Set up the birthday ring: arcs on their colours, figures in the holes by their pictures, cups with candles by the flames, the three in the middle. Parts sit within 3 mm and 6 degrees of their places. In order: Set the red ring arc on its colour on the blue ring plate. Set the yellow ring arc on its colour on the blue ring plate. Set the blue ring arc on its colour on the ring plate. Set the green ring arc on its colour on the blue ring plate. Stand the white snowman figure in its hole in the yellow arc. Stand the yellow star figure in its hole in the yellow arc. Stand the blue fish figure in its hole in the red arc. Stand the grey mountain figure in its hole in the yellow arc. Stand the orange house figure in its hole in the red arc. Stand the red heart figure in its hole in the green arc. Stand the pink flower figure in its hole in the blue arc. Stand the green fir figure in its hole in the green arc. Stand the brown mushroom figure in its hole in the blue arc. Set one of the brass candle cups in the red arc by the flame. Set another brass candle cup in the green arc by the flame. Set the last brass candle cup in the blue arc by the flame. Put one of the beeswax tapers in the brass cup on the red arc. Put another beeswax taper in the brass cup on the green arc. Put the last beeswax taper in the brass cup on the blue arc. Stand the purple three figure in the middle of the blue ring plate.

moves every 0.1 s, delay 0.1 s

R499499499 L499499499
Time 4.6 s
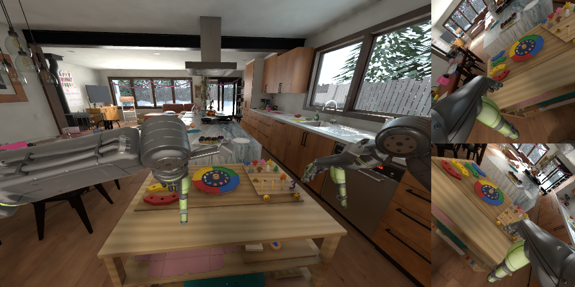C520 R578571342500600499473501596096t515488623i521606624m504606625r487607622l472604602e623570275 L476567328500600500529500404096t515512623i521394624m504394625r487393622l472396602e411534282 E484519

hold
Ri501500500r500489501l500498501
Ri502500500m501500500r500458494l502476507
R499498498m502500500r502436467l506446496
Rm502500500r503448447l507439468
Ri501500500r502476456l504462454
Rl502488463
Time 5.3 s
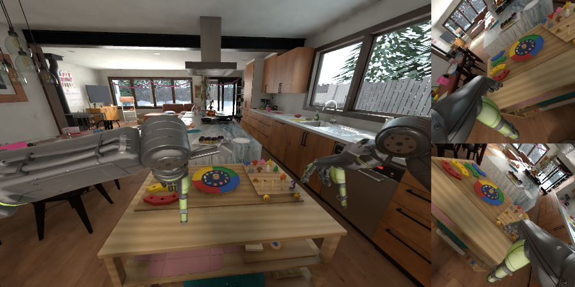C520 R578571342500600499473501596096t515488623i523606624m506606625r489543592l477551598e624570275 L476567328500600500529500404096t515512623i521394624m504394625r487393622l472396602e411534282 E484519

Rl500500483
Rr500501495l501500494
Rr500501496 B503500503
B510500511
B521500522
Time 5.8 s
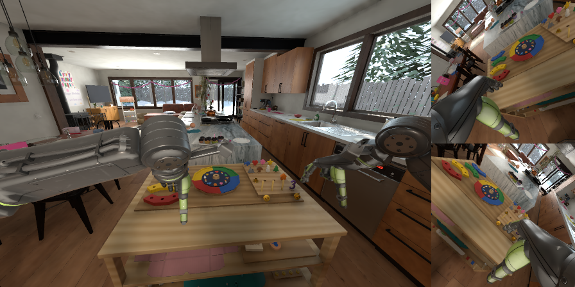C520 R578571342500600499473500596096t515488623i524605624m506606625r490540567l479539560e623570276 L476567328500600500529500404096t515512623i521394624m504394625r487393622l472396602e411534283 E484519

B532500533
B541500542
B548500549
B553500555
B556501559
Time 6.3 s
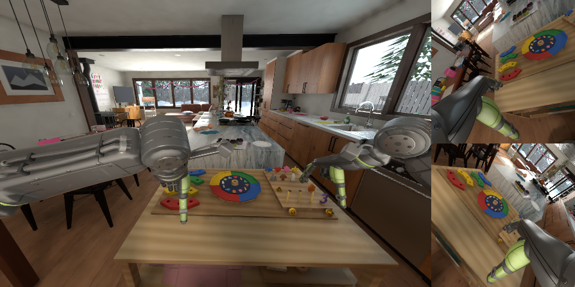C520 R578571342500600499473501596096t515488623i524605624m506606625r490540567l479539560e623570276 L476567328500600500529500404096t515512623i521394624m504394625r487393622l472396602e410534283 E484519

B558502561
L498499498 B558502560
B556501558
B552501554
B545500547
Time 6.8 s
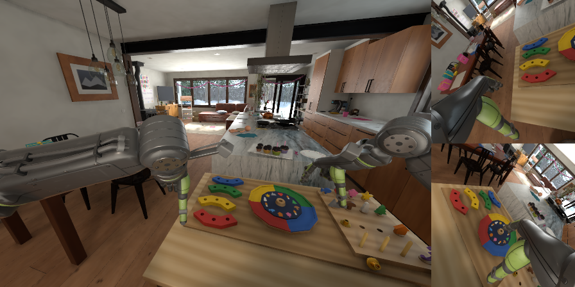C520 R578571341500600499472501596096t515488623i524605624m506606625r490540567l479539560e623570275 L476567327500600500529500404096t515512623i521394624m504394625r487393622l472396602e410534282 E484519

B537500539
B529500531
B519500520
B509500509
hold
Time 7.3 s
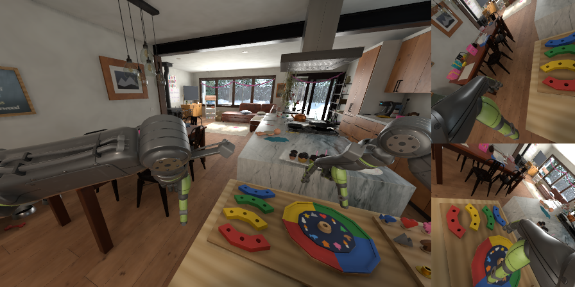C520 R579571341500600499473501596096t515488623i524605624m506606625r490540567l479539560e624571274 L476567326500600500529500404096t515512623i521394624m504394625r487393622l472396602e411534281 E484519

hold
hold
hold
hold
hold
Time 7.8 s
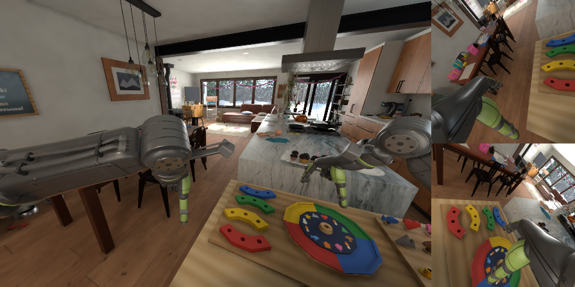C520 R578571342500600499472500596096t515488623i524605624m506606625r490540567l479539560e623570276 L476567328500600500529500404096t515512623i521394624m504394625r487393622l472396602e411534283 E484519

hold
R500498498
hold
E499500
E486507
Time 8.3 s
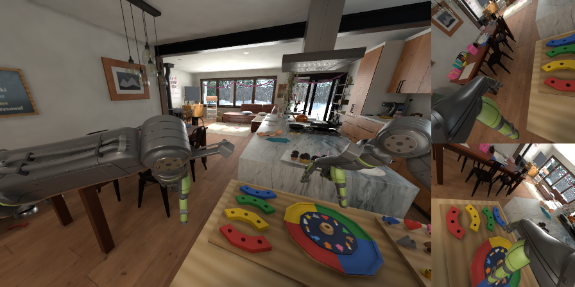C520 R578571342500600499473501596096t515488623i524605624m506606625r490540567l479539560e623570275 L476567328500600500529500404096t515512623i521394624m504394625r487393622l472396602e411534282 E484519

E459522
E425540
E398554
E386560
E393557
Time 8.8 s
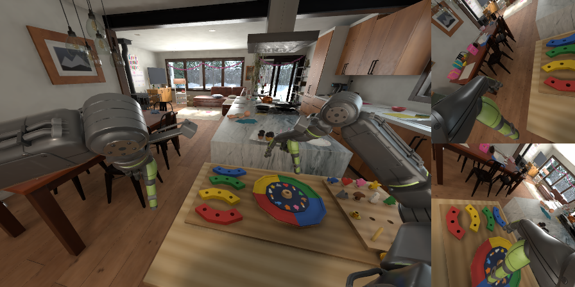C528 R547568358500600499449501586096t515488623i524605624m506606625r490540567l479539560e607567306 L452564319500600500552500415096t515512623i521394624m504394625r487393622l472396602e400531258 E469527

E418544
E452525
hold
hold
hold
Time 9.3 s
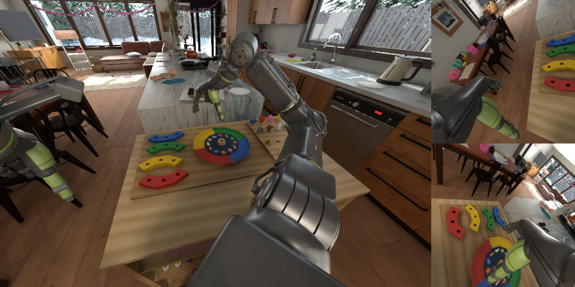C540 R491563368500600499419501559096t515488623i524605624m506606625r490540567l479539560e568563344 L420560294500600500582500443096t515512623i521394624m504394625r487393622l472396602e396527218 E445540

hold
hold
hold
R492509493500503500500t500509501i500488501m500491500
R482520488500506500500t500512501i500485501m500488500
R475529485500510500500t500513501i500487500m500488500
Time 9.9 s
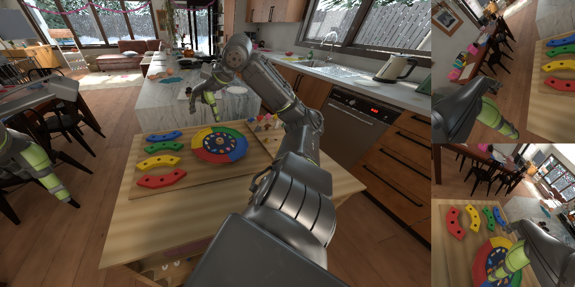C540 R487566366500600499420501560092t515493624i524598626m506602625r490540567l479539560e567563344 L419560293500600500582500443096t515512623i521394624m504394625r487393622l472396602e396527217 E445540

R471533484501513500500t500512500i500491500m500488500
R469535483501514500500t500506500i500495500m500494500
R469535482500514500500t500505500i500496500m500495500e490429497
R469535481500514501500t500503500i500499500m500499500r500500499e470432500 L500499498
R468536481500514501500t500511500i500496500m500495500r500500498l500500499
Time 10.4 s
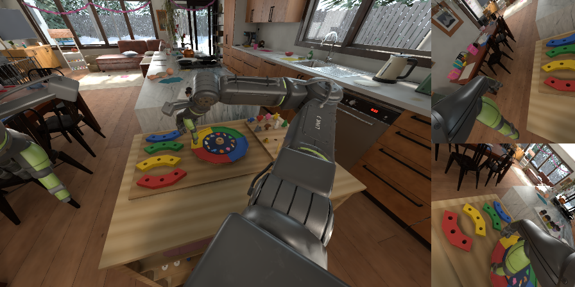C540 R472585358501600500437501578066t515506624i524586625m506588625r490540567l479539559e566540343 L419560293500600500582500443096t515512623i521394624m504394625r487393622l472396602e396527217 E445540

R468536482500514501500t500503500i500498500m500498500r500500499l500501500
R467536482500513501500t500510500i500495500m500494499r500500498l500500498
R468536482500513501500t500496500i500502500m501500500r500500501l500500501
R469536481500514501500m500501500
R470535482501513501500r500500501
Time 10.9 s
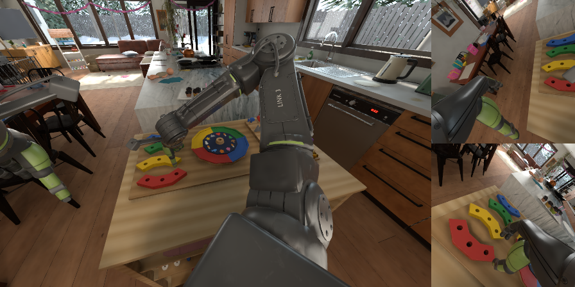C540 R455606349501600500458501591056t515513625i524583625m506584625r490540566l479539559e533518346 L419560293500600500582500443096t515512623i521394624m504394625r487393622l472396602e397527217 E445540

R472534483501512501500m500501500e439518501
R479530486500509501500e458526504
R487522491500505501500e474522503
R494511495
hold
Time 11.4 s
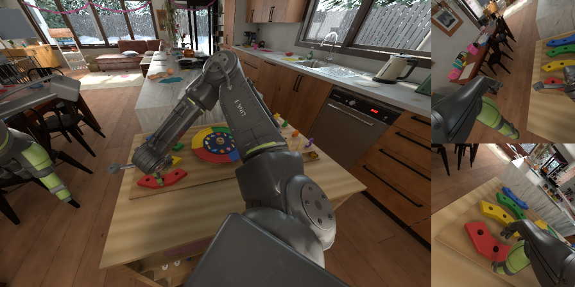C540 R444622342500600500474500596062t515509624i524585625m506586625r490540566l478539560e505527347 L420560293500600500582500443096t515512623i521394624m504394625r487393622l472396602e397526217 E445540

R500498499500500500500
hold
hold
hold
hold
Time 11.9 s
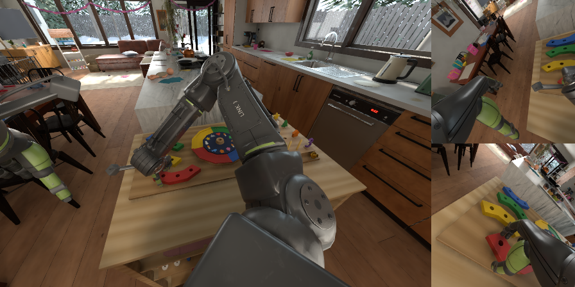C540 R443622342500600500474500596062t515509624i524585625m506586625r490540566l478539560e503527347 L419560293500600500582500443096t515512623i521394624m504394625r487393622l472396602e397526217 E445540

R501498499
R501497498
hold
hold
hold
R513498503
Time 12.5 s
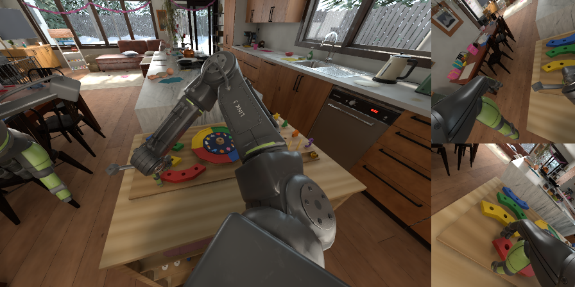C540 R443622342500600500474500596062t515509624i524585625m506586625r490540566l478539560e504527347 L419560293500600500582500443096t515512623i521394624m504394625r487393622l472396602e397526217 E445540

R526497508
R537495512
R542496513
R536501510500499500500
R523505506
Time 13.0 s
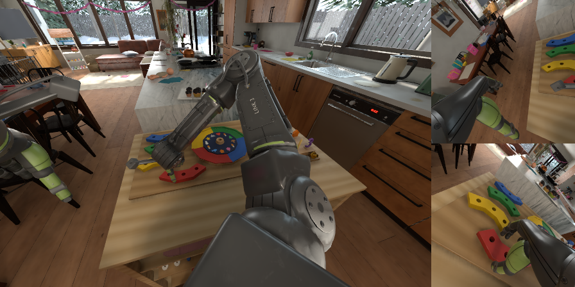C540 R458620347500600500474500596062t515509624i524585625m506586625r490540566l478539560e520527350 L420560293500600500582500443096t515512623i521394624m504394625r487393622l472396602e397526217 E445540

R511504502
hold
R500499499
hold
R501499499
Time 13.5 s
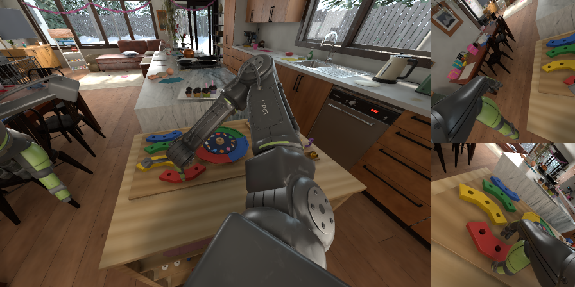C540 R464622349500600500473500596062t515509624i524585625m506586625r490540566l478539560e527529351 L419560293500600500582500443096t515512623i521394624m504394625r487393622l472396602e397527217 E445540

R501502499
R501506499
R500509499
R500509499t500506500i500494500m500494500
R500507499t500512500i500488500m500488500
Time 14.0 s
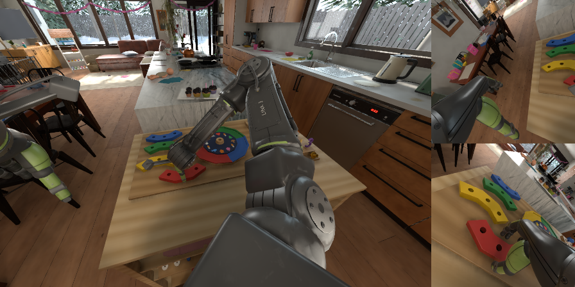C540 R464625349500600500473500596062t515509624i524585625m506586625r490540566l478539560e526531352 L419560293500600500582500443096t515512623i521394624m504394625r487393622l472396602e396527217 E445540

Rt500512500i500488500m500488500
R500500499t500504500i500498500m500498500
Rt501513498i499496499m500496498r500500498l501500498
Rt502526494i499490498m499491497r500500497
Rt503532491i499485497m499486496l501500497
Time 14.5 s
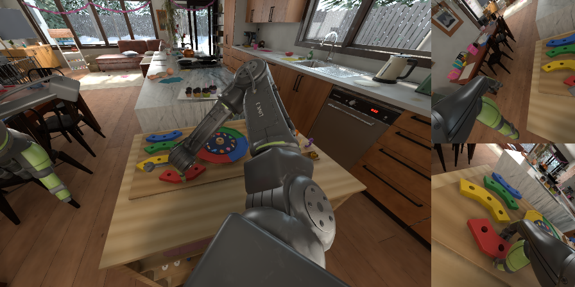C540 R464627349500600500473500596045t515517625i524577625m506577625r490540566l479539559e525532352 L419560293500600500582500443096t515512623i521394624m504394625r487393622l472396602e397527217 E445540

Rr500500497l501500497
Rt503532490i499481496m500482495r500500497
Rt502531491i498482496m500483495r500500497l500500498
Rt502529492i498483497m500484496r500500497l500500498
Rt502527493i498485497m499486496l500500498
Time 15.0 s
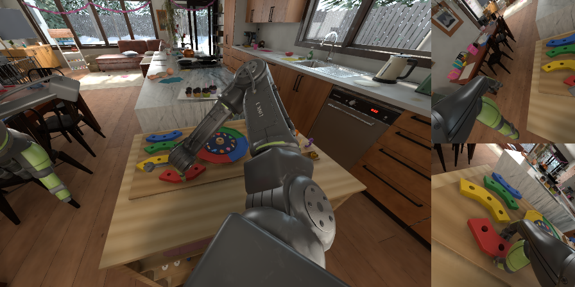C540 R464627349500600500473500596042t515519624i524576625m507576625r490540561l479539555e525532352 L419560293500600500582500443096t515512623i521394624m504394625r487393622l472396602e397527217 E445540

R501496499t502524494i499486498m499487497r500501497l500501498
R503486501500501500500t501522495i499488498m499488497l500501498
R507475505500504500500t501521495m500489497r500501498
R518473516501512500500t501519496i499489498r500501498l500501499
R529478527501520500500m500490498l500501499
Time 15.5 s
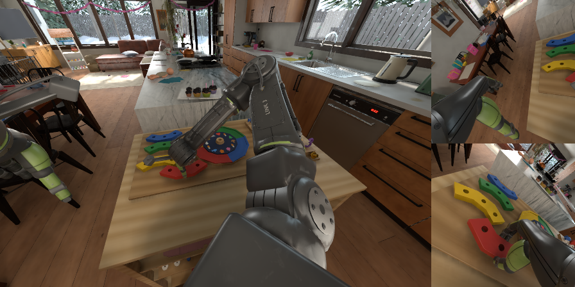C540 R467621351500600500477500597043t515519624i523576625m506576625r490541557l478540552e529530351 L419560293500600500582500443096t515512623i521394624m504394625r487393622l472396602e397527217 E445540

R535488533500525500500r500501499
R537495535500527500500t501520495r499501499l500501499
R537499536500528500500
R535500534501527500500
R529503527501521499500t501523495i499488498m500488497r500501500
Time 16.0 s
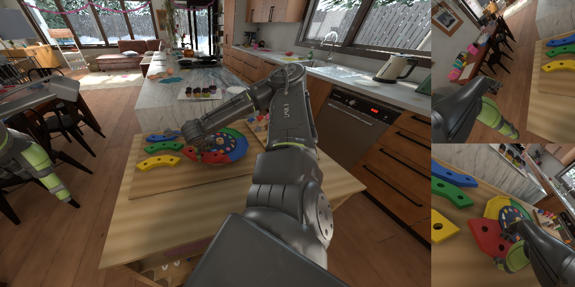C540 R486617370500600500525500597043t515518624i523576625m506576625r490542556l478542551e546533350 L419560293500600500582500443096t515512623i521394624m504394625r487393622l472396602e396527217 E445540

R520505519501513499500t502524495i499487498
R510504509501506499500
hold
R500498499500500500500
Rt502523495i499488498
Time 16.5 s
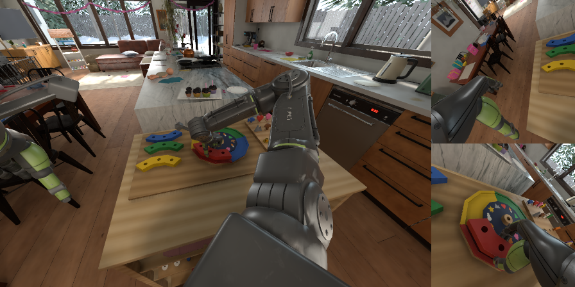C540 R493619377501600500541499591043t515518624i524576625m507576625r490543556l478542551e550537349 L419560293500600500582500443096t515512623i521394624m504394625r487393622l472396602e396527217 E445540

hold
R501499498501500499500t502522495i499489498m499489497
R500501498504500498500
R499503498507500496500
R499504498506500496500
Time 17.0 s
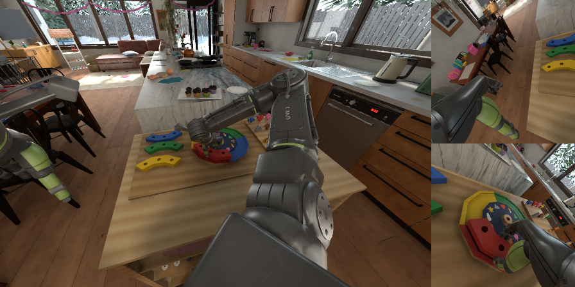C540 R493620377503600504541496591043t515518624i524576625m506576625r490543556l478542551e549536350 L419560293500600500582500443096t515512623i521394624m504394625r487393622l472396602e396527217 E445540

R499504499
R500503499
R500501499499500501500
R501500499497500502500
R501501500495500503500
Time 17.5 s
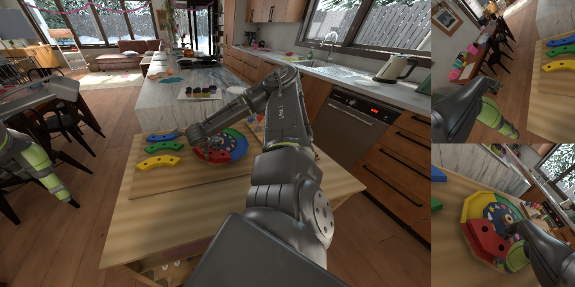C540 R493622378505600506541492591043t515518624i524576625m506576625r490543556l478542551e544535351 L419560293500600500582500443096t515512623i521394624m504394625r487393622l472396602e396527217 E445540

R501502500494500503500
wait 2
R500499499
hold
Rt501512498i500494499m500494498
R500498499t500501500i500499500m500499500
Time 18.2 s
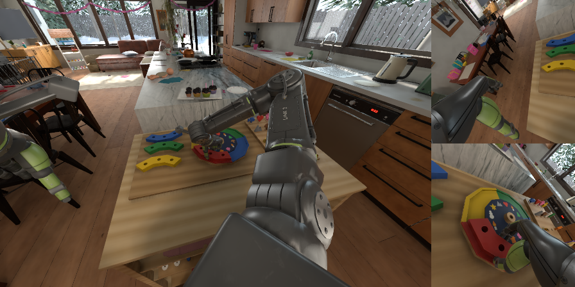C540 R493623378502600500542499591043t515518624i524576625m506576625r490543556l478542551e548537350 L419560293500600500582500443096t515512623i521394624m504394625r487393622l472396602e396527217 E445540

Rt500498500i500502500m500502500
Rt500496500i500504500m500504500
Rt500491500i500509500m500509500r500499502l500499501
Rt500491500r500497503l500498504
R498493498t500494500m500505500r500498506l501497504
R493482498500499500500t500499500r500499504l501499505
R482476497500495500500r500500503
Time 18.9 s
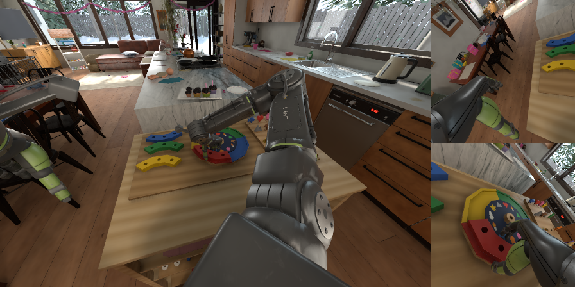C540 R492621378502600500541499591063t515507625i524585626m506585625r490540560l478539554e548537350 L419560293500600500582500443096t515512623i521394624m504394625r487393622l472396602e396527217 E445540

R466480495500490500500r500500502l501500502
R454487493500486500500r500500502l500500502
R449495493500484500500r500500502
R448499493500483501500r500500502l500500502
R449500493500484501500r500500502
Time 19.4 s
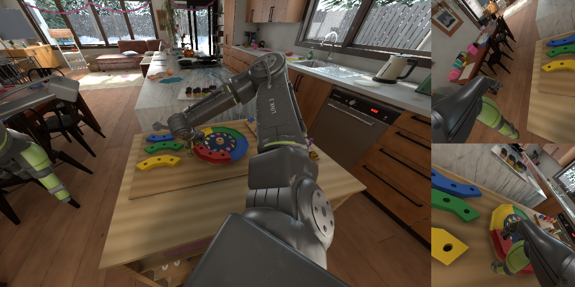C540 R471615376502600500520499598062t515508625i524586626m506586625r490540564l478539558e534528350 L419560293500600500582500443096t515512623i521394624m504394625r487393622l472396602e397527217 E445540

R449500493500484501500r500500502
R449501493500484501500
R448503493500484501500
R450506493500484501500
R457510494500486501500
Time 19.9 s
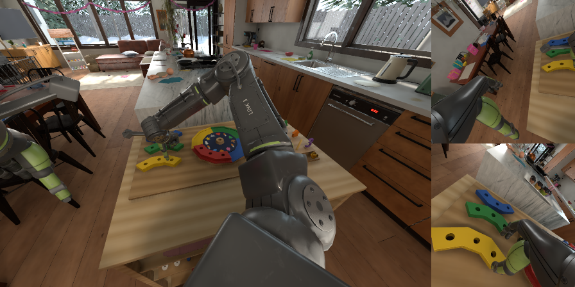C540 R445616373501600500493500600062t515508625i524586626m506586625r490540566l478539559e512527349 L419560293500600500582500443096t515512623i521394624m504394625r487393622l472396602e397526217 E445540

R472514496500492501500
R485513498500496501500
R495507499
R500500499501500501500
hold
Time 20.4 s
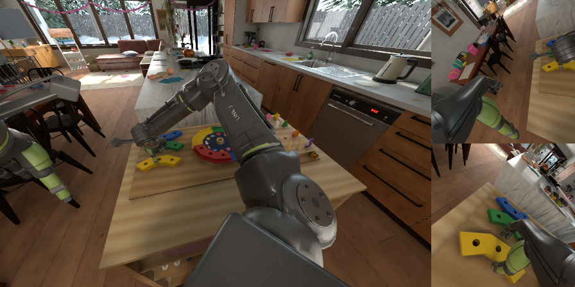C540 R431623371501600500478500598062t515508625i524586626m506586625r490540566l478539559e501531347 L420560293500600500582500443096t515512623i521394624m504394625r487393622l472396602e397526217 E445540

hold
R502501500
R502504500
R502508500
R501511499t500505500i500495500m500494500
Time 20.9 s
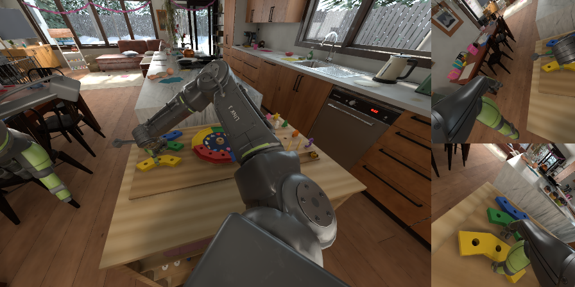C540 R432623372500600500479500598062t515508625i524586626m506586625r490540566l478539559e501532348 L420560293500600500582500443096t515512623i521394624m504394625r487393622l472396602e397526217 E445540

R500509498t500511500i500488500m500488500
R500503498t500511500m500488500e494500498
R500500499t500503500i500499500m500499500
Rt501511498i499497499m500496498r500500498l501500499
Rt502525494i499491498m500490496r500500497l501500497
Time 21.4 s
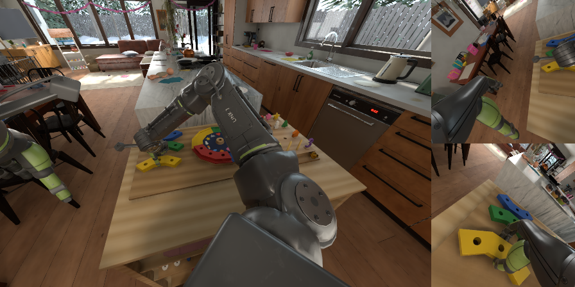C540 R432628372500600500478500598047t515516625i524577626m506577626r490540566l478539559e499533347 L420560293500600500582500443096t515512623i521394624m504394625r487393622l472396602e397527217 E445540

Rt503532491i499485497m500485495
Rt502529492r500500497
Rt502532490i498481496m499481494r500500497l501500498
Rt502531491i498482496m499482495l501501498
Rt502529492i498483497r500500497l500501498
Rt502527493i499485497m499485496l500500498
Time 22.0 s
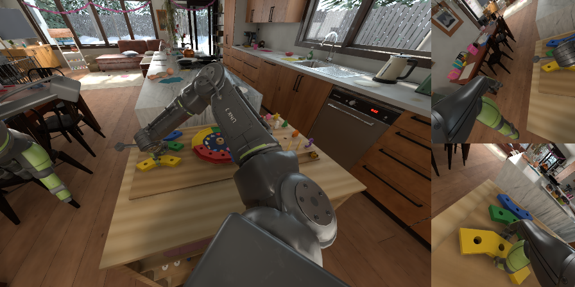C540 R432628372500600500479500598042t515519624i523576625m506576625r490540561l479540555e499533347 L420560293500600500582500443096t515512623i521394624m504394625r487393622l472396602e397527217 E445540

R501496499t502525494i499487498m499486497r500501497l500500498
R502484499t502522495i499488498m500488497l500501498
R504471502501499499500t501520495i499489498r500501498l500501498
R515468513501492500500t501519496i499490498m500489497r500501498
R527472525500485500500t501518496m499490497l500501499
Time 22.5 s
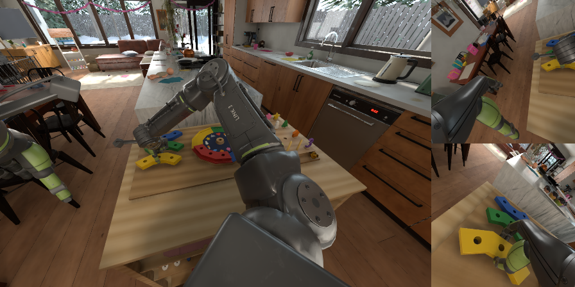C540 R433622372501600501478499598043t515518624i523576625m507576625r490541558l479541552e502530347 L420560293500600500582500443096t515512623i521394624m504394625r487393622l472396602e397526217 E445540

R536482534499480500500t501519496m499489497r499501499
R539490538500477500500t501521495i500490498r499501499
R540496539500476500500t501523495i500489498m500488497
R538497538500477500500e543512502
R534497533501479500500t501524495i499488498r500501500e532511500
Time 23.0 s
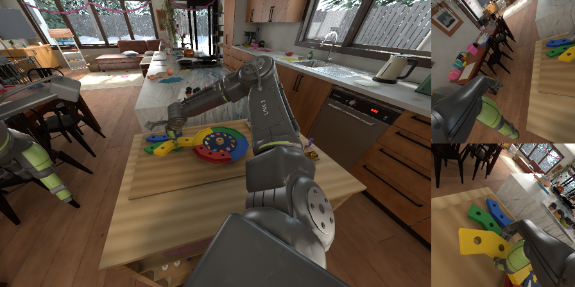C540 R449614388501600500448500586043t515518624i524576625m506576625r490542556l478542551e530531351 L420560293500600500582500443096t515512623i521394624m504394625r487393622l472396602e396527217 E445540

R530496529501481500500e526515500
R530497528501481500500
R529498529501481500500
R530500528501482499500
R527502525501484500500t502523495i499489498
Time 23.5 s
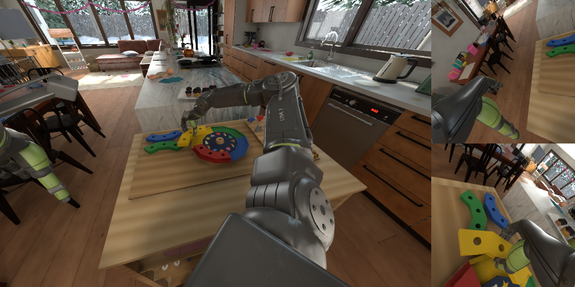C540 R468613408500600500419500558043t514518624i524575625m506576625r490543556l478542551e546540352 L419559293500600500582500443096t515512623i521394624m504394625r487393622l472396602e396526217 E445540

R521504519500487500500e495511503
R513503512500492500500e492505503
Re495500501
hold
hold
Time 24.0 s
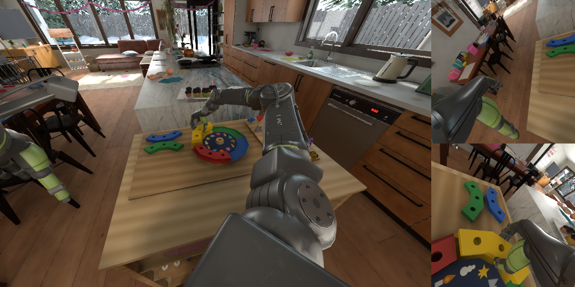C540 R478616418500600500409500542043t514518624i524575625m506576625r490543556l478542551e545546353 L419560293500600500582500443096t515512623i521394624m504394625r487393622l472396602e396527216 E445540

R501498498
hold
hold
R501498497
hold
hold
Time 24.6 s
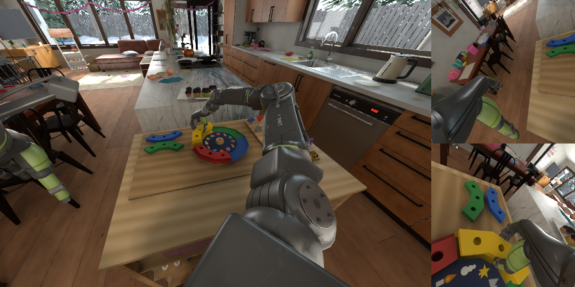C540 R478616417501600500409500542043t514518624i524575625m506576625r490543556l478542551e545546353 L419560293500600500582500443096t515512623i521394624m504394625r487393622l472396602e396527217 E445540

hold
R500499499t503523495
R500501499501500499500
R500502499501501498500
R500503499
R500503499501500499500e495497500
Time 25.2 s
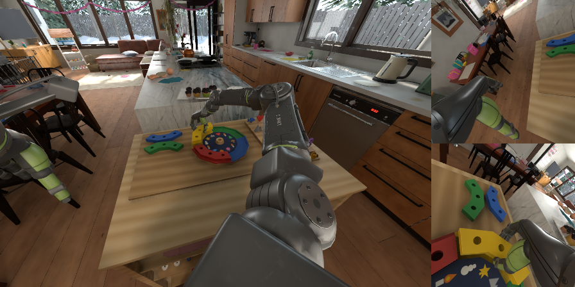C540 R478617417502600501409501542043t515518624i524575625m506575625r490543556l478542551e545546353 L419560293500600500582500443096t515512623i521394624m504394625r487393622l472396602e396527217 E445540

R501503498
R500502498
R501503498499500498500
R500503498498500496500
R500502498498500495500
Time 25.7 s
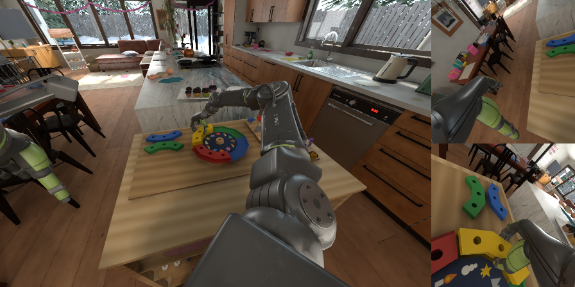C540 R478619418503600501410502543043t515518624i524575625m506575625r490543556l478542551e543545353 L419560293500600500582500443096t515512623i521394624m504394625r487393622l472396602e396526217 E445540

R500502498498500495500
R501503498
R501503498
R501502499
R500501499501500501500
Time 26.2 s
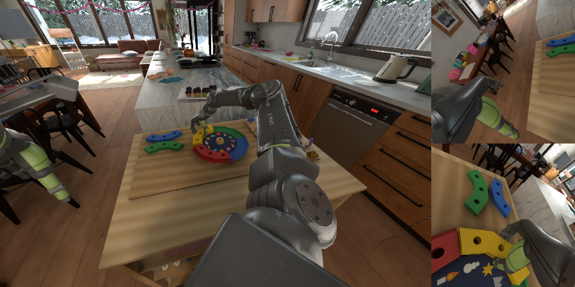C540 R479622417510599498410510542043t515518624i524575625m506575625r490543556l478542551e539545354 L419560293500600500582500443096t515512623i521394624m504394625r487393622l472396602e396527217 E445540

R500501498502500503500
R502501497503500506500
R502500498503500506500
hold
R500499498
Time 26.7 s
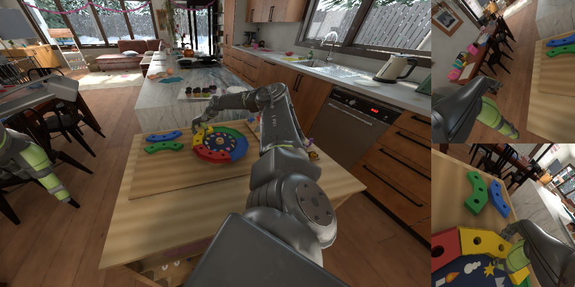C540 R479624417504600501410503542043t515518624i524575625m507575625r490543556l478542551e543547353 L419560293500600500582500443096t515512623i521394624m504394625r487393622l472396602e396527217 E445540

hold
Rt502522495i499490498m499489497
Rt501511499i499495500m500495499
R500498498t500499500i500501500m500501500
Rt500498500i500502500m500502500
Rt500496500i500504500m500504500
Rt500491500i500510500m500510500r500499502l500499502
Ri500508500m500508500r500497504l501498503
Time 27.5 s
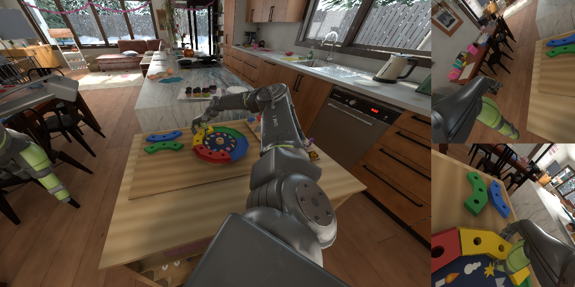C540 R479624417503600502410502543050t515514625i524578625m506579625r490543556l478542551e543547353 L419560293500600500582500443096t515512623i521394624m504394625r487393622l472396602e396527217 E445540

R501490495t500495500r500498506l501498506
R502478489500501500500t501499500r500499504l500499503
R505470477500502500500
R508469463499503500500t500501500r500500502l500500502e541501486
R510473454499504500500e548519483
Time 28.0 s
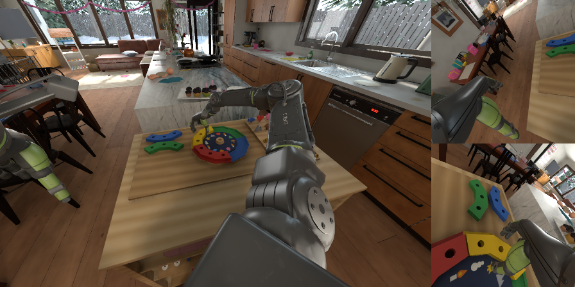C540 R480615411503600501410502544063t515508625i524585625m506585625r490541562l478540556e550544351 L419560293500600500582500443096t515512623i521394624m504394625r487393622l472396602e396526217 E445540

R510477450499505501500r500500502
R508480449499505501500r500500502l501500502
R507482449499505500500r500500502
R507482450499505499500
R508481450499505499500
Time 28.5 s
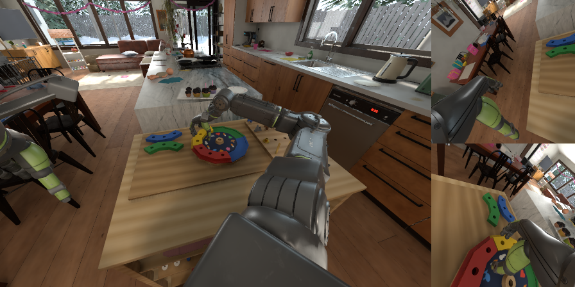C540 R483604384500600501415500553062t515508625i524585625m506585625r490541565l479539559e570565342 L419560293500600500582500443096t515512623i521394624m504394625r487393622l472396602e396527217 E445540

R509483456500504500500
R508487465500503500500
R505493477499502499500
R502497489e495510500
R501499497e491517500
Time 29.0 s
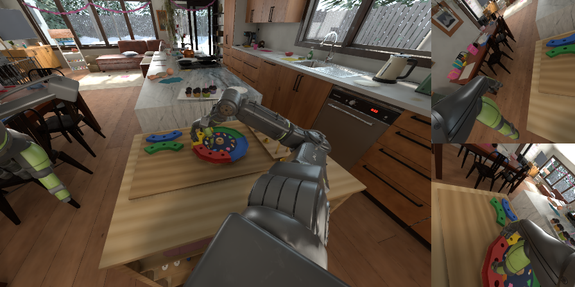C540 R486597367500600501419500558062t515508625i524585625m506585625r490541566l479540559e573578337 L419560293500600500582500443096t515512623i521394624m504394625r487393622l472396602e396527217 E445540

Re490519500
Re489519500
Re486520500
R501498499e486521499
R497500502500501500500t500501500i500499500m500499500e486515501
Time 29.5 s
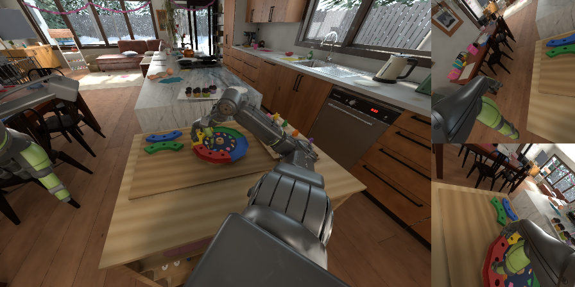C540 R486597367501600500418500558062t515508625i524585625m506585625r490541566l479540559e568587337 L419560293500600500582500443096t515512623i521394624m504394625r487393622l472396602e396527217 E445540

R486504511500504500500t501510499i499494500m500495499r500500499l500500499e489501507
R475508520500507500500t500502500i500498500m500499500r500500501l500499500
R468511527500510500500t501513499i499493500m500493499r500500499l500500499
R465513531500512500500t500498500i501500500m500499500r500500501l500500501e472491518
R463513534501513501500e459506515
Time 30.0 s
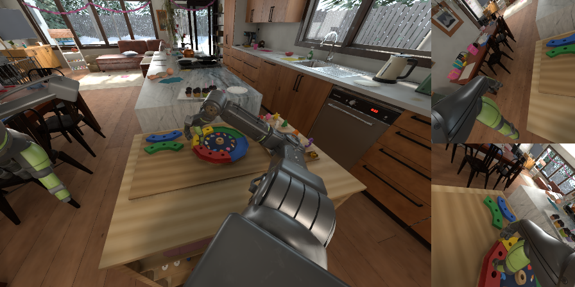C540 R475602377502600499426502567049t516517624i523580625m506580625r490541565l478539559e560585342 L419560293500600500582500443096t515512623i521394624m504394625r487393622l472396602e396527217 E445540

R462513533501513501500i500502500m500502501e453515510
R462514532501513501500
R462513532501513501500
R462513532501512500500
R462514532501512500500
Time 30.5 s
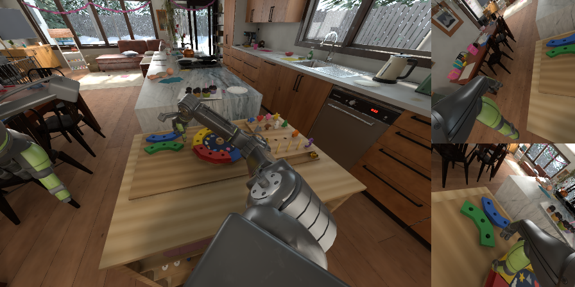C540 R454610395501600499443501582055t515512624i523581625m506582626r490541566l478539560e535591348 L419560293500600500582500443096t515512623i521394624m504394625r487393622l472396602e396527217 E445540

R461514532501513501500
R463514531501513501500
R464515531501512501500
R467515528501511500500
R475515521502508500500
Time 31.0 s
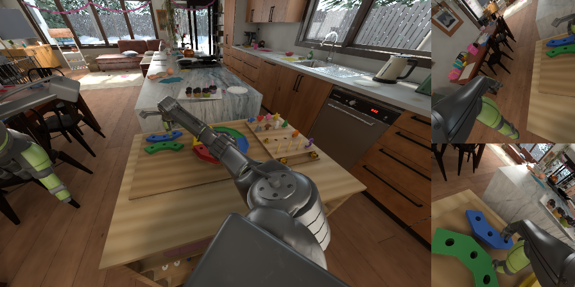C540 R434618412501600499463502593055t515512624i523581625m506582626r490541566l478539560e506588347 L419560293500600500582500443096t515512623i521394624m504394625r487393622l472396602e397527217 E445540

R483513513502505501500
R493507506501503501500
hold
hold
hold
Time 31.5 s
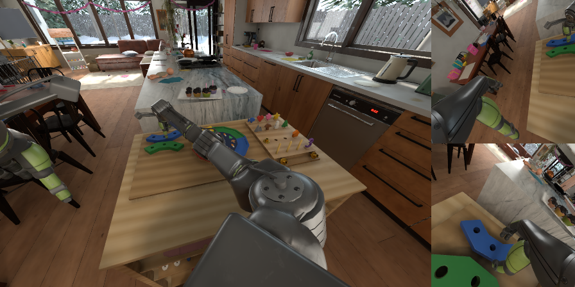C540 R428623418501600500469501595055t515512624i523581625m506582626r490541566l478539560e493582344 L420560293500600500582500443096t515512623i521394624m504394625r487393622l472396602e397526217 E445540

R499502496501499500500
R497505493
R498509494
R499511497t500506500i500495500m500495500
R500509499
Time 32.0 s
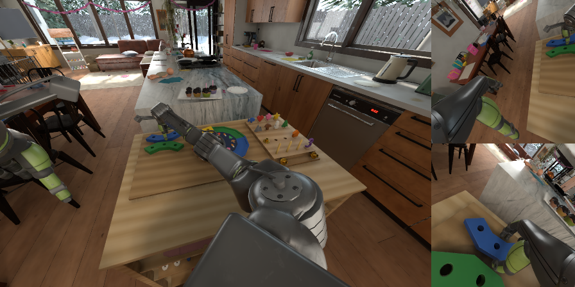C540 R427626416501600501468500595055t515512624i523581625m506582626r490541566l478539560e494584344 L420560293500600500582500443096t515512623i521394624m504394625r487393622l472396602e397526217 E445540

R500504498i500495500m500495500
Rt500504500i500501500m500494500
Rt500506500i500497500m500496499
Rt501519496i499490498m500491497r500500497l501500498
Rt502531492i499484497m499485495
Rt503533490i499484497m499484495r500500497l501500497
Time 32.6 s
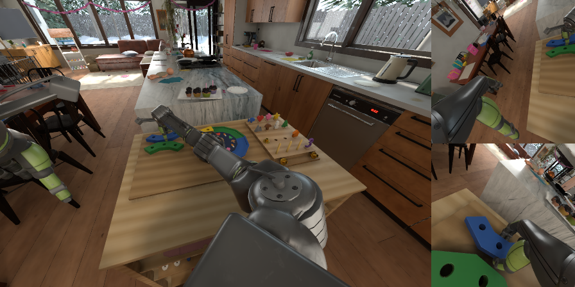C540 R427628416501600501468500595044t515518624i523577625m507577625r490541566l478539559e493585343 L420560293500600500582500443096t515512623i521394624m504394625r487393622l472396602e397526217 E445540

Rt503533490i499483497m499482495r500500497l501500497
Rt503532491m500483495r500500497
Rt502530491i499484497m500484495r500500497l500500498
Rt502527493i499486498m500485496r500500497l500500498
R501496498t502524494i499487498m499487497l500500498
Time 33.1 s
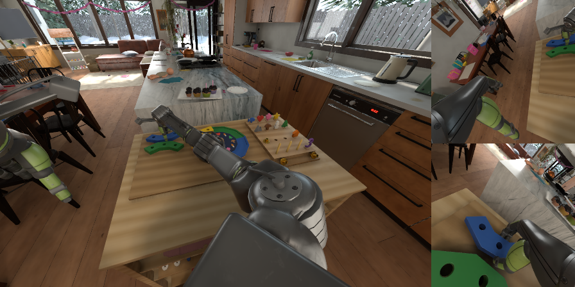C540 R427628416501600501468500595042t515519624i524576625m507576625r490540561l479539555e493585343 L420560293500600500582500443096t515512623i521394624m504394625r487393622l472396602e397526217 E445540

R503485498t501522495i499489498m499488497r500501497l500501498
R507473497500499500500t501520496m499489497l500501498
R522469494500495500500t501518496i499490498m500490497
R539473491500492500500t501517496i499491498r500501499l500501499
R549482489500490500500i499492499l500501499e557513511
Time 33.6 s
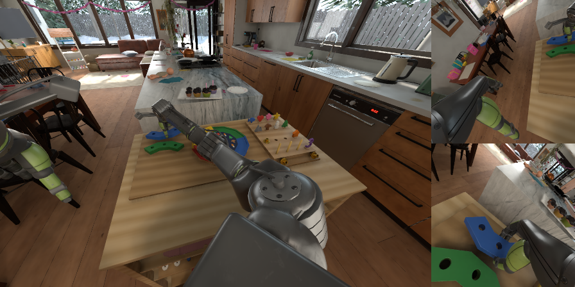C540 R432620415501600501465500594043t515518624i524576625m506576625r490541557l478540552e500585345 L420560293500600500582500443096t515512623i521394624m504394625r487393622l472396602e397526217 E445540

R554489488500488500500t502520496i499491499r499501499e562510508
R554495487499488500500t502525494i499489498m499488497r499501499e562506503
R553495487499488500500t502527494i499487498m499487497
R554496487500488499500t502526494r500501499
R554496488500488500500
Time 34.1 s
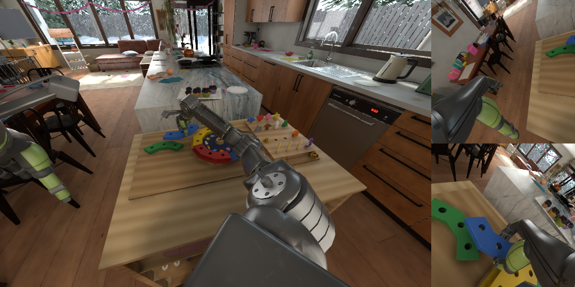C540 R459615410501600501447500585043t515518624i524576625m506576625r490542556l478541551e532590348 L419560293500600500582500443096t515512623i521394624m504394625r487393622l472396602e396526217 E445540

R551496488499488500500t502524494i499488498m500488496
R548495488499489500500t502522495i499489498m500489497e551483488
R546495489500489500500t502521495e541494484
R545496489500489500500i499490498e533504481
R547496489499489500500m499490497e527511479
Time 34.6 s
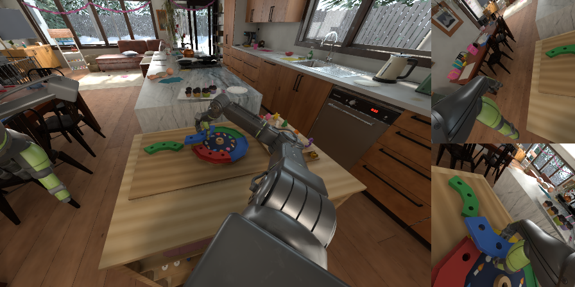C540 R486614404501600501430500572043t516518624i524576626m507576626r490543556l478541551e561584342 L419560293500600500582500443096t515512623i521394624m504394625r487393622l472396602e396527217 E445540

R551496489500489500500t501521496
R554496489500488500500
R555497488500488499500
R555498488500488499500
R554501488499488500500t501522495
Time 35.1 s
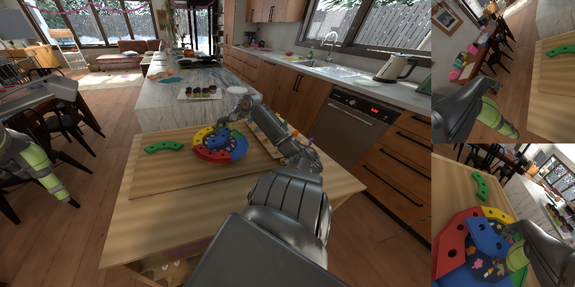C540 R513612399501600501417500555043t516518624i524576625m506576625r490543556l478541551e572593330 L419560293500600500582500443096t515512623i521394624m504394625r487393622l472396602e396527217 E445540

R547505489499490500500
R534510492499493499500
R521511495499496499500
R509506498
R502501499500500500500
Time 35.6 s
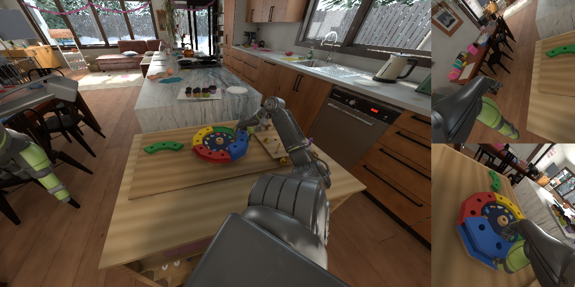C540 R533615394501600500409501542043t515518624i524576625m506576625r490543556l478541551e576598323 L419560293500600500582500443096t515512623i521394624m504394625r487393622l472396602e396527217 E445540

hold
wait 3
R499498499
hold
hold
hold
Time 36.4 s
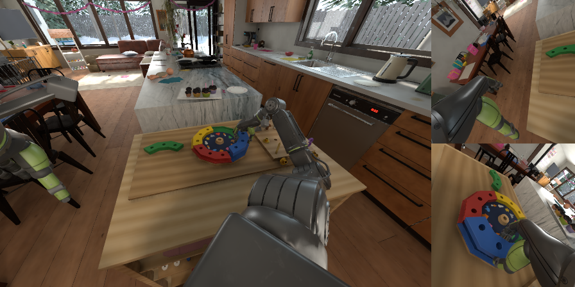C540 R534616394501600500409501541043t515518624i524576625m506576625r490543556l478541551e576598322 L419560293500600500582500443096t515512623i521394624m504394625r487393622l472396602e396527217 E445540

R499499499
R498501499498500500500
R498503498497500501500
R499503498
R499504499
R500503499
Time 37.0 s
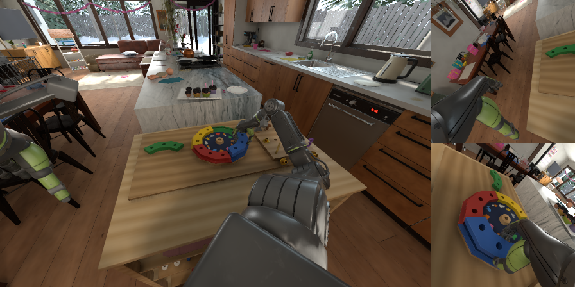C540 R534618394500600497409501541043t515518624i524576625m506576625r490543556l478541551e576598323 L419560293500600500582500443096t515512623i521394624m504394625r487393622l472396602e396527217 E445540

R500503499
R500503499502500503500
R500503499503500505500
R500502499503500505500
R499502499502500504500
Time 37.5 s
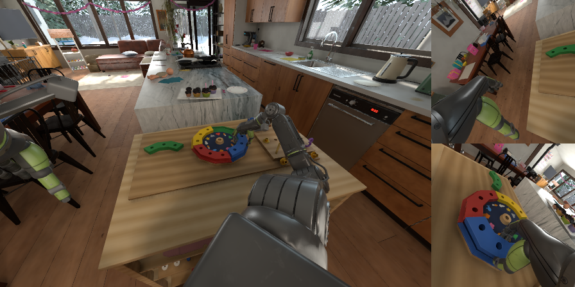C540 R534621394496600500409497541043t515518624i524576625m506576625r490543556l478541551e575601321 L419560293500600500582500443096t515512623i521394624m504394625r487393622l472396602e396527217 E445540

R499503499
R500503499
R501502498
R500501498499500498500
R499501499498500495500
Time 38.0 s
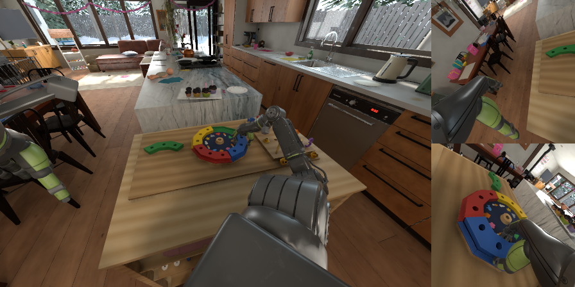C540 R533623394493600501409493541043t515518624i524576625m506576625r490543556l478541551e575603319 L419560293500600500582500443096t515512623i521394624m504394625r487393622l472396602e396527217 E445540

R498502500497500493500
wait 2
R500499499500500500500
hold
Rt501517497i499492499m500492498
Rt500506499i500497499m500497499
R500498499t500499500i500501500m500501500
Rt500497500i500503500m500503500
Rt500495500i500505500m500505500
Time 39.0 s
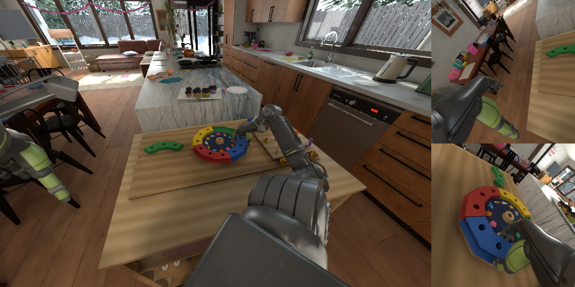C540 R533624394500600498409501541046t515516624i524577625m506577625r490543556l478541551e575600321 L419560293500600500582500443096t515512623i521394624m504394625r487393622l472396602e396527217 E445540

Rt500494500i500506500m500506500r500498504l500500503
R500496498t500494500i500505500m500505500r500499503l500499503
R500485498t500495500i500504500m500505500r500498507l501498506
R497473499m500503500
R484470499500503500500t500499500r500500504l500500503
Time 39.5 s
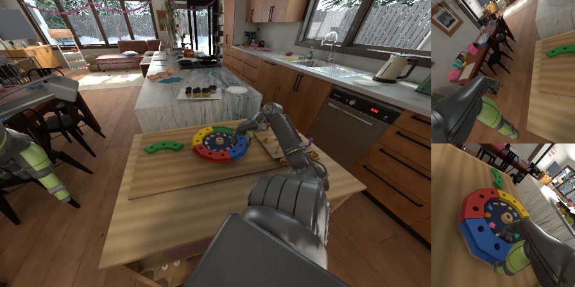C540 R533620394500600498409501541061t515509624i524584625m506585625r490541561l478540556e575599322 L419560293500600500582500443096t515512623i521394624m504394625r487393622l472396602e396527217 E445540

R471473500500507500500r500500502l500500502e498487512
R459484500500511499500r500500502l500500502
R451494500500513499500
R448501501501514500500r500500502
R448504501501515501500
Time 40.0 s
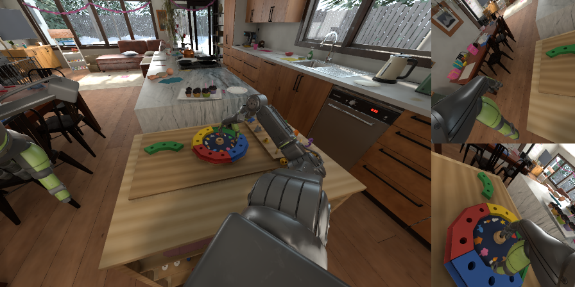C540 R516612395501600498416502554062t515508624i524585625m506585625r490541565l478539559e573594328 L419560293500600500582500443096t515512623i521394624m504394625r487393622l472396602e396527217 E445540

R447505501501515501500
R447504501501515500500
R451504501500514500500
R456504501500513501500e475489521
R457504502501513501500e465506517
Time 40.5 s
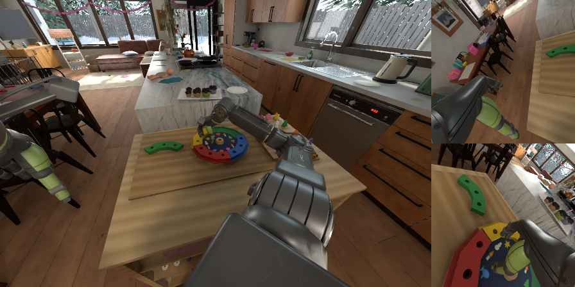C540 R488615396501600498433502575062t515508624i524585625m506585625r490541566l478540559e565585340 L419560293500600500582500443096t515512623i521394624m504394625r487393622l472396602e396527217 E445540

R455504502501513500500e454519513
R452503501501513500500
R449504501501514500500
R447504501501515500500
R448503501501515500500
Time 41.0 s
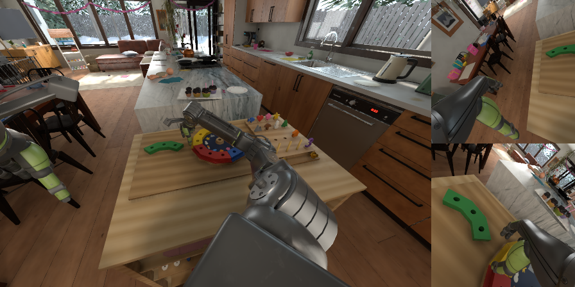C540 R459618398501600499457501590062t515508624i524585625m506585625r490541566l478540559e540592346 L419560293500600500582500443096t515512623i521394624m504394625r487393622l472396602e396527217 E445540

R449504501501514500500
R450505501501514500500
R455506500501512500500
R466508500501508500500
R480508500501505500500
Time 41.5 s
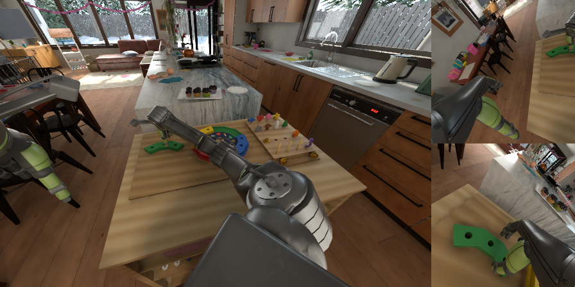C540 R433621399502600500480501598062t515508624i524585625m506585625r490541566l478540559e507594344 L419560293500600500582500443096t515512623i521394624m504394625r487393622l472396602e397526217 E445540

R492504499
hold
hold
hold
R500506499
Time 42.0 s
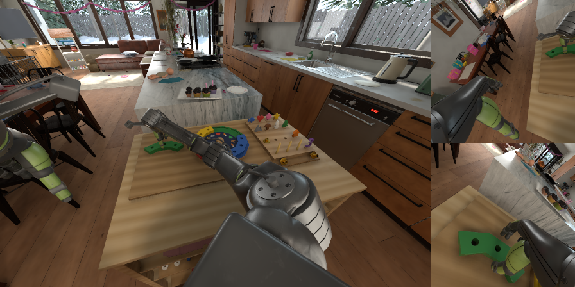C540 R429623399502600500483500599062t515508624i524585625m506585625r490541566l478540559e501593342 L420560293500600500582500443096t515512623i521394624m504394625r487393622l472396602e397526217 E445540

R501513499500500501500t500506500i500494500m500494500
R501511498t500512500i500488500m500488500
R501504499t500512500m500488500
Rt500504500i500498500m500498500
Rt501512498i499496499m500497498r500500498l501500498
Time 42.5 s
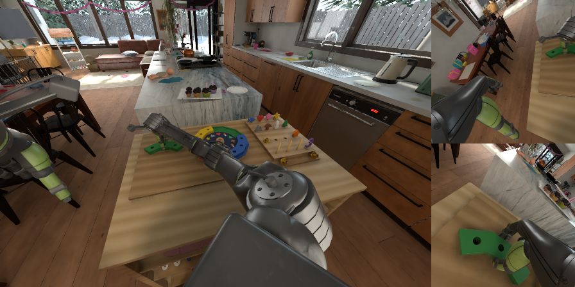C540 R430628399501600500483500599045t515516625i524576625m506576626r490541566l478540559e502595342 L420560293500600500582500443096t515512623i521394624m504394625r487393622l472396602e397526217 E445540

Rt502526494i499490498m500491496r500500497
Rt503532491i499485497m499486495l501500497
Rt502530491r500500497
Rt503532490i498481496m499482495r500500497l501500498
Rt502531491m500483496l500500498
Rt502529492i498482497r500500497l500500498
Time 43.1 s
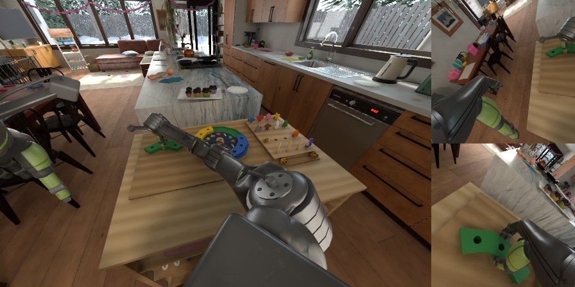C540 R430628399501600500483500599042t515519624i524576625m506576625r490540562l479540556e502595342 L419560293500600500582500443096t515512623i521394624m504394625r487393622l472396602e397526217 E445540

Rt502527492i499484497m500485496l500500498
R500496498t502525494i499487498m499488497r500501497l500501498
R501485498t501522495i499488498m499489497r500501497l500501498
R503472500500501500500t501520496i499489498m500490498l500501498
R515466504500503500500t501518496i499490498m500491498r500501498
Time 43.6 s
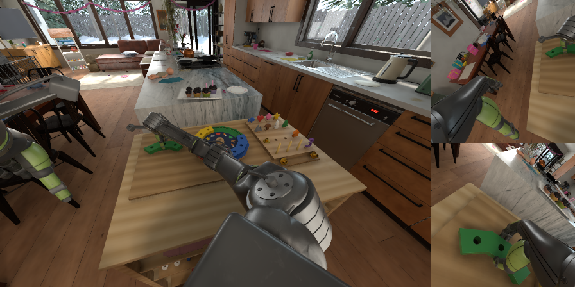C540 R430626399501600500483500599043t515518624i523576625m506576625r490541558l479540553e502594342 L420560293500600500582500443096t515512623i521394624m504394625r487393622l472396602e397526217 E445540

R529470508500505500500t501517497m500492498l500501499
R541479514500507500500r499501499
R547490516500509500500t501520496i499489498m500490497r499502499e531497509
R549496517500510500500t501522495
R549497517500510500500t501523495i499489498m500490497
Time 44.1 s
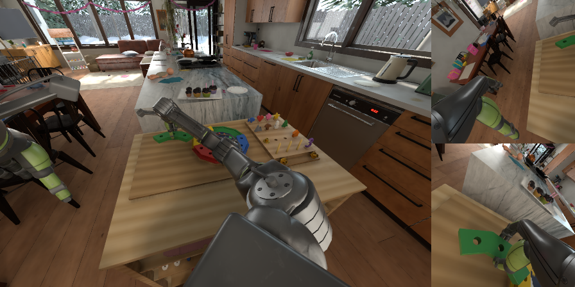C540 R446614405501600500494500600043t515517624i523575625m506576625r490542556l478542551e512591347 L420560293500600500582500443096t515512623i521394624m504394625r487393622l472396602e397526217 E445540

R549498517500510500500
R550498517500510500500t502524494i499488498m499489497
R550499517500510500500
R549499517500509499500
R549498517500509499500
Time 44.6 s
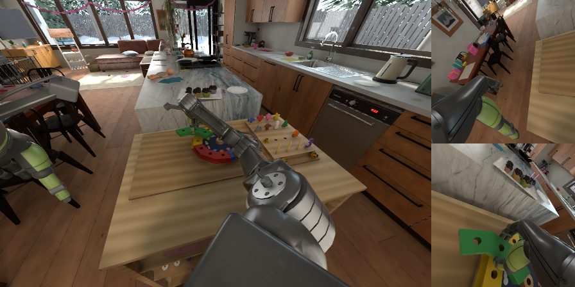C540 R473614415500600500513500599043t515518624i523575625m506576625r490543556l478542551e529591348 L419560293500600500582500443096t515512623i521394624m504394625r487393622l472396602e396527217 E445540

R550498517500510500500
R550498517500510500500
R550498517500510500500e525489500
R549499517500510500500
R547501516501509500500
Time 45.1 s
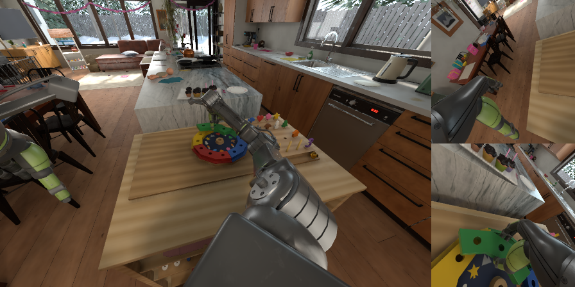C540 R500614425501600500531500595043t515518624i523576625m506576625r490543556l478542551e544586348 L419560293500600500582500443096t515512623i521394624m504394625r487393622l472396602e396527217 E445540

R537503512501507499500
R526505508500505499500
R513503504
hold
hold
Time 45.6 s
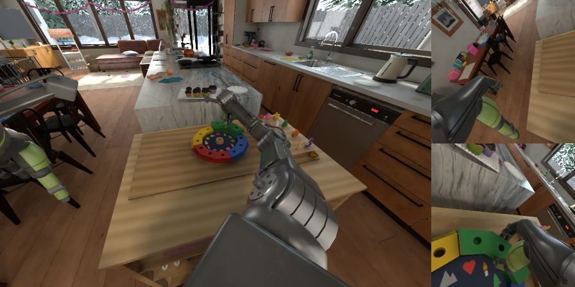C540 R517616432501600500541500591043t515518624i523576625m506576625r490543556l478542551e550584347 L419559293500600500582500443096t515512623i521394624m504394625r487393622l472396602e396526217 E445540

hold
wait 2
R500499499
R500501500500500501500
R500502500t502523495
R500502499
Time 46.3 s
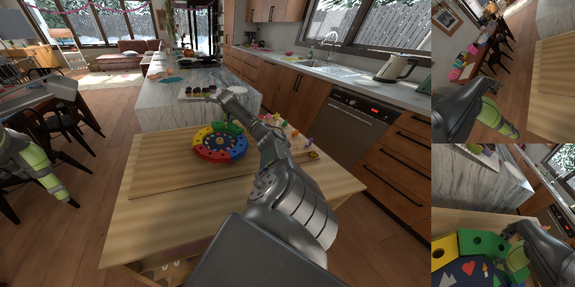C540 R517617432501600500541500591043t515518624i523576625m506576625r490543556l478542551e550584347 L419559293500600500582500443096t515512623i521394624m504394625r487393622l472396602e396526217 E445540

R500502498
R501503498
R501503498499500501500
R500502498497500502500
R499502498496500502500
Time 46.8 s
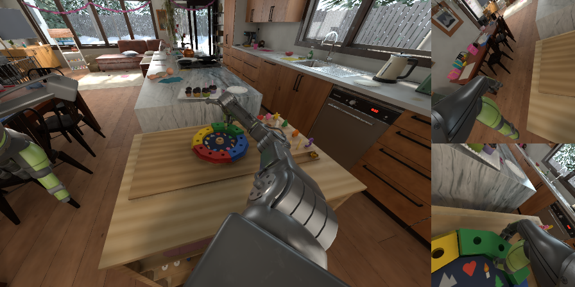C540 R517619432500600499541501591043t515518624i523575625m506576625r490543556l478542551e550585347 L419559293500600500582500443096t515512623i521394624m504394625r487393622l472396602e396526217 E445540

R500502498495500502500
R500502499496500502500
R501503499t501522495m500490498
R500503498
R500502498501500499500
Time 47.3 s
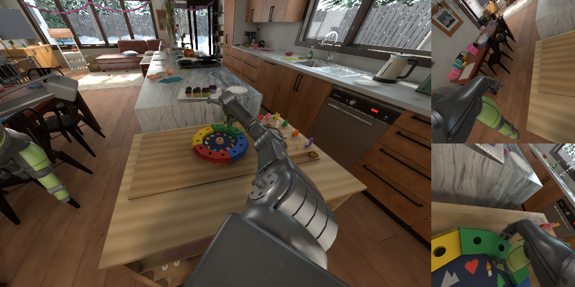C540 R517622432497600492541509591043t515518624i523575625m506576625r490543556l478542551e547585347 L419559293500600500582500443096t515512623i521394624m504394625r487393622l472396602e396526217 E445540

R500500499503500499500
R500501498506500498500
R500501497507500497500
R500500497
hold
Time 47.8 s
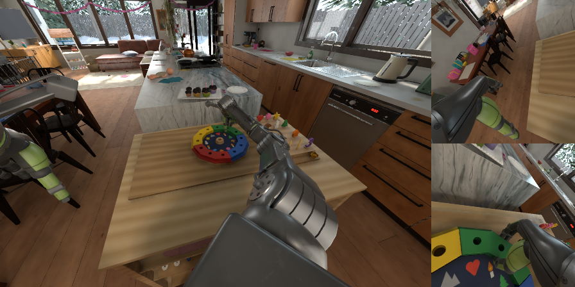C540 R517623432500600499541501591043t515518624i523575625m506576625r490543556l478542551e550586346 L419559293500600500582500443096t515512623i521394624m504394625r487393622l472396602e396526217 E445540

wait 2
Rt501519496i500490498m500491497
R500498498t501509499i500495499m500496499
Rt500499500i500501500m500501500
Rt500498500i499503500m500503500
Rt500496500i500505500m500505500
R501496498t500491500i500510500m500510500r500499502l500499501
R503486494500496500500i500507500m500507500r500498506l500499503
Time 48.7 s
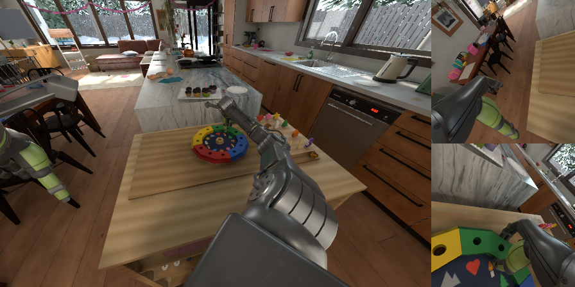C540 R517624432500600500541500591049t515515624i523578625m506579625r490543556l478542551e550586346 L419559293500600500582500443096t515512623i521394624m504394625r487393622l472396602e396526217 E445540

R506475490500490500500t500508500i500493500m500493500r500497510l501497508
R510468486500482500500t500513500i500488500m500488500
R510464483500475500500t500513500i500488500m500488500l501499505
R509462481500471499500t500511500i500489500m500489500
R509464481500471499500t501506499i500497499m500497499
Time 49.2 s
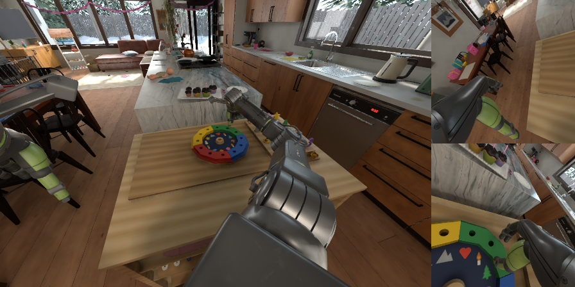C540 R521611427501600500517500599039t515520625i524574625m506574625r490540566l479539559e563579343 L419559293500600500582500443096t515512623i521394624m504394625r487393622l472396602e396526217 E445540

R509469483500475500500t500503500i500495500m500495500
R509477485500481500500t501505498i500496499m500496499
R507487489500488500500t501516495i499490498m500491497r500500497l500501498
R504494495t500504499i500499499m500498499r501500500l501500500
R501498498500499500500t500509498i500496499m500496499r500500498l500500498
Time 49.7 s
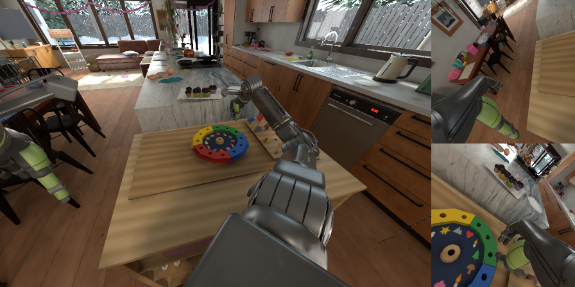C540 R525598419501600500478500598023t515528624i524566625m506566625r490540566l479539559e568582339 L419560293500600500582500443096t515512623i521394624m504394625r487393622l472396602e396527217 E445540

Rt500495502i500502501m500501501r500500501l500500501
Rt499492503i500503502m500503502r500500501l500500501
Rt499491503 B498497500
R501498499 B492490500
B484481500
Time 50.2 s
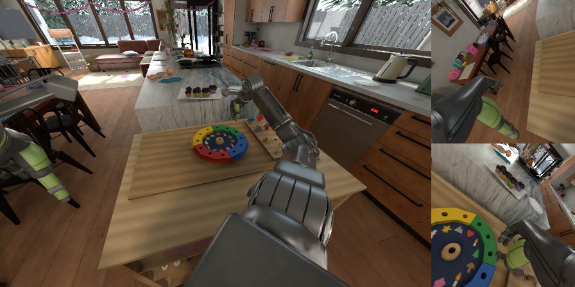C540 R525597419501600500476500597022t515529624i523565626m506565625r490540566l479539559e569582339 L419560293500600500582500443096t515512623i521394624m504394625r487393622l472396602e397527217 E445540

B476472500
B469464500
B465458500
B461453501
B459451501
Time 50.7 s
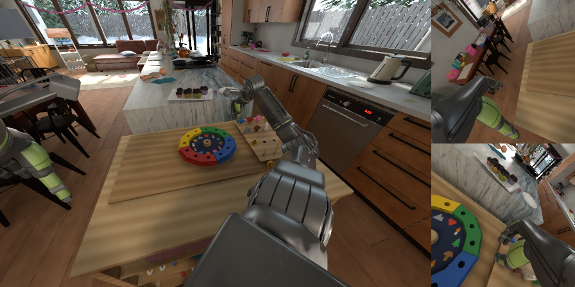C540 R526597419501600500476500597024t515527625i523566626m506566625r490540566l479539559e573582340 L420559293500600500582500443096t515512623i521394624m504394625r487393622l472396602e400526218 E445540

B459451500
B461453500
B464457500
B468462500
B473469500
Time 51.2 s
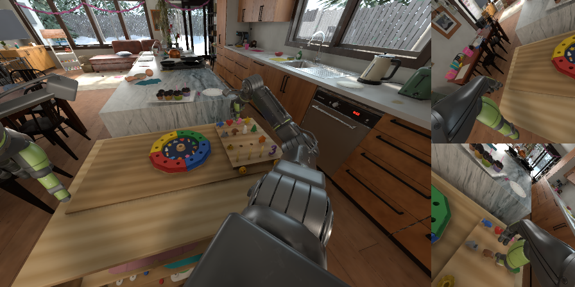C540 R525597419501600500476500597024t515527625i523566626m506566625r490540566l479539559e570582339 L419559293499600500582500443096t515512623i521394624m504394625r487393622l472396602e398527217 E445540

B480476500
B488486500
hold
hold
hold
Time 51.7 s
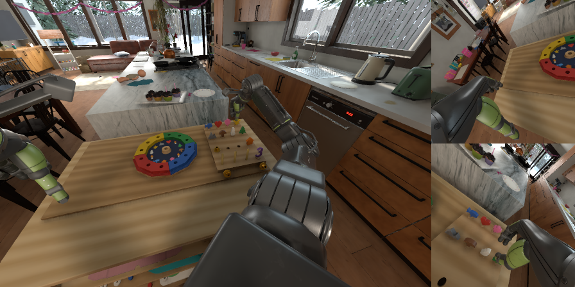C541 R524597418501600500476500597024t515527625i523566626m506566625r490540566l479539559e567582338 L418559293499600500582501443096t515512623i521394624m504394625r487393622l472396602e394527216 E445540

hold
hold
hold
hold
hold
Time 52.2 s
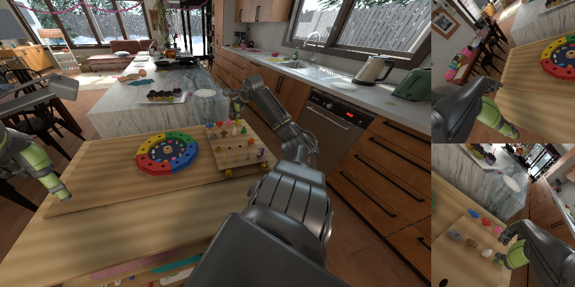C540 R525597419501600500476500597024t515527625i523566626m506566625r490540566l479539559e568582339 L419559293500600500582500443096t515512623i521394624m504394625r487393622l472396602e396526217 E445540

R499500498 L499499498
R500510500
R501522501
R501527501
R500523500
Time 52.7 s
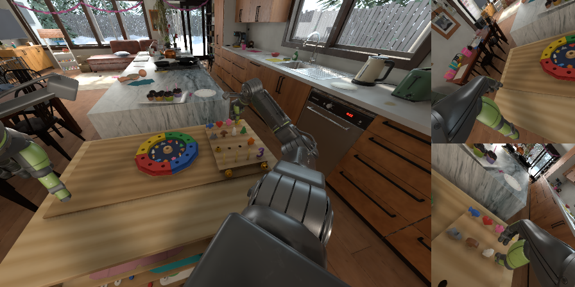C540 R526602419501600500476500597024t515527625i523566626m506566625r490540566l479539559e568584338 L419559293500600500582500443096t515512623i521394624m504394625r487393622l472396602e396527217 E445540

R500512498
R500503498
hold
hold
R501508499
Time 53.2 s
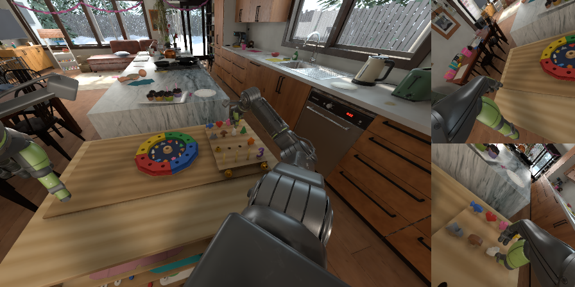C540 R525609420501600500476500597024t515527625i523566626m506566625r490540566l479539559e568588336 L419559293500600500582500443096t515512623i521394624m504394625r487393622l472396602e396526217 E445540

R501519499500501500500
R501524499
R501522499
R501517498
R500511498t500507500i500494500m500495500
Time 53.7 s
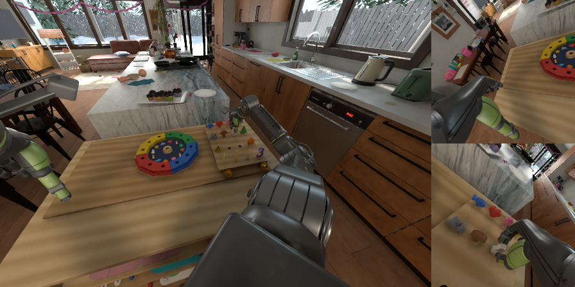C540 R526619420501600500477501597024t515527625i523566626m506566625r490540566l479539559e568592334 L419559293500600500582500443096t515512623i521394624m504394625r487393622l472396602e396526217 E445540

R500506499
R500502499t500507500i500493500m500494500
Rt500506500i500493500m500494500
Rt500506500i500493500m500494500
Rt501502499i500497499m500499499
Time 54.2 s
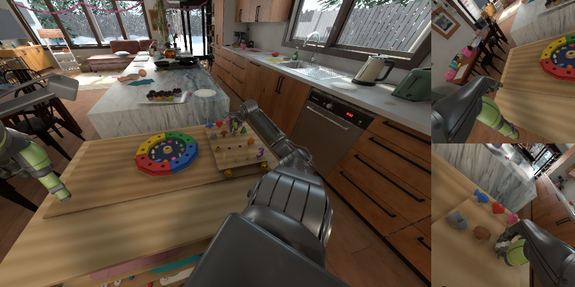C540 R526623420501600500477501597011t515534625i523560626m506560626r490540566l479539559e568594333 L419559293500600500582500443096t515512623i521394624m504394625r487393622l472396602e396526217 E445540

Rt501508497i499496498m500498498r500500499l500500499
Rt502514495i499495497m499495497r500500497l500500497
Rt502517494i499493497m499493497l501500497
Rr500500497
R500496499i498492497r500500497l501501498
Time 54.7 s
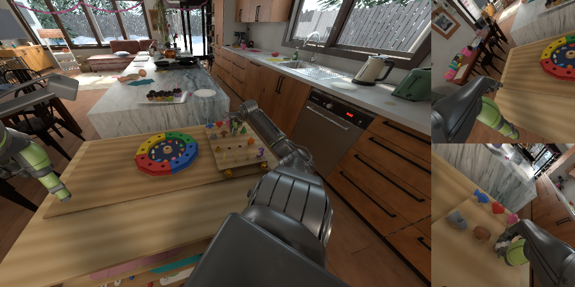C540 R526623420501600500477501597008t515536624i524558626m506559625r490540563l479539557e568594333 L419559293500600500582500443096t515512623i521394624m504394625r487393622l472396602e396526217 E445540

R500484499l500500498
R500469498r500500497l500500498
R496460496r500500497l500500498
R489459494e501477512
R474467490500499499500r500501498l500501498
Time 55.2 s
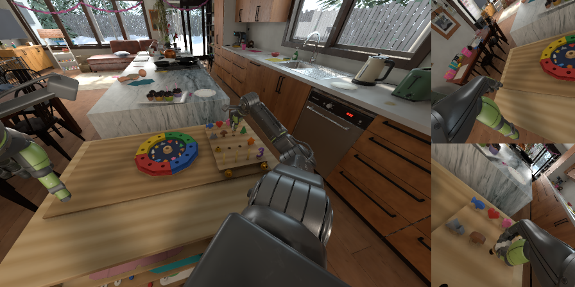C540 R525615419501600500477500597007t515536624i523558626m506559625r490540560l479539554e568590335 L419559293500600500582500443096t515512623i521394624m504394625r487393622l472396602e396526217 E445540

R460480486
R451491484500499500500
R449498484500498501500r499501498l500501499
R451501484e485486513
R453501484500499500500e476499513
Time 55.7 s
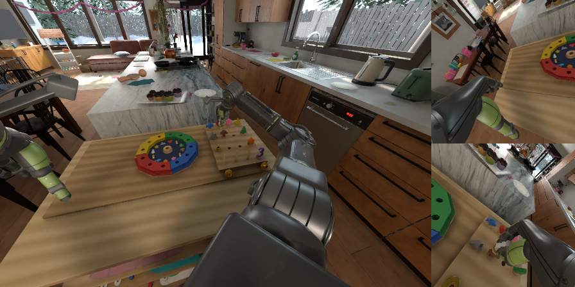C540 R507603414502600500475500597007t515536624i523558626m506559625r490541558l479540552e565577343 L419559293500600500582500443096t515512623i521394624m504394625r487393622l472396602e396526217 E445540

R453501484500499500500r500502499l500501499
R449502484500498501500
R448501484500498501500
R449501484
R449501483500498500500
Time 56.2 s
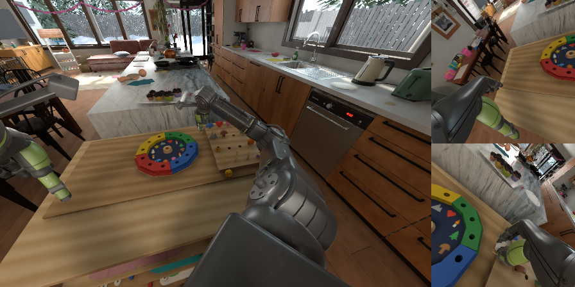C540 R477605405502600500472501596007t515536624i523558626m506559625r490543556l478542551e547583348 L419559293500600500582500443096t515512623i521394624m504394625r487393622l472396602e396526217 E445540

R449501483
R450500484500498501500
R449501483
R449501483501499500500
R450501484501499500500
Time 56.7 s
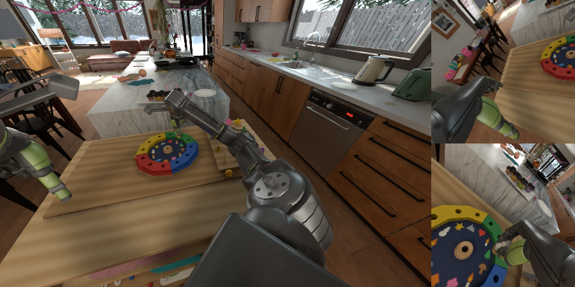C540 R452606398501600500469501595007t515536624i523558626m506559625r490543556l478542551e521588349 L419559293500600500582500443096t515512623i521394624m504394625r487393622l472396602e397526217 E445540

R450501484500498501500
R450501484
R450502484501499500500
R451505484501498500500
R462508487
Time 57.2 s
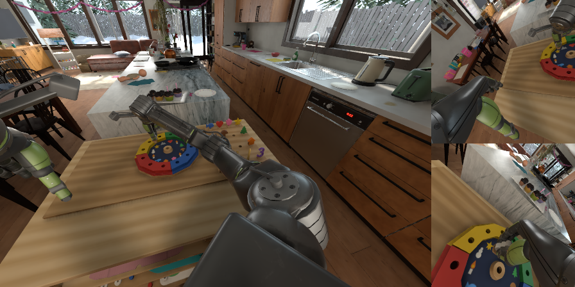C540 R421607389502600500467501594007t515536624i523558626m506559625r490543556l478542551e497587344 L420559293500600500582500443096t515512623i521394624m504394625r487393622l472396602e397526217 E445540

R475510491
R488507495
hold
hold
hold
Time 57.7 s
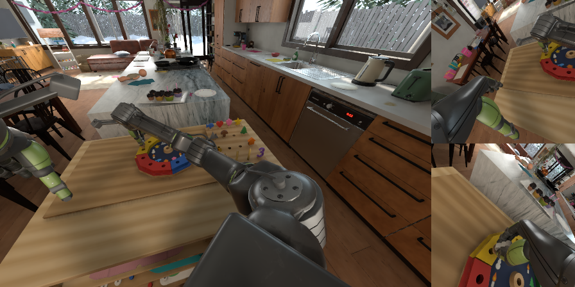C540 R409612385502600500466500594007t515536624i523558626m506559625r490543556l478542551e487585339 L420559293500600500582500443096t515512623i521394624m504394625r487393622l472396602e397526217 E445540

hold
hold
R500499498
R499500497501501500500
R499502496
R499502496501501501500
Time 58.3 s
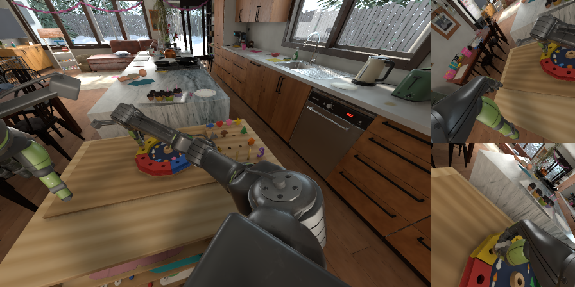C540 R409612384501600501466499594007t515536624i523558626m506559625r490543556l478542551e487586339 L420559293500600500582500443096t515512623i521394624m504394625r487393622l472396602e397526217 E445540

R499502497501501501500
R500503497
R501504498
R501503499
R500503499
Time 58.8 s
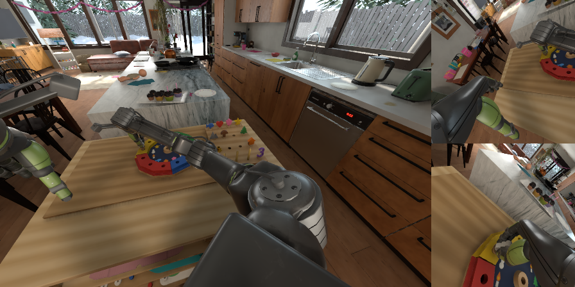C540 R408615384501600502467498594007t515536624i523558626m506559625r490543556l478542551e488587339 L420559293500600500582500443096t515512623i521394624m504394625r487393622l472396602e397526217 E445540

R500503499
R500503498
R501503498
R501504499
R501504499
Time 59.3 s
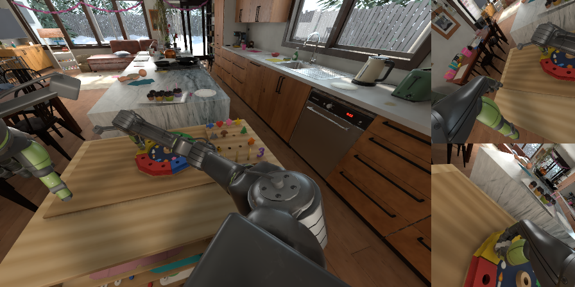C540 R408617384501600502467498594007t514536624i523558626m506559625r490543556l478542551e488588338 L420559293500600500582500443096t515512623i521394624m504394625r487393622l472396602e397526217 E445540

R500503499
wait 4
R500498498t501512497i499493498m500494498
Rt500504499i500497499m500498499
Rt500499500i500501500m500501500
Rt500497500i500503500m500503500
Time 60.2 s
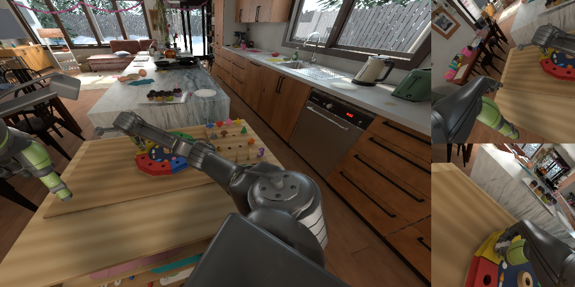C540 R408618384501600502467498594008t514536625i524558626m506559625r490543556l478542551e488589338 L420559293500600500582500443096t515512623i521394624m504394625r487393622l472396602e397526217 E445540

Rt500496500i500505500m500505500
R501496498t501492500i500508500m500508500r500499502l500499501
R501484499t501494500i500506500m500505500r500498506l501498505e499491504
R501469499r500498504l500498504
R502457499r500497504l501498506
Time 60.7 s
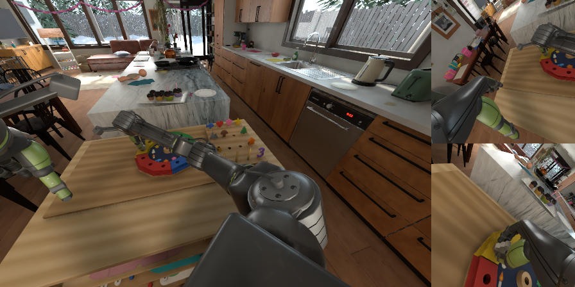C540 R408616384501600502467498594023t515528625i524566626m506567625r490542558l478541552e488588339 L420559293500600500582500443096t515512623i521394624m504394625r487393622l472396602e397526217 E445540

R505453500r500498504
R517461507l501499504
R532474514500501500500
R542488519r500500502
R547496522500501500500r500501501
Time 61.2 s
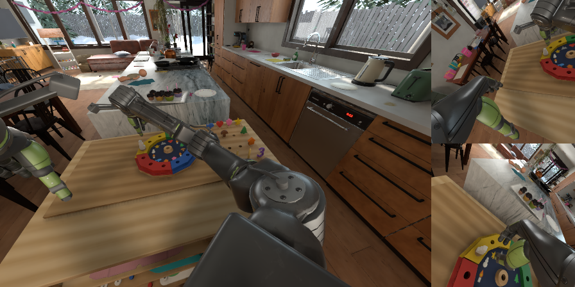C540 R413597386501600502467498595025t515527625i524567626m506567625r490539564l479539559e491580344 L420559293500600500582500443096t515512623i521394624m504394625r487393622l472396602e397526218 E445540

R549502523r500501501
R548503522500501499500r500501501e540504511
R547504522e540502509
R546503522500501500500
R547504522
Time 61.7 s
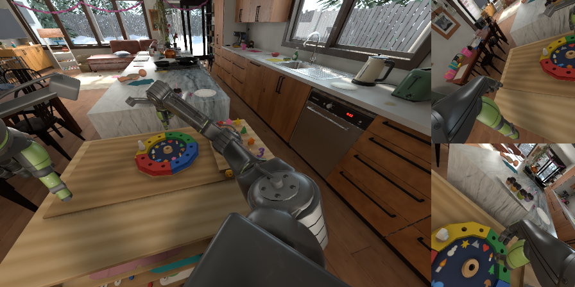C540 R438597399501600502470498595025t515527625i524567626m506567625r490540565l479539559e512583350 L420559293500600500582500443096t515512623i521394624m504394625r487393622l472396602e397526217 E445540

R548503522500501500500
R548503522
R547503522499501500500
R547504522499502500500
R547503522
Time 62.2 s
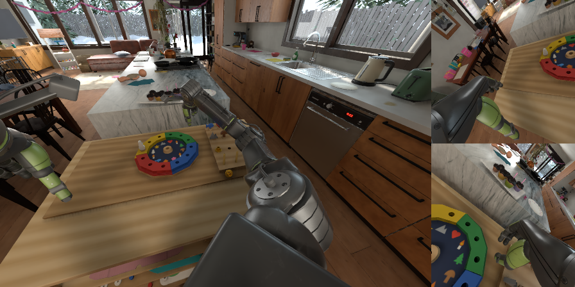C540 R467600413501600501471499596025t515527625i524567626m506567625r490540566l479539559e532583351 L419560293500600500582500443096t515512623i521394624m504394625r487393622l472396602e396526217 E445540

R547503522
R547503522501501500500
R548503522e527489497
R547503522500502499500e523487497
R547503522 L500499498
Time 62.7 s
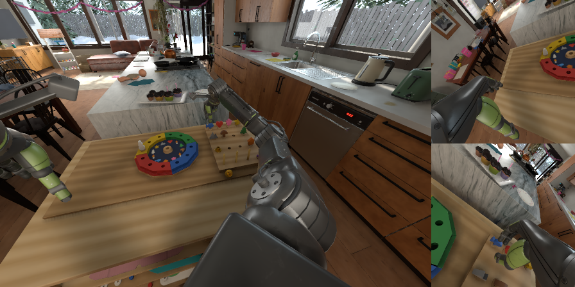C540 R490603424501600501473499596025t515527625i524567626m506567625r490540566l479539559e549579349 L419560293500600500582500443096t515512623i521394624m504394625r487393622l472396602e396527217 E445540

R547503522500501500500
R546503522
R547504523500501500500
R547504522501502500500
R545505521
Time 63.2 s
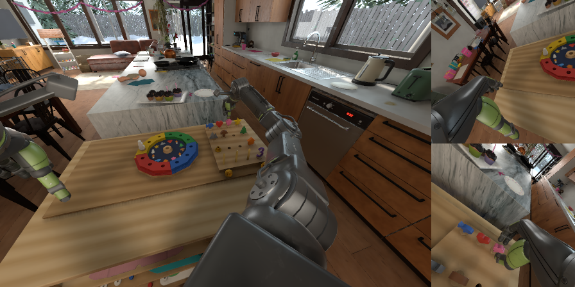C540 R518605439501600500475501597025t515527625i524567626m506567625r490540566l479539559e555573348 L419559293500600500582500443096t515512623i521394624m504394625r487393622l472396602e396526217 E445540

R536508516
R524509510
R512505504500501499500
hold
hold
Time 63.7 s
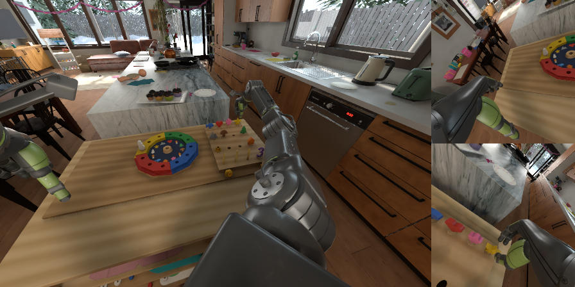C540 R535610447501600500476500597025t515527625i524567626m506567625r490540566l479539559e552572350 L419559293500600500582500443096t515512623i521394624m504394625r487393622l472396602e396526217 E445540

hold
hold
hold
R500498497
hold
hold
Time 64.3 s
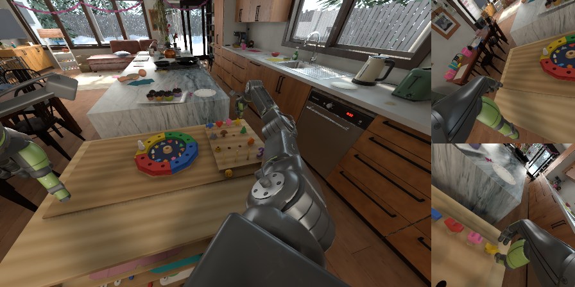C540 R535610447502600500477500597025t515527625i524567626m506567625r490540566l479539559e553572350 L419559293500600500582500443096t515512623i521394624m504394625r487393622l472396602e396526217 E445540

hold
R499501499500499500500
R497504500
R497512499500499500500
R499519498
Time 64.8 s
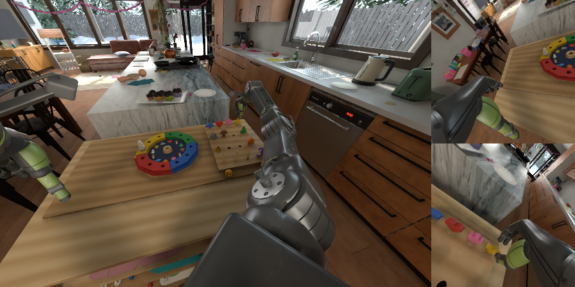C540 R534611447502600500476501597025t515527625i524567626m506567625r490540566l479539559e551572350 L419559293500600500582500443096t515512623i521394624m504394625r487393622l472396602e396526217 E445540

R501518498
R501512498t500506500i500494500m500495500
R500506498
Rt500506500i500494500m500495500
R500500498t500506500i500493500m500495500
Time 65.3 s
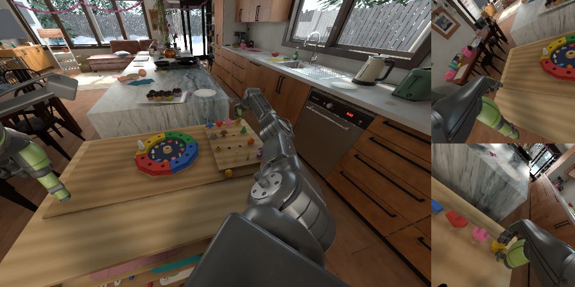C540 R534619447502600500475501597017t515531625i524562626m506563625r490540566l479539559e551575349 L419559293500600500582500443096t515512623i521394624m504394625r487393622l472396602e396526217 E445540

R500499498t500505500i500494500m500495500
Rt500501500i500497500m500495500
Rt500505498i499496498m500498499
Rt501511497i499494498m500497498r500500499l500501499
Rt502517494i499492497m500495497r500500497l501500497
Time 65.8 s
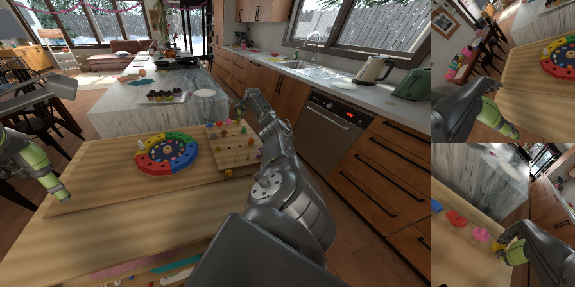C540 R534619447502600500475501597010t515533625i524558626m506559626r490540566l479539559e551575350 L419559293500600500582500443096t515512623i521394624m504394625r487393622l472396602e396526217 E445540

Rt502517494i498492497m500494497
R500495498r500500497l501500497
R500483498i498491497r500500497l500500497
R500469497t502515495
R499458496r500500497l500500498
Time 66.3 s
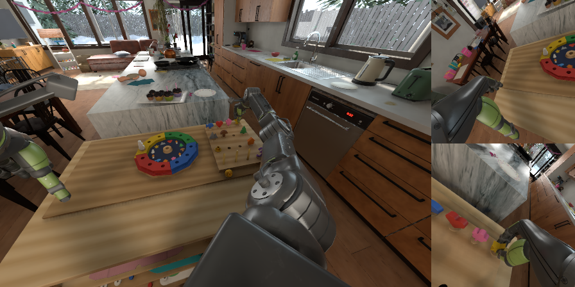C540 R534617447502600500475501597008t515535624i524558626m507559625r490540562l479539555e551574350 L419559293500600500582500443096t515512623i521394624m504394625r487393622l472396602e396526217 E445540

R495455494r500500497l500501498
R480463489
R465477484500499500500
R455489480500498500500m499493497r499501498l500501499
R451497479
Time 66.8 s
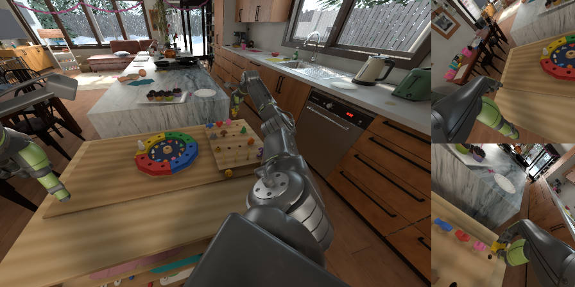C540 R527599445502600500475500597008t515535624i524557626m507559625r491540558l479540553e551570350 L419559293500600500582500443096t515512623i521394624m504394625r487393622l472396602e396526217 E445540

R450502478500499501500
R451503478500498500500t503515495r500502499l500501499
R451503479499498500500
R450502479
R450502479500499501500
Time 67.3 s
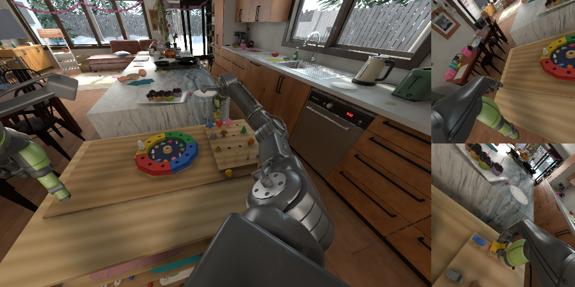C540 R498599433502600500472500596008t515535624i524558626m506559625r490542556l478542551e546576351 L419559293500600500582500443096t515512623i521394624m504394625r487393622l472396602e396526217 E445540

R451502479500498500500e476507502
R452503479500498500500
R452503479
R451503479500498501500
R451502479
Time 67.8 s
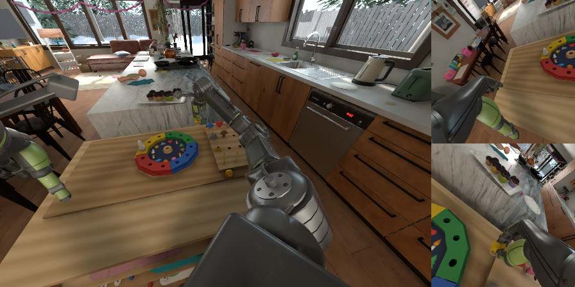C540 R471602422502600500470500595008t515535624i524558626m506559625r490542556l478542551e532581352 L419559293500600500582500443096t515512623i521394624m504394625r487393622l472396602e396526217 E445540

R451502479500499500500
R451503479500499500500
R451503479500498500500
R451503480
R451502480501499500500
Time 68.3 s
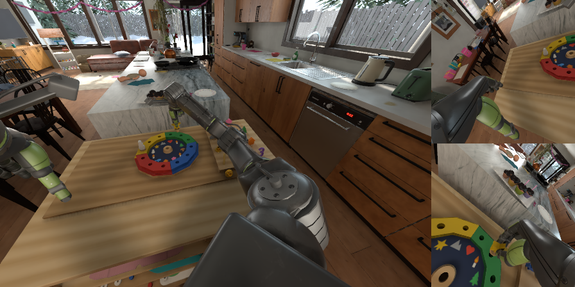C540 R444604411501600500467500594008t515535624i524558626m506559625r490542556l478542551e512583350 L419559293500600500582500443096t515512623i521394624m504394625r487393622l472396602e397526217 E445540

R450503479501498500500
R452503479
R454504480500499501500
R463507484500499501500
R475508488
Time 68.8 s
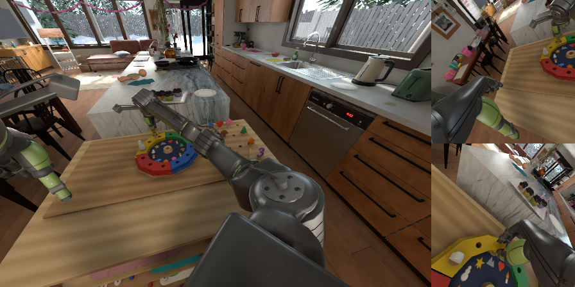C540 R418606401501600501465500594008t515535624i524558626m506559625r490542556l478542551e491580344 L420559293500600500582500443096t515512623i521394624m504394625r487393622l472396602e397526217 E445540

R489504494
R497500497
hold
hold
R501499499
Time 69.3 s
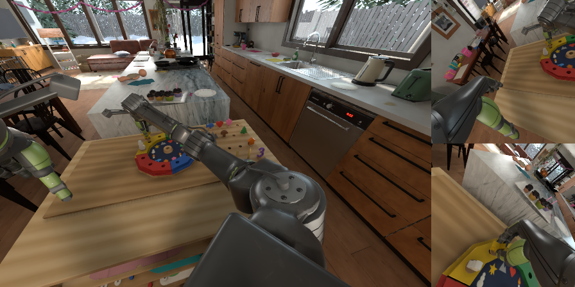C540 R411609398501600501464500593008t515535624i524558626m506559625r490542556l478542551e486579341 L420559293500600500582500443096t515512623i521394624m504394625r487393622l472396602e397526217 E445540

R501500500500502500500
R501502501500504501500
R501502500
R501503499
R501503499
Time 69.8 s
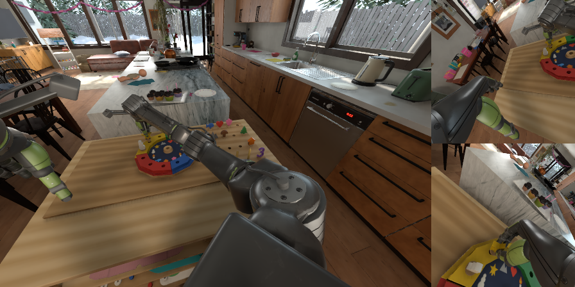C540 R411610399500600501468499595008t515535624i524558626m506559625r490542556l478542551e486580341 L420559293500600500582500443096t515512623i521394624m504394625r487393622l472396602e397526217 E445540

R500504498
R500504498
R501503498
R501503499
R500503499
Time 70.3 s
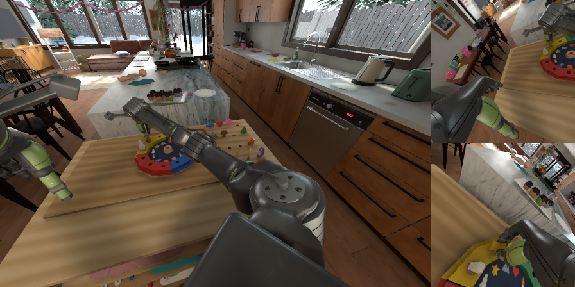C540 R411613399500600501468500595008t515535624i524558626m506559625r490542556l478542551e486581340 L420559293500600500582500443096t515512623i521394624m504394625r487393622l472396602e397526217 E445540

R500503498
R501502498
R501501499
hold
hold
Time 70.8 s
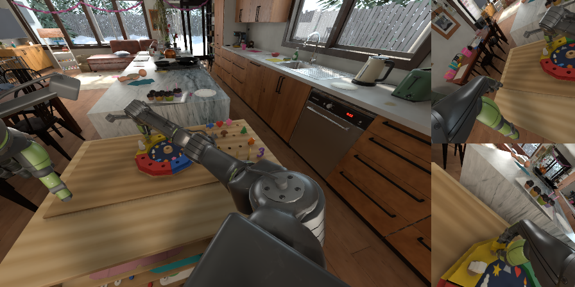C540 R411615399500600501468499595008t515535624i524558626m506558625r490542556l478542551e486582340 L420559293500600500582500443096t515512623i521394624m504394625r487393622l472396602e397526217 E445540

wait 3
R501500499
hold
hold
R501499499t501508498i499495499m500497499
Rt499500500i500499500m500499500
Rt500498500i500502500m500502500
Rt500496500i500504500m500504500
Rt500493500i500512500m500509500r500499502l500499501
R500495498t500493499i499509499m500507500r500497503l501497503
R500483497t500496500i499505499m500504500r500498506l501498505
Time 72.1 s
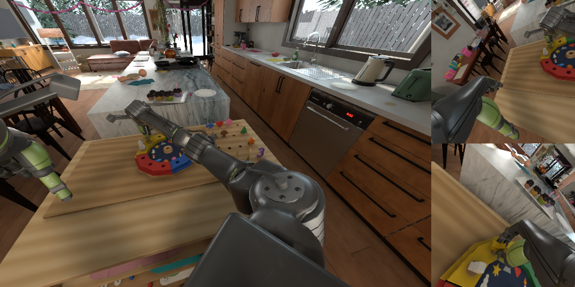C540 R411615399500600500468500595014t515532625i525561626m506561625r490542556l478542551e486582340 L420559293500600500582500443096t515512623i521394624m504394625r487393622l472396602e397526217 E445540

R501469498t500499500i499500499r500499504l500499503
R506462501t500501500i500499500r500500503l500500502e500481507
R514462505i500499500r500500502l500500502
R529474512500501500500r500500502
R542488517r500500502
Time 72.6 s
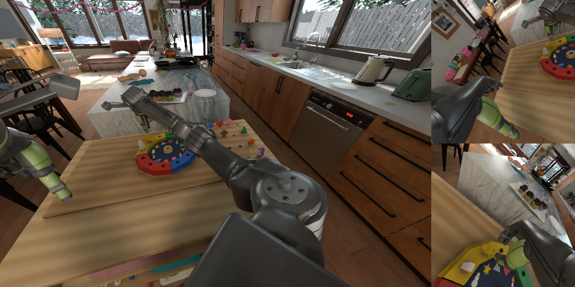C540 R414601401500600501468499595025t515527624i524567625m506567625r490540562l478539556e487576343 L420559293500600500582500443096t515512623i521394624m504394625r487393622l472396602e397526217 E445540

R549500520500502499500r500500502l501500502
R549504521r500500502
R549506521500502500500r500500502
R548507520l500500501
R548507520499501499500
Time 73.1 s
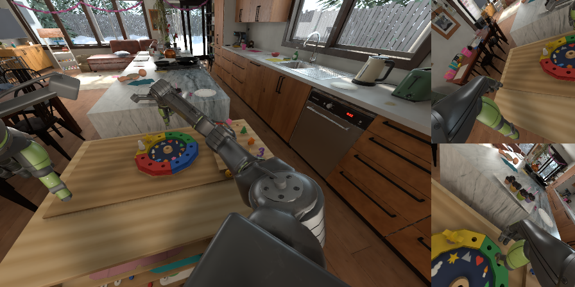C540 R439600412500600501471499596025t515527624i524567625m506567625r490540565l479539559e506580349 L420559293500600500582500443096t515512623i521394624m504394625r487393622l472396602e397526217 E445540

R548507521500502499500
R549507521
R548507521500501500500e533498503
R548507521500502500500
R548507520500502499500
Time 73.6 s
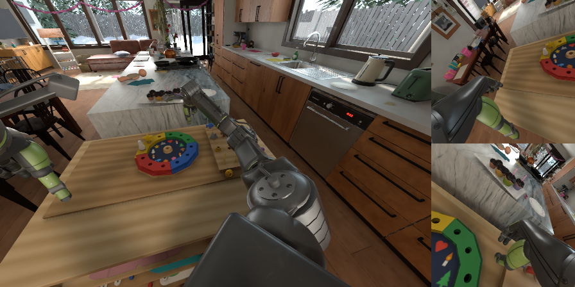C540 R465605424501600500473500596025t515527624i524567625m506567625r490540566l479539559e525582352 L419559293500600500582500443096t515512623i521394624m504394625r487393622l472396602e397526217 E445540

R546510519
R543513518500501500500
R534517515500502500500
R524520510
R513519505
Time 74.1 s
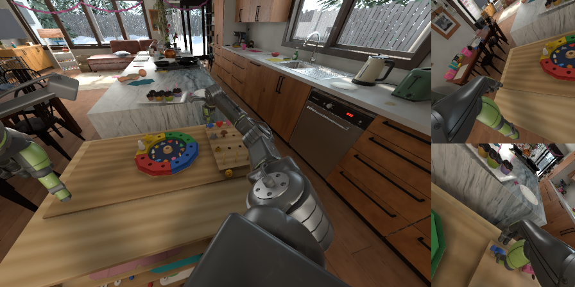C540 R488612435502600499476501597025t515527624i524567625m506567625r490540566l479539559e537581351 L419559293500600500582500443096t515512623i521394624m504394625r487393622l472396602e396526217 E445540

R506516501
R502509499
hold
hold
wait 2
R499497498
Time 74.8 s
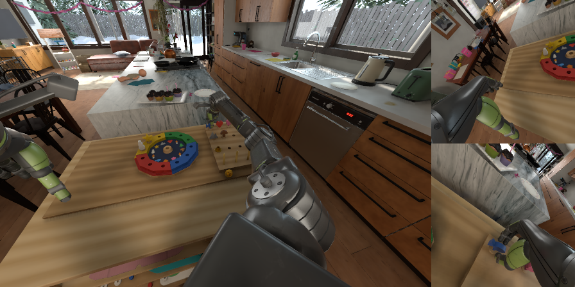C540 R492620436502600500476501597025t515527624i524567625m506567625r490540566l479539559e539583350 L419559293500600500582500443096t515512623i521394624m504394625r487393622l472396602e396526217 E445540

hold
hold
hold
R500500499t500505500i500495500m500495500
R500502500501500500500
Ri500495500m500495500
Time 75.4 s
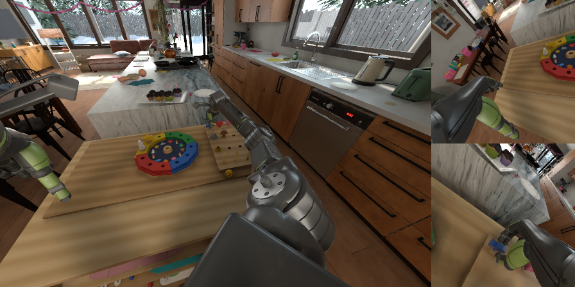C540 R491620436502600500476501597023t515528624i524566625m506566625r490540566l479539559e539583350 L419559293500600500582500443096t515512623i521394624m504394625r487393622l472396602e396526217 E445540

R500500499t500504500i500495500m500495500
Rt500504500i500495500m500495500
Rt500504500i500495500m500495500
R500498498t500499500i500494500
Rt500505499i499497499m500498499
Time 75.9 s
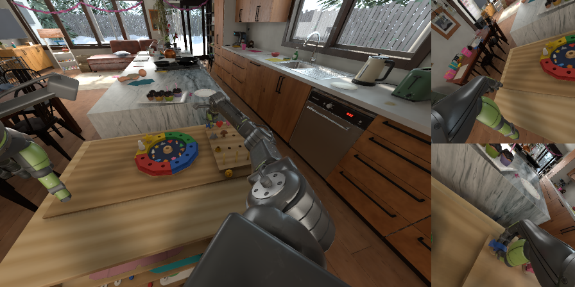C540 R491621437502600500476500597010t515534625i524558626m506559626r490540566l479539559e539583350 L419559293500600500582500443096t515512623i521394624m504394625r487393622l472396602e396526217 E445540

Rt501511496i499496498m499496497r500500497l500500498
R500496498t502517494i499495497m499494496l501500497
R500485498t502515495r500500497
R499472497i498492497m500493497r500500497l501501497
R493466489500499500500r500500497
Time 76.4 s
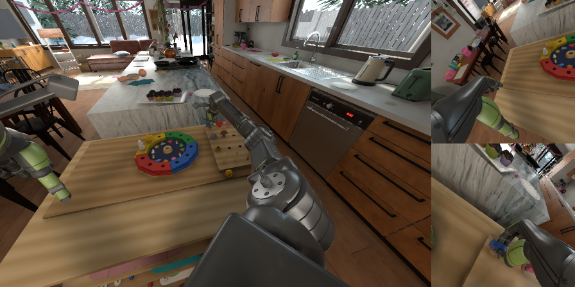C540 R491618437502600500476500597008t515535624i524558625m506558625r490540563l479539557e538583350 L419559293500600500582500443096t515512623i521394624m504394625r487393622l472396602e396526217 E445540

R486468480r500500497l500500498
R477477470500499500500r500500497l500500498
R470488463500498500500
R467496459r500501497l500501498e499506498
R467499460499498500500
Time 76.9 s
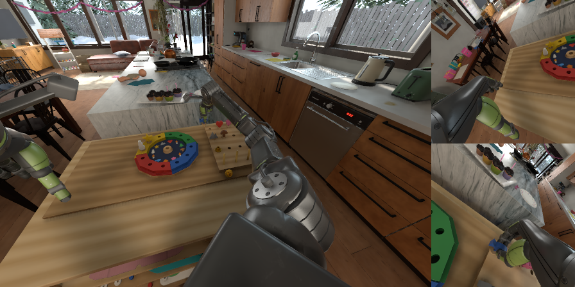C540 R481605425502600501474500597008t515535624i523558625m506558625r490540559l479540553e539582351 L419559293500600500582500443096t515512623i521394624m504394625r487393622l472396602e396526217 E445540

R467500459499498500500
R467501459500498500500r499501499l500501499
R467501459500498500500
R467500459499498500500
R467500460500498500500r500502499
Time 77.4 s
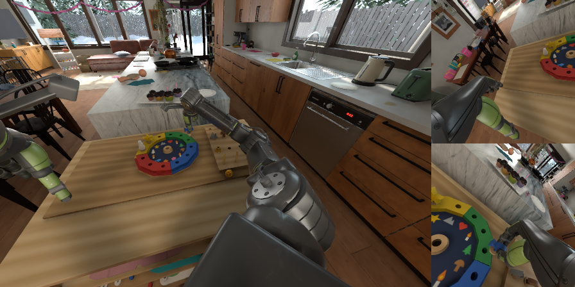C540 R465606406502600501471499596008t515535624i523558625m506558625r490541557l478541552e534587350 L419560293500600500582500443096t515512623i521394624m504394625r487393622l472396602e396526217 E445540

R467500460500498500500
R468500460
R468500460500498500500
R467500460500498500500
R467501459500498500500e469505493
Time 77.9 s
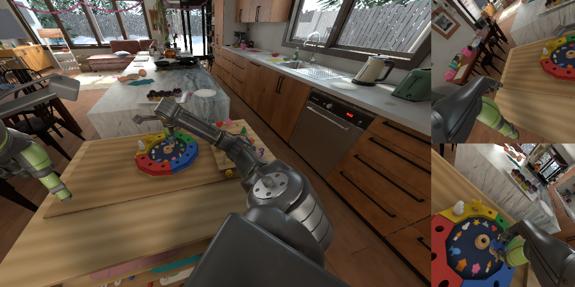C540 R445607382501600501468500595008t515535624i523558625m506558625r490543556l478541551e521592347 L419560293500600500582500443096t515512623i521394624m504394625r487393622l472396602e397526217 E445540

R467501460500498500500e470504492
R469503462499498500500
R476505470
R484506479500499500500
R492504488
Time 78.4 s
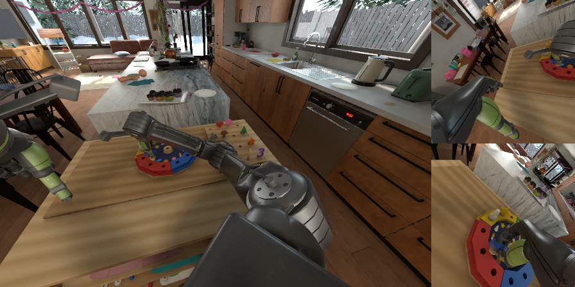C540 R429609363502600500465500594008t515535624i523558625m506558625r490543556l478541551e505595343 L420560293500600500582500443096t515512623i521394624m504394625r487393622l472396602e397526217 E445540

hold
hold
hold
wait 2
R500499499
R500499500
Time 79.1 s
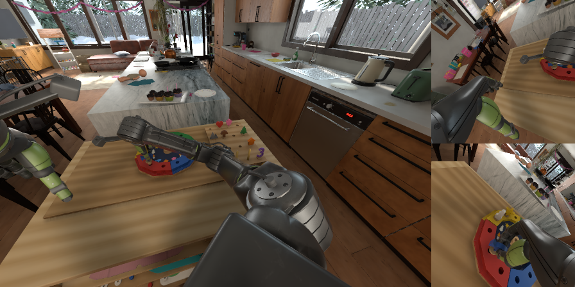C540 R427610360501600501465500594008t515535624i523558625m506558625r490543556l478541551e503596342 L420560293500600500582500443096t515512623i521394624m504394625r487393622l472396602e397526217 E445540

hold
hold
Rt500514496m499494498
hold
R500499498
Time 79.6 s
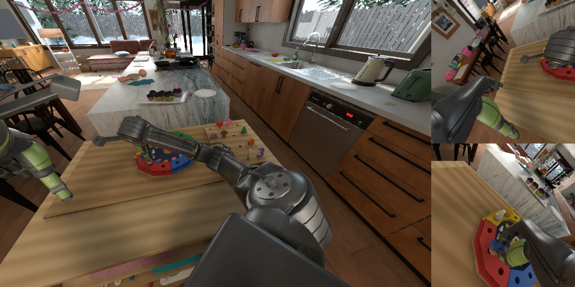C540 R427610360501600500465500594008t515535624i523558625m506558625r490543556l478541551e503596342 L420560293500600500582500443096t515512623i521394624m504394625r487393622l472396602e397526217 E445540

R500501498502500501500
R500503497
R501503498
R501503499
R500503499
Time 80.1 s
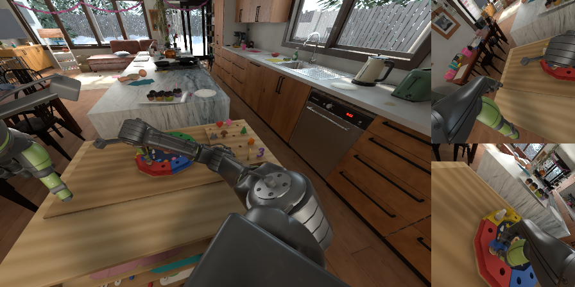C540 R427612360501600502465498593008t514535624i523558625m506558626r490543556l478541551e504597341 L420560293500600500582500443096t515512623i521394624m504394625r487393622l472396602e397526217 E445540

R500503498
R500503498
R500503499
R500503499
R500503499
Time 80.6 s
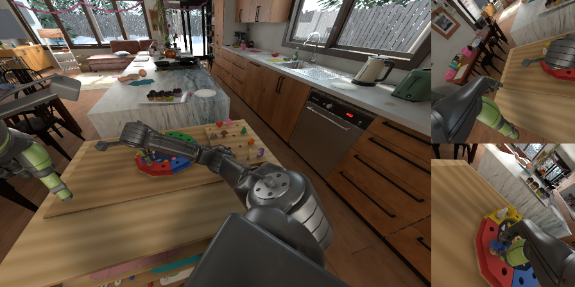C540 R427614360501600502465498593008t514535624i523558625m506558626r490543556l478541551e505598341 L420560293500600500582500443096t515512623i521394624m504394625r487393622l472396602e397526217 E445540

R501503499
R501503499
hold
hold
R500499498t501510497i499494498m500494498
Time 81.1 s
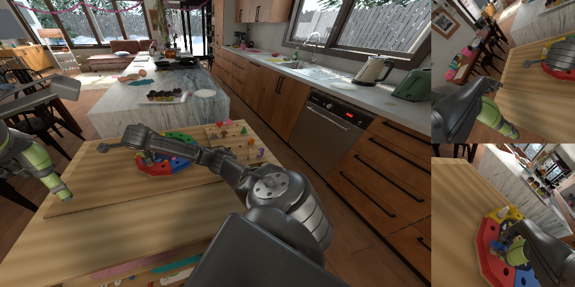C540 R427616360501600502465498593008t514535624i523558625m506558626r490543556l478541551e505599341 L420560293500600500582500443096t515512623i521394624m504394625r487393622l472396602e397526218 E445540

R500498498t500503499i500498499m500498499
Rt500499500i500501500m500501500
Rt500497500i500503500m500503500
Rt500495500i500505500m500505500
R501496498t501493500i500508500m500508500r500498504l500499501
R501485498t501495500i500506500m500506500r500499504l501498505
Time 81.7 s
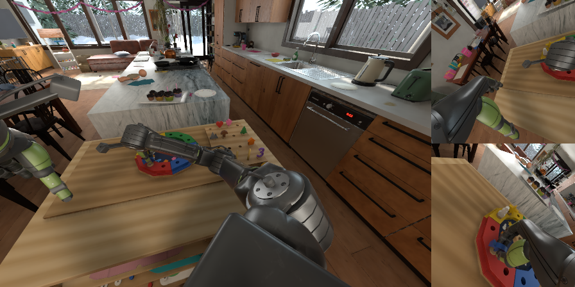C540 R427616360501600502465498593014t514532624i523561625m506561626r490543556l478541551e505599340 L420560293500600500582500443096t515512623i521394624m504394625r487393622l472396602e397526217 E445540

R503472501m500503500r500498507l500499504
R512468508l500499503
R524472516500501499500r500500503l500500502
R535481525500502499500r500500502e527489514
R541491529500502500500r500500502l501500502e538492513
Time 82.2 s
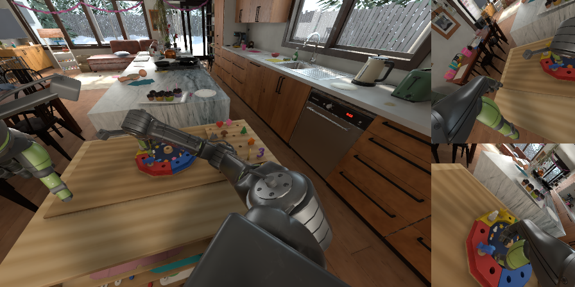C540 R432604364501600502465498594024t515527624i523566625m506567626r490541563l478540556e507594344 L420560293500600500582500443096t515512623i521394624m504394625r487393622l472396602e397526218 E445540

R544497531499502500500
R543499530499502500500r500500502l500500502
R542501530500503500500l500500502
R543501531
R543500531500502500500
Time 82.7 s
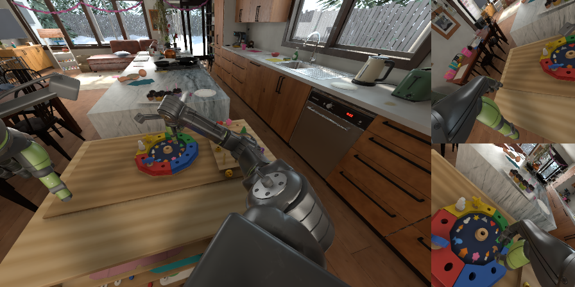C540 R455603381501600501469499595025t515527624i523566625m506567626r490541566l478539559e528591348 L419559293500600500582500443096t515512623i521394624m504394625r487393622l472396602e397526217 E445540

R543499531500502500500
R542500530500503500500
R543500530
R542502530500502499500e534483495
R542504530500503499500e531483494
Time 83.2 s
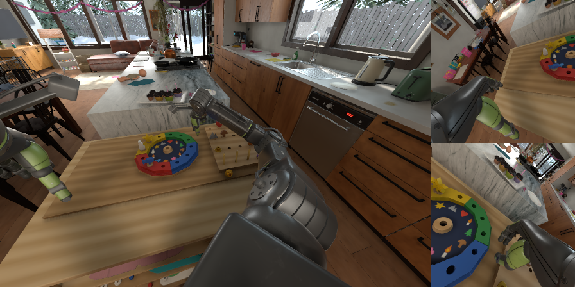C540 R478604398501600500473500596025t515527624i523566625m506567626r490541566l478539559e550584347 L419559293500600500582500443096t515512623i521394624m504394625r487393622l472396602e396526217 E445540

R538512528e526488493
R532521523
R519527513500501500500
R507529504
R501526500
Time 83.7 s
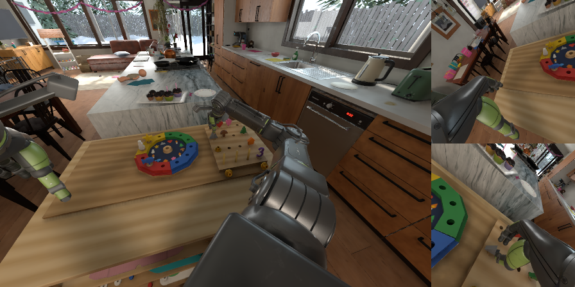C540 R496613412502600499476501597025t515527624i523566625m506567626r490541566l478539559e562579344 L419559293500600500582500443096t515512623i521394624m504394625r487393622l472396602e396526217 E445540

R500519499
R500509498501500500500
hold
hold
hold
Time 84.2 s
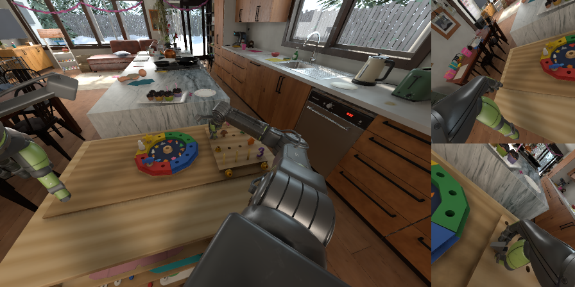C540 R496622412502600500476500597025t515527624i523566625m506567626r490541566l478539559e562583342 L419559293500600500582500443096t515512623i521394624m504394625r487393622l472396602e396526217 E445540

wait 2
R501500500t500505500i500495500m500494500
R500501501
R500501500t500505500i500495500m501494500
Rt500504500i500495500m500494499
Rt500504500i500495500m500494500
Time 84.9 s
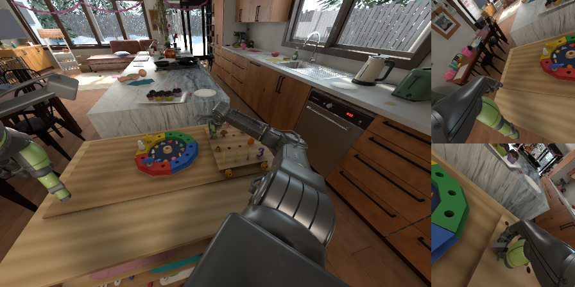C540 R496622412502600500476500597015t515532624i523562625m506561626r490541566l478539559e562584342 L419559293500600500582500443096t515512623i521394624m504394625r487393622l472396602e396526217 E445540

Rt500504500i500495500m500494500
Rt500499500m500500499
Rt501506498i500498499m500498498r500500499
Rt501512496i499496498m500495497r500500497l500500498
R500497499t501516494i499494497m500493497l501500497
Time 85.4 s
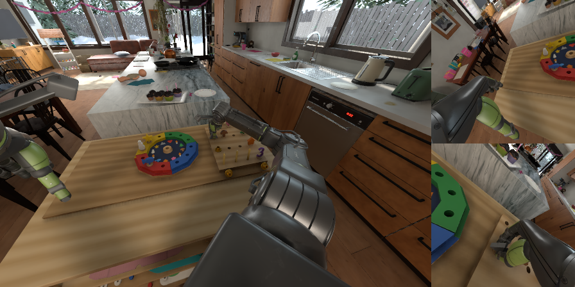C540 R496622412502600500476500597010t515533625i524557626m506557625r490541566l478539559e562584342 L419559293500600500582500443096t515512623i521394624m504394625r487393622l472396602e396526217 E445540

R500485499t501515495r500500497
R498473498i499493498m499493497r500500497l501501498
R488468498t501513496r500500497l501500498
R475471498500499500500r500500497l500500498
R463479499500498500500
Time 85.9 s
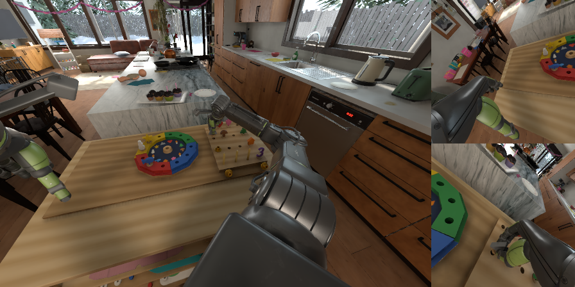C540 R494614412502600500476500597007t515535624i524558625m506557625r490541562l479540556e559581344 L419559293500600500582500443096t515512623i521394624m504394625r487393622l472396602e396526217 E445540

R454488498500498500500r500500497l500500498
R450494498501498500500
R449496498501498501500r500501497l500501498
R450497497500497501500
R450497497
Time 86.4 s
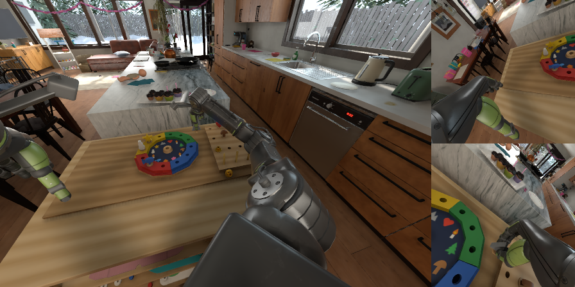C540 R473608412502600500473500596008t515535624i524557625m506557625r490540558l479540553e536586349 L419559293500600500582500443096t515512623i521394624m504394625r487393622l472396602e397526217 E445540

R450497498501498500500r499501499l500501499
R450498498501498500500
R450498498501498501500
R451498498500497501500r500502499
R451501498
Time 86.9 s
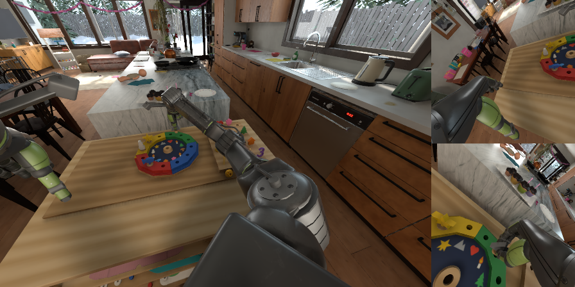C540 R442608412502600500468500595008t515535624i524557625m506557625r490542556l478542551e510584349 L419559293500600500582500443096t515512623i521394624m504394625r487393622l472396602e397526217 E445540

R453504498501498500500
R466508498
R479511498501499501500
R491508499
hold
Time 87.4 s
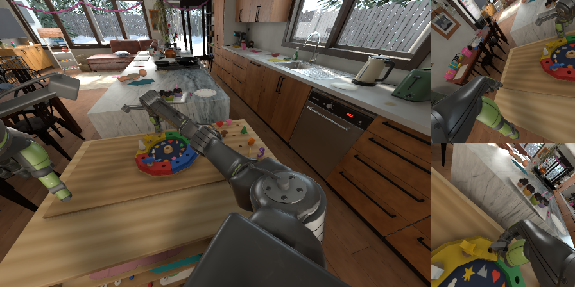C540 R421612411502600500465501594007t515535624i524557625m506557625r490543556l478542551e491578344 L420559293500600500582500443096t515512623i521394624m504394625r487393622l472396602e397526217 E445540

hold
R501499498
hold
hold
R501499498
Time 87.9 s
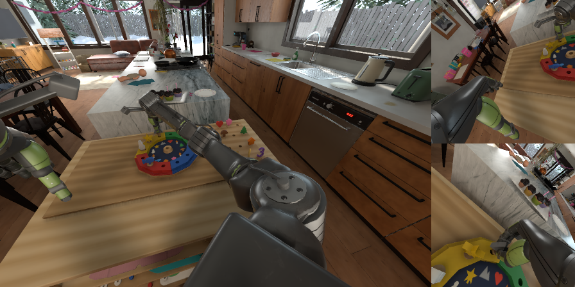C540 R420612411502600501465500594007t515535624i524557625m506557625r490543556l478542551e490578344 L420559293500600500582500443096t515512623i521394624m504394625r487393622l472396602e397526217 E445540

R501500497501498501500
R501502497502497501500
R501503498
R500503499
R500503499
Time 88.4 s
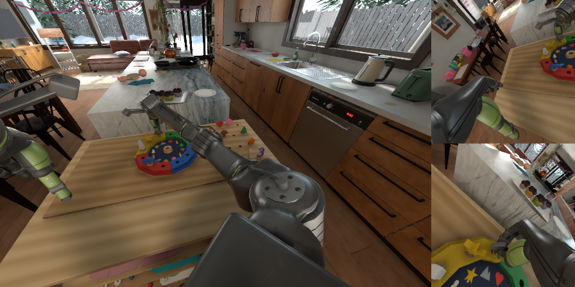C540 R421614411501600502462498593007t515535624i524557625m506557625r490543556l478542551e492580344 L420559293500600500582500443096t515512623i521394624m504394625r487393622l472396602e397526217 E445540

R500503498
R501503498
R501503498
R501503499
R501503499
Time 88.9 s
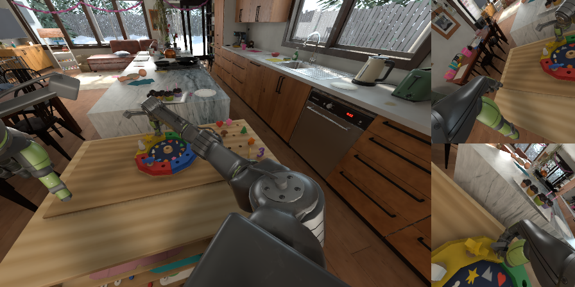C540 R420616411501600502462498593007t515535624i524557625m506557625r490543556l478542551e492581344 L420559293500600500582500443096t515512623i521394624m504394625r487393622l472396602e397526217 E445540

R500503498
R500502498
hold
hold
Rt501507498i499496499m500497499
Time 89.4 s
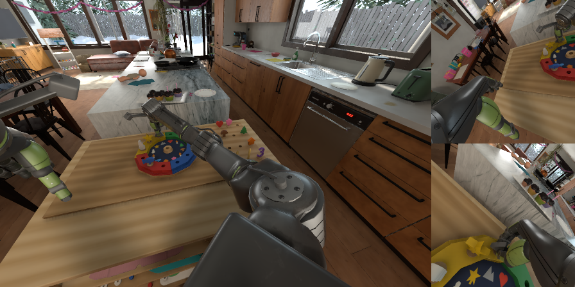C540 R420618411501600502462498593008t515534624i524557626m506557625r490543556l478542551e492582343 L420559293500600500582500443096t515512623i521394624m504394625r487393622l472396602e397526217 E445540

R501498499t500499500i500499500m500499500
Rt500498500i500502500m500502500
R501498498t500496500i500504500m500504500
Rt500493500i500509500m500510500r500499502l500499501
R501496497t500494500m500508500r500496504l500498504
R501484497t500497500r500499505l500499503
R502471497r500499503l501499505
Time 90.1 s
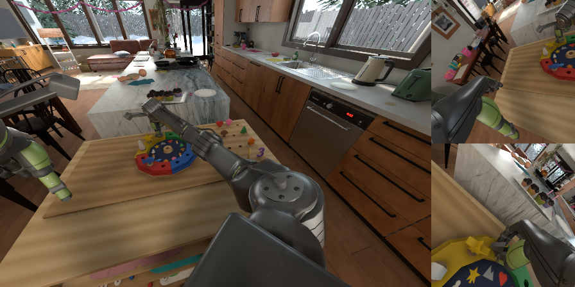C540 R421617411501600502462498593024t515527624i524566626m506566625r490541559l478540554e492582343 L420559293500600500582500443096t515512623i521394624m504394625r487393622l472396602e397526217 E445540

R511464497r500501504l501499504
R523467496500501500500l501499504
R538476495r500501503e534505512
R548489494499501500500r500500502e545510512
R554497494499502500500l500500501
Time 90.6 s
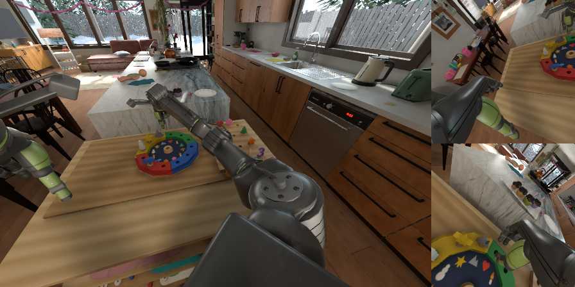C540 R430603410500600503463498593025t515527624i524567626m506567625r490542563l479539559e501581348 L420559293500600500582500443096t515512623i521394624m504394625r487393622l472396602e397526217 E445540

R554501494499502500500r500499501
R553503493r500499501
R553503493499502499500
R554503493r500499501
R553502494499502500500
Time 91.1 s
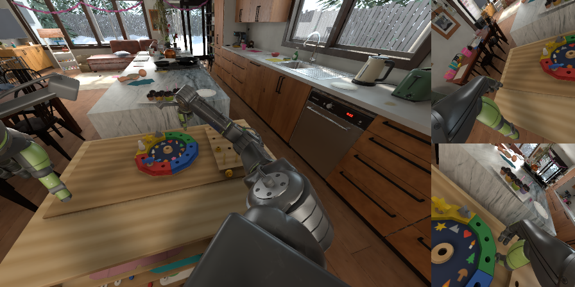C540 R462604407500600502467498594025t515527624i524567626m506567625r490540565l478539560e529587350 L419559293500600500582500443096t515512623i521394624m504394625r487393622l472396602e397526217 E445540

R553502494499502500500
R552502494
R548502494500501499500e549484487
R544501494e535500484
R545502494499502500500e525518480
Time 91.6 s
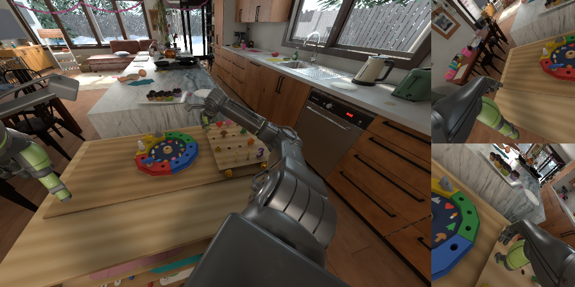C540 R489606404501600502470499595025t515527624i524567626m506567625r490540566l478539560e558582345 L419560293500600500582500443096t515512623i521394624m504394625r487393622l472396602e396527217 E445540

R549504494e521526476
R553503494500502499500
R555503494500502499500
R555504494499502499500
R554504494499502499500
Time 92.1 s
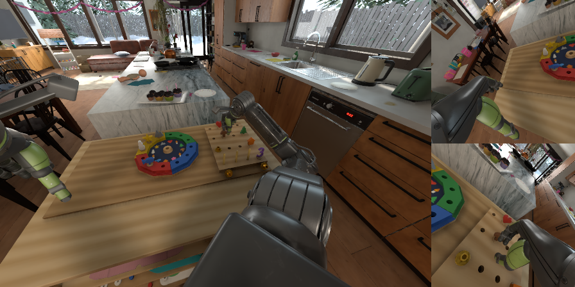C540 R517607402500600501473499596025t515527624i524567626m506567625r490540566l478539560e569594332 L419559293500600500582500443096t515512623i521394624m504394625r487393622l472396602e396527217 E445540

R554504494499502499500
R552505494500502499500
R545508495500502499500
R533509496
R519507497499501500500
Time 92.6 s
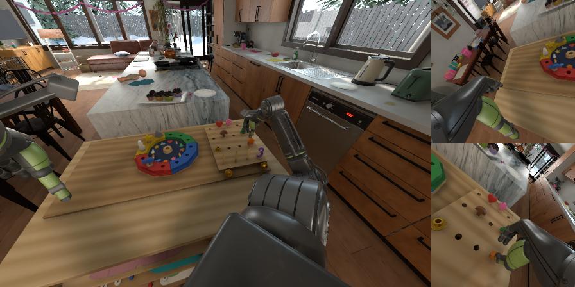C540 R543610399501600501476500597025t515527624i524567626m506567625r490540566l478539560e574603320 L419559293500600500582500443096t515512623i521394624m504394625r487393622l472396602e396527217 E445540

R507503498
hold
hold
hold
R500501499
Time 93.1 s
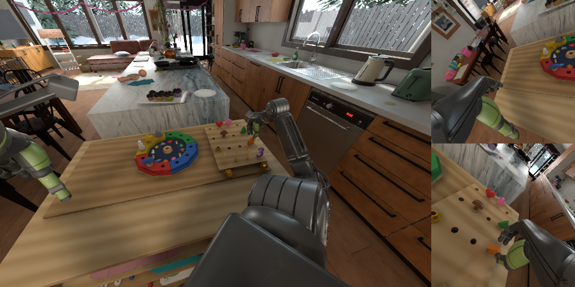C540 R547612399501600500477500597025t515527624i524567626m506567625r490540566l478539560e575604317 L419559293500600500582500443096t515512623i521394624m504394625r487393622l472396602e396527217 E445540

R500510500500500499500
R499519501
R499518500e501505492
R500512499501500500500t500505500i500494500m500495500
R500506499
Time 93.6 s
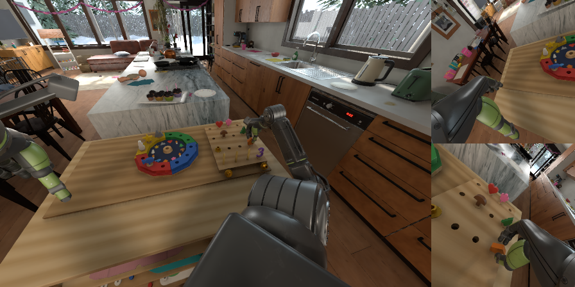C540 R546619399502600500477501597025t515527624i524567626m506567625r490540566l478539560e575606315 L419560293500600500582500443096t515512623i521394624m504394625r487393622l472396602e396527217 E445540

R500503499i500493500m500495500
Rt500504500i500493500m500495500
Rt500504500i500493499m500495500
Rt500504500i500493499m500495500
Rt500499500i500498500m500494500
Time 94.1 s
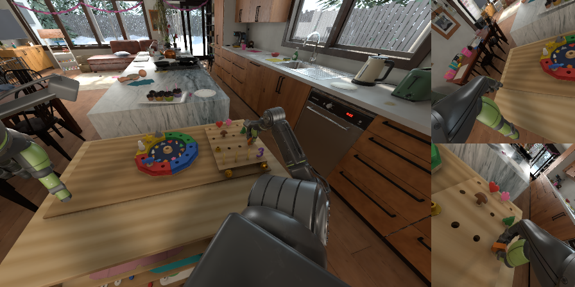C540 R547621399502600500477500597010t515533625i524557626m506559626r490540566l478539560e575607314 L419560293500600500582500443096t515512623i521394624m504394625r487393622l472396602e396527217 E445540

Rt501505498i499497499m500498499
Rt501512496i498495498m500497497r500500497l501500498
Rt502517494i498493497m499496496
R500496499t501515495m499495497r500500497l501501497
R500484499m499494497r500500497l501500497
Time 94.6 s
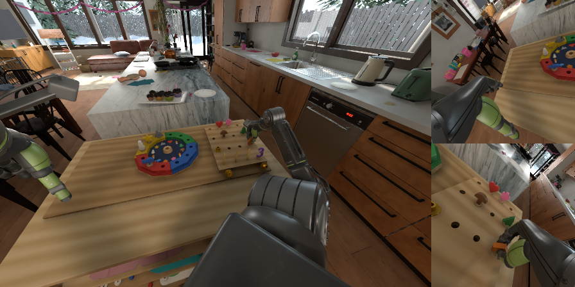C540 R547621399502600500477500597008t515534624i524556626m506558625r490540564l479539558e575607314 L419560293500600500582500443096t515512623i521394624m504394625r487393622l472396602e396527217 E445540

R498472498t502513496i498492497r500500497
R488467493r500500497l500500498
R477469489500499500500r500500497l500500498
R464478485
R456489481499499500500m500494498r500501497l500501498
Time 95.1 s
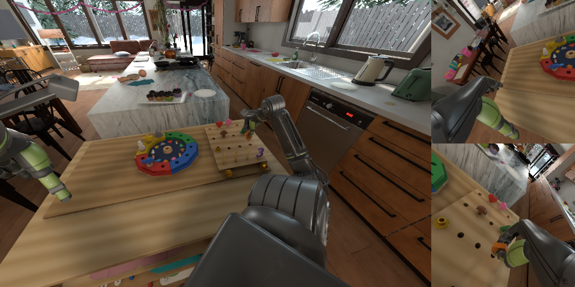C540 R540607397502600501476500597007t515534624i523556626m506557625r490540559l479539554e575602319 L419560293500600500582500443096t515512623i521394624m504394625r487393622l472396602e396527217 E445540

R452496479499498500500
R452499480500498500500
R451500479500498500500r499501499l500501499
R452500479e493489517
R452500480500499500500
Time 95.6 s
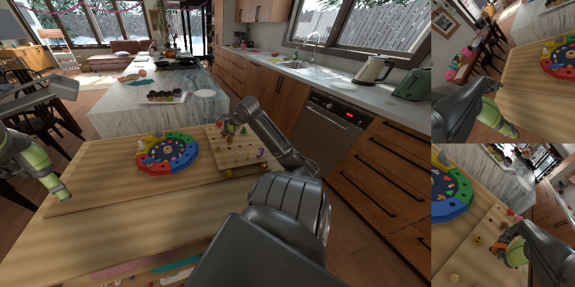C540 R513606386502600500473500596007t515534624i523556626m506557625r490541557l478541552e571600326 L419560293500600500582500443096t515512623i521394624m504394625r487393622l472396602e396527217 E445540

R451500480500498501500t501513496r500502499l500501499
R451500479500498501500
R452500479500498501500
R454500480e473482524
R455500481499499501500e464497520
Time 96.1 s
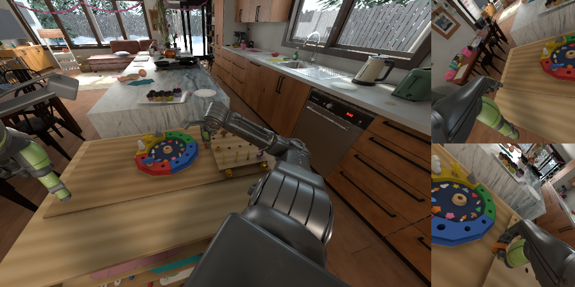C540 R487606376502600501470500595007t515534624i523556626m506557625r490543556l478542551e564589338 L419559293500600500582500443096t515512623i521394624m504394625r487393622l472396602e396526217 E445540

R453501481499498501500e453512514
R451501480
R451500479501498500500
R451500479501498500500
R451501479500498501500
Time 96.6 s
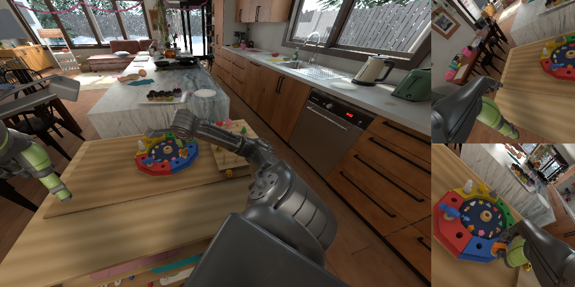C540 R464608366502600501468500595007t515534624i523556626m506557625r490543556l478542551e539594346 L419560293500600500582500443096t515512623i521394624m504394625r487393622l472396602e396527217 E445540

R454502480500498501500
R464505484
R474507488
R487504493
hold
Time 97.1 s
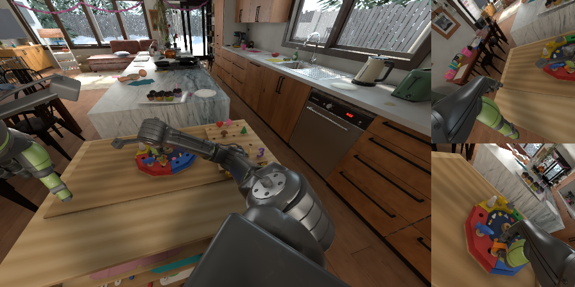C540 R441611357502600501465500594007t515534624i523556626m506557625r490543556l478542551e516599343 L420560293500600500582500443096t515512623i521394624m504394625r487393622l472396602e397526217 E445540

hold
R501499499
hold
R500500499501502502500
R500501499502505503500
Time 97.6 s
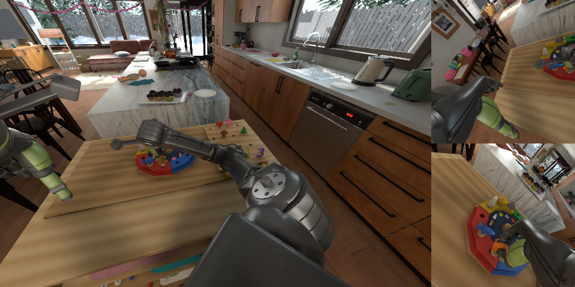C540 R441611357501600501465500594007t515534624i523556626m506557625r490543556l478542551e515599343 L420560293500600500582500443096t515512623i521394624m504394625r487393622l472396602e397526217 E445540

R500502499502504503500
R500504499501502501500
R501505499
R501504499
R500504499
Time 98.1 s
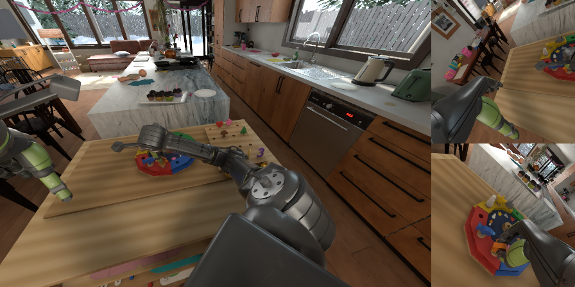C540 R441613357498600503471497596007t515534624i523556626m506557625r490543556l478542551e516601342 L420560293500600500582500443096t515512623i521394624m504394625r487393622l472396602e397526217 E445540

R500504499
R500505498
R500504498
R500502499
hold
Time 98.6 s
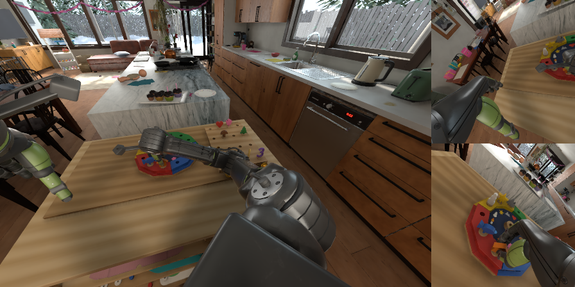C540 R441616357498600503471497596007t515534624i523556626m506557625r490543556l478542551e517602341 L420560293500600500582500443096t515512623i521394624m504394625r487393622l472396602e397526217 E445540

R501499499
hold
Rt501511497i499494498m500495498
Rt500504499i500498499m500498499
R500498498t500499500i500501500m500501500
Rt500497500i500503500m500503500
Rt500495500i500505500m500505500
Rt500493500i500510500m500508500r500499502l500500502
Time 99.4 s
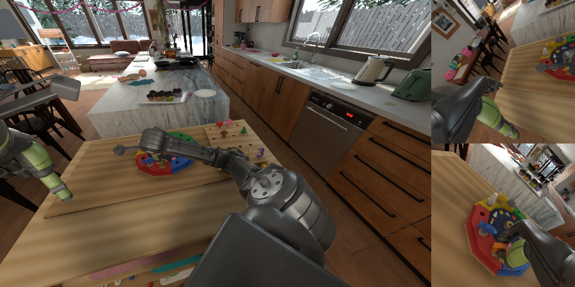C540 R441616357498600503471497596011t514532624i524557626m506559625r490543556l478542551e517602341 L420560293500600500582500443096t515512623i521394624m504394625r487393622l472396602e397526217 E445540

R501497497t501496500i500508500r500498506l501498505
R501485497r500499504l501497505
R501470498m500501500r500499503l501498505
R504460503r500498503l500500503e492476514
R508459509r500498504l500500502e505461523
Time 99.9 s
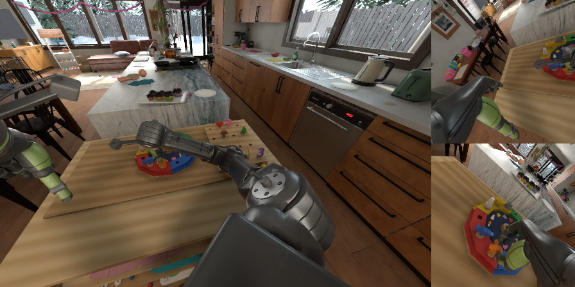C540 R441608357498600503470497595025t515527624i524566626m506567625r490541561l479539557e515600342 L420560293500600500582500443096t515512623i521394624m504394625r487393622l472396602e397526217 E445540

R519470522l500500502e525458523
R529485535500501499500r500500502e540470516
R534496542499501499500r500501501
R535503543499501500500r500501501
R534505543r500501501
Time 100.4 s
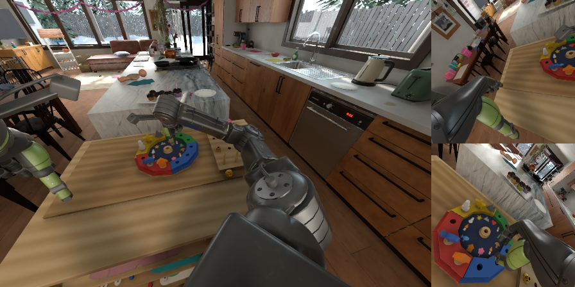C540 R454598374499600502472498596025t515527624i524566626m506567625r490540565l478539559e529583351 L420560293500600500582500443096t515512623i521394624m504394625r487393622l472396602e397526217 E445540

R533505542500501500500
R533505541
R534506542500501499500
R534505542
R533505542500501500500
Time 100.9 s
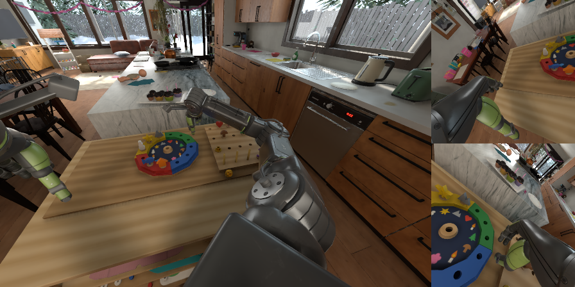C540 R472602398500600501473499596025t515527624i524566626m506567625r490540566l478539559e548577350 L419559293500600500582500443096t515512623i521394624m504394625r487393622l472396602e396526217 E445540

R533506542
R534505543500501500500
R534505543
R534506543501502499500
R534507542
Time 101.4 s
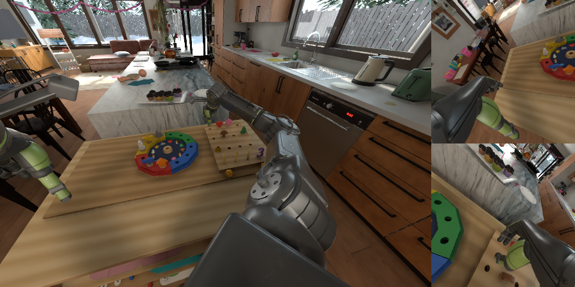C540 R491606422501600500474500597025t515527624i524566626m506567625r490540566l478539559e554573349 L419559293500600500582500443096t515512623i521394624m504394625r487393622l472396602e396526217 E445540

R532507540500501500500
R526508533
R518510523
R509506511
R503501502
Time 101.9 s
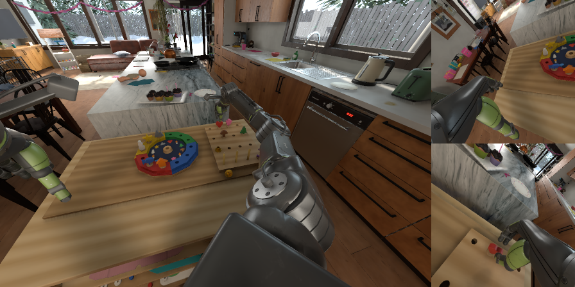C540 R505612440501600499476501597025t515527624i524566626m506567625r490540566l478539559e548574350 L419560293500600500582500443096t515512623i521394624m504394625r487393622l472396602e396526217 E445540

hold
hold
hold
hold
R499507499
R499515499
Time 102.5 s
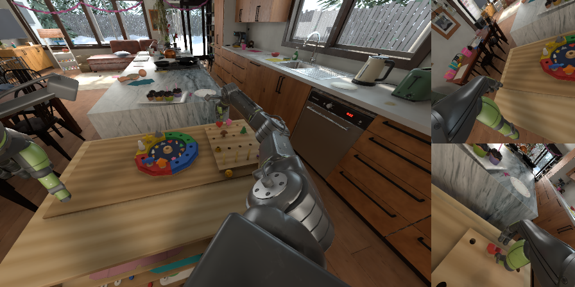C540 R505612440502600500476501597025t515527624i524566626m506567625r490540566l478539559e547575351 L419559293500600500582500443096t515512623i521394624m504394625r487393622l472396602e396526217 E445540

R499516499500501500500
R500512499t500504501i500494500m500495500
R500506498
R500502498t500504500i500494500m500495500
Rt500506500i500494500m500495500
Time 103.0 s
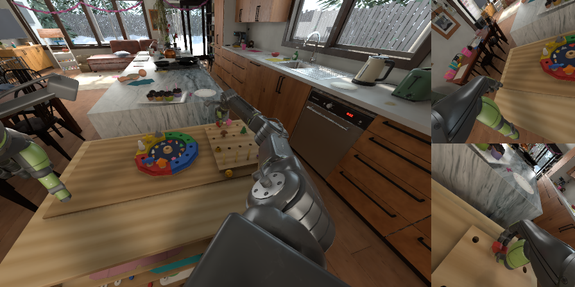C540 R505619440502600500476501597019t515529625i524562626m506563625r490540566l478539559e547577350 L419559293500600500582500443096t515512623i521394624m504394625r487393622l472396602e396526217 E445540

Rt500506500i500494500m500495500
Ri500494500m500495500
Rt500502499i500498499m500499499
Rt501508497i499496498m500497498r500500499
Rt501514495i499494497m500495497r500500497l501500497
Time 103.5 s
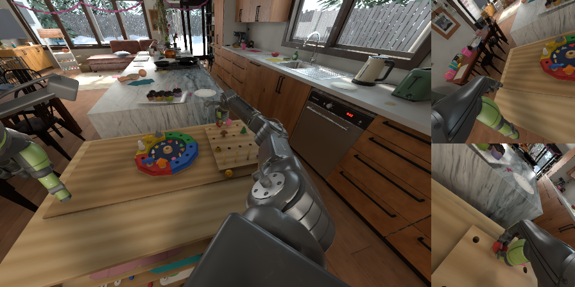C540 R505619440501600500476501597010t515533625i524557626m506558626r490540566l478539559e547577350 L419559293500600500582500443096t515512623i521394624m504394625r487393622l472396602e396526217 E445540

Rt502516494i498493497m500494497
R501495498t501515495i498492497m499493497r500500497
R501483498r500500497l501500498
R498470498l501500498
R486465493500499500500r500500497l500500498
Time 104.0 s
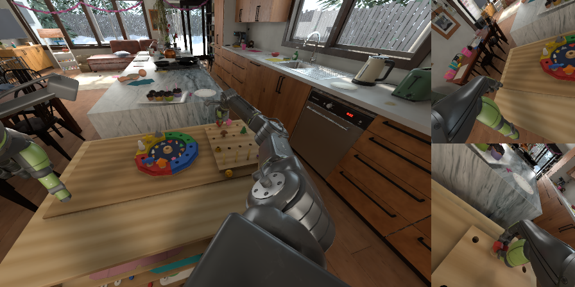C540 R505617440501600500476501597008t515535624i524557625m506558625r490540562l479539556e547576350 L419559293500600500582500443096t515512623i521394624m504394625r487393622l472396602e396526217 E445540

R472469488
R459481484500498500500r500501497l500500498
R450491482500497500500
R447498481500497500500
R448500481500498500500r499501498l500501498
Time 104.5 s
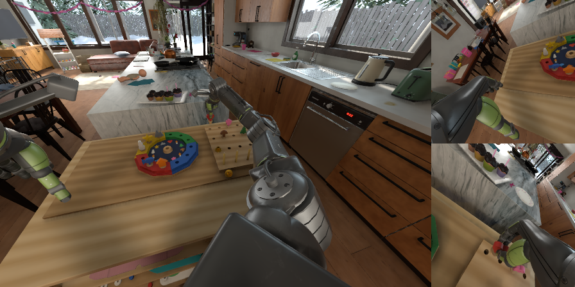C540 R488605435502600500473501596008t515535624i524557625m506558625r490541558l479540553e539575353 L419559293500600500582500443096t515512623i521394624m504394625r487393622l472396602e396526217 E445540

R448501481500498500500
R448501481500497500500
R448501481500497500500r500502499l500501499
R448501481500497500500
R448502481
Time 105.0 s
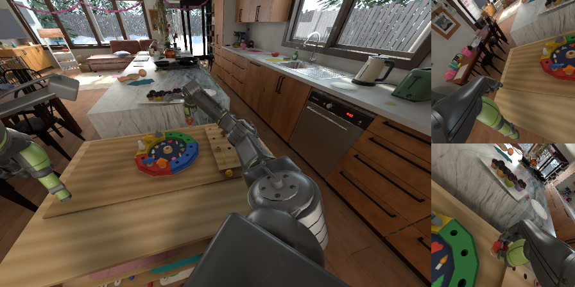C540 R459606425502600500469501595008t515535624i524557625m506558625r490542556l478541551e521578353 L419559293500600500582500443096t515512623i521394624m504394625r487393622l472396602e397526217 E445540

R450503482500498501500
R460505485500498501500
R472507488
R487504494501499500500
R497501497
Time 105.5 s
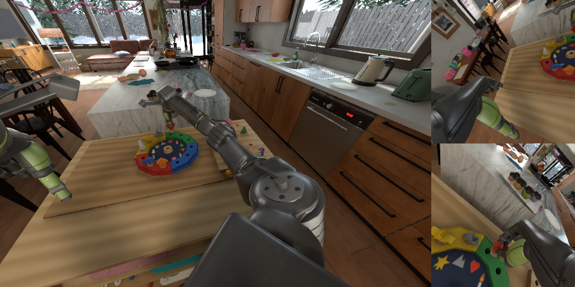C540 R437608418501600500466501594008t515535624i524557625m506558625r490543556l478541551e504578349 L420560293500600500582500443096t515512623i521394624m504394625r487393622l472396602e397526217 E445540

hold
hold
hold
hold
R500499498500501500500e500497501
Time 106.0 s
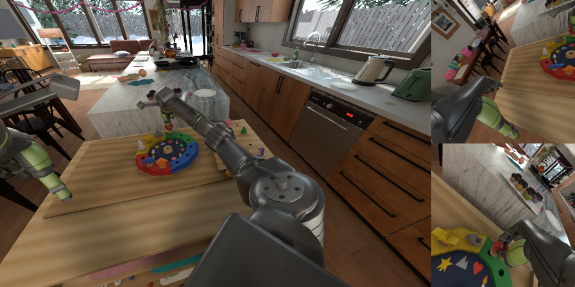C540 R435610417501600500465500594008t515535624i524557625m506558625r490543556l478541551e503579349 L420559293500600500582500443096t515512623i521394624m504394625r487393622l472396602e397526217 E445540

R500500496501503500500
R500501496502503500500
R500503497
R500504499
R500504499
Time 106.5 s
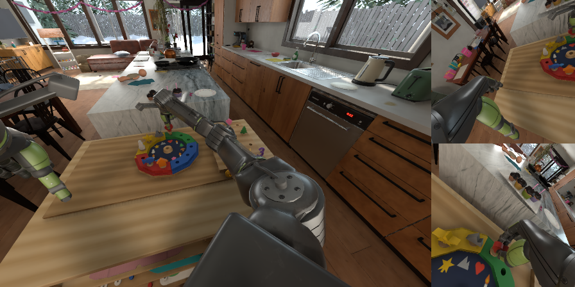C540 R434611416502600502468499595008t515535624i524557625m506558625r490543556l478541551e504579349 L420559293500600500582500443096t515512623i521394624m504394625r487393622l472396602e397526217 E445540

R500504498
R500504498
R500503499
R501504499
R501503498
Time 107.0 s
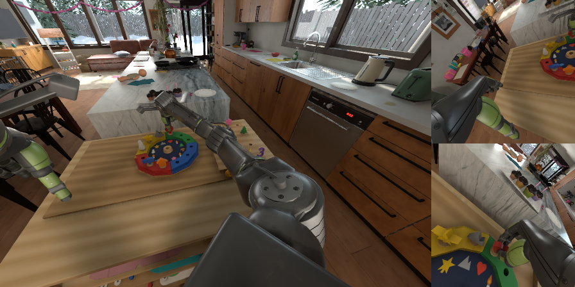C540 R434614416501600502468499595008t515535624i524557625m506558625r490543556l478541551e504580349 L420559293500600500582500443096t515512623i521394624m504394625r487393622l472396602e397526217 E445540

hold
hold
Rt502510497i499494498m500495498
R500498499t501504499i500498499m500498499
Rt500499500i500501500m500501500
R500498498t500497500i500503500m500503500
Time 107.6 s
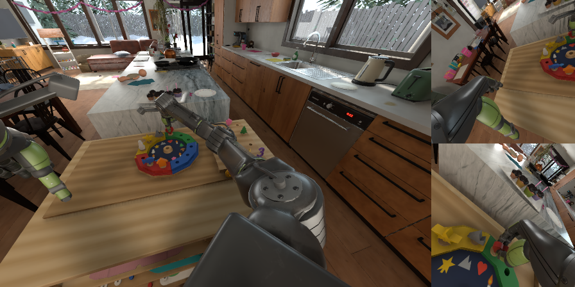C540 R434615416501600502468499595008t515534624i524557625m506558625r490543556l478541551e504581349 L420559293500600500582500443096t515512623i521394624m504394625r487393622l472396602e397526217 E445540

Rt500495500i500505500m500505500
R501496498t500493500i500509500m500507500r500498504l500500503
R502484499t500496500i500507500r500499504l500499503
R506471500i500504500r500498507l501498506
R521469504500501500500r500500504l500499503
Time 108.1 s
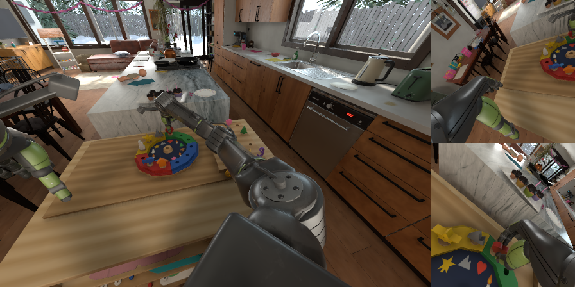C540 R435612416502600502468499595023t515527624i524566625m506565625r490542559l478541553e504580349 L420559293500600500582500443096t515512623i521394624m504394625r487393622l472396602e397526217 E445540

R537476510r500500504
R548488514500501500500r500500502l500500502
R552496515500502500500r500500502
R553500515
R553502516499501500500r500499501l501500502
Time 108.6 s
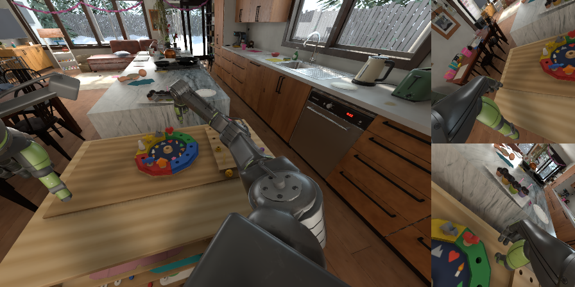C540 R454603422502600502470499595024t515527624i524566625m506566625r490541564l478540558e518578353 L420559293500600500582500443096t515512623i521394624m504394625r487393622l472396602e397526217 E445540

R553502516499502500500r500499501
R553502515e536494499
R553502515500501500500r500500501e535492498
R554502516500502500500
R553502515500502500500
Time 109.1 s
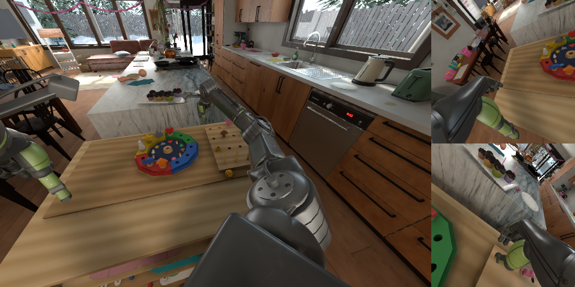C540 R480605431502600501472500596024t515527624i524566625m506566625r490540566l479540559e539576352 L419560293500600500582500443096t515512623i521394624m504394625r487393622l472396602e397526217 E445540

R553502516500502500500
R553503516500502500500
R551504515
R541506511500501500500
R529507507500501500500
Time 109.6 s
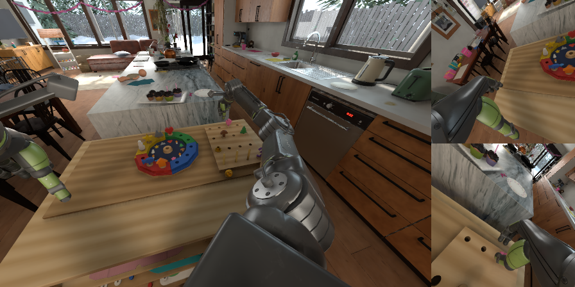C540 R509607440502600500475500597024t515527624i524566625m506566625r490540566l479540559e551572350 L419559293500600500582500443096t515512623i521394624m504394625r487393622l472396602e396526217 E445540

R515505503
hold
hold
hold
hold
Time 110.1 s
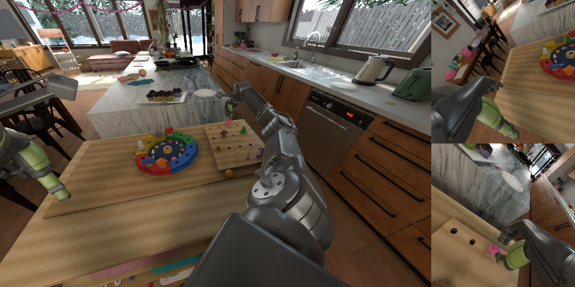C540 R519610443501600500476501597024t515527624i524566625m506566625r490540566l479540559e552571350 L419559293500600500582500443096t515512623i521394624m504394625r487393622l472396602e396526217 E445540

hold
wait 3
R500500498
R500502499
R500509500
R500515499
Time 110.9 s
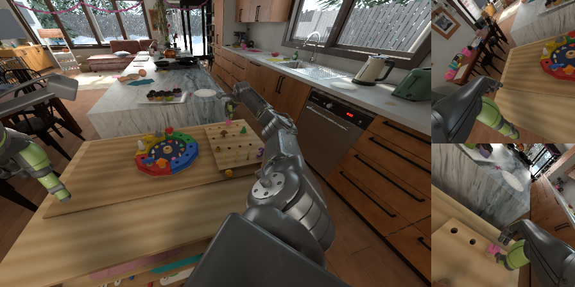C540 R519611444501600500476501597024t515527624i524566625m506566625r490540566l479540559e552572350 L419559293500600500582500443096t515512623i521394624m504394625r487393622l472396602e396526217 E445540

R500516498
R500512498t500505500i500495500m500495500
R500506499
R500502498i500495500m500495500
Rt500504500i500495500m500495500
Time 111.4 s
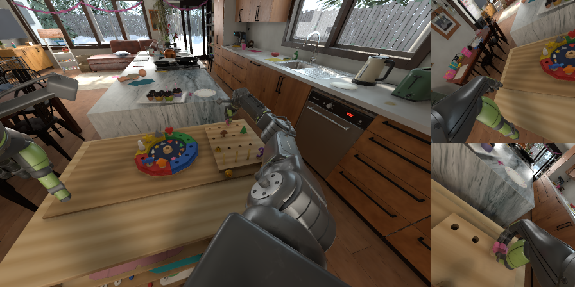C540 R519618444501600500476501597017t515531624i524563626m506563625r490540566l479540559e552574349 L419559293500600500582500443096t515512623i521394624m504394625r487393622l472396602e396526217 E445540

R501498498t500504500i500495500m500495500
Rt500504500i500494500m500495500
Rt500501500i500497500m500499500
Rt500506498i499497498m500498498r500500499
Rt501512496i499495497m500496497r500500497l500500497
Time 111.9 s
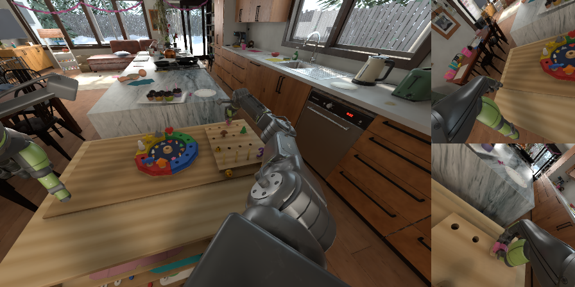C540 R519618444501600500476501597010t515533625i524558626m506558626r490540566l479540559e552574349 L419559293500600500582500443096t515512623i521394624m504394625r487393622l472396602e396526217 E445540

Rt502516495i498494498m500494497
R500496498t502514495i499494498r500500497
R500484498i498493498m499493498r500500497l501501498
R499471496m499493497l501501498
R493466488500499500500r500500497l501501498
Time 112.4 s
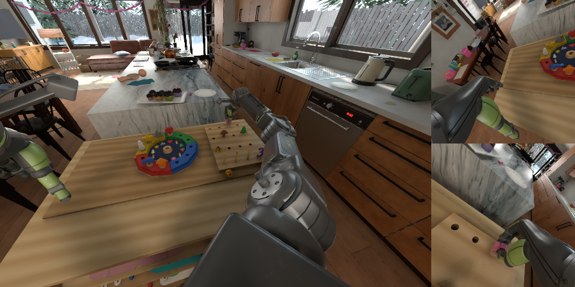C540 R519616444501600500476501597008t515535624i524558626m506558625r490540562l479540556e552574349 L419559293500600500582500443096t515512623i521394624m504394625r487393622l472396602e396526217 E445540

R484468478i499492497r500500497l500500498
R476478468500499500500
R470488460500499500500t501513496r500501497l500500498
R468496456500498500500e520483493
R467500457e514483495
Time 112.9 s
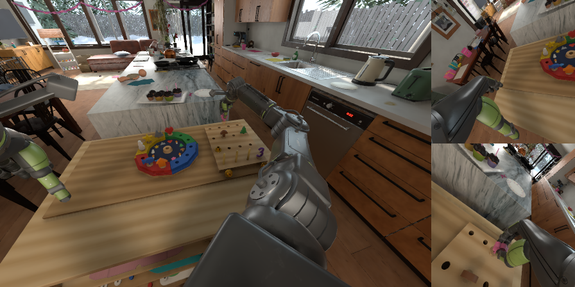C540 R509603431502600500475500597008t515535624i524557625m506558625r490540558l479541553e560567347 L419559293500600500582500443096t515512623i521394624m504394625r487393622l472396602e396526217 E445540

R467501456499498501500i499493498r499501499l500501498e507490497
R467500457499498501500e502499499
R467501457499498500500e497506501
R467501457499498500500r500501499
R468500458500498500500
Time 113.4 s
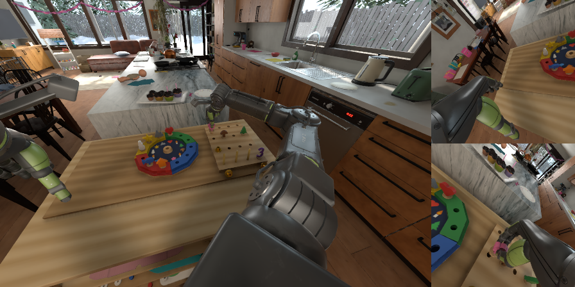C540 R493604411501600501472500596008t515535624i524557626m506558625r490542557l478542551e564564346 L419560293500600500582500443096t515512623i521394624m504394625r487393622l472396602e396527217 E445540

R468500457500498500500
R468500458
R467501458500498500500
R467501457500498500500
R468501458500498500500
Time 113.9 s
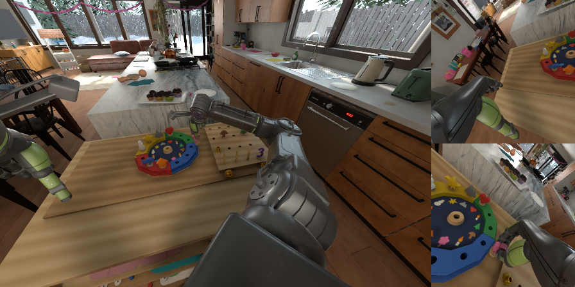C540 R473605386501600501468500595008t515535624i524557626m506558625r490543556l478542551e554575348 L419560293500600500582500443096t515512623i521394624m504394625r487393622l472396602e396527217 E445540

R468501458
R469502460500498500500
R475505468
R483507477
R492504488
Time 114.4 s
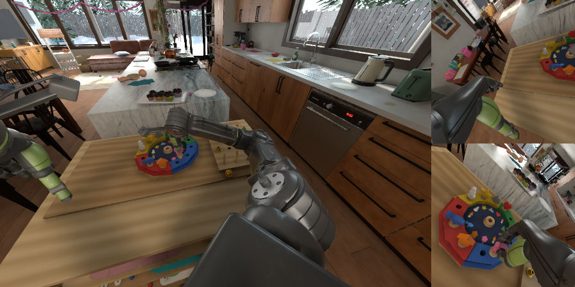C540 R457607366501600501466499594008t515535624i524557626m506558625r490543556l478542551e536587349 L419560293500600500582500443096t515512623i521394624m504394625r487393622l472396602e397527217 E445540

hold
R501499499
hold
R500499498
hold
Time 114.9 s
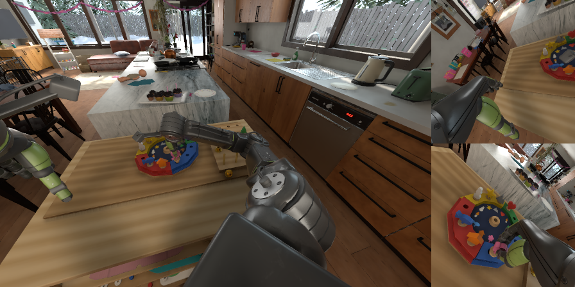C540 R455608363501600501466499594008t515535624i524557626m506558625r490543556l478542551e534589349 L419560293500600500582500443096t515512623i521394624m504394625r487393622l472396602e397526217 E445540

hold
R500499499
hold
R500499499
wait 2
R500499499501500501500
R500500499503500503500
R500502499503500503500
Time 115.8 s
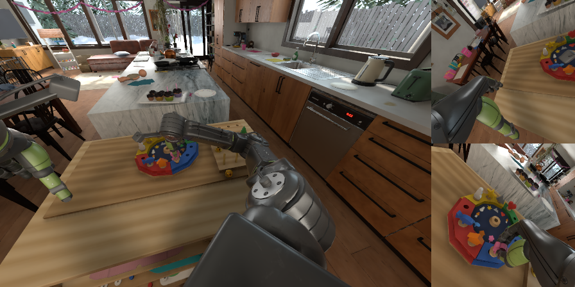C540 R455609363500600501466499594008t515535624i524557626m506558625r490543556l478542551e534589349 L419560293500600500582500443096t515512623i521394624m504394625r487393622l472396602e397526217 E445540

R500503499e505497501
R500504498e504498501
R500504498e502500500
R500504498t502513496i498492497r500501500e502503499
R501504499
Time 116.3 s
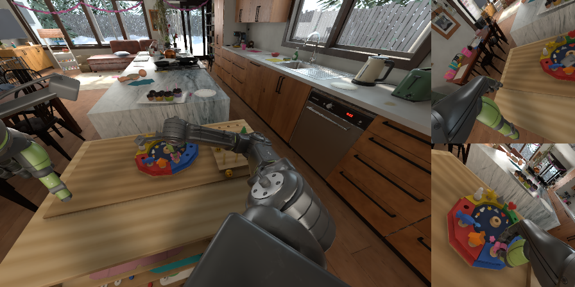C540 R454611363498600504466496594008t515535624i524557626m506558625r490543556l478542551e536588349 L419559293500600500582500443096t515512623i521394624m504394625r487393622l472396602e397526217 E445540

R501504499
R500504499
R500503499
hold
hold
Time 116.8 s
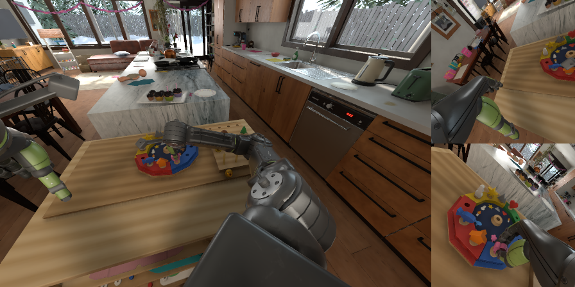C540 R455613363498600504466496594008t515535624i524557625m506558625r490543556l478542551e537589348 L419559293500600500582500443096t515512623i521394624m504394625r487393622l472396602e397526217 E445540

R500499498
hold
Rt501507498i499496499m500497499
R500498499t500499500i500499500m500499500
Rt500498500i500502500m500502500
Rt500496500i500504500m500504500
Rt500494500i500510500m500508500r500499502l500499501
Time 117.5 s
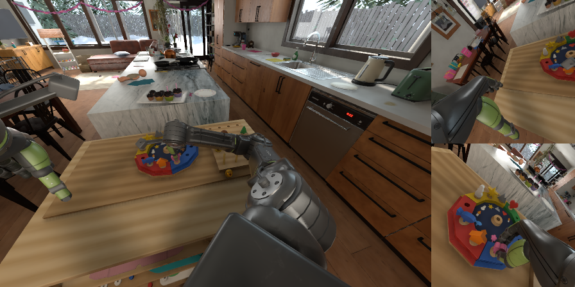C540 R455613363498600504466496594012t515532624i524558626m506559625r490543556l478542551e537589348 L419559293500600500582500443096t515512623i521394624m504394625r487393622l472396602e397526217 E445540

R501498497i500508500r500500504l500498505
R501491497t500497500i500505500r500499504l500499504
R501478498r500497504l501498504
R506469503r500497504l501499504
R516467510r500499504l501499504
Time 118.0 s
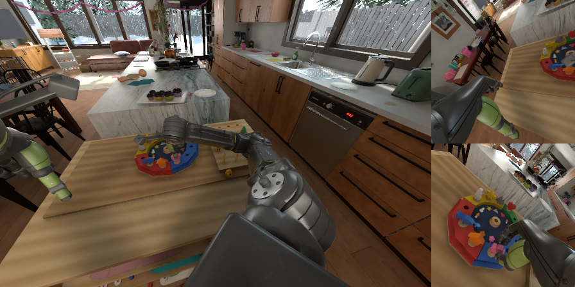C540 R455607363497600504465496594024t515527624i524567626m506566625r490541561l478539555e536588349 L419559293500600500582500443096t515512623i521394624m504394625r487393622l472396602e397526217 E445540

R528475518r500501503
R538486525500501499500r500500502
R543496528499502499500r500500502l500500501
R544501530499502500500
R542503529500502500500
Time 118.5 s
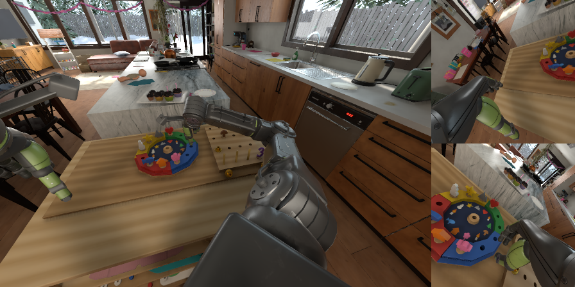C540 R473600375499600503467497594025t515527624i524567626m506566625r490540566l479539559e552576349 L419559293500600500582500443096t515512623i521394624m504394625r487393622l472396602e397526217 E445540

R539502527e542419482
R539501527500502499500e528418479
R541501528
R543502530500502500500
R544502531500502501500
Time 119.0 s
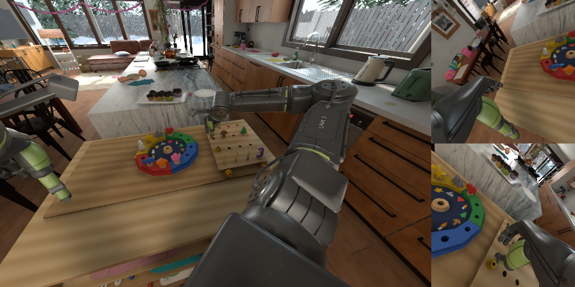C540 R495602392500600502470498595025t515527624i524567626m506566625r490540566l479539560e572540339 L419560293500600500582500443096t515512623i521394624m504394625r487393622l472396602e396527217 E445540

R544503531500502500500
R544503530500502499500
R543502530500502500500
R543502530500502500500
R544503530
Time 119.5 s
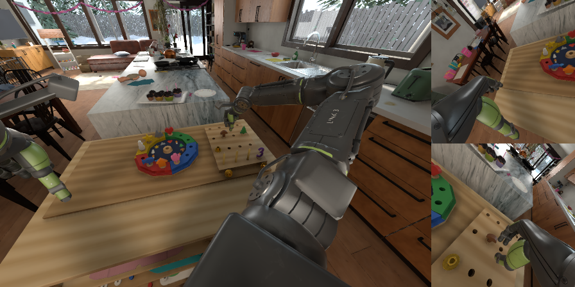C540 R519605409500600501473499596025t515527624i524567626m506566625r490540566l479539560e576530332 L419560293500600500582500443096t515512623i521394624m504394625r487393622l472396602e396527217 E445540

R543505529500501499500
R538506526500502499500
R529508520
R518508512
R508503505
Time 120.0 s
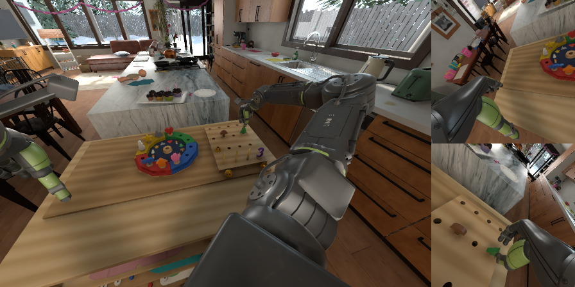C540 R539609423501600500476500597025t515527624i524567626m506566625r490540566l479539560e577535333 L419559293500600500582500443096t515512623i521394624m504394625r487393622l472396602e396527217 E445540

hold
R500498498
hold
R500501498
R500508498499500500500
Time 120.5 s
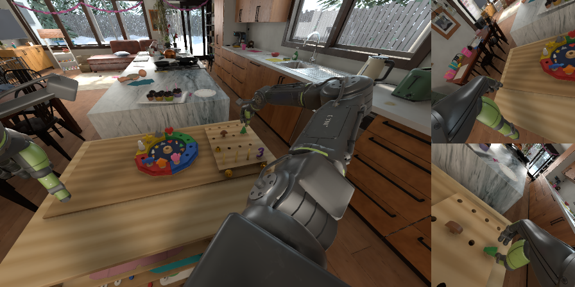C540 R540609424501600501476500597025t515527624i524567626m506566625r490540566l479539560e577537334 L419559293500600500582500443096t515512623i521394624m504394625r487393622l472396602e396527217 E445540

R499515498
R499517499
R500516498
R500513498
R500509498t500504500i500494500m500495500
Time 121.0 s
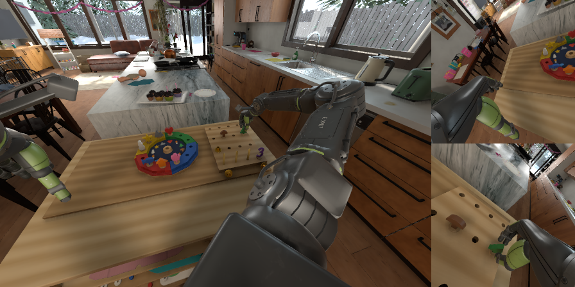C540 R540618423501600499476501597025t515527624i524567626m506566625r490540566l479539560e576539335 L419560293500600500582500443096t515512623i521394624m504394625r487393622l472396602e396527217 E445540

R500505499
Rt500504500i500493500m500495500
Rt500504500i500493500m500495500
Ri500494500m500495500
Rt500504500i500493499m500495500
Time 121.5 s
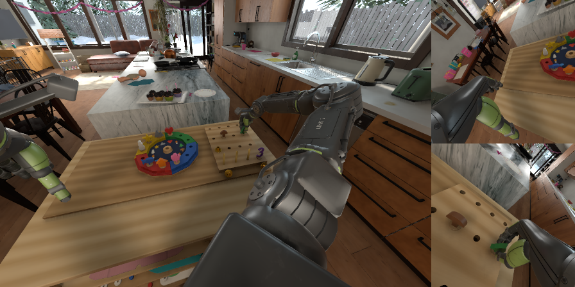C540 R540620423501600500476501597013t515532624i524559626m506560625r490540566l479539560e575541336 L419559293500600500582500443096t515512623i521394624m504394625r487393622l472396602e396527217 E445540

Rt501500500i500497499m500499500
R500499498t501506498i499496498m500498498r500500499
Rt501512496i498495498m500496497r500500497l500500498
Rt501516495i498493497m500494497l501500497
R500493499t501514496r500500497
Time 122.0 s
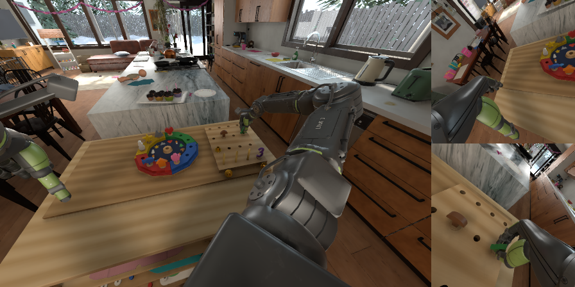C540 R540620423501600500476501597009t515533624i524556626m506557625r490540564l479539558e575541336 L419559293500600500582500443096t515512623i521394624m504394625r487393622l472396602e396527217 E445540

R500478498i498492497r500500497l501501497
R497464497r500500497
R489458495500499500500r500500497l500500498
R477463493r500500497l500500498
R461474490500498500500
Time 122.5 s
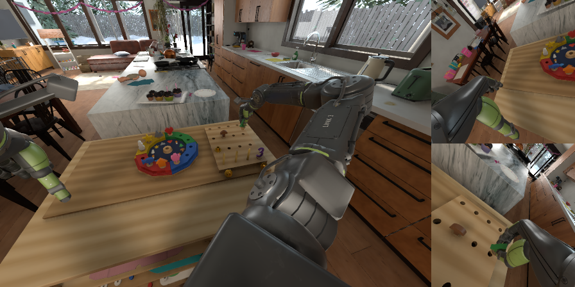C540 R536606422501600500475501597008t515534624i524556625m506557625r490540560l479539555e577536334 L419559293500600500582500443096t515512623i521394624m504394625r487393622l472396602e396527217 E445540

R450487487t502513496r500501497l500501498
R445495486500498500500
R444499485500497500500
R444500485500497500500r499501499l500501499
R446500485500497500500
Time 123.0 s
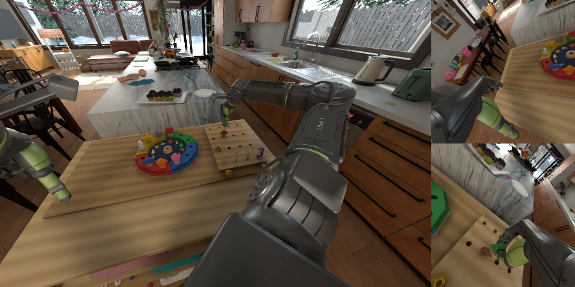C540 R509601416502600500471501596008t515534624i524556625m506557625r491541557l479540552e572542339 L419560293500600500582500443096t515512623i521394624m504394625r487393622l472396602e396527217 E445540

R447500486e468576520
R448499487500498500500r500502499l500501499
R445498486500497500500
R445502484500497500500
R447507485
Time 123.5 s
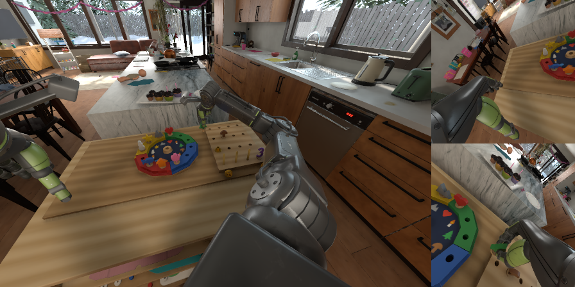C540 R482602409501600499468501595008t515534624i524556625m506557625r490543556l478542551e553574349 L419560293500600500582500443096t515512623i521394624m504394625r487393622l472396602e396527217 E445540

R454513487500498500500
R470519491
R485520495
R495511497
hold
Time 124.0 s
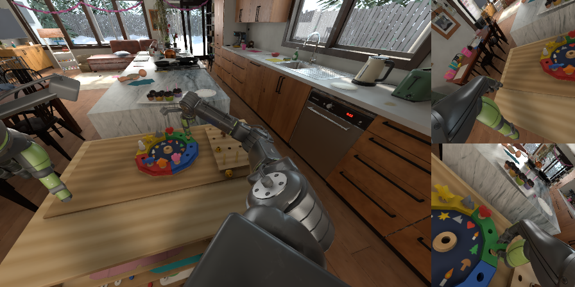C540 R462610404502600499465501594008t515534624i524556625m506557625r490543556l478542551e537584350 L419560293500600500582500443096t515512623i521394624m504394625r487393622l472396602e397526217 E445540

hold
hold
hold
hold
R501498500
hold
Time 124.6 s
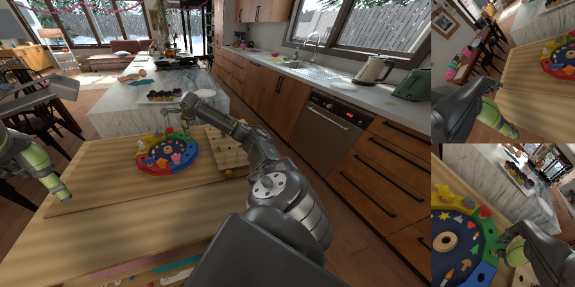C540 R462611404502600499465501594008t515534624i524556625m506557625r490543556l478542551e536584350 L419560293500600500582500443096t515512623i521394624m504394625r487393622l472396602e397526217 E445540

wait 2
R501499499500501500500
R501500499499505501500
R500502499499506501500
R500503499
R500504499500501500500i499493498
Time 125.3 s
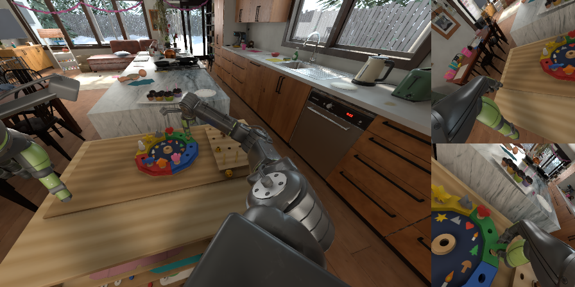C540 R462611405500600498470502595008t515534624i524556625m506557625r490543556l478542551e536585350 L419560293500600500582500443096t515512623i521394624m504394625r487393622l472396602e396526217 E445540

R500504499
R500504498
R500505498
R500504499
R500504499
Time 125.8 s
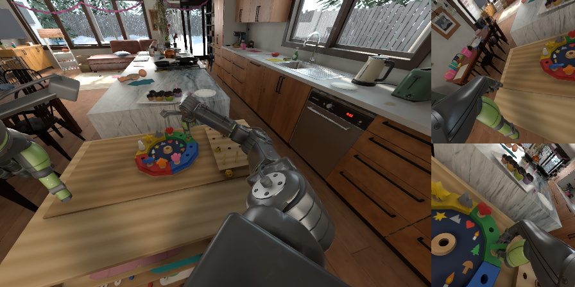C540 R462614405500600498471502596008t515534624i524556626m506557625r490543556l478542551e536586350 L419560293500600500582500443096t515512623i521394624m504394625r487393622l472396602e397526217 E445540

R500503498
hold
hold
Rt501512496i499494498m500495498
Rt500505499i500497499m500498499
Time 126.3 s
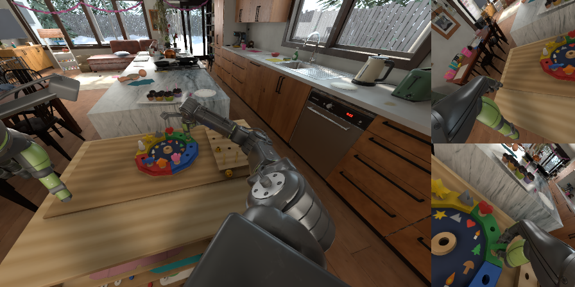C540 R462616405500600498471502596008t515534624i524556626m506557625r490543556l478542551e536586350 L419560293500600500582500443096t515512623i521394624m504394625r487393622l472396602e396526217 E445540

R500498499t500499500i500501500m500501500
Rt500497500i500503500m500503500
R501498498t500495500i500505500m500505500
R501496496t500493500i499511500m500508500r500498504l500499503
R501486497t500496500i499508500m500506500r500499503
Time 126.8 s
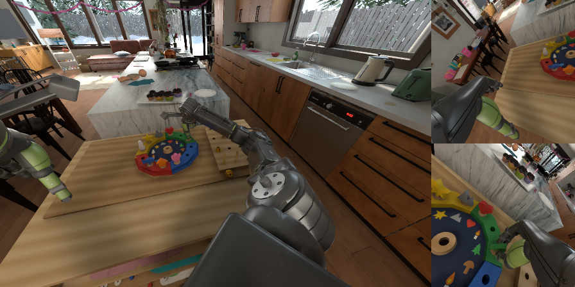C540 R462616404500600498471502596016t515530624i524560626m507562625r490543556l478542551e536586349 L419560293500600500582500443096t515512623i521394624m504394625r487393622l472396602e397526217 E445540

R502475498t500499500r500498506l501498506
R510469501l500499503
R519471503r500500504l500500503
R533481506500501500500r500500502l500500502
R543493509501502500500r500500502
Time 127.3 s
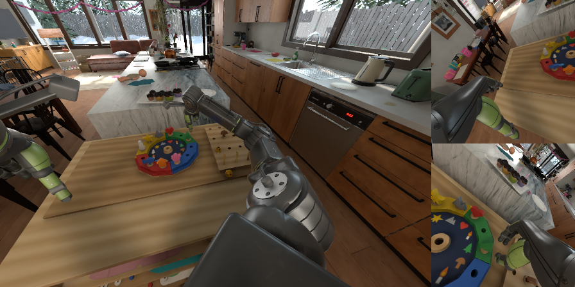C540 R468604405500600498471502596024t515527624i523567626m507566625r490541563l478540557e538582351 L419560293500600500582500443096t515512623i521394624m504394625r487393622l472396602e397526217 E445540

R548502510501502500500r500500502e544479494
R547506510r500500502l501500501
R546507510500502500500
R546507510501502499500r500499501
R543508509l500499501
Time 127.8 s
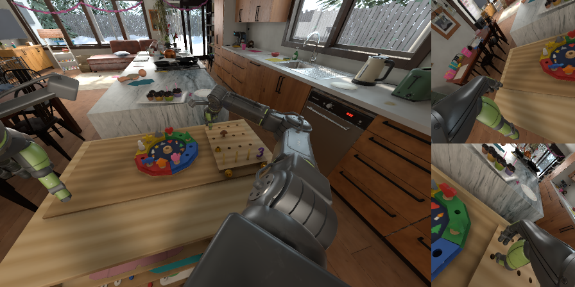C540 R493606412501600499474501597024t515527624i523567626m507566625r490541565l479540559e561569347 L419559293500600500582500443096t515512623i521394624m504394625r487393622l472396602e396526217 E445540

R541508508501501500500
R533508507
R524508505500501500500
R513506502500501500500
hold
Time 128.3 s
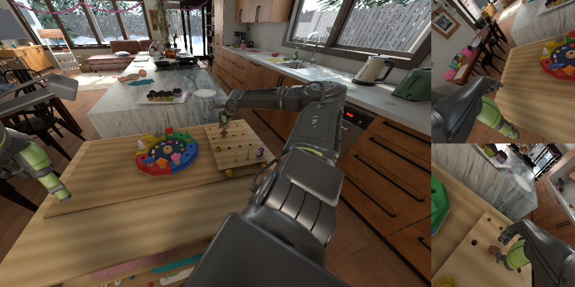C540 R511612416501600500476501597024t515527624i523567626m507566625r490540566l478539559e569541341 L419559293500600500582500443096t515512623i521394624m504394625r487393622l472396602e396527217 E445540

hold
hold
hold
hold
R500506499
R500513500501499500500
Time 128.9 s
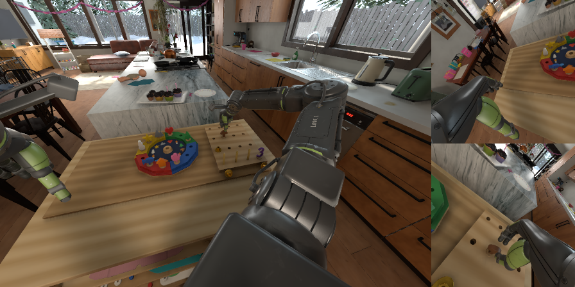C540 R511612416501600500476500597024t515527624i523567626m507566625r490540566l478539559e570541341 L419559293500600500582500443096t515512623i521394624m504394625r487393622l472396602e396527217 E445540

R500515499
R500511499t500505500i500493499m500495500
R501506499
R501502498i500494500m500495500
Rt500504500i500496500m500495500
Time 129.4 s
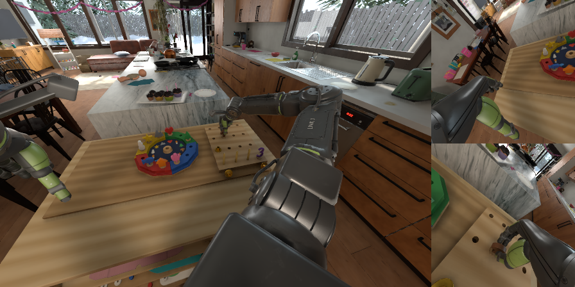C540 R511618416501600501475500597017t515531624i523562625m507563625r490540566l478539559e569544342 L419559293500600500582500443096t515512623i521394624m504394625r487393622l472396602e396526217 E445540

Rt500504500i500496500m500495500
Rt500504500i500495500m500495500
R500499499t501500500i500499500m500499500
Rt501506498i499498499m500498499
Rt501512496i499496498m499496497r500500497l501501498
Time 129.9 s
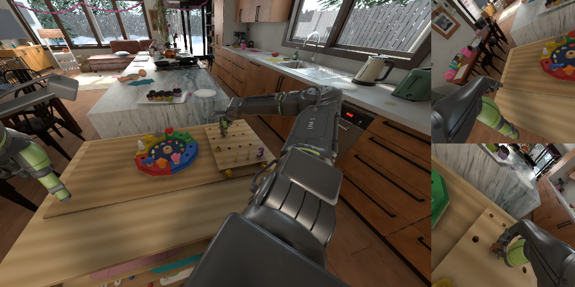C540 R511619416501600501475500597010t515532625i524557626m507558626r490540566l478539559e569544342 L419559293500600500582500443096t515512623i521394624m504394625r487393622l472396602e396526217 E445540

Rt501516495i499494498m499494497
R500496499t501514495i499493497r500500497l501501497
R500486498m500493497r500500497
R499474497r500500497l500500498
R493468493t501513496r500500497l500500498
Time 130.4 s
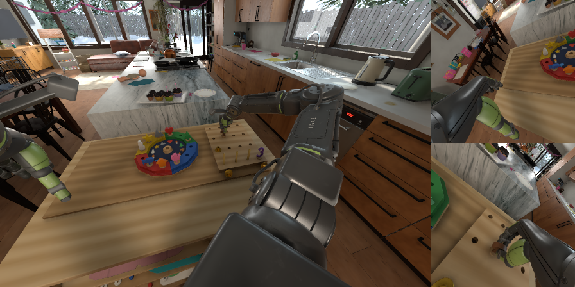C540 R511615416501600501475500597008t515535624i524557625m506558625r490540562l479540556e569543341 L419559293500600500582500443096t515512623i521394624m504394625r487393622l472396602e396526217 E445540

R484469488500499500500
R472477482500498500500i499493498r500501497l500501498
R462488477499497500500
R461497476499496500500e493550512
R465501477500497500500r499501498l500501498e488575511
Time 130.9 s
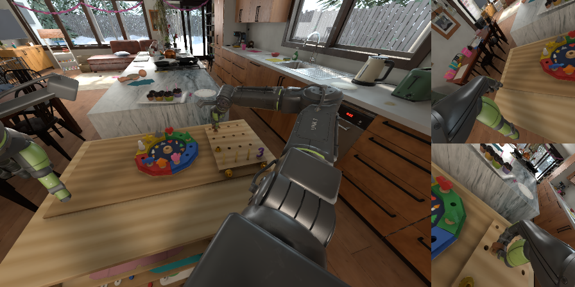C540 R497604408501600500472500596008t515535624i524557625m507558625r490541558l478541553e569544342 L419559293500600500582500443096t515512623i521394624m504394625r487393622l472396602e396527217 E445540

R465502477500497500500e478575509
R460501474500497500500
R459502473500497500500r500501499l500500499
R459503474500497500500
R467505479500497500500
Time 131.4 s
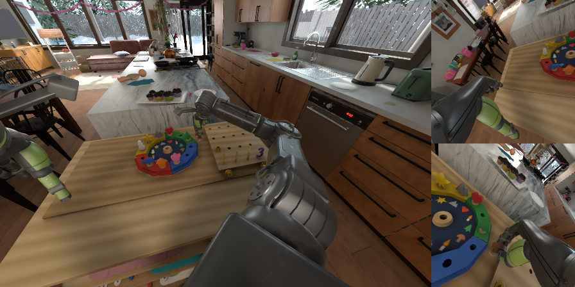C540 R476606395501600500467500594008t515535624i524557625m507558625r490542556l478542551e556576347 L419559293500600500582500443096t515512623i521394624m504394625r487393622l472396602e396526217 E445540

R477508485
R488506491
hold
R500499498
hold
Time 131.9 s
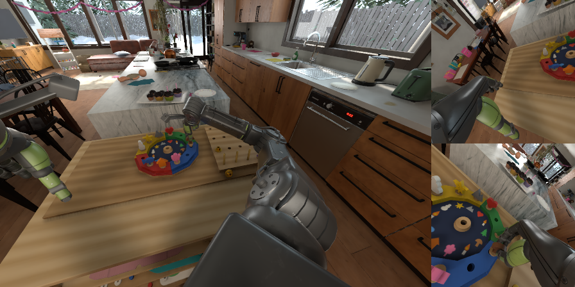C540 R467609390501600500465500594008t515535624i524557625m507558625r490543556l478542551e547584348 L419559293500600500582500443096t515512623i521394624m504394625r487393622l472396602e397526217 E445540

hold
R500500499501501500500
R500501500503502500500
R500503499
R501503499501501500500
R501504499
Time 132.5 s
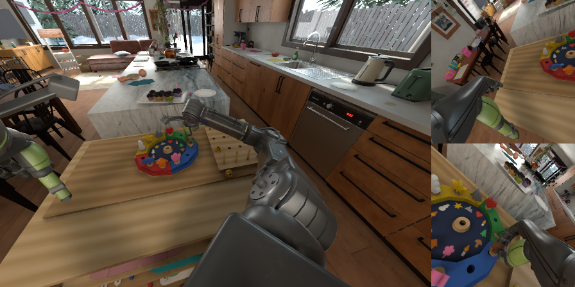C540 R467610390501600502467498594008t515535624i524557625m507558625r490543556l478542551e547584348 L419559293500600500582500443096t515512623i521394624m504394625r487393622l472396602e396526217 E445540

R500504499
R500504499
R500504499
R500504499
R501504498
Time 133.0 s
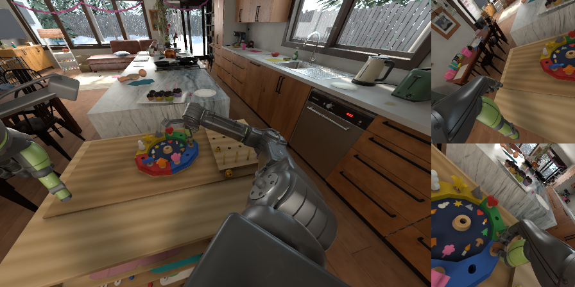C540 R467613390501600503467498594008t515535624i524557625m507558625r490543556l478542551e547585348 L419559293500600500582500443096t515512623i521394624m504394625r487393622l472396602e396526217 E445540

R501502498
hold
R500499499
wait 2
Lm500503500
Li498500500m500520498r500513502l500503502
Li496500500m500547483r501546492l502524507
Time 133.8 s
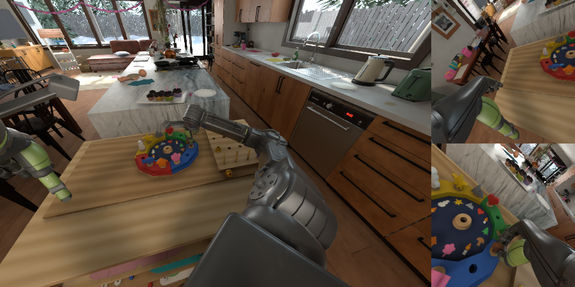C540 R467614390501600503467498594008t515535624i524557625m507558625r490543556l478542551e548585347 L419559293500600500582500443096t515512623i521394624m504394625r487393622l472396602e396526217 E445540

Li495500500m502556459r502561468l506556494
Lm502540454r502550450l507561465
Li498500500m502516467r501521456l504539454
Lr501505475l502510464
Lm500500496l500500488
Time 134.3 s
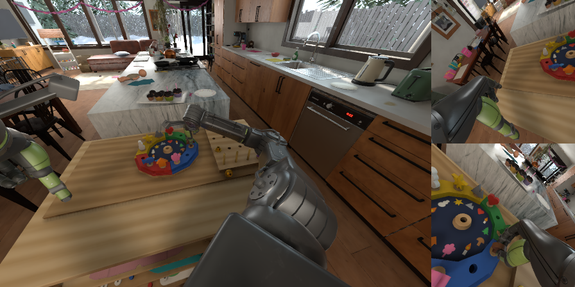C540 R467614390501600503467498594008t515535624i524557625m507557625r490543556l478542551e548585347 L419559293500600500582500443071t515512623i516396624m506456579r490460576l479462575e396526217 E445540

Rt502512496m499495498 Lr501500496l501500497
Rt501506498i499497499m500498499 Lm500500499l501500498
Rt500499500i500501500m500501500 Ll501500498
R500498499t500497500i500503500m500503500
Rt500496500i500505500m500505500 Ll500499499
Rt500493500i500509500m500508500r500498502l500499501
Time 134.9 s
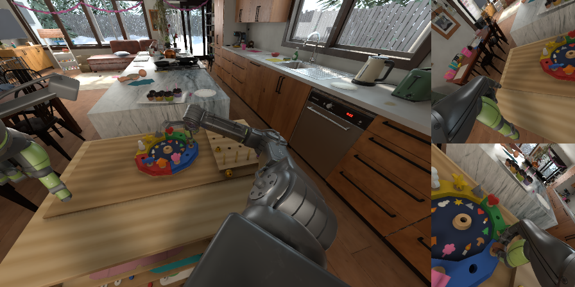C540 R467614390501600503467498594011t515533624i524558625m507559625r490543556l478542551e548585347 L419559293500600500582500443072t515512623i516395624m506456574r490460566l479462561e396526217 E445540

R501498497t500498500i500504500m500503500r500498506l500500503
R501488497t500496500i500506500m500505500r500500505l501499504
R502475498r500500504l501497504
R511472498500503500500t500497500r500500502l501498505
R524480497500506500500r500500502
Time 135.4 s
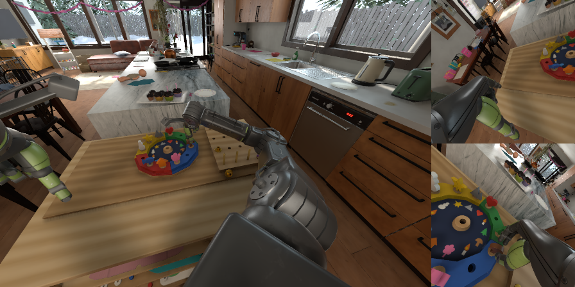C540 R468609390501600503467498595025t515527624i524567625m507567625r490541561l478540555e547584348 L419559293500600500582500443072t515512623i516395624m506456574r490460566l479461560e396526217 E445540

R537494497499510500500r500500502
R545508496499512500500r500500502l500500502e545463491
R545517496499513499500r500500502e544436491
R540519496500512499500
R536519496500511500500r500499501
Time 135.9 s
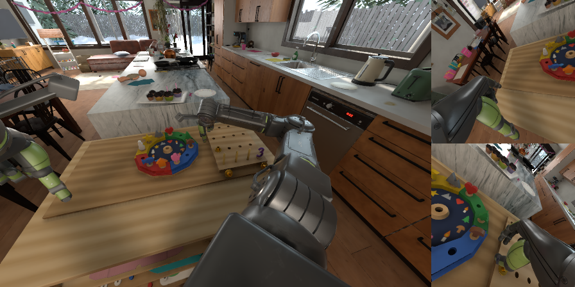C540 R487609389501600502485499599028t515525624i524568625m507568625r490541565l478539559e565565345 L419559293500600500582500443072t515512623i516395624m506456574r490460566l479461560e396526217 E445540

R532520497499510500500r500499501
R526520498499508500500
R516519499
R508514499500501500500
hold
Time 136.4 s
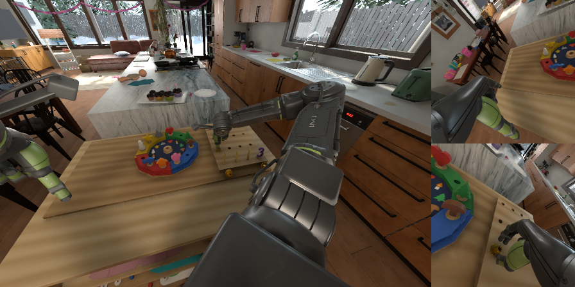C540 R502620388502600501500499600028t515525624i524568625m507568625r490540566l478539560e569541341 L419559293500600500582500443072t515512623i516395624m506456574r490460566l479461560e396526217 E445540

hold
hold
hold
R500500499t500503500i500497500m500497500 Lt500497501i500503501
R500501500500500501500t500504500i500495500m500495500 Lt500488501i500511501
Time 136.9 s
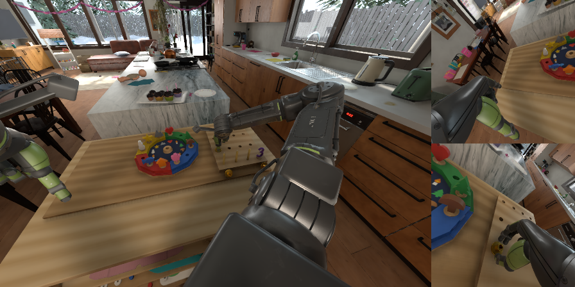C540 R503622388502600501500499600028t515525624i524568625m507568625r490540566l478539560e569542342 L419559293500600500582500443072t515512623i516395624m506456574r490460566l479461560e396526217 E445540

Li500511501
R500499499t500504500i500495500m500495500 Lt500487500i500513500
Rt500503500i500495500m500495500 Lt500489500i500513500
Rt500503500i500495500m500495500 Lt500487500i500513500
Rt500503500i500495500m500495500 Lt500486500i500513500
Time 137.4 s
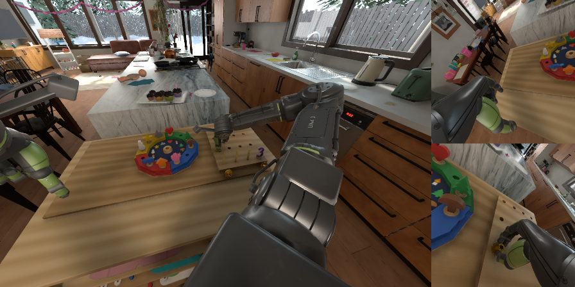C540 R502623388501600500500500600016t515531624i524561625m507561625r490540566l478539560e569542342 L419559293500600500582500443047t515496624i516412625m506456574r490460566l479461560e396526217 E445540

Rt500499500m500498500 Lt500488500i500512500
Rt501505499i499498499m499498499l501500499 Lt500490500i500512500
Rt501510497i499496498m499496498r500500497l501500497 Lt500491500i500504500
Rt502515496i499495498m499495497 Lt500497500i500504500
R500496499i499494498r500500497 Lt500497500i499502500
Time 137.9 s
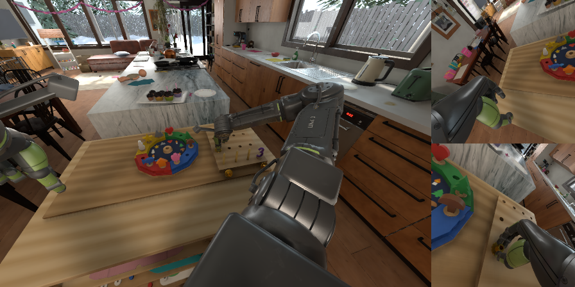C540 R502623388501600500500500600012t515532624i524559625m506558625r490540565l479539559e569542341 L419559293500600500582500443021t515479624i516429625m506456574r490460566l479461560e396526217 E445540

R500483499t501513496i498493497m500494497r500500497l501500497 Lt500500499
R499468498i498492497 Lt500494499i500506499m500500499r500500498l500500498
R494458496500499500500r500500497 Lt500498500i500502500m501500500r500500499l500500499
R488458495m500494498r500500497l500500498 Lt500493499i501507498m500500499r500500498l500500499
R484472495500498500500e496502503 Lt500501500i500501500m500500501r500500501l500500501
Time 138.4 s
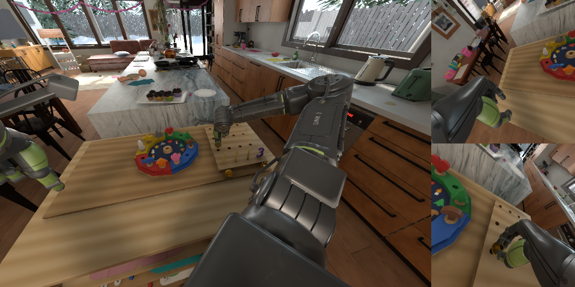C540 R501612388501600500500500600010t515533624i524559625m506558625r490540561l479539555e570536339 L419559293500600500582500443013t515474624i515434625m506457574r490460565l479461559e396526217 E445540

R483488496e495515508 Lt500502501i500498501
R483495496500498500500r500501498l500501498e496533511 Lt500503501
R482495496500497500500e495561513
R485495496e491581510
R486496495t500512496r499501499l500501499e481577507
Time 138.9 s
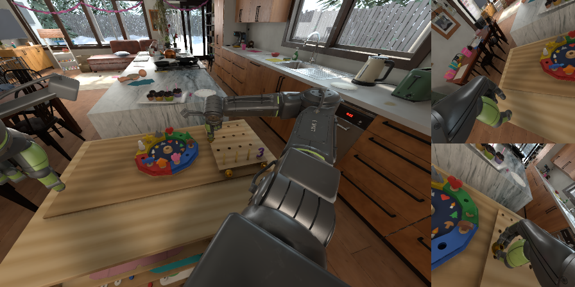C540 R492604386501600500496500600010t515533624i524559625m506557625r490540557l479540552e568551344 L419560293500600500582500443015t515475624i516432626m506457574r490460566l479461560e396527217 E445540

R477498493500499500500e467564507
R462498490500497500500e455547510
R453499489500496500500r500502499l500501500e449533510
R449499489501495500500e446524508
R446500487501495500500e445519505
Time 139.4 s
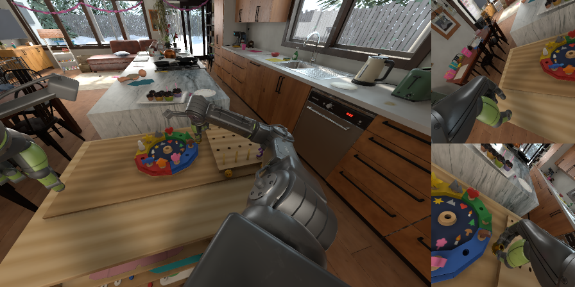C540 R476604382501600500492500600010t515533624i524559625m506557625r490541556l478541551e549582348 L419560293500600500582500443015t515475624i516432626m506457574r490460566l479461560e396527217 E445540

R445500487501495500500
R445500487500496501500
R446500487500496501500
R447500487501495501500
R446501487501495500500
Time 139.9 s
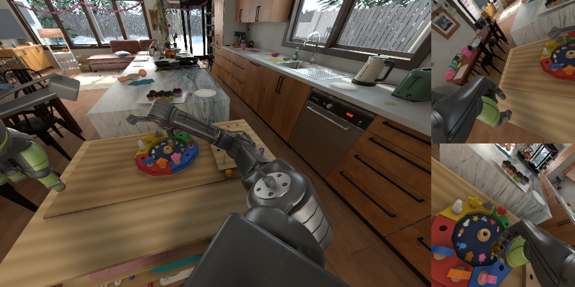C540 R446604376501600500484500599010t515533624i524559625m506557625r490543556l478542551e519589349 L419560293500600500582500443015t515475624i516432626m506457574r490460566l479461560e397526217 E445540

R447503487500495500500
R447506488500495501500
R454511489500496501500
R469517492
R484517496501499501500
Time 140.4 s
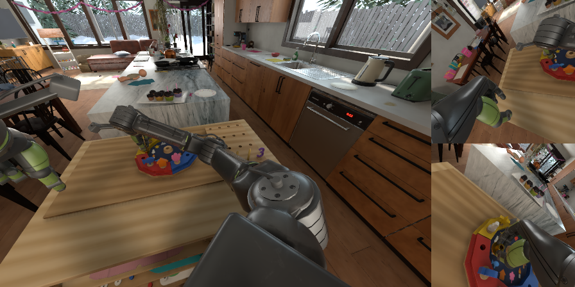C540 R420607371501600500475500597010t515533624i524559625m506557625r490543556l478542551e495588343 L420560293500600500582500443015t515475624i516432626m506457574r490460566l479461560e397526217 E445540

R494510498
R499502499
hold
hold
hold
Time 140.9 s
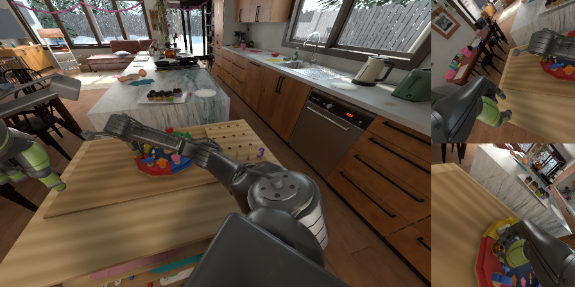C540 R413613369501600501474499596010t515533624i524559625m506557625r490543556l478542551e493590340 L420560293500600500582500443015t515475624i516432626m506457574r490460566l479461560e397526217 E445540

hold
L500498497
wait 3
R501499498
R502500497502500499500
R502502497503500498500
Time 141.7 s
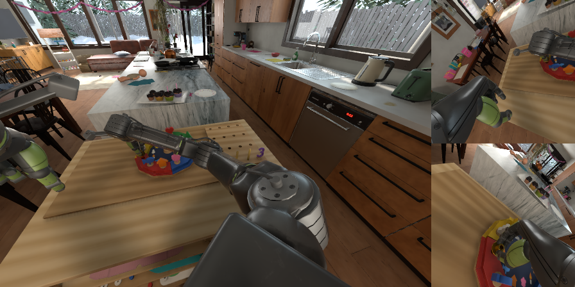C540 R414613369501600501474499596010t515533624i524559625m506557625r490543556l478542551e493590340 L420559293500600500582500443015t515475624i516432626m506457574r490460566l479461560e397526217 E445540

R501503498
R500503498
R500503498
R500503498e502499501
R500503499
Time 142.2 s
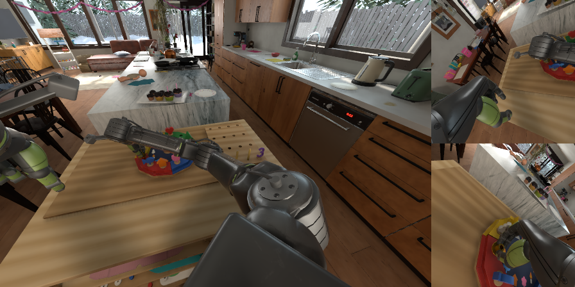C540 R414615369502600503474497596010t515533624i524559625m506557625r490543556l478542551e493591340 L420559293500600500582500443015t515475624i516432626m506457574r490460566l479461560e397526217 E445540

R501503499
R501504499
R500503499
R500503499
R500502498
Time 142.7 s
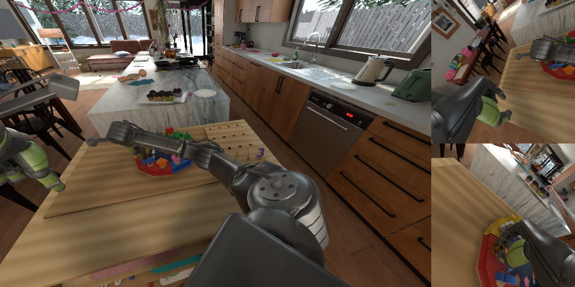C540 R414618369502600503474497596010t515533624i524559625m506557625r490543556l478542551e494591340 L420559293500600500582500443015t515475624i516432626m506457574r490460566l479461560e397526217 E445540

R501501498
hold
hold
R500498499t500510497i499493498m500495498
Rt500504499i500497499m500498499
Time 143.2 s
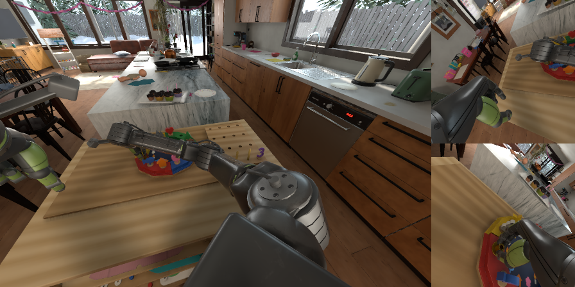C540 R414619369502600503474497596010t515533624i524559625m506558625r490543556l478542551e494592340 L420559293500600500582500443015t515475624i516432626m506457574r490460566l479461560e397526217 E445540

Rt500499500i500501500m500501500
Rt500497500i500503500m500503500
Rt500496500i500505500m500505500
Rt500492500i500509500m500510500r500500503l501498502
Rt501495500i500507500r500499504l501497503
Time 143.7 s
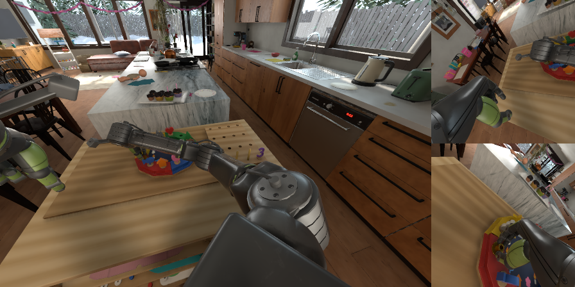C540 R414619369502600503474497596016t514530624i524561625m506561625r490543556l478542551e494592340 L420559293500600500582500443015t515475624i516432626m506457574r490460566l479461560e397526217 E445540

R501496498m500505500r500498507l500498505
R502484498l500499504
R506471498r500501504
R520466497r500500502l501500502
R537468495r500500502l501500502
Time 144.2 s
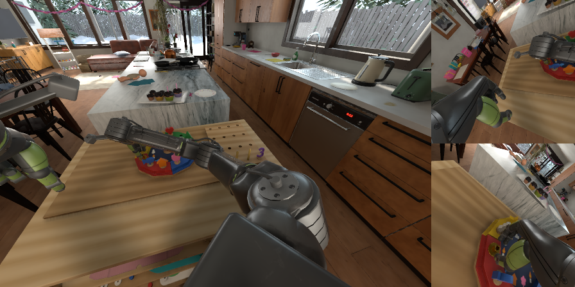C540 R415613369502600503474497596028t515525624i524568625m506569625r490541563l478539557e494590341 L420559293500600500582500443015t515475624i516432626m506457574r490460566l479461560e397526217 E445540

R549475494499500501500
R555483494l500500502
R556488494499500500500r500499501e547499513
R555490493e553487515
R555491493499500500500e560475514
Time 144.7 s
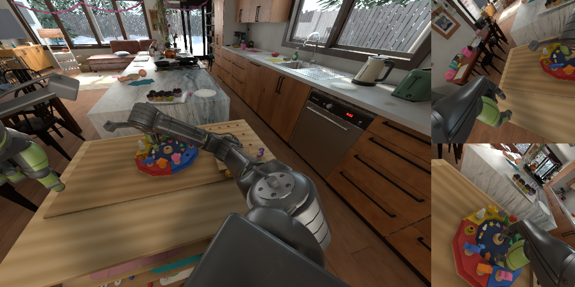C540 R440601366500600503474497596028t515525624i524568625m506569625r490541565l479539559e513589348 L420559293500600500582500443015t515475624i516432626m506457574r490460566l479461560e397526217 E445540

R554491493e563467510
R546492494498501500500e555466505
R534494495e542473501
R518497496e522486499
R506498498
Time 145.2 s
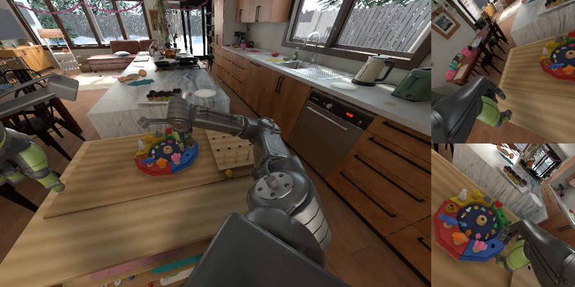C540 R465597364500600501474499597028t515525624i524568625m506569625r490540566l479539560e542574352 L419559293500600500582500443015t515475624i516432626m506457574r490460566l479461560e396526217 E445540

hold
hold
B500500499
B500499492
B499498479
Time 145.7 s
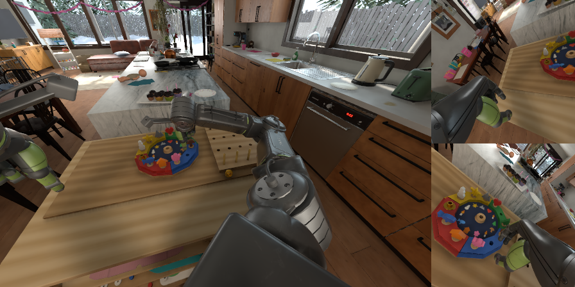C540 R466597364500600501474499597028t515525624i524568625m506569625r490540566l479539560e544573352 L419559293500600500582500443015t515475624i516432626m506457574r490460566l479461560e396526217 E445540

B498496465
B498495452
B497494442
B496493434
B496492429
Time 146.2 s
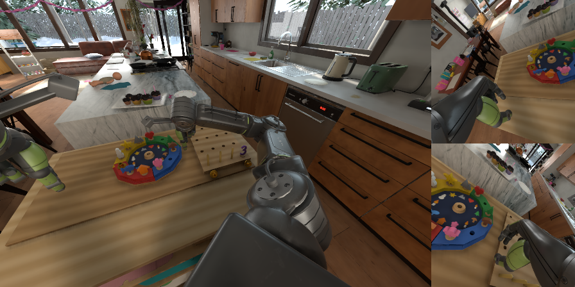C540 R467597364500600501475499597028t515525624i524568625m506569625r490540566l479539560e545573352 L420559293500600500582500443015t515475624i516432626m506457574r490460566l479461560e397526217 E445540

B497492427
B497493429
B497493433
B497494442
B497495452
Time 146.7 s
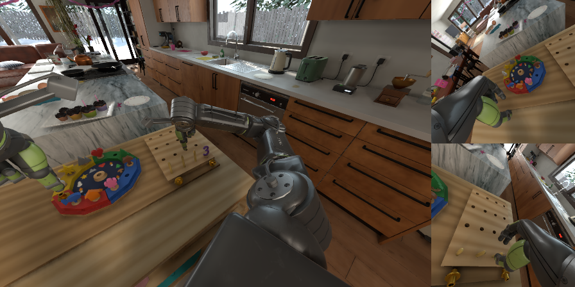C540 R466597364500600501474499597028t515525624i524568625m506569625r490540566l479539560e544573352 L419559293500600500582500443015t515475624i516432626m506457574r490460566l479461560e396526217 E445540

B498496465
B499498479
B500499491
B500499490
B500497478
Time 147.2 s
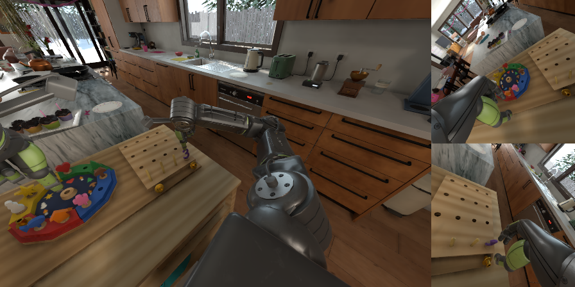C540 R466597364500600501474499597028t515525624i524568625m506569625r490540566l479539560e544573352 L419559293500600500582500443015t515475624i516432626m506457574r490460566l479461560e396526217 E445540

B500496462
B501494449
B501493439
B501492432
B501491429
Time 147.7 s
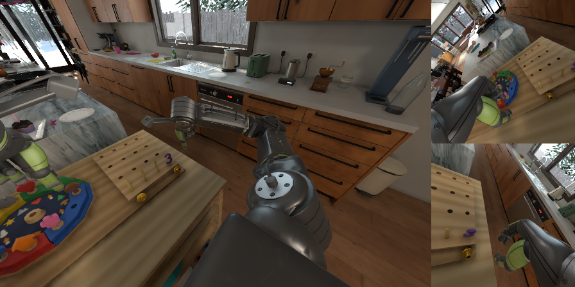C540 R467597364500600501475499597028t515525624i524568625m506569625r490540566l479539560e545573352 L419559293500600500582500443015t515475624i516432626m506457574r490460566l479461560e397526217 E445540

B501491428
B500492430
B500493435
B500493442
B501494454
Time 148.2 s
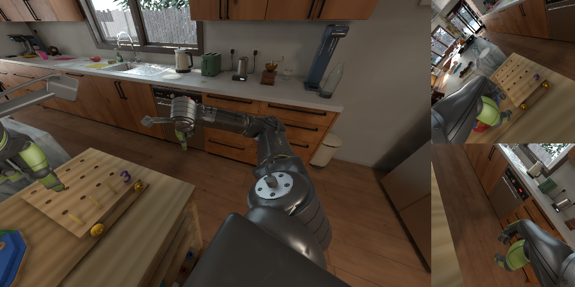C540 R466597364500600501475499597028t515525624i524568625m506569625r490540566l479539560e548573351 L419559293500600500582500443015t515475624i516432626m506457574r490460566l479461560e396526220 E445540

B501496467
B500498481
hold
hold
hold
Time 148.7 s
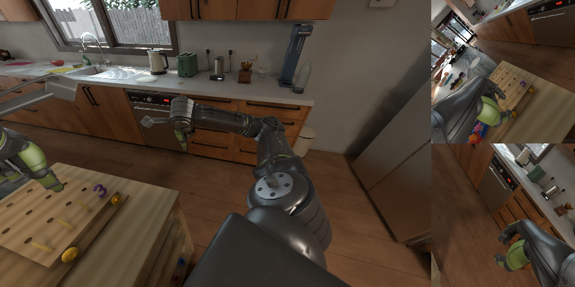C540 R466597363500600501474499597028t515525624i524568625m506569625r490540566l479539560e544573352 L419559293500600500582500443015t515475624i516432626m506457574r490460566l479461560e396526216 E445540

hold
hold
E504500
E520499
E547498
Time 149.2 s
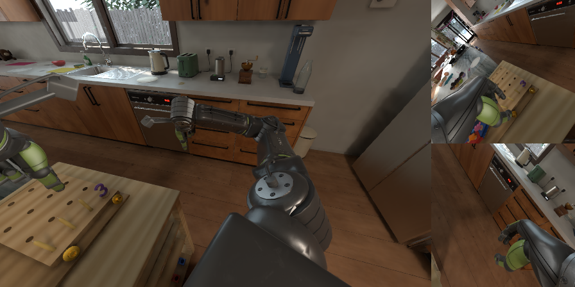C540 R466597364500600501475499597028t515525624i524568625m506569625r490540566l479539560e544573352 L419559293500600500582500443015t515475624i516432626m506457574r490460566l479461560e396526217 E445540

E579497
E609496
E632494
E648493
E656493
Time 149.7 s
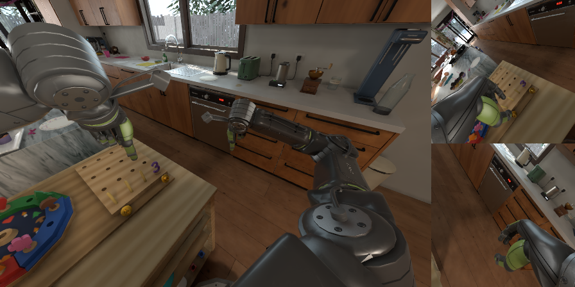C539 R526597365500600501518499598028t515525624i524568625m506569625r490540566l479539560e592573321 L453560320500600500551500414015t515475624i516432626m506457574r490460566l479461560e401527261 E470539

E654493
E642494
E621495
E593496
E559498
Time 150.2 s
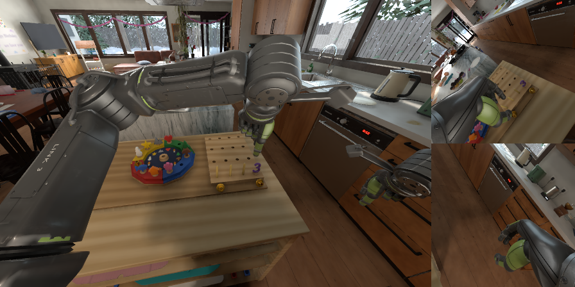C537 R609598312501600500579499562028t515525624i524568625m506569625r490540566l479539560e629574236 L526560327500600500480500402015t515475624i516432626m506457574r490460566l479461560e447527318 E512537

hold
hold
hold
hold
hold
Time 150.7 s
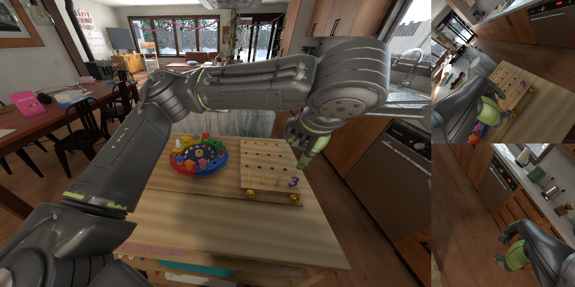C537 R627598280501600500592499539028t515525624i524568625m506569625r490540566l479539560e626574201 L551561317500600500455500411015t515475624i516432626m506457574r490460566l479461560e472528329 E527536

hold
L494510504501506501500t500501500i500499500
L490521509502514502500
L487531513503521503500
L487536514503526504500
L487539513504528504500
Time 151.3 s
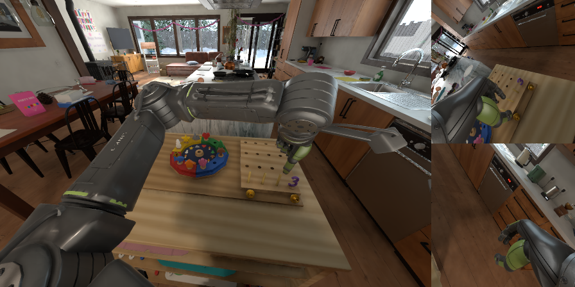C537 R627598280501600500592499539028t515525624i524568625m506569625r490540566l479539560e626574201 L547571321496600504435501424016t515475624i516431626m506457574r490460566l479461560e466534333 E527536

L487540513505528504500
L487539512506528503500e469527506
L487540512506528502500e466526504
L486541513506529501500e467527501
L486540513506528501500
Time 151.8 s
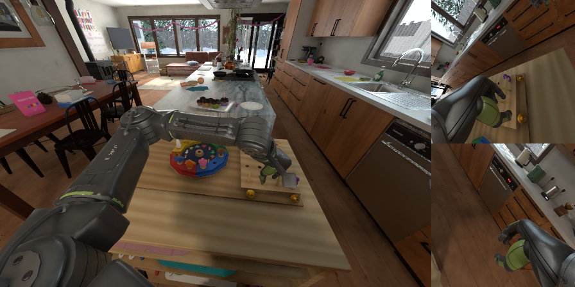C537 R627598279501600500592499538028t515525624i524568625m506569625r490540566l479539560e626574200 L541591328494599515407501462016t515475624i516431626m506457574r490460566l479461560e449550337 E527536

L485541514506528501500
L486541513505526500500
L489535510504519499500
L492527507503510500500
L496514503501504500500
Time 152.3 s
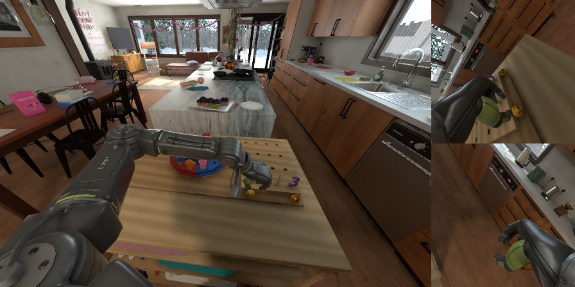C537 R627598279501600500592499538028t515525624i524568625m506569625r490540566l479539560e627574200 L535614335503596526401501510016t515475624i516431626m506457574r490460566l479461560e435563336 E527536

L499504500
hold
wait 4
L499498499
hold
hold
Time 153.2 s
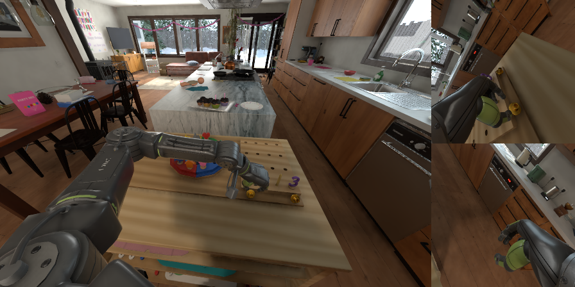C537 R627598279501600500592499538028t515525624i524568625m506569625r490540566l479539560e627574200 L534617336504596526401501512016t515475624i516431626m506457574r490460566l479461560e434565335 E527536

hold
L498504501
L497509501
L497515501
L498517500e501507499
L498515499e502503500
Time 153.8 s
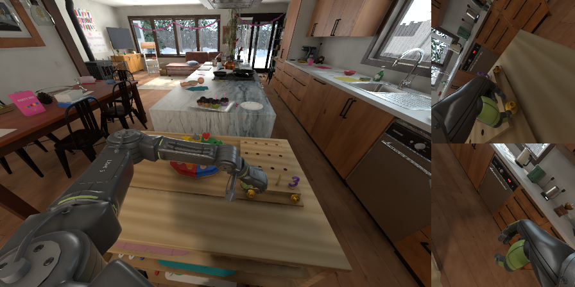C537 R627598279501600500592499538028t515525624i524568625m506569625r490540566l479539560e627574200 L534622336504596526401500512016t515475624i516431626m506457574r490460566l479461560e433567335 E527536

L499512499t500495500i500506500e501503500
L499507499e501506499
L499502500t500495500i500507500e501504499
Lt500495500i500507500e501501500
Lt500496500i500507500
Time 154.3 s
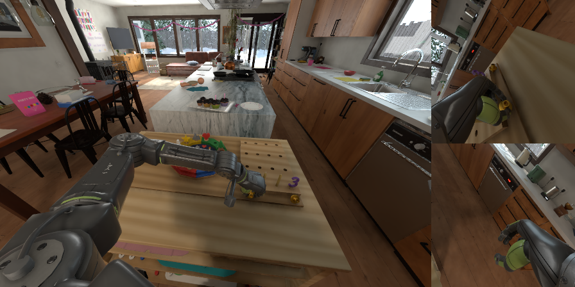C537 R627598279501600500592499538028t515525624i524568625m506569625r490540566l479539560e627574200 L534627336504596526401501512008t515470624i516438626m506457574r490460566l479461560e434569335 E527536

L499499499t500500499i500503499
Lt500496499i501506498m500500499l500500499
Lt501491497i502510496m500500497r500500497l501500497
Lt501487496i502511496
Lm500500497
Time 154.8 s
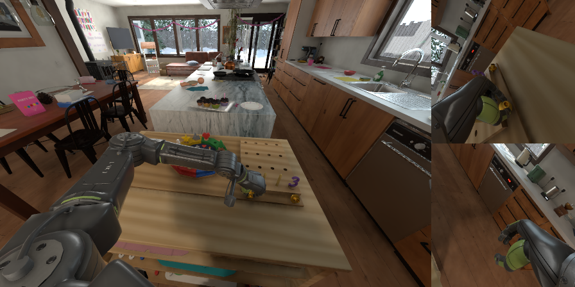C537 R627598279501600500592499538028t515525624i524568625m506569625r490540566l479539560e627574200 L534627336504596526401501512006t515470624i516441626m506456573r490460565l479461559e434569335 E527536

Lt501487497m500500497r500500497l501500497
Lt501488497i502512496m500500497
Lm500500497r500500497
L499497502m500500497r500500497l500500498
L500496505
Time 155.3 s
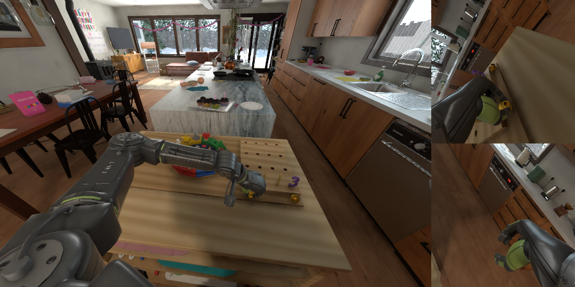C537 R627598279501600500592499538028t515525624i524568625m506569625r490540566l479539560e627574200 L534627336504596526401501512005t515469624i516441626m506456568r491460560l480461555e434569335 E527536

L500493506m500500497r499499497l500499498
L500490506
L500490507m500500497l500499499
L500492509
L500494513m500499498r500499499l500499499
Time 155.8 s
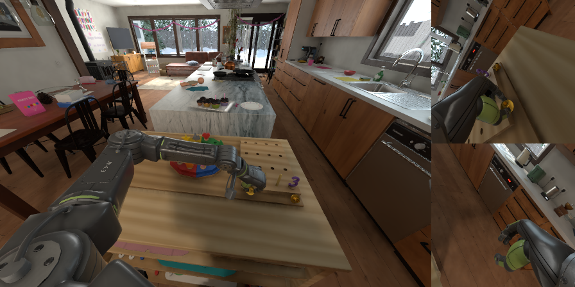C537 R627598279501600500592499538028t515525624i524568625m506569625r490540566l479539560e627574200 L534623340504596526401501512005t515469624i516441626m507456564r490459557l479460552e434567335 E527536

L501493515
L500482509
L499468502t502488497r500499499l500499499
L499455499
Re500501500 L498450501500499500500e500475501
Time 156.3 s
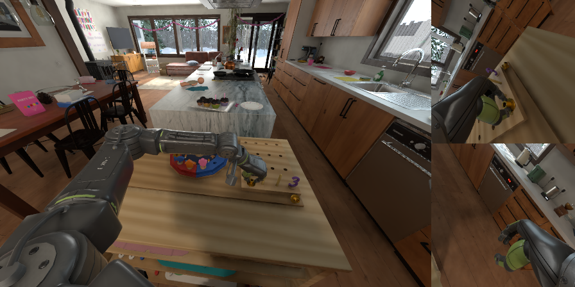C537 R627598279501600500592499539028t515525624i524568625m506569625r490540566l479539560e627574200 L534613345504596526401501512006t515469624i516441626m507455563r490458556l478458551e434563335 E527536

L493455511500495501500
L488466524500491501500
L482480536500485500500
L478490545500480499500
L477498548500478500500
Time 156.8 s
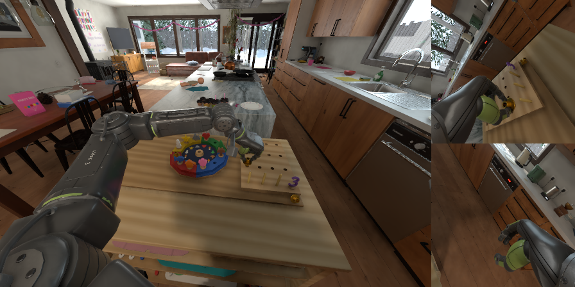C537 R627598279501600500592499538028t515525624i524568625m506569625r490540566l479539560e626575200 L530595355500596527400500498006t515469624i516441626m507455563r490458556l478458551e431554335 E527536

L477501549500478500500
L477502547501479500500e497499499
L477502548501478500500e501497500
L477501548501478500500e504499501
L477501549500478500500e508499502
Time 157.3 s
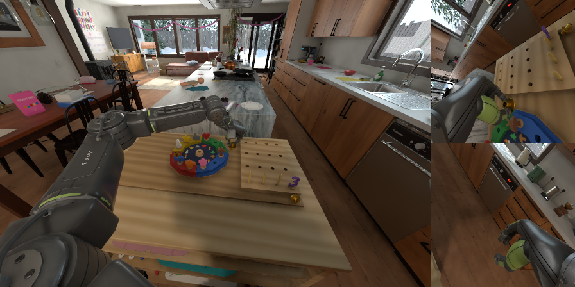C537 R627598279501600500592499538028t515525624i524568625m506569625r490540566l479539560e627574200 L517596381490596524409501458006t515469624i516441626m507455563r490458556l478458551e429553334 E527536

L477501549500478500500
L478502548501478500500
L478505547501478500500
L478509546501480500500
L482519538501484500500
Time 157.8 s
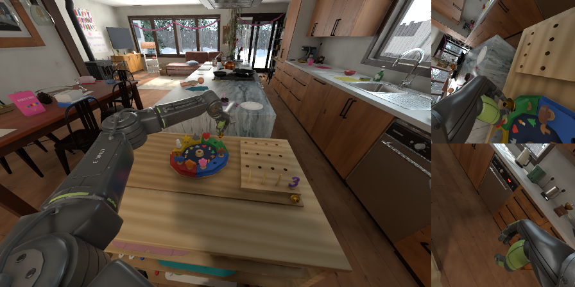C537 R627598279501600500592499538028t515525624i524568625m506569625r490540566l479539560e627574200 L503598410480597517437501422006t515469624i516441626m507455563r490458556l478458551e436554336 E527536

L487529528501488500500
L493531514501494500500
L498527504
L500516499e502504500
Le503499501
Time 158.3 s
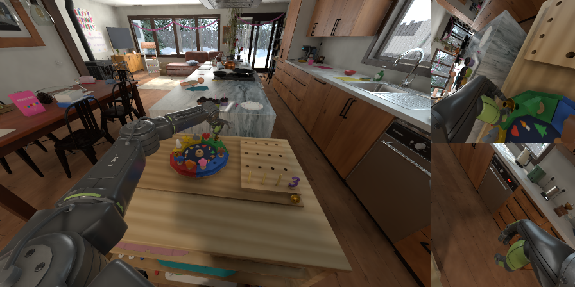C537 R627598279501600500592499538028t515525624i524568625m506569625r490540566l479539560e627574200 L498612420478597514449501414006t515469624i516441626m507455563r490458556l478458551e444560337 E527536

L500498498500500500500
hold
hold
L499500500
L498501500501500499500
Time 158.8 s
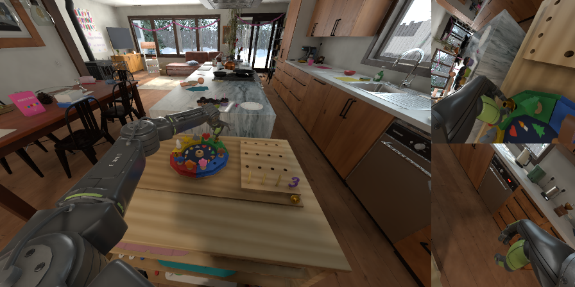C537 R627599279501600500592499538028t515525624i524568625m506569625r490540566l479539560e627574200 L498613420478597514449501414006t515469624i516441626m507455563r490458556l478458551e444560337 E527536

L497502500502500499500
L497502500
L498503500
L498503500t502488496i501511496r500499500
L499504499
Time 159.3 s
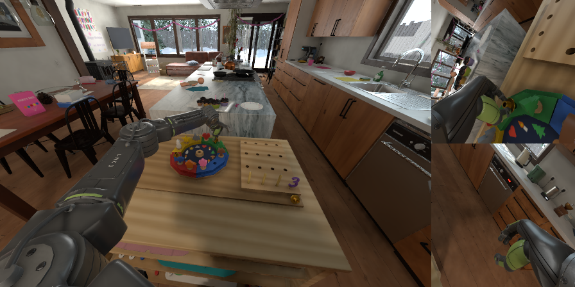C537 R627598279501600500592499538028t515525624i524568625m506569625r490540566l479539560e627574200 L498615421479596516449503414006t515469624i516441626m507455563r490458556l478458551e443561337 E527536

L499504499
L499504499
L499503499
L500503499
L500504499
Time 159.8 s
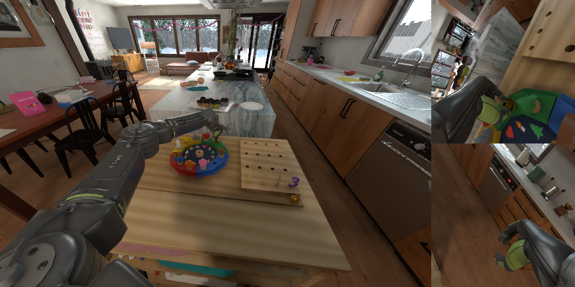C537 R627599279501600500592499538028t515525624i524568625m506569625r490540566l479539560e627574200 L497618421479596516449503414005t516469624i516441625m507455563r490457556l478458551e444563337 E527536

L500504499
L499503499
hold
L499500499
hold
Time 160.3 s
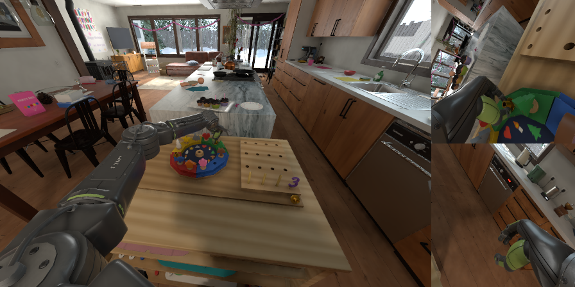C537 R627599279501600500592499538028t515525624i524568625m506569625r490540566l479539560e627574200 L497620421479596516449503414005t516469624i516441625m507455563r490457556l478458551e444564337 E527536

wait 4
L500500498
hold
hold
hold
Rt500496501i499505501m500496498
Rt499485503i497518503m499483486
Rt500472501i497529501m499476469
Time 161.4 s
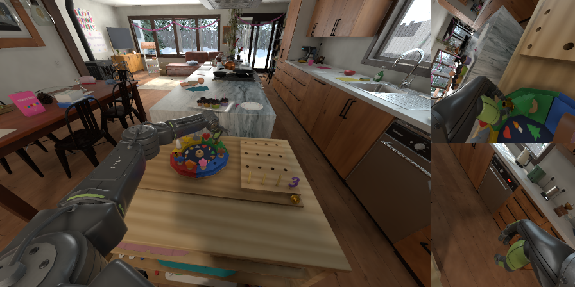C537 R627599279501600500592499538031t515523624i524571626m506566624r490540566l479539560e627575200 L498620421479596516449503414005t516468624i516440625m507455563r490457556l478458551e444564337 E527536

Rt500469498i494527498m500481458
Rt500477497i494520496m501492465
Ri495510497m501498483
Rt500495499m501499494
Rm500500497
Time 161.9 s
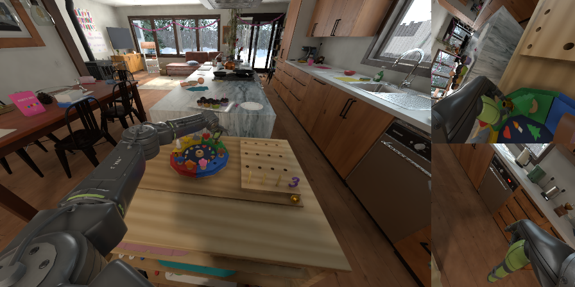C537 R627599279501600500592499538070t515489623i516605624m506543577r490540566l479539560e627575200 L498620421479596516449503414005t516468624i516440625m507455563r490457556l478458551e444564337 E527536

R498499501500498500500t500506501i499495501 Lt500492498i501509497
R491501507499490499500t500514502i499489502 Lt500497499i500503499
R484503515498480499500t500514501i499485501 L499499499t500501500i500499500
R480505519498473499500t501510500i500487500 Lt501503500i500497500
R479505519498470498500i500489500 Lt501505500i500495500
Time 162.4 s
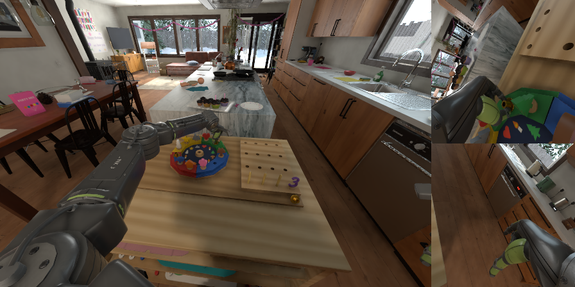C537 R623600284502600498582499557053t514500625i515592626m506543574r490540566l479539560e627575201 L498620421479596516449503414007t515469624i515439626m507455563r490457556l478458551e444564337 E527536

R479505519498469497500i500488500 Lt500508500i499491499m500502503r500502504l500502504
R479505519498468498500t499502498i500488500 Lt499504501i499494500m500503505r500501504l500501503
R479505519499468498500t499510500i500488500 Lm500500506r500502507l501502506
R479505518500469497500t499513500i500490500 L500496499m500500506l500501503
R479505518500469497500t500512500i500495500 L499485499m500500502r500500504l500500503
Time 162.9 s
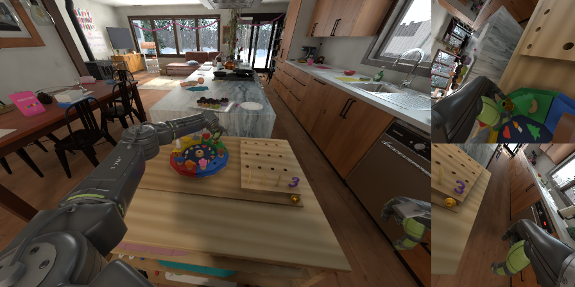C537 R612603295508600497536500593035t515509624i515574626m506543574r490540566l479539560e626578204 L498620420479596516449503414017t515476625i515431626m507457568r490459562l478460555e444564337 E527536

R479505519499468497500t500510500i500496500 L497474496m500500502r500500502l500500502
R479504519500468497500t501509500 L491468487499500499500m500500502r500500502
R479504518501469497500t501501500i501494499m500500499 L483468476498500497500m499499504
R479504517501469497500t500503500i500499500m500501500 L477473467498500496500m500500502r500500501l501500501
R479505518501468497500t500503499i500496499 L474480461497500496500m500499502e454489485
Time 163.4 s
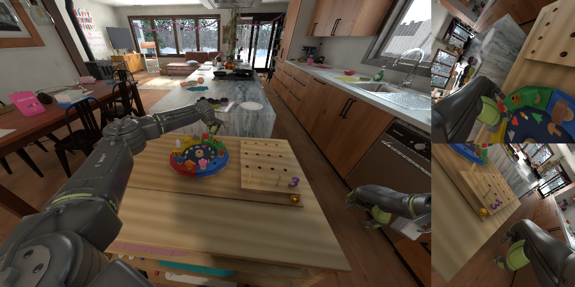C537 R601606305514599503478500597019t515521624i516568625m506543574r490540566l479539560e625581212 L493607413481597514449503414016t515475625i515431626m506457573r490459565l478460558e434559335 E527536

R480505519502468497500t501509498i501493498m500500498r500500498l500501498e496505524 L473486458496500496500
R480505518502468497500t500502500i500498500m500500501r499500500l501500500 L473488458496500495500l500501501
R481505518502468498500t500505499i500496499m500500499r500500499l501500499 L472488458496500495500
R481505518502469498500t499498501i499506501m500500502r500500501l500500501 L472490458495501495500
R481505518503468498500m500500501 L472490457495501495500
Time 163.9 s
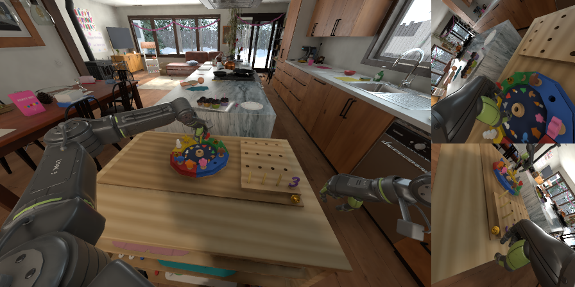C537 R590609316513598514426500568011t515527623i516563624m506544573r490540565l479539559e623584225 L479599391490599509449503414017t515475625i515431626m507456574r490459566l479461559e410555325 E527536

R481505518503468498500t500497501l500500501 L473490458496500496500
R481507518503469499500 L474489458496500496500
R482507518504469499500 L475489459496500496500
R484509515503474499500 L479491467496500496500
R487510513502481499500 L484493474
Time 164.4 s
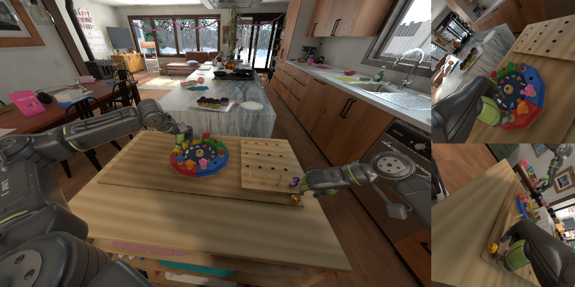C537 R579613327504597524401500516016t515525624i515569625m506543574r490540566l479539560e615586243 L466594369498600503449501414017t515475625i515431626m507456574r490459566l479461559e391556309 E527536

R493507507501490500500 L492496486
L498498495
R501499499
hold
hold
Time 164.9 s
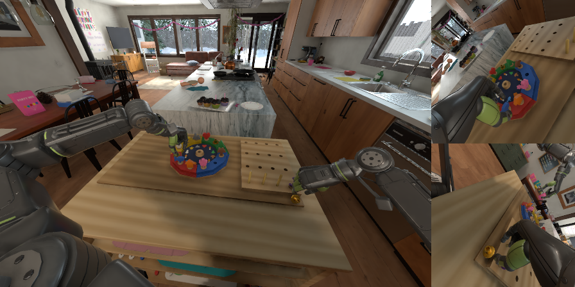C537 R577616330501597525400500503016t515525624i515569625m506543574r490540566l479539560e611587249 L463593364500600501449501414017t515475625i515431626m507456574r490459566l479461559e386557302 E527536

hold
R501499498
R502499498 L501498498
hold
hold
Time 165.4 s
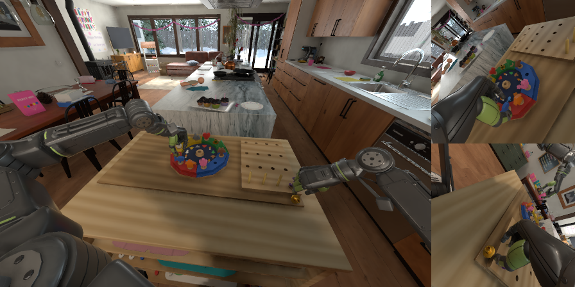C537 R577616330501597526400500503016t515525624i515569625m506543574r490540566l479539560e611587249 L463593364500600501449500414017t515475625i515431626m507456574r490459566l479461559e387557302 E527536

hold
R501508499
R501517499501499500500
R501521499
R502519499
R501515499
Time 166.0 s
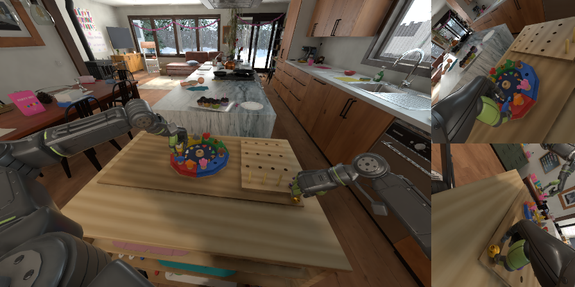C537 R577621330501597526400500502016t515525624i515569625m506543574r490540566l479539560e611589248 L463593364500600501449500414017t515475625i515431626m507456574r490459566l479461559e387557303 E527536

R500511499t500505500i500496500
R500507498
Rt500505500
R501500499t500504500i500496500
Rt500504500i500496500
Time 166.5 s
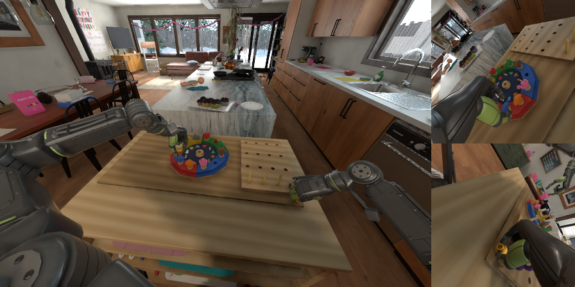C537 R577628330501597526400500502010t515529624i515565625m506543574r490540566l479539560e610592247 L463593364500600501449500414017t515475625i515431626m507456574r490459566l479461559e387557303 E527536

Rt500504500i500496500
Rt500504500i500496500
Rt500503499i500497499m500500499
Rt501507498i501493498m500500497r500500498l500500498
Rt501511496i502489496r500500497l501500497
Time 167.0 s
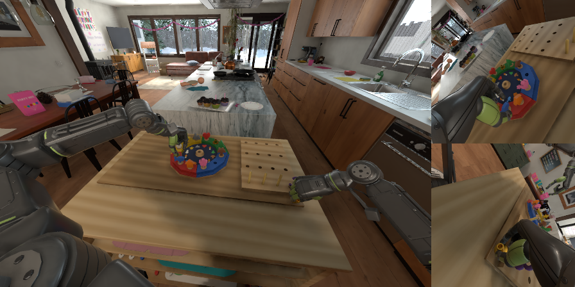C537 R577628330501596526400500502006t515532625i515563626m506543574r490540566l479539560e610592248 L463593364500600501449500414017t515475625i515431626m507456574r490459566l479461559e387557303 E527536

Ri502490497m500500497
Rt501512497i502489497m500500497r500500497l501501497
R500496498m500500497r500500497
R500483498m500500497l500500498
R500467499m500500497r500500497l500500498e506483504
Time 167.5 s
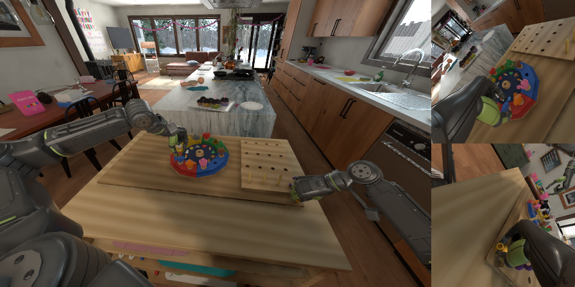C537 R577628330501597526400500502004t515533624i516561625m506544570r490540562l479540555e610592247 L463593364500600501449500414017t515475625i515431626m507456574r490459566l479461559e387557303 E527536

R500453499
R500447498m500500497r500501497l500501498
R497448500499501500500
R491454503498503500500m500500497r500501498l500501498
R481468511494511501500
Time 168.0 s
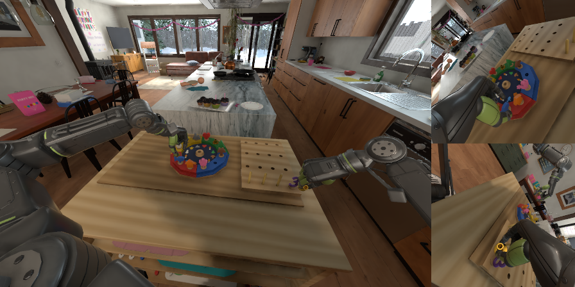C537 R577604330501597526400500503004t515534625i516562625m506544565r490541558l478540553e612581251 L463593364500600501449500414017t515475625i515431626m507456574r490459566l479461559e387557303 E527536

R471482518490519502500
R467493521488523503500m500501499r499501499l500501499
R467499522488523503500
R467503521489523504500
R467503521490523506500r500502499
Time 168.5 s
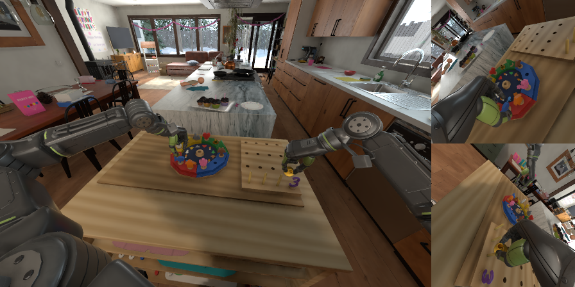C537 R562596339503600507406500535005t515534625i516562625m506545563r490542556l478542551e604574264 L463593364500600501449500414017t515475625i515431626m507456574r490459566l479461559e387557302 E527536

R468504521490523507500
R468504521490524508500
R469504520491524508500e481497514
R469504520492523509500
R469503520494523510500
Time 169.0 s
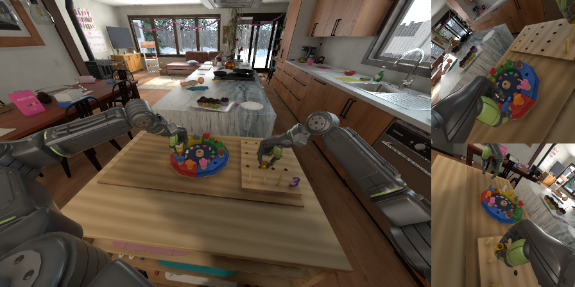C537 R545598349491599490427500569005t515534625i516562625m506545563r490543555l478542551e593573273 L463593364500600501449500414017t515475625i515431626m507456574r490459566l479461559e387557302 E527536

R468504519494524511500
R469504519495524511500
R469505519495523512500
R469505518496523512500e483504507
R468505518498524512500e487500506
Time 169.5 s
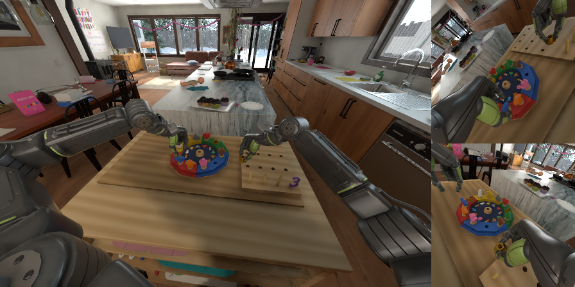C537 R525601362464593488467500595005t515534625i516562625m506545563r490543555l478542551e582576278 L463593364500600501449500414017t515475625i515431626m507456574r490459566l479461559e387557302 E527536

R468504518499524512500e489495505
R469506518500524513500e487495506
R469512518501524513500e484495507
R470517516502522512500e482494507
R478521511501515508500e482497506
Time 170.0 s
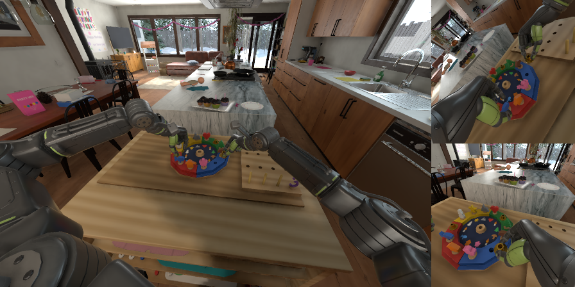C537 R507605373442581507511499599005t515534625i516562625m506545563r490543555l478542551e575574281 L463593364500600501449501414017t515475625i515431626m507456574r490459566l479461559e387557302 E527536

R487522506501508505500t502511496e486503503
R495513502501504502500e491506501
R500503500
hold
hold
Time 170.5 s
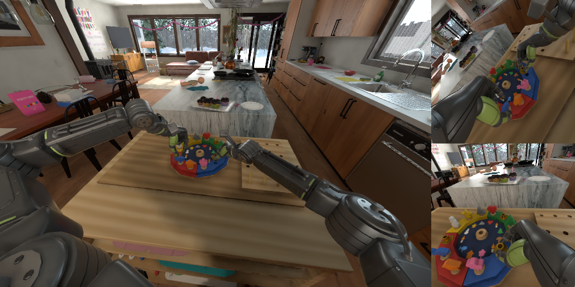C537 R500614378437576518526499596005t516534624i516562625m506545563r490543555l478542551e570575283 L463593364500600501449500414017t515475625i515431626m507456574r490459566l479461559e387557302 E527536

R500499498
R499500497499500500500
R499502496498500499500
R499503496498500499500
R499503496499500499500
R500504497499500499500
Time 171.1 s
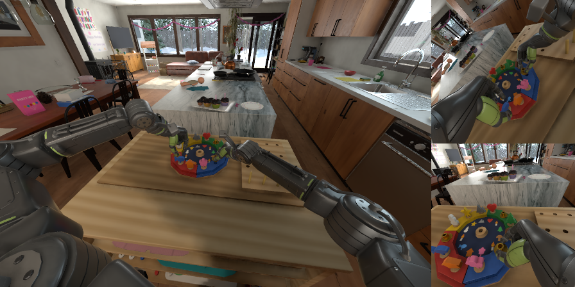C537 R499615377438577516526501596005t516534624i516562625m506545563r490543555l478542551e569575283 L463593364500600501449500414017t515475625i515431626m507456574r490459566l479461559e387557302 E527536

R500504498
R500503499
R501503499
R501504498
R501504498
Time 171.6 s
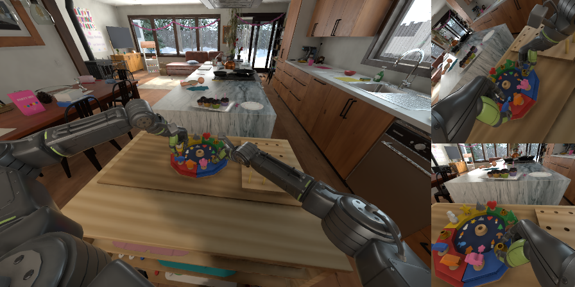C537 R499617376439578515526502596005t516534624i516562625m506545563r490543555l478542551e568576283 L463593364500600501449500414017t515475625i515431626m507456574r490459566l479461559e387557302 E527536

R501504498
R500503498
R500503499
R500503499
hold
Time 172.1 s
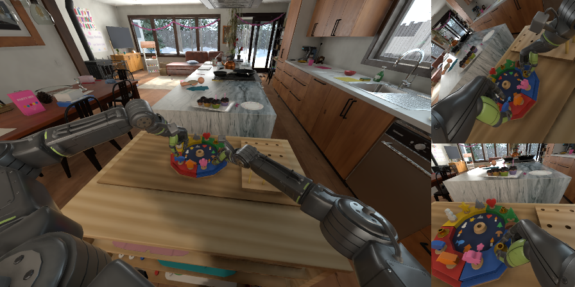C537 R499621376439578515526502596005t516534624i516562626m506545563r490543555l478542551e568578282 L463593364500600501449500414017t515475625i515431626m507456574r490459566l479461559e387557302 E527536

R501499498
hold
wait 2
Rt503510497i501489496 Lt500504500i501495501m499500504
Lt500515501i500483501m499496521
Lt500527500i506472500m498477542
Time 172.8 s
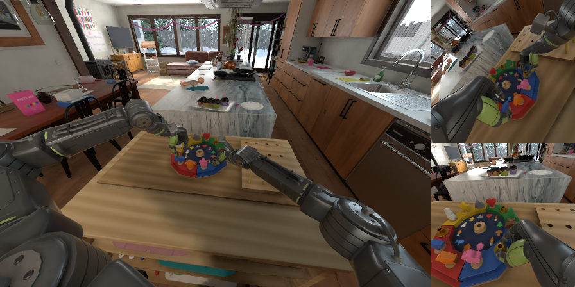C537 R499621376439578515526502596005t516534624i516562625m506545563r490543555l478542551e568578282 L463593364500600501449500414020t515477625i515428626m506457576r490459566l479461559e387557302 E527536

Lt500530498i505471498m499447545
Lt500523497i507483498m500448529
Lt500513498i505491498m502463510
Lm502481500
hold
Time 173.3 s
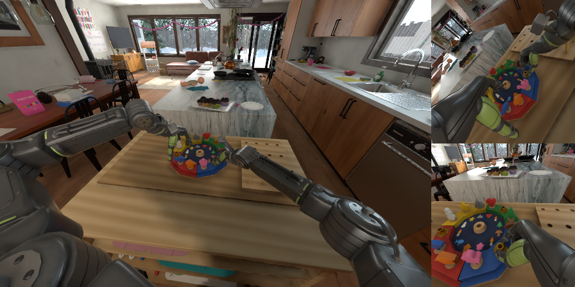C537 R499621376439578515526502596005t516534624i516561625m507545563r490543555l478542551e568578282 L463593364500600501449500414096t515512623i523396625m506401626r490459566l479461559e387557302 E527536

hold
Rt501508498i501492498
R500498498t500503499i500497499
Rt500499500i500501500
Rt500497500i500503500
Rt500495500i500505500
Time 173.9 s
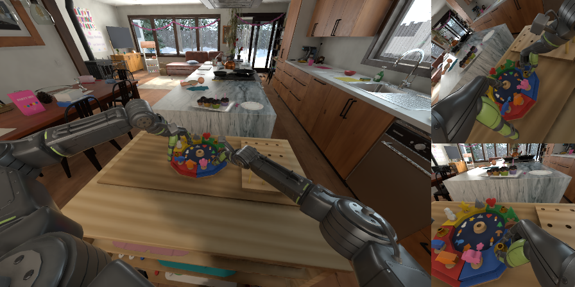C537 R499621376439578515526502596006t516533624i516563625m507545563r490543555l478542551e568578282 L463593364500600501449500414096t515512623i524395624m506394625r490459566l479461559e387557302 E527536

Rt500493500i500507500m500498503r500498504l501498504 L503499498t500490501i500507501m500507500
Rm500498507l500499503 L516500496500498499500t500484501i500515501m500513500
R501496499t499497500i499502500m500498508r500498507l501498506 L531502493500495500500t500485501m500513500
R502484498t499499500m500500506 L543504491500493500500t500488500i500511500m500512500
R505472495m500501505r500500502l500500503 L551505489500491500500t500486500i500511500m500512500e533494535
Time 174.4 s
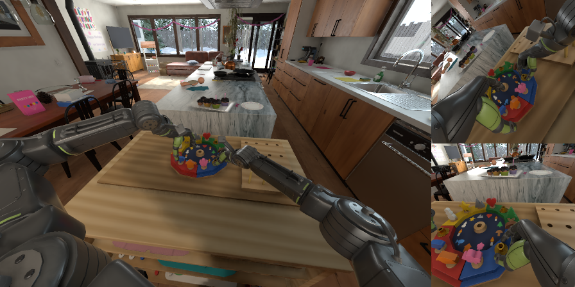C537 R499621376439578515526502596016t516525624i516570625m507543569r490541560l478540554e568578283 L470594363500600500452500412076t515498624i524408626m506405625r490459566l479461559e391556307 E527536

R516467486500501498500i500499500m500500502r500500502l500500502 L554505488500491500500t500486500i500511500m500512500e539492537
R528470476499501496500m500501502r500499503l500500502 L554504488501491500500t500487500i500511500m500512500e545493536
R538478469498501495500e543482487 L554505488500490500500t500490500i500512500m500512500
R542487466498502494500r500500502 L554505488500490500500t500491500i500512500m500512500
R543492465498502493500r500500501 L553505488500491500500t500493500i500506500m500510500
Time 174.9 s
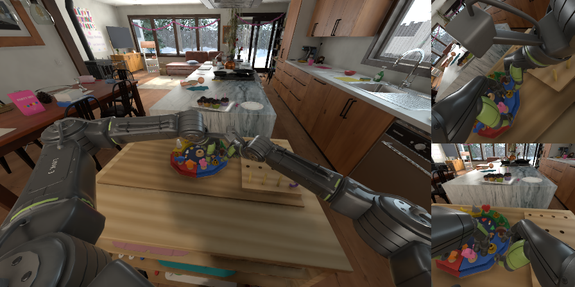C537 R510607368443581515528502596016t515525624i515569625m507543573r490540565l478539559e583570279 L498597357500600500467501406041t515480624i524424626m506423625r490459566l479461559e414553326 E527536

R542494465498501493500 L553506489500491499500t500498500i500505500m500505500
R542495465498501493500e536489475 L552507489500491499500i500502500m500501500e560501515
R543495465497502493500e535489472 L551507488500491500500t501496499i500505499m500502499r500500499l500500499e560500510
R544494465497502494500e533490470 L540508490501493500500t501500500i500501500m499500500r500500501l500499500e547502505
R544494465497501494500e531490468 L528510493501496500500t500496499i500502499m500502499r499500500e534504501
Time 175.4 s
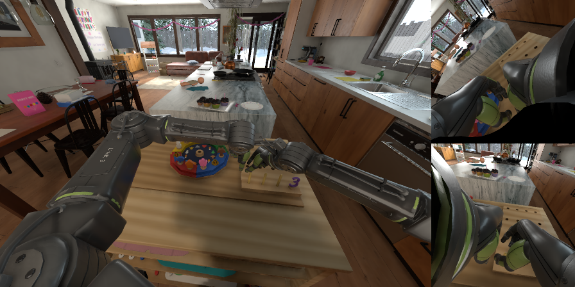C537 R531604352453587515532500595016t515525624i515569625m507544574r490540566l478540559e604565266 L524601353501600500482500402027t515475624i524433626m506432625r490459566l479461559e446553337 E527536

R543495465497501493500e529489466 L513506496500498500500t500493498i499503499m500504499r500500498l500499498
R542495465497502493500e526489465 L503501498t500499500i500501500m501500500r500501500l501500500
R542494465497502493500 Lt500497500i500501500m500501500r500500499l501500499
R542495466497501493500 Lt500504501i500497501m500498501r500500502l500500501
R542495466498501494500 Lr500500501l500501501
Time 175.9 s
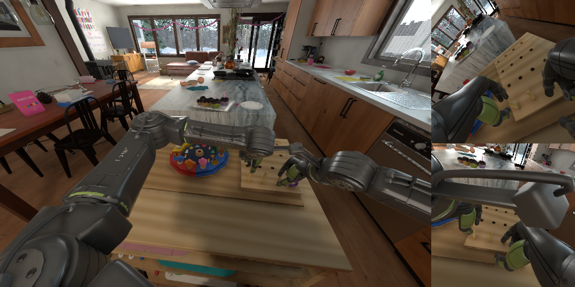C537 R557600332466593513536501593016t515525624i515569625m507544574r490540566l478540559e619558246 L534603351500600501488501401019t515470624i524436625m507434624r490460565l479460559e454553337 E527536

R543495466498502494500e516493458 L500499500
R542494466497502493500e514491457
R542494467497502493500e511493457
R541495467497502494500
R542494467497502494500
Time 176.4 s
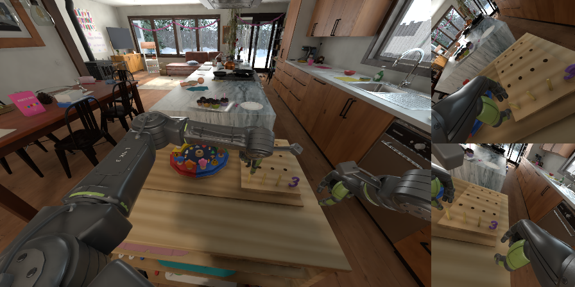C537 R579599316477597510539500592016t515525624i515569625m507544574r490540566l478540559e627556223 L534604351500600501488501401024t515472624i523434626m506433625r490460566l479461560e454554337 E527536

R541495466497502494500
R541494467497502493500
R542494467497502493500
R541494467497502494500
R541494467497502494500
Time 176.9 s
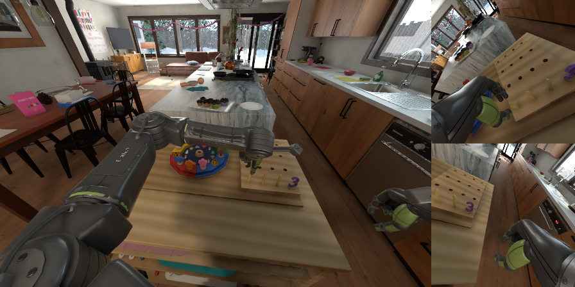C537 R605597296490599505543500590016t515525624i515569625m507544574r490540566l478540559e628556199 L534604351500600501488501401024t515472624i523434626m506433625r490460566l479461560e454554337 E527536

R540495468497502494500
R535495472497501494500
R528496478498501496500
R515497488
R504498496
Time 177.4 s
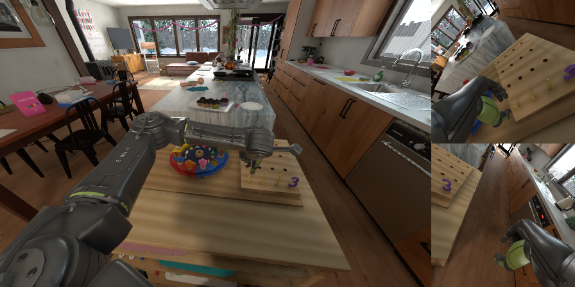C537 R626595280500600501545500589016t515525624i515569625m507544574r490540566l478540559e624557182 L534604351500600501488501401024t515472624i523434626m506433625r490460566l479461560e454554338 E527536

R499498500500500499500
hold
hold
hold
hold
R498499500
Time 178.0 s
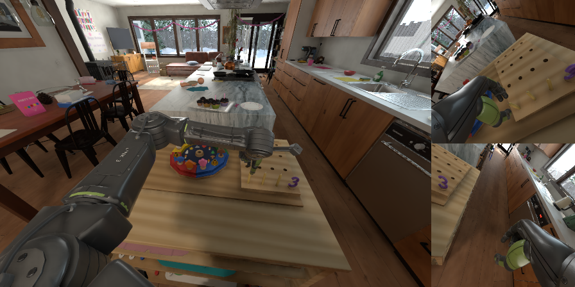C537 R628595279500600501546499589016t515525624i515569625m507544574r490540566l478540559e624557181 L534604351500600501488501401024t515472624i523434626m506433625r490460566l479461560e454554338 E527536

R497499500 L498499500
hold
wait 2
L500501501
L500504502
L500512501
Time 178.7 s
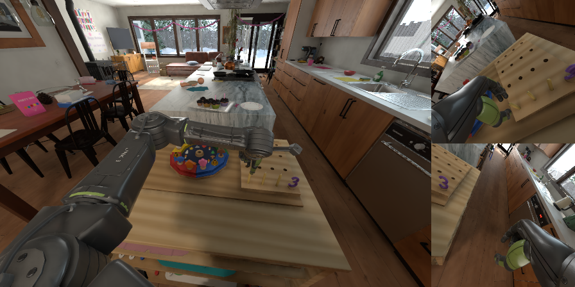C537 R627595279500600501546499589016t515525624i515569625m507544574r490540566l478540559e624557181 L534605352500600501488501401024t515472624i523434626m506433625r490460566l479461560e454554338 E527536

L499519500
L499523499
L499521499
L499517499
L499512500t500496500i500505500m500504500
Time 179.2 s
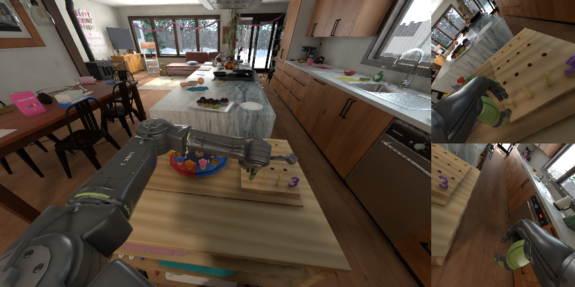C537 R627595279500600501546499589016t515525624i515569625m507544574r490540566l478540559e624557181 L534614352500600500488500401024t515472624i523434626m506433625r490460566l479461560e455560338 E527536

L499507500
L498503500i500506499m500505500
Lt500497500i500506499m500505500
Li500505500m500504500
L499499499t500497500m500505500
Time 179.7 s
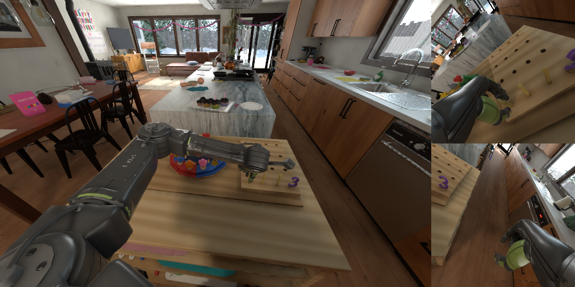C537 R627595279500600501546499589016t515525624i515569625m507544574r490540566l478540559e624557181 L534619352500600501488501401014t515468624i523440625m506439625r490460566l479461560e455562338 E527536

Lt500497500i500504500m500505500
Lt499497500i500505500m500505500
Lt499497500i500505500m500505500
Lt500496500i500504500m500501500
Lt500498499i500501499m500501499
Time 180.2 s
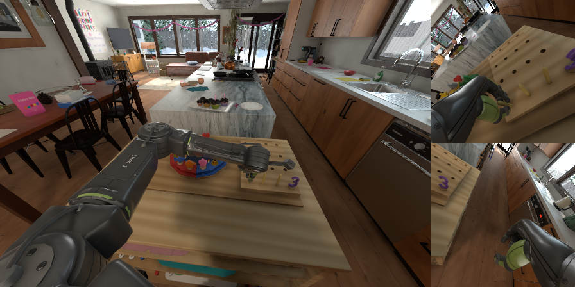C537 R627595279500600501546499589016t515525624i515569625m507544574r490540566l478540559e624557181 L534619352500600501488501401004t515465624i524446626m506445626r490460566l479461560e455562338 E527536

Lt501493498i499502499m500503498r500499498l500499498
L499496500t501490496i499504498m499506497r500500497l501500497
L499483500t501492497i499503498m499505497r500500497l501500497
L498468500t501492498i499505498m499506498r500500497l501499497
L497456500r500500497l501500497e497477500
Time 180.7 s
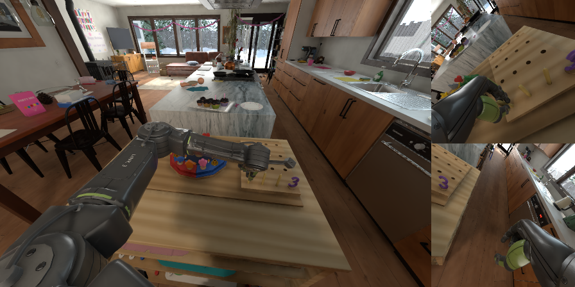C537 R627595279500600501546499589016t515525624i515569625m507544574r490540566l478540559e624557181 L534618352500600501488501401001t515463624i524447625m506445625r490460564l479461557e455561338 E527536

L492453502t500495499i499503500m500504499r500500497l500500498e494473499
L478459509i499503499r500500497l500500498
L463472516m500504498l500499498
L454484521r500499498
L450492523
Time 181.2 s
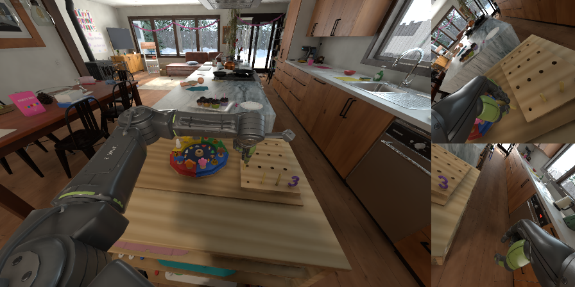C537 R627594279500600501546499589016t515525624i515569625m507544574r490540566l478540559e623557181 L527596355500600501488501401000t516463624i523448625m506446626r491460560l479460554e445550337 E527536

L449496523r499499498l500499499e451502489
L449497523e453501486
L449497523e455502483
L449498523t499494498r500498499l500499499e458503481
L448497523t499493497m500505497
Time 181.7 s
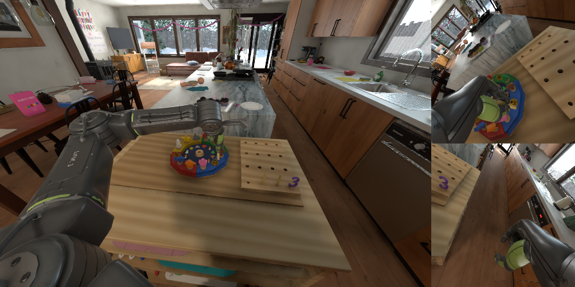C537 R627594279500600501546499589016t515525624i515569625m507544574r490540566l478540559e624557181 L501593367500600500488500401000t516463624i523448625m506446625r490459557l479459552e419551330 E527536

L449496523t499494498
L449498523t499493498
L449498523t499492498
L449498523t500491497i499504499m500506497
L449500522
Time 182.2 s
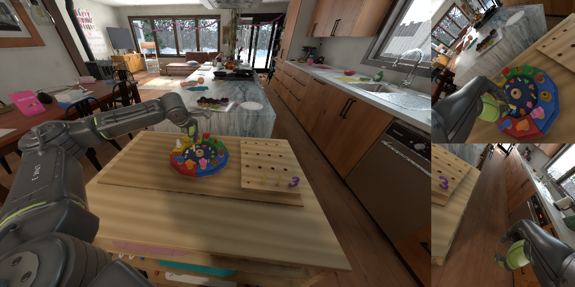C537 R628594279500600501546499589016t515525624i515569625m507544574r490540566l478540559e624557181 L471592381500600500488500401000t515463624i523448625m506446625r490457556l478458551e401554319 E527536

L453507520t500491497
L459515518m500507497r500500499
L474522512
L488524505
L497515501
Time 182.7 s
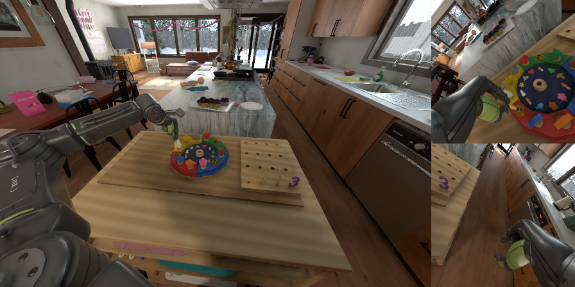C537 R628594279501600501546499589016t515525624i515569625m507544574r490540566l478540559e624557181 L449598391500600500488500401000t515462624i524448625m506446625r490457556l478458551e393557311 E527536

L500504499
hold
hold
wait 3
L501499499
hold
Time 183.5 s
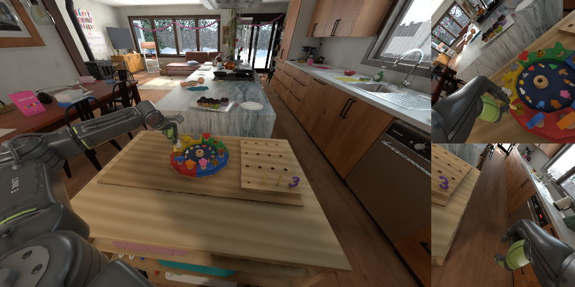C537 R628594279501600500546499589016t515525624i515569625m507544574r490540566l478540559e624557181 L448602392500600500488500401000t516462624i524448625m506446625r490457556l478458551e393558311 E527536

hold
hold
L500499499501500501500
L501501499503500503500
L501503499504500503500
L501504499
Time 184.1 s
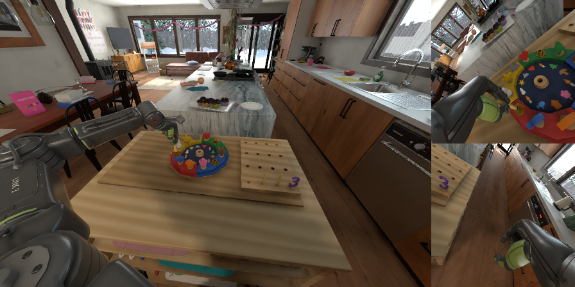C537 R628594279501600500546499589016t515525624i515569625m507544574r490540566l478540559e624557181 L448602392498600502488502401000t516462624i524448625m506446625r490457556l478458551e393558311 E527536

L500504499
L499504499
L499504499
L500504499
L500503499
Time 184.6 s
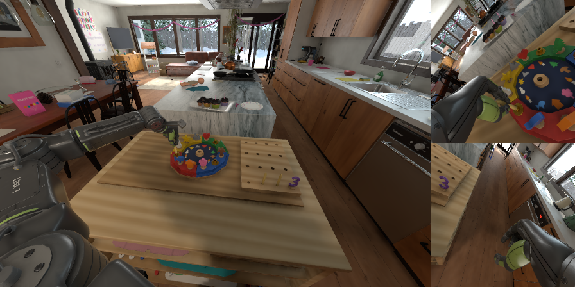C537 R628594279501600500546499589016t515525624i515569625m507544574r490540566l478540559e624557181 L448605392497600504488504401000t516462624i524448625m506446625r490457556l478458551e393558311 E527536

L500503500
L500504500
L500504499
L500502499
hold
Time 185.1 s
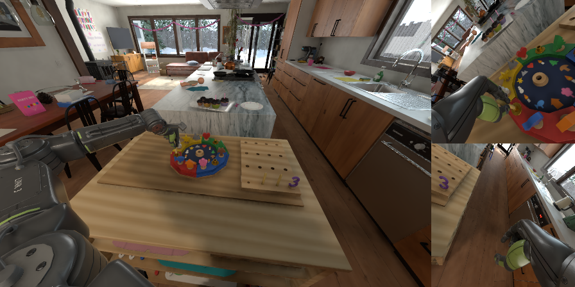C537 R628594279501600500546499589016t515525624i515569625m507544574r490540566l478540559e624557181 L448608392497600504488504401000t516462624i524448625m506446625r490457556l478458551e393559311 E527536

hold
Lt499494498i499503499m500506497
Lt500498499i500501499m500502499
Lt500501500i500499500m500499500
L500498499t500503500i500496500m500497500
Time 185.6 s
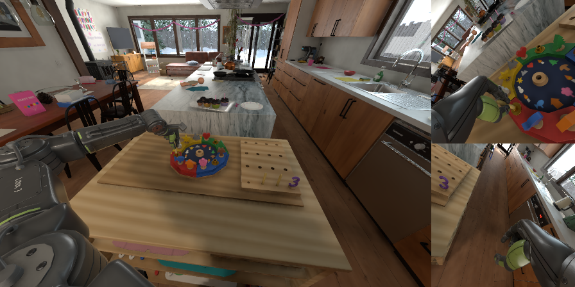C537 R628594279501600500546499589016t515525624i515569625m507544574r490540566l478540559e624557181 L448608392497600504488504401001t515463624i524448625m507446626r490457556l478458551e393559311 E527536

Lt500505500i500495500m500495500
Lt500512500i500488499m500487499r500500503l500502504
Lt500509500i500487500r500501504l500501503
Lt500504501i500491501m500493500r500502507l501502506
Lm500499501r500501504l500500503
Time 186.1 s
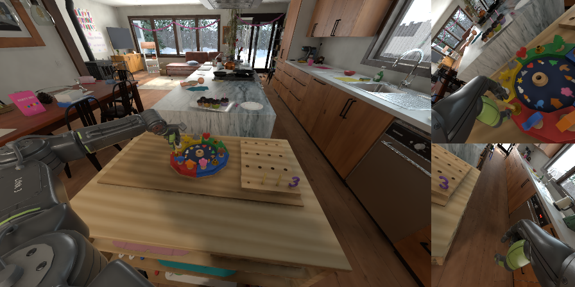C537 R628594279501600500546499589016t515525624i515569625m507544574r490540566l478540559e624557181 L448608392497600504488504401022t515473624i524437625m507434625r490458558l478460553e393559311 E527536

L499497499r500499504l500500503
L499485499m500501500r500500502l500500502
Re500501500 L501472499r500500502e501492501
L510465495
L521467490r500501501l500500501
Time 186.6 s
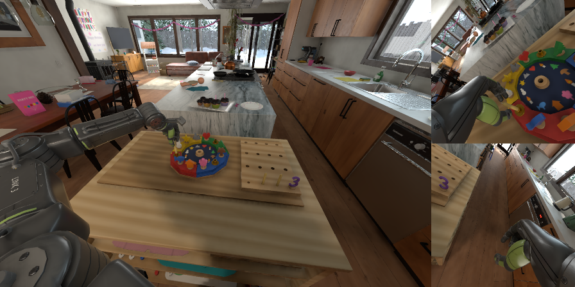C537 R628594279501600501546499589016t515525624i515569625m507544574r490540566l478540559e624557181 L449600392497600504488504401024t515473625i524433626m507433625r490459564l478460558e393557311 E527536

L534479485499500500500r500501501
L544491481r500501501
L548500480l501501501
L548504479499500499500r500500501
L549505478e526495520
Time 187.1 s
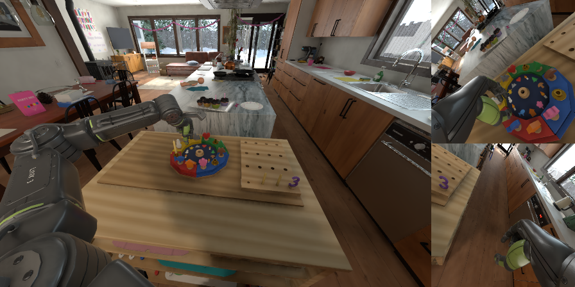C537 R627594279501600500546499589016t515525624i515569625m507544574r490540566l478540559e624557181 L470593383497600504488503401024t515473625i524434626m507434625r490460566l479461559e400555318 E527536

L548504479
L548504479
L548505479
L548505479499500499500
L548505479e542498517
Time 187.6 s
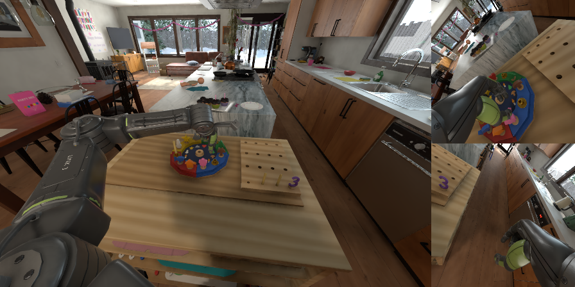C537 R627594279501600500546499589016t515525624i515569625m507544574r490540566l478540559e624557181 L497596372498600503488503401024t515473625i524434626m507434625r490460566l479461560e417554329 E527536

L547504479e543495514
Re500500501 L548504478
L548505478499500499500
L548504479
L547507480
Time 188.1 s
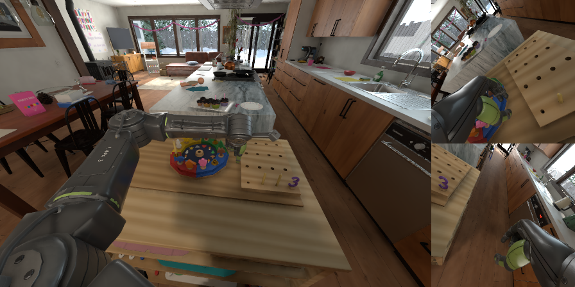C537 R627594279500600501546499589016t515525624i515569625m507544574r490540566l478540559e624557181 L524600360499600501488501401024t515473625i524434626m507434625r490460566l479461560e441552337 E527536

L546507480500500499500
L543513480
L538518483
L525525489499500499500e527512495
R498498500 L512528494e514512497
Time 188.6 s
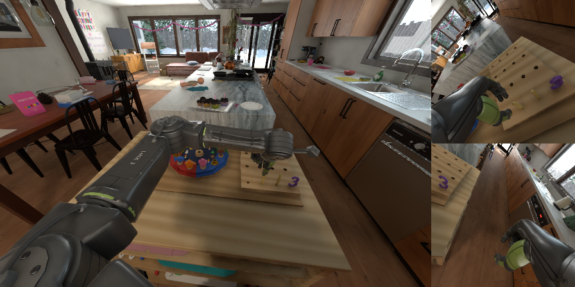C537 R627594279500600501546499589016t515525624i515569625m507544574r490540566l478540559e623557181 L547607351500600501488501401024t515473625i524434626m507434625r490460566l479461560e466557336 E527536

L502525498
L499518499
L498510499
hold
hold
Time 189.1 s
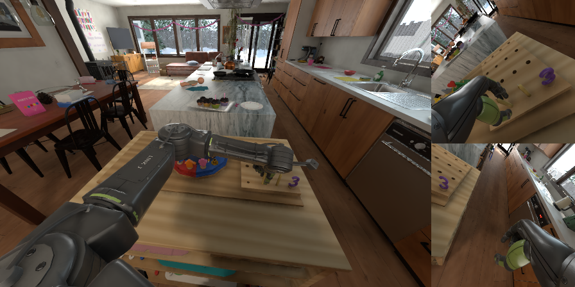C537 R627594279500600501546499589016t515525624i515569625m507544574r490540566l478540559e624557181 L549617350500600500488500401024t515473625i524434626m507434625r490460566l479461560e470562335 E527536

L499498500
Lt500494500i500507500m500505500
L498500501501500500500
L498501501t500494500i500507500m500505500
Lt500494500i500507500m500505500
Lt499494500i500507500m500505500
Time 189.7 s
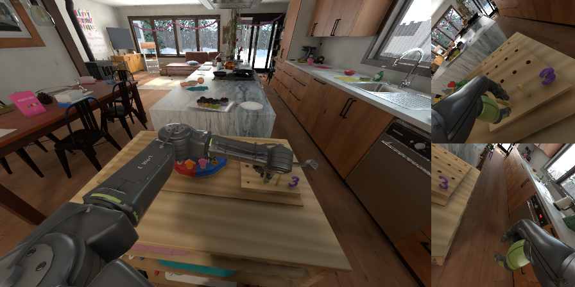C537 R627594279500600501546499589016t515525624i515569625m507544574r490540566l478540559e624557181 L549618350500600501488501401013t516467625i524440626m507438625r490460566l479461560e470562336 E527536

Lt499494499i500508499m500506499
Lt500494500m500506500
Lt500497499m500501499
Lt501492497i499503499m499503498r500500499l500500499
Lt501488495i498504498m499505497r500500497l500500497
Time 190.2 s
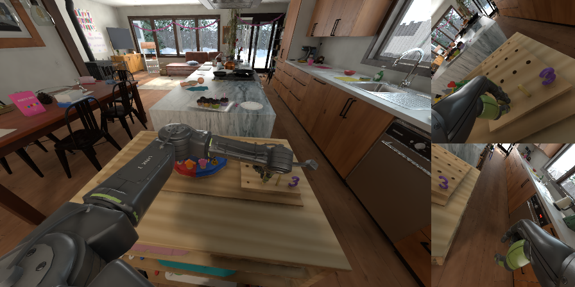C537 R627594279500600501546499589016t515525624i515569625m507544574r490540566l478540559e624557181 L549618350500600501488501401002t515463625i524448626m507443626r490460566l479461560e470562336 E527536

Lt501488495i498504498m499506497l501500497
Lt501489496i499504498m500507497r500500497
L498497499r500500497l501499497
L498484499t501491497
L498469501t500491497r500500497
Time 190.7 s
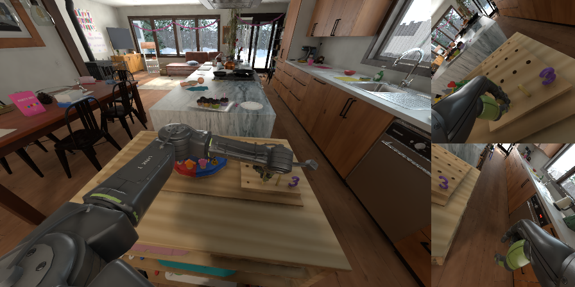C537 R627594279500600501546499589016t515525624i515569625m507544574r490540566l478540559e624557181 L549618350500600501488501401000t515459624i523450625m506443625r490460563l479461557e469562336 E527536

L492461510r500500497l500500498
L484462520e482478503
L475470531i499502500r500499497l500500498
L469480539
L466487544
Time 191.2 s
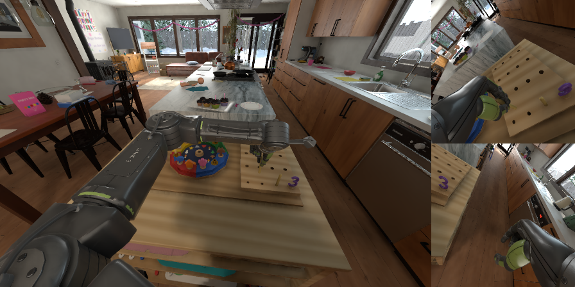C537 R627594279500600501546499589016t515525624i515569625m507544574r490540566l478540559e623557181 L543601358500600501488501401000t516460624i524450625m506443625r491460558l479460553e462553337 E527536

L467490544m499508496r499499499l500499499
L467491544e475497500
L467491543e477497499
L466490543r500499499l500499499e481498499
L466491543e485499499
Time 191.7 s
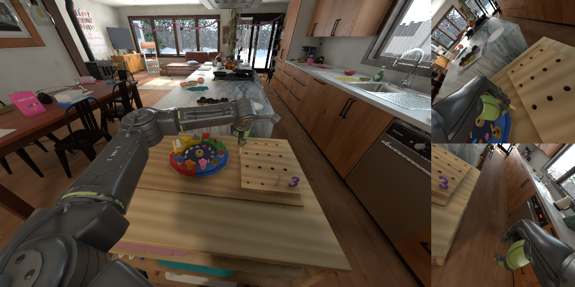C537 R627594279500600501546499589016t515525624i515569625m507544574r490540566l478540559e624557181 L527596380500600501488501401000t515460624i523450625m506443625r490459557l479459552e447552337 E527536

L467491544e489500499
L467492544e493499499
L466493544
L467496542
L471507537t499491497r500499500
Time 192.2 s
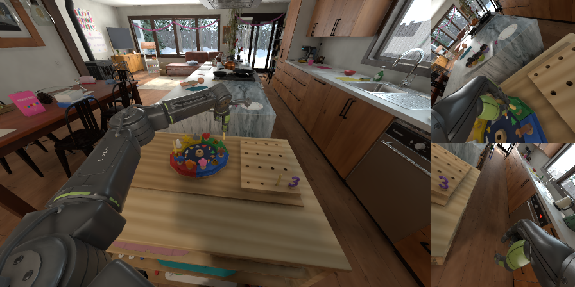C537 R627594279500600500546499589016t515525624i515569625m507544574r490540566l478540559e624557181 L507591406500600501488501401000t515460624i523450625m505443625r490458556l478458551e442551337 E527536

L477518530
L487525517
L495525505
L499515500
L499504499
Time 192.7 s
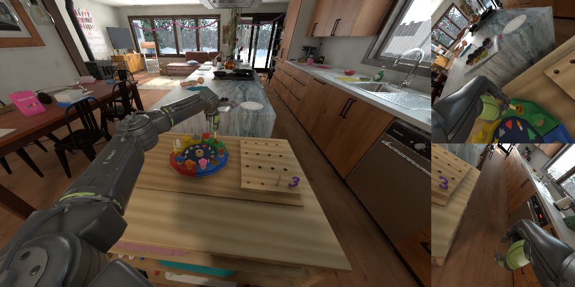C537 R627594279500600500546499589016t515525624i515569625m507544574r490540566l478540559e624557181 L497600419500600501488501401000t515460624i523450625m505443625r490457556l478458551e444557337 E527536

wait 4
L499499499
hold
hold
L499500499t498491497i500501499
L499501500502500501500
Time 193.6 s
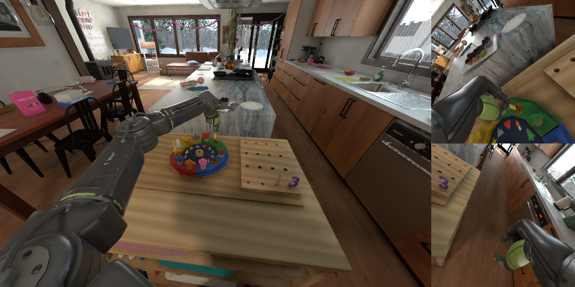C537 R627594279500600501546499589016t515525624i515569625m507544574r490540566l478540559e624557181 L497602419500600501488501401000t515460624i523450625m505443625r490457556l478458551e443558337 E527536

L500502500
L500503499t498493498
L499504499t498495498i500499500m500507497
L498504500
L499504500
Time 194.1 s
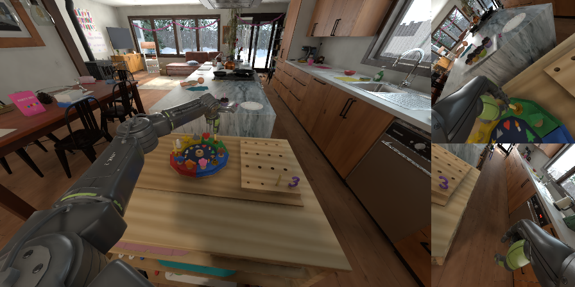C537 R627594279500600501546499589016t515525624i515569625m507544574r490540566l478540559e624557181 L498604420499600503488503401000t514460624i524450625m505443625r490457556l478458551e443558337 E527536

L499504499
L499504499
L499504499
L499504499
L499504499
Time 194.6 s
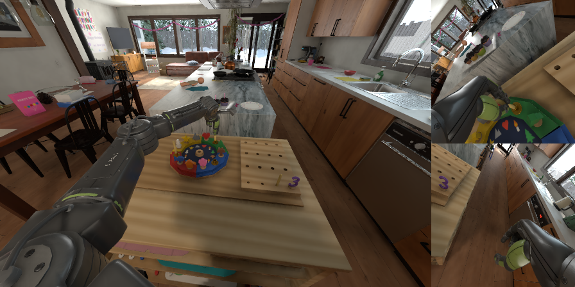C537 R627594279500600501546499589016t515525624i515569625m507544574r490540566l478540559e624557181 L497606420499600503488503401000t514460624i524449625m505443625r490457556l478458551e443560337 E527536

L499502499e499498499
Re500499501 L499500499
hold
hold
hold
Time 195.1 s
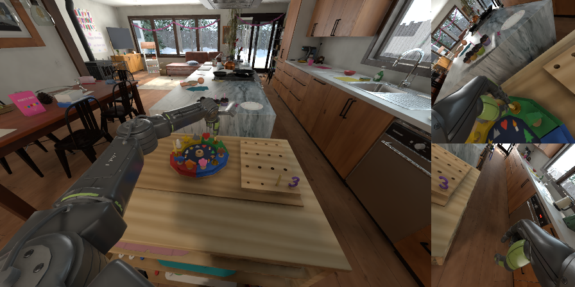C537 R627594279501600501546499589016t515525624i515569625m507544574r490540566l478540559e624557181 L497608420499600503488503401000t514460624i524449625m505443625r490457556l478458551e443559337 E527536

hold
Lt499496499m500505498
L499498500t500499499m500502499
Lt500501500i500499500m500499500
Lt500503500i500496500m500497500
Lt500505500i501494500m500495500
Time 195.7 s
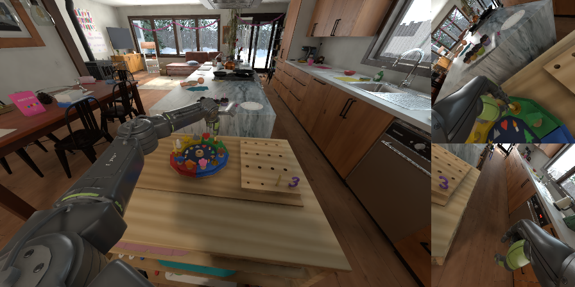C537 R627594279500600501546499589016t515525624i515569625m507544574r490540566l478540559e624557181 L497608420499600503488503401000t514461624i524449624m505442625r490457556l478458551e443559337 E527536

Lt500511501i501487501m500489500r500502504l500501504
Lt500509500i501484500m501489499r500501503l500501503
L499499499i499488500m501494499r500502507l501502506
Lt501503500i499496500m501501500l500501503
L499497499m500504501r500500504l500500503
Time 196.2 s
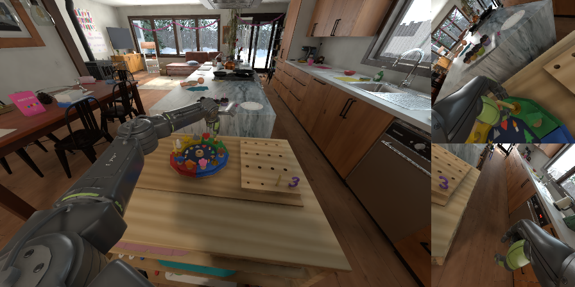C537 R627594279500600501546499589016t515525624i515569625m507544574r490540566l478540559e624557181 L498608420499600503488503401025t514471624i524433625m506430625r490459560l478460554e443559337 E527536

L499484499i500502501r500500502l500500502
L500469498r500500502
L503460495
L508461489r500500502l500500501
L519472477
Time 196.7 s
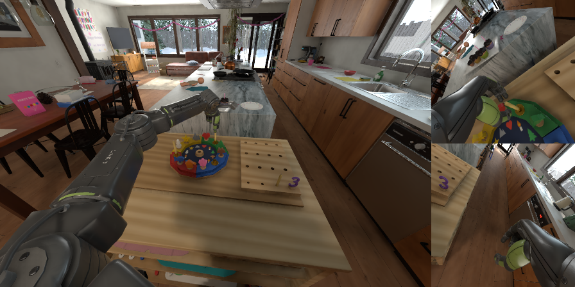C537 R627594279500600500546499589016t515525624i515569625m507544574r490540566l478540559e624557180 L498599419499600503488503401024t515473624i524434626m506434626r490459565l478460558e443555337 E527536

L529486466
L534499460
L536505459l501501501e508497500
L536508459
L536507459
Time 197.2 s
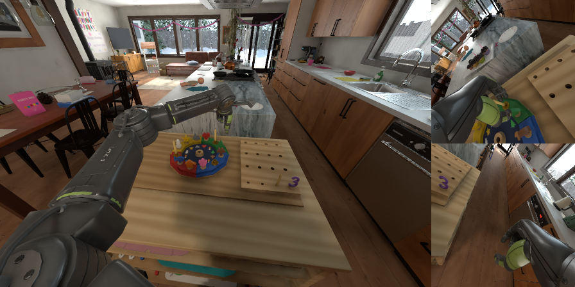C537 R627594279500600500546499589016t515525624i515569625m507544574r490540566l478540559e624557181 L514591402499600503488503401024t515473624i524434626m506434626r490459566l478461559e445551337 E527536

L535508459499500499500
L535508460
L535508460e527501500
L536508459e528498498
L535508460
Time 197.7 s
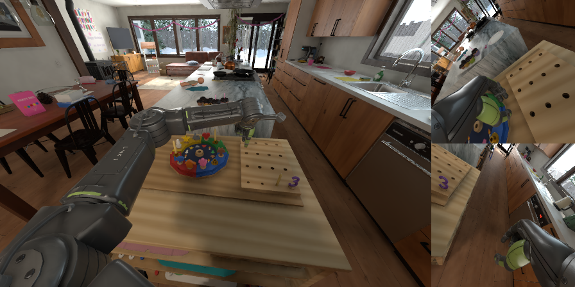C537 R627594279500600500546499589016t515525624i515569625m507544574r490540566l478540559e624557181 L534596380500600503489503401024t515473624i524434626m506434626r490459566l479461560e456552337 E527536

L535508460499500500500
L535507460
L534510461
L532515463499501500500e536506490
L528521467
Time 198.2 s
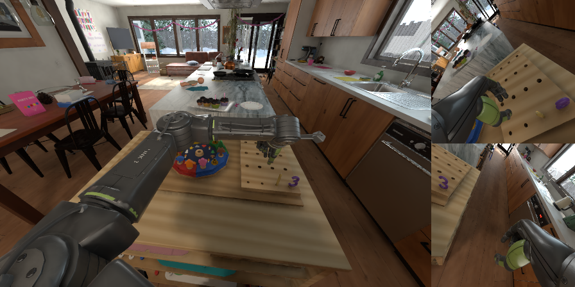C537 R627594279500600501546499589016t515525624i515569625m507544574r490540566l478540559e624557181 L554600358500600502489502401024t515473624i524434626m506434626r490459566l479461560e474554334 E527536

L519527477
L509530488
L502526496
L500519498500500499500
L499509500
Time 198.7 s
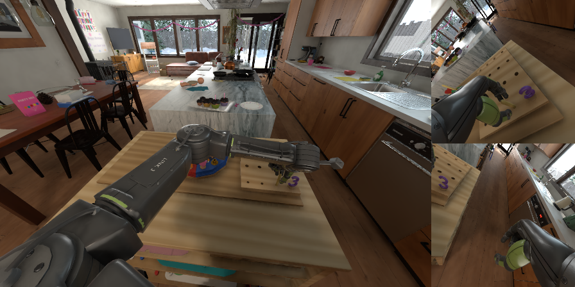C537 R627594279500600501546499589016t515525624i515569625m507544574r490540566l478540559e623557181 L563615348500600502488502401024t515473624i524434626m506434626r490459566l479461560e483561331 E527536

hold
L498499499
L498499499
Lt500495500i500506500m500506500
L498500501
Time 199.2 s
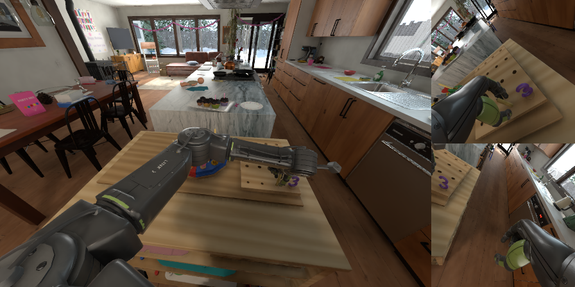C537 R627594279500600501546499589016t515525624i515569625m507544574r490540566l478540559e623557181 L563617348500600502488502401024t515473624i524434626m506434626r490459566l479461560e483563331 E527536

L498501501499499500500t500495500i500506500m500506500
Lt500495500i500506500m500506500
Lt500496500i500506500m500506500
Lt500495500i500506500m500506500
Lt500495500i500507500m500506500
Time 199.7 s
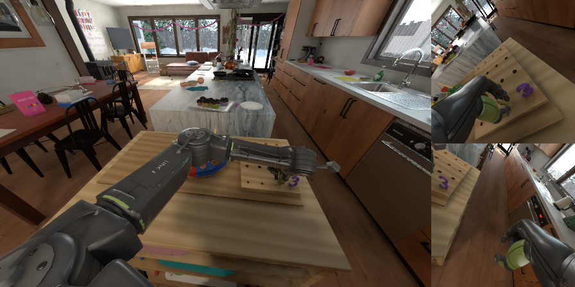C537 R627594279500600501546499589016t515525624i515569625m507544574r490540566l478540559e623557181 L563618348500600501489501401008t515466625i524443626m506443626r490459566l479461560e483563331 E527536

Lt500497500
Lt500496498i499503498m500502498r500500499l500500499
Lt500491497i498503498m500504497r500500497l500500498
Lt501488495i498504497m500505496l501500497
L499499499t501489496r500500497
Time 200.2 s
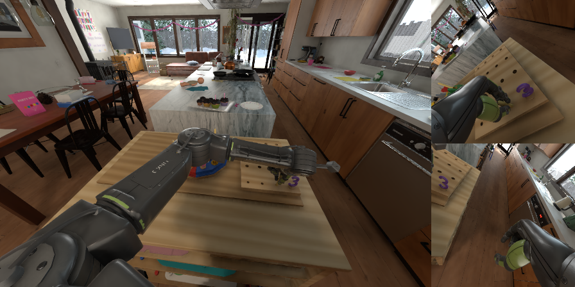C537 R627594279500600501546499589016t515525624i515569625m507544574r490540566l478540559e623557181 L563618348500600501489501401002t515464624i524447626m506447626r490459565l479461559e483563331 E527536

L499496499r500500497l501499497
L499484499i499506498e501490500
L496471501t500491497r499500497l500500498e497481502
L485465506r499500497l500500498
L473467511
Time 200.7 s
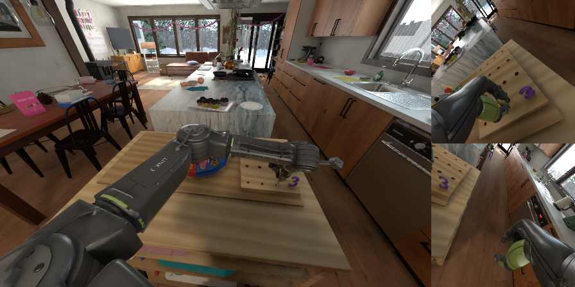C537 R627594279500600501546499589016t515525624i515569625m507544574r490540566l478540559e623557181 L563614348500600501489501401001t516462624i524446625m507446625r491459561l480460555e483559331 E527536

L460477517r500499497l500499498
L452487521
L449494522e452496509
Re500499500 L450496522r500499498l500499499e451497505
L450497522e451498502
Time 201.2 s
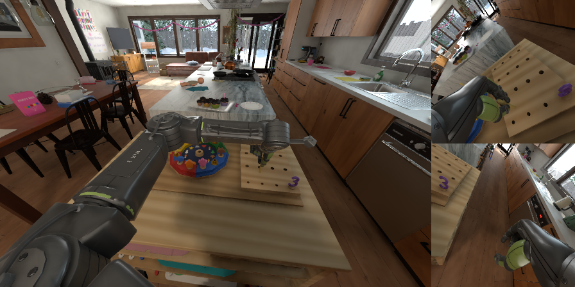C537 R627594279500600501546499589016t515525624i515569625m507544574r490540566l478540559e624557181 L542601358501600501489501401001t516462624i524447625m507447625r490459558l479460552e462554337 E527536

Re500498500 L450497522
L448498521
L449496522
L449501522
L452499521
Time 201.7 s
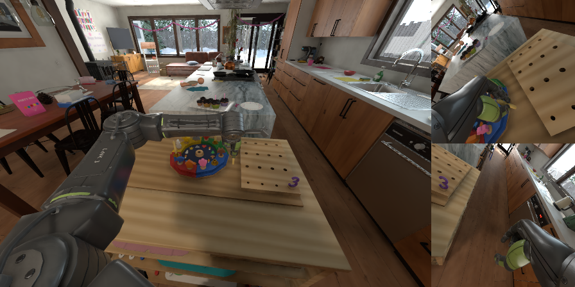C537 R627594279500600501546499589016t515525624i515569625m507544574r490540566l478540559e624557181 L515601370500600501489501401001t516462624i524447625m507447625r490458556l478459552e435554336 E527536

L461502517
L472505512
L485504506
hold
hold
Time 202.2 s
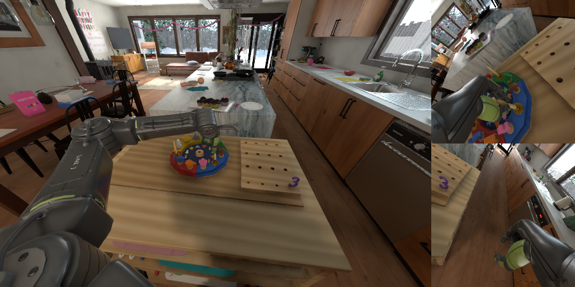C537 R627594279500600501546499589016t515525624i515569625m507544574r490540566l478540559e624557181 L497603378500600500489500401001t516462624i524447625m507447625r490458556l478459552e420556331 E527536

hold
hold
L500500499502500501500
L501502499503501503500
L501503499
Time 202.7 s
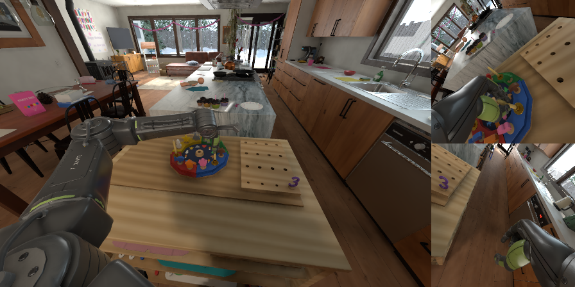C537 R627594279500600501546499589016t515525624i515569625m507544574r490540566l478540559e624557181 L497603378500600502489502401001t516462624i524447625m507447625r490458556l478459552e420556331 E527536

L500504500
L499504500
L499504499
L499504499
L499504499
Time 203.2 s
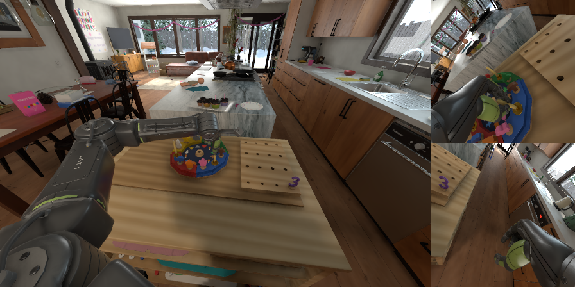C537 R627594279500600501546499589016t515525624i515569625m507544574r490540566l478540559e624557181 L498606378497600503488503401001t516462624i524447625m507447625r490458556l478459552e421557331 E527536

L499503500
L499503500
L499504499
L499504499
hold
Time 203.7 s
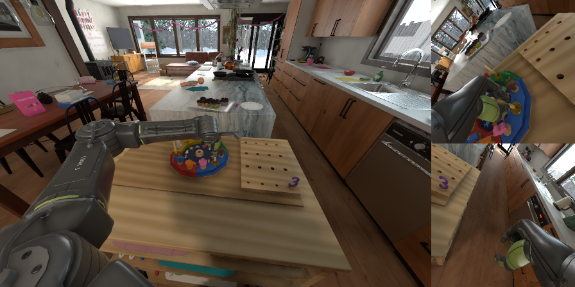C537 R627594279500600501546499589016t515525624i515569625m507544574r490540566l478540559e624557181 L498608378497600503488503401001t516462624i524447625m507447625r490458556l478459552e421558331 E527536

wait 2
Lt500496499i499503499m499503499r500499500
Lt500499500i500501500m500501500r500500499
Lt500502500i500498500m500498500r500501500
Lt500504500i500496500m501496500r500501500
Lt500511500i500487500m500487500r500501502l500501502
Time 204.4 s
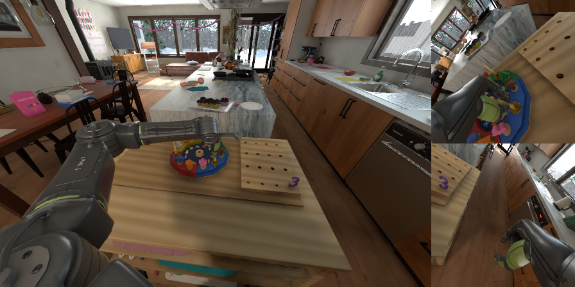C537 R627594279500600501546499589016t515525624i515569625m507544574r490540566l478540559e624557181 L497609378497600503488503401003t516464624i524445626m507445625r490459556l478459551e421558331 E527536

Lt500511500i500487499m500486499r500500504l500501504
Lt499506500i499491500m499491500r500501503l500501503
Li499498500m500498500r500501506l501501505
Ll501501504
L499496499i500501500m500501500r500500504l501501504
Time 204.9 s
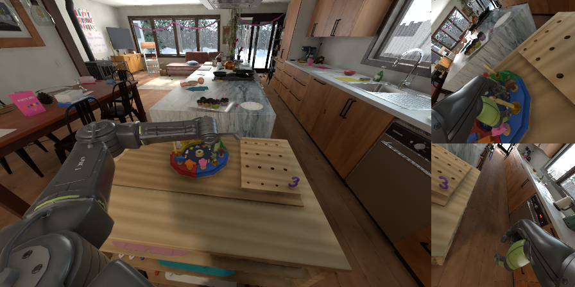C537 R627594279500600501546499589016t515525624i515569625m507544574r490540566l478540559e624557181 L497609378497600503488503401025t515473624i523433625m506433625r490460562l479461557e421558331 E527536

L499484499r500500502l500500502
L500472499r500500502
L506465497e507483502
L515465494
L529474488
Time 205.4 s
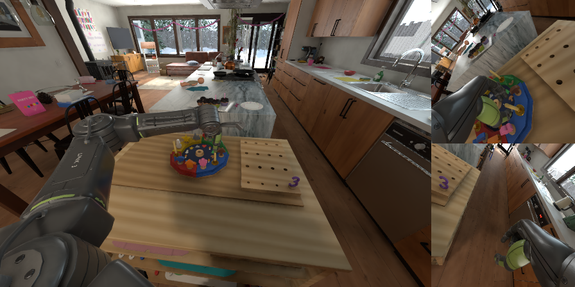C537 R627594279501600500546499589016t515525624i515569625m507544574r490540566l478540559e624557181 L500596377498600503488503401025t515473624i524434625m506433625r490460566l479461559e422554332 E527536

L542486483
L548496482
L548501481500500499500
L547504481e543497505
L547504481
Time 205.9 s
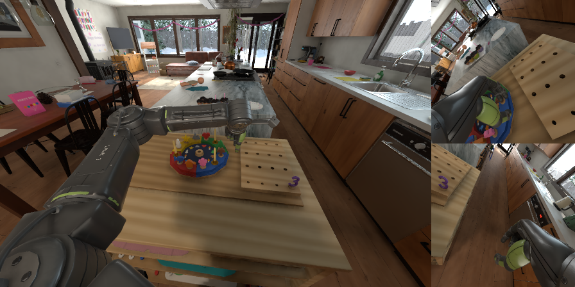C537 R627594279500600500546499589016t515525624i515569625m507544574r490540566l478540559e624557181 L520592369498600503488503401025t515473624i524434625m506433625r490460566l479461559e441550337 E527536

L547503481499501499500
L547504481
L546503482
L547503481500500499500e548499490
L546503481
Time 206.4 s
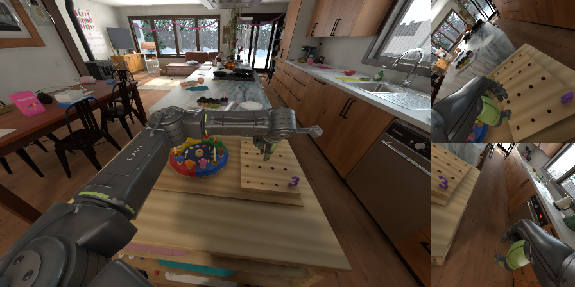C537 R627594279500600500546499589016t515525624i515569625m507544574r490540566l478540559e624557181 L550595358499600502487502401025t515473624i524434625m506433625r490460566l479461559e467550336 E527536

L546504482
L546507482500500499500
L544511482
L536520485500501499500
L525529490e524515484
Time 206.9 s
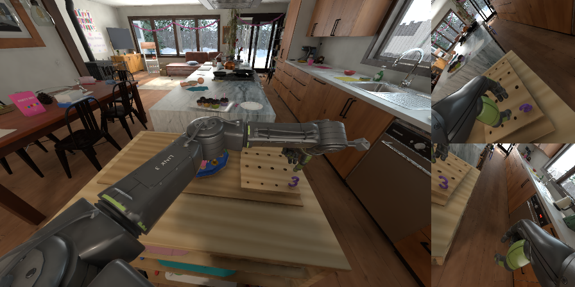C537 R627594279500600500546499589016t515525624i515569625m507544574r490540566l478540559e623557181 L575600349499600501487501401025t515473624i524434625m506433625r490460566l479461559e492553326 E527536

L512533495500500499500e514515491
L502531498
L498526499
L499517500
L499509500
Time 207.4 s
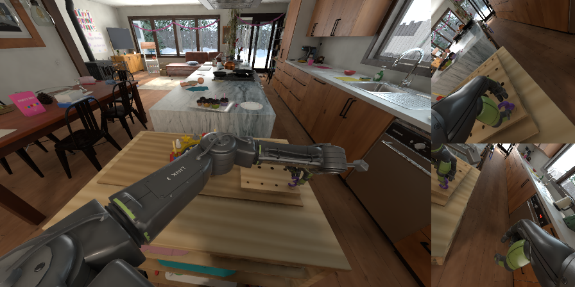C537 R627594279501600501546499589016t515525624i515569625m507544574r490540566l478540559e623557181 L580616347500600501487501401025t515473624i524434625m506433625r490460566l479461559e499561322 E527536

hold
L498499499
hold
Lt500496500i500505500m500505500
L498499500
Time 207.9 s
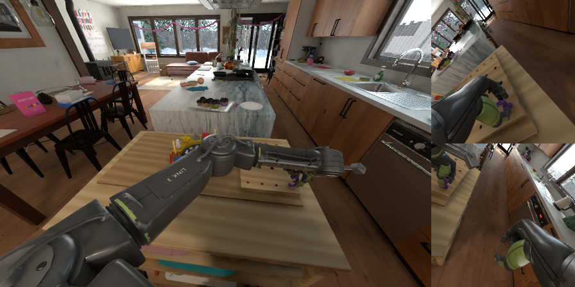C537 R627594279500600501546499589016t515525624i515569625m507544574r490540566l478540559e623557181 L580618347500600501487501401024t515473624i524434625m506433625r490460566l479461559e499562322 E527536

L497500500500500499500i500505500m500505500
Lt500497500i500506500m500505500
Lt500497500i500505500m500505500
Lt500497500i500506500m500505500
Lt500497500i500506500m500505500
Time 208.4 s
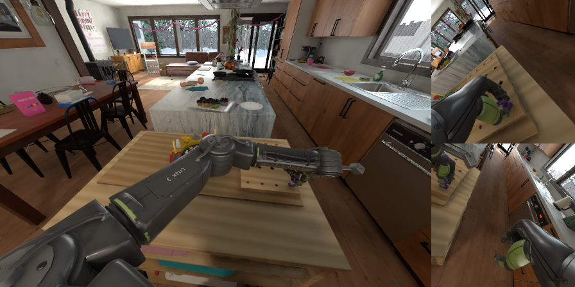C537 R627594279500600501546499589016t515525624i515569625m507544574r490540566l478540559e623557181 L580618347501600501487501401010t515468624i524443626m506442625r490460566l479461559e498563322 E527536

Lt500496500i500506500m500505500
Lt500501500m500501500
Lt500496499i499502499m500501499r500500499l500500499
Lt501492498i499502498m500502498r500500497l501500497
Lt501493498
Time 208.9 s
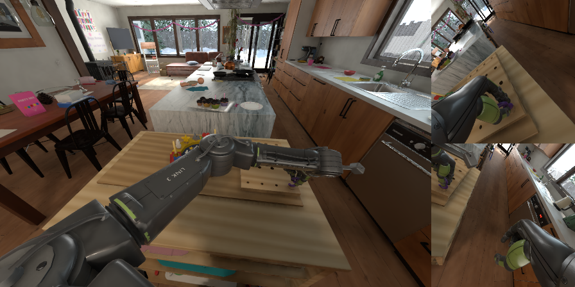C537 R627594279500600501546499589016t515525624i515569625m507544574r490540566l478540559e623557181 L580618347501600501487501401006t515467624i524447626m506445625r490460565l479461559e498563322 E527536

Li500503499m500503499r500500497
Li499504499r500500497l500500498
L499496500
L499484500t500495499r500499498l500499498
L497471500
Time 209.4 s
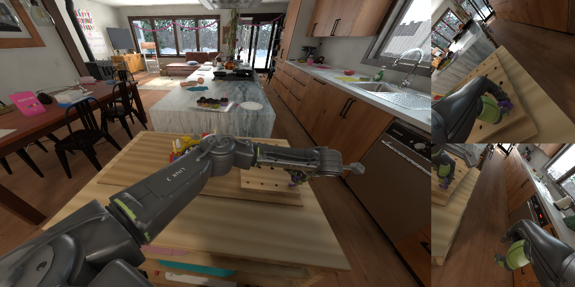C537 R627594279500600501546499589016t515525624i515569625m507544574r490540566l478540559e623557181 L580617347501600501487501401005t515466624i524447626m507445625r491460561l479461555e498563322 E527536

L488463504
L478463510e483478512
L465471518500499500500
L456482522
L452490524500498500500
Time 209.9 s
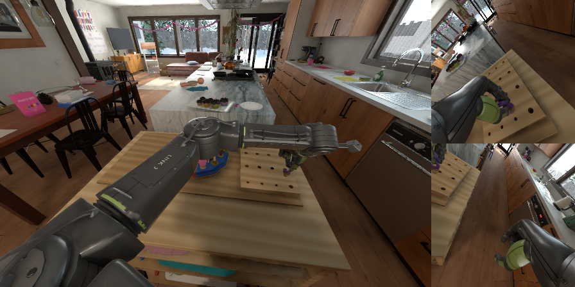C537 R627594279500600501546499589016t515525624i515569625m507544574r490540566l478540559e623557181 L569601353501600502488502401005t515466624i524447626m507445625r491459560l479460554e490553328 E527536

L452494524e457496516
L452495524500499500500e457495513
L451494524499498500500
L452494524t501494498r499499499
L452495525500499500500
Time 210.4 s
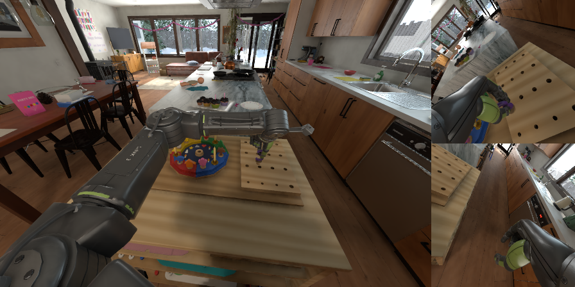C537 R627594279500600501546499589016t515525624i515569625m507544574r490540566l478540559e624557181 L543597366501600501491501400005t515466624i524447626m507445625r491459560l479460554e465551336 E527536

L451496525500498501500e458500502
L451495524e459496499
L452494524500498500500
L452495524
L452494524500498500500
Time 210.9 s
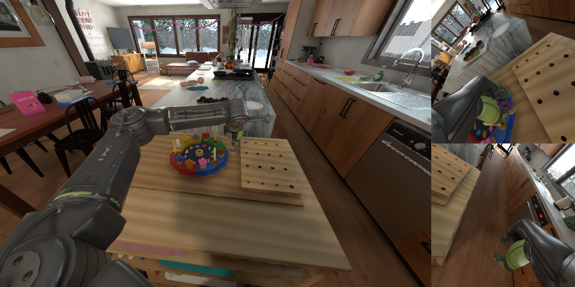C537 R627594279500600501546499589016t515525624i515569625m507544574r490540566l478540559e624557181 L517595379501600501494501400005t515466624i524447626m507445625r490459559l479460554e442551337 E527536

L452495524
L451495525500498500500e468499491
L452496525e470499490
L452499524500498500500e473503490
L454506523e476505490
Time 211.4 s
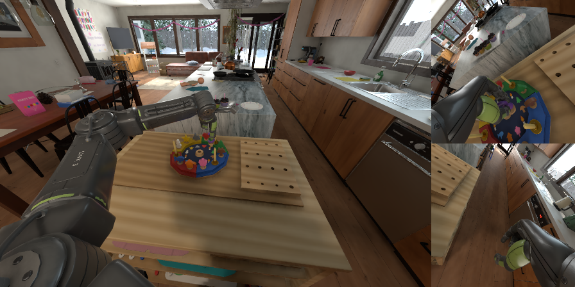C537 R627594279500600501546499589016t515525624i515569625m507544574r490540566l478540559e624557181 L492593393501600501496501400005t515466624i524447626m507445625r490459559l479460554e424552332 E527536

L464518518
L476527512m499503499
L488530505501499500500t501493498m499504498l500500499
L496526501r500499499
L500515498500500500500l500499499
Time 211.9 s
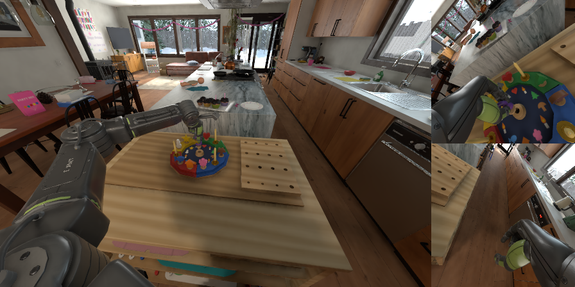C537 R627594279501600500546499589016t515525624i515569625m507544574r490540566l478540559e624557181 L478606400500600501498501400005t515466624i524447626m506445625r490459559l478460554e415557329 E527536

Lm500503499
hold
hold
L500499500
L501500501500503501500
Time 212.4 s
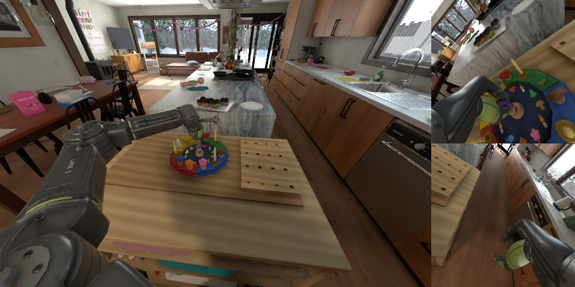C537 R627594279501600501546499589016t515525624i515569625m507544574r490540566l478540559e624557181 L478608400500600501498501400005t515466624i524447626m506445625r490458559l478459553e415558329 E527536

L502501501500506501500
L501503500500505501500
L500504499
L499505499
L499504499
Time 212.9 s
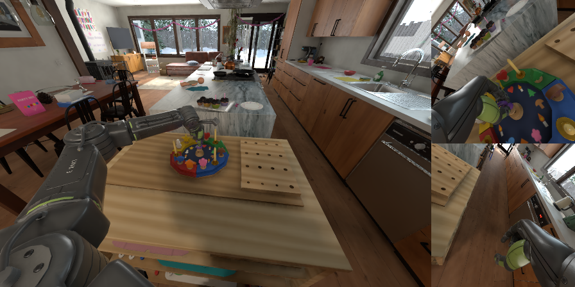C537 R627594279500600500546499589016t515525624i515569625m507544574r490540566l478540559e624557181 L478610400499600500492500400005t515466624i524447626m506445625r490458559l478459553e415559329 E527536

L499505499
L500505499
L500505499
L500503499
L499502499
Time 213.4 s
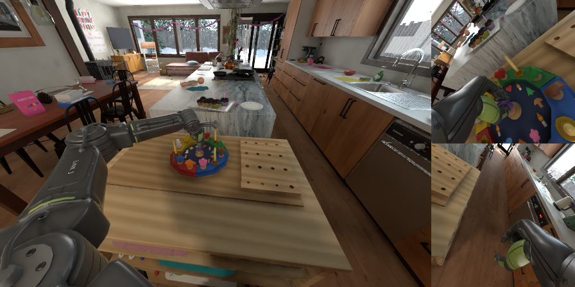C537 R627594279501600500546499589016t515525624i515569625m507544574r490540566l478540559e624557181 L478613400499600500492500400005t515466624i524447626m506445625r490458559l478459553e416560329 E527536

hold
hold
hold
L500498500t500497499i500502499m500502499
Lt500501500i500501500m500501500
Lt500502500i500498500m500498500
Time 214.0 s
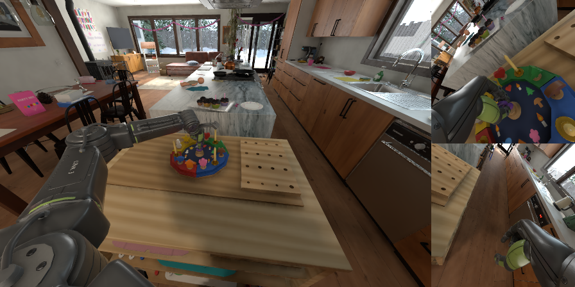C537 R627594279501600500546499589016t515525624i515569625m507544574r490540566l478540559e624557181 L478613401499600500492500400005t515466624i524447626m506445625r490458559l478459553e416560329 E527536

Lt500504500i500495500m500495500
Lt500508500i500488500m500488500r500500502l500500501
Lt500507500i500488500r500501504l500500502
L499498498t500502500r500501504l501502505
L499496497t500502500i500494500m500496500r500501504
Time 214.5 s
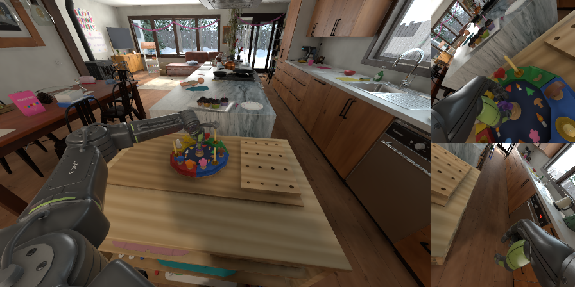C537 R627594279500600500546499589016t515525624i515569625m507544574r490540566l478540559e624557181 L478613400499600500492500400025t515474624i524435626m506434625r490458561l478459555e416560329 E527536

L499485497t500506500i500491500m500492500r500501503
L497473497i500493500r500501503l500500502e497489499
L489463494e490485494
L478461490l500500501
L468468485
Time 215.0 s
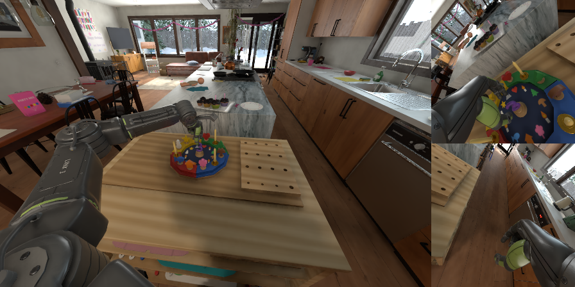C537 R627595279500600501546499589016t515525624i515569625m507544574r490540566l478540559e624557181 L475602398499600501492501400039t515480624i524426626m506426626r490460566l479461559e413557327 E527536

L460474481
L456480479
L455482479
L455484479
L458485480
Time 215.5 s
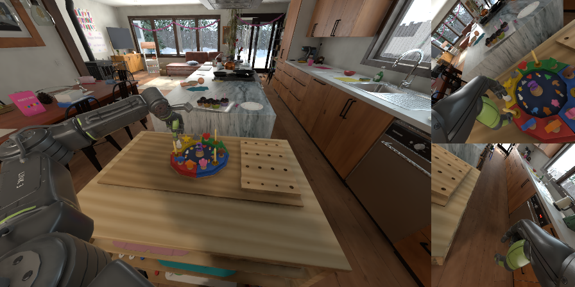C537 R627594279501600501546499589016t515525624i515569625m507544574r490540566l478540559e624557181 L453590388499600501492501400039t515480624i524426626m506426626r490460566l479461559e397555315 E527536

L465487483
L474490487
L487495493
L496498498
hold
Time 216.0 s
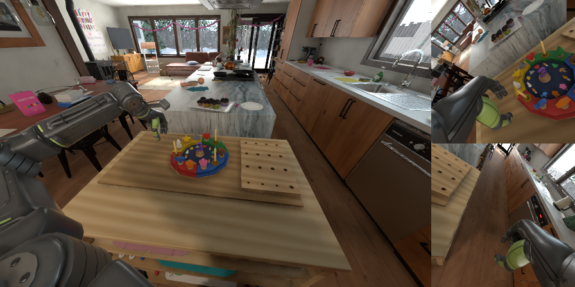C537 R628594279501600501546499589016t515525624i515569625m507544574r490540566l478540559e625557181 L439585382499600500492500400039t515480624i524426626m506426626r490460566l479461559e387556303 E527536

hold
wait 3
L501499500
hold
hold
hold
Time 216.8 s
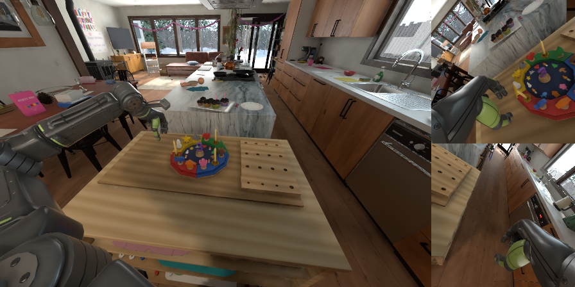C537 R627594279501600501546499589016t515525624i515569625m507544574r490540566l478540559e624557181 L440585382499600500492500400039t515480624i524426626m506426626r490460566l479461559e387556304 E527536

hold
hold
hold
hold
hold
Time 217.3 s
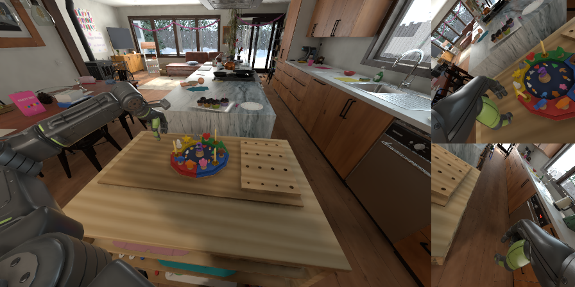C537 R628594279501600501546499589016t515525624i515569625m507544574r490540566l478540559e624557181 L439585382499600500492500400039t515480624i524426626m506426626r490460566l479461559e387556304 E527536

hold
hold
hold
hold
hold
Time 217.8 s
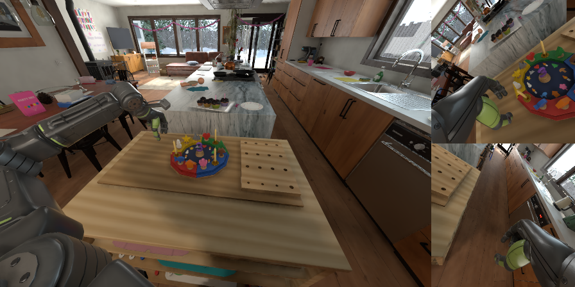C537 R628594279501600501546499589016t515525624i515569625m507544574r490540566l478540559e624557181 L439585382499600500492500400039t515480624i524426626m506426626r490460566l479461559e387556304 E527536

done
